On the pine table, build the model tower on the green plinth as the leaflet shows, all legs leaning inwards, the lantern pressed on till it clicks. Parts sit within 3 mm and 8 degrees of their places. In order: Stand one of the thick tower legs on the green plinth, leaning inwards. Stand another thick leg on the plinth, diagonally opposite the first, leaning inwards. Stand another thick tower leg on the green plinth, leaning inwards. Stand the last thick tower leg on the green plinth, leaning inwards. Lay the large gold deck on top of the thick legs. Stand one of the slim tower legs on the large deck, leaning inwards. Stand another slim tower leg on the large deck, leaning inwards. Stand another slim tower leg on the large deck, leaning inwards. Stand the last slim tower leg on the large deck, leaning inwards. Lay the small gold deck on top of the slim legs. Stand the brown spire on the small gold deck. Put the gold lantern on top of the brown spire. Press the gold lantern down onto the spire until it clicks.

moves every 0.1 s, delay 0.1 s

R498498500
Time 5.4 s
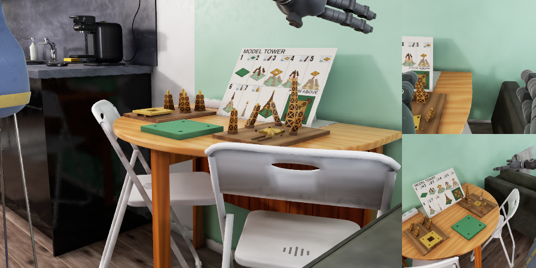C511 R575478504568529568570503428152t500408677i515590678m485590678e496346432

Re502505492
Re500507480
Re499509473
Re498509473
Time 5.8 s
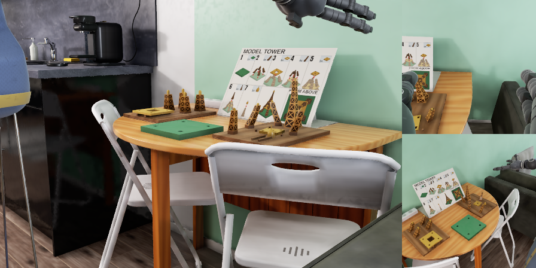C511 R575478504568528568570503428152t500408677i515590678m485590678e494347425

Re498510473
Re497511473
Re497511474
Re497512475
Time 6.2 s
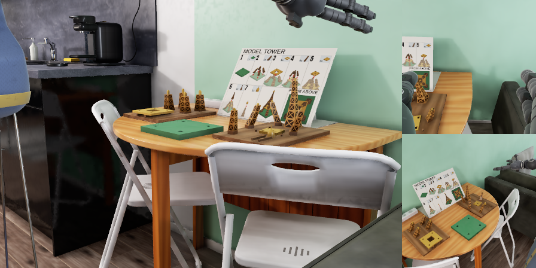C511 R575478504568528568570503428152t500408677i515590678m485590678e492350414

Re497512475
Re497514474
R499498500e498514475
Re498514476
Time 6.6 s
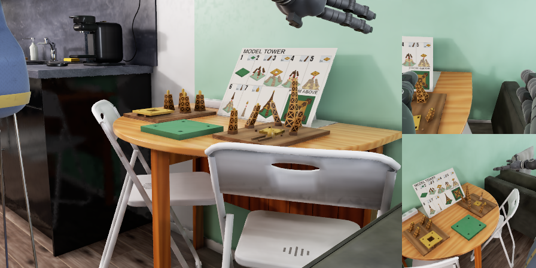C511 R575478504568528568570503428152t500408677i515590678m485590678e490354405

Re498515476
R498498500e497516476
Re497516477
Re497516478
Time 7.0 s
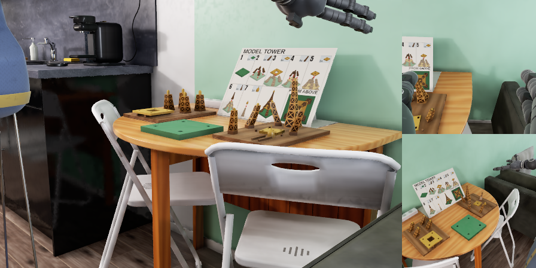C511 R576478504568528567570503428152t500408677i515590678m485590678e488360392

R498498500e498517479
Re497517479
Re498518480
Re498519480
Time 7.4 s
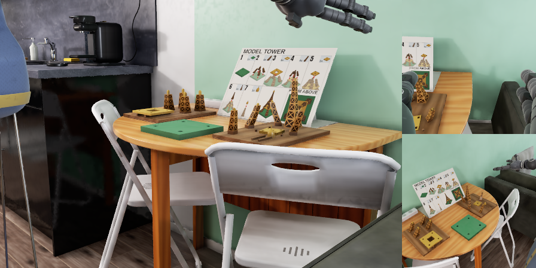C511 R575478504568529567570503428152t500408677i515590678m485590678e486365385

R499499501e498519481
Re498519482
Re498519482
Re498519482
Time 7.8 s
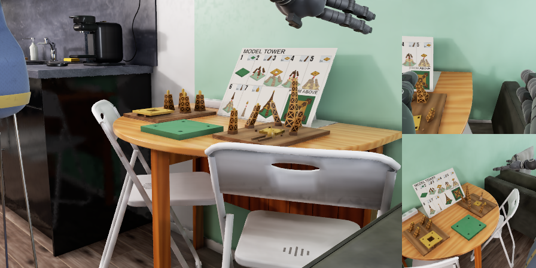C511 R576478504568529567569503428152t500408677i515590678m485590678e484373377

R498498500e498520483
Re497520483
Re498521485
R499498500500499500500e498520485
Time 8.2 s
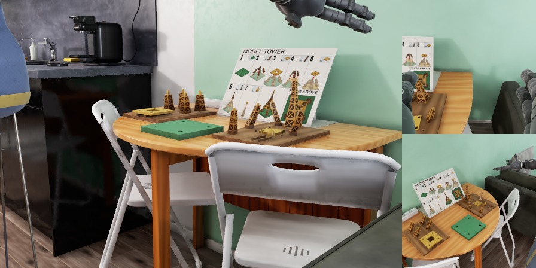C511 R575478504568528567569503428152t500408677i515590678m485590678e483380369

Re498521486
Re498521486
R498499501e499522487
Re499523488
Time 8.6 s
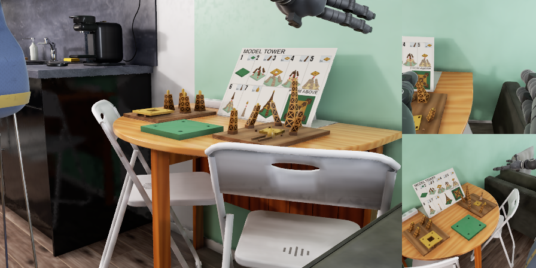C511 R575478504568528568570504429152t500408677i515590678m485590678e481391361

Re498522488
Re498521489
Re498521489
Re499522491
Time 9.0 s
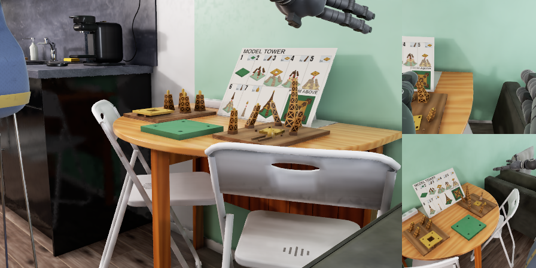C511 R575478504568528568570504429152t500408677i515590678m485590678e479400356

Re499523491
R499498501e499518493
Re500508497
hold
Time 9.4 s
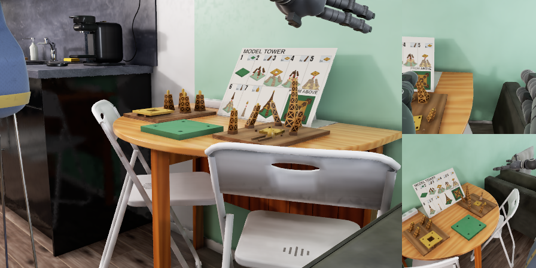C511 R575478504568529568570504429152t500408677i515590678m485590678e478406353

hold
hold
R490503512
R480508525499500501500
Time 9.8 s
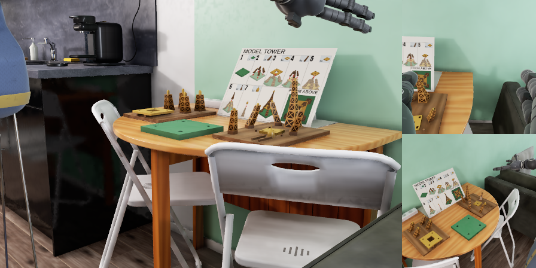C511 R574478506568529568570504429152t500408677i515590678m485590678e480407354

R472513537499500502500t500504501i500497501m500497501
R467515543499500503500t500503500i500497500m500497500e533517519
R464516546499500503500t500504500i500496500m500496500
R464514546499500503500t500507499i500493499m500493499
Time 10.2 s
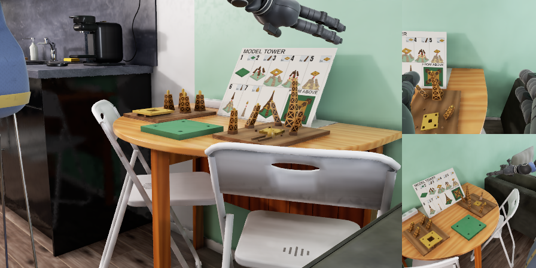C511 R563484521567532567570505428152t500412677i515587679m485587679e489411359

R463515546498500504500t500504499i500496499m500496499
R464514545498499505500t500506500i500494500m500494500
R464514545498499505500t500508500i500495500m500495500
R464514544498499505500t500509500i500491500m500491500
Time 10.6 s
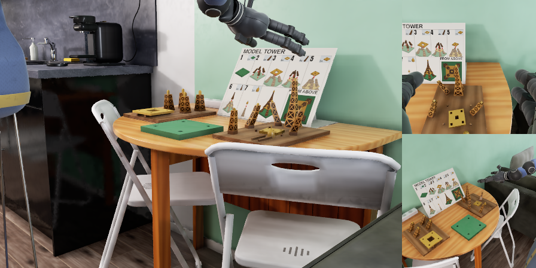C511 R548491540564537567570508429139t500419677i515580678m485580678e507420373

R467513541498500505500t500508500i500489500m500489500
R469511538498500504500t500506500i500496500m500496500
R471510535498499504500t500506500i500495500m500495500
R472510533498499504500t500506500i500495500m500495500
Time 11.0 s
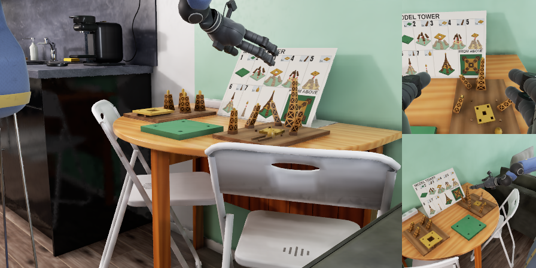C511 R535498558561543567570511429119t500429677i515571678m485571678e524437394

R473510532498500504500t500506500i500494500m500494500
R473510532498500504500t500507500i500490500m500490500
R474509532498500504500t500506500i500495500m500495500e520536566
R475509531498500504500t500506500i500493500m500493500e515529566
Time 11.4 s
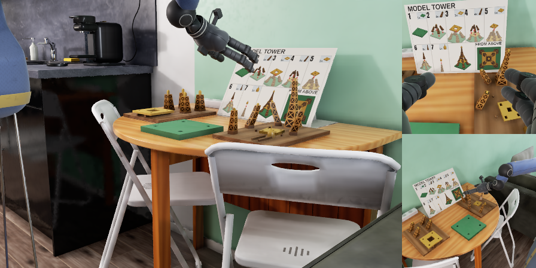C511 R524503572557548567570514430103t500437677i515562678m485562678e535456418

R479506525t500506500i500495500m500495500e510522555
R484505518498501502500t500506500i500495500m500495500
R487504513t500499500i500495500m500495500
R488504513499500501500t500499500
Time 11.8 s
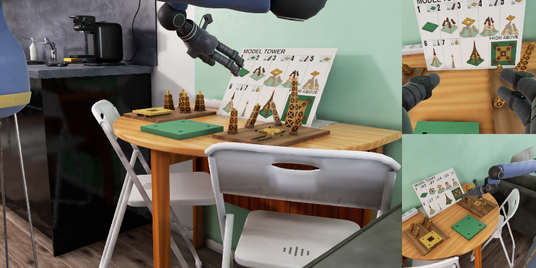C511 R515507583555551566569516430090t500444677i515556678m485556678e541467447

R488503513499500501500t500501500
R487504514499500502500e502496524
R486504515499500502500t500504500i500495500m500495500e503483524
R486503515499500502500t500504500e503477523
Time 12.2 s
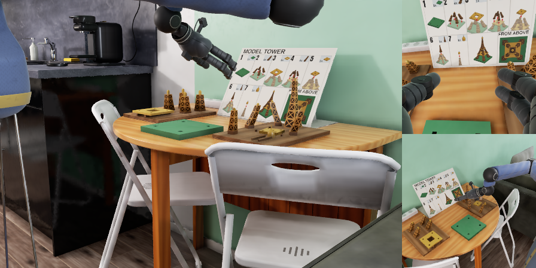C511 R511509589553553566569517430086t500445677i515553678m485553678e542466459

R485504515499500502500t500504500i500495500m500495500e503478523
R485504515499500502500t500504500e502479524
R485503515499500502500t500505500i500496500m500496500e501482524
R485504516498500502500t500502500i500498500m500498500e501484525
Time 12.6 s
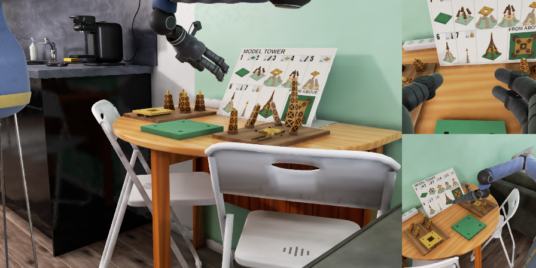C511 R505512596552555565569519430076t500450677i515548678m485548678e543456472

R479507525498499503500t500505500i500495500m500495500e496482536
R471511534498499503500t500502500i500499500m500499500e495481552
R466514540498499504500t500512498i500491499m500491499e490479559
R464514543498499504500t500505500i500495500m500495500e486470561
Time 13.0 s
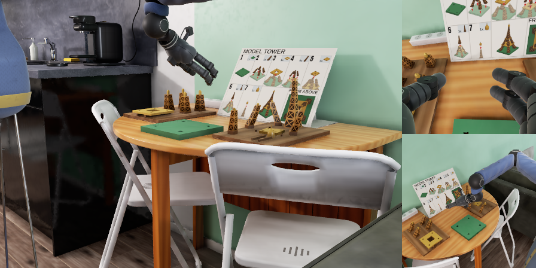C511 R497516608549559565569520430069t500453677i515545678m485545678e542450488

R465516543498499504500t500511500i500489500m500489500e482462560
R467516543499499504500t500509499i500493499m500493499e477453557
R471520542499499504500t500521495i500484497m500484497e475461552
R475521542498499504500t500502500i500499500m500499500e479486542
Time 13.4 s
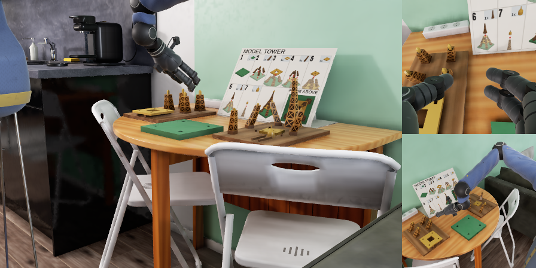C511 R482526629545562564568523430040t500470675i515532677m485532677e530429523

R483520535t500511498i500491499m500491499e488508526
R493520524t500492503i500504502m500504502e497519509
R498513514500499502500e502515501
hold
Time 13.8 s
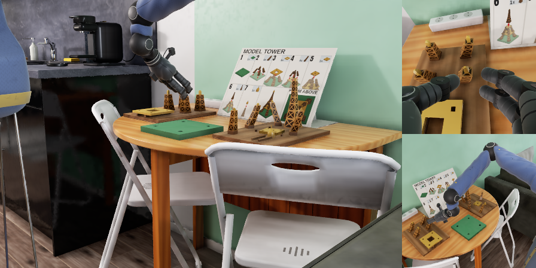C511 R478534641543565563568523430039t500469676i515530678m485530678e525432532

R498499500
Rt500499500
hold
hold
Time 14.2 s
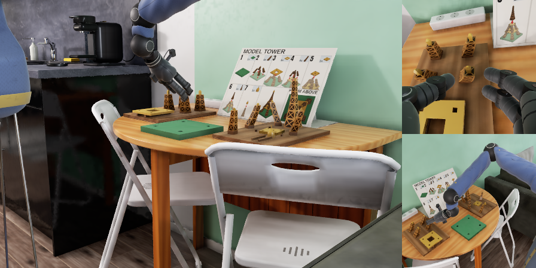C511 R478534642542565563568524431043t500466677i515532678m485532678e526432532

R499499499
Re502502498
Re502500498
hold
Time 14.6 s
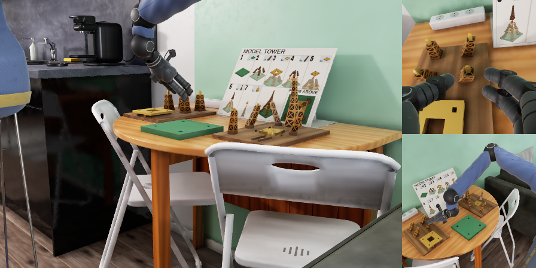C511 R478534642542565564568524431044t500466677i515532678m485532678e526432532

Re502500499
Re502500499
Re502498499
R498500499e502499498
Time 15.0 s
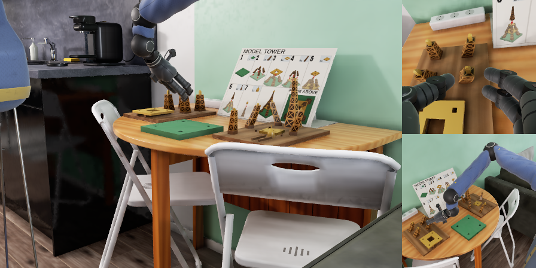C511 R478534642542565563568524431044t500466677i515532678m485532678e526431532

Re502498498
Re502498498
Re502498498
Re502499498
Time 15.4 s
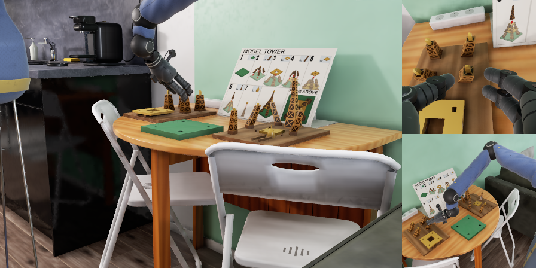C511 R478534642542565563568524431044t500466677i515532678m485532678e526429532

Re502500497
Re502500497
Re502499497
Re502498498
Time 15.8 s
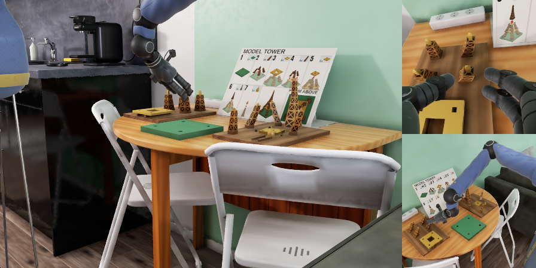C511 R478534642542565563568524431044t500466677i515532678m485532678e526428533

Re502497498
Re502497498
Re502496498
Re502496498
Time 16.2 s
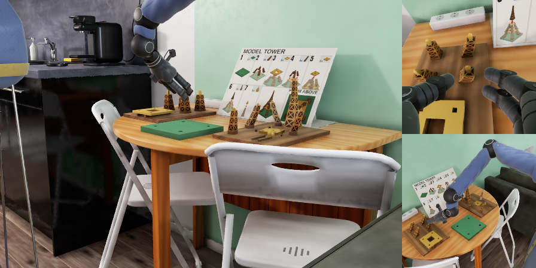C511 R478534642542565563568524431044t500466677i515532678m485532678e526426533

Re502495498
Re501495498
Re501495498
Re501495498
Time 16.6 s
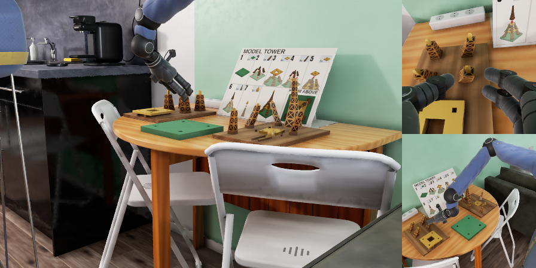C511 R478534642542565563568524431044t500466677i515532678m485532678e526424533

Re501494498
Re501493499
Re500493499
Re500494499
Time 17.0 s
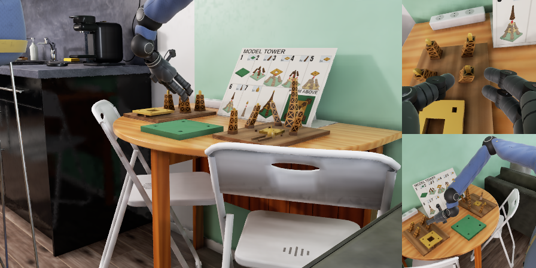C511 R478534642542565563568524431044t500466677i515532678m485532678e525420534

Re500494499
Re500494499
Re500494499
Re499492500
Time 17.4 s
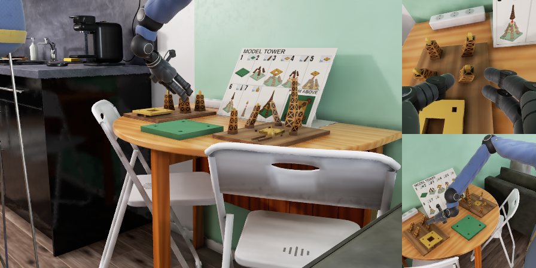C511 R478535642542565563568524431044t500466677i515532678m485532678e525418534

Re498491501
Re498492501
R498499499e498494500
Re498492501
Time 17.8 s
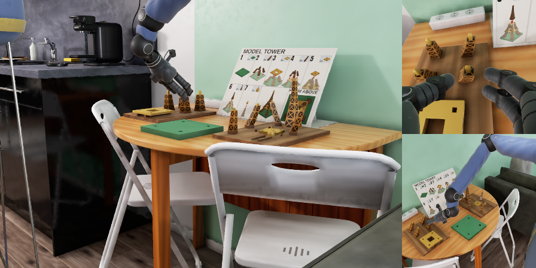C511 R478535642542565563568524431044t500466677i515532678m485532678e524415535

Re498489502
Re497488503
Re497487504
Re495487505
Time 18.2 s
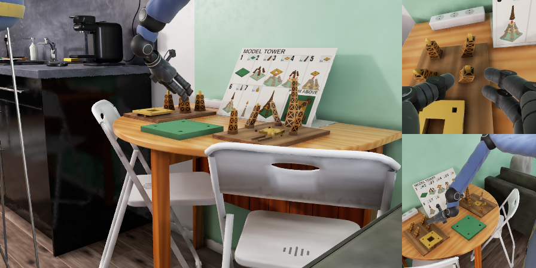C511 R478534642542565563568524431044t500466677i515532678m485532678e523411536

Re495486506
Re495486506
Re495487506
Re495487507
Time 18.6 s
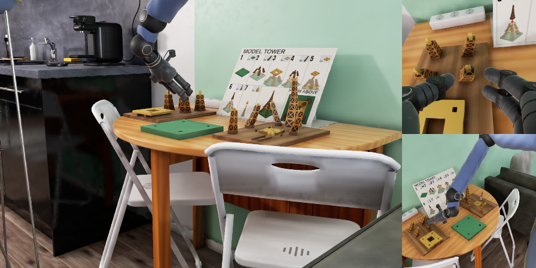C511 R478534642542565563568524431044t500466677i515532678m485532678e521405539

R498498499e495489506
Re495490505
Re494489506
Re493488507
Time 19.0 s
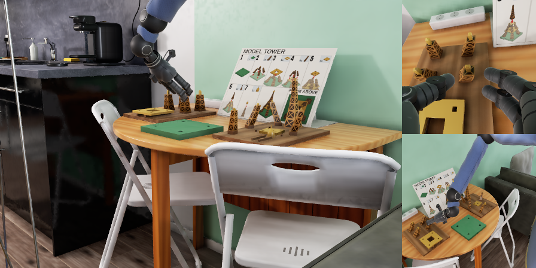C511 R478534642542565563568524431044t500466677i515532678m485532678e519400542

Re493488508
R499498500e493490507
Re495492505
Re495493505
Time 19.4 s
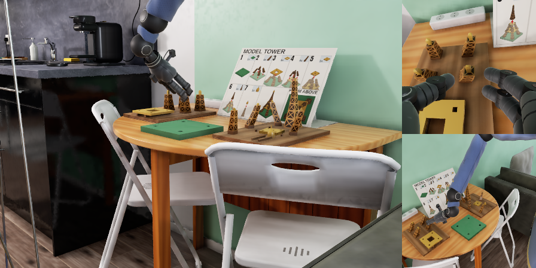C511 R478534642542565563568524431044t500466677i515532678m485532678e517396544

Re496495504
Re496496503
hold
R499497499e497497503
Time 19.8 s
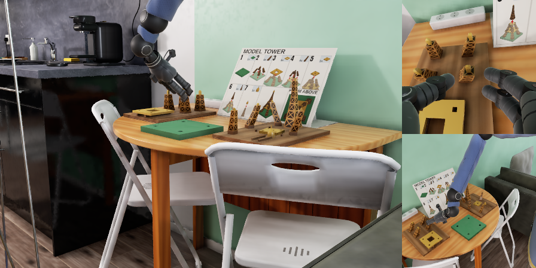C511 R478534642542565564568524431044t500466677i515532678m485532678e515393546

Re497497502
hold
hold
hold
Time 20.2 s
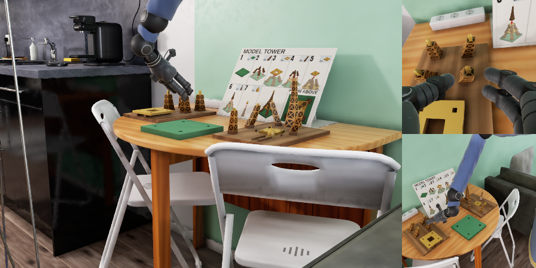C511 R478534642542565563568524431044t500466677i515532678m485532678e514392547

hold
hold
R500508507500501500500e498513499
R502517514e497526495
R505520516501501500500e497530493
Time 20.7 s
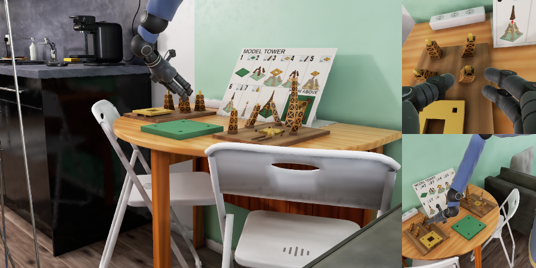C511 R478537644542565563568524430044t500466677i515532678m485532678e513398546

R507516515e498525492
R506512511e498520493
R505506507e499513495
R502502504
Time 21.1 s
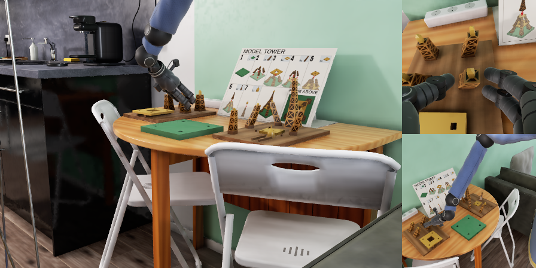C511 R481544649543565563567524430044t500466677i515532678m485532678e513406543

hold
hold
Rt500505500i500496500m500496500
Ri500495500m500495500
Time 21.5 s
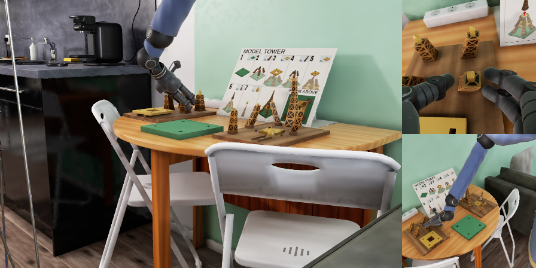C511 R482544650542565563567525430043t500466677i515532678m485532678e513407543

Rt500506500i500495500m500495500
Rt500506500i500495500m500495500
Rt500505500i500495500m500495500
Rt500505500i500495500m500495500
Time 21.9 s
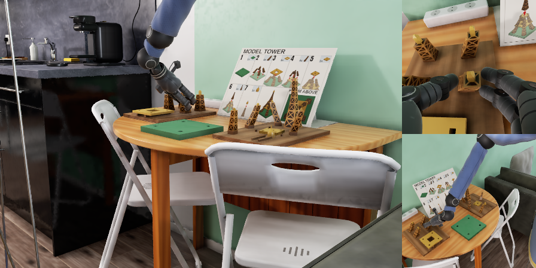C511 R482544650542565563567525430031t500473677i515527678m485527678e513407543

Rt500505500i500495500m500495500
Rt500505500i500495500m500495500
Rt500501500i500498500m500495500
Rt500506498i500496499m500496499
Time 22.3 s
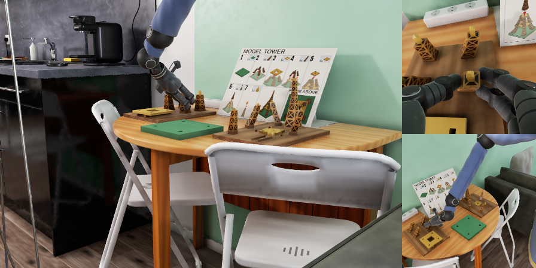C511 R482544650542565563567525430021t500478677i515522679m485521679e513407543

Rt500511495i500492497m500493497
Rt500516493i500489495m500489495
Rt500515494i500489496
Ri500489496m500488496
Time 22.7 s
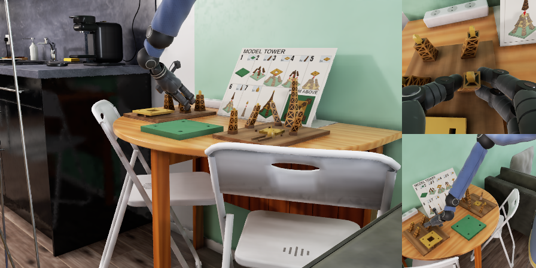C511 R482545650542565563567525430019t500480676i515521678m485521678e513407543

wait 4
R498497499
hold
hold
hold
R499491500
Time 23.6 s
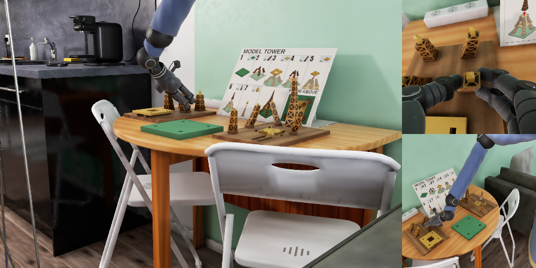C511 R482544650542565563567525430019t500480676i515521678m485521678e513407543

R499483498
R499476490
R498474480
R499481464
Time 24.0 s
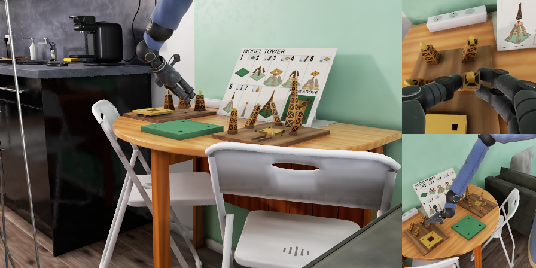C511 R482537647542565564567525430019t500480676i515521678m485521678e516403540

R499491449e522498464
R500498442500500501500e525510449
R500502440e522516446
R499503440500499500500e519512449
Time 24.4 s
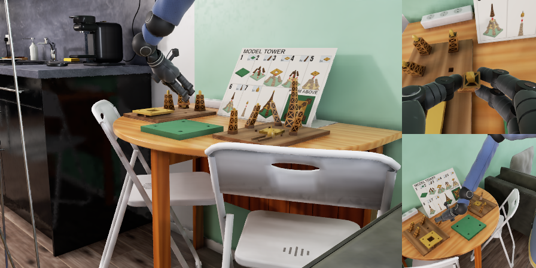C511 R481534622542565563567525430019t500480676i515521678m485521678e527403519

R499503442e514505462
R500503448e510503470
R500504455500500500500e507502478
R501507469e503502489
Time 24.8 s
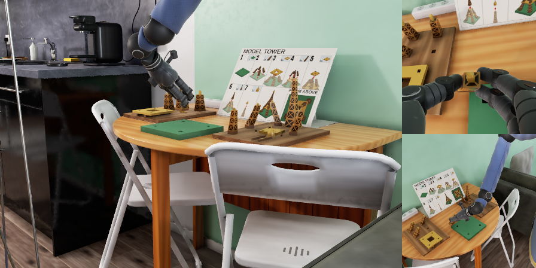C511 R481535602541566563567525430019t500480676i515521678m485521678e531405507

R501508482
R500506492
hold
hold
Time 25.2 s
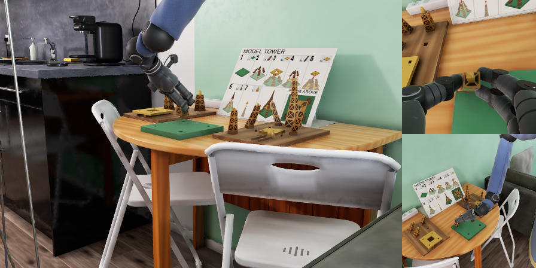C511 R482538596541566563567525431019t500480676i515521678m485521678e532406505

hold
R499499498
R500500497501501499500
R500501497
R500502498
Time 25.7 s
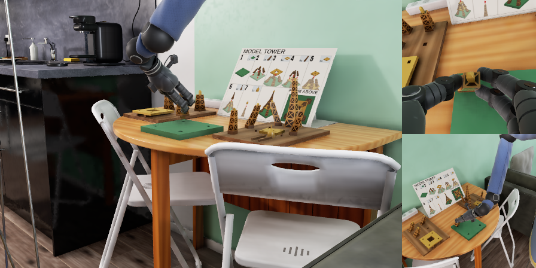C511 R482539595542565563567525430019t500480676i515521678m485521678e531406506

R500502498
R500503498
R499503499
R499504500
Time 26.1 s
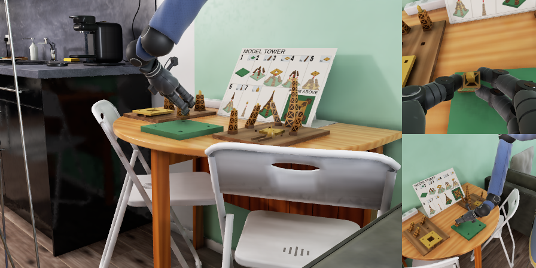C511 R483540594542565563567525430019t500480676i515521678m485521678e531407507

R498504500
R498504500
R498503499
R499503499e500508492
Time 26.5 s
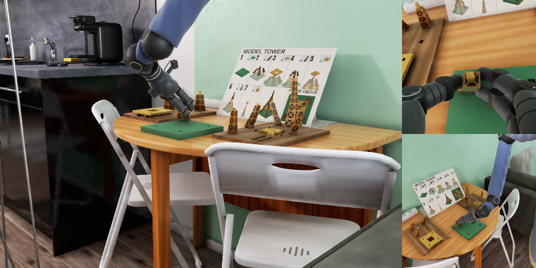C511 R483543594542565563567525430019t500480676i515521678m485521678e530408508

R499503499e500509490
hold
hold
R499501500500500500500
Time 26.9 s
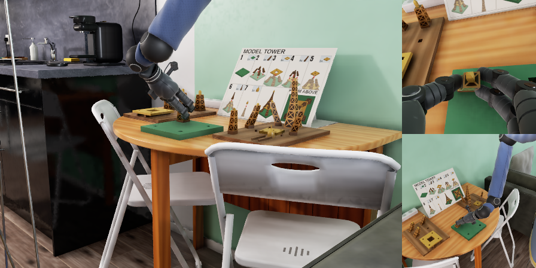C511 R483544594542565564567525430019t500479676i515521678m485521678e530410506

hold
R499500499t500507497i500494498m500494498
R499499499t500499500i500499500m500499500
Rt500499500i500502500m500502500
Rt500498500i500503500m500503500
Rt500497500i500504500m500504500
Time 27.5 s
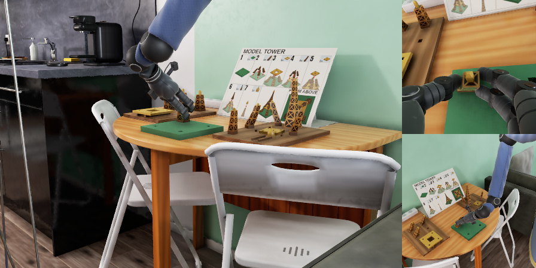C511 R483544594542565563567525430022t500477676i515522678m485522678e530410506

Rt500492500i500507500m500507500
hold
hold
hold
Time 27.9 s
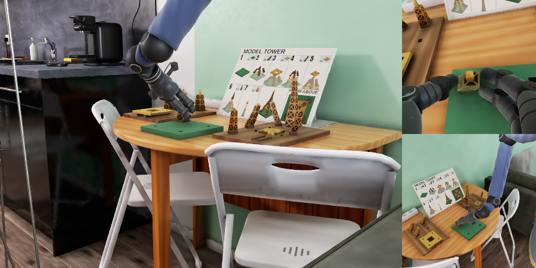C511 R483544594542565563567525430035t500471677i515528678m485528678e530410506

R495492494
R492486489
R490480488498502502500
R490477490496504505500
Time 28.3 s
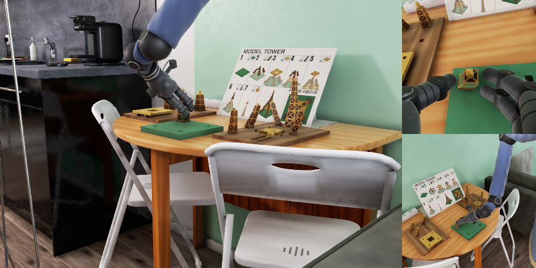C511 R481540591542565563567525430038t500469677i515529678m485529678e531408504

R490474491495504506500
R491477496495504506500
R495482503496504506500e503516456
R497486508497504506500e499520465
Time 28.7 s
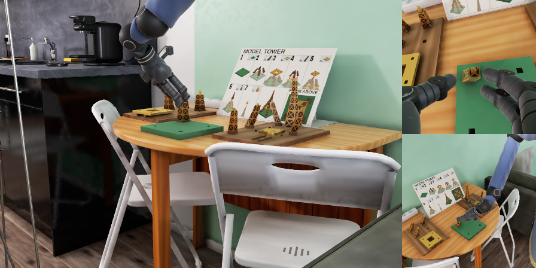C511 R477532589540572557561525425038t500469677i515529678m485529678e535408490

R499487508496504506500
R498488508496503505500
R499488508496504505500
R498487509496504505500e496508510
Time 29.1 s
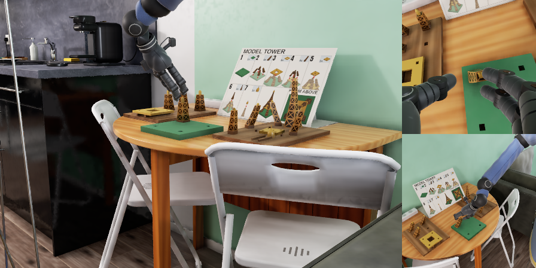C511 R477526592537578550553527420038t500469677i515529678m485529678e533417481

R500490515495506507500e494506522
R502493527494510511500e492505534
R502495534493513513500
R503495541494517514500
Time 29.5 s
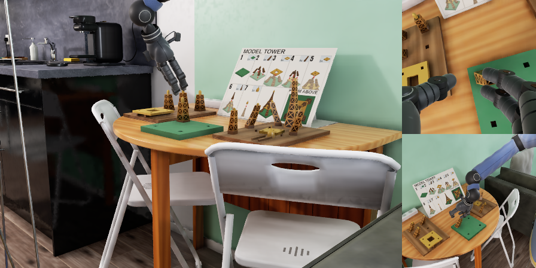C511 R478523599532585543542528414038t500469677i515529678m485530678e531419489

R504497545495520514500
R505497547498522512500
R504497548500524510500t500499500i500501500m500501500
R504498547501525506500
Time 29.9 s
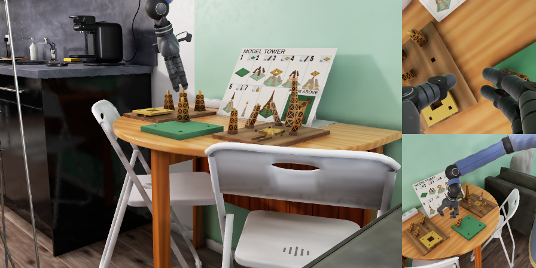C511 R481523620523593529505528404038t500469677i515529678m485530678e523422511

R503499547501525502500t500499500e477496554
R502499546500525498500i500501500m500501500e475478566
R503498547500526495500t500499500i500501500m500501500e469469574
R504498546499525493500i500501500m500501500e459479572
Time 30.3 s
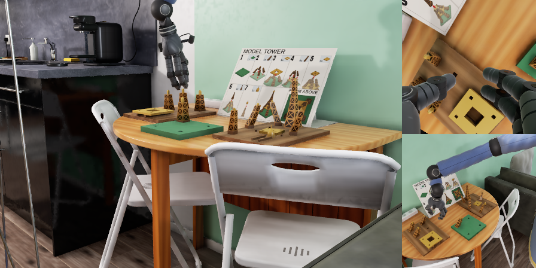C511 R483523640529594520469529410040t500468677i515531678m485531678e512415539

R505499543498522492500t500498500i500501500m500501500
R505503539497519493500t500499500i500501500m500501500
R506509535497517493500e445499554
R508512531497515493500e444493551
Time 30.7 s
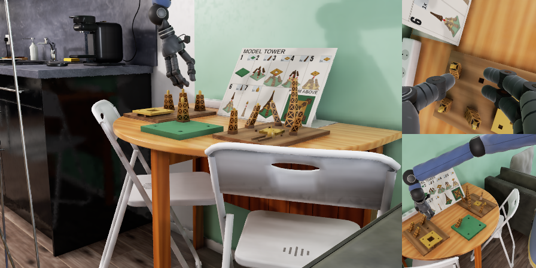C511 R486525658541591504444529423043t500466677i515532678m485532678e491413564

R508515523498512495500e452493540
R508517513499508496500e463497527
R506511503
hold
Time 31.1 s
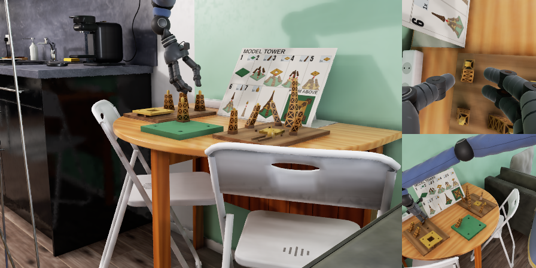C511 R489531666546589494434530431043t500466677i515532678m485532678e477411575

R500499498
hold
hold
hold
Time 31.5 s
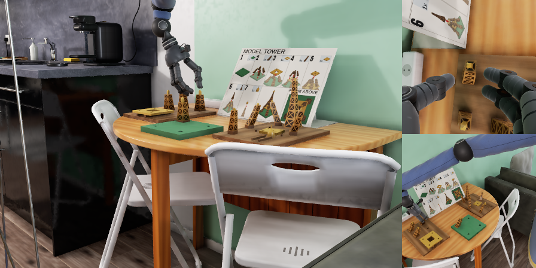C511 R490532666547588495434531431043t500466677i515532678m485532678e477411576

R497499500
hold
hold
hold
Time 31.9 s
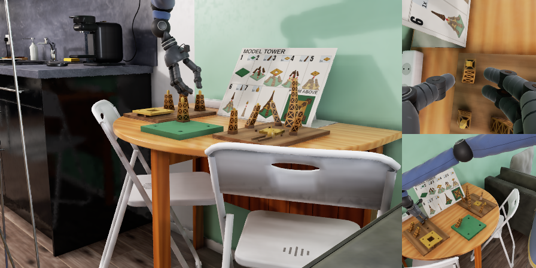C511 R490532666547588495434531431043t500466677i515532678m485532678e476411576

R504509499500501500500
R509520498
R511524498500501501500
R511520498
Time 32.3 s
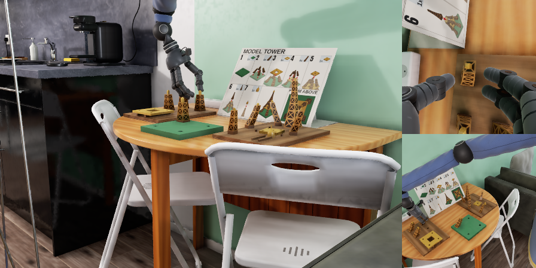C511 R492537666547588494434530432043t500466677i515532678m485532678e475414576

R508515498501501500500
R504510498
R501503499
hold
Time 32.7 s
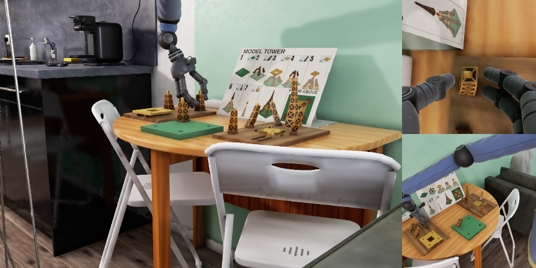C511 R496545665546589494432530433043t500466677i515532678m485532678e473418575

hold
Rt500504500i500496500m500496500
Rt500505500i500495500m500495500
Rt500505500m500495500
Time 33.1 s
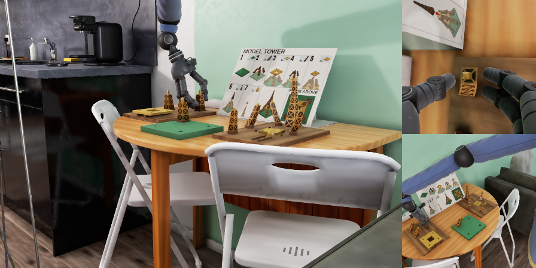C511 R496545665546589494433531433039t500468677i515530678m485530678e473418575

Rt500505500i500495500m500495500
Rt500505500i500495500m500495500
Rt500505500i500495500m500495500
Rt500505500i500495500m500495500
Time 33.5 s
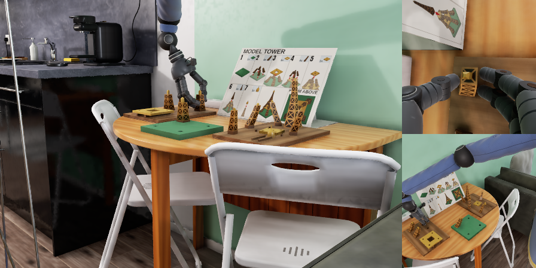C511 R496545665546589494433531433025t500476677i515523678m485523678e473418575

Rt500505500i500495500m500495500
Rt500499500i500495500m500498500
Rt500503499i500498499m500497499
Rt500509497i500495498m500493498
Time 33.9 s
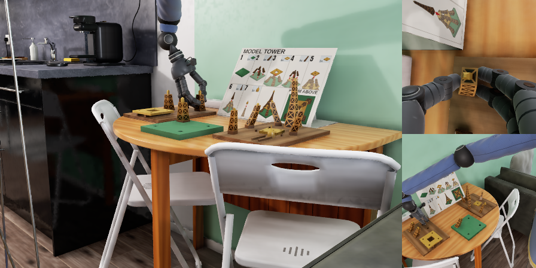C511 R496545665546589494433531433022t500476677i515520678m485521679e473418575

Rt500516494i500492496m500490496
Ri500490496m500489496
Rt500515494i500489496m500488496
hold
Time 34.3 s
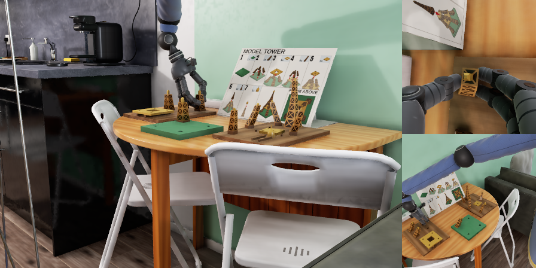C511 R496545665546589494433531433019t500479676i515520678m485520678e473418575

hold
hold
hold
R499497499
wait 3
R499491498
R499483496500501500500
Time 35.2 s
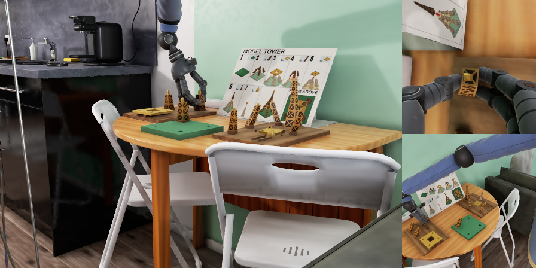C511 R496544665546589494433530433019t500479676i515520678m485520678e474417575

R499478486503506502500
R498476474506512505500
R498477464509518507500e546486471
R497480461510522507500e544479471
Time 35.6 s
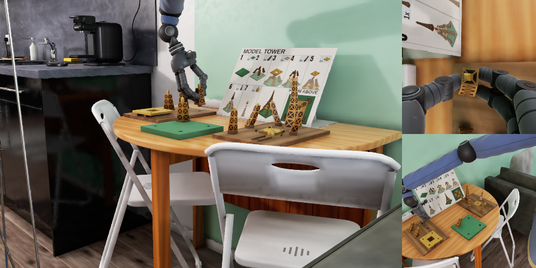C511 R495535658542591495424532443019t500479676i515520678m485520678e490412565

R497483462509525506500e536478476
R496485464508526505500e529478480
R496487467507527503500e522477486
R496489468506527502500e516477491
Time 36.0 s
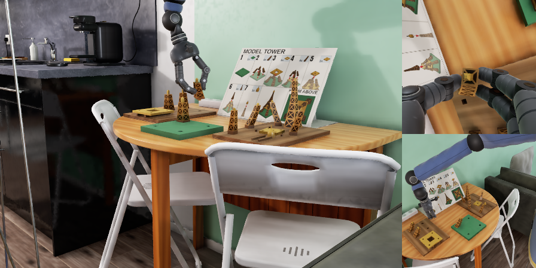C511 R494529642533594496408532479019t500479676i515520678m485520678e504401556

R497490469504527501500e510478497
R497491470502527501500e507478499
R497493472501528500500e502480504
R498493473500528500500e500480506
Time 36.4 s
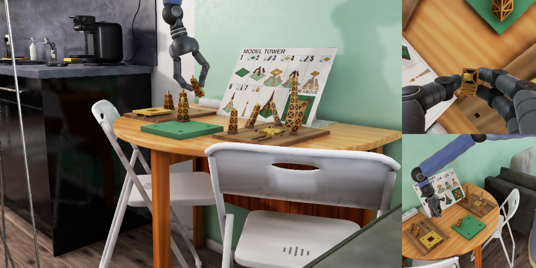C511 R493526631530595491406531514019t500479676i515520678m485520678e508393554

R497494473499528501500e500481505
R498494473499528501500e502481502
R497495474499528500500e501482502
R498496474499527501500e504488498
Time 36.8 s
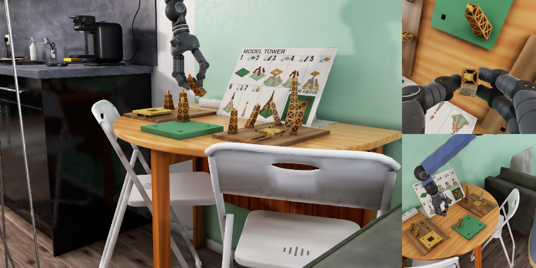C511 R492524619523595480419530550019t500479676i515520678m485520678e510384554

R498497474498527501500e506490493
R498498474498528502500e509496489
R498499474498528502500e512501484
R498500473498527503500e513498483
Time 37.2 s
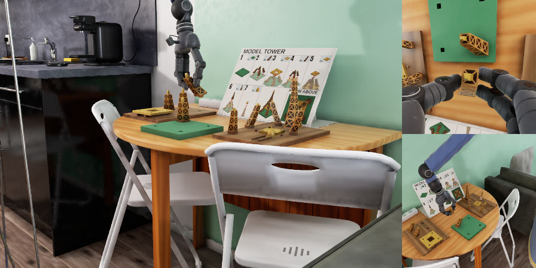C511 R491523607510595471449530580019t500479676i515520678m485520678e515379549

R498500473499527503500e516502479
R498500474499527503500e519507471
R498503472499527504500e522515463
R498503473500527505500e523515458
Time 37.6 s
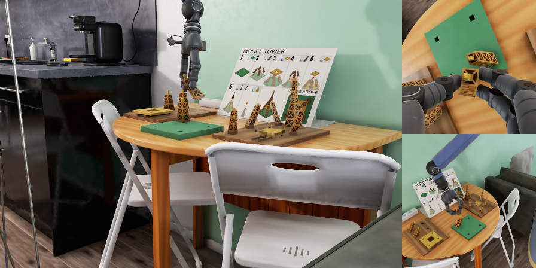C511 R490524595494595468483531594019t500479676i515520678m485520678e523380536

R499504472500527506500e523514454
R498504472500526506500
R497505471501526506500
R496506469502526506500
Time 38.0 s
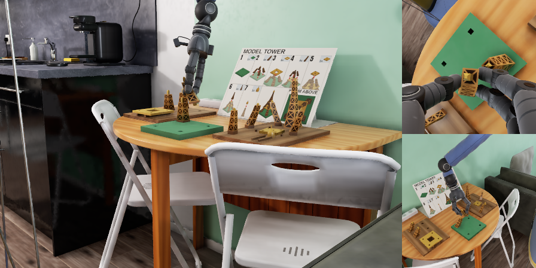C511 R489526584475593474519531593019t500479676i515520678m485520678e533386514

R496509468503526506500e518522431
R496512466503526507500e515520428
R494516466504525507500
R492518469504524506500
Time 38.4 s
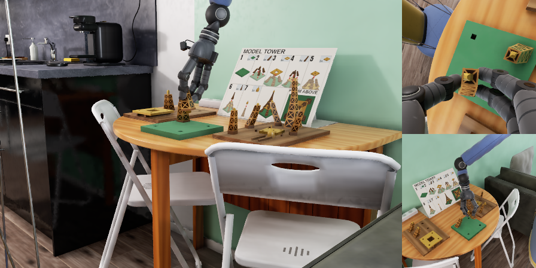C511 R488531570460591490550531581019t500479676i515520678m485520678e539393485

R491518479504518504500
R491515489503510502500
R494509496502505501500
hold
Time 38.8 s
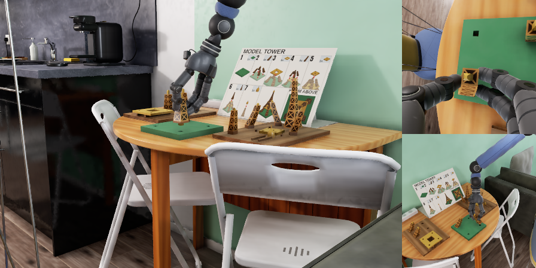C511 R484538563455589504566530569019t500479676i515520678m485520678e540398472

hold
hold
hold
R500500499
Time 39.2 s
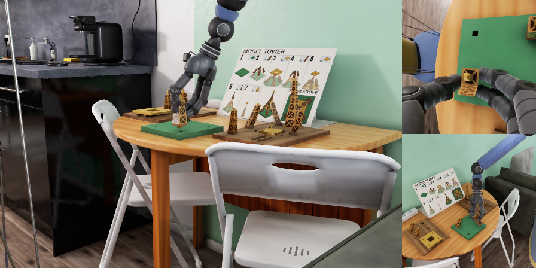C511 R484539563455589505566530569019t500479676i515520678m485520678e540398471

R501502498500501501500
R501503498
R500504499500500500500
R499504500
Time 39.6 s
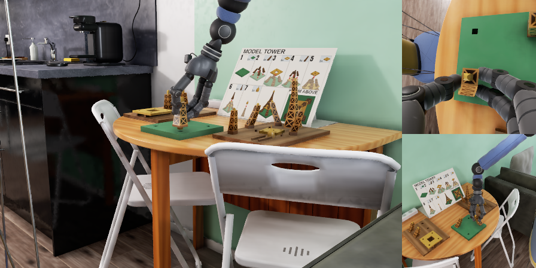C511 R485540562454589505566531568019t500479676i515520678m485520678e540399471

R499504500
R498503499
R498503499
R499504500
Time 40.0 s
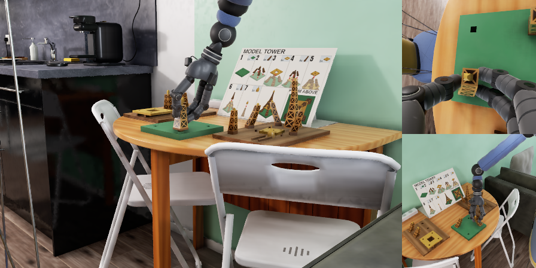C511 R485542562454589505566531568019t500479676i515520678m485520678e539400472

R499504500
hold
hold
Rt500507498i500495499m500494498
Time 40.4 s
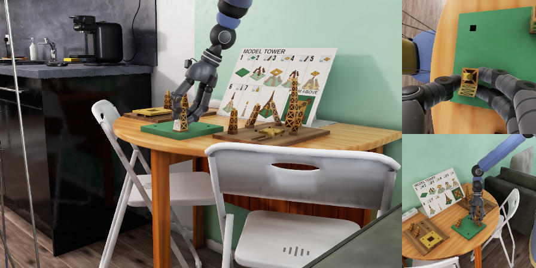C511 R485543562454589505566530568020t500478677i515520678m485520678e539401472

R499499499t500499500i500499500m500499500
Rt500499500i500501500m500501500
Rt500498500i500503500m500503500
Rt500497500i500504500m500504500
Rt500493500i500508500m500508500
Ri500506500
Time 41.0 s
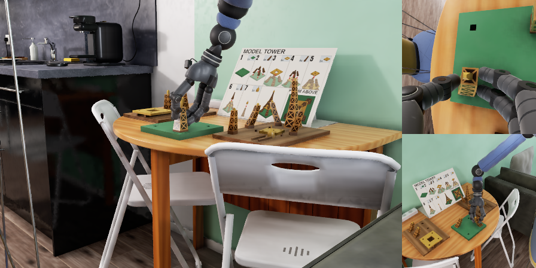C511 R485544562454589505566531568027t500475677i515524678m485524678e539401472

hold
R499497500
R503490500i500501500e501494500
R507480500e503487496
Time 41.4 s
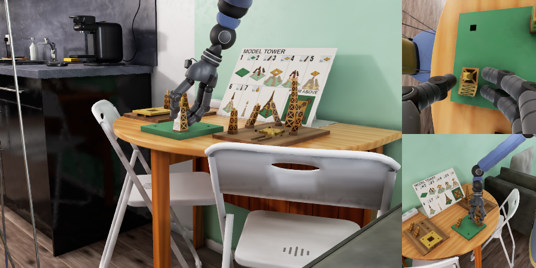C511 R485543562454589505566531568037t500469677i515529678m485529678e539401472

R507466505502501501500e504484490
R505455512503502503500e504484486
R502450522505502505500e503485490
R498449531507502507500e503486495
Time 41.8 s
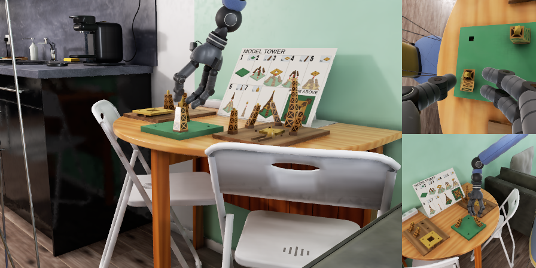C511 R488528566452587509567530568038t500469677i515529678m485530678e541394468

R495451537507503508500
R493454541508504509500
R491458544509504510500
R490462546510505510500
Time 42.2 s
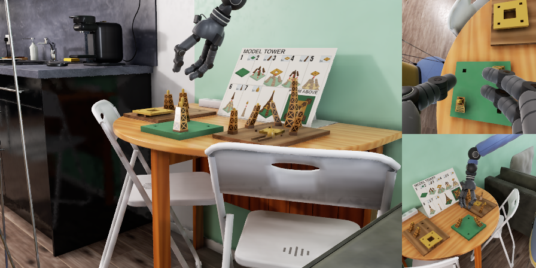C511 R487508583443579521567530568038t500469677i515529678m485530678e542389466

R489467550511506510500e499505508
R489474550511509510500
R489483544511516509500
R490492536510523507500t500499500i500501500
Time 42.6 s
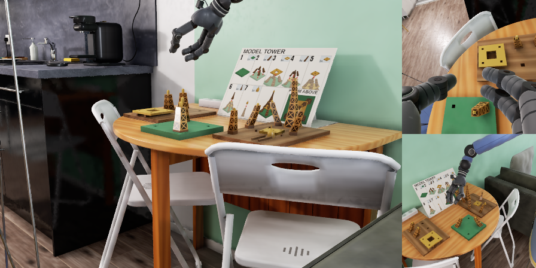C511 R483494605436566539570529565038t500469677i515529678m485530678e541391469

R490498532509527506500
R490501532510528505500e494525485
R490506530510527504500
R490509528509525503500m500501500
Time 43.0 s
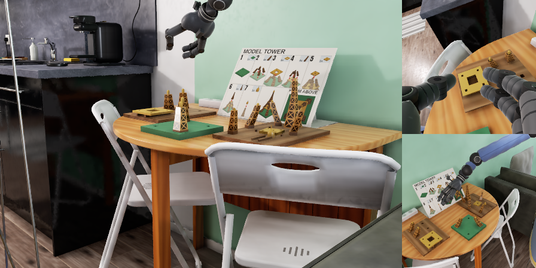C511 R479494622454554571589529536039t500468677i515530678m485530678e539403463

R491512526508523502500e487541498
R492514524506521501500e484546500
R492515522505521500500
R491519525504523500500
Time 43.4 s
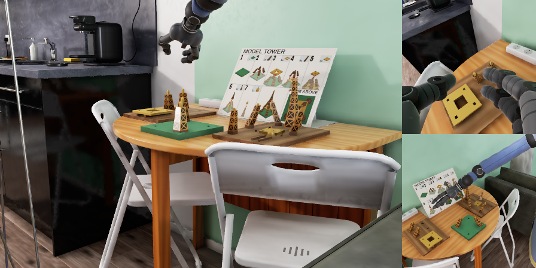C511 R477499633477546585595528511040t500468677i515530678m485531678e533419464

R489526531502527499500t500499500i500501500m500501500
R488531534501529499500
R488534535500529499500e463555546
R489536533500528499500t500499500i500501500m500501500e461549553
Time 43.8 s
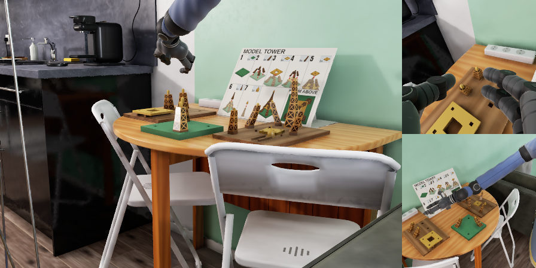C511 R474512648511545589592528474041t500468677i515531678m485531678e521441480

R489535532500526499500e456546554
R489538530500524499500t500499500i500501500e454541557
R491538530500522499500e452534558
R492538531500521499500e447532556
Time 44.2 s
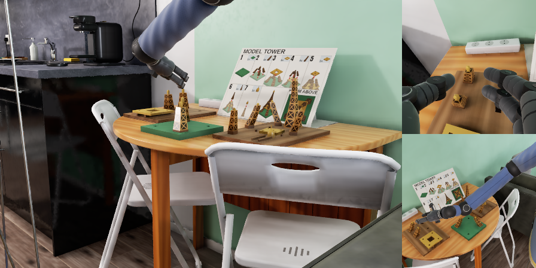C511 R472525660537545582581528448043t500467677i515532678m485532678e508454497

R494533526499516499500e449530541
R497526520499511499500e455528525
R500515510500507499500e471519512
R498506502
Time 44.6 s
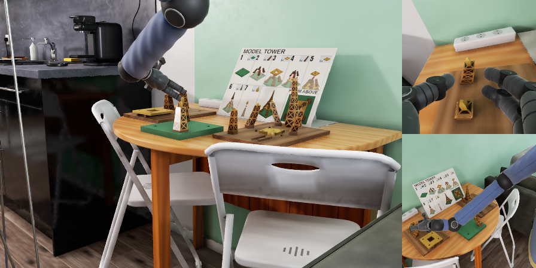C511 R472538671552545572569528433043t500466677i515532678m485532678e488466514

hold
R499500499
hold
hold
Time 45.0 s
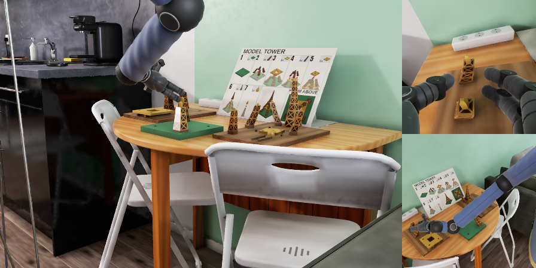C511 R472539671554545572568528432043t500466677i515532678m485532678e485468516

R498499500
R498500500
hold
hold
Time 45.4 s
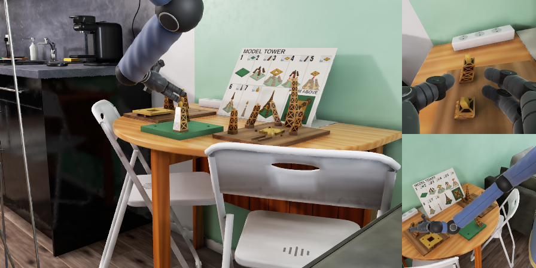C511 R472540671554545572568528432043t500466677i515532678m485532678e485469516

R499498500
hold
R501500503
R506504512e487510501
R510508519499501501500e477516502
R512510519e474517503
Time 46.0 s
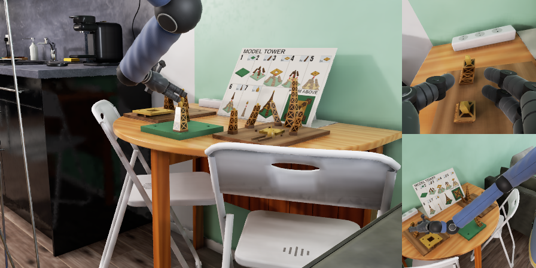C511 R474541674554545571568527432043t500466677i515532678m485532678e480472517

R511509516500501500500e478513504
R508507511e483510503
R505503507e488507502
R503501502
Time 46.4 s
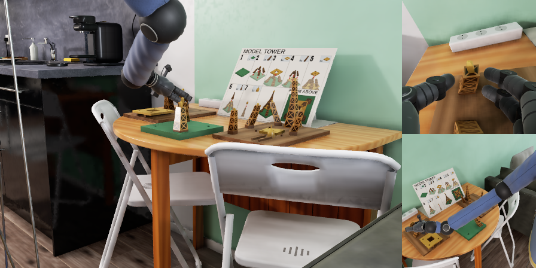C511 R478545681554546570567527431043t500466677i515532678m485532678e472476518

hold
hold
R498498500t500505500i500495500m500494500
hold
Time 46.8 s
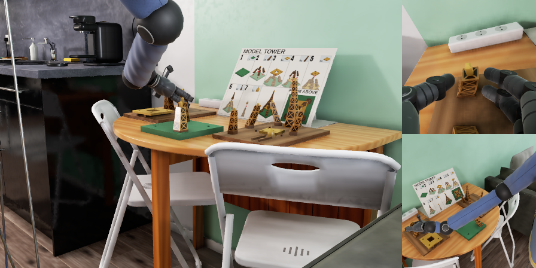C511 R479546681554546570567527431041t500467677i515531678m485531678e472477518

Rt500505500i500495500m500494500
Rt500505500i500495500m500494500
Rt500505500i500495500m500494500
Rt500505500i500495500m500494500
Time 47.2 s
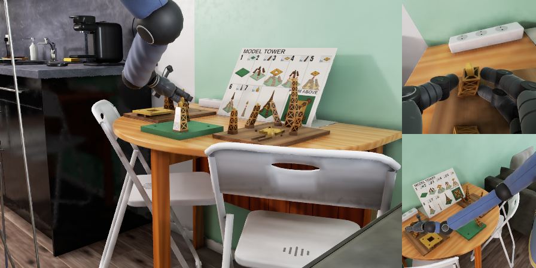C511 R479546681554546570567527431029t500473677i515526678m485524678e472477518

Rt500505500i500495500m500494500
Rt500505500i500495500m500498500
Rt500500499i500495500m500499499
Rt500503499i500499500m500496499
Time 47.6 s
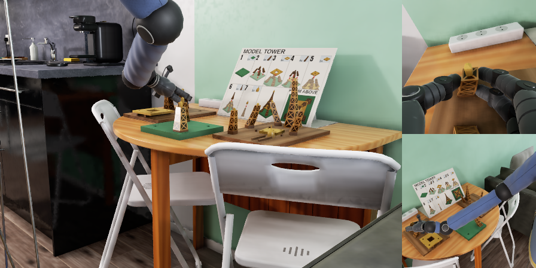C511 R479546681554546570567527431022t500477677i515521679m485521679e472477518

Rt500509497i500495498m500491497
Rt500515495i500492496m500488496
Rt500516494i500489496m500487495
hold
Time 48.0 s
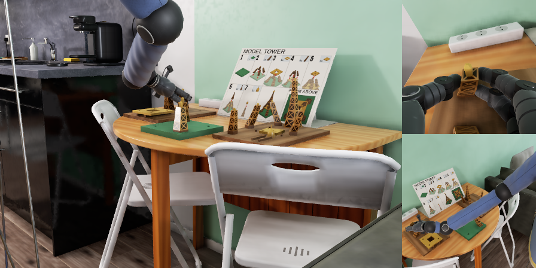C511 R479546681554546570567527431019t500478677i515520678m485520678e472477518

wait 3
R499498499
R499497499
hold
hold
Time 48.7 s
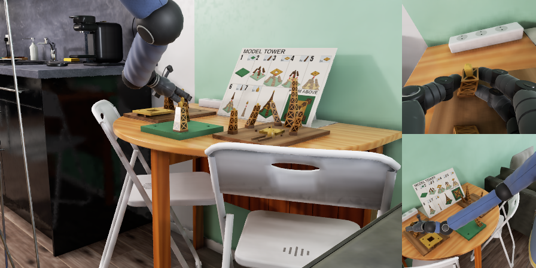C511 R479545681554546570567527431019t500478676i515520678m485520678e472477518

hold
R499491500e496504497
R499483498e494508491
R499475490500497500500e499511476
R500468480501493500500e513507463
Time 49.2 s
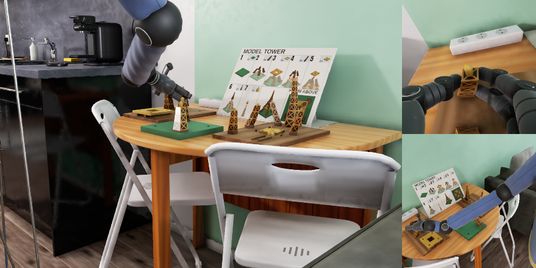C511 R479542681554546570567527431019t500478676i515520678m485520678e471478516

R501468466501488500500e532498449
R500470457500484499500e544489440
R501475452500482499500e546484435
R499479451501480500500e534489429
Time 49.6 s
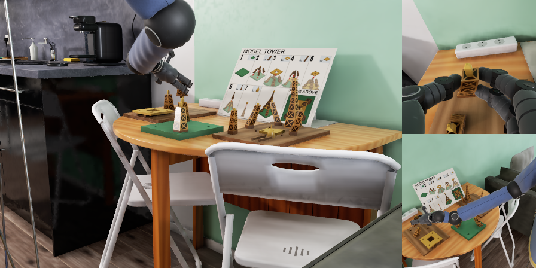C511 R479530668543546578577527442019t500478676i515520678m485520678e483478495

R500482450501479500500e518496423
R499483448500477500500e509497423
R500485446500475500500e508493427
R501488445500473501500e510487435
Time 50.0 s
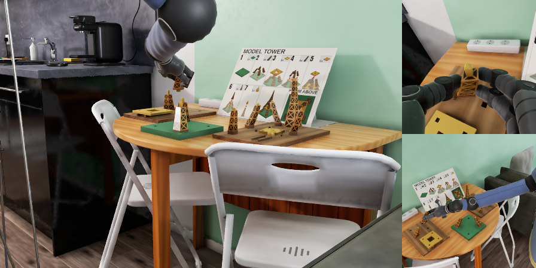C511 R478522647518546587591527467019t500478676i515520678m485520678e492475464

R501492444500472501500e516478445
R501495442500472500500
R500498442500472500500
R501502442500472501500
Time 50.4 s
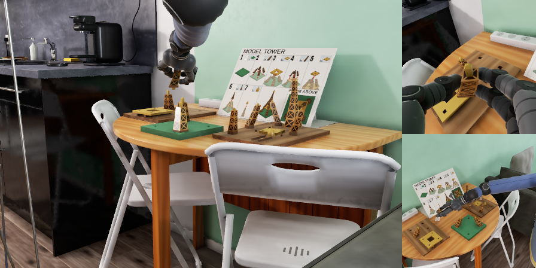C511 R477518623484546587596526504019t500478676i515520678m485520678e498466439

R501505443499472501500
R500508442499473501500
R499512443499475501500
R496520445499476500500e519473500
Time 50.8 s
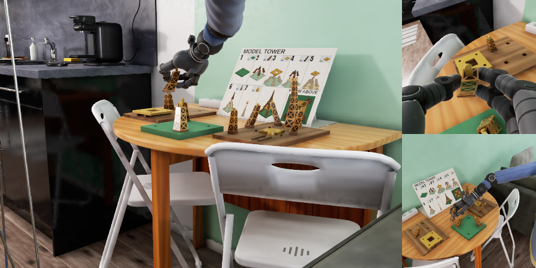C511 R477521595449546572586527544019t500478676i515520678m485520678e513445428

R494526452500479500500e514483507
R491531467500483501500
R489533481499487501500
R489527494499492500500
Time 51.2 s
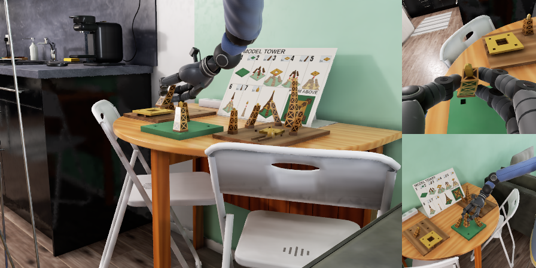C511 R473532578431545556571527566019t500478676i515520678m485520678e516443433

R492517500499496499500
R496507500
hold
hold
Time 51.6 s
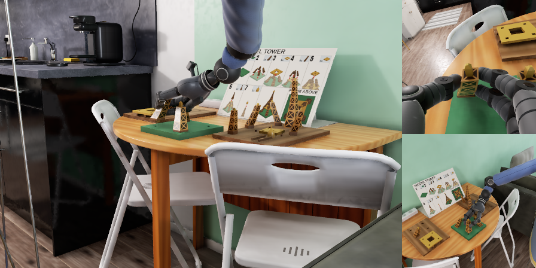C511 R471539577428546552567527569019t500478676i515520678m485520678e516445436

R498499500
hold
hold
R499499500
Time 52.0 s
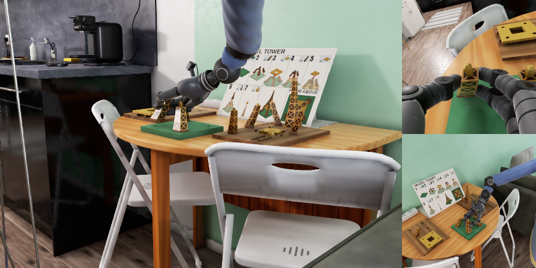C511 R471539577428546552567527569019t500478676i515520678m485520678e516445436

R498499500
R498499500
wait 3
R498499500
R496500501
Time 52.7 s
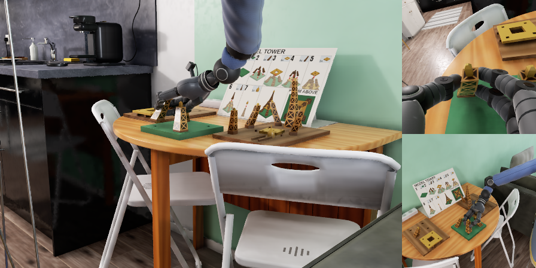C511 R471539577428546552567527569019t500478676i515520678m485520678e516446436

R495501501
R495501501499500500500
R496502501
R498503500
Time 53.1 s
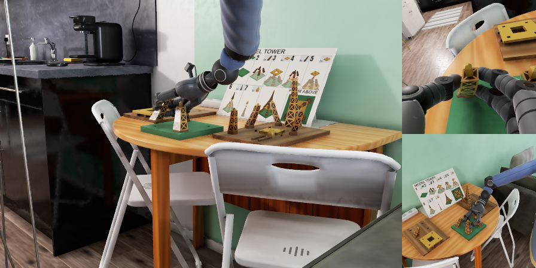C511 R469540578428547551567528569019t500478676i515520678m485520678e515447437

R499504499
R499504499
R499504500
R499504500
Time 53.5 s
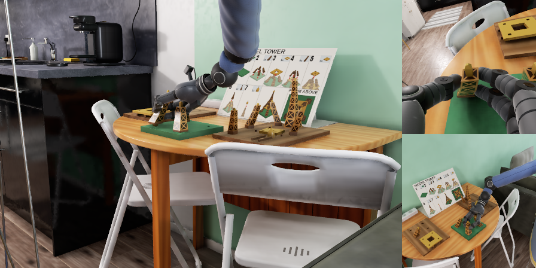C511 R469542578428547551567528569019t500478676i515520678m485520678e514448438

R499505500
R499498500
R497497500
hold
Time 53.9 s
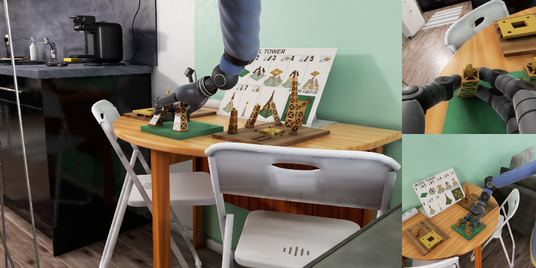C511 R469543578428546551567528569019t500479676i515520678m485520678e514448438

hold
hold
hold
hold
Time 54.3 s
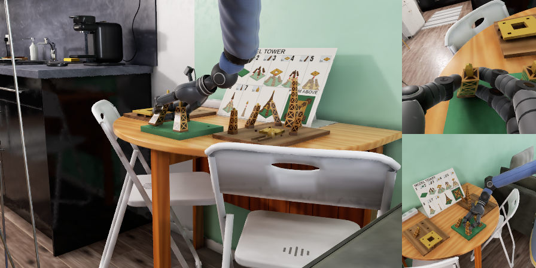C511 R469543578428547551567528569019t500479676i515520678m485520678e514448438

R499499499500501500500
R498500499
R498501499500501499500
R498503499t500514495i500488496m500487496
R499503499
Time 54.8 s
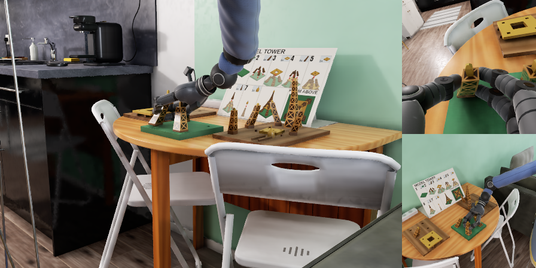C511 R469543578429547552568527568019t500479676i515520678m485520678e514448437

R499503499
hold
R498500499500500500500
hold
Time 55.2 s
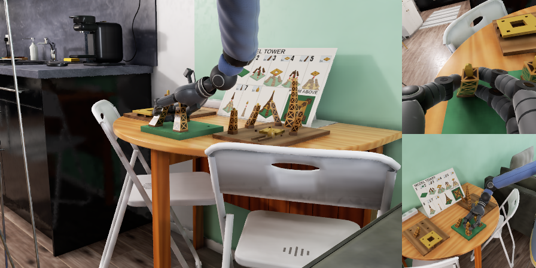C511 R469544578429547553568527568019t500478676i515519678m485520678e514448437

hold
Rt500508497i500494498m500494498
R498499499t500501500i500499500m500499500
Rt500499500i500502500m500502500
Rt500497500i500503500m500503500
Rt500496500i500504500m500504500
Rt500494500i500506500m500507500
Rt500496500m500505500
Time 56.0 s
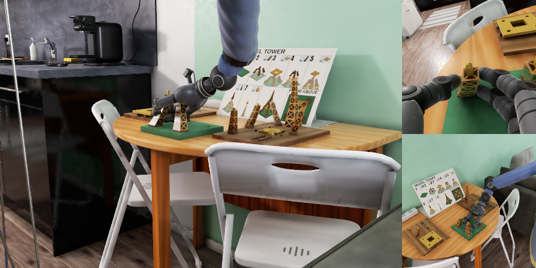C511 R469545578429547553568527568026t500475677i515523678m485523679e514449437

Ri500503500
hold
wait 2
R500498500
hold
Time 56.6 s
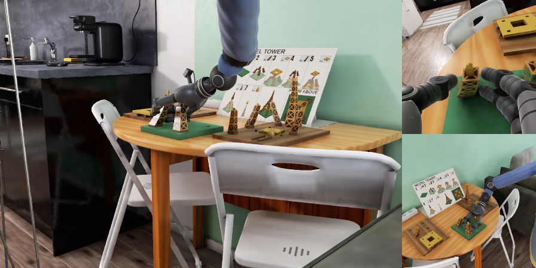C511 R469545578429547553568527568034t500471677i515527678m485528679e514448437

hold
hold
R506493493
R515485488
R522468489
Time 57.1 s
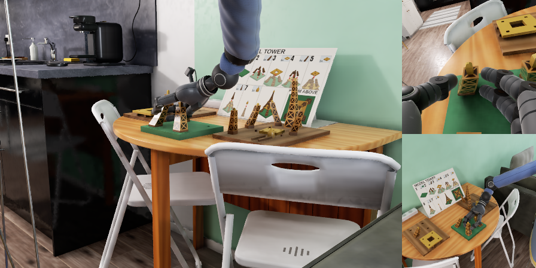C511 R471543576429547553568527568034t500471677i515527678m485528679e514447436

R522454498499500501500
R515453521
R504460544499500502500
R494472561498499502500e502513551
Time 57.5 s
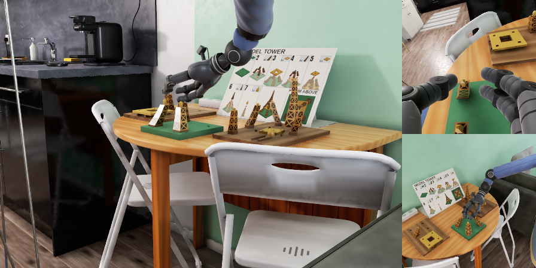C511 R479524583429547552568529567034t500471677i515527678m485528679e519440438

R490483563497498501500
R491490550495493497500e498513567
R494494530492486492500i500501500e498507569
R496494518491482489500e499499570
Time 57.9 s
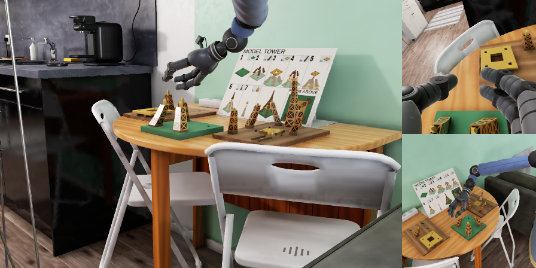C511 R476519604425553541562532572034t500471677i515528678m485528679e519445465

R496495511491481488500e501491568
R497496507492482488500
R498497506493483489500
R498497505494485491500e502478552
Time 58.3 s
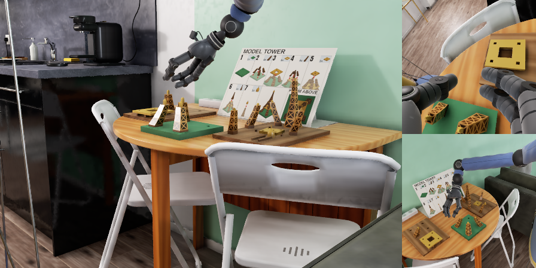C511 R475518608427567515547532582035t500471677i515528678m485528679e520441490

R497497505495486491500e505469548
R498498504495486491500t500499500e507462547
R498498505496485490500e505459549
R497498506496484490500e500459550
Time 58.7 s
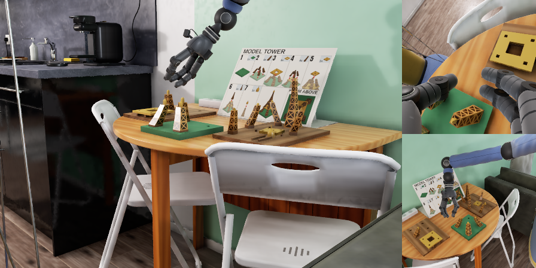C511 R475518610435576496533533588035t500470677i515528678m485528679e522426509

R497497506496484490500e496458551
R496497507497483489500e492458554
R496497508498480487500e487456557
R496497509498477486500i500501500m500501500e479458563
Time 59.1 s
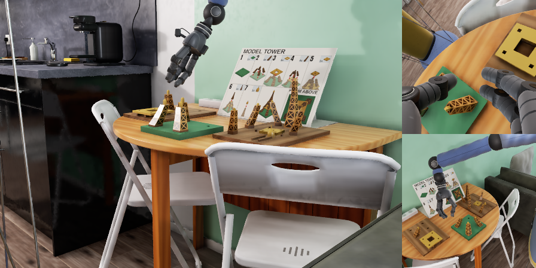C511 R474518613451584478514533593036t500470677i515528678m485528679e520408531

R495497510498474486500e472455564
R494497511499472485500e467451563
R494497511501472486500e465450559
R494497510502471487500t500499500e462450554
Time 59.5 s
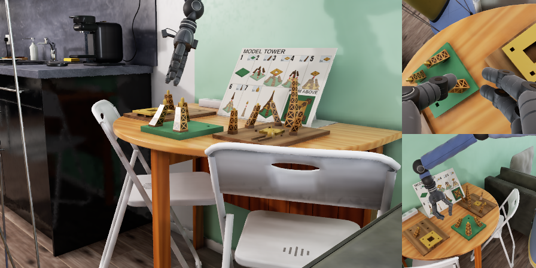C511 R474518617477590464488534593036t500470677i515529678m485529679e512392550

R494497510503471488500e461455548
R494498510503471489500e464470538
R494499510503471491500e471483526
R494499511504470493500i500501500m500501500e478487522
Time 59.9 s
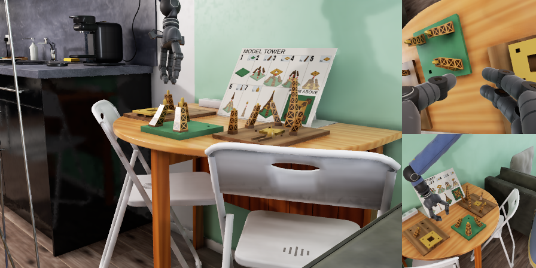C511 R473518622508593464455535582037t500469677i515529678m485529679e497373569

R494499512504470494500e479487518
R494499511503469496500
R494499512502469497500
R493500512501469498500t500499500m500501500
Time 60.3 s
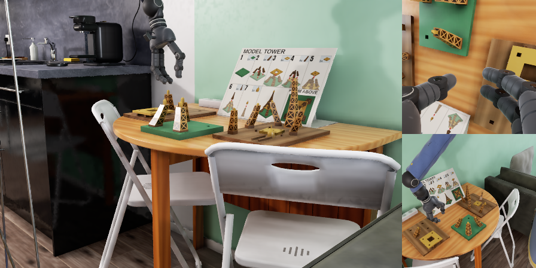C511 R472518627528593477426536556038t500469677i515530678m485530679e489366576

R495499513501469499500e500503500
R495499514500469500500e510515493
R496501513500470500500
R496500513500469499500t500499500i500501500m500501500
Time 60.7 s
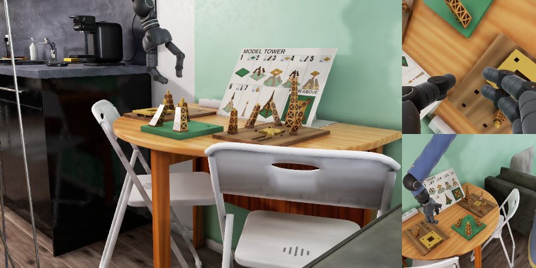C511 R470519634537593495408537512040t500468677i515530678m485530679e489367576

R494499514501469499500
R494500515501469499500
R496501515501469500500
R496502514501470500500t500499500i500501500e538536468
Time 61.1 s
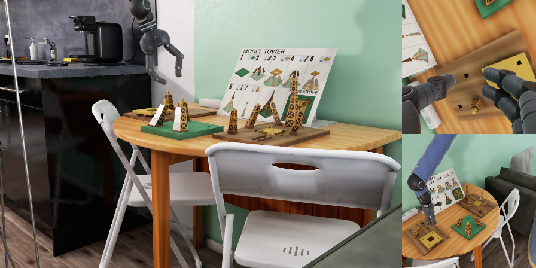C511 R468519641537592510411538474041t500467677i515531678m485531679e489363576

R496502514501470500500e544547461
R501505514501469500500i500501500m500501500e531527470
R497503518501468500500e517505483
R495504518501469499500t500499500i500501500e516505484
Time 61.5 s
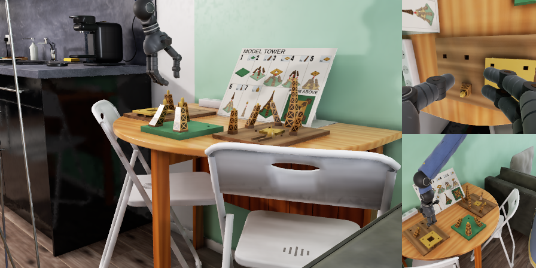C511 R468521649527592527436539434043t500467677i515532678m485532679e503373564

R494505518501469500500e517512481
R496507518501469501500e518516479
R498512518501469501500e514516483
R499514519502470501500e511520485
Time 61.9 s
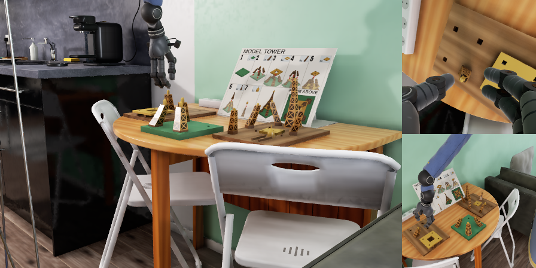C511 R466525658513592537472539412044t500466677i515532678m485532679e508378557

R498518517502473501500e507523488
R498518512501480501500
R499509507501489501500
hold
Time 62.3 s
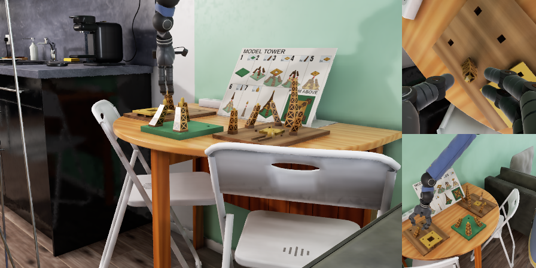C511 R465531664501592540499540409044t500466677i515532678m485532679e509384555

hold
hold
R499499499
hold
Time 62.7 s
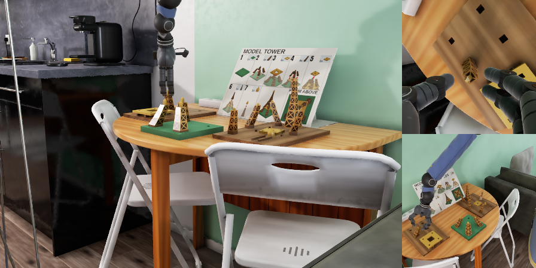C511 R466531663500591541499541409044t500466677i515532678m485532679e509384555

hold
R498499499
hold
R499499499
hold
R499499500
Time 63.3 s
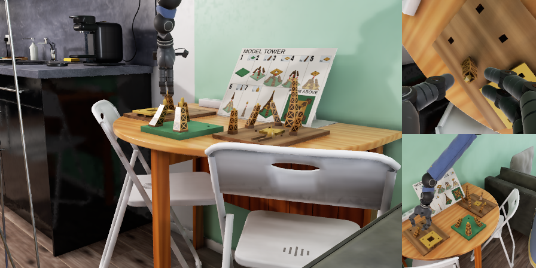C511 R465531663500591541499541409044t500466677i515532678m485532679e509384555

R498507505
R498517510499501500500
R498522512
R498521511
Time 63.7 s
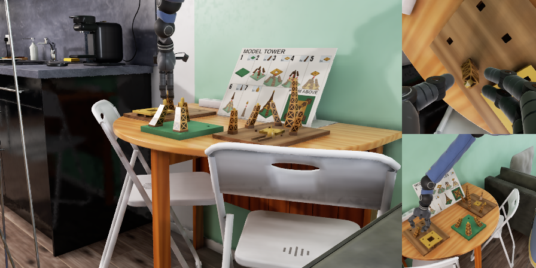C511 R465537666500592540498540408044t500466677i515532678m485532679e507387557

R499516508
R499510505
R498505502
hold
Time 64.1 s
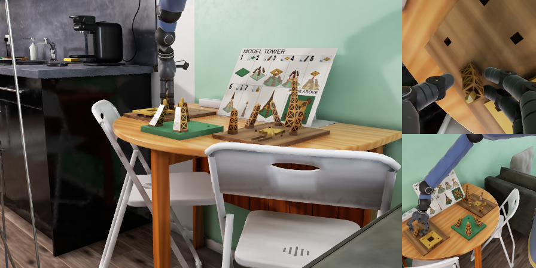C511 R465544669500592540498540408044t500466677i515532678m485532679e502394560

hold
Rt500503500i500497500m500496500
Rt500512500i500488500m500487500
Rt500513500i500487500m500488500
Rt500504499i500496499m500496499
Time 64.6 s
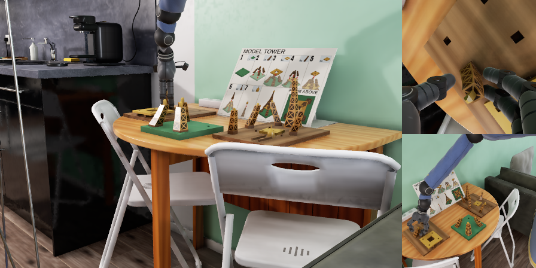C511 R465544670500592540498540408036t500470677i515529679m485528679e502394560

Rt500502499i500497499m500497499
Rt500505499i500496499m500495499
Rt500511497i500492498m500491497
Rt500514495i500489497m500488496
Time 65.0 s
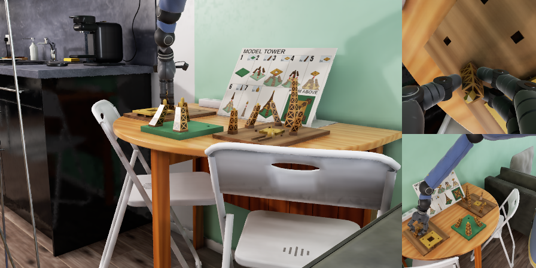C511 R465544670500592540498540408019t500478676i515520678m485519678e502394560

Rt500513495
hold
R499498499t500511496i500492497m500491497
hold
Rt500510496
Ri500493498m500492498
Rt500510497
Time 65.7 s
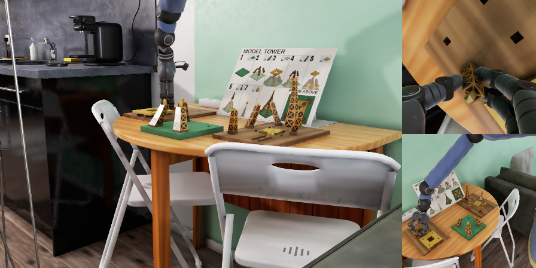C511 R465544669500592540498540408017t500480676i515519677m485518678e503394560

R499498500
hold
Rt500508497i500494498m500493497
Rt500506498i500495499m500494498
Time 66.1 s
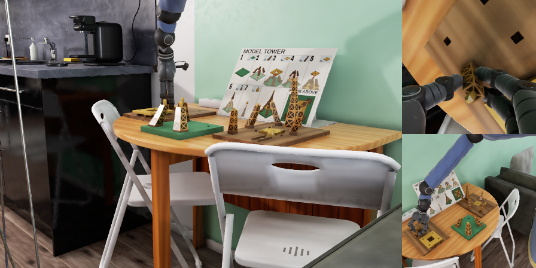C511 R465544670500592540498540408017t500480676i515519678m485519678e502394560

Rt500505498i500496499m500495498
hold
R499495499t500505498m500496498
R499488499m500496499
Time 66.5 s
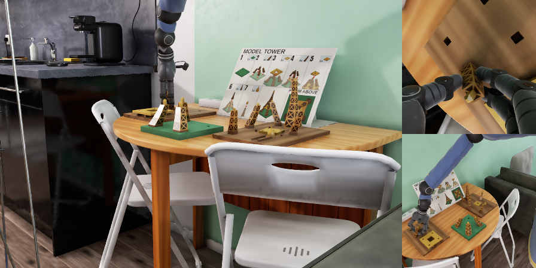C511 R465544669500592540498540408018t500479676i515519678m485519678e503393560

R501481496500502500500
R504475486500505500500t500507498i500495498m500494498
R509474473500510500500e520483482
R515478458500516500500t500506498
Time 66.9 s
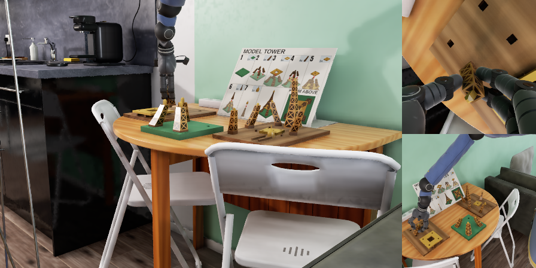C511 R467535665503592540493540409017t500479676i515519678m485519678e509387555

R518485449500521500500m500495499
R519490445500524500500
R519493446499526500500e519501473
R518494448499527500500i500496499e515502477
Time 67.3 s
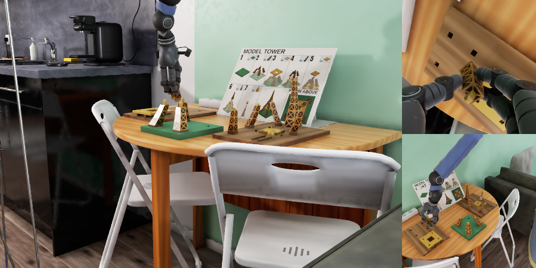C511 R474530647513591539469541414017t500479676i515519678m485519678e517385544

R517494451499527500500t500505498m500496498e511504481
R517495451499528499500i500497499
R518495451499528499500t500504499
R517494452498528499500t500505499i500496499
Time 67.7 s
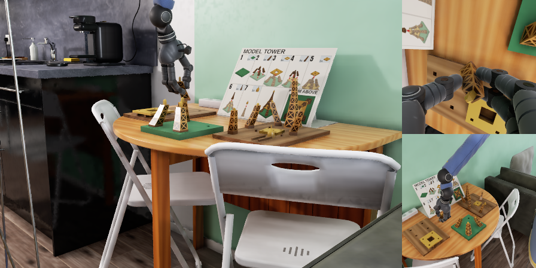C511 R483528625526592531438540433018t500479676i515520678m485519678e524386534

R518494451498528499500t500507497i500495498m500494498e506504488
R518494451499528499500t500507497e507501487
R519497448498527499500t500506498m500495499e509501484
R520502446498526499500t500507498e509505481
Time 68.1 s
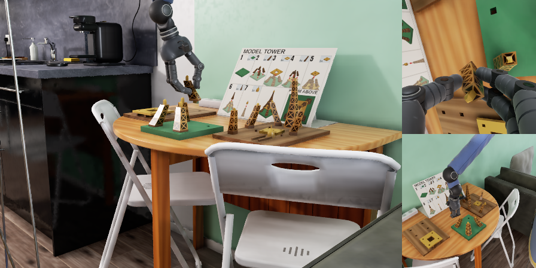C511 R491525604536592517416540463017t500479676i515519678m485519678e527387527

R519509450498524499500t500508497i500494498m500493498e508509481
R515521460498520500500e504514486
R510527473498515500500t500507497m500494498
R504525487499509499500i500495498
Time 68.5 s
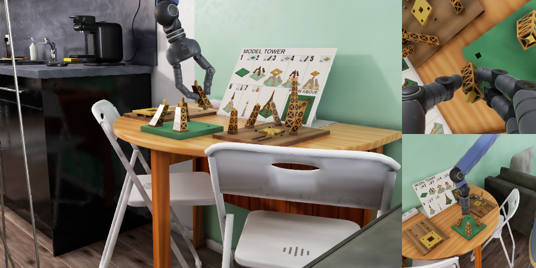C511 R500532581539592502408539495017t500479676i515519678m485519678e530392519

R499517496500504499500
R498507499
Rt500508497i500494498
R499498499t500509497i500493498m500493497
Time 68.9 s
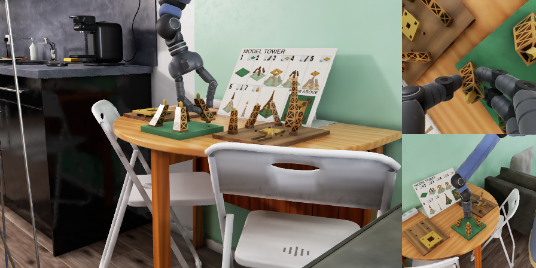C511 R500538579540592499408540500017t500479676i515519677m485519678e529396519

hold
R500499499
R500500499501501501500m500493498
R499501499
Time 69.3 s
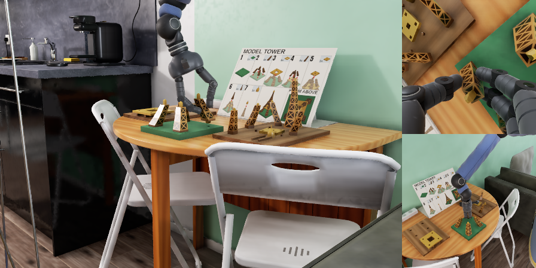C511 R501538579540592499408540500017t500479676i515519677m485518678e529396518

R499503499
R498503500
R498504500
R499504500501500500500
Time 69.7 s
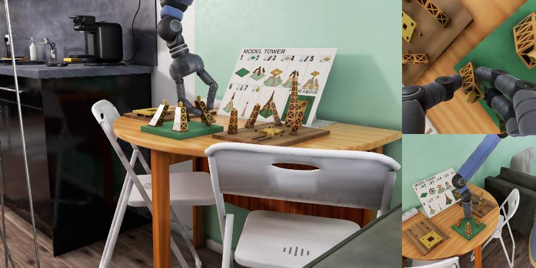C511 R500540579539592500408539501017t500479676i515519677m485518678e529397518

R499504499
R499503499
R498504499
R498503500
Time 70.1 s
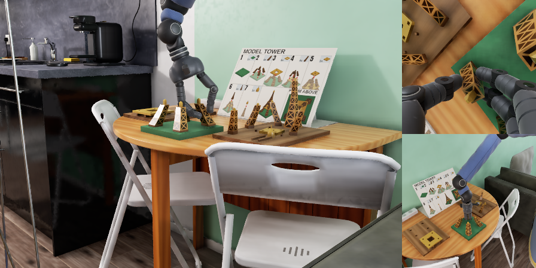C511 R501542579539592500408539502017t500479676i515519677m485518678e529398518

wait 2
Rt500507497i500495498m500495498
R499499499t500503499i500498499m500498499
Rt500499500i500501500m500501500
Rt500498500i500502500m500502500
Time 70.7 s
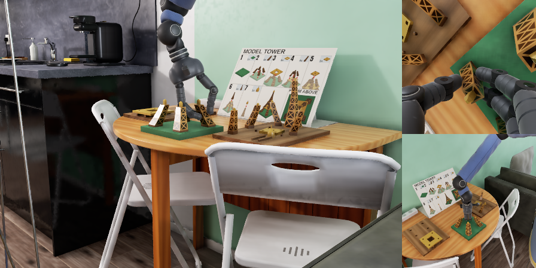C511 R501543579539592500408539501018t500478676i515520677m485519678e529399518

Rt500497500i500503500m500503500
Rt500496500i500504500m500504500
Rt500492500i500509500m500510500
hold
Rm500506500
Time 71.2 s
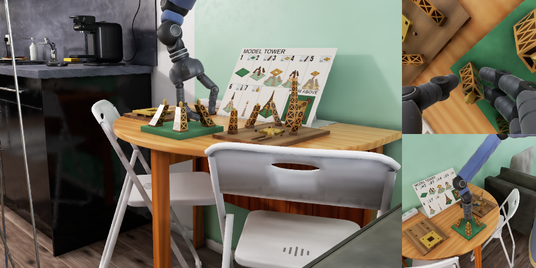C511 R501543579539592500408539502032t500471676i515526677m485526678e529399518

hold
R496493500
R493486500
R490476500e502487503
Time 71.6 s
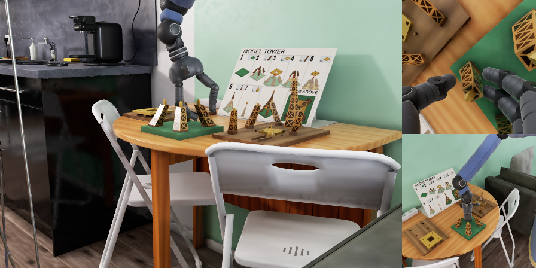C511 R499541579539592500408539502039t500469676i515530677m485530678e529397518

R486466500
R480459508499502501500e497472519
R476461520499506502500e490465535
R472468534500510504500e483463545
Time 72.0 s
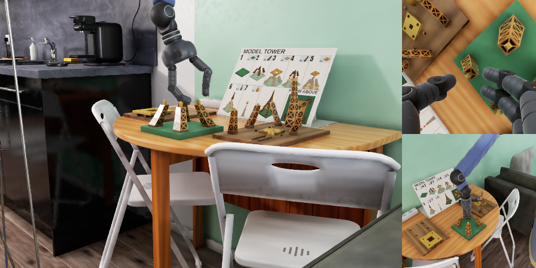C511 R493527581537593500407537503039t500469676i515530677m485530678e529390521

R470481542500514507500e480479541
R470490546500517509500e481497532
R470496547501519510500t500498500i500502500m500502500e483508525
R470500547503520510500t500491500i500509500m500509500e483512523
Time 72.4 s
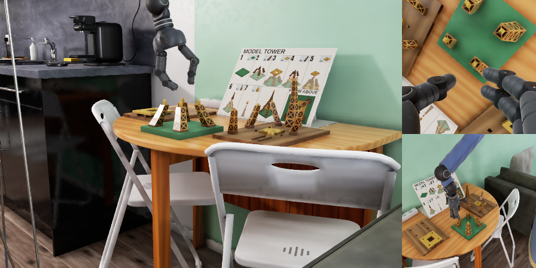C511 R479521602525597493407526528040t500468676i515530677m485530678e520381541

R470503547504520510500t500496500i500503500m500504500
R469506547505520510500t500492500i500508500m500508500
R470509546506519509500t500492500i500507500m500507500
R470514545506518508500t500491500i500510500m500509500
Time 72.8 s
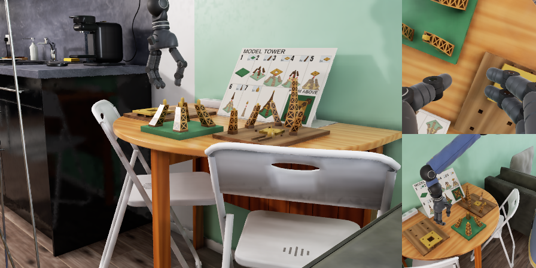C511 R468523620510599493416513552054t500461676i515537678m485538678e515386548

R470517545506516507500t500492501i500508501m500508501e479523519
R473523540505513505500t500493500i500507500m500508500
R476529534504508503500t500494500i500506500m500506500
R483530523503504501500t500493500i500508500m500507500
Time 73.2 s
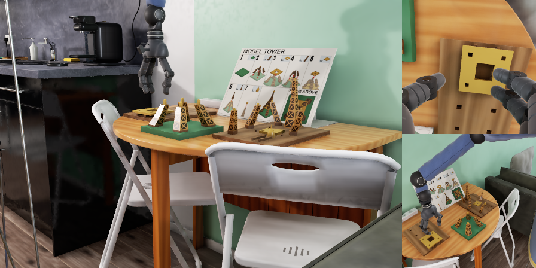C511 R456532639500600498428502570074t500451677i515547678m485548678e505396556

R491527512t500487500i500514500m500514500
R497517504t500480500i500520500m500521500
Rt500479500i500523500m500523499
Rt500483500m500516499
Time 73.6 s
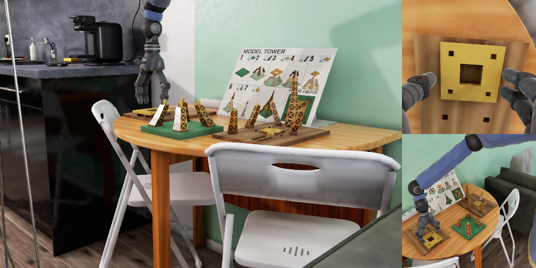C511 R453542644500600499430500571117t500430677i515569678m485569679e498405561

R499499499
hold
hold
Rt500500499
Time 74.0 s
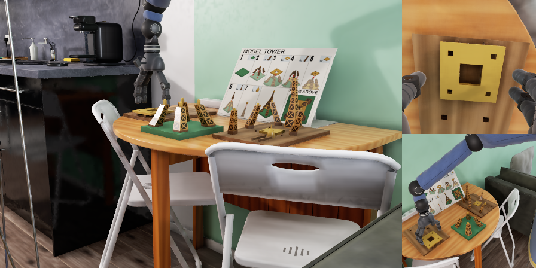C511 R453542644500600500430500571134t500421677i515577678m485577678e498405560

R499500500t500501500
R499507501500501500500
R498514502
R497516501501501500500
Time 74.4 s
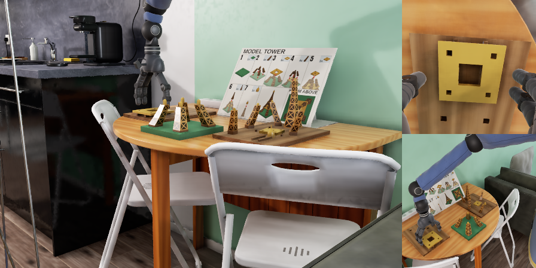C511 R453545645500600500430500572133t500421677i515577678m485577678e497407561

R498514500
R499509500
R499506499
hold
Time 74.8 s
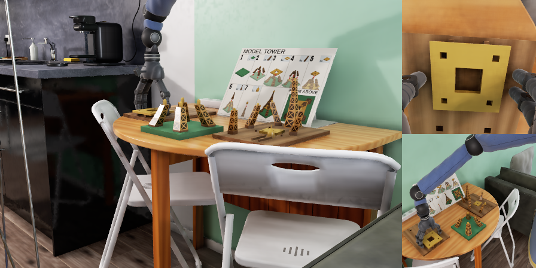C511 R452551645500600501431499572133t500421677i515577678m485577678e496410561

R499500499
R499499500500500500500t500501500i500499500m500499500
R499499500t500505500i500495500m500495500
hold
Ri500495500m500495500
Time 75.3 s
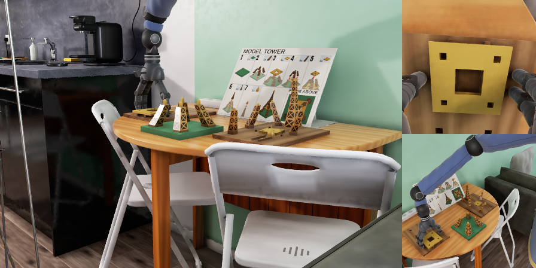C511 R452551645499600501431499572130t500423677i515575678m485575678e495411561

Rt500502500i500495500m500494500
Rt500502500i500495500m500494500
Rt500502500i500495500m500494500
Rt500503500i500495500m500494500
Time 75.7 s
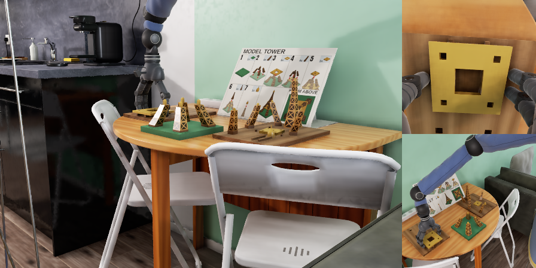C511 R452551645499600501431499572119t500427677i515569678m485568678e495411561

Rt500503500i500495500m500494500
Rt500504500i500495500m500494500
Rt500499500i500495500m500499500
Rt500503500i500498500m500497500
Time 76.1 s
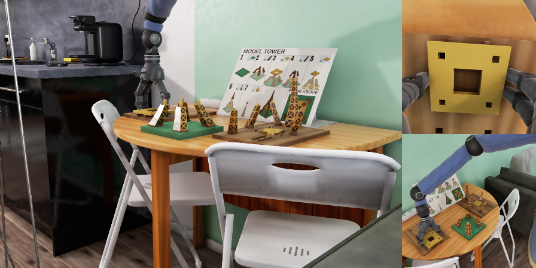C511 R452551645499600501431499572111t500430677i515564678m485563678e495411561

Rt500510501i500494501m500492501
Rt500517501i500490501m500488501
Rt500517501i500488501m500487501
Rt500518500i500486500m500485500
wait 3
R499491499e500494503
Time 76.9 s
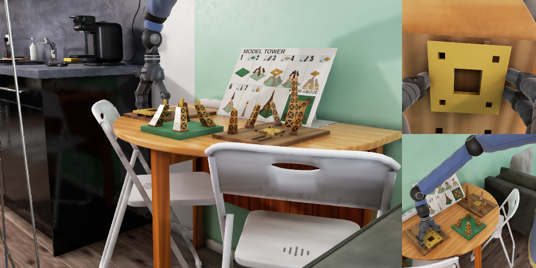C511 R452551645499600501431499572108t500431676i515562678m485562678e496411561

R500482498500499500500
R503471491500493500500
R508465481500486500500
R513465470500479500500
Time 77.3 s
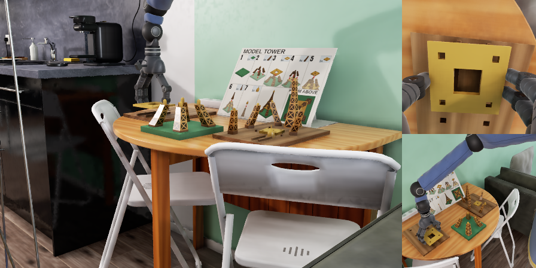C511 R454541641500600501424499565108t500431676i515562678m485562678e502402557

R516471463499475500500e528471479
R517477462499472500500e526472478
R516481464499472500500
R516485464499472500500
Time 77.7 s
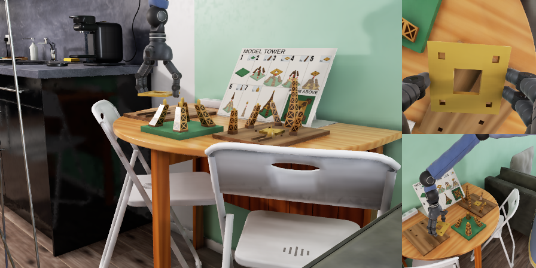C511 R461531627500600501406499535108t500431676i515562678m485562678e512393550

R516487464499472500500
R515489464499472500500
R515489465499472500500e517480478
R516491464499472500500
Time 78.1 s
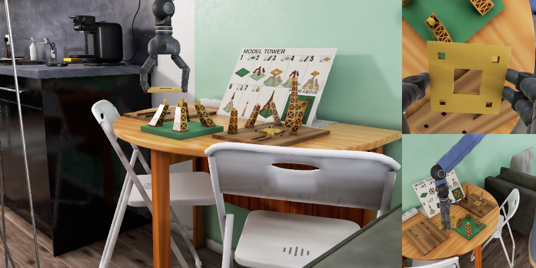C511 R469526610500600501401500488108t500431676i515562678m485562678e523382536

R516492464499472499500
R517495460499472499500
R518496459500473500500
R519500457500475500500e517489465
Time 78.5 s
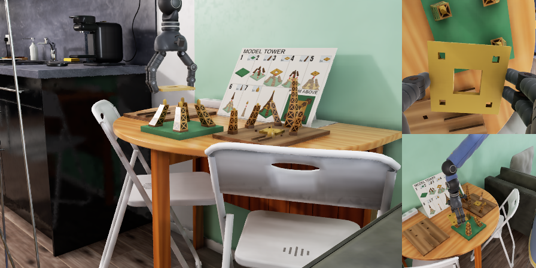C511 R475524595501600500412501453108t500431676i515562678m485562678e528377527

R518502459499479500500e516498463
R513505469499486500500e512515465
R508508480499492500500
R503505492
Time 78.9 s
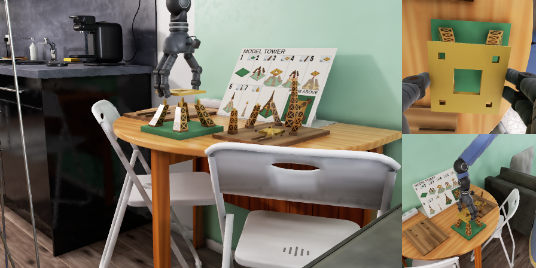C511 R483527579500600500429500430108t500431676i515562678m485562678e536378509

R499501498
hold
hold
hold
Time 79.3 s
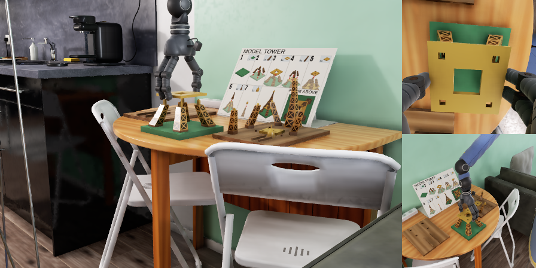C511 R483527579500600500429500430108t500431676i515562678m485562678e536378509

R500500499
R499503500501501501500
R499504500
R499503500
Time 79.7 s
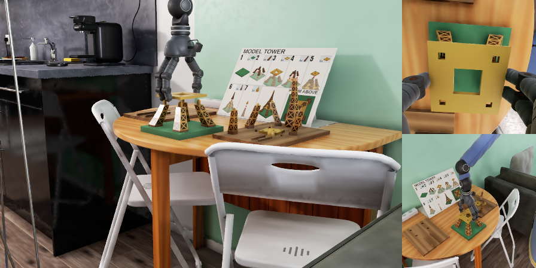C511 R483529579499600500428500430108t500431676i515562678m485562678e536379508

R498503500
R498504500
R498504499
R499503499
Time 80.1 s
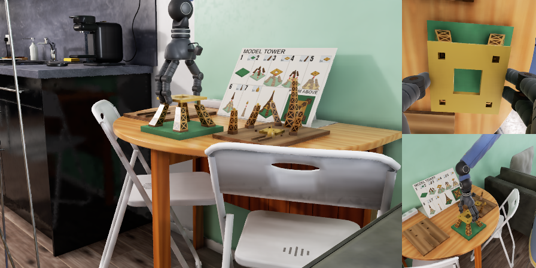C511 R483531579499600500428500430108t500431676i515562678m485562678e536381509

R499503499
R499503499
R498504500
R499503500
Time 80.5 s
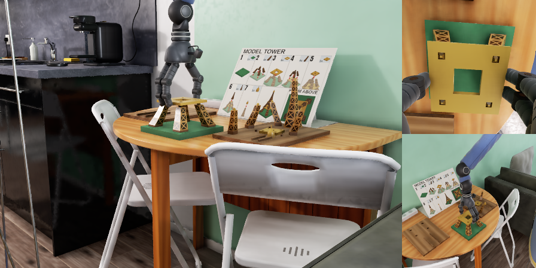C511 R483533579499600500428500430108t500431676i515562678m485562678e535382509

R499503500
R499503499
hold
hold
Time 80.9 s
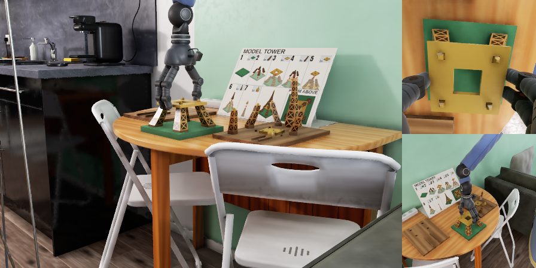C511 R483535579499600500428500430108t500431676i515562678m485562678e535383509

R499499500
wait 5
Rt500509501i500494500m500493500
Rt500501500i500500501m500500501
Rt500498500i500501500m500501500
Rt500497500i500502500m500502500
Rt500496500i500503500m500503500
Rt500494500i500508500m500509500
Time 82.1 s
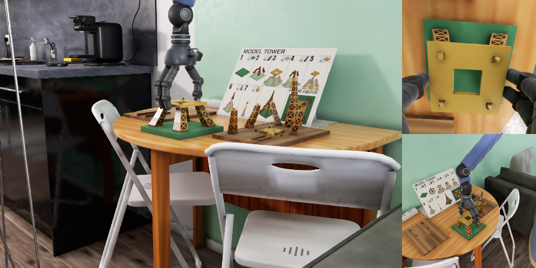C511 R483535579499600500428500430115t500428676i515565678m485565678e535383509

Ri500509500m500510500
Rt500498500m500507500
hold
hold
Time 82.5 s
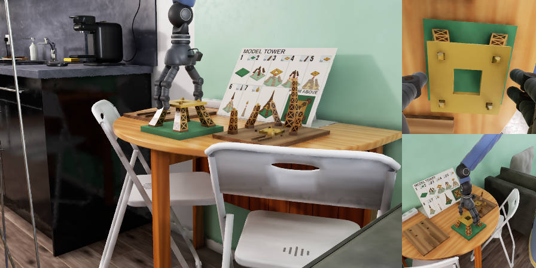C511 R483535579499600500428500430128t500424676i515574678m485574678e535383509

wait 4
R499493499
R499487499
R499480499
R500476498500498499500
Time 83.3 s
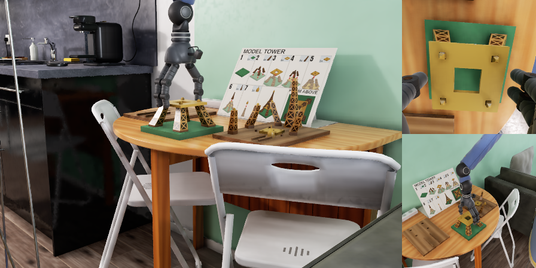C511 R483531579499600501428500430128t500424676i515574678m485574678e536381508

R507473493502493498500
R515474486503489497500t500505501i500497500m500496500
R522484479505485496500i500499500m500498500e511487461
R525495475505483496500t500509501i500495501m500495501
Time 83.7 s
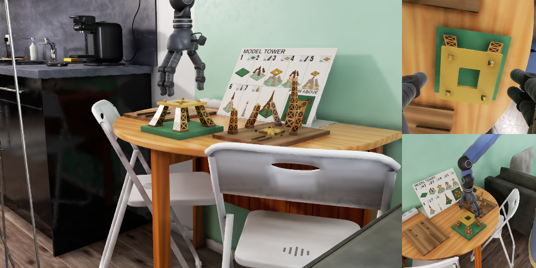C511 R487522576502600503435504424126t500425676i515573678m485573678e539375500

R526501476506483497500t500506500i500494500m500494500e509507445
R525503478506483497500t500508500i500489500m500489500e508513440
R524504478507482497500t500506499i500490499m500490499e505508442
R523503478507482497500t500506500i500489500m500489500e503501445
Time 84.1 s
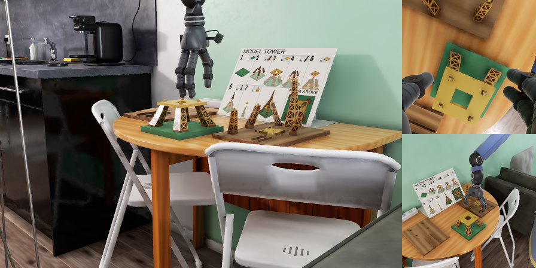C511 R500522565505599514460515409106t500435677i515564678m485564678e543376473

R524503478507483498500t500505500i500489500m500488500
R524503478507483498500t500506500i500488500m500488500
R526504476508483499500t500507500i500488500m500488500
R528505476508483499500t500508500i500488500m500488500
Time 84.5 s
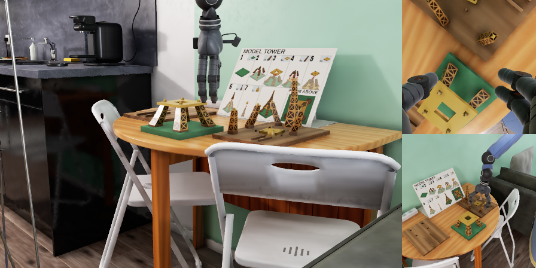C511 R509524557504597523483524404088t500441677i515552678m485551678e543376456

R526507477506485500500t500508500i500488500m500488500
R521508482505489500500t500511500i500488500m500488500e494504464
R515509489504493500500t500511500i500488500m500488500
R508510494502496500500t500512500i500495500m500495500
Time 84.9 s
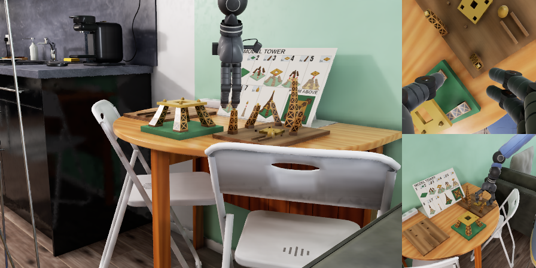C511 R521528547498594533505533406060t500453677i515536678m485536678e540377435

R503506498t500512500i500495500m500495500
Rt500512500i500496500m500496500
Rt500503499i500495499m500495499
Rt500503500i500498500m500498500
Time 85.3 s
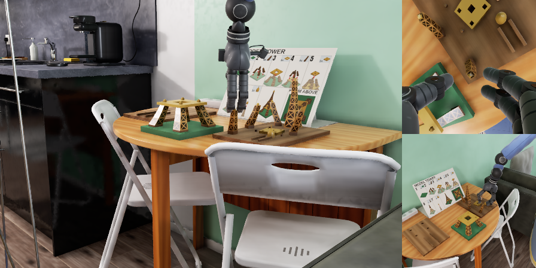C511 R523530546497594534507534406039t500468677i515529678m485529678e540378435

R499500500t500504499i500497499m500498499
R500509505t500503500i500500501m500501500
R501519509t500504499i500497499m500497499
R500523510t500500501i500501500m500501500
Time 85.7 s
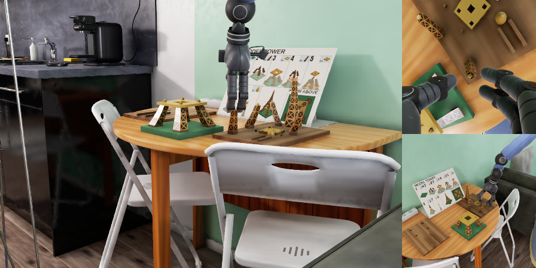C511 R523533547497594534507534406034t500471676i515527678m485527677e541380439

R499522508i500501500
R498515506m500502501
R499510503
Rt500500499
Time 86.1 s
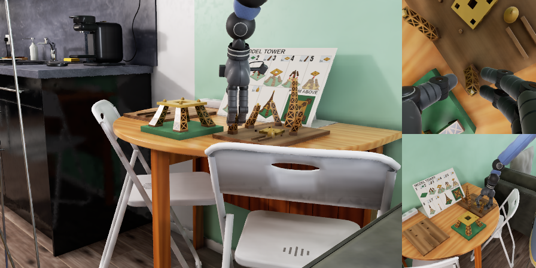C511 R524542551497594534507534406035t500470677i515527678m485528678e541384445

R498500500
hold
Rt500509500i500492500m500491500
Rt500511500i500488500m500488500
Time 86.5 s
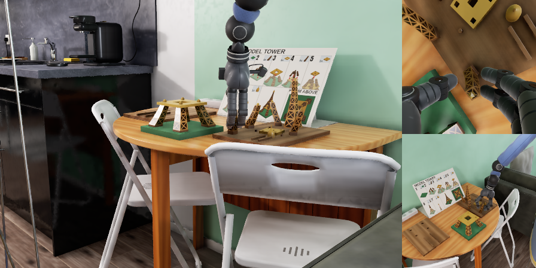C511 R523543551497594534507534406035t500471676i515527678m485528678e541384446

Rt500511500i500488500m500488500
Rt500502499i500498499m500498499
Rt500506498i500495498m500494498
Rt500501500i500499500m500498500
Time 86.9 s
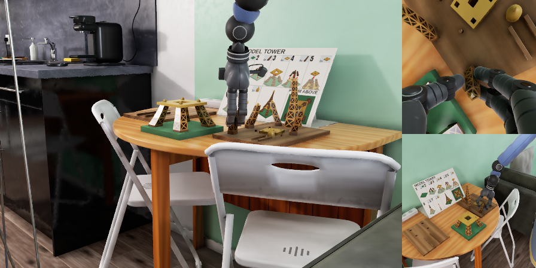C511 R524543551497594534507534406013t500482676i515516678m485517678e541384446

Rt500506499i500495499m500494499
Rt500510497i500492498m500492498
Rt500512495i500490496m500490496
hold
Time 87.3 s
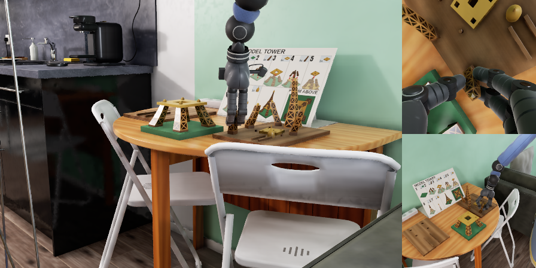C511 R524543551497594534507534406007t500485675i515514677m485514677e541384446

Rt500512495i500490496m500490496
Ri500490497
hold
hold
R499491500
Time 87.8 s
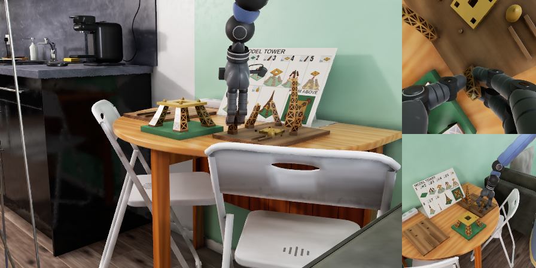C511 R524543551497594534507534406006t500485675i515513677m485513677e541384446

R498481501
R493470506500501500500
R485463512e501487499
R475461522499501500500
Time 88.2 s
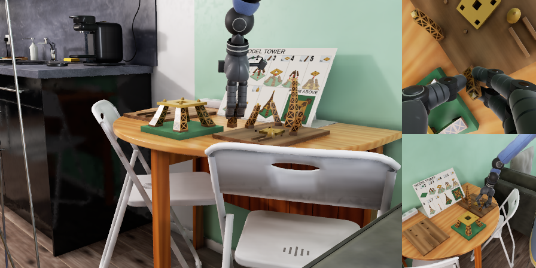C511 R522534553498594534506534406006t500485675i515513677m485513677e541380443

R466462532499502500500
R460468538499503500500
R458473541499503500500e504498543
R456479542499502500500e502500552
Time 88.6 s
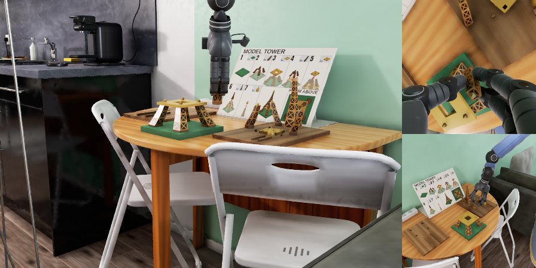C511 R508520567499594533503533406006t500485675i515513677m485513677e543378456

R455485541499502500500e501501554
R457492539500502500500e497505555
R463497534500502500500e496505549
R473504523
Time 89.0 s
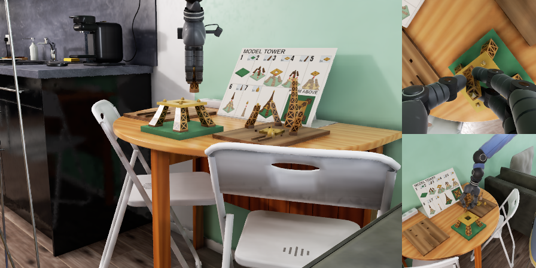C511 R492515582500595533500533405006t500485675i515513677m485513677e543378475

R484507514
R492505505
hold
hold
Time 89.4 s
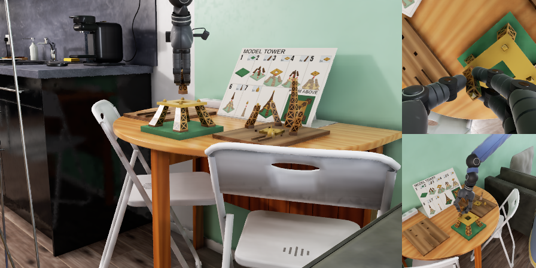C511 R484518590500595532499532405006t500485675i515513677m485513677e541381486

hold
R498499500
R497501501498500499500
R497502501497500498500
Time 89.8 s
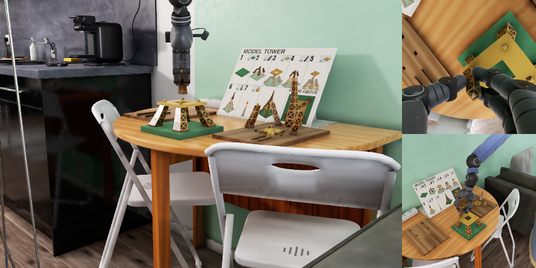C511 R484518590500595533499533405006t500485675i515513677m485513677e541381486

R497503501498500498500
R498503499
R499503499
R499504499
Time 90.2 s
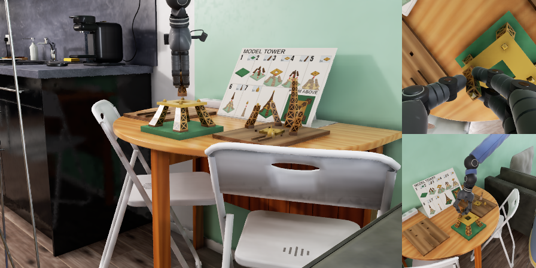C511 R483520590502595530499530405006t500485675i515513677m485513677e540382490

R498504499
R498504500
R499503500
R499503500
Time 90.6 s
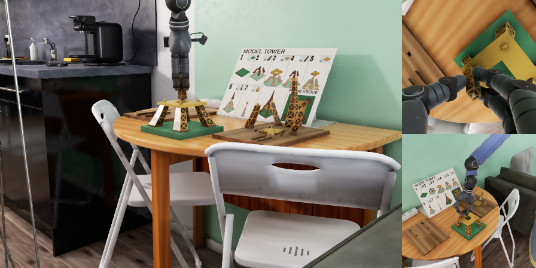C511 R483522590502595530499530405006t500485675i515513677m485513677e540383491

hold
R499498499
R499498500
hold
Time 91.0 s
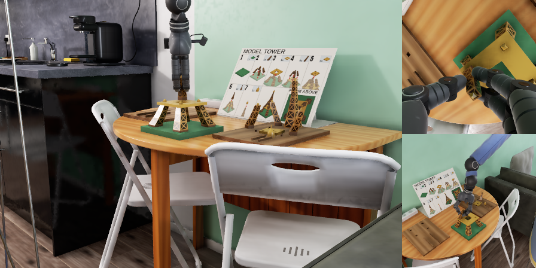C511 R484522590502595530500530405006t500485675i515513677m485513677e540384490

R498499500
hold
hold
Rt500509497i500492497m500493498
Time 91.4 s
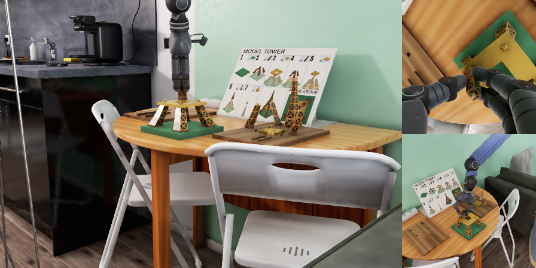C511 R483522590502595530499530405006t500485676i515514677m485514677e540384491

Rt500503499i500497499m500497499
Rt500499500i500501500m500501500
Rt500498500i500502500m500502500
Rt500497500i500503500m500503500
Rt500496500i500504500m500504500
Rt500492500i500510500m500509500
Ri500508500
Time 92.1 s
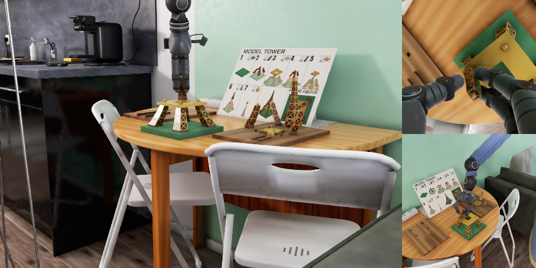C511 R483522590502595530499530405015t500480676i515518678m485518677e540384491

hold
Rt500498501
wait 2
R499490497
R499480494
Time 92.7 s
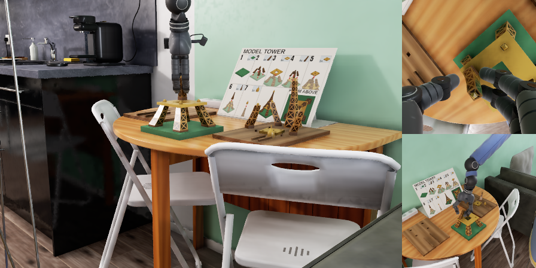C511 R483522590502595530499530405028t500474677i515525678m485525678e540384491

R500468493498498500500
R505460493495495499500
R520462496491491499500e503470499
R536470500488488499500
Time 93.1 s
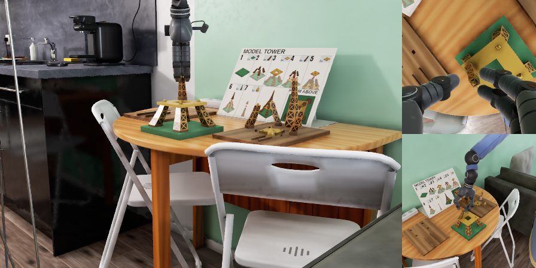C511 R485511587501596527503527404028t500474677i515525678m485525678e541377487

R547489506485485498500
R552508510483484497500
R553518511483483496500
R552519511483482494500t500499500i500501501m500501501e485499555
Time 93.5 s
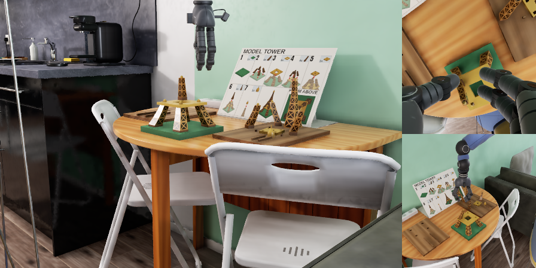C511 R503506588499600508524508403028t500474677i515525678m485525678e540369494

R552519511483481492500
R552519511484481491500t500498500i500501500m500502500
R551520510486483491500m500501500e476509558
R551520510487484490500t500498500i500501500m500501500e473512556
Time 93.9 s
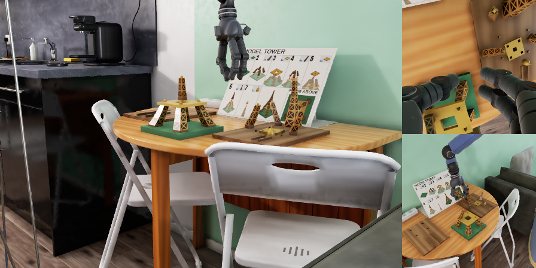C511 R526515592508598485548482414030t500473677i515526678m485526678e533369517

R549520509489486490500m500501500e475519546
R544521508492488492500i500501500e481532531
R533521503494491494500e486532518
R521516500497495495500
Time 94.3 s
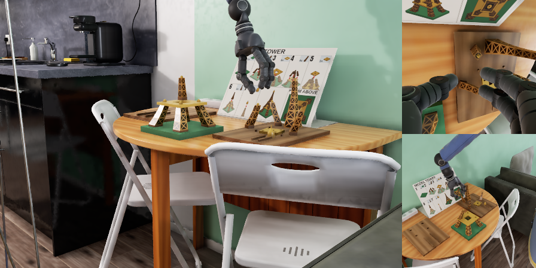C511 R548525595523593472562464430033t500471677i515527678m485527678e525376534

R509509499
R502502499500499498500
hold
hold
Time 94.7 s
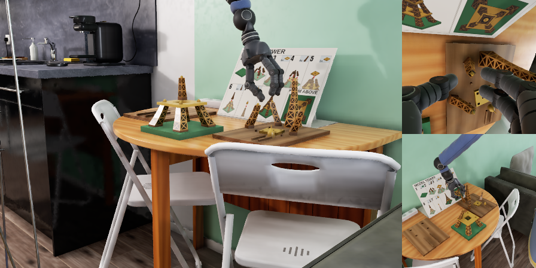C511 R554530596528591470563459434033t500471677i515527678m485527678e522381538

R502510498
R506521497e495526501
R507525495500500499500e495532499
R506522493e496526498
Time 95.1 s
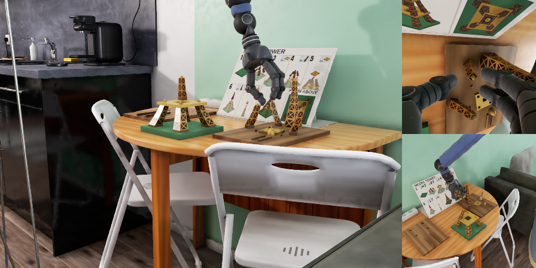C511 R555534595528591470563459434033t500471677i515527678m485527678e521386538

R504516494
R502509496
R500502498
hold
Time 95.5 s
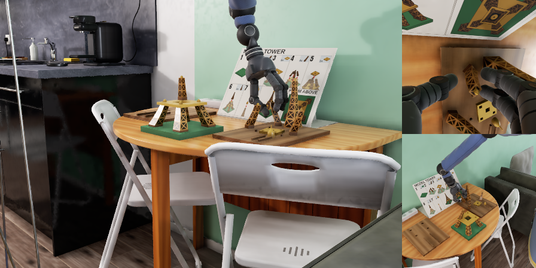C511 R558542593529591470563458434033t500471677i515527678m485527678e521393537

hold
Rt500505500i500496500m500496500
Rt500513500i500488500m500488500
Ri500488500m500488500
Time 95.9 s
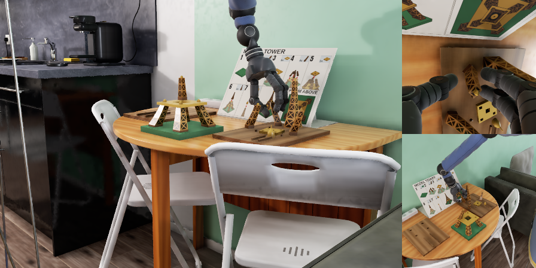C511 R558543593529591470563458434032t500472677i515526678m485527678e521393537

Rt500503499i500498499m500498499
Rt500507497i500494498m500494498
Rt500503499i500498499m500498499
Rt500508498i500493499m500493499
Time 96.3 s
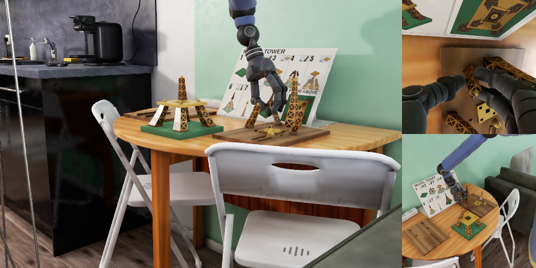C511 R558543593529591470563459434009t500485675i515516677m485516677e521393537

Rt500511496i500491497m500491497
Rt500513495i500490497m500490497
hold
Rm500490496
Ri500490496
hold
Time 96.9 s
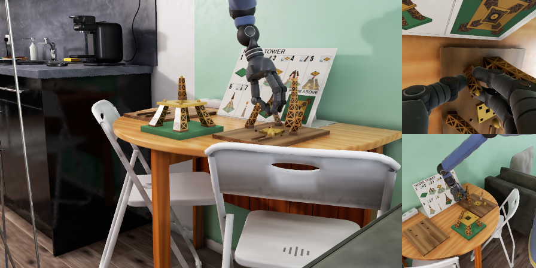C511 R558543593529591470563459434005t500486675i515514677m485514677e521393537

hold
R499491499
R497482499
R489472497500498500500
R477466494500494500500
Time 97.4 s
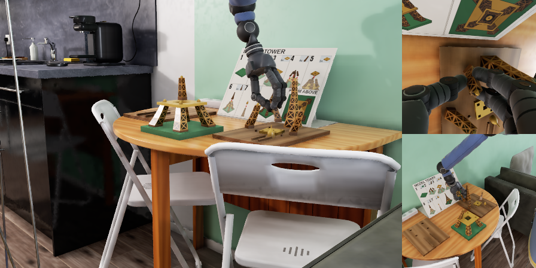C511 R557538593529591471563459434005t500486675i515514677m485514677e522390535

R463465493500490500500
R450467490500487500500
R443471489499484500500
R442474488499483500500
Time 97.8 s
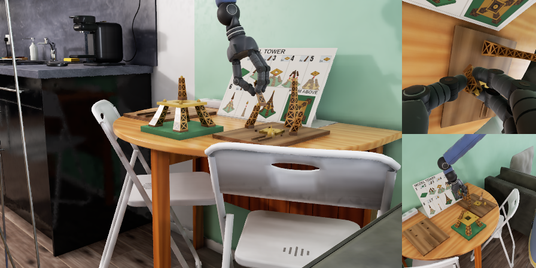C511 R540524590534591477573459445005t500486675i515514677m485514677e528378528

R442476488499482500500
R442476488499481501500e500483501
R442475488499481501500
R441475488499482501500
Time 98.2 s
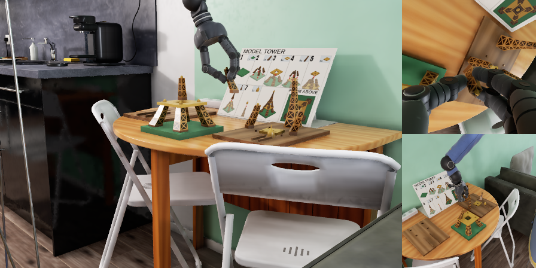C511 R513512585540591489586458471005t500486675i515514677m485514677e529367527

R441478488499483500500
R443484489499484500500
R451501491499487500500
R461517493499490501500
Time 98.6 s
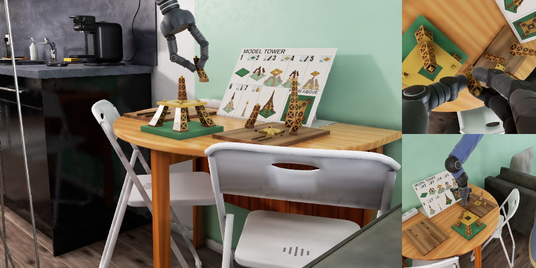C511 R492506581542591498590458490005t500486675i515514677m485514677e527365532

R477523495499494501500e493517512
R491519497500497500500
R497511499
hold
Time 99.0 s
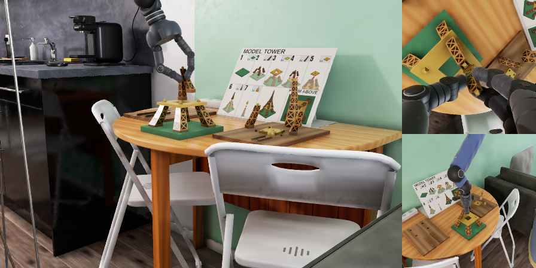C511 R484515579542591500591458498005t500486675i515514677m485514677e522372539

hold
hold
hold
hold
R501499499
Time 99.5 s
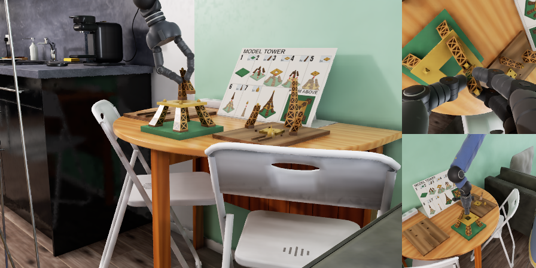C511 R484515579542591500591458498005t500486675i515514677m485514677e522372539

R504500499
R504500500
R504500500
R504500500
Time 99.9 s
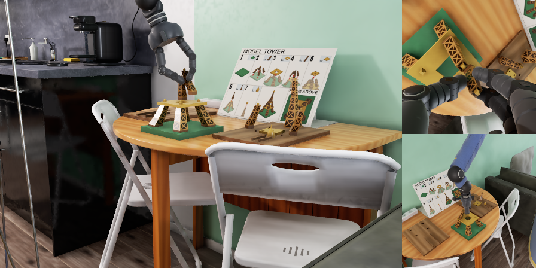C511 R486516579542591500591458498005t500486675i515514677m485514677e523372537

R504501500499500500500
R503501500
R503500500
R504500500
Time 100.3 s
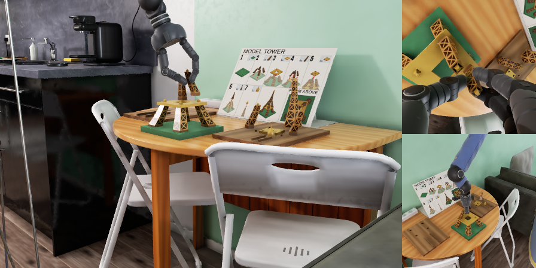C511 R488517580541591499591459498005t500486675i515514677m485514677e524372536

R504501499
R503502499
R501502500
R499503500
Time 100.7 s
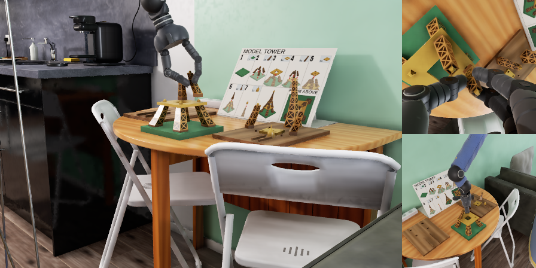C511 R490518580541591499591459498005t500486675i515514677m485514677e525373535

R498504500
R499504500
R499503500
R499504499
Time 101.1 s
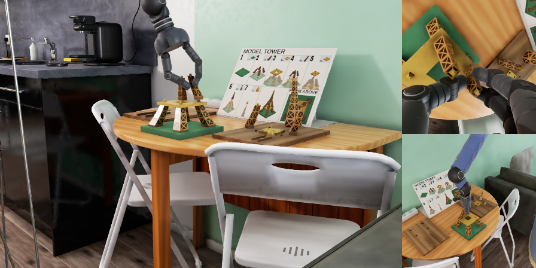C511 R490520580542591499591458498005t500486675i515514677m485514677e524374535

R498504499
R498503500
R499501500
hold
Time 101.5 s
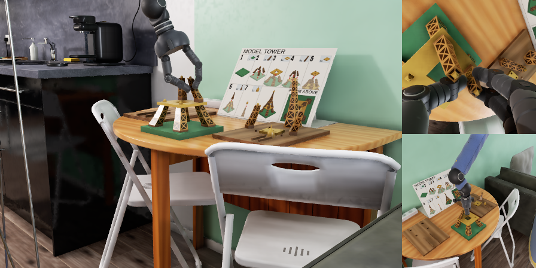C511 R490522580542591499591458498005t500486675i515514677m485514677e524376535

hold
R499499500
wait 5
Rt500507497i500495498m500495498
Rt500501500i500499500m500499500
Rt500499500i500501500m500501500
R499499499t500497500i500502500m500502500
Rt500496500i500504500m500504500
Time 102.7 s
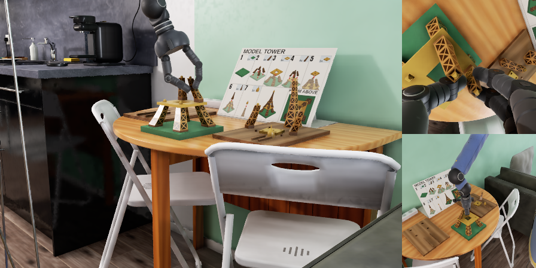C511 R490522580542591499591458498008t500485676i515515678m485516677e524376535

Rt500494500i500506500m500506500
Rt500494500i500506500m500506500
hold
Rt500497501m500502501
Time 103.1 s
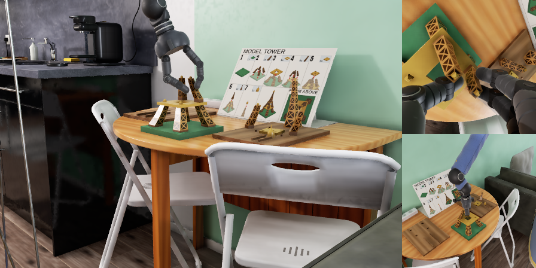C511 R490522580541591499591459498021t500478676i515521677m485521677e524376535

hold
hold
Ri500500501
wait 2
R494490500
R492480498501501501500
R495472490504506503500
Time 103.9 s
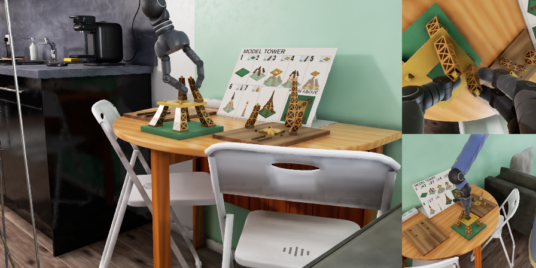C511 R490521580541591499591459498024t500476677i515523678m485523678e524375535

R503470479507510506500e524481454
R512483473510513507500e529483442
R517499472512514508500e528494432
R521507475513515507500e527505425
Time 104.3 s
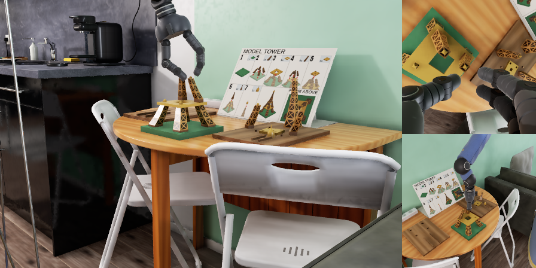C511 R492511571534594505592468479024t500476677i515522678m485523678e535367512

R522512478514516507500e523514419
R525511482516518506500t500499500i500501500m500501500
R525515485518520505500
R528513490519521503500t500498500i500502500m500502500
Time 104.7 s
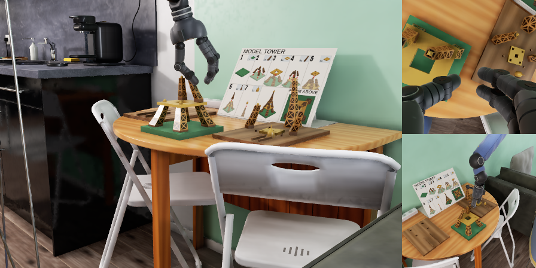C511 R501516563528595516587481455024t500476677i515522678m485523678e541371489

R529513496519521501500
R530513501519521500500t500498500i500503500m500502500
R529514506519521498500t500498500m500502500e499516470
R529515510518521497500t500497500i500503500m500503500
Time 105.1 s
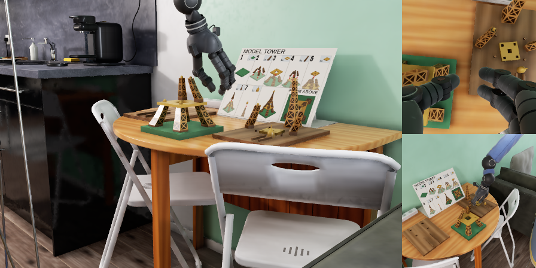C511 R513522562533589531569499427028t500474677i515525678m485525678e543378465

R529519514517522496500
R528523515516521495500t500497500i500503500m500503500
R521524513512515495500e495529511
R514520509508510496500e495527506
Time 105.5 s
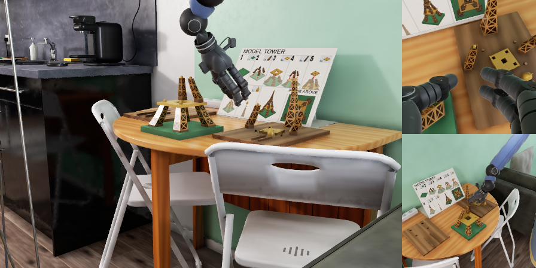C511 R528531568551577538540517410035t500470677i515528679m485528678e541390466

R506511504e497516502
R501503501e499506500
Re500501499
hold
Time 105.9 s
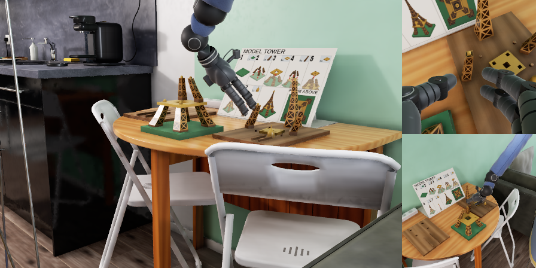C511 R531536569555574538535521409037t500469677i515529679m485529678e541394467

R500501502
R506508507500500499500
R513515511501500499500
R515517512
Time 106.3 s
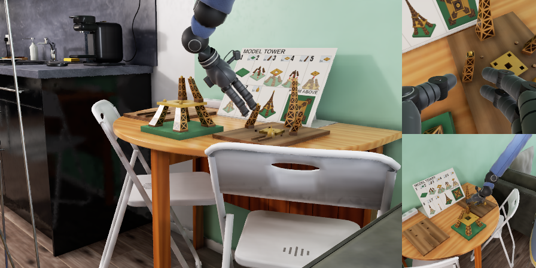C511 R533538571555574538536520409037t500469677i515529679m485529678e540396470

R513516510
R509512507
R505508504
hold
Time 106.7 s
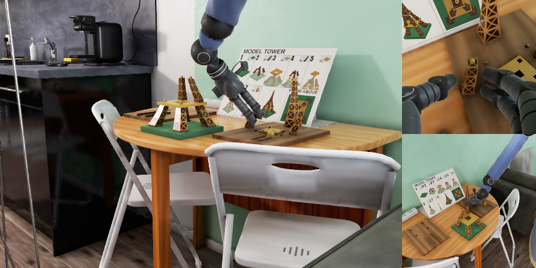C511 R539545575556573539536521409037t500469677i515529679m485529678e540398473

R500499500
Rt500502500i500498500m500498500
Rt500506500i500494500m500494500
hold
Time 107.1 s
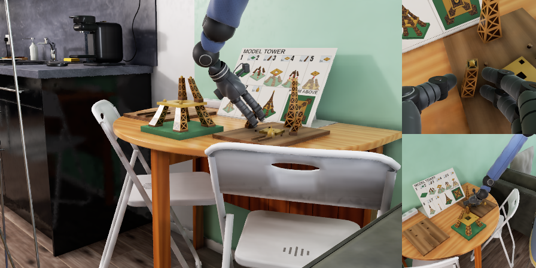C511 R540546576556573539536521409035t500470677i515528679m485528678e539399474

Rt500506500i500494500m500494500
Rt500506500i500494500m500494500
Rt500506500i500494500m500494500
Rt500506500i500494500m500494500
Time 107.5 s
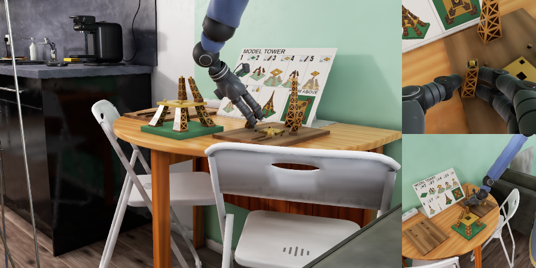C511 R540546576556573539536521409020t500478677i515521679m485521678e539399474

Rt500506500i500494500m500494500
Rt500501499i500498499m500498499
Rt500506497i500495497m500495497
Rt500512495i500491496m500491496
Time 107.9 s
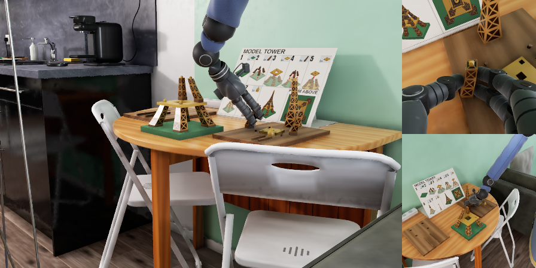C511 R540546576556573539536521409014t500481677i515517678m485517678e539399474

Rt500516494i500489496m500489496
hold
Ri500489496
Rt500514494m500489496
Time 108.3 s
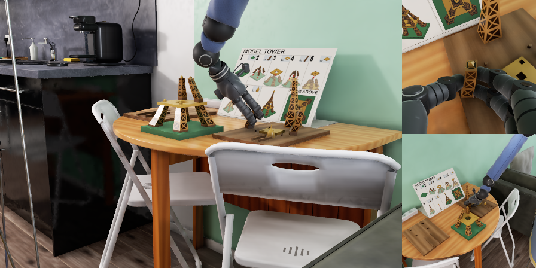C511 R540546576556573539536521409012t500483676i515517678m485517678e539399474

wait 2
R498492500
R497484499
R492475496500499500500
R483471491500498500500
R469471484500496500500e503490475
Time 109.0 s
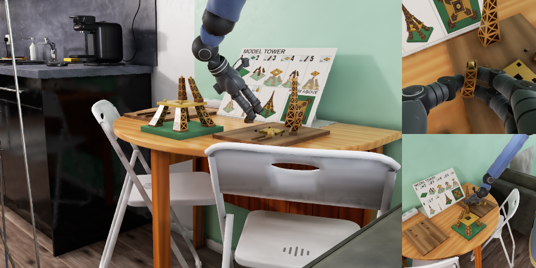C511 R538540575555574539536521409012t500483676i515517678m485517678e540396471

R458475480500493500500e501496470
R451479478501492500500e500498474
R447482481501491500500e499502478
R445483487501490500500e498507481
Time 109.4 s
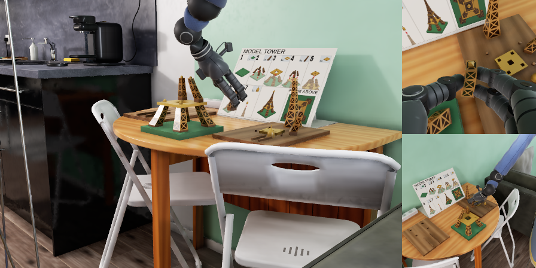C511 R522530568551574544544521413012t500483676i515517678m485517678e541393460

R445484493501489500500e498508489
R445483500501489500500e499506503
R445483507501490501500e499506514
R446484515501491501500e499508522
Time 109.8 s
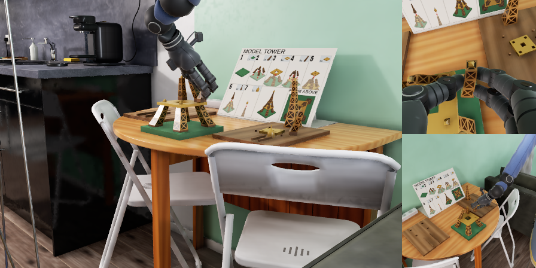C511 R499523565544573552557522421012t500483676i515517678m485517678e540396457

R448486519500491500500e498510529
R456492522500492500500e497511531
R465499523501494500500e496511530
R479506517e496510522
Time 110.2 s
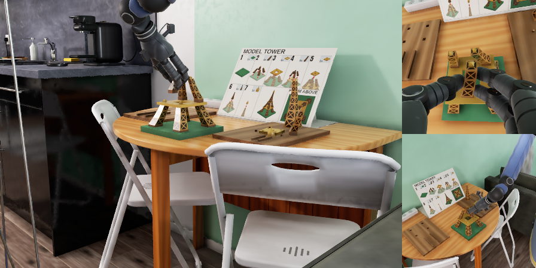C511 R478518573537574557566523428012t500483676i515517678m485517678e539400469

R491509511500498500500e497507512
R497507505e499503503
R499502501e500500498
hold
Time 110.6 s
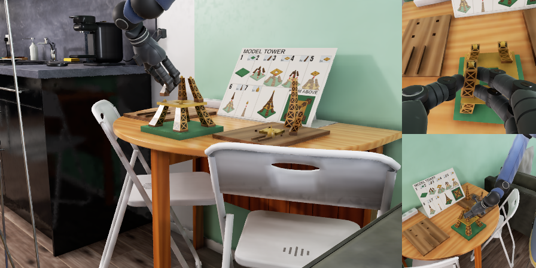C511 R472521579535573558568523431012t500483676i515517678m485517678e538404477

hold
hold
R499500499500500501500
R499501499
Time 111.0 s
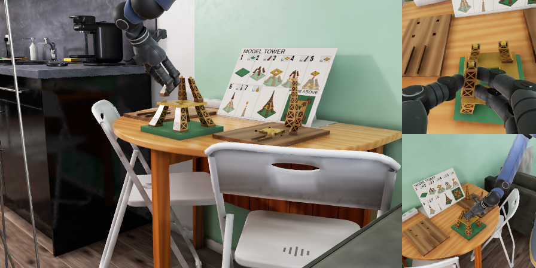C511 R472521579534574558568523431012t500483676i515517678m485517678e538404477

R499502499
R499504499
R499504499
R498504499
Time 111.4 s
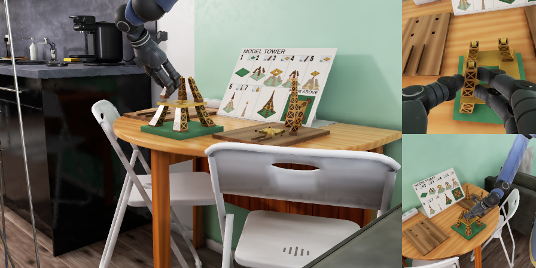C511 R473523578534574558568523431012t500483676i515517678m485517678e538404477

R498504499
R498504500
R498503500500501500500
R499503500
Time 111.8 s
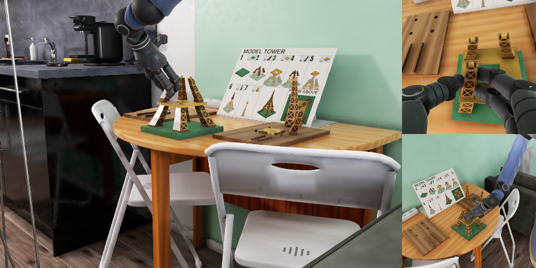C511 R473525578534574558568523431012t500483676i515517678m485517678e537405478

R499502500
R499499499
hold
R499499500
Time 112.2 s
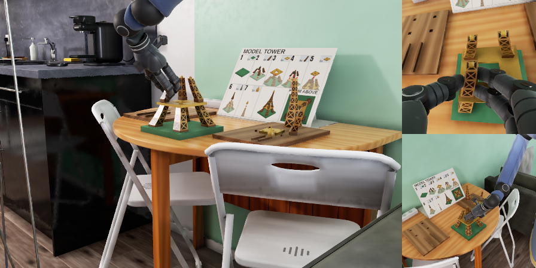C511 R473526578534574558568523430011t500483676i515517678m485517678e537406478

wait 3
Ri500490496
Rt500507497i500495498m500495498
Rt500499500i500500501m500501500
Rt500498500i500501500m500502500
Rt500497500i500503500m500503500
Rt500497500i500504499m500503500
Rt500495500i500505500m500505500
hold
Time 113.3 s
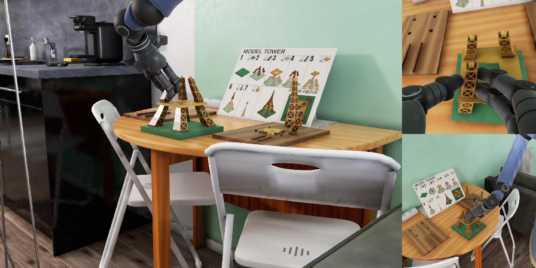C511 R473526578534574558568523430019t500479677i515520678m485521678e537406478

Rt500497500
hold
Ri500501500
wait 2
R495492494
R493484488
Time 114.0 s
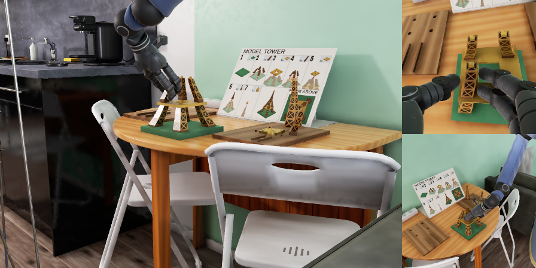C511 R473526578534574558568523430026t500475677i515524678m485524678e537406478

R498476479500502499500
R507473471500505499500
R522482465501509499500
R535494462502512498500
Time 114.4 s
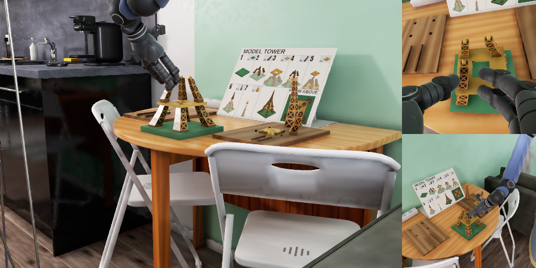C511 R473517570536574557565523428027t500475677i515524678m485524678e539402471

R544503463502515498500e502493472
R547507467502516497500
R550509472501517497500
R551509476501518497500t500499500i500501500m500501500
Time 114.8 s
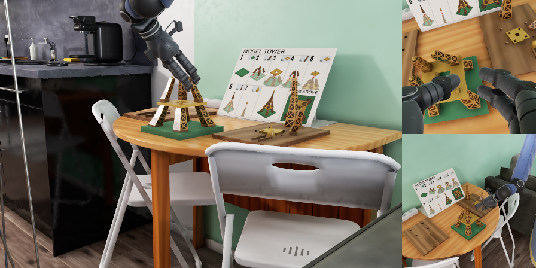C511 R491517555548572550550524417027t500475677i515524678m485524678e540399460

R549508481501518497500
R546508486501517497500t500498500i500502500m500502500
R542507491501515497500
R536505495500512498500e495505474
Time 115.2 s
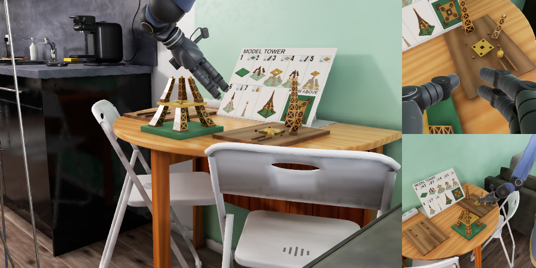C511 R513521546562569537528524407029t500474677i515525678m485525678e539398447

R533504497500510498500e495506481
R535505498500510498500t500499500i500501500m500501500e495510486
R535507498500510499500e495513493
R536507501500510499500t500499500e495517499
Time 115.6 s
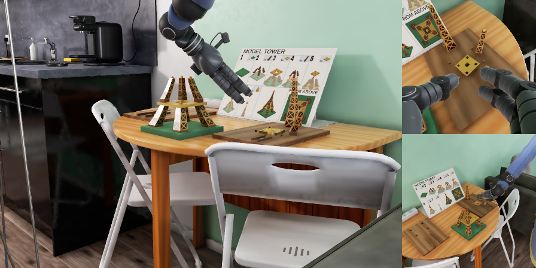C511 R531524545570567525512524404031t500472677i515526678m485526678e536402440

R539509502500511499500t500498500i500502500m500502500e494522501
R543515503500511499500e492524505
R542518505499510498500
R531518505499506499500
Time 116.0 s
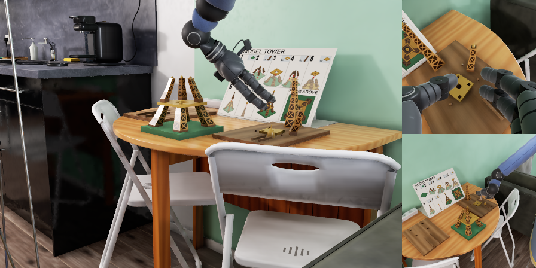C511 R550530545574565514497525403035t500471677i515528678m485528678e534411441

R518514504500503499500
R507505501
hold
R497497500500500500500
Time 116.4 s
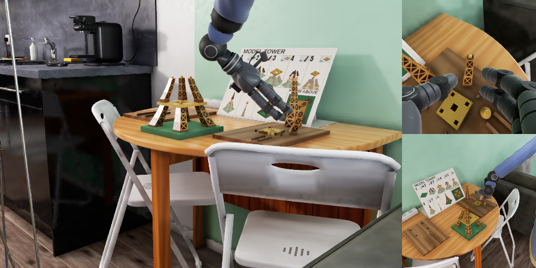C511 R558535546576565511493524403035t500470677i515528678m485528678e534413444

hold
hold
R508507502500501500500
R518514502
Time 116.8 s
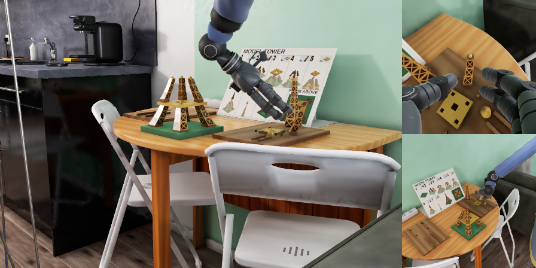C511 R557535546576565510493524403035t500470677i515528678m485528678e534413444

R521516502500501500500
R519513502
R513510501
R508506501
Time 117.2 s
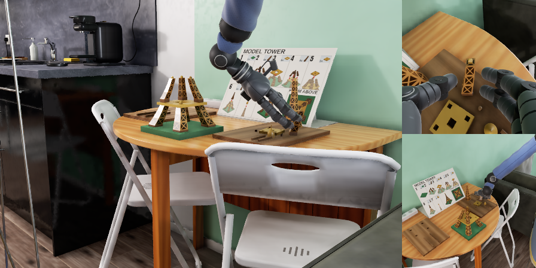C511 R566542547576565509491524403035t500470677i515528678m485528678e534414448

R503502500
R500499500
hold
Rt500504500i500495500m500496500
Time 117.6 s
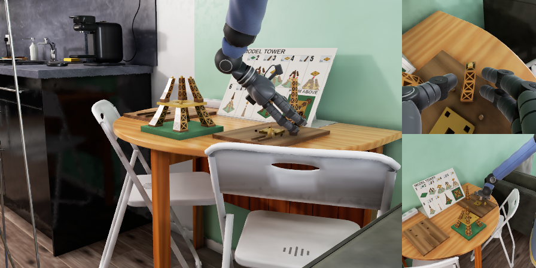C511 R569544548576565509491524403035t500470677i515528678m485528678e534414449

Rt500505500i500494500m500495500
Rt500505500m500495500
Rt500505500i500494500m500495500
Rt500505500i500494500m500495500
Rt500505500i500494500m500495500
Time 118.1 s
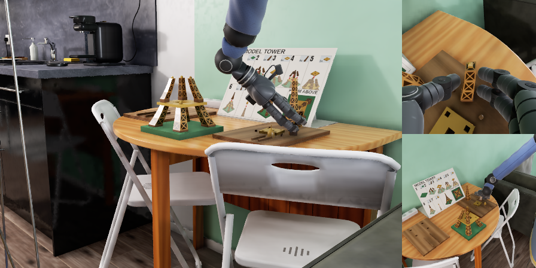C511 R569544548576565509491524403024t500476677i515522678m485523678e534414449

Rt500505500i500494500m500495500
Rt500505500i500494500m500495500
Rt500500499i500499500m500495500
Rt500504498i500496498m500497499
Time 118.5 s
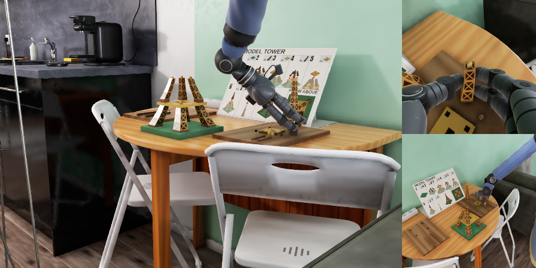C511 R569544548576565509491524403014t500481677i515516679m485518678e534414449

Rt500510496i500492496m500494497
Rt500515494i500489495m500491496
Rt500516494i500489496m500490496
Rt500515494
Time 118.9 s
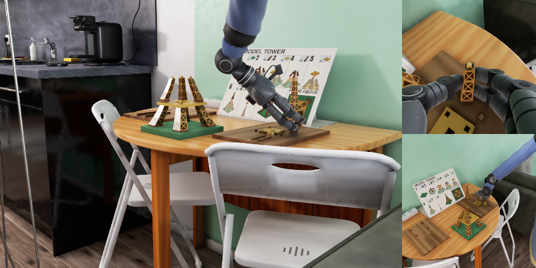C511 R569544548576565509491524403011t500482676i515515678m485516678e534414449

hold
hold
R498491499
R498485500500501501500
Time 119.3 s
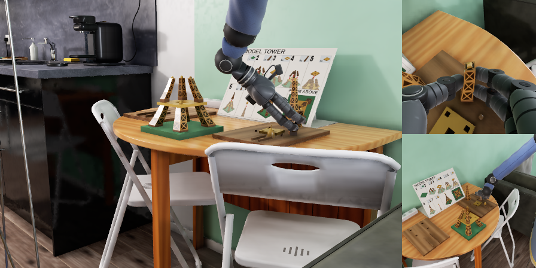C511 R568544548576565509491524403011t500482676i515515678m485516678e534414449

R499485501501504507500
R500488500502507514500
R502490499503509518500
R503492500505512521500
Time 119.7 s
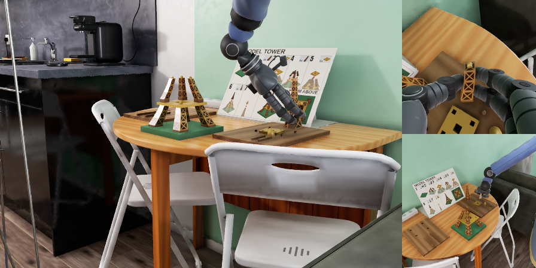C511 R568539548567574507482525405011t500482676i515515678m485516678e534414445

R502492500506515522500
R502492499507516521500
R501493500509518520500
R502493500510520518500
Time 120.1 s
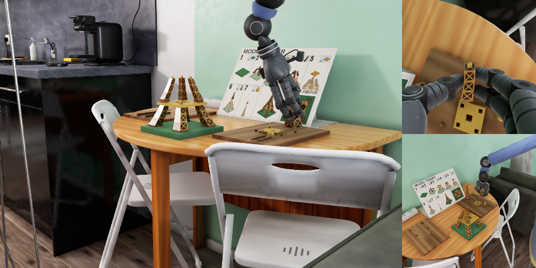C511 R569537548543590504455525415011t500482676i515515678m485516678e534413444

R502494501510521514500
R502495501509522511500
R502496501508524508500
R502496502506526505500
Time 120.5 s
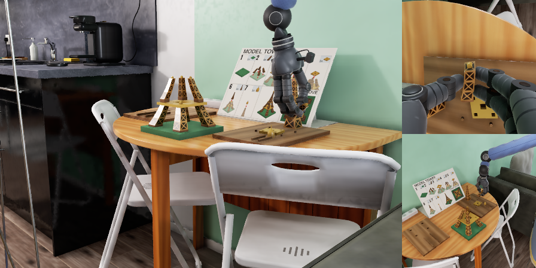C511 R570536548526596507425524438011t500482676i515515678m485516678e534411442

R502497502504527503500
R502498502501527501500
R502498503500527500500
R502498503499527499500
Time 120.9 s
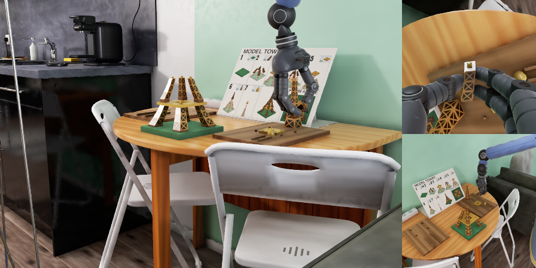C511 R571535549524597502406523474011t500482676i515515678m485516678e533414445

R501498503499527499500
R501498503500527499500
R502499502500527500500e500505526
R502499502499527500500e503497530
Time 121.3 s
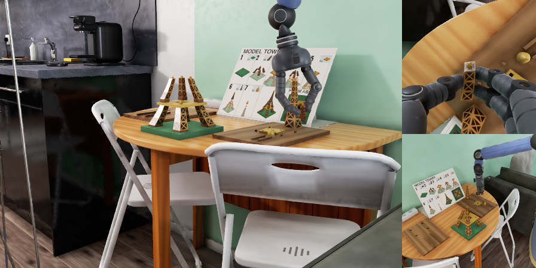C511 R572536550523597492404524513011t500482676i515515678m485516678e532419454

R503497503499527499500e504492531
R502498503499527500500e503492530
R502498502499527500500e503490530
R502498502499527500500e503490531
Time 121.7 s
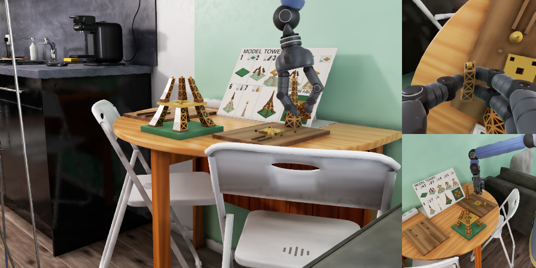C511 R574536551517597483417524550011t500482676i515515678m485516678e534416465

R502498502498527501500e501491532
R502498502498527502500e500491534
R503498501498527502500e500490534
R503498501497527503500e498491536
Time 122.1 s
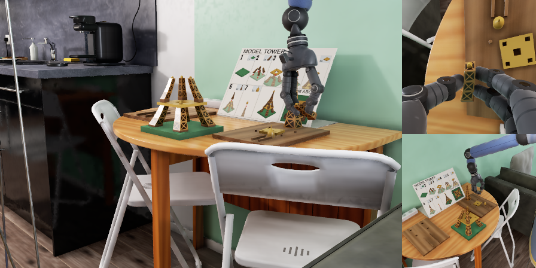C511 R575536552507597476443524578011t500482676i515515678m485516678e535411477

R503498501497527505500e496494538
R503498502498526505500e495495537
R503498501498526506500e493496537
R502498501498526507500e490500540
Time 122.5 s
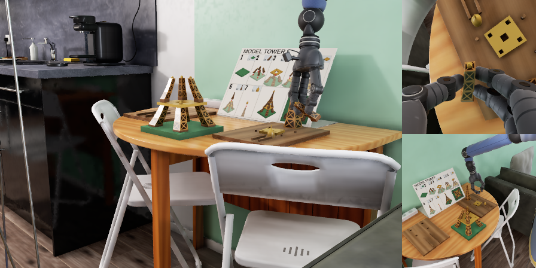C511 R576537552487596473480524595011t500482676i515515678m485516678e534406493

R503498500499526507500e489503539
R503499500500526508500e486505542
R502499499500524508500e482509544
R501498499501520507500e481513543
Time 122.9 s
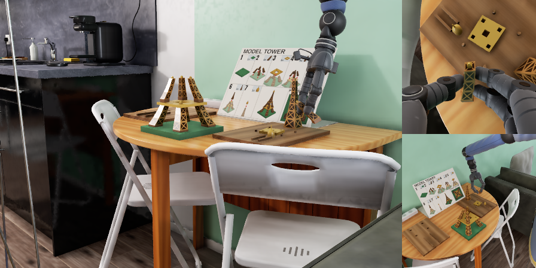C511 R578537553467592482515524596011t500482676i515515678m485516678e531406507

R500498498501517506500e477518544
R499498498501516506500e474522542
R498497500502516505500
R497497498503516505500e494510504
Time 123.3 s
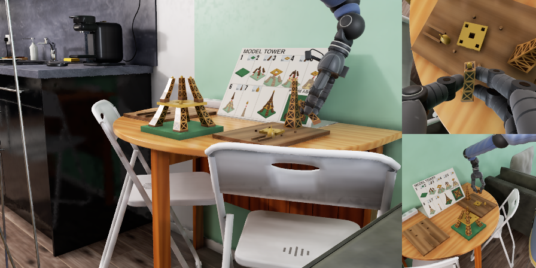C511 R579537554455589494536524590011t500482676i515515678m485516678e524412520

R497498495503517506500e504501487
R497499494505520508500e510500475
R498500495506524509500e513503466
R498500495508525510500e513507459
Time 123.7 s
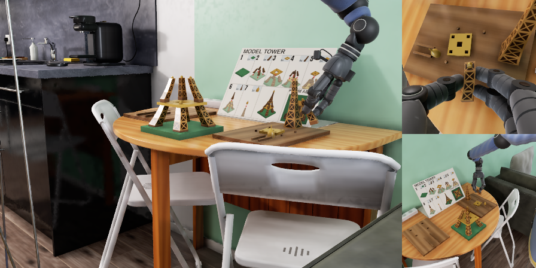C511 R580537554447584510555524580011t500482676i515515678m485516678e526412515

R498500498509525509500e505517465
R499500499510525509500e492532485
R497502499511523508500
R494505500510520506500e488531492
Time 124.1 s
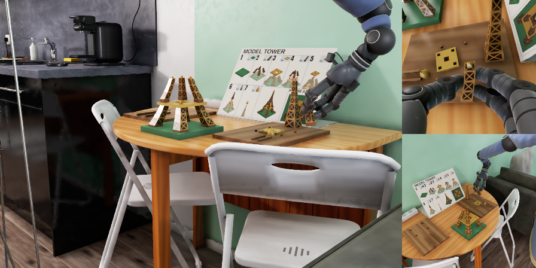C511 R581538555445573540576525560011t500482676i515515678m485516678e528418502

R495504499508516504500e495520486
R496500499504508502500e500508487
Re503501488
R497495499500500500500
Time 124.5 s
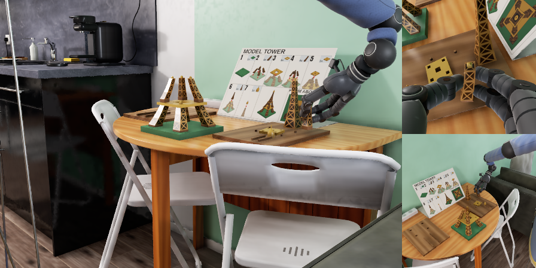C511 R580540556450566556585524547011t500482676i515515678m485516678e523428502

hold
hold
hold
hold
R495495499
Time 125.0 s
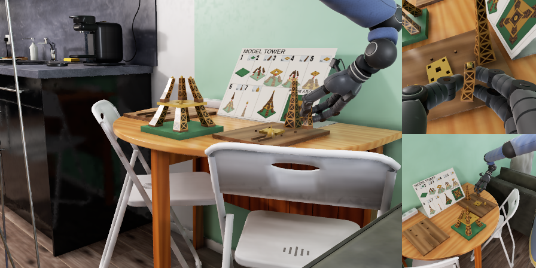C511 R580540555450566556585525547011t500482676i515515678m485516678e524428502

R494495499
Rt500514495m500489496
hold
hold
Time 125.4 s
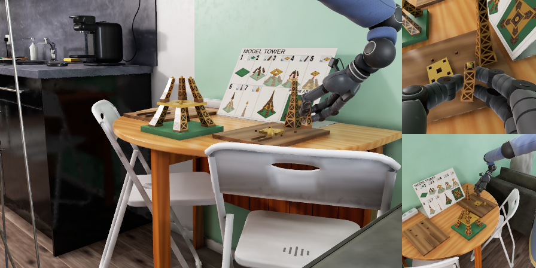C511 R580540556450566556585524547011t500482676i515515678m485516678e523428503

R497497498
R498498498501501500500
R498500498e505500483
R497501498e505499482
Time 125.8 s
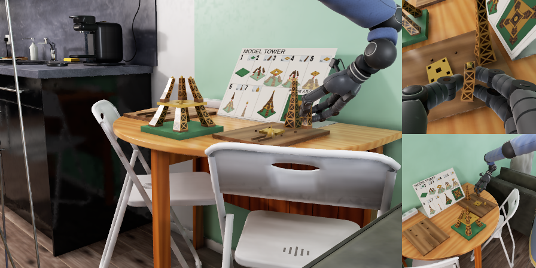C511 R580540555450565557585524547011t500482676i515515678m485516678e523428502

R496502499500500499500e505499482
R496502498e505500482
R496501498e505500482
R496500499e505499483
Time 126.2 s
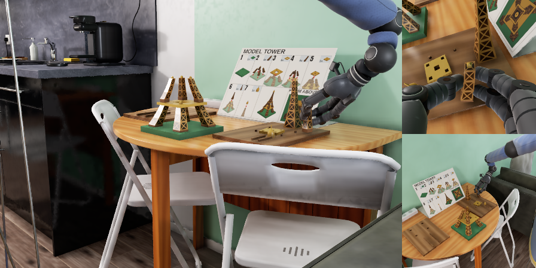C511 R580543555450565557585524547011t500482676i515515678m485516678e525428497

R496501500e503500485
R495501499
R495501498
R496502499
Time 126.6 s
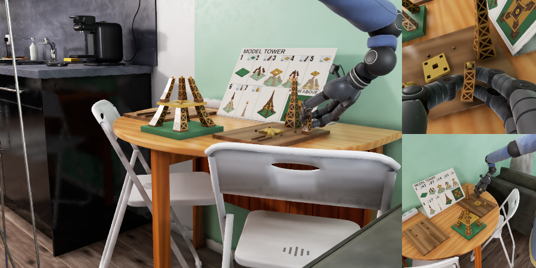C511 R580544555450565557585524547011t500482676i515515678m485516678e526428493

R495496499
hold
hold
hold
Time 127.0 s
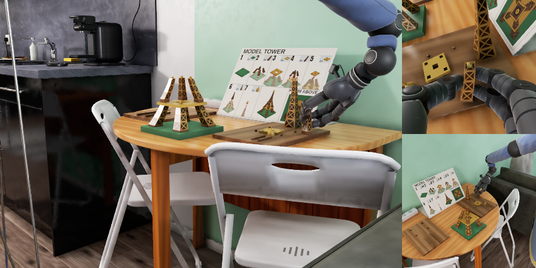C511 R580544555450565557585524547011t500482677i515515678m485516678e526428492

hold
hold
R496496498t500508497i500494498m500494498
Rt500501500i500499500m500499500
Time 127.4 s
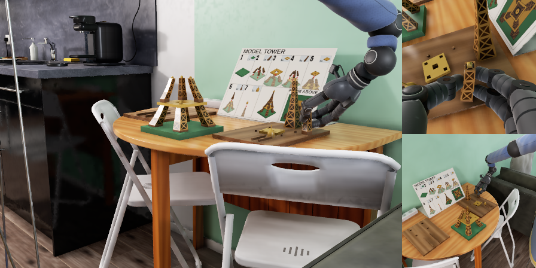C511 R580544555450565557585524547011t500482677i515515678m485516678e526428493

Rt500499500i500501500m500501500
Rt500498500i500503500m500503500
Rt500497500i500504500m500504500
Rt500493500i500508500m500507500
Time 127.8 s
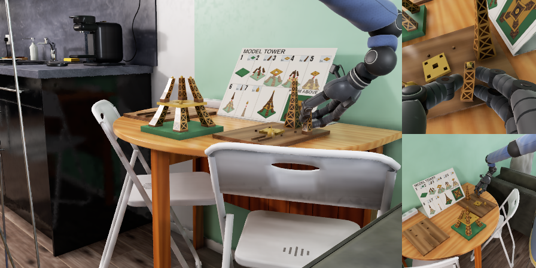C511 R581544555450565557585524547016t500480677i515518679m485519678e526428492

Ri500508500
hold
Ri500502500m500502500
hold
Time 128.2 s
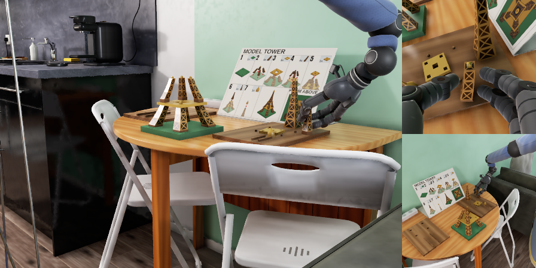C511 R581544555450565557585524547030t500473677i515526679m485525678e526428492

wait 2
R500490494e506495485
R503485490e510490473
R498490492500502500500e507495470
R491497498501504499500e501507475
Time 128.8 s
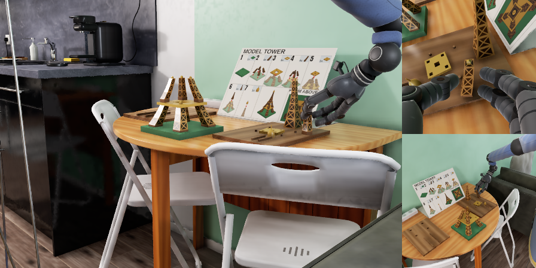C511 R582542553451566557585524546030t500473677i515526679m485525678e529425483

R491497499501504499500e497512478
R495492496501504499500e497511479
R494492495501503499500e496511481
R489496497501503500500e494513483
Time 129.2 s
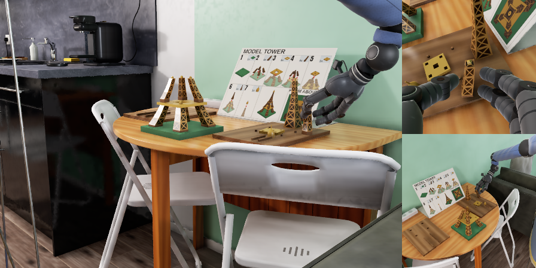C511 R582541552455566560588522542030t500473677i515525679m485525678e528430470

R488498499501503500500e493515484
R493495497501504499500e494515484
R498493495501504498500e493511484
R498494496501504499500e494508487
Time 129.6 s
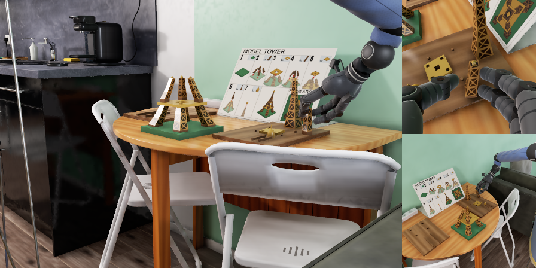C511 R581540551458566562590521538030t500473677i515525679m485525678e525435460

R496497498501504499500e495507489
R495497499501504499500e495507489
R496495498501504499500e495506487
R495497498501506499500
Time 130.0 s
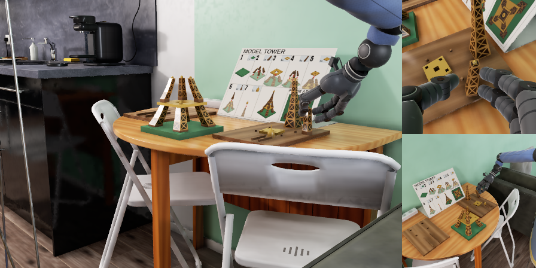C511 R581539551463566565592520533030t500473677i515525679m485525678e522439450

R494498498501508498500
R494497497501509498500
R494497497501509498500
R494498498501509497500
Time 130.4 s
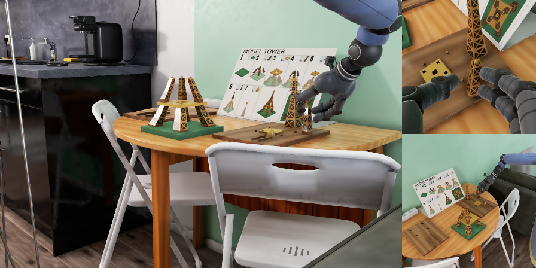C511 R579539550473567569596517521030t500473677i515525679m485525678e515445433

R494498499501510497500
R493498499501512497500e475522476
R492498499501514497500e464533478
R492499498501516496500e459536480
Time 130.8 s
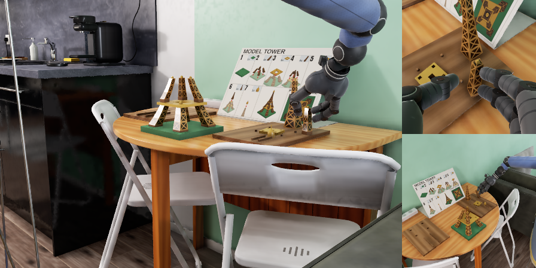C511 R577539550488567573599513504030t500473677i515525679m485525678e503454421

R492499498501518495500e457533478
R490499499500522494500
R488498499500526493500
R488498499501528492500
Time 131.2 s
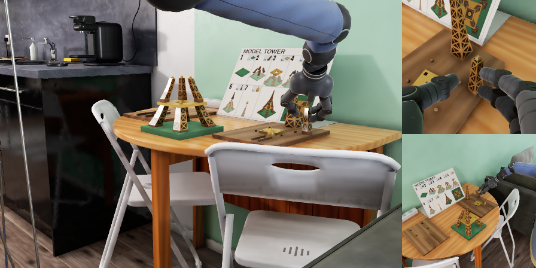C511 R574539549517568572596505473030t500473677i515525679m485525678e483468410

R489498500502528491500
R489499501503528490500
R489500501503527489500
R489500501502525490500e445532515
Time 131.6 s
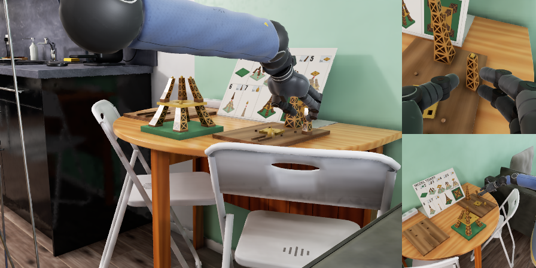C511 R572539548548563562581496441030t500473677i515525679m485525678e463480408

R489500502502523489500e452528521
R485501502501516484500i500501500e446528525
R481502500500509479500t500499500m500501500e446524523
R484506500499503477500e463515515
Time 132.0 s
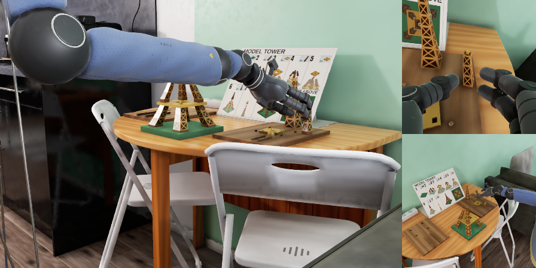C511 R567539547575547546559482421030t500473677i515526679m485525678e434495417

R489510503498499479500e483507509
R494508504499498486500
hold
R499499502500500498500
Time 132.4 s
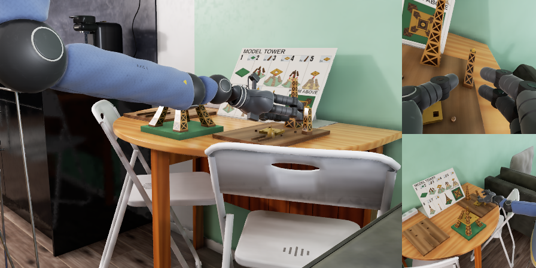C511 R565542548583533546555469422032t500472677i515526679m485526678e430496419

hold
R499498501500500500500
R508500505497502504500
R519502511495503507500
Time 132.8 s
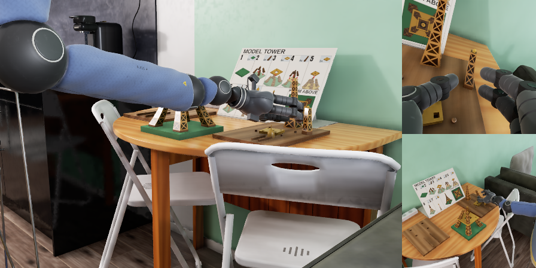C511 R565542548583533545555469422032t500472677i515526679m485526678e430497420

R525505514495503507500
R523508512496503506500
R517506509497502503500
R511503505
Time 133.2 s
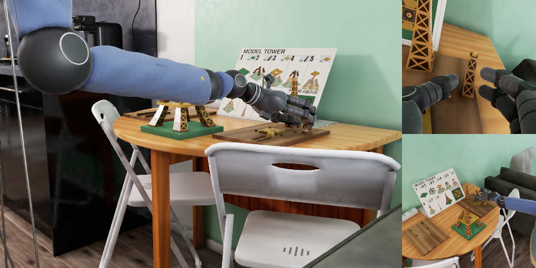C511 R576546554581543539554469422032t500472677i515526679m485526678e438498432

R505500502e510498503
Re507498499
hold
R498499500t500505500i500495500m500496500
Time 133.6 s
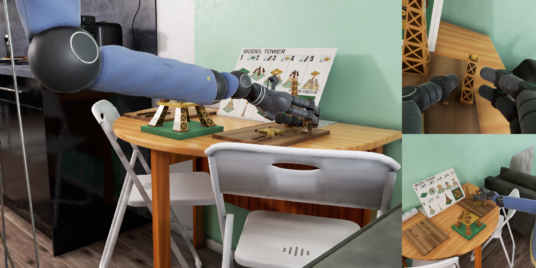C511 R578547554581544539554469422032t500472677i515526679m485526678e440498432

Rt500506500i500494500m500494500
Rt500506500i500494500
Rt500506500i500494500m500494500
Rt500506500i500494500m500494500
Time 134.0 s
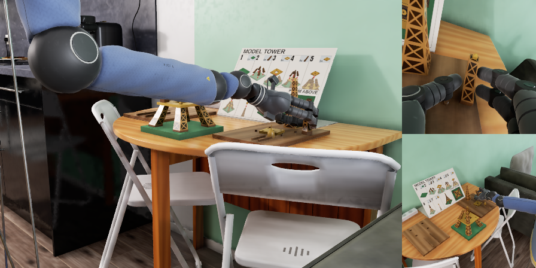C511 R578547554581544539554469422020t500478677i515520679m485521678e440498432

Rt500506500i500494500m500494500
Rt500503499i500497499m500498499
Rt500508496i500493497m500494497
Rt500513494i500489495m500490496
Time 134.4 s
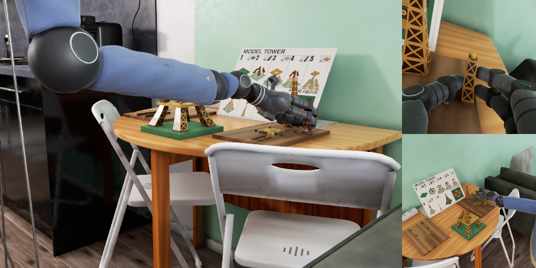C511 R577547554581544539554469422014t500481678i515518679m485518679e440498432

Rt500516493i500488495m500488495
Ri500488495
hold
hold
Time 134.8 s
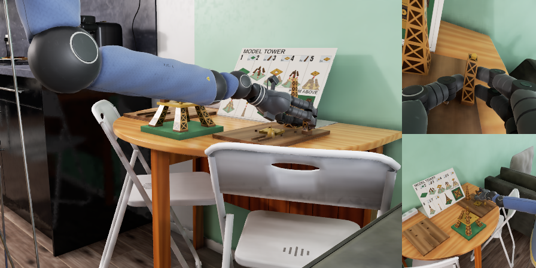C511 R578547554581544539554469422012t500482676i515517678m485517678e440498432

hold
hold
R500499500
R501499500
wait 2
R499498500
R499491500
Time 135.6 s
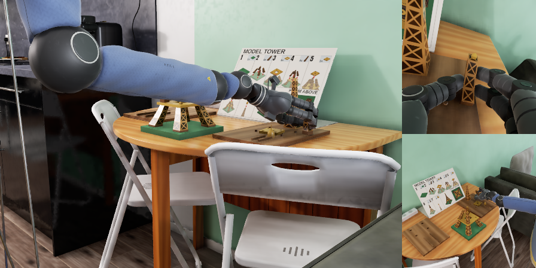C511 R578547554581544539554469422012t500483676i515517678m485517678e440498433

R497483500
R487475500500499500500
R475471501
R459473503500498500500e483501485
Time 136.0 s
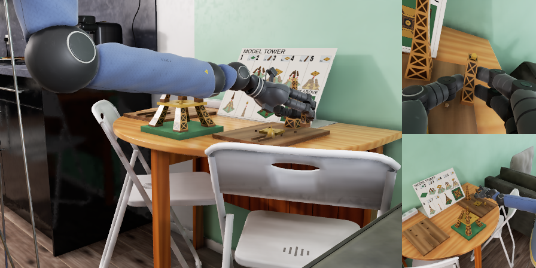C511 R573538555581544539555469423012t500483676i515517678m485517678e438498429

R447478505501497500500e476501483
R442483505501497499500e471502484
R440485506501497499500e469502486
R439487506500497500500e469501487
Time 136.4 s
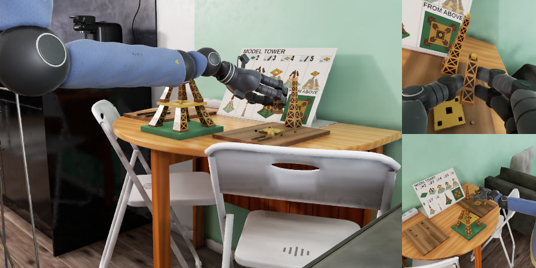C511 R552531557579544543558469424012t500483676i515517678m485517678e429498424

R439488506500496500500e468500488
R439488506501496500500e467500489
R440488506501496499500e467499490
R440488506500497499500e466499492
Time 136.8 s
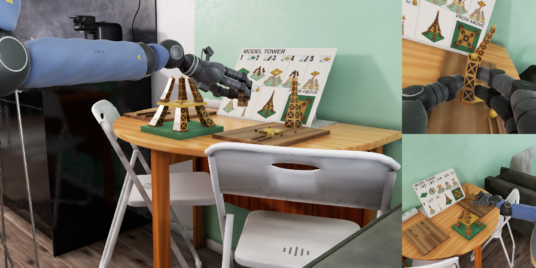C511 R523526560576544548563470428012t500483676i515517678m485517678e411498418

R440488506500497500500
R440487506501497500500
R440488506501497500500
R445490506501497499500e465496496
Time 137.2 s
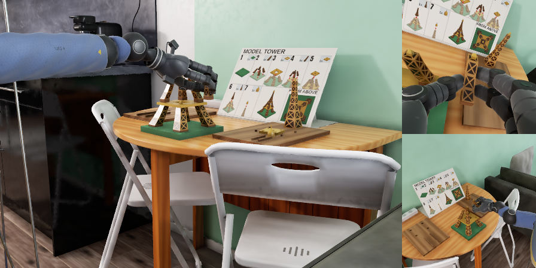C511 R501522563574544551565470431012t500483676i515517678m485517678e398498416

R452493505e470496497
R466498505500499500500e478498500
R478502505
R489502503
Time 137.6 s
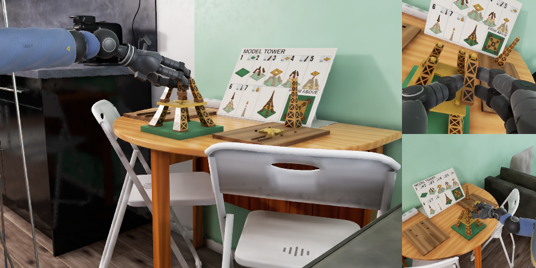C511 R483520565573543553567470432012t500483676i515517678m485517678e384497416

hold
hold
hold
hold
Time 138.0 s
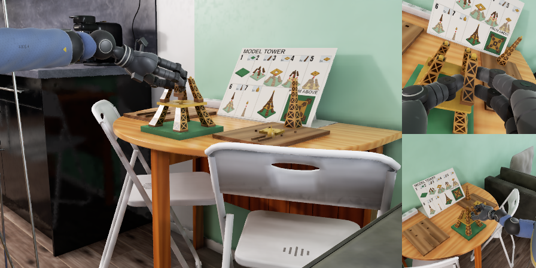C511 R481521565573544553567470432012t500483676i515517678m485517678e382497417

R499499501
R500500502
R501502503
R502503503499501500500
R502503503
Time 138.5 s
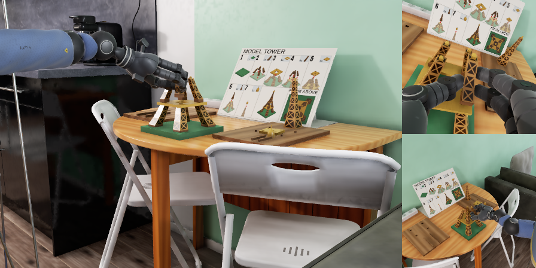C511 R482522566573544553567470432012t500483676i515517678m485517678e382497417

R501504502499501499500
R500504501
R499504500
R499503500
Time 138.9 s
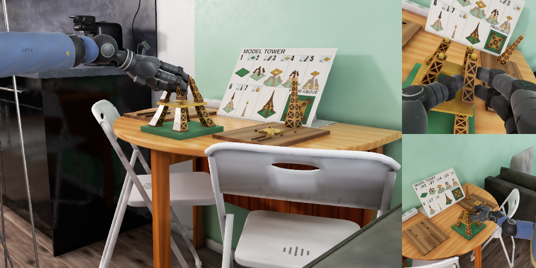C511 R483524567574544551566468432012t500483676i515517678m485517678e382498420

R499504500
R498504500
R498504500
R499504500
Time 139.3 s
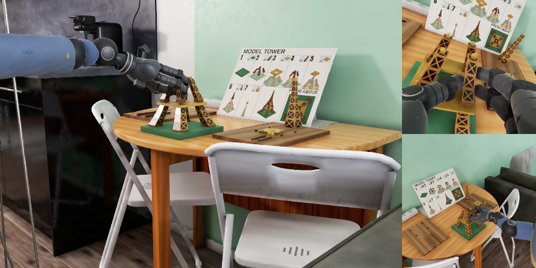C511 R482526567574544551566468432012t500483676i515517678m485517678e382498420

R499503500
hold
hold
R499500500
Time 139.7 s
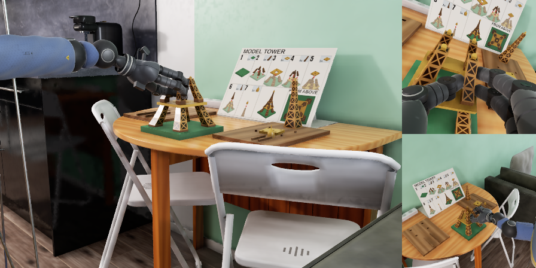C511 R482527567574544551566469432012t500483676i515517678m485518678e382498420

hold
R499499500
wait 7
Rt500510496i500491497m500491497
Rt500503499i500497499m500497499
Rt500499500i500501500m500501500
R499499500t500498500i500502500m500502500
Rt500497500i500503500m500503500
Rt500496500i500505500m500504500
Rt500495500i500505500m500505500
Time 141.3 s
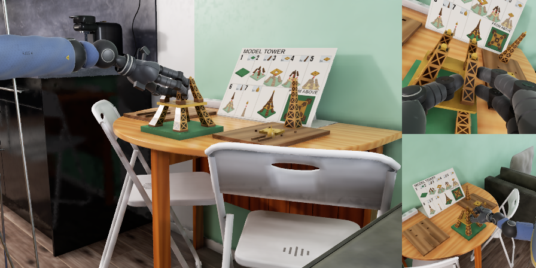C511 R482527567574544551566469432018t500479677i515520679m485521678e382498419

Rt500496500m500503500
hold
hold
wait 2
R492495495
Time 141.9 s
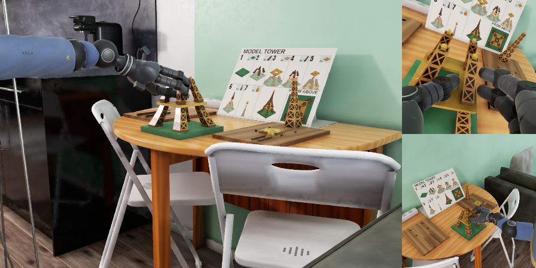C511 R482527567574544551566469432027t500475677i515524679m485524678e382498419

R486491490500499501500
R488484484497493504500
R494480482493486507500
R503484483492484508500e547486456
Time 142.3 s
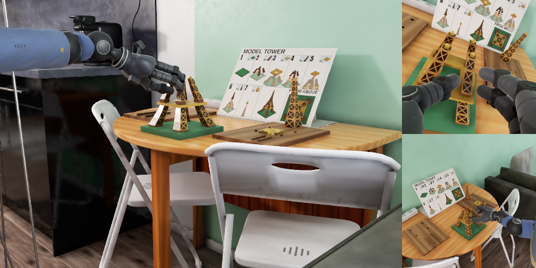C511 R478522563568548555572469437027t500475677i515524679m485524678e381495413

R510491486492483507500e548486462
R513495488491484506500e552485466
R511497491492485505500e556485472
R510498494492486504500e557485478
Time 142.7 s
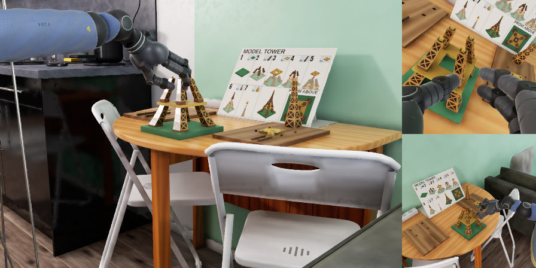C511 R482519557548562562588471462027t500475677i515524679m485524678e405489395

R510500494492486504500e566483482
R511500494492486504500e580478483
R511501494492486504500e588473488
R512501494492485503500e589470494
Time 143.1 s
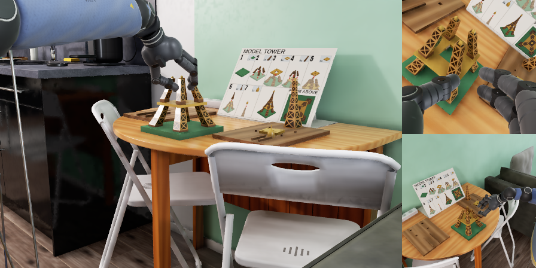C511 R487520554532571562594472483027t500475677i515524679m485524678e433481389

R512501495491484503500
R512501495490483502500
R514501495489481502500
R515501495488478501500
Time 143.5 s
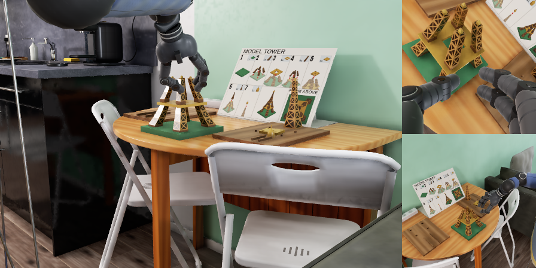C511 R491520552518578559596473506027t500475677i515524679m485524678e458472390

R518501495487476500500
R518501495488475499500
R517501495488474498500
R516501496489474497500
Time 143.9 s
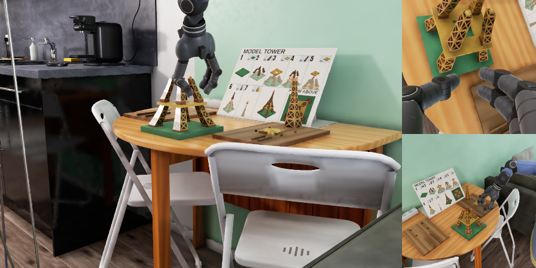C511 R498522550501587549587476542027t500475677i515524679m485524678e487458399

R516500497490474496500e550463529
R515501497491474495500t500499500e546461528
R516500497492475495500e540463527
R514501498493475495500t500498500i500502500m500502500e536464527
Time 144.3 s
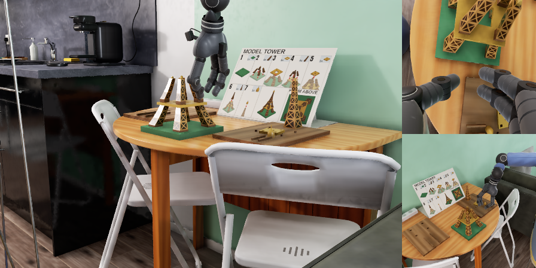C511 R505523549490594532559479578028t500474677i515524679m485524678e511440413

R514500499494474494500t500498500e531468526
R514500499495474494500t500497500i500504500m500504500e523476524
R514501499496474494500e520478522
R514501500496474494500t500496500i500504500m500504500e520476522
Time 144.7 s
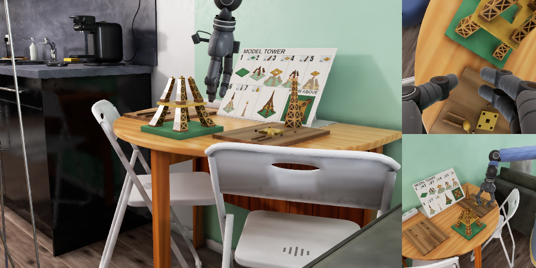C511 R511524548489597522528482594033t500472677i515527679m485527678e520431421

R514501500497474494500e517479520
R513501501498473494500t500496500i500503500m500503500e513483517
R513501500499473495500t500498500e510486515
R514500501499473495500t500497500i500503500m500503500e507491513
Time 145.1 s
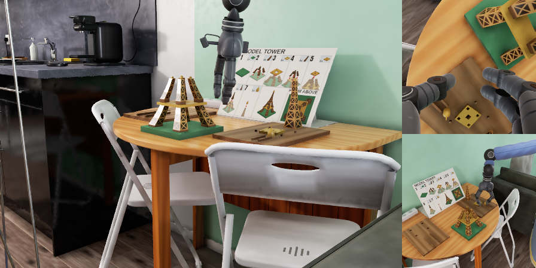C511 R517526548490599514487485598041t500467677i515531679m485531678e527422430

R513501501499474495500m500503500e505496513
R513502502499473496500t500497500i500504500m500504500e505496513
R513501503500473497500e505495512
R513501503500473497500t500496500i500504500m500504500e504496512
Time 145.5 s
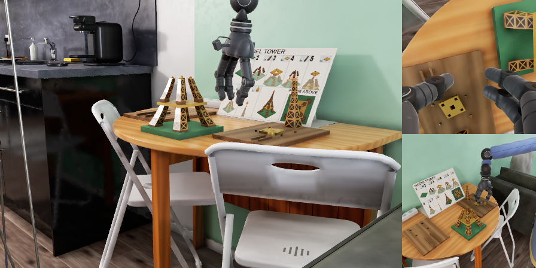C511 R525527549491599509445488582048t500464677i515535679m485535678e531418437

R513501503500473497500t500497500e504495513
R514501504500474497500t500496500i500503500m500503500e505494514
R514501504500474497500e505494515
R514501504499473497500t500496500i500504500m500504500e504496515
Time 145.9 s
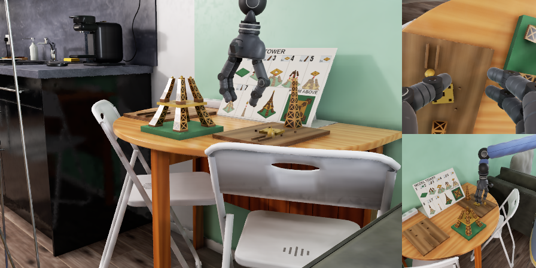C511 R531528550492600505416491554055t500460677i515538679m485538678e533415442

R515501505499472498500e505492517
R514502505499473498500t500496500i500504500m500504500e506490518
R515501506500473497500
R515502506500473497500t500496500i500504500m500504500
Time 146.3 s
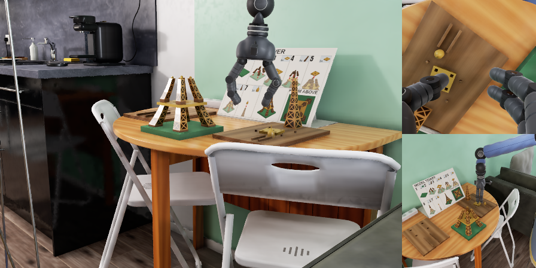C511 R538530553494600501401494516063t500456677i515542679m485542678e535412449

R515503505500473498500
R516505506500473498500t500496500i500505500m500505500
R517506507501473497500
R516509507501473497500t500496500i500505500m500505500
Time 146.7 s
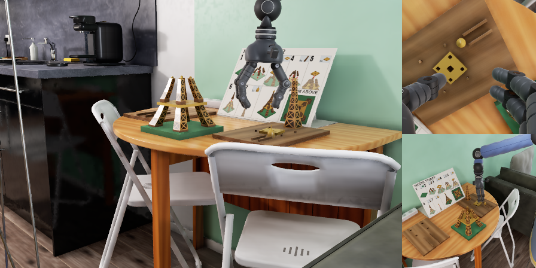C511 R546533555497600500403497475072t500452677i515546679m485546678e535413454

R515512507501473498500
R513515507501475498500
R509519505501479498500
R504516502501486498500
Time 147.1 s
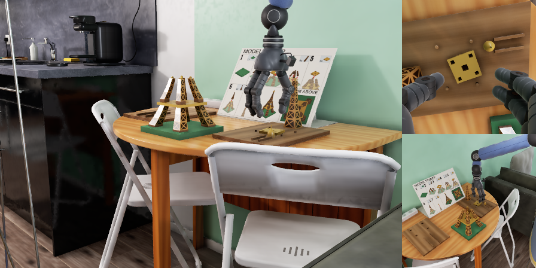C511 R552540558499600499419499442077t500450677i515549679m485549678e535415459

R500507500501494499500
hold
R499498499
hold
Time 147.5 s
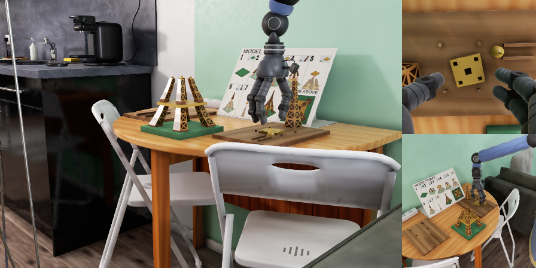C511 R552542558499600500422500437077t500450677i515549679m485549678e534416459

R500504500500499499500
R500514499
R500518499
R500515499
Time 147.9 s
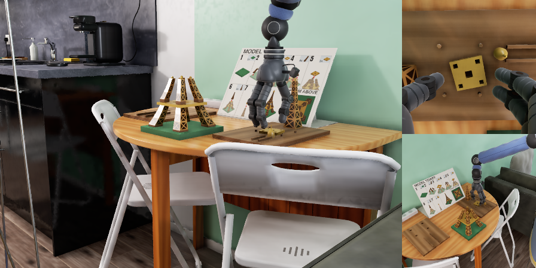C511 R553547558500600500423500437077t500450677i515549679m485550678e534417460

R500508499
R498502499
hold
hold
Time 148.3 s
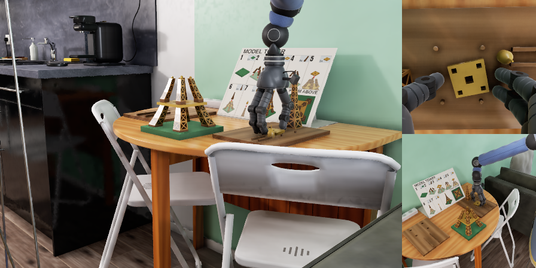C511 R553550558500600500423500437077t500450677i515549679m485550678e533419461

Rt500508500i500492500m500492500
R499499500t500512500i500488500m500488500
Rt500511500i500488500m500488500
Rt500503499i500497499m500497499
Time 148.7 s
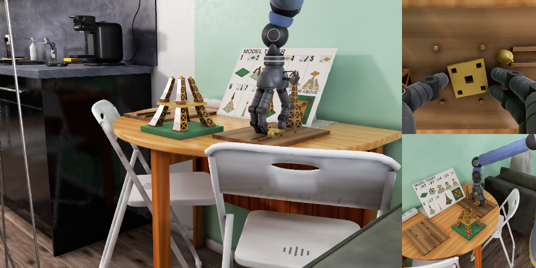C511 R553550558500600500423500437058t500459677i515540679m485540678e533419461

Rt500505499i500496499m500496499
hold
R497498499500502500500t500505499i500496499m500496499
R496498497500505500500t500504500m500496500
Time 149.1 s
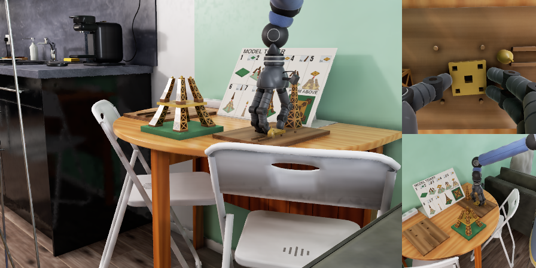C511 R553550558500600500422500437052t500463676i515536678m485538678e533419461

R494499495500509500500t500504500i500497500m500496500
R491499494500513500500
R491499494500514500500t500504500i500498500m500496500
R492499495500511500500i500498500
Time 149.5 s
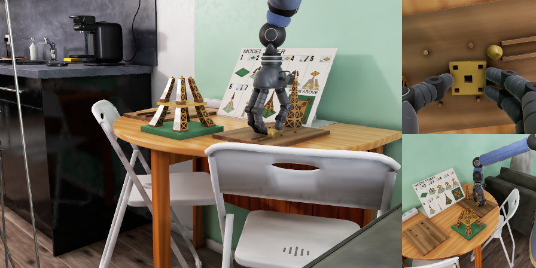C511 R550550556500600500412500452047t500465676i515534678m485535678e533420458

R494499496500507500500
hold
R499500499500501500500t500502500m500498500
Rt500501500m500499500
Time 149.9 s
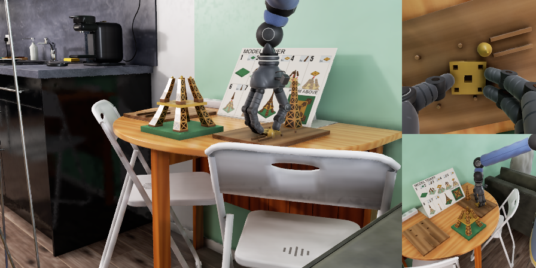C511 R549550555500600501410501457045t500466676i515533678m485534678e533420457

Ri500500501
R499500499
R499501499499500500500m500499500
R497501498499502500500
R495501496499506500500t500501500i500500499
R492501494500509501500t500501500
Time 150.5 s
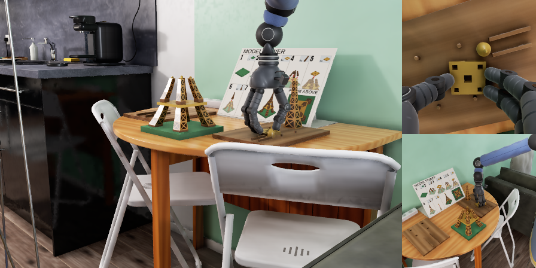C511 R548550555501600500408500461046t500465676i515533678m485534678e532420457

R489501494500512501500
R487501493499514500500t500501500
R486501494499514500500
R485501495500513501500
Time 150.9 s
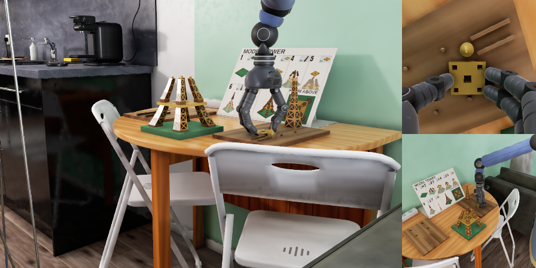C511 R544550552501600500402501479046t500465676i515533678m485534678e532421454

R485501496500513501500
R487501497500511501500
hold
hold
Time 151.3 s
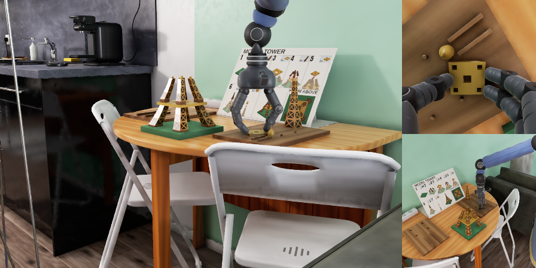C511 R540550551500600500400501493046t500465676i515533678m485534678e532421452

hold
R492502500499505501500
R486502499499511501500
R481502500500511501500
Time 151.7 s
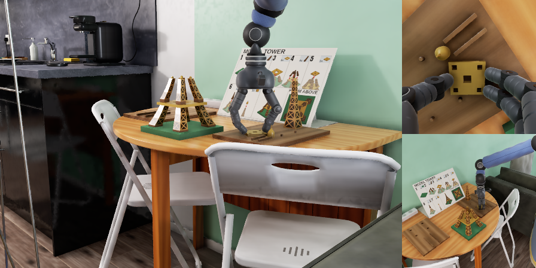C511 R538550551500600499400500501047t500464676i515533678m485534678e531422452

R479502500500509501500
R476502501500505501500
R473502501500502501500
R475502501e499503504
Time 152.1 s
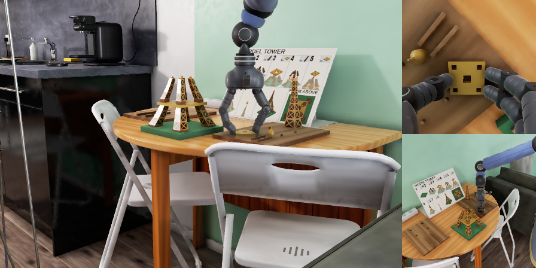C511 R530550552501600500400501510047t500464676i515533678m485534678e531424452

R480502501
R488502501
hold
hold
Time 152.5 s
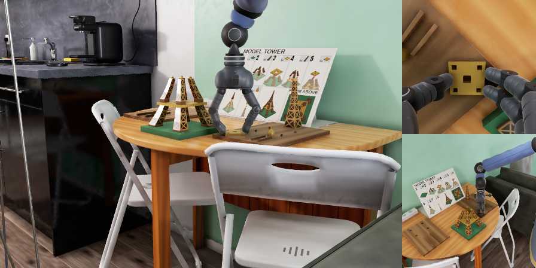C511 R524550553501600500401501510047t500464676i515533678m485534678e530424453

hold
hold
R497502499500501502500
R492502500
R486502500
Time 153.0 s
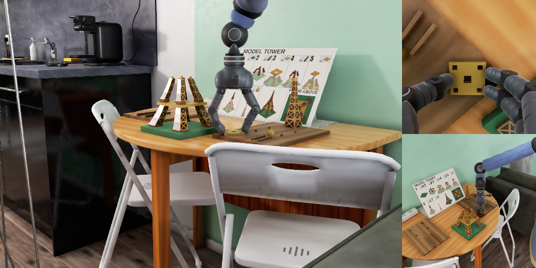C511 R524550553500600500401500511046t500465676i515533678m485534678e530424453

R479502501500499501500
R475502501500498501500
R476502501500494501500t500499500i500503500m500502500
R481502501500489501500t500502500i500500501m500499500
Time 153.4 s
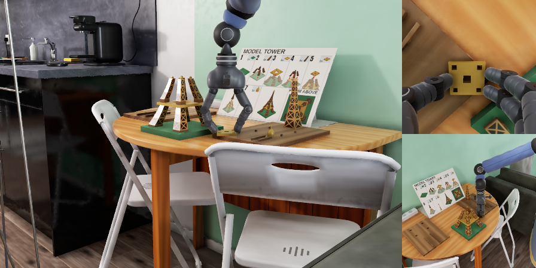C511 R516550553500600500400500509047t500464676i515533678m485534678e530426454

R488502501500482502500t500499500i500502500m500502500
R494502501500476502500i500502500
R497502500500475502500i500502500
R498501500500484501500t500499501
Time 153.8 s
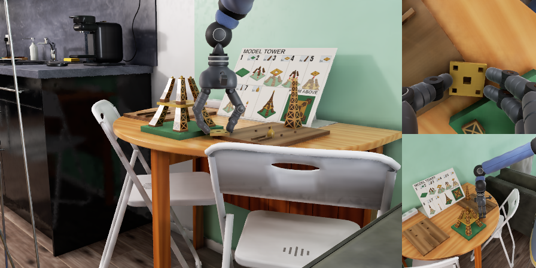C511 R512551553500600500401500485050t500463676i515535678m485535678e530426455

hold
hold
R499498500500500500500
Ri500499500
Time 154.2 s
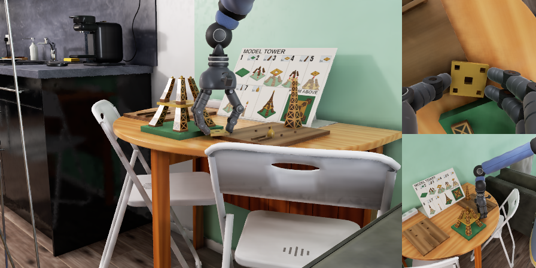C511 R512551553499600499404499472053t500461677i515537678m485536678e530426455

R499499500t500501500
hold
Rt500502500i500498500
hold
R499499500500488499500
R500499500501472499500
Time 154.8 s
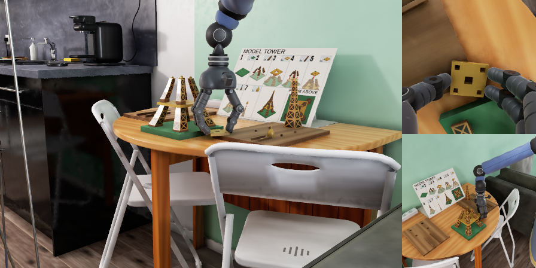C511 R512551553499600499405499470052t500462677i515537678m485536678e530425455

R500498500501467499500
R500498500500470500500i500498500
R499499500500472500500
R498499499500473500500t500502499i500498500
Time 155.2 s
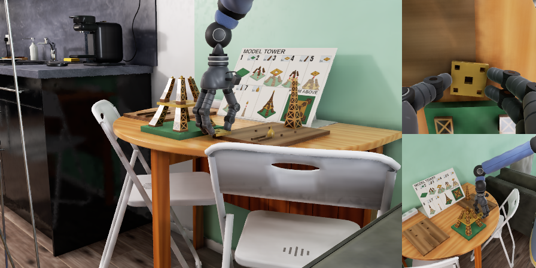C511 R512550554500600500428500431052t500462677i515537678m485536678e531423456

R499499499500474500500
R499499500500474500500
R499499500500474500500
R499499500501474500500t500501500
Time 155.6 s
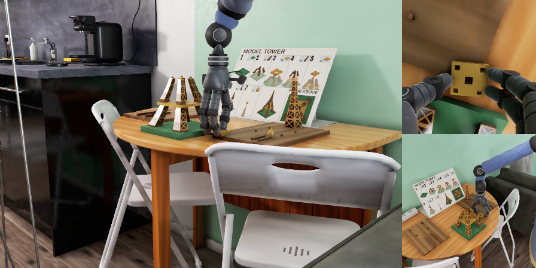C511 R512551554500600500456500410052t500463676i515537678m485536678e531422456

R499499499501477500500
R499499499500482500500t500499500i500499500m500502500
R499499500500489500500t500491500i500508500m500510500
Rt500489500i500510500m500509500
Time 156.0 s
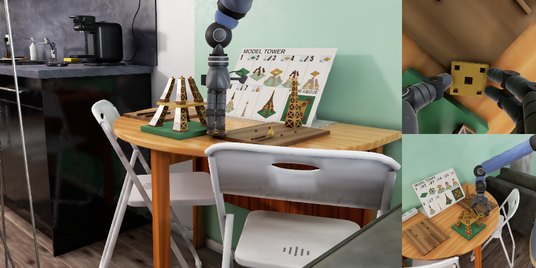C511 R512551554500600500488500401052t500462677i515537678m485537678e532421457

Ri500509500
Rt500497500i500504500
Ri500501500
Rt500501500
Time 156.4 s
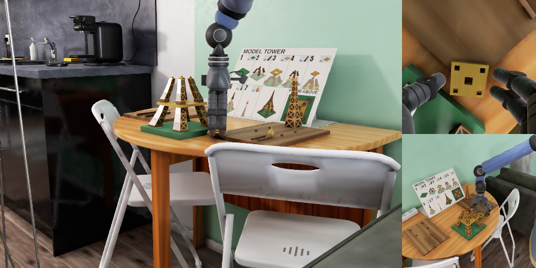C511 R512551554500600500492500400070t500453677i515546678m485545678e532421457

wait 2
R496499500499502500500
R493501501499503500500
R494503501499502499500
R497505499
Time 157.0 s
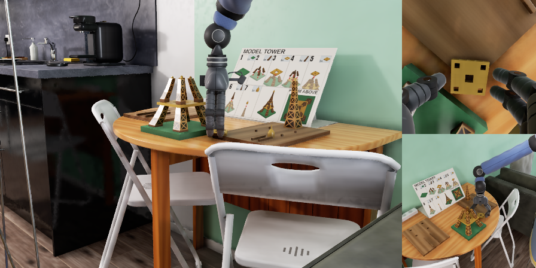C511 R511551554500600499489499401070t500453677i515546678m485545678e532422458

R498503499500501500500
hold
hold
Rt500504500i500496500m500496500
Rt500505500i500495500m500495500
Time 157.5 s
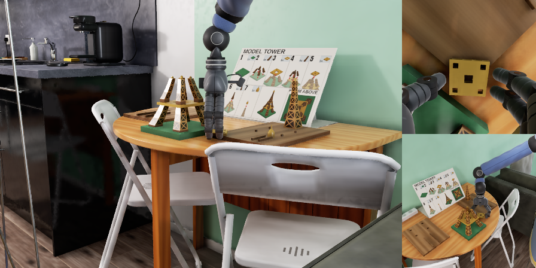C511 R511553554500600499488499401070t500453677i515546678m485545678e531423458

Rt500505500i500495500m500495500
Rt500505500i500495500m500495500
Rt500505500i500495500m500495500
Rt500505500i500495500m500495500
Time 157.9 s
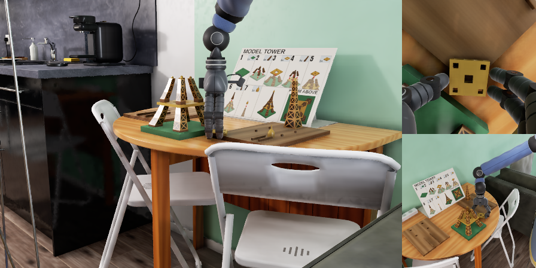C511 R510553554500600499488499401058t500459677i515540678m485539678e531423458

Rt500501500i500495500m500499500
Rt500503499i500498499m500498499
Rt500508498i500495499m500495499
Rt500513497i500492498m500491498
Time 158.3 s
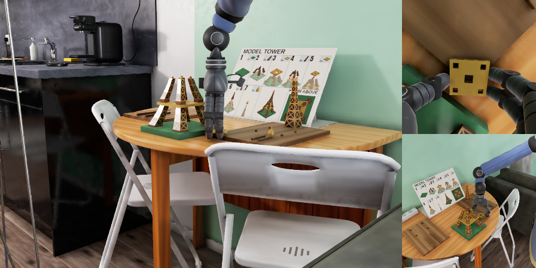C511 R511553554500600499488499401055t500460677i515538678m485538678e531423458

Ri500491498
Rt500512498i500490498m500490499
hold
hold
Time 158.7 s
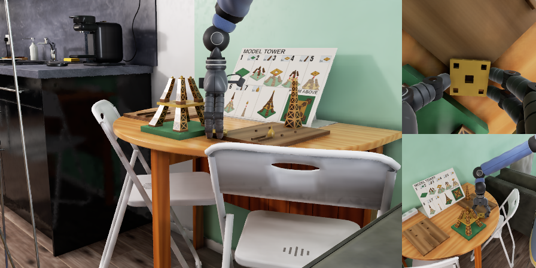C511 R511553554500600499488499401053t500462676i515537678m485537678e531423458

R499491500m500490498
R498482500
R496470503500503500500
R492460506500508500500
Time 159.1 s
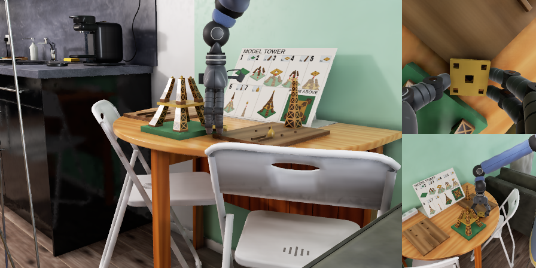C511 R510546554500600499487499401053t500462676i515537678m485537678e532420458

R487451510500513500500
R482446515499517500500e506486514
R477444521499521500500
R474447523499522500500
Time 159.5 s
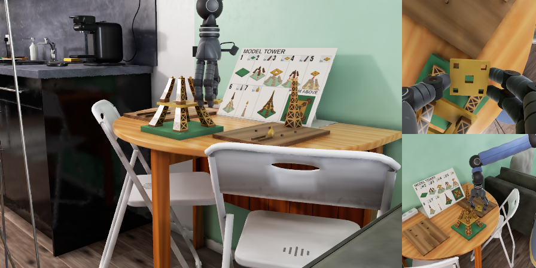C511 R504527559500600500467500406053t500462676i515537678m485537678e534416460

R474458522499519500500e505485530
R475466522499516500500e507476534
R476473522499515500500e506473537
R471480525500514500500e503474542
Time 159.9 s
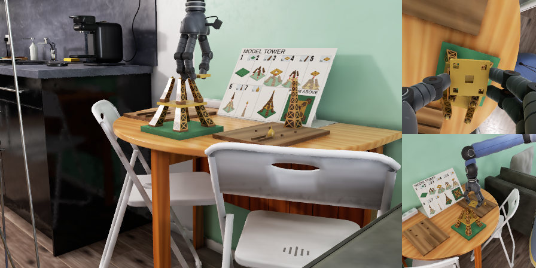C511 R493509570500600500440500420053t500462676i515537678m485537678e537406476

R468489527500512500500e500475547
R475499521500507500500e499481536
R484506513500504500500e498487525
R493506504e499494510
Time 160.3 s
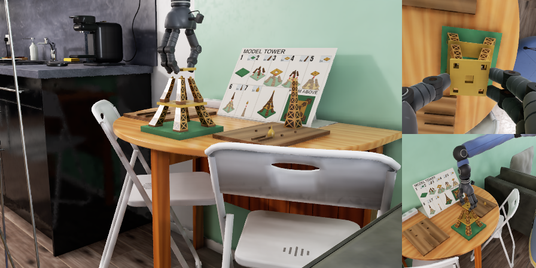C511 R483509580501600499430500428053t500462676i515537678m485537678e537398493

R497501500
hold
hold
hold
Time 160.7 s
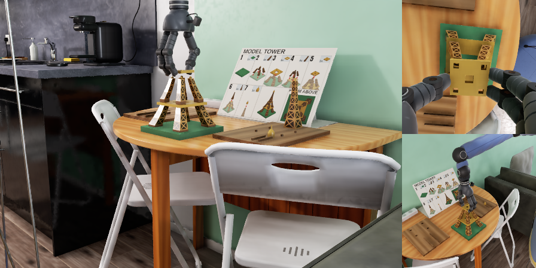C511 R482509580500600500430500428053t500462676i515537678m485537678e537397493

R499500501500501502500
R499501501500502503500e502495496
R500502500500501502500e502491499
R499502500e501492502
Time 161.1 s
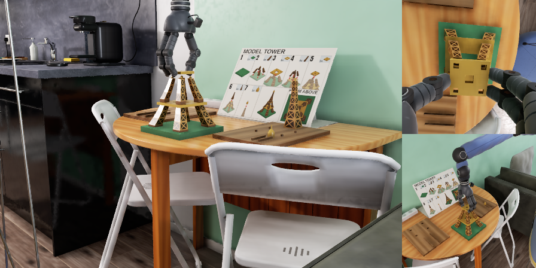C511 R483510581498600500429498429053t500462676i515537678m485537678e537395493

R498503499e501494501
R498503500e501495501
R499503500e501494502
R499504499e501494502
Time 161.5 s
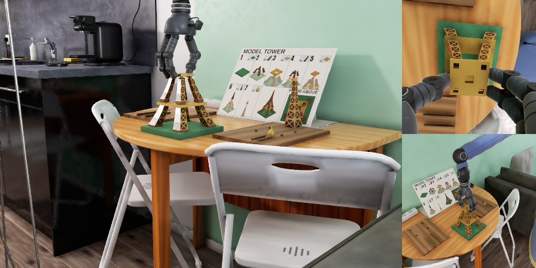C511 R483512580497600500429498429053t500462676i515537678m485537678e538392495

R499503500
R499502499
R498501499
hold
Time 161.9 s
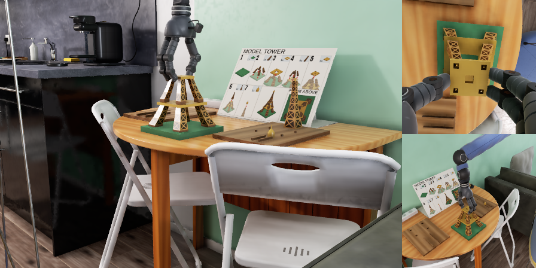C511 R483514580497600500429498429053t500462676i515537678m485537678e538392495

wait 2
Rt500507499i500495499m500495499
Rt500501500i500499500m500499500
Rt500499500i500501500m500501500
Rt500497500i500503500m500502500
Rt500497500i500504500m500504500
Rt500493500i500507500m500508500
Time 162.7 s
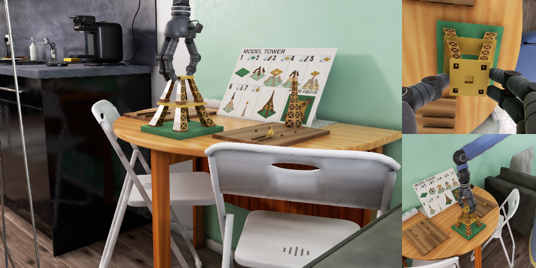C511 R482514580497600500429498429058t500459677i515539678m485539678e538392495

Ri500506500
hold
hold
hold
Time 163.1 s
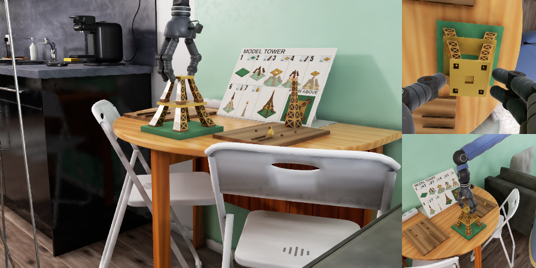C511 R482514580497600500429498429070t500453677i515545678m485546678e538392495

Ri500501500
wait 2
R499489500
R502478499500499500500
R513471498500494500500
R526472496500487500500t500501500i500499500m500499500
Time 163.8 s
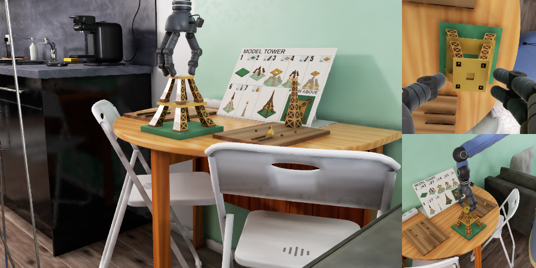C511 R484508580497600500431498428071t500453677i515546678m485546678e538390494

R542485494499480500500
R551502492499475500500t500504500i500496500m500496500e505490479
R552511493499472500500t500505500i500495500m500495500e504492482
R547512494499472499500t500505500i500495500m500495500
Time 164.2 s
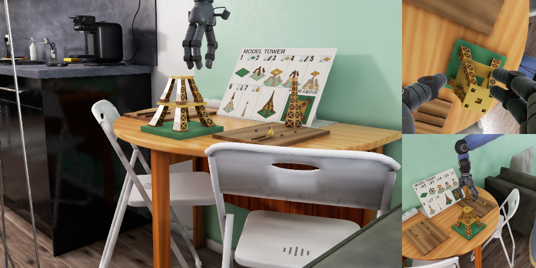C511 R503505577497600498457497410067t500455677i515544678m485544678e541384486

R543512494499473496500t500505500i500495500m500495500
R540511494499473493500t500505500i500495500m500495500
R537510495499473490500t500505500i500495500m500495500
R536510495500473488500t500504500i500495500m500495500
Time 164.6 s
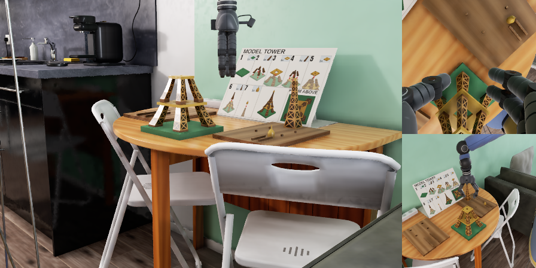C511 R522511575504600496496496400055t500461677i515538678m485538678e541382482

R535510494502474486500t500504499i500497499m500497499
R534510493504476485500t500502500i500498500m500498500e502498482
R533510494505477484500
R532510494507477484500
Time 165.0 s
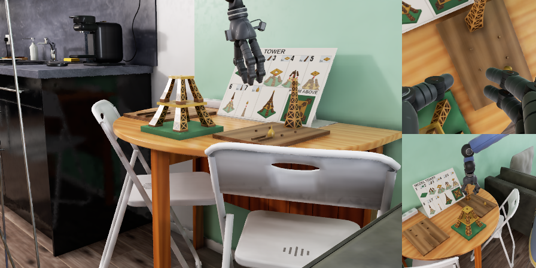C511 R539516572524597504532496405047t500465676i515534678m485535678e542381478

R533513494509477484500
R533514494511479484500
R530516496512481485500
R528517498512483487500
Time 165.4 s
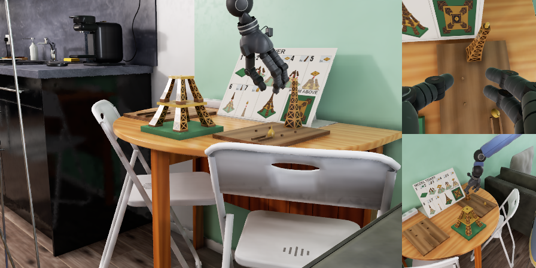C511 R556523571542587528562495422047t500465677i515534678m485534678e542384458

R525519501511486489500
R520520503510490491500
R512516505507493494500
R504507503504496497500
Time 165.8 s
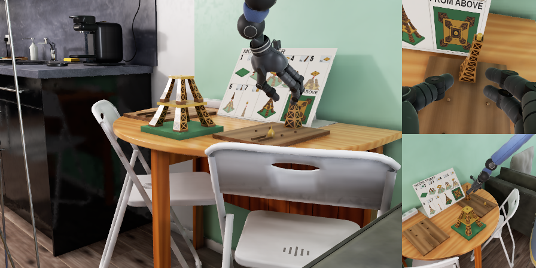C511 R565531572547577543573494432047t500465677i515534678m485534678e541387452

Re500501502
hold
hold
hold
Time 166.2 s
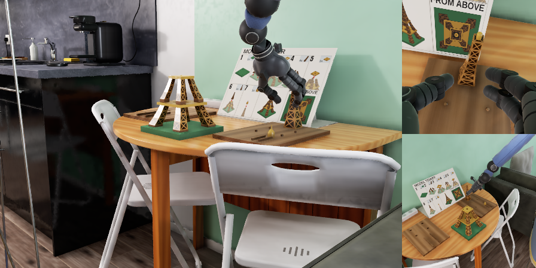C511 R566532572547576546574495433047t500465677i515534678m485534678e541388452

hold
R505507505501500500500
R510515510501500499500
R512518512501500499500
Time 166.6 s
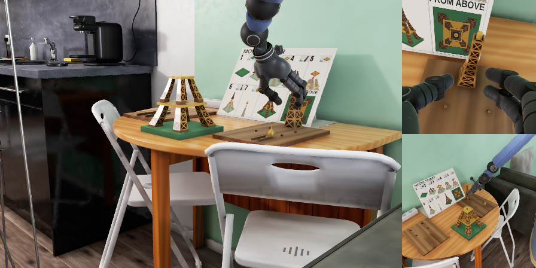C511 R568535575547575546574495433047t500465677i515534678m485534678e541390456

R511516511
R507511508
R504507505
hold
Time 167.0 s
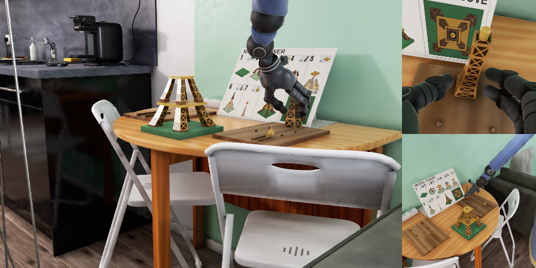C511 R572541578547575547574495433047t500465677i515534678m485534678e541394461

hold
Rt500504500i500496500m500495500
Rt500505500i500495500
Rt500505500i500495500m500495500
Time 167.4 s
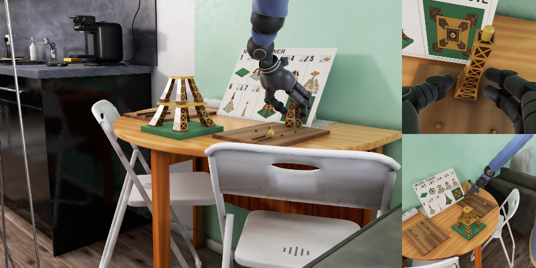C511 R572542579547575547574495433041t500468677i515531678m485531678e541394462

Rt500505500i500495500m500495500
Rt500505500i500495500m500495500
R499498500t500505500i500495500m500495500
Rt500505500i500495500m500495500
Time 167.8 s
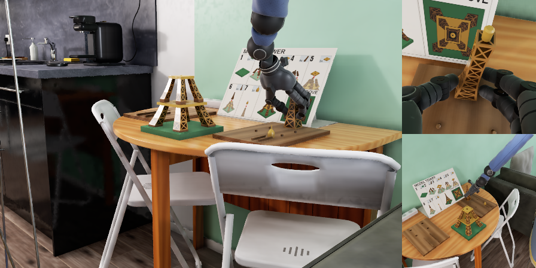C511 R572542579547575547574495433030t500473677i515526678m485526678e541394462

Rt500505500i500495500m500495500
Rt500502500i500495500m500498500
Rt500503499i500498499m500497499
Rt500509497i500494498m500493498
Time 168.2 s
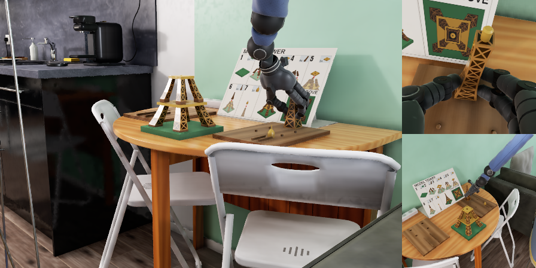C511 R573542579547575547574495433024t500476677i515523678m485523679e541394462

Rt500514494i500491496m500489496
Rt500515494i500490496m500489496
Rt500515495i500489497m500488496
Ri500489497
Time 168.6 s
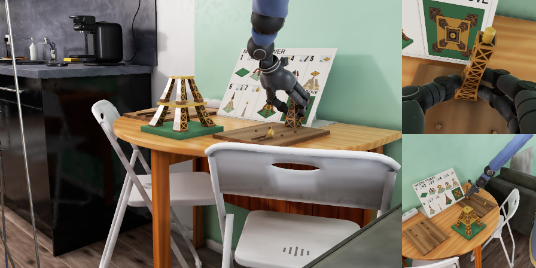C511 R573542579547575547574495433022t500478676i515522678m485522678e541394462

hold
hold
R499490499
R497481499
R489472499
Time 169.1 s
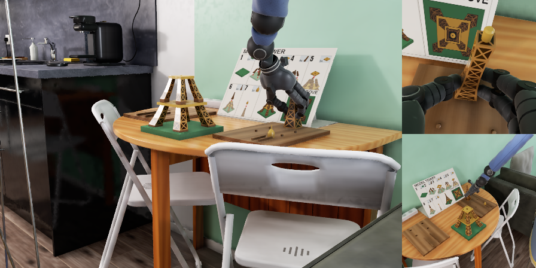C511 R573541579547575547574495433022t500478676i515522678m485522678e541394461

R477467500
R463464498e502485488
R450466498
R444469498
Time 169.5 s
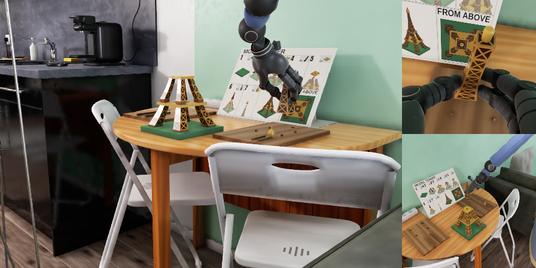C511 R561526578547575547574495433022t500478676i515522678m485522678e542386454

R442472498
R443473498
R442473498
R442473498500499500500e500497509
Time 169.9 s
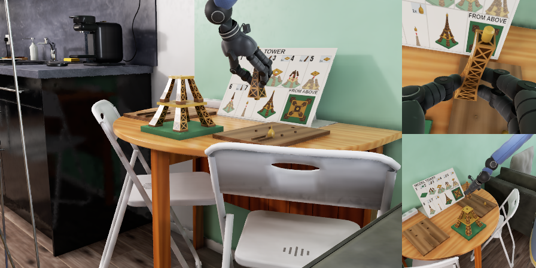C511 R540516577547575547574495433022t500478676i515522678m485522678e542385452

R442474497e501497513
R441474498
R442474498
R448477499499500500500
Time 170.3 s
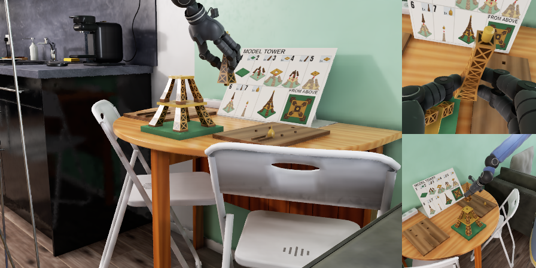C511 R512503576547574548575495434022t500478676i515522678m485522678e542385460

R453480499
R458482499e497505551
R461486500e495505560
R463489502e490506570
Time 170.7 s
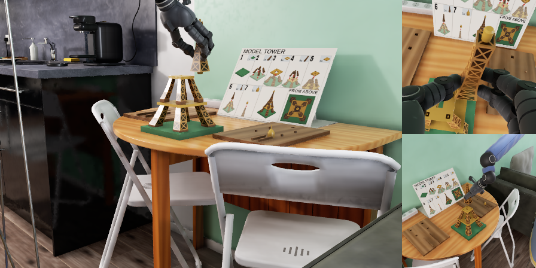C511 R495496576546575548575496434022t500478676i515522678m485522678e542387474

R470494503e488503565
R481503505e491497549
R490507505e494495530
R495504502e498497513
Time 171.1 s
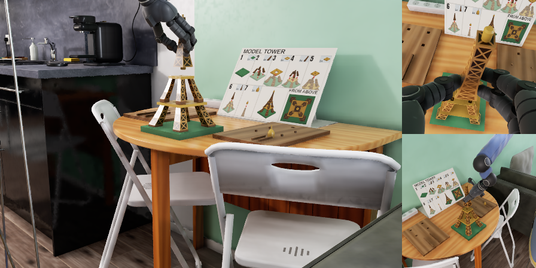C511 R484494577546575548575496434022t500478676i515522678m485522678e538388499

Re500498502
hold
hold
R496499501
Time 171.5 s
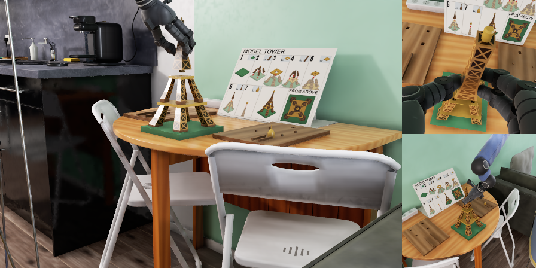C511 R483496578546575547575495434022t500478676i515522678m485522678e536387504

R494500502499501499500e498495513
R494502501498501499500e496492519
R495502501e499492511
R497503499e501494501
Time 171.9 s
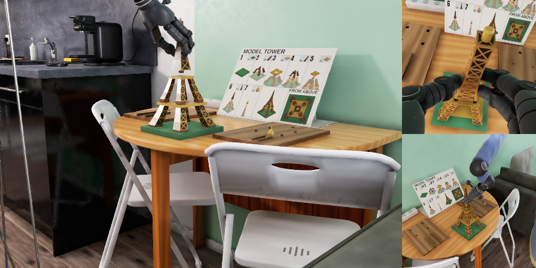C511 R482497579547575546575494434022t500478676i515522678m485522678e534385511

R498502499e501493499
R497504499e501494500
R497504499e502494499
R497503499e502495498
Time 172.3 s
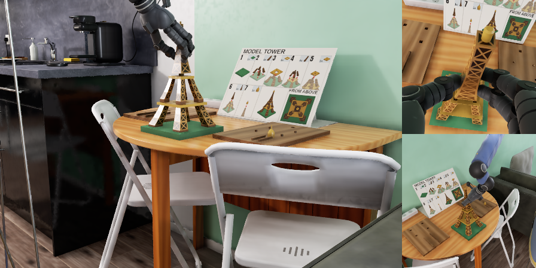C511 R482499579547575546574493433022t500478676i515522678m485522678e534382514

R497503499e503500493
R497502499e503501492
hold
R497498500
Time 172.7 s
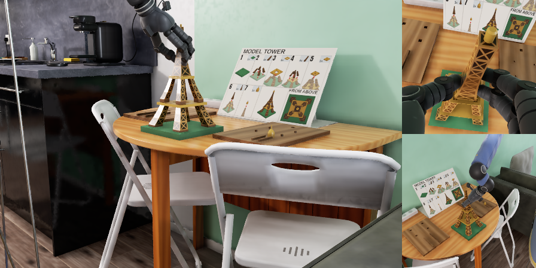C511 R482501579547575546574493433022t500478676i515522678m485522678e533381515

hold
hold
R497498499
hold
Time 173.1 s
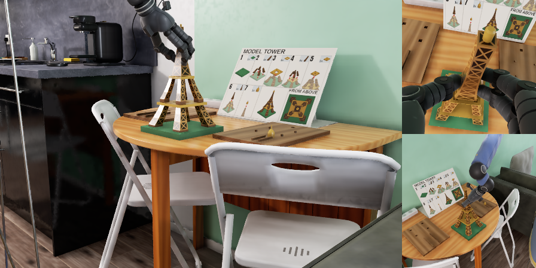C511 R482501579547575545574493433023t500477677i515523678m485523678e533381515

hold
Rt500508497i500494498m500493498
Rt500501500i500499500m500499500
Rt500499500i500501500m500501500
Rt500497500i500503500m500503500
Rt500496500i500504500m500504500
Rt500492500i500507500m500507500
hold
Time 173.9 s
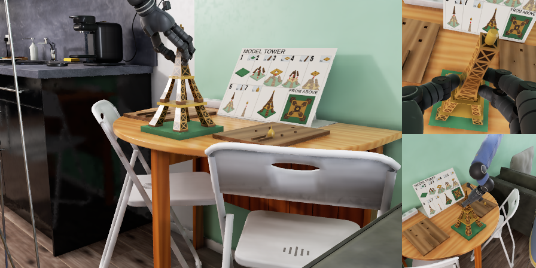C511 R482501579547575545574493433033t500472677i515527678m485528679e533381515

hold
hold
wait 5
R496498499
R495498499
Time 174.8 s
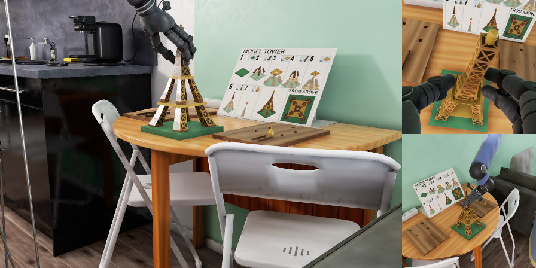C511 R482501579547575545574493433041t500468677i515531678m485531679e533381515

hold
hold
hold
R493491494e498491507
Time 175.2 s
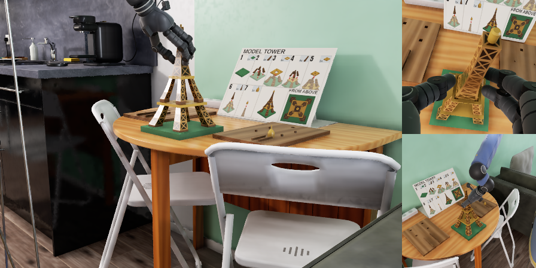C511 R482501579547575545574493433041t500468677i515531678m485531679e533381516

R490483488e494479519
R493473480499501501500e502472502
R501469472497501503500t500501499i500499499m500498499e513471472
R510479470496501504500t500501500i500498500e522475446
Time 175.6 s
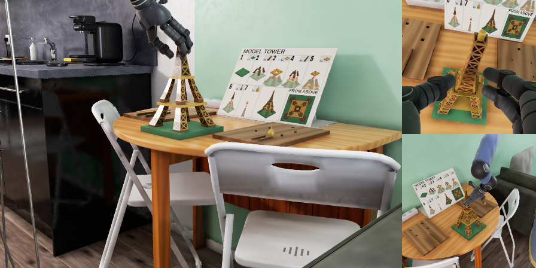C511 R480493573546577545574494433041t500468677i515531678m485531679e533370517

R516492473496501504500i500499500e524487427
R518496477496501504500e522495418
R519498478496501504500t500504500i500496500m500497500e518497417
R521504477495501505500t500505500i500495500m500496500e514497414
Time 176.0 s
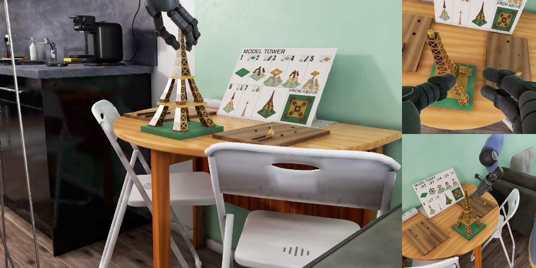C511 R487490563543581540574494433039t500469677i515530678m485530678e540366497

R525507477495501506500m500496500
R529509478494501506500t500502499m500499500
R536517477493502508500t500501500m500499500
R544522478491502510500t500504499i500497499m500498500e495504431
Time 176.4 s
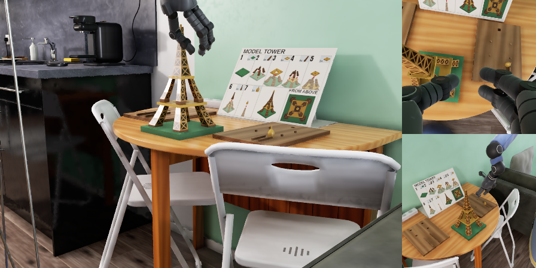C511 R500494551536588531573494432029t500474676i515525678m485526678e543367458

R549528481490502511500t500509498i500494498m500494499e495503450
R550532486490502511500t500499500i500500501m500499500e498503471
R548535491491502511500i500502501e499504489
R547537495491502510500m500502501
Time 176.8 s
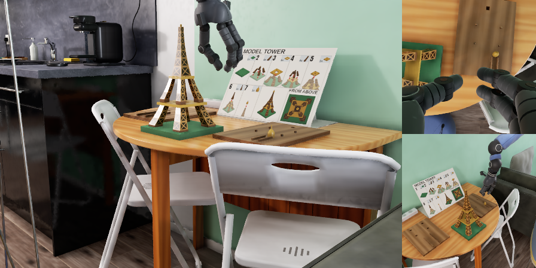C511 R518506544524595519571496430021t500479675i515522677m485523677e542367446

R546538497491502509500t500498501
R544541499492502509500
R539543500493502508500e502513535
R532543501494501506500e501515539
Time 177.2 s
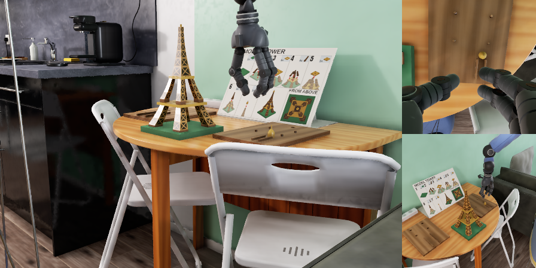C511 R538524542509599506570498429028t500474677i515524678m485525678e543371453

R521537501496500504500e499522529
R510529500498500502500e498525515
R503515499e499516507
Re499508501
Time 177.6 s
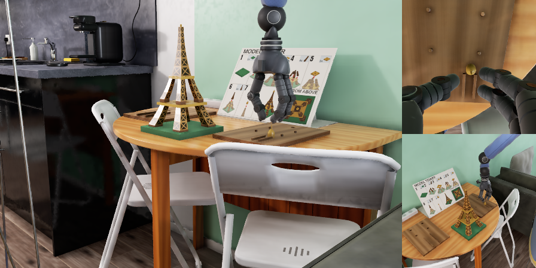C511 R549542542501600499569499428028t500474677i515524678m485525678e543380465

hold
hold
hold
hold
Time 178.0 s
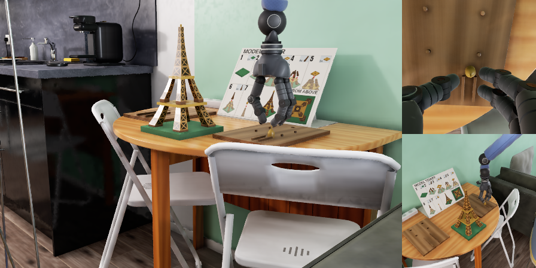C511 R549542542501600499569499428028t500474677i515524678m485525678e543380464

hold
R500498500
hold
hold
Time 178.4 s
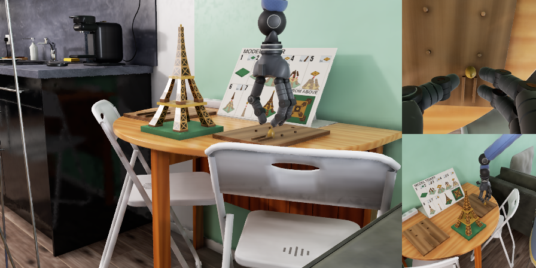C511 R549542542501600499569498428028t500474677i515524678m485525678e543380464

R499499500
hold
R499501500
R499506499e499512501
R500511498499500500500e498518500
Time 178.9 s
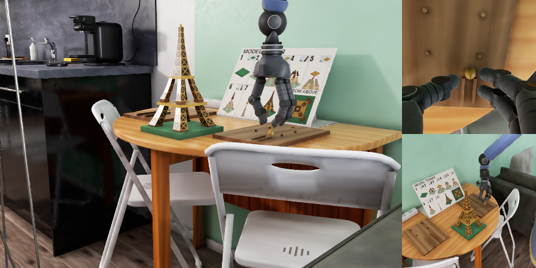C511 R549543543501600499569498428028t500474677i515524678m485525678e543380465

R500514497e498516503
R500512499e499508509
R499509499e499507507
R499505499e499506504
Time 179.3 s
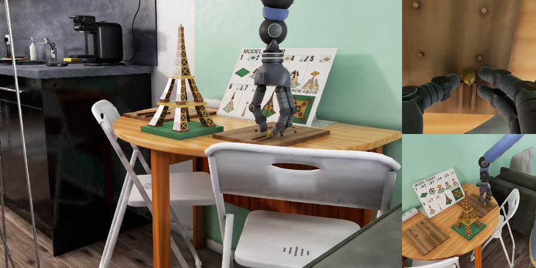C511 R550549542501600498569498428028t500474677i515524678m485525678e542385466

R500502498
R501500498t500502500i500498500m500499500
R502499497t500506498i500495499m500496499
R502499497t500510497i500492498m500492498
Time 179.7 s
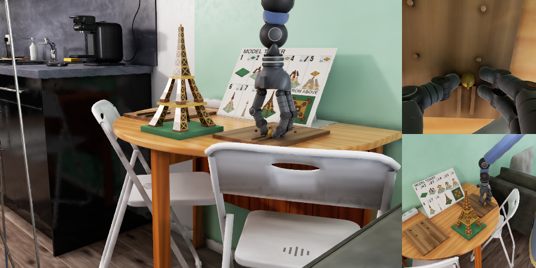C511 R550551541501600498569498428027t500475677i515524678m485524678e542386466

R502498497t500513495i500490496m500489496
R502498497t500509497i500493498m500492498
R502498498t500495503i500503502m500503502
R501498498t500499501i500500501m500501501
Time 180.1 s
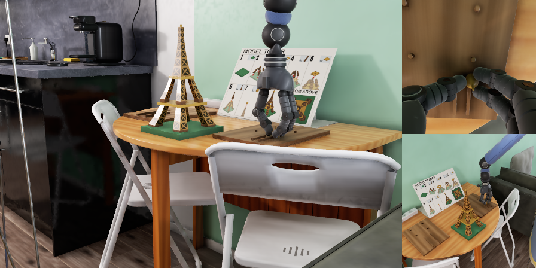C511 R552551540501600498569498428009t500485673i515516676m485516676e542386465

Rt500505499i500496499m500496499
Rt500497501i500502501m500501501
R499498500t500495502
Rt500494502m500503501
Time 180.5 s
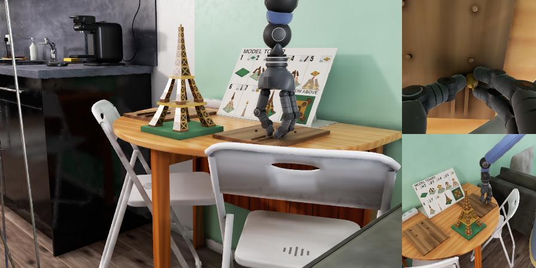C511 R552551540501600498569498428010t500484675i515516677m485517677e542386465

Rt500498501
Rm500501500
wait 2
R498499498
R498500498
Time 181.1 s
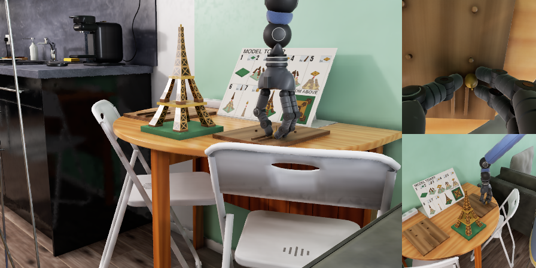C511 R552551540501600498569498428018t500479677i515519678m485520678e542386465

R499501499
R499498500
hold
hold
hold
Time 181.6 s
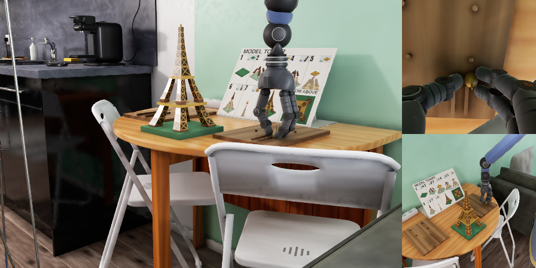C511 R552551540501600499569498428018t500479677i515519678m485520678e542386465

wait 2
Rt500505500i500495500m500495500
R499498499
Rt500501500i500499500m500499500
Rt500504498i500497499m500497499
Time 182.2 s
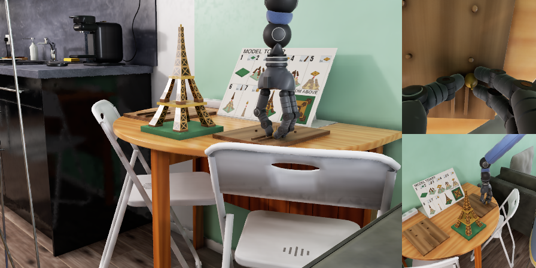C511 R552551540501600498569498428012t500482677i515516678m485517678e542386465

Rt500510496i500493497m500493497
Rt500514494i500489496m500490496
Rm500490496
Ri500490496
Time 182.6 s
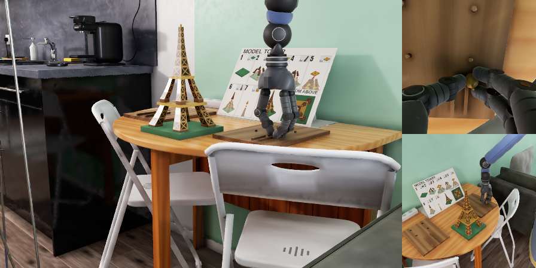C511 R552550540501600498569498428006t500486675i515514677m485515677e542386465

hold
hold
R498490500
R497481500
R493470503
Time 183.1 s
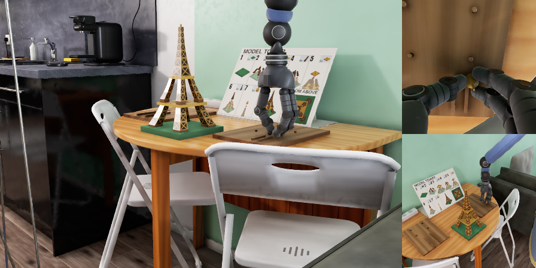C511 R552548540501600498569498428006t500486675i515514677m485514677e542386464

R487460507
R479453511
R471449515
R466448519e501483504
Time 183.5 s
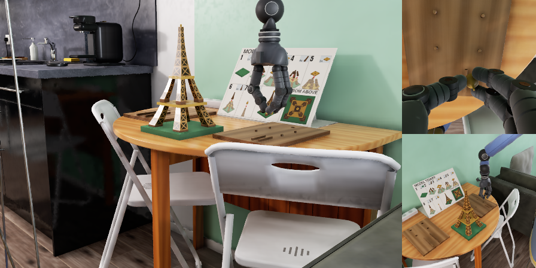C511 R544528545502600499569498428006t500486675i515514677m485514677e543377458

R465450519499500499500e502482509
R464451520
R463453520498499500500
R463451521
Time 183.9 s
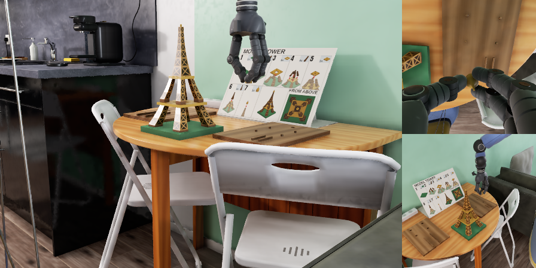C511 R531510552503600499569497428006t500486675i515514677m485514677e543372460

R461454521499500500500
R459454521499500499500e499483526
R458455522e498483531
R458456523498500500500e498482533
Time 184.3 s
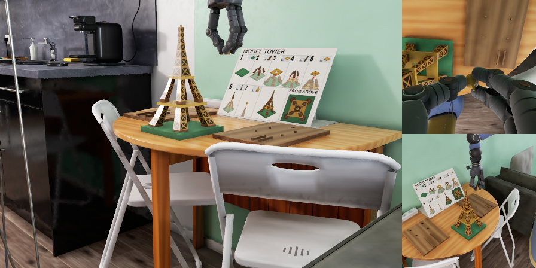C511 R513488562504600498570496429005t500486675i515513677m485514677e543363471

R458458523e496483536
R457458524499500500500e495480537
R456462523e493481538
R458466523e489468541
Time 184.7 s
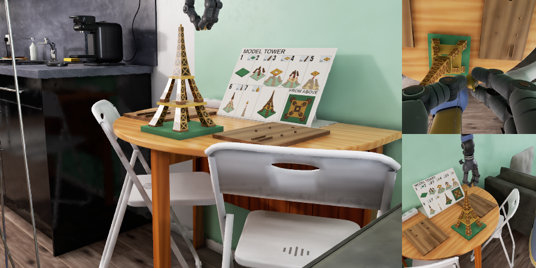C511 R495471573505600497570495428005t500486675i515513677m485514677e541354487

R462476520499499500500e485458543
R472490515e486463534
R483504508e490480522
R493506502e496493508
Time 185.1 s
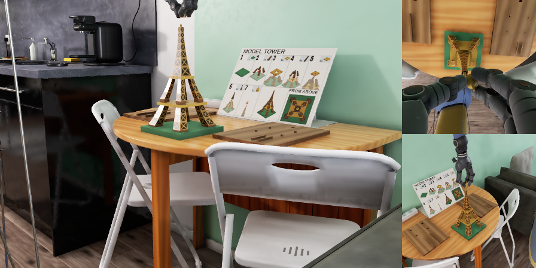C511 R483466580505600496570493429005t500486675i515512677m485514677e536339502

hold
hold
hold
hold
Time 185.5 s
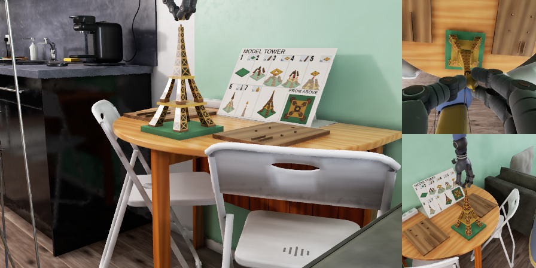C511 R483467579505600496570494429005t500486675i515512677m485514677e535338503

hold
R497499501
hold
hold
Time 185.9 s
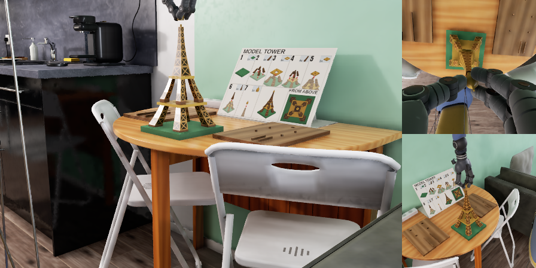C511 R482467580505600496570494429005t500486675i515512676m485514677e535338503

hold
R498499500499500500500i500494498m500490496
R498501502497500500500
R498503503497501500500
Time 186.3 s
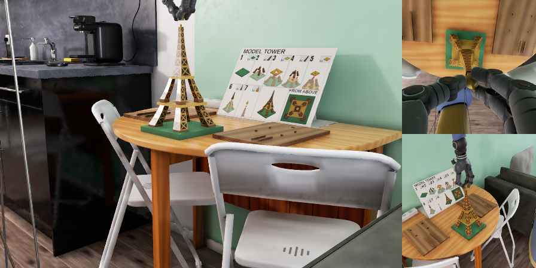C511 R482468580504600495570493429005t500486675i515512677m485514677e535338505

R499504502498500500500
R499504500499500500500
R499503499
R498503499
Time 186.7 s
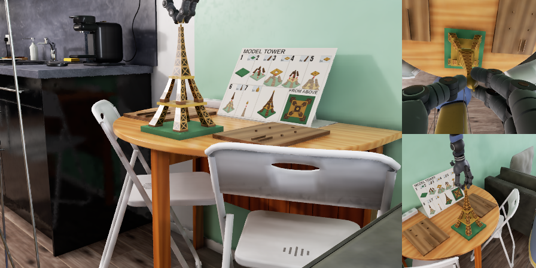C511 R483470581504600492570492429005t500486675i515511677m485514677e534339507

R498503499
R498504500
R499504500t500510496i500495498
R499503500
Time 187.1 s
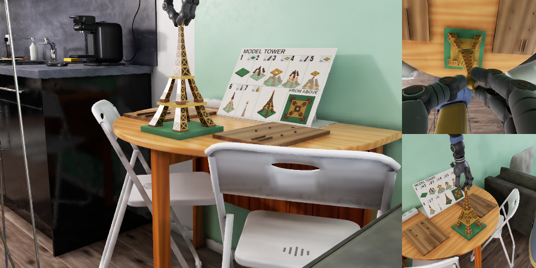C511 R482472581504600492570492429004t500486675i515511677m485514677e534341508

R498498499
hold
hold
R499499500
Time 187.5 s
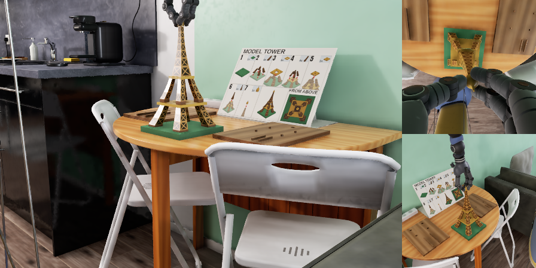C511 R482472581504600493570492429005t500486675i515511676m485515677e534341508

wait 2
R498500499
R498501499
R499502500
R499503500
R498504499
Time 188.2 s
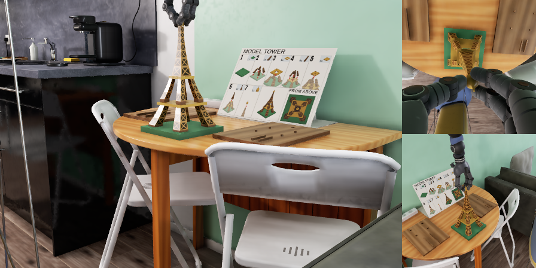C511 R483472581504600493570492429005t500486675i515511676m485515677e534341508

hold
R499504499
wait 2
R498506499
R498507499
Rt500511496i500494498m500491498
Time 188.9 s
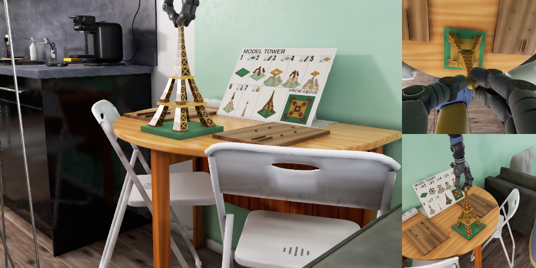C511 R482472581504600493570492429004t500486675i515511676m485515676e534341508

hold
hold
R499504499t500513494i500491497m500488496
R499501499t500510496i500493498m500491497
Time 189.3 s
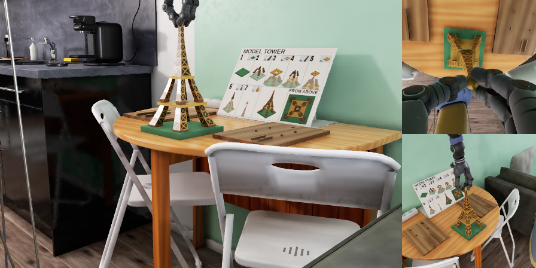C511 R482472581504600492570491429004t500486675i515511676m485515677e534341508

Rt500503499i500498499m500497499
Rt500499500i500501500m500501500
Rt500498500i500502500m500502500
Rt500497500i500504500m500503500
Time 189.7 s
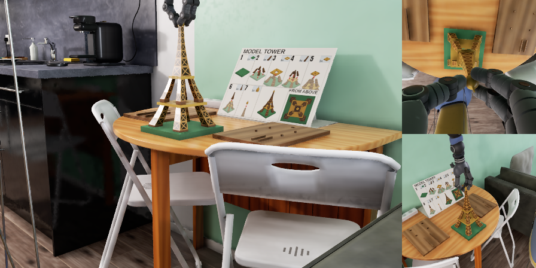C511 R483473581504600492570492429009t500484675i515512676m485518677e534342508

Ri500503500
hold
R498498499
R498497499
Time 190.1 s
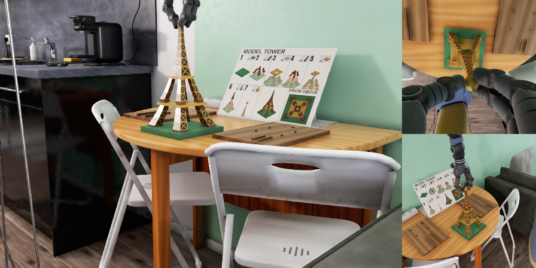C511 R483473581504600492570492429012t500482675i515515676m485519677e534342508

R498495499
R498492500
R498490500
R499490499
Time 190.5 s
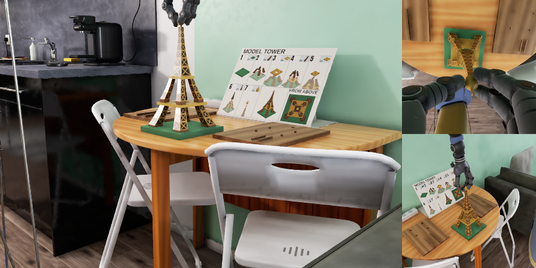C511 R482471581504600493570492429013t500482675i515515676m485519677e534340507

R499493499
hold
hold
Rt500501501i500501502m500498501
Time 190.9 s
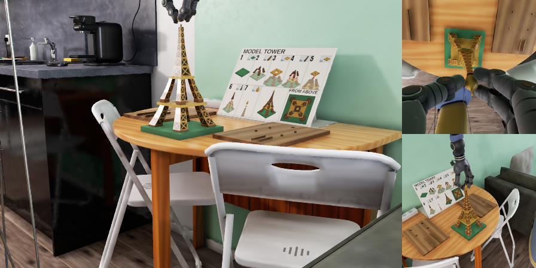C511 R483469581504600493570492429013t500482675i515515676m485519677e534340507

Rt500502501i500500502m500497501
Ri500499501
Rt500501501i500496501m500495500
Rt500499500i500496500m500500499
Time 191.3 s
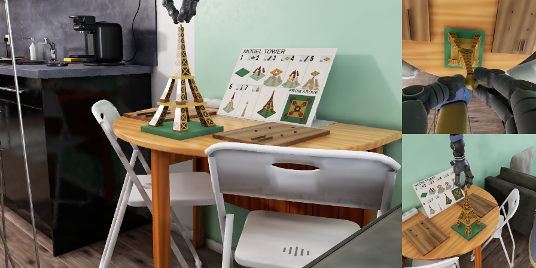C511 R483469581504600493570492429011t500483676i515516678m485518679e534340507

Ri500495500
Rt500502499i500499499m500498499
Rt500514495i500491496m500488497
Rt500524489i500484492m500481493
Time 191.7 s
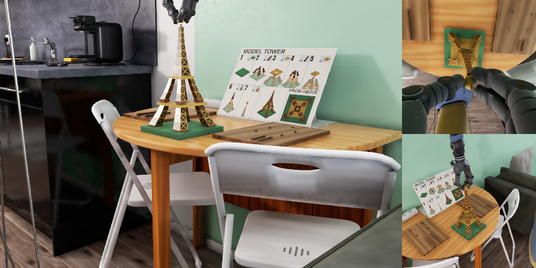C511 R483469581504600493570492429010t500483676i515512678m485517678e534340507

Rt500524489i500483493m500480492
Ri500487495m500478491
Rt500520490i500495498m500476489
Rt500516492i500496499m500479492
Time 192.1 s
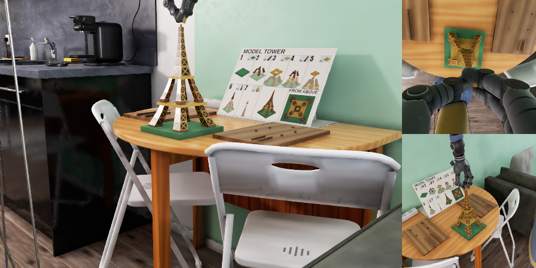C511 R483469581504600493570492429000t500496672i515499672m485507675e534340507

Rt500516491i500491496m500487494
Rt500493505i500507505m500504504
Rt500495505i500506505m500502503
Rt500495503i500508504m500503502
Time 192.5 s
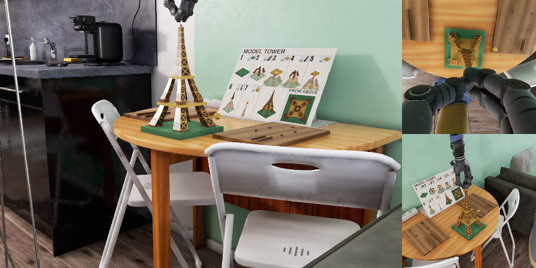C511 R483469581504600493570492429000t500495674i515501674m485507677e534340507

Rt500509496i500496499m500491496
Rt500514493i500491496m500486494
Rt500507496i500496498m500491496
Rt500500499i500502501m500497499
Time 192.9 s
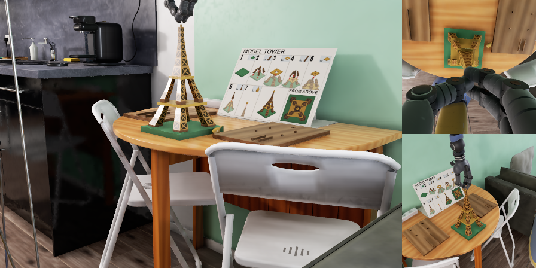C511 R483469581504600493570492429000t500496674i515501675m485506677e534340507

Rt500495501i500505503m500501501
Ri500506503
Rt500496501
hold
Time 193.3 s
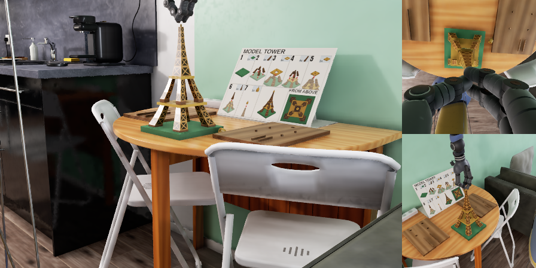C511 R483469581504600493570492429000t500494674i515501675m485507678e534340507

Rt500496501i500507503
hold
Rt500495501i500508503
hold
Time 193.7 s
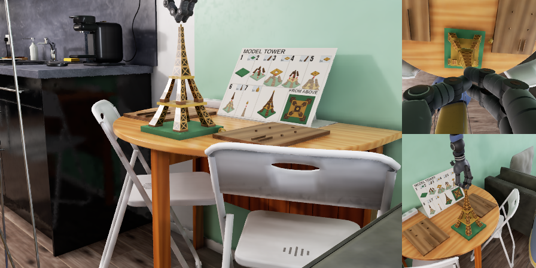C511 R483469581504600493570492429000t500491674i515504677m485507678e534340507

Rt500497500
Rt500511495i500492496m500491496
Rt500524487i500481490m500482490
Rt500528483i500477487m500478488
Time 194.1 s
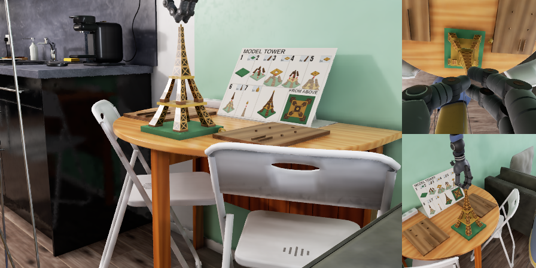C511 R483469581504600493570492429000t500494673i515504676m485504676e534340507

Rt500520488i500484491m500483491
Rt500513492i500489494m500488494
Rt500508496i500493497m500493497
Rt500502498i500498499m500497498
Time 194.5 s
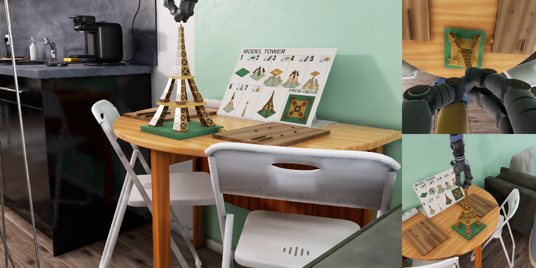C511 R483469581504600493570492429000t500495672i515504676m485503676e534340507

Rt500497501i500502501m500502501
Rt500494502i500505502m500504501
Rm500504502
Rm500503501
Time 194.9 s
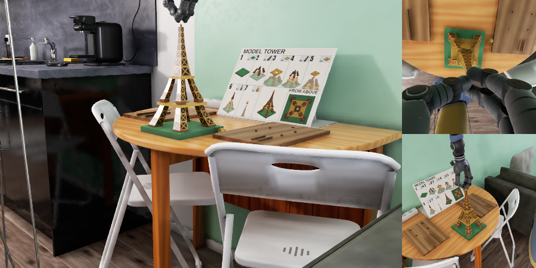C511 R483469581504600493570492429000t500490674i515508677m485507677e534340507

Rt500504499i500496499m500497499
Rt500518492i500486494m500487494
Rt500528484i500477488m500478488
R500495498
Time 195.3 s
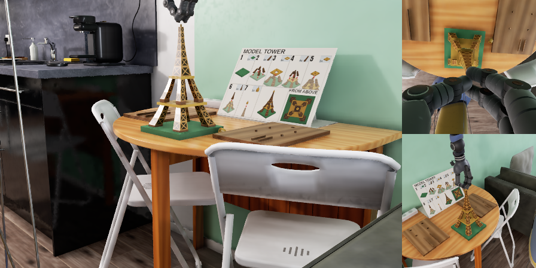C511 R483469581504600493570492429000t500495672i515504676m485504676e534340507

R502489495t500517489i500485492m500486492
R509486490500504500500t500511493i500490495m500491495
R518490481500511500500t500506497i500495498m500495498
R524495476499518499500t500501500i500499500m500499500
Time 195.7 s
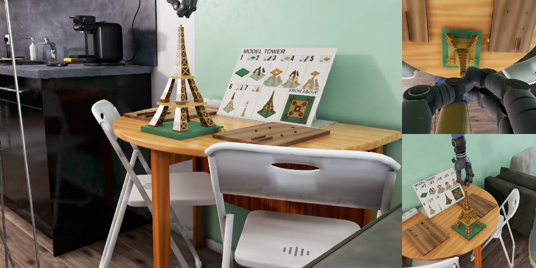C511 R487465576504600492564492424000t500495672i515504676m485504676e537339498

R525499477499524499500t500495502i500504502m500504502e508506469
R522502481499527499500t500494502i500504502m500505502e507507472
R520504484499528499500i500503501m500504501e506509475
R518506485498528499500t500502499i500498499m500499499e506510477
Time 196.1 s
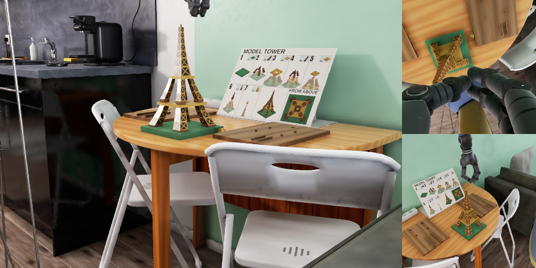C511 R498466567501600490531490406000t500490674i515508678m485508678e540342486

R517506486498528499500t500516492i500487493m500487494e506511477
R516507487499527499500t500527485i500478488m500478489e505511478
R516508488499527500500t500525486i500479489e504513480
R515509489499528500500t500517490i500485493m500486493e504513480
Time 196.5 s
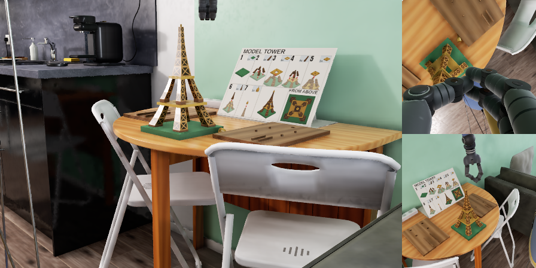C511 R505470562496599489491488401000t500497672i515504676m485504676e541346477

R514510489499528500500t500511493i500490495m500491495e503513481
R513510491499527500500t500505497i500494498m500495498e502511484
R512510492499528500500t500500499i500499500m500499500e502511483
R511511493499528500500t500495502i500503502m500504502e502512484
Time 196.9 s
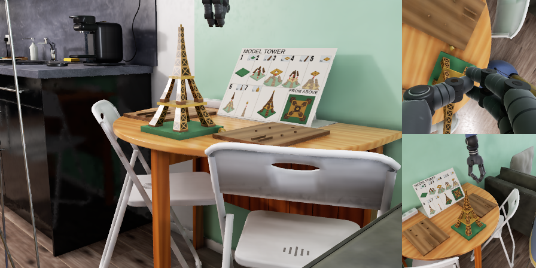C511 R512475558491599489451486414000t500495672i515504677m485505676e543350470

R511512492499528500500t500494503i500504502m500505502e502513482
R510512493500527500500t500496502e501512483
R509513494500527500500t500501499i500499499m500499499
R508513495500527501500t500512494i500490495m500490495
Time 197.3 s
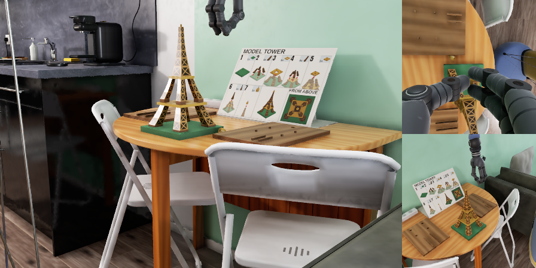C511 R516480555487599492423485438000t500490674i515508678m485509678e543354464

R507514496500528501500t500522488i500482490m500482491
R507514496500528501500t500519490i500485492
R506515497500527500500t500507496i500495497m500495497
R505515497500527500500t500492502i500508501m500507501e500509486
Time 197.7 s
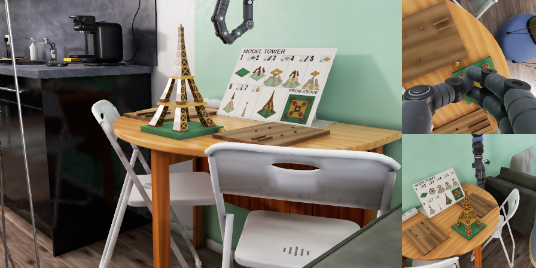C511 R520487554483599498405483474000t500496672i515504676m485504676e543359457

R504515498500528501500t500486504i500513503m500511503e499509488
R504515498500528501500t500486504i500512503m500511503e500510486
R503516498501527501500m500507502e499511485
R502516500501528501500i500503500m500504501e500510487
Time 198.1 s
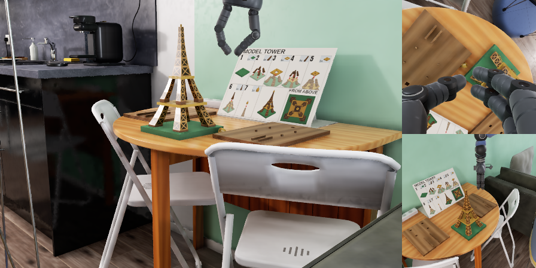C511 R523494553482598504403482515010t500483676i515516679m485515678e543363452

R502517500501528501500
R501516501501528500500i500501500m500502500
R500517500501528501500i500501500
R499517501500527502500t500499501i500501500
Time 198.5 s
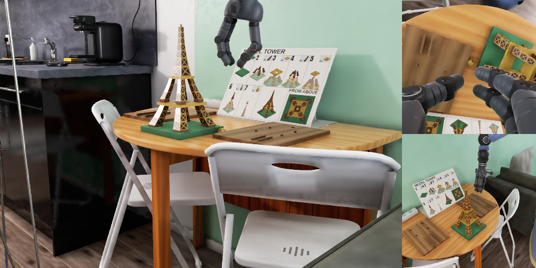C511 R524503554484598513421480558015t500481676i515518679m485518679e542369447

R499517502499527502500
R498517503499527503500t500498501i500502500m500502500e500508502
R497518503498527505500t500499500i500501500m500501500e500508503
R496518504498527506500t500499500i500502500m500502500e500510504
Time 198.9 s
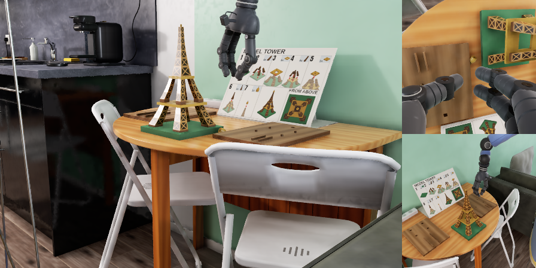C511 R524511555486598516447479582017t500479677i515519679m485519678e542372447

R496519504499526508500e500509504
R496519504499526509500t500498500i500502500m500502500e500510503
R495519504499526510500
R495520504501525512500t500497500i500502500m500503500
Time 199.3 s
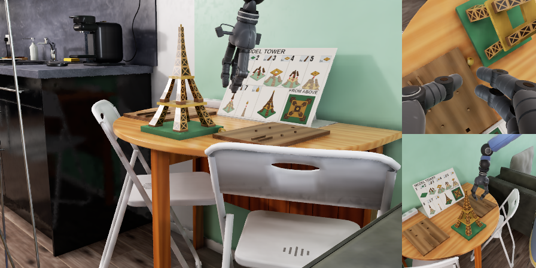C511 R523521558480596521491477597021t500478677i515521679m485521679e542377449

R494520505502524513500
R494522505504524513500t500497500i500503500m500503500
R492522506506523514500
R491524506507522515500t500498500i500503500m500502500
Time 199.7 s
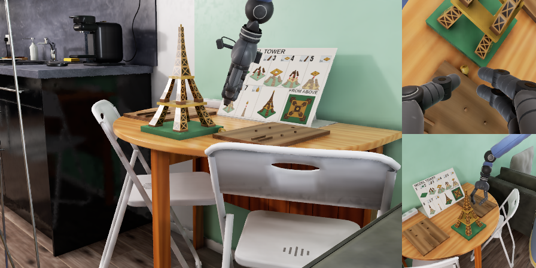C511 R521530560472590532526475593026t500475677i515523679m485524679e542382447

R489526508509522515500e495522492
R489527508510519513500e495523495
R489525508508514509500e496522502
R490519507506508505500
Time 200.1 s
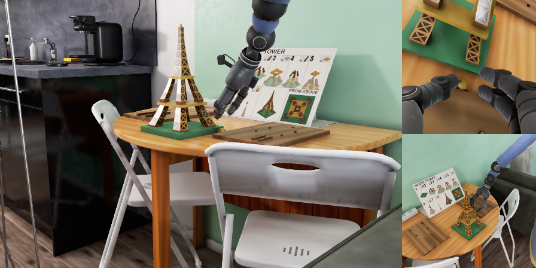C511 R516542565466579552558474577029t500473677i515525679m485525679e540393445

R494508504
R498501500502501500500
hold
R498498499500500500500
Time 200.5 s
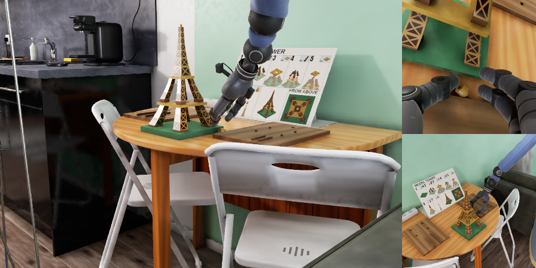C511 R515545566466576555561473574029t500473677i515526679m485525679e539395445

hold
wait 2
R499498500
R500498500
hold
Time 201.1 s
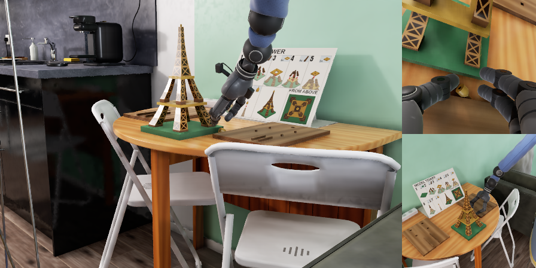C511 R515545566466576555561473575029t500473677i515526679m485525679e539395445

hold
hold
R498504501
R498509501
R498510501
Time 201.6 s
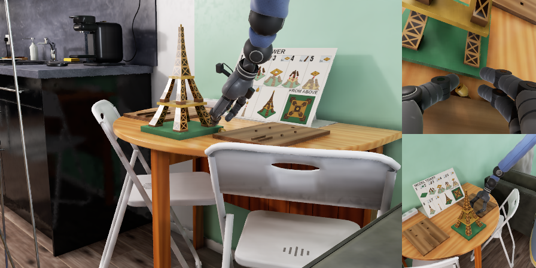C511 R515545566466576555561473575029t500473677i515526679m485525679e539396446

R499509501
R499508501
R499506501
R501503502
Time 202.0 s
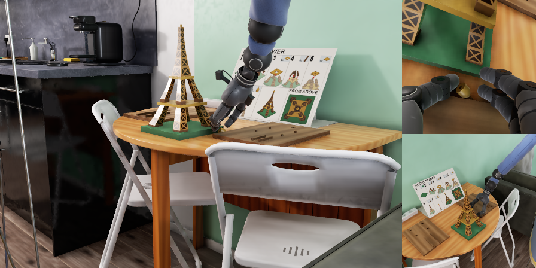C511 R515551567466576555561473575029t500473677i515526679m485525679e539399449

R503501503
R504499505
R505498507
R505498509
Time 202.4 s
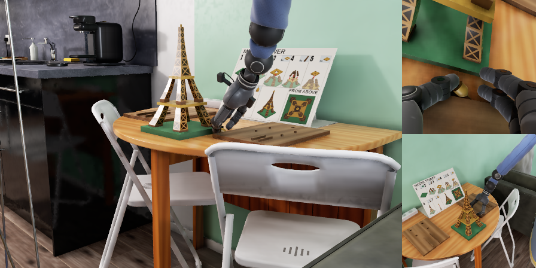C511 R516552568466576555561473575029t500473677i515526679m485525679e539400450

R506499509e501501512
R507498510
R507498510
R506498509
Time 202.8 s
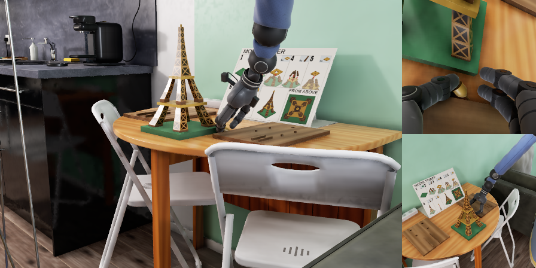C511 R520551573466576555561473575029t500473677i515526679m485525679e539400455

R507498509
R507498509
R507498509
R507498508
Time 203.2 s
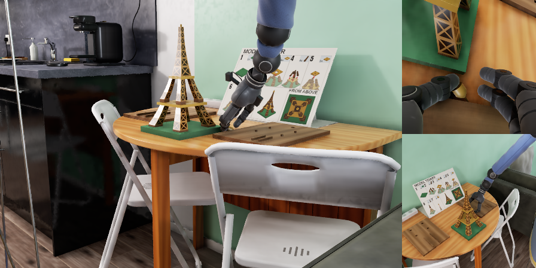C511 R523551577466576555561473575029t500473677i515526679m485525679e539401458

R507499508
R507499508
R507498509
R506498509
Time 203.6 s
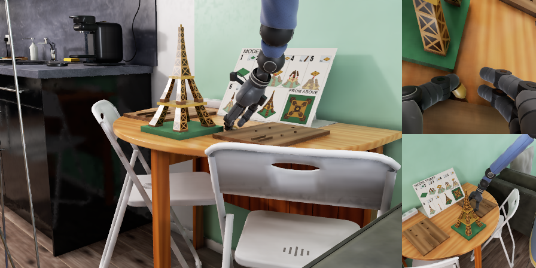C511 R527552580466576555561473575029t500473677i515526679m485525679e539402460

R506498510
R505498510
R504498511
R504498510e499503513
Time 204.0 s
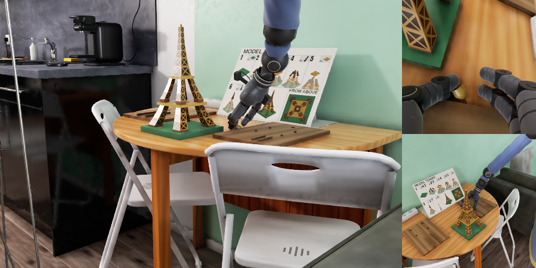C511 R530552585466576555561473575030t500473677i515526679m485525679e539403464

R504498509e499502513
R503498509
R503499509
R503499509
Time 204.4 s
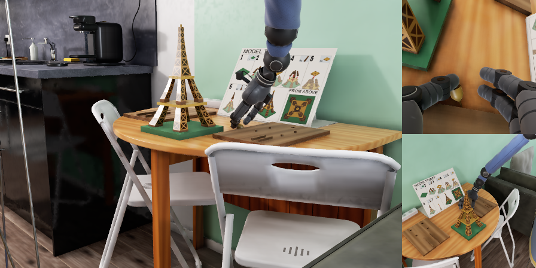C511 R532551589466576555561473575030t500473677i515526679m485525679e539403468

R503498508
R503498506
R503499505t500500499
R502499503
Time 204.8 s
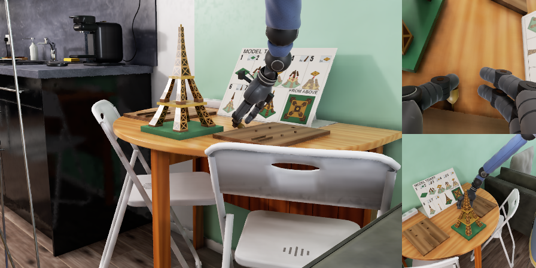C511 R534551593466576555561473575030t500473677i515526679m485525679e538404471

R500499501
hold
hold
R497493497499498500500i500497499m500498499
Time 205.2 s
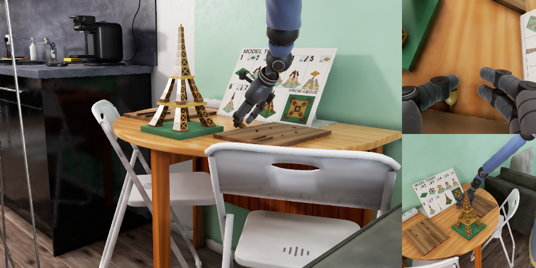C511 R534552593466576555561473575030t500473676i515526679m485525679e538405471

R496489496498495499500t500504499i500494498m500495498
R497488496496491498500t500508498i500492498m500492498
R497491496493487497500t500511497i500492498m500491498
R498493497491485496500t500498501i500504501m500503501e500485535
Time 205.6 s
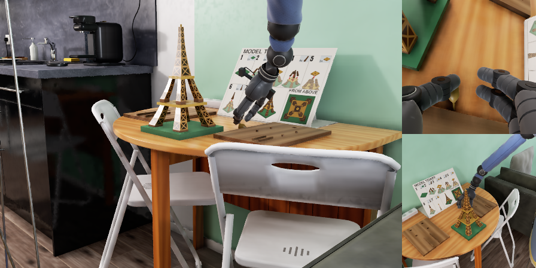C511 R533548591463579548553476581019t500478675i515519677m485519677e539400475

R498494497491485496500e499485539
R499495496492485495500
R499495494492484495500
R498496493492485495500
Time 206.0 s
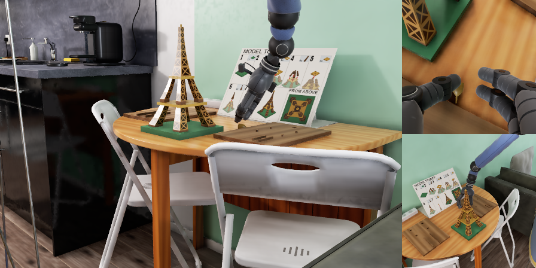C511 R533547589459586530533483593026t500475676i515524678m485523678e539393488

R498496493494487495500
R498497495496492497500
hold
R499499499
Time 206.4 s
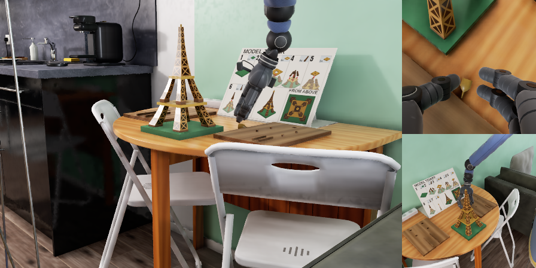C511 R532546587460590518518488598026t500475676i515524678m485523678e538390494

hold
hold
hold
hold
hold
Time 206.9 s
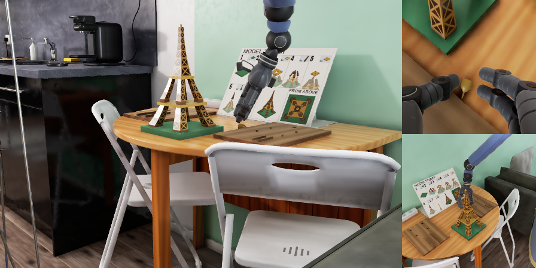C511 R532547587460590517517489598026t500475676i515524678m485523678e538390495

R498500500499499498500
R497502500498498496500
R496503501498497495500e497508510
R497503501498497495500e496508507
R497504500498497496500
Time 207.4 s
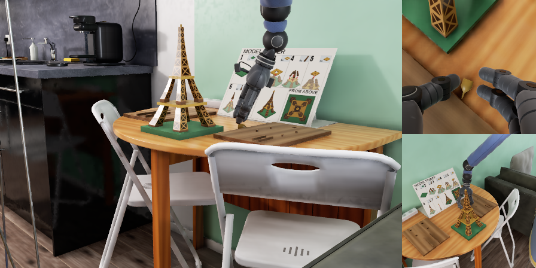C511 R532548587464592514514491599026t500475676i515524678m485523678e537391498

R497503501498497496500
R497504500498498496500
R498503500499498496500
R498504500
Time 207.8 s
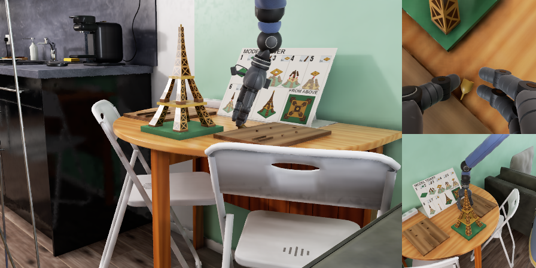C511 R531551587469595510510493599026t500475676i515524678m485523678e536391501

R498504500
R498503499
R499502499
R499501499
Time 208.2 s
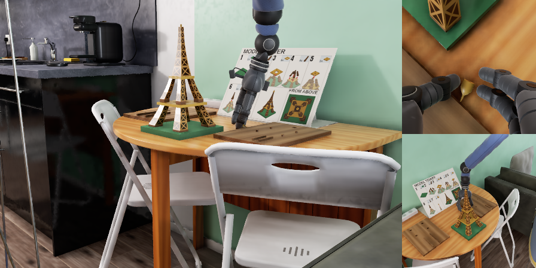C511 R531553587470595510509493599026t500475676i515524678m485523678e536392502

R498500500
R499498499
hold
Rm500501500
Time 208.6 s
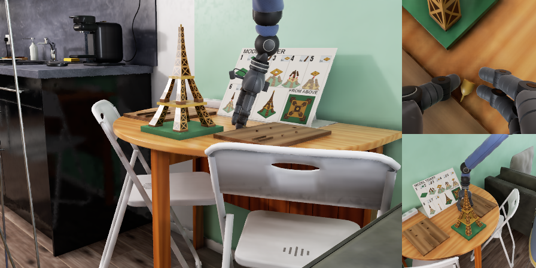C511 R531553587470595510509493599026t500475676i515524678m485523678e536393502

R498498500
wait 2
Rt500505500i500495500m500496500
Rt500509500
Rt500504500i500495500m500496500
Rt500504500i500495500m500496500
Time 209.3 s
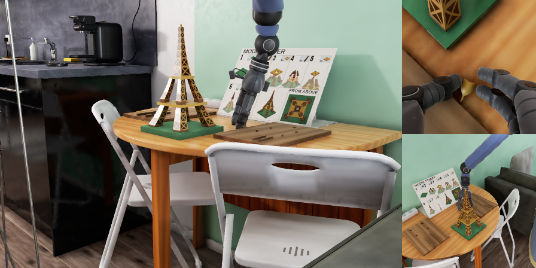C511 R531553587470595510509493599020t500479676i515521678m485522678e536392502

Rt500502500i500495500m500496500
Rm500496500
Ri500499499m500498499
Rt500505498i500497498m500496498
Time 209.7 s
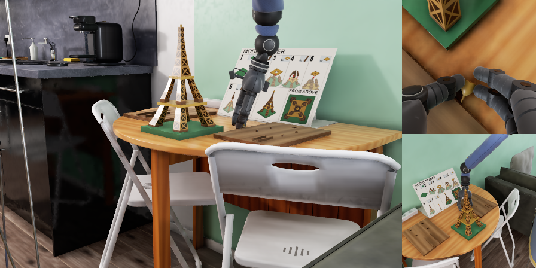C511 R531553587470595510509493599012t500482676i515515678m485518678e536392502

Rt500507497i500496498m500495498
Rt500507497
Rt500506498i500497499m500494498
Ri500497500m500493498
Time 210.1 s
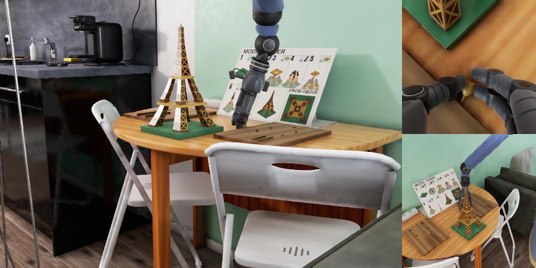C511 R531553587470595510509493599006t500487674i515512676m485517677e536392502

Rt500504499m500492498
Ri500498499m500492497
Rt500506498i500497499m500491497
R498499500
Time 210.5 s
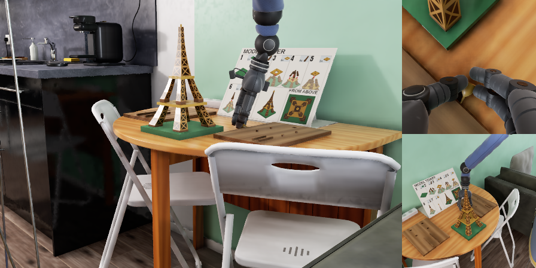C511 R531553587470595510509493599004t500487675i515509675m485517677e536392502

R495499503499501500500m500491497
R493499506499504500500
R491499509500507500500t500504499i500501501
R492500510500510500500m500492498
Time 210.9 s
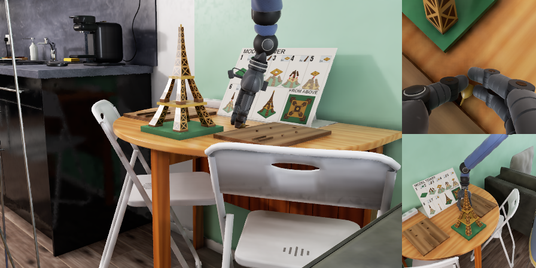C511 R529553589470595510513494599002t500488675i515507675m485517677e536393502

R493499513500511500500t500502500i500502501m500494498
R492498514501511500500i500502501m500500501
R492498514501511499500t500493503i500507502m500505503
R492498514500511499500i500506502
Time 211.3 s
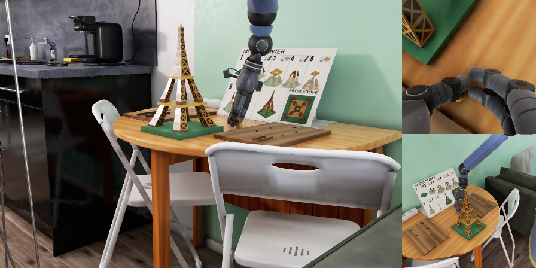C511 R527553594472595514526494596000t500490674i515509676m485510676e535396502

R494498510500508500500m500504502
Rm500503501
Rt500499500
R499498499t500497500i500503500m500505500
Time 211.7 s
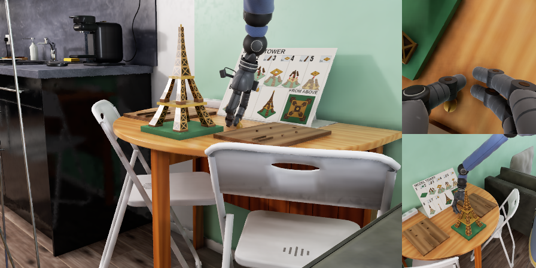C511 R525553598474595517537494593007t500484677i515514678m485513678e535397502

R499493498499501498500t500497500m500506500
R500488497498502497500i500503500
R501486495497503494500t500496500i500505500m500504500
R503487492495503492500i500503500m500502500
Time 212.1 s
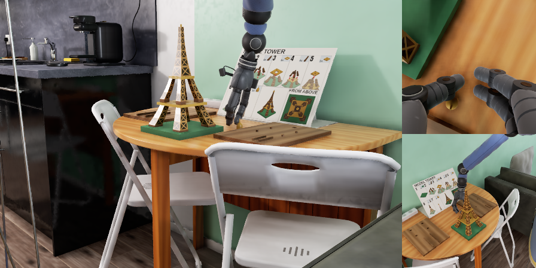C511 R526550597477596516539494592015t500481677i515518678m485519678e536395500

R503489491494504491500t500494500i500506500m500504500
R503491491494505490500t500497500i500503500m500502500
R504493490493505490500t500494500i500506500m500506500
R504494488493504491500e497494514
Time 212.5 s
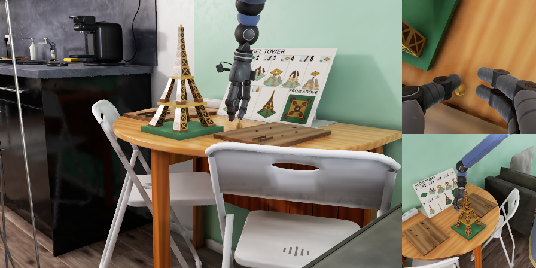C511 R528546594491599509544496590024t500476677i515523678m485522678e536391502

R505496488495503493500
R505497489496502495500
R503499491
hold
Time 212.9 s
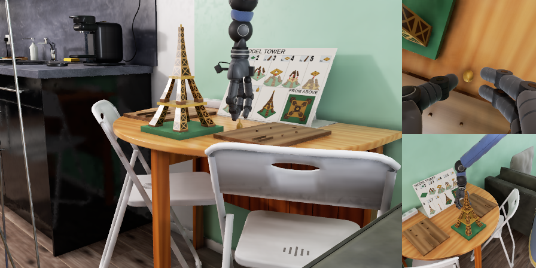C511 R530546589500600502547498588032t500472677i515526678m485527678e536389503

hold
hold
R499500500
R499502500
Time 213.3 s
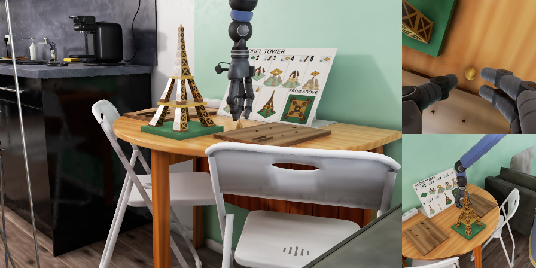C511 R530546588500600502547498588033t500472677i515527678m485527678e536389504

R499503499
R499504499
R499504500500500499500
R498504500
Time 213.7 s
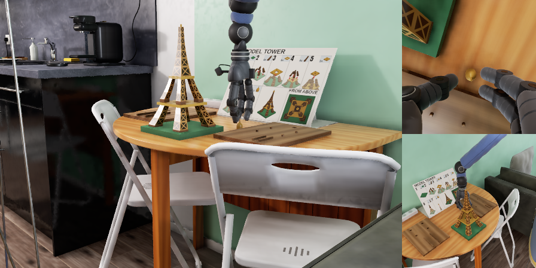C511 R531548588501600501547499588033t500472677i515527678m485527678e535391505

R498504500
R499504500
R499504500
R499504500
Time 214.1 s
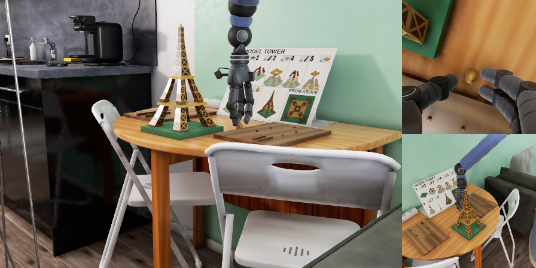C511 R531550588501600501547498588033t500472677i515527678m485527678e535392505

R499504500
R499504500
R499503500
R499502499
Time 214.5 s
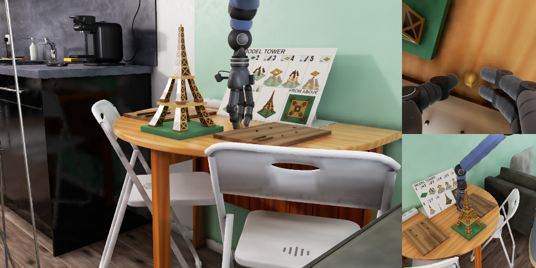C511 R531553589501600501547498588033t500472677i515527678m485527678e534394506

R499501499
R499501499
R499498499
hold
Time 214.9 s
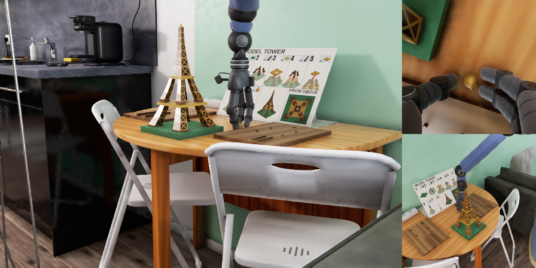C511 R531554588501600501547498588033t500472677i515527678m485527678e534395506

hold
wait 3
Rt500504500i500497500m500497500
Rt500512500i500488500m500488500
hold
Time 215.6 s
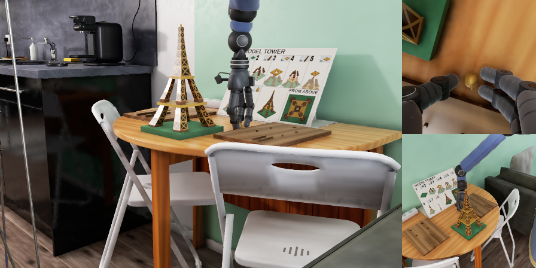C511 R531554588501600501547498588029t500474677i515525678m485525678e534395506

Rt500504499i500497499m500497499
Rt500509497i500493498m500494498
Rt500514495i500490497m500490497
Rt500514495i500488497m500488497
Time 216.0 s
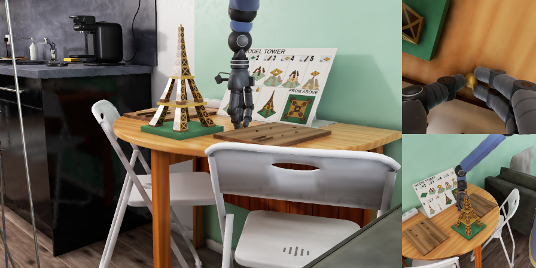C511 R531554588501600501547498588008t500485675i515516678m485515677e534395506

Ri500489496
Rt500510496i500490496m500492497
Rt500507497i500493497m500495498
Rt500506498i500494498
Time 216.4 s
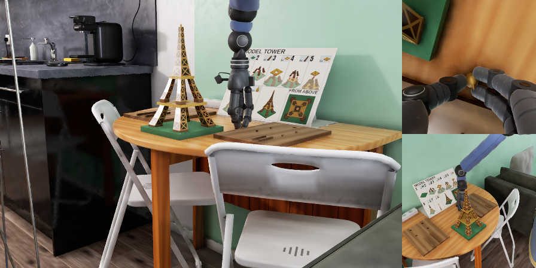C511 R531554588501600501547498588007t500486676i515515678m485514677e534395506

Rt500505498i500495498m500497499
Rt500502499i500498499m500499499
Rt500500499i500501500m500501500
Rt500498500i500502500m500502500
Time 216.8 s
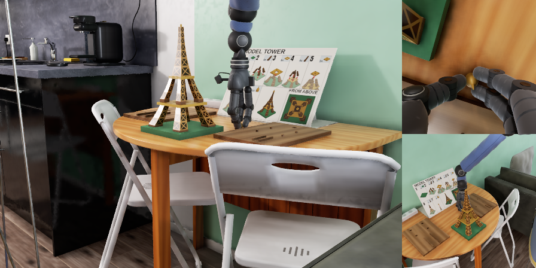C511 R531554588501600501547498588009t500484676i515516678m485515677e534395506

Rt500497500i500503500m500503500
Rt500498500
hold
R499499500t500499500
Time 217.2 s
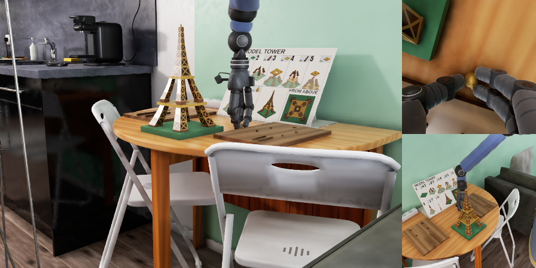C511 R531554588501600501547498588014t500482676i515519678m485518677e534395506

R499500500t500498500m500501500
hold
Rt500498501i500501500m500501501
Rt500498501
hold
Rt500498501
hold
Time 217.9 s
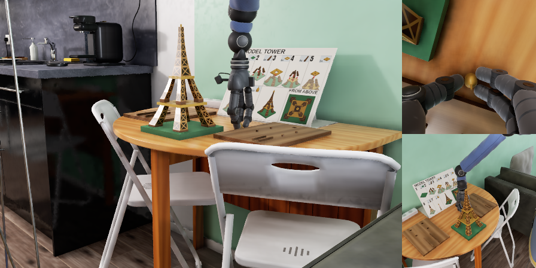C511 R531554589501600501547498588017t500480676i515519678m485519678e534395506

Rt500497501
hold
Rt500501501i500497500m500496500
Rt500503501i500496500m500495500
Rt500504501
R499500500t500504498i500497499m500496498
Rt500510496i500493498m500493497
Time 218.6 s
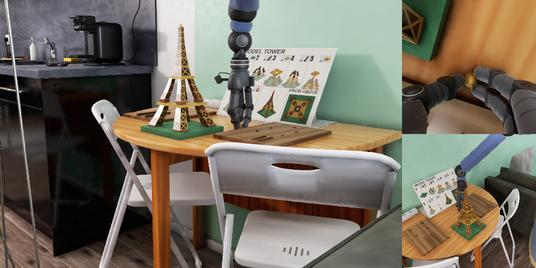C511 R531554588501600501547499588011t500482677i515516678m485515678e534395506

Rt500513494i500490496m500490496
Ri500490496
Rt500512495i500490496m500491497
hold
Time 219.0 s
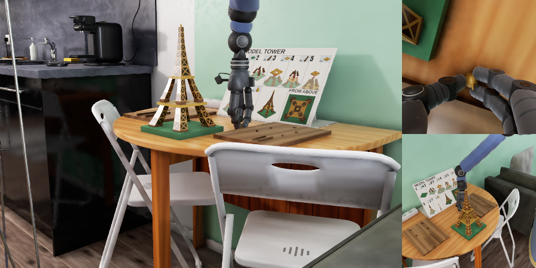C511 R531554588501600501547498588006t500485675i515515677m485512677e534395506

hold
R499496499
R499493499
R499490500
R498488500
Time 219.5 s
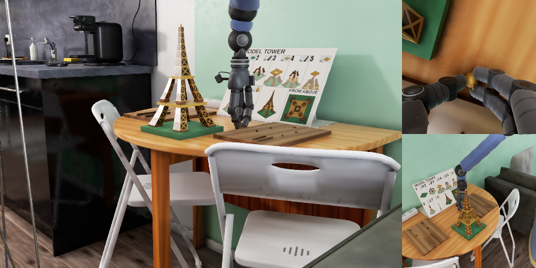C511 R531552588501600501547498588006t500485675i515515677m485512677e535394505

R498487500
R499488500
R499493500
hold
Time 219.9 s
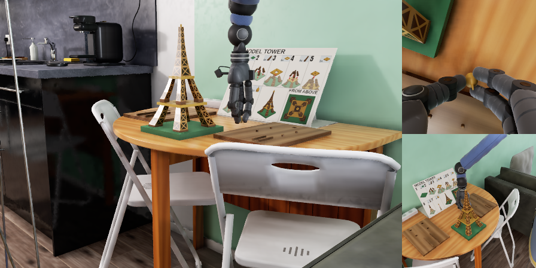C511 R531548588501600502547498588006t500485675i515515677m485512677e535392504

hold
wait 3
R499497499
hold
hold
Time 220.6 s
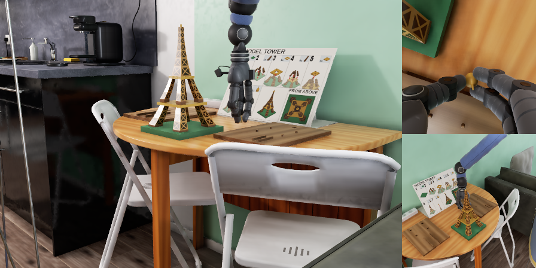C511 R531548588501600501547498588006t500485675i515515677m485512677e535392504

R498499499
hold
hold
R498489499t500511496i500489496m500492497
R496479499
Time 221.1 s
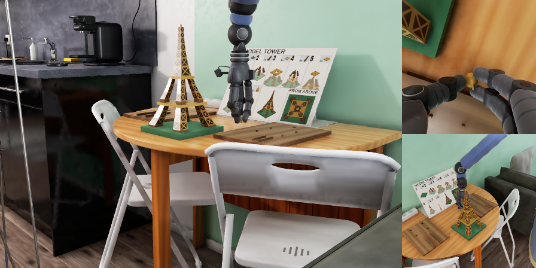C511 R531548588501600501547498588006t500485675i515515677m485512677e535392504

R492468498e505483492
R487459497e506478491
R482452496500500500500t500510496i500490496m500493497e506477489
R477447495e506476487
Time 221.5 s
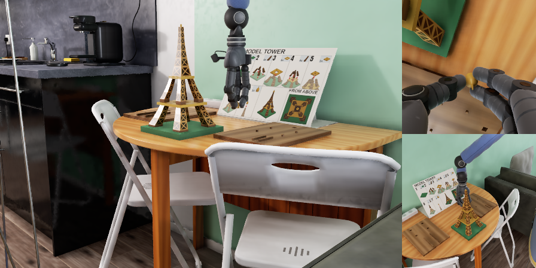C511 R527534587501600502547498588006t500485676i515515677m485512677e538385500

R475446495500500500500t500509497i500491497m500494498e505477488
R474448493e504479489
R473448494500500500500e504477488
R472448494t500508497e503479490
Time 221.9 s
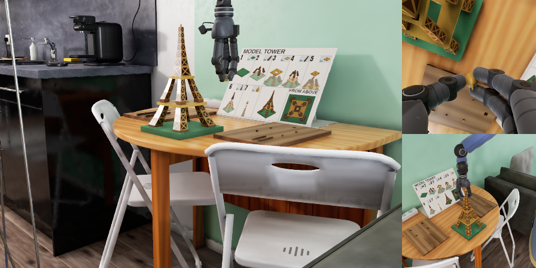C511 R515509585502600503547496588007t500485676i515515677m485513677e541371491

R471448493t500507497i500492497m500495498e502480493
R471449493499500500500t500506497i500493497m500496498e501479494
R469450493t500505498m500496499e501479495
R468450493499499500500i500494497m500497499e500480498
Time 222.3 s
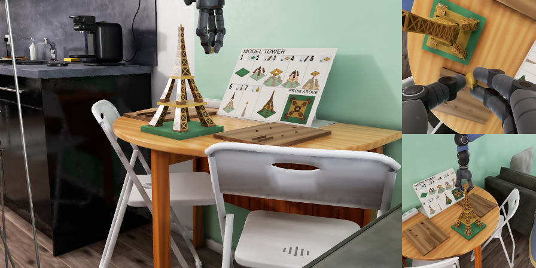C511 R503487582502600504547495588007t500484676i515515677m485513677e542362487

R467450493t500508497i500493497m500495498e500479499
R466453493i500492497e499477502
R467463493499500500500e497471506
R471472494t500509497i500491497m500494498e496472508
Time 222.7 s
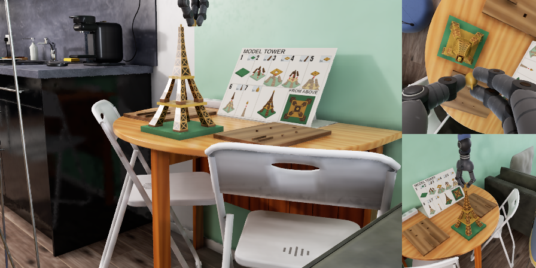C511 R491470579503600504547495588007t500484676i515515677m485512677e541354488

R480489496
R488503498
R494506498500500501500t500508497m500495498
Rt500507497i500492497
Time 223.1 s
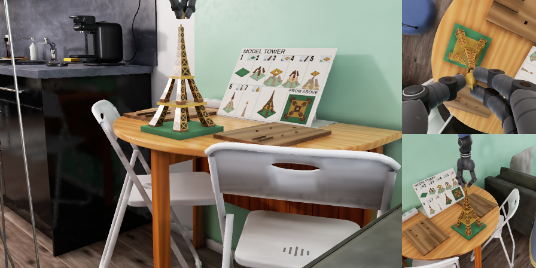C511 R484467578503600504547495588007t500484676i515515677m485512677e540348491

Rt500506498i500493498m500496499
hold
Rm500497499
Rt500505498i500494498
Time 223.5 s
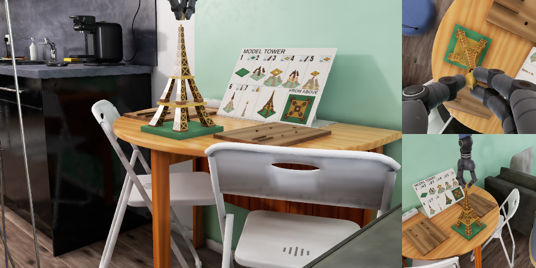C511 R484467577502600504547495588007t500484676i515515678m485513678e540348491

R498499501t500504498i500495498m500498499
Rt500503499i500496498
Rm500499500
Rt500504499i500495498
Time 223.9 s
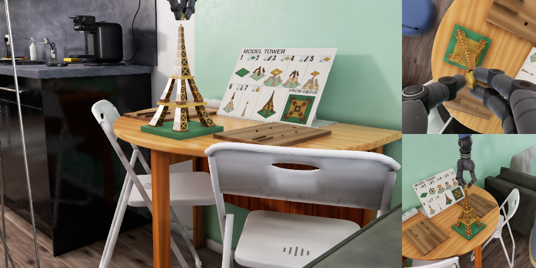C511 R484467578502600504547495588008t500484676i515515677m485513678e540348491

Rt500505498m500498499
hold
R498499501499500500500t500503498i500496498m500499499
R498499502497500499500t500503499i500495498
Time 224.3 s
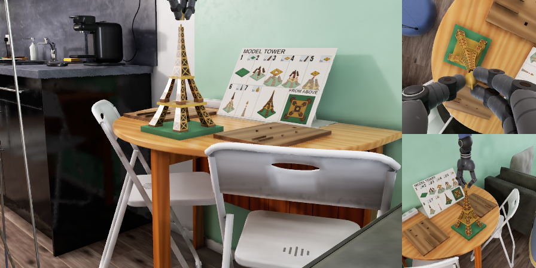C511 R484467578502600504547496588008t500484676i515515677m485513678e540348491

R498500503497500499500t500505498m500498499
R498501503497500499500t500508497i500493497m500495498
R498502501497500500500t500509497i500492497
R498503500
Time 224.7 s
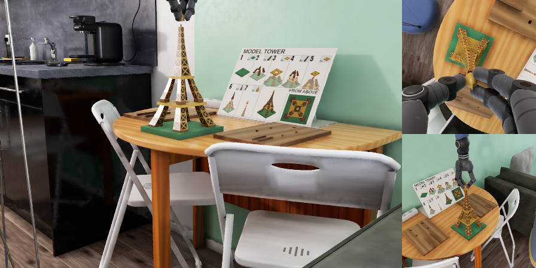C511 R483468579503600499546499589007t500484676i515515677m485513677e539348496

R498504499
R499504499t500507497
R499504499
R498504499
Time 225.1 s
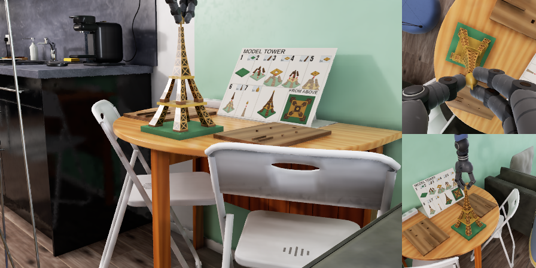C511 R483470579502600499547500589007t500484676i515515677m485513677e539349498

R498504500
R498504500
hold
R499498499t500509497i500491497m500494499
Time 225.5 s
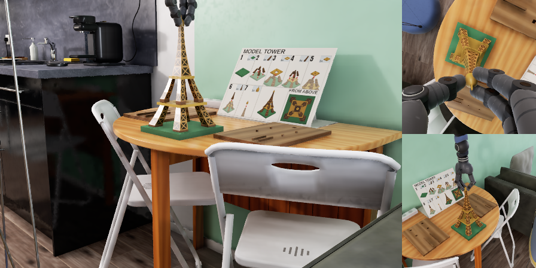C511 R483472579502600499547500589007t500484676i515514677m485512677e539350498

Rt500510496m500494498
Ri500490496
hold
hold
hold
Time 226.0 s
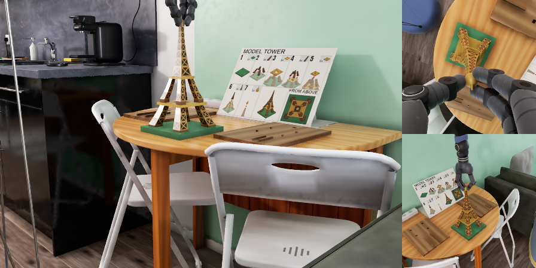C511 R483472579502600499547500589006t500484676i515514677m485512677e539350498

Rt500507498i500493498m500496499
Rt500502499i500498499m500499499
Rt500499500i500501500m500501500
Rt500498500i500502500m500502500
Rt500498500i500502500m500503500
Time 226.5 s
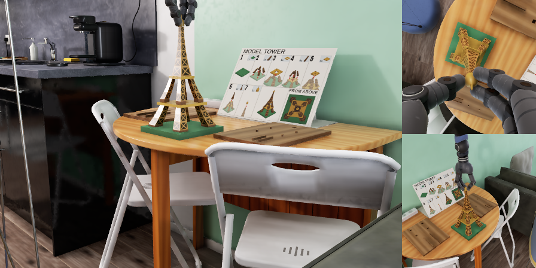C511 R483472579502600499547500589009t500483676i515515677m485513677e539350498

Ri500502500m500502500
hold
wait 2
R498497500501500500500i500499500
R498496500501500501500
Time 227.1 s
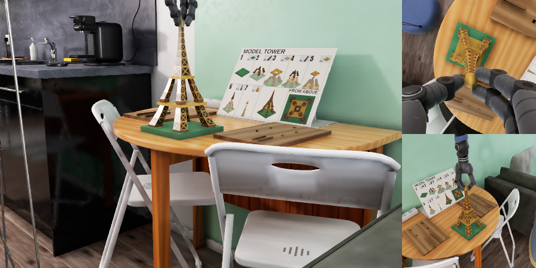C511 R483472579502600499547500589013t500481676i515518677m485516677e539350498

R498495499501500502500m500501500
R498495499
hold
hold
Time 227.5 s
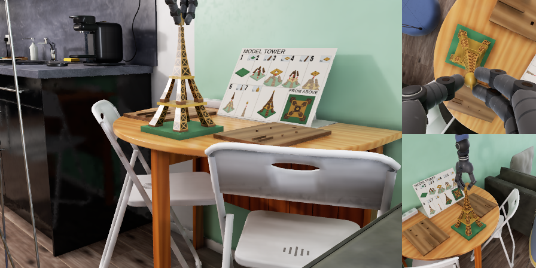C511 R483470579500600500547500589013t500481676i515517677m485516678e539350495

hold
hold
hold
Rt500498500i500502500m500502500
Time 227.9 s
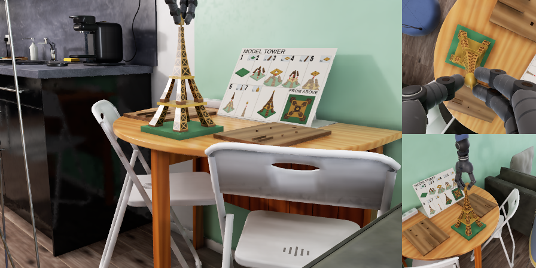C511 R483470579500600500547500589013t500481676i515517677m485516678e539350495

hold
Rt500498500i500502500m500503500
Rt500498500i500502500m500503500
hold
hold
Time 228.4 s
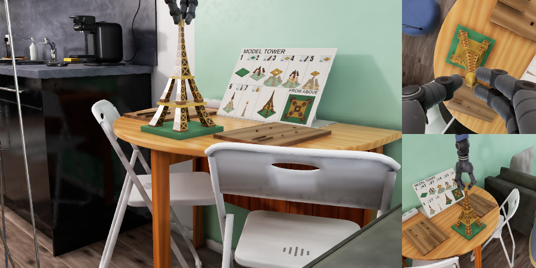C511 R483470579500600500547500589019t500478676i515520677m485520678e539350495

Ri500501500
Ri500501500
Ri500501500
Rt500504500i500497500m500496500
hold
Rt500504500
Rt500504500i500497500m500496500
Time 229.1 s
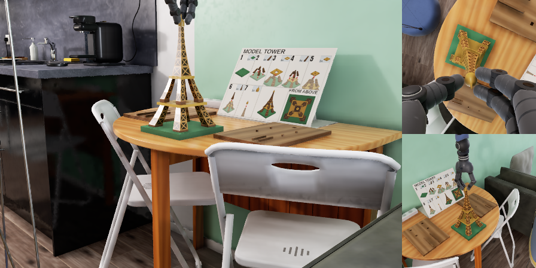C511 R483470579500600500547500589013t500482676i515518677m485517678e539350495

Rt500504501i500497501m500496501
Rt500503500
Rt500501500i500501500m500499500
Rt500505497i500497498m500496497
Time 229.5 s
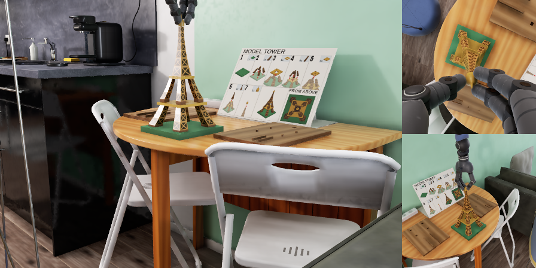C511 R483470579500600500547500589009t500484677i515516678m485515679e539350495

Rt500511495i500493497m500492496
Rt500513494i500491497m500490496
Rt500509496i500494498m500494498
Rt500503499i500497499m500499500
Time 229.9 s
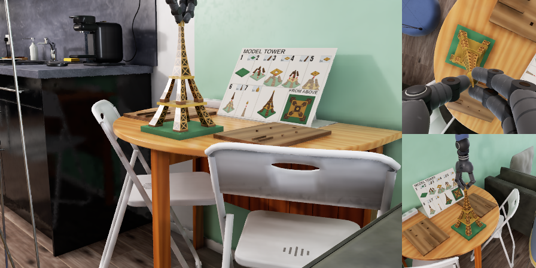C511 R483470579500600500547500589000t500490674i515513677m485509676e539350495

Rt500498501i500499500m500503501
Ri500499500m500503502
hold
Rt500500501
R499502499
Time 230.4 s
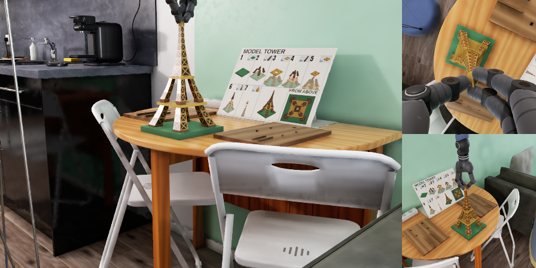C511 R483470579500600500547500589000t500490674i515513677m485508675e539350495

R499503499
R498504499t500501500
R498505499
R499506499m500503502
R499506499i500499500
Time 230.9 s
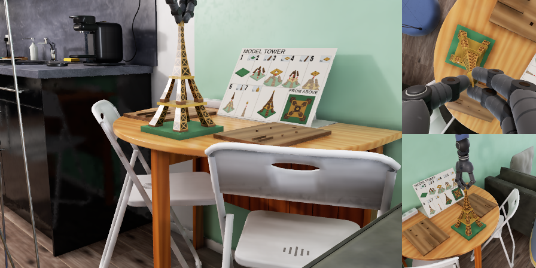C511 R483470579501600500546500589000t500490675i515513677m485507675e539350495

hold
hold
R499507499
R498508499
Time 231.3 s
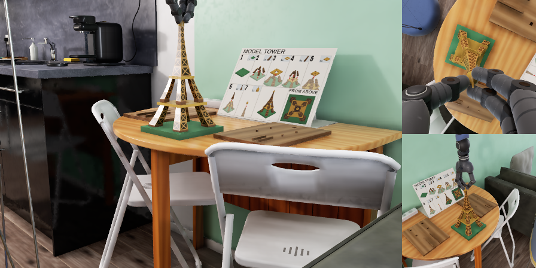C511 R483470579501600500546499589000t500489675i515513677m485507675e539350495

R498508499
hold
R499509498
R499510498
Rm500503502
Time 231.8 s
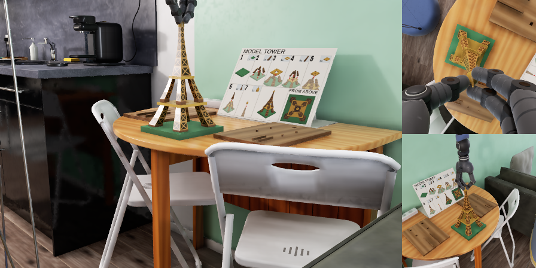C511 R483471579501600501546499589000t500489675i515513676m485507675e539350495

hold
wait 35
R498507499
R498505499
R498503499
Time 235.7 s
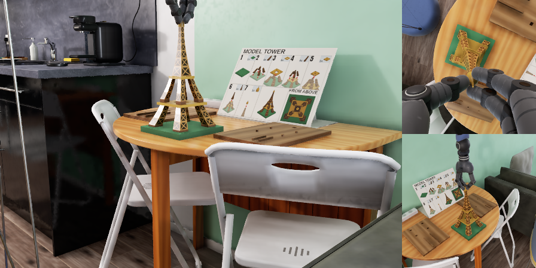C511 R483470579501600500546499589000t500489675i515513676m485507675e539350495

R498501499m500502501
R498501499500500500500t500501500m500501500
Rt500499500i500501500
Rt500497500i500502500m500502500
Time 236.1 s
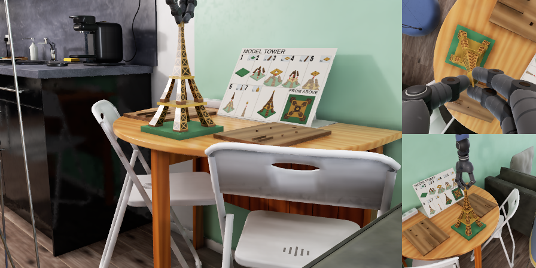C511 R483470579500600500546499589000t500489675i515514677m485508675e539350495

Rt500496500i500504500m500504500
R499501499t500495500i500505500m500505500
Rt500488501i500513501m500516502
Ri500515502m500519504
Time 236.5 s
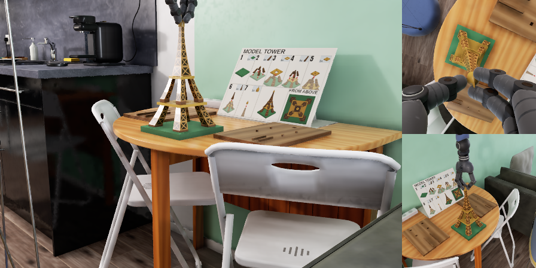C511 R483470579500600500546499589010t500482675i515518676m485512674e539350495

Rt500492501i500514502m500520504
R498501499t500496501i500510502m500517504
R498500499t500493501i500512501m500519503
R498493499t500485500i500512500m500514500
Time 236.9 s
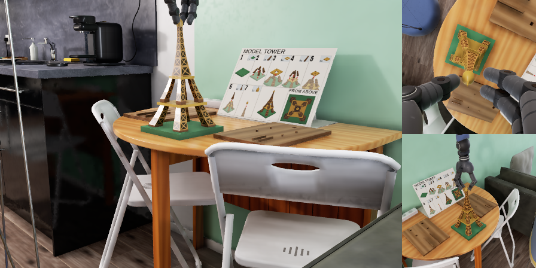C511 R483471578500600500546500589038t500473676i515534678m485534679e539351495

R499484499t500485500i500508499m500508499e500492495
R500477498503500498500i500502500m500502499e500482489
R501474496506500496500e500476483
R504476493510500493500e502482474
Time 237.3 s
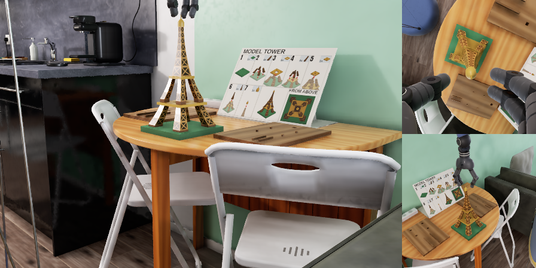C511 R484464578502600503546496588060t500459676i515541678m485541678e539346493

R508482490513500491500e505495465
R517487484514500490500e507506453
R526490479514500490500e508514439
R532494474513500491500e506521429
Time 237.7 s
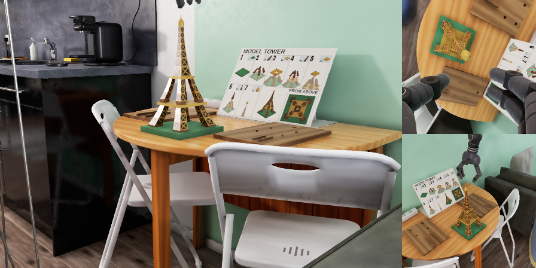C511 R492456572517595524544471585060t500458676i515540678m485541678e541343472

R535497472511500493500e502525424
R533499474508500494500e499529426
R529500478506500495500e496530435
R519500485504500497500e495521454
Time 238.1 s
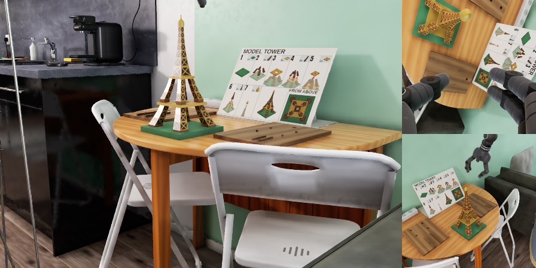C511 R507456561525590536541456580060t500458676i515540678m485541678e541354443

R508499493
hold
R498498501
hold
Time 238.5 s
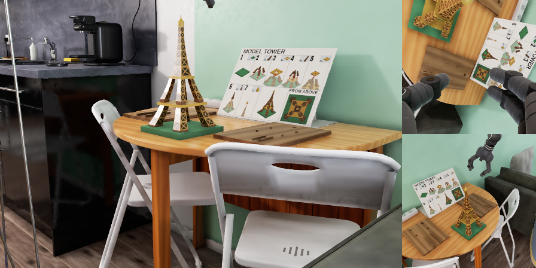C511 R510456560526589538540455580060t500458676i515540678m485541678e541356438

hold
hold
hold
hold
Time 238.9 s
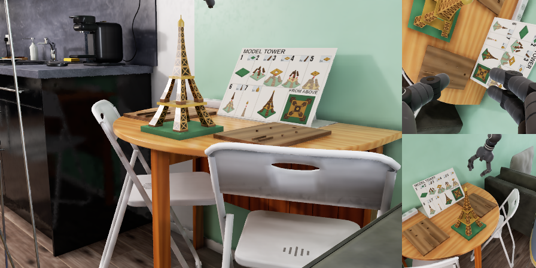C511 R510456559526589538540454579060t500458676i515540678m485541678e541356437

hold
R498499500
hold
hold
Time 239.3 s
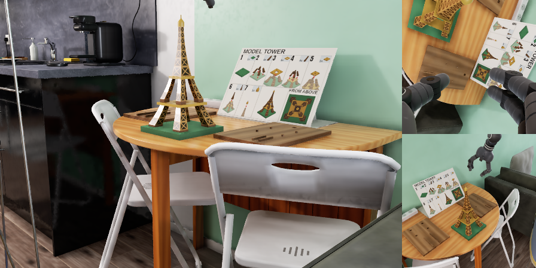C511 R510456560526589538540455580060t500458676i515540678m485541678e541356438

hold
hold
hold
hold
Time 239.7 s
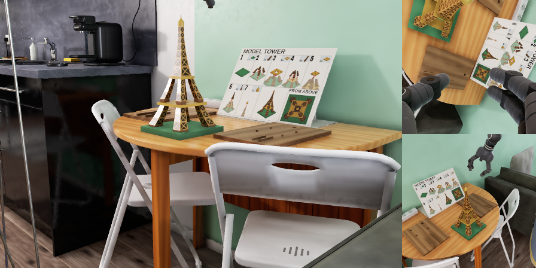C511 R510456559526589538540455580060t500458676i515540678m485541678e541356438

done
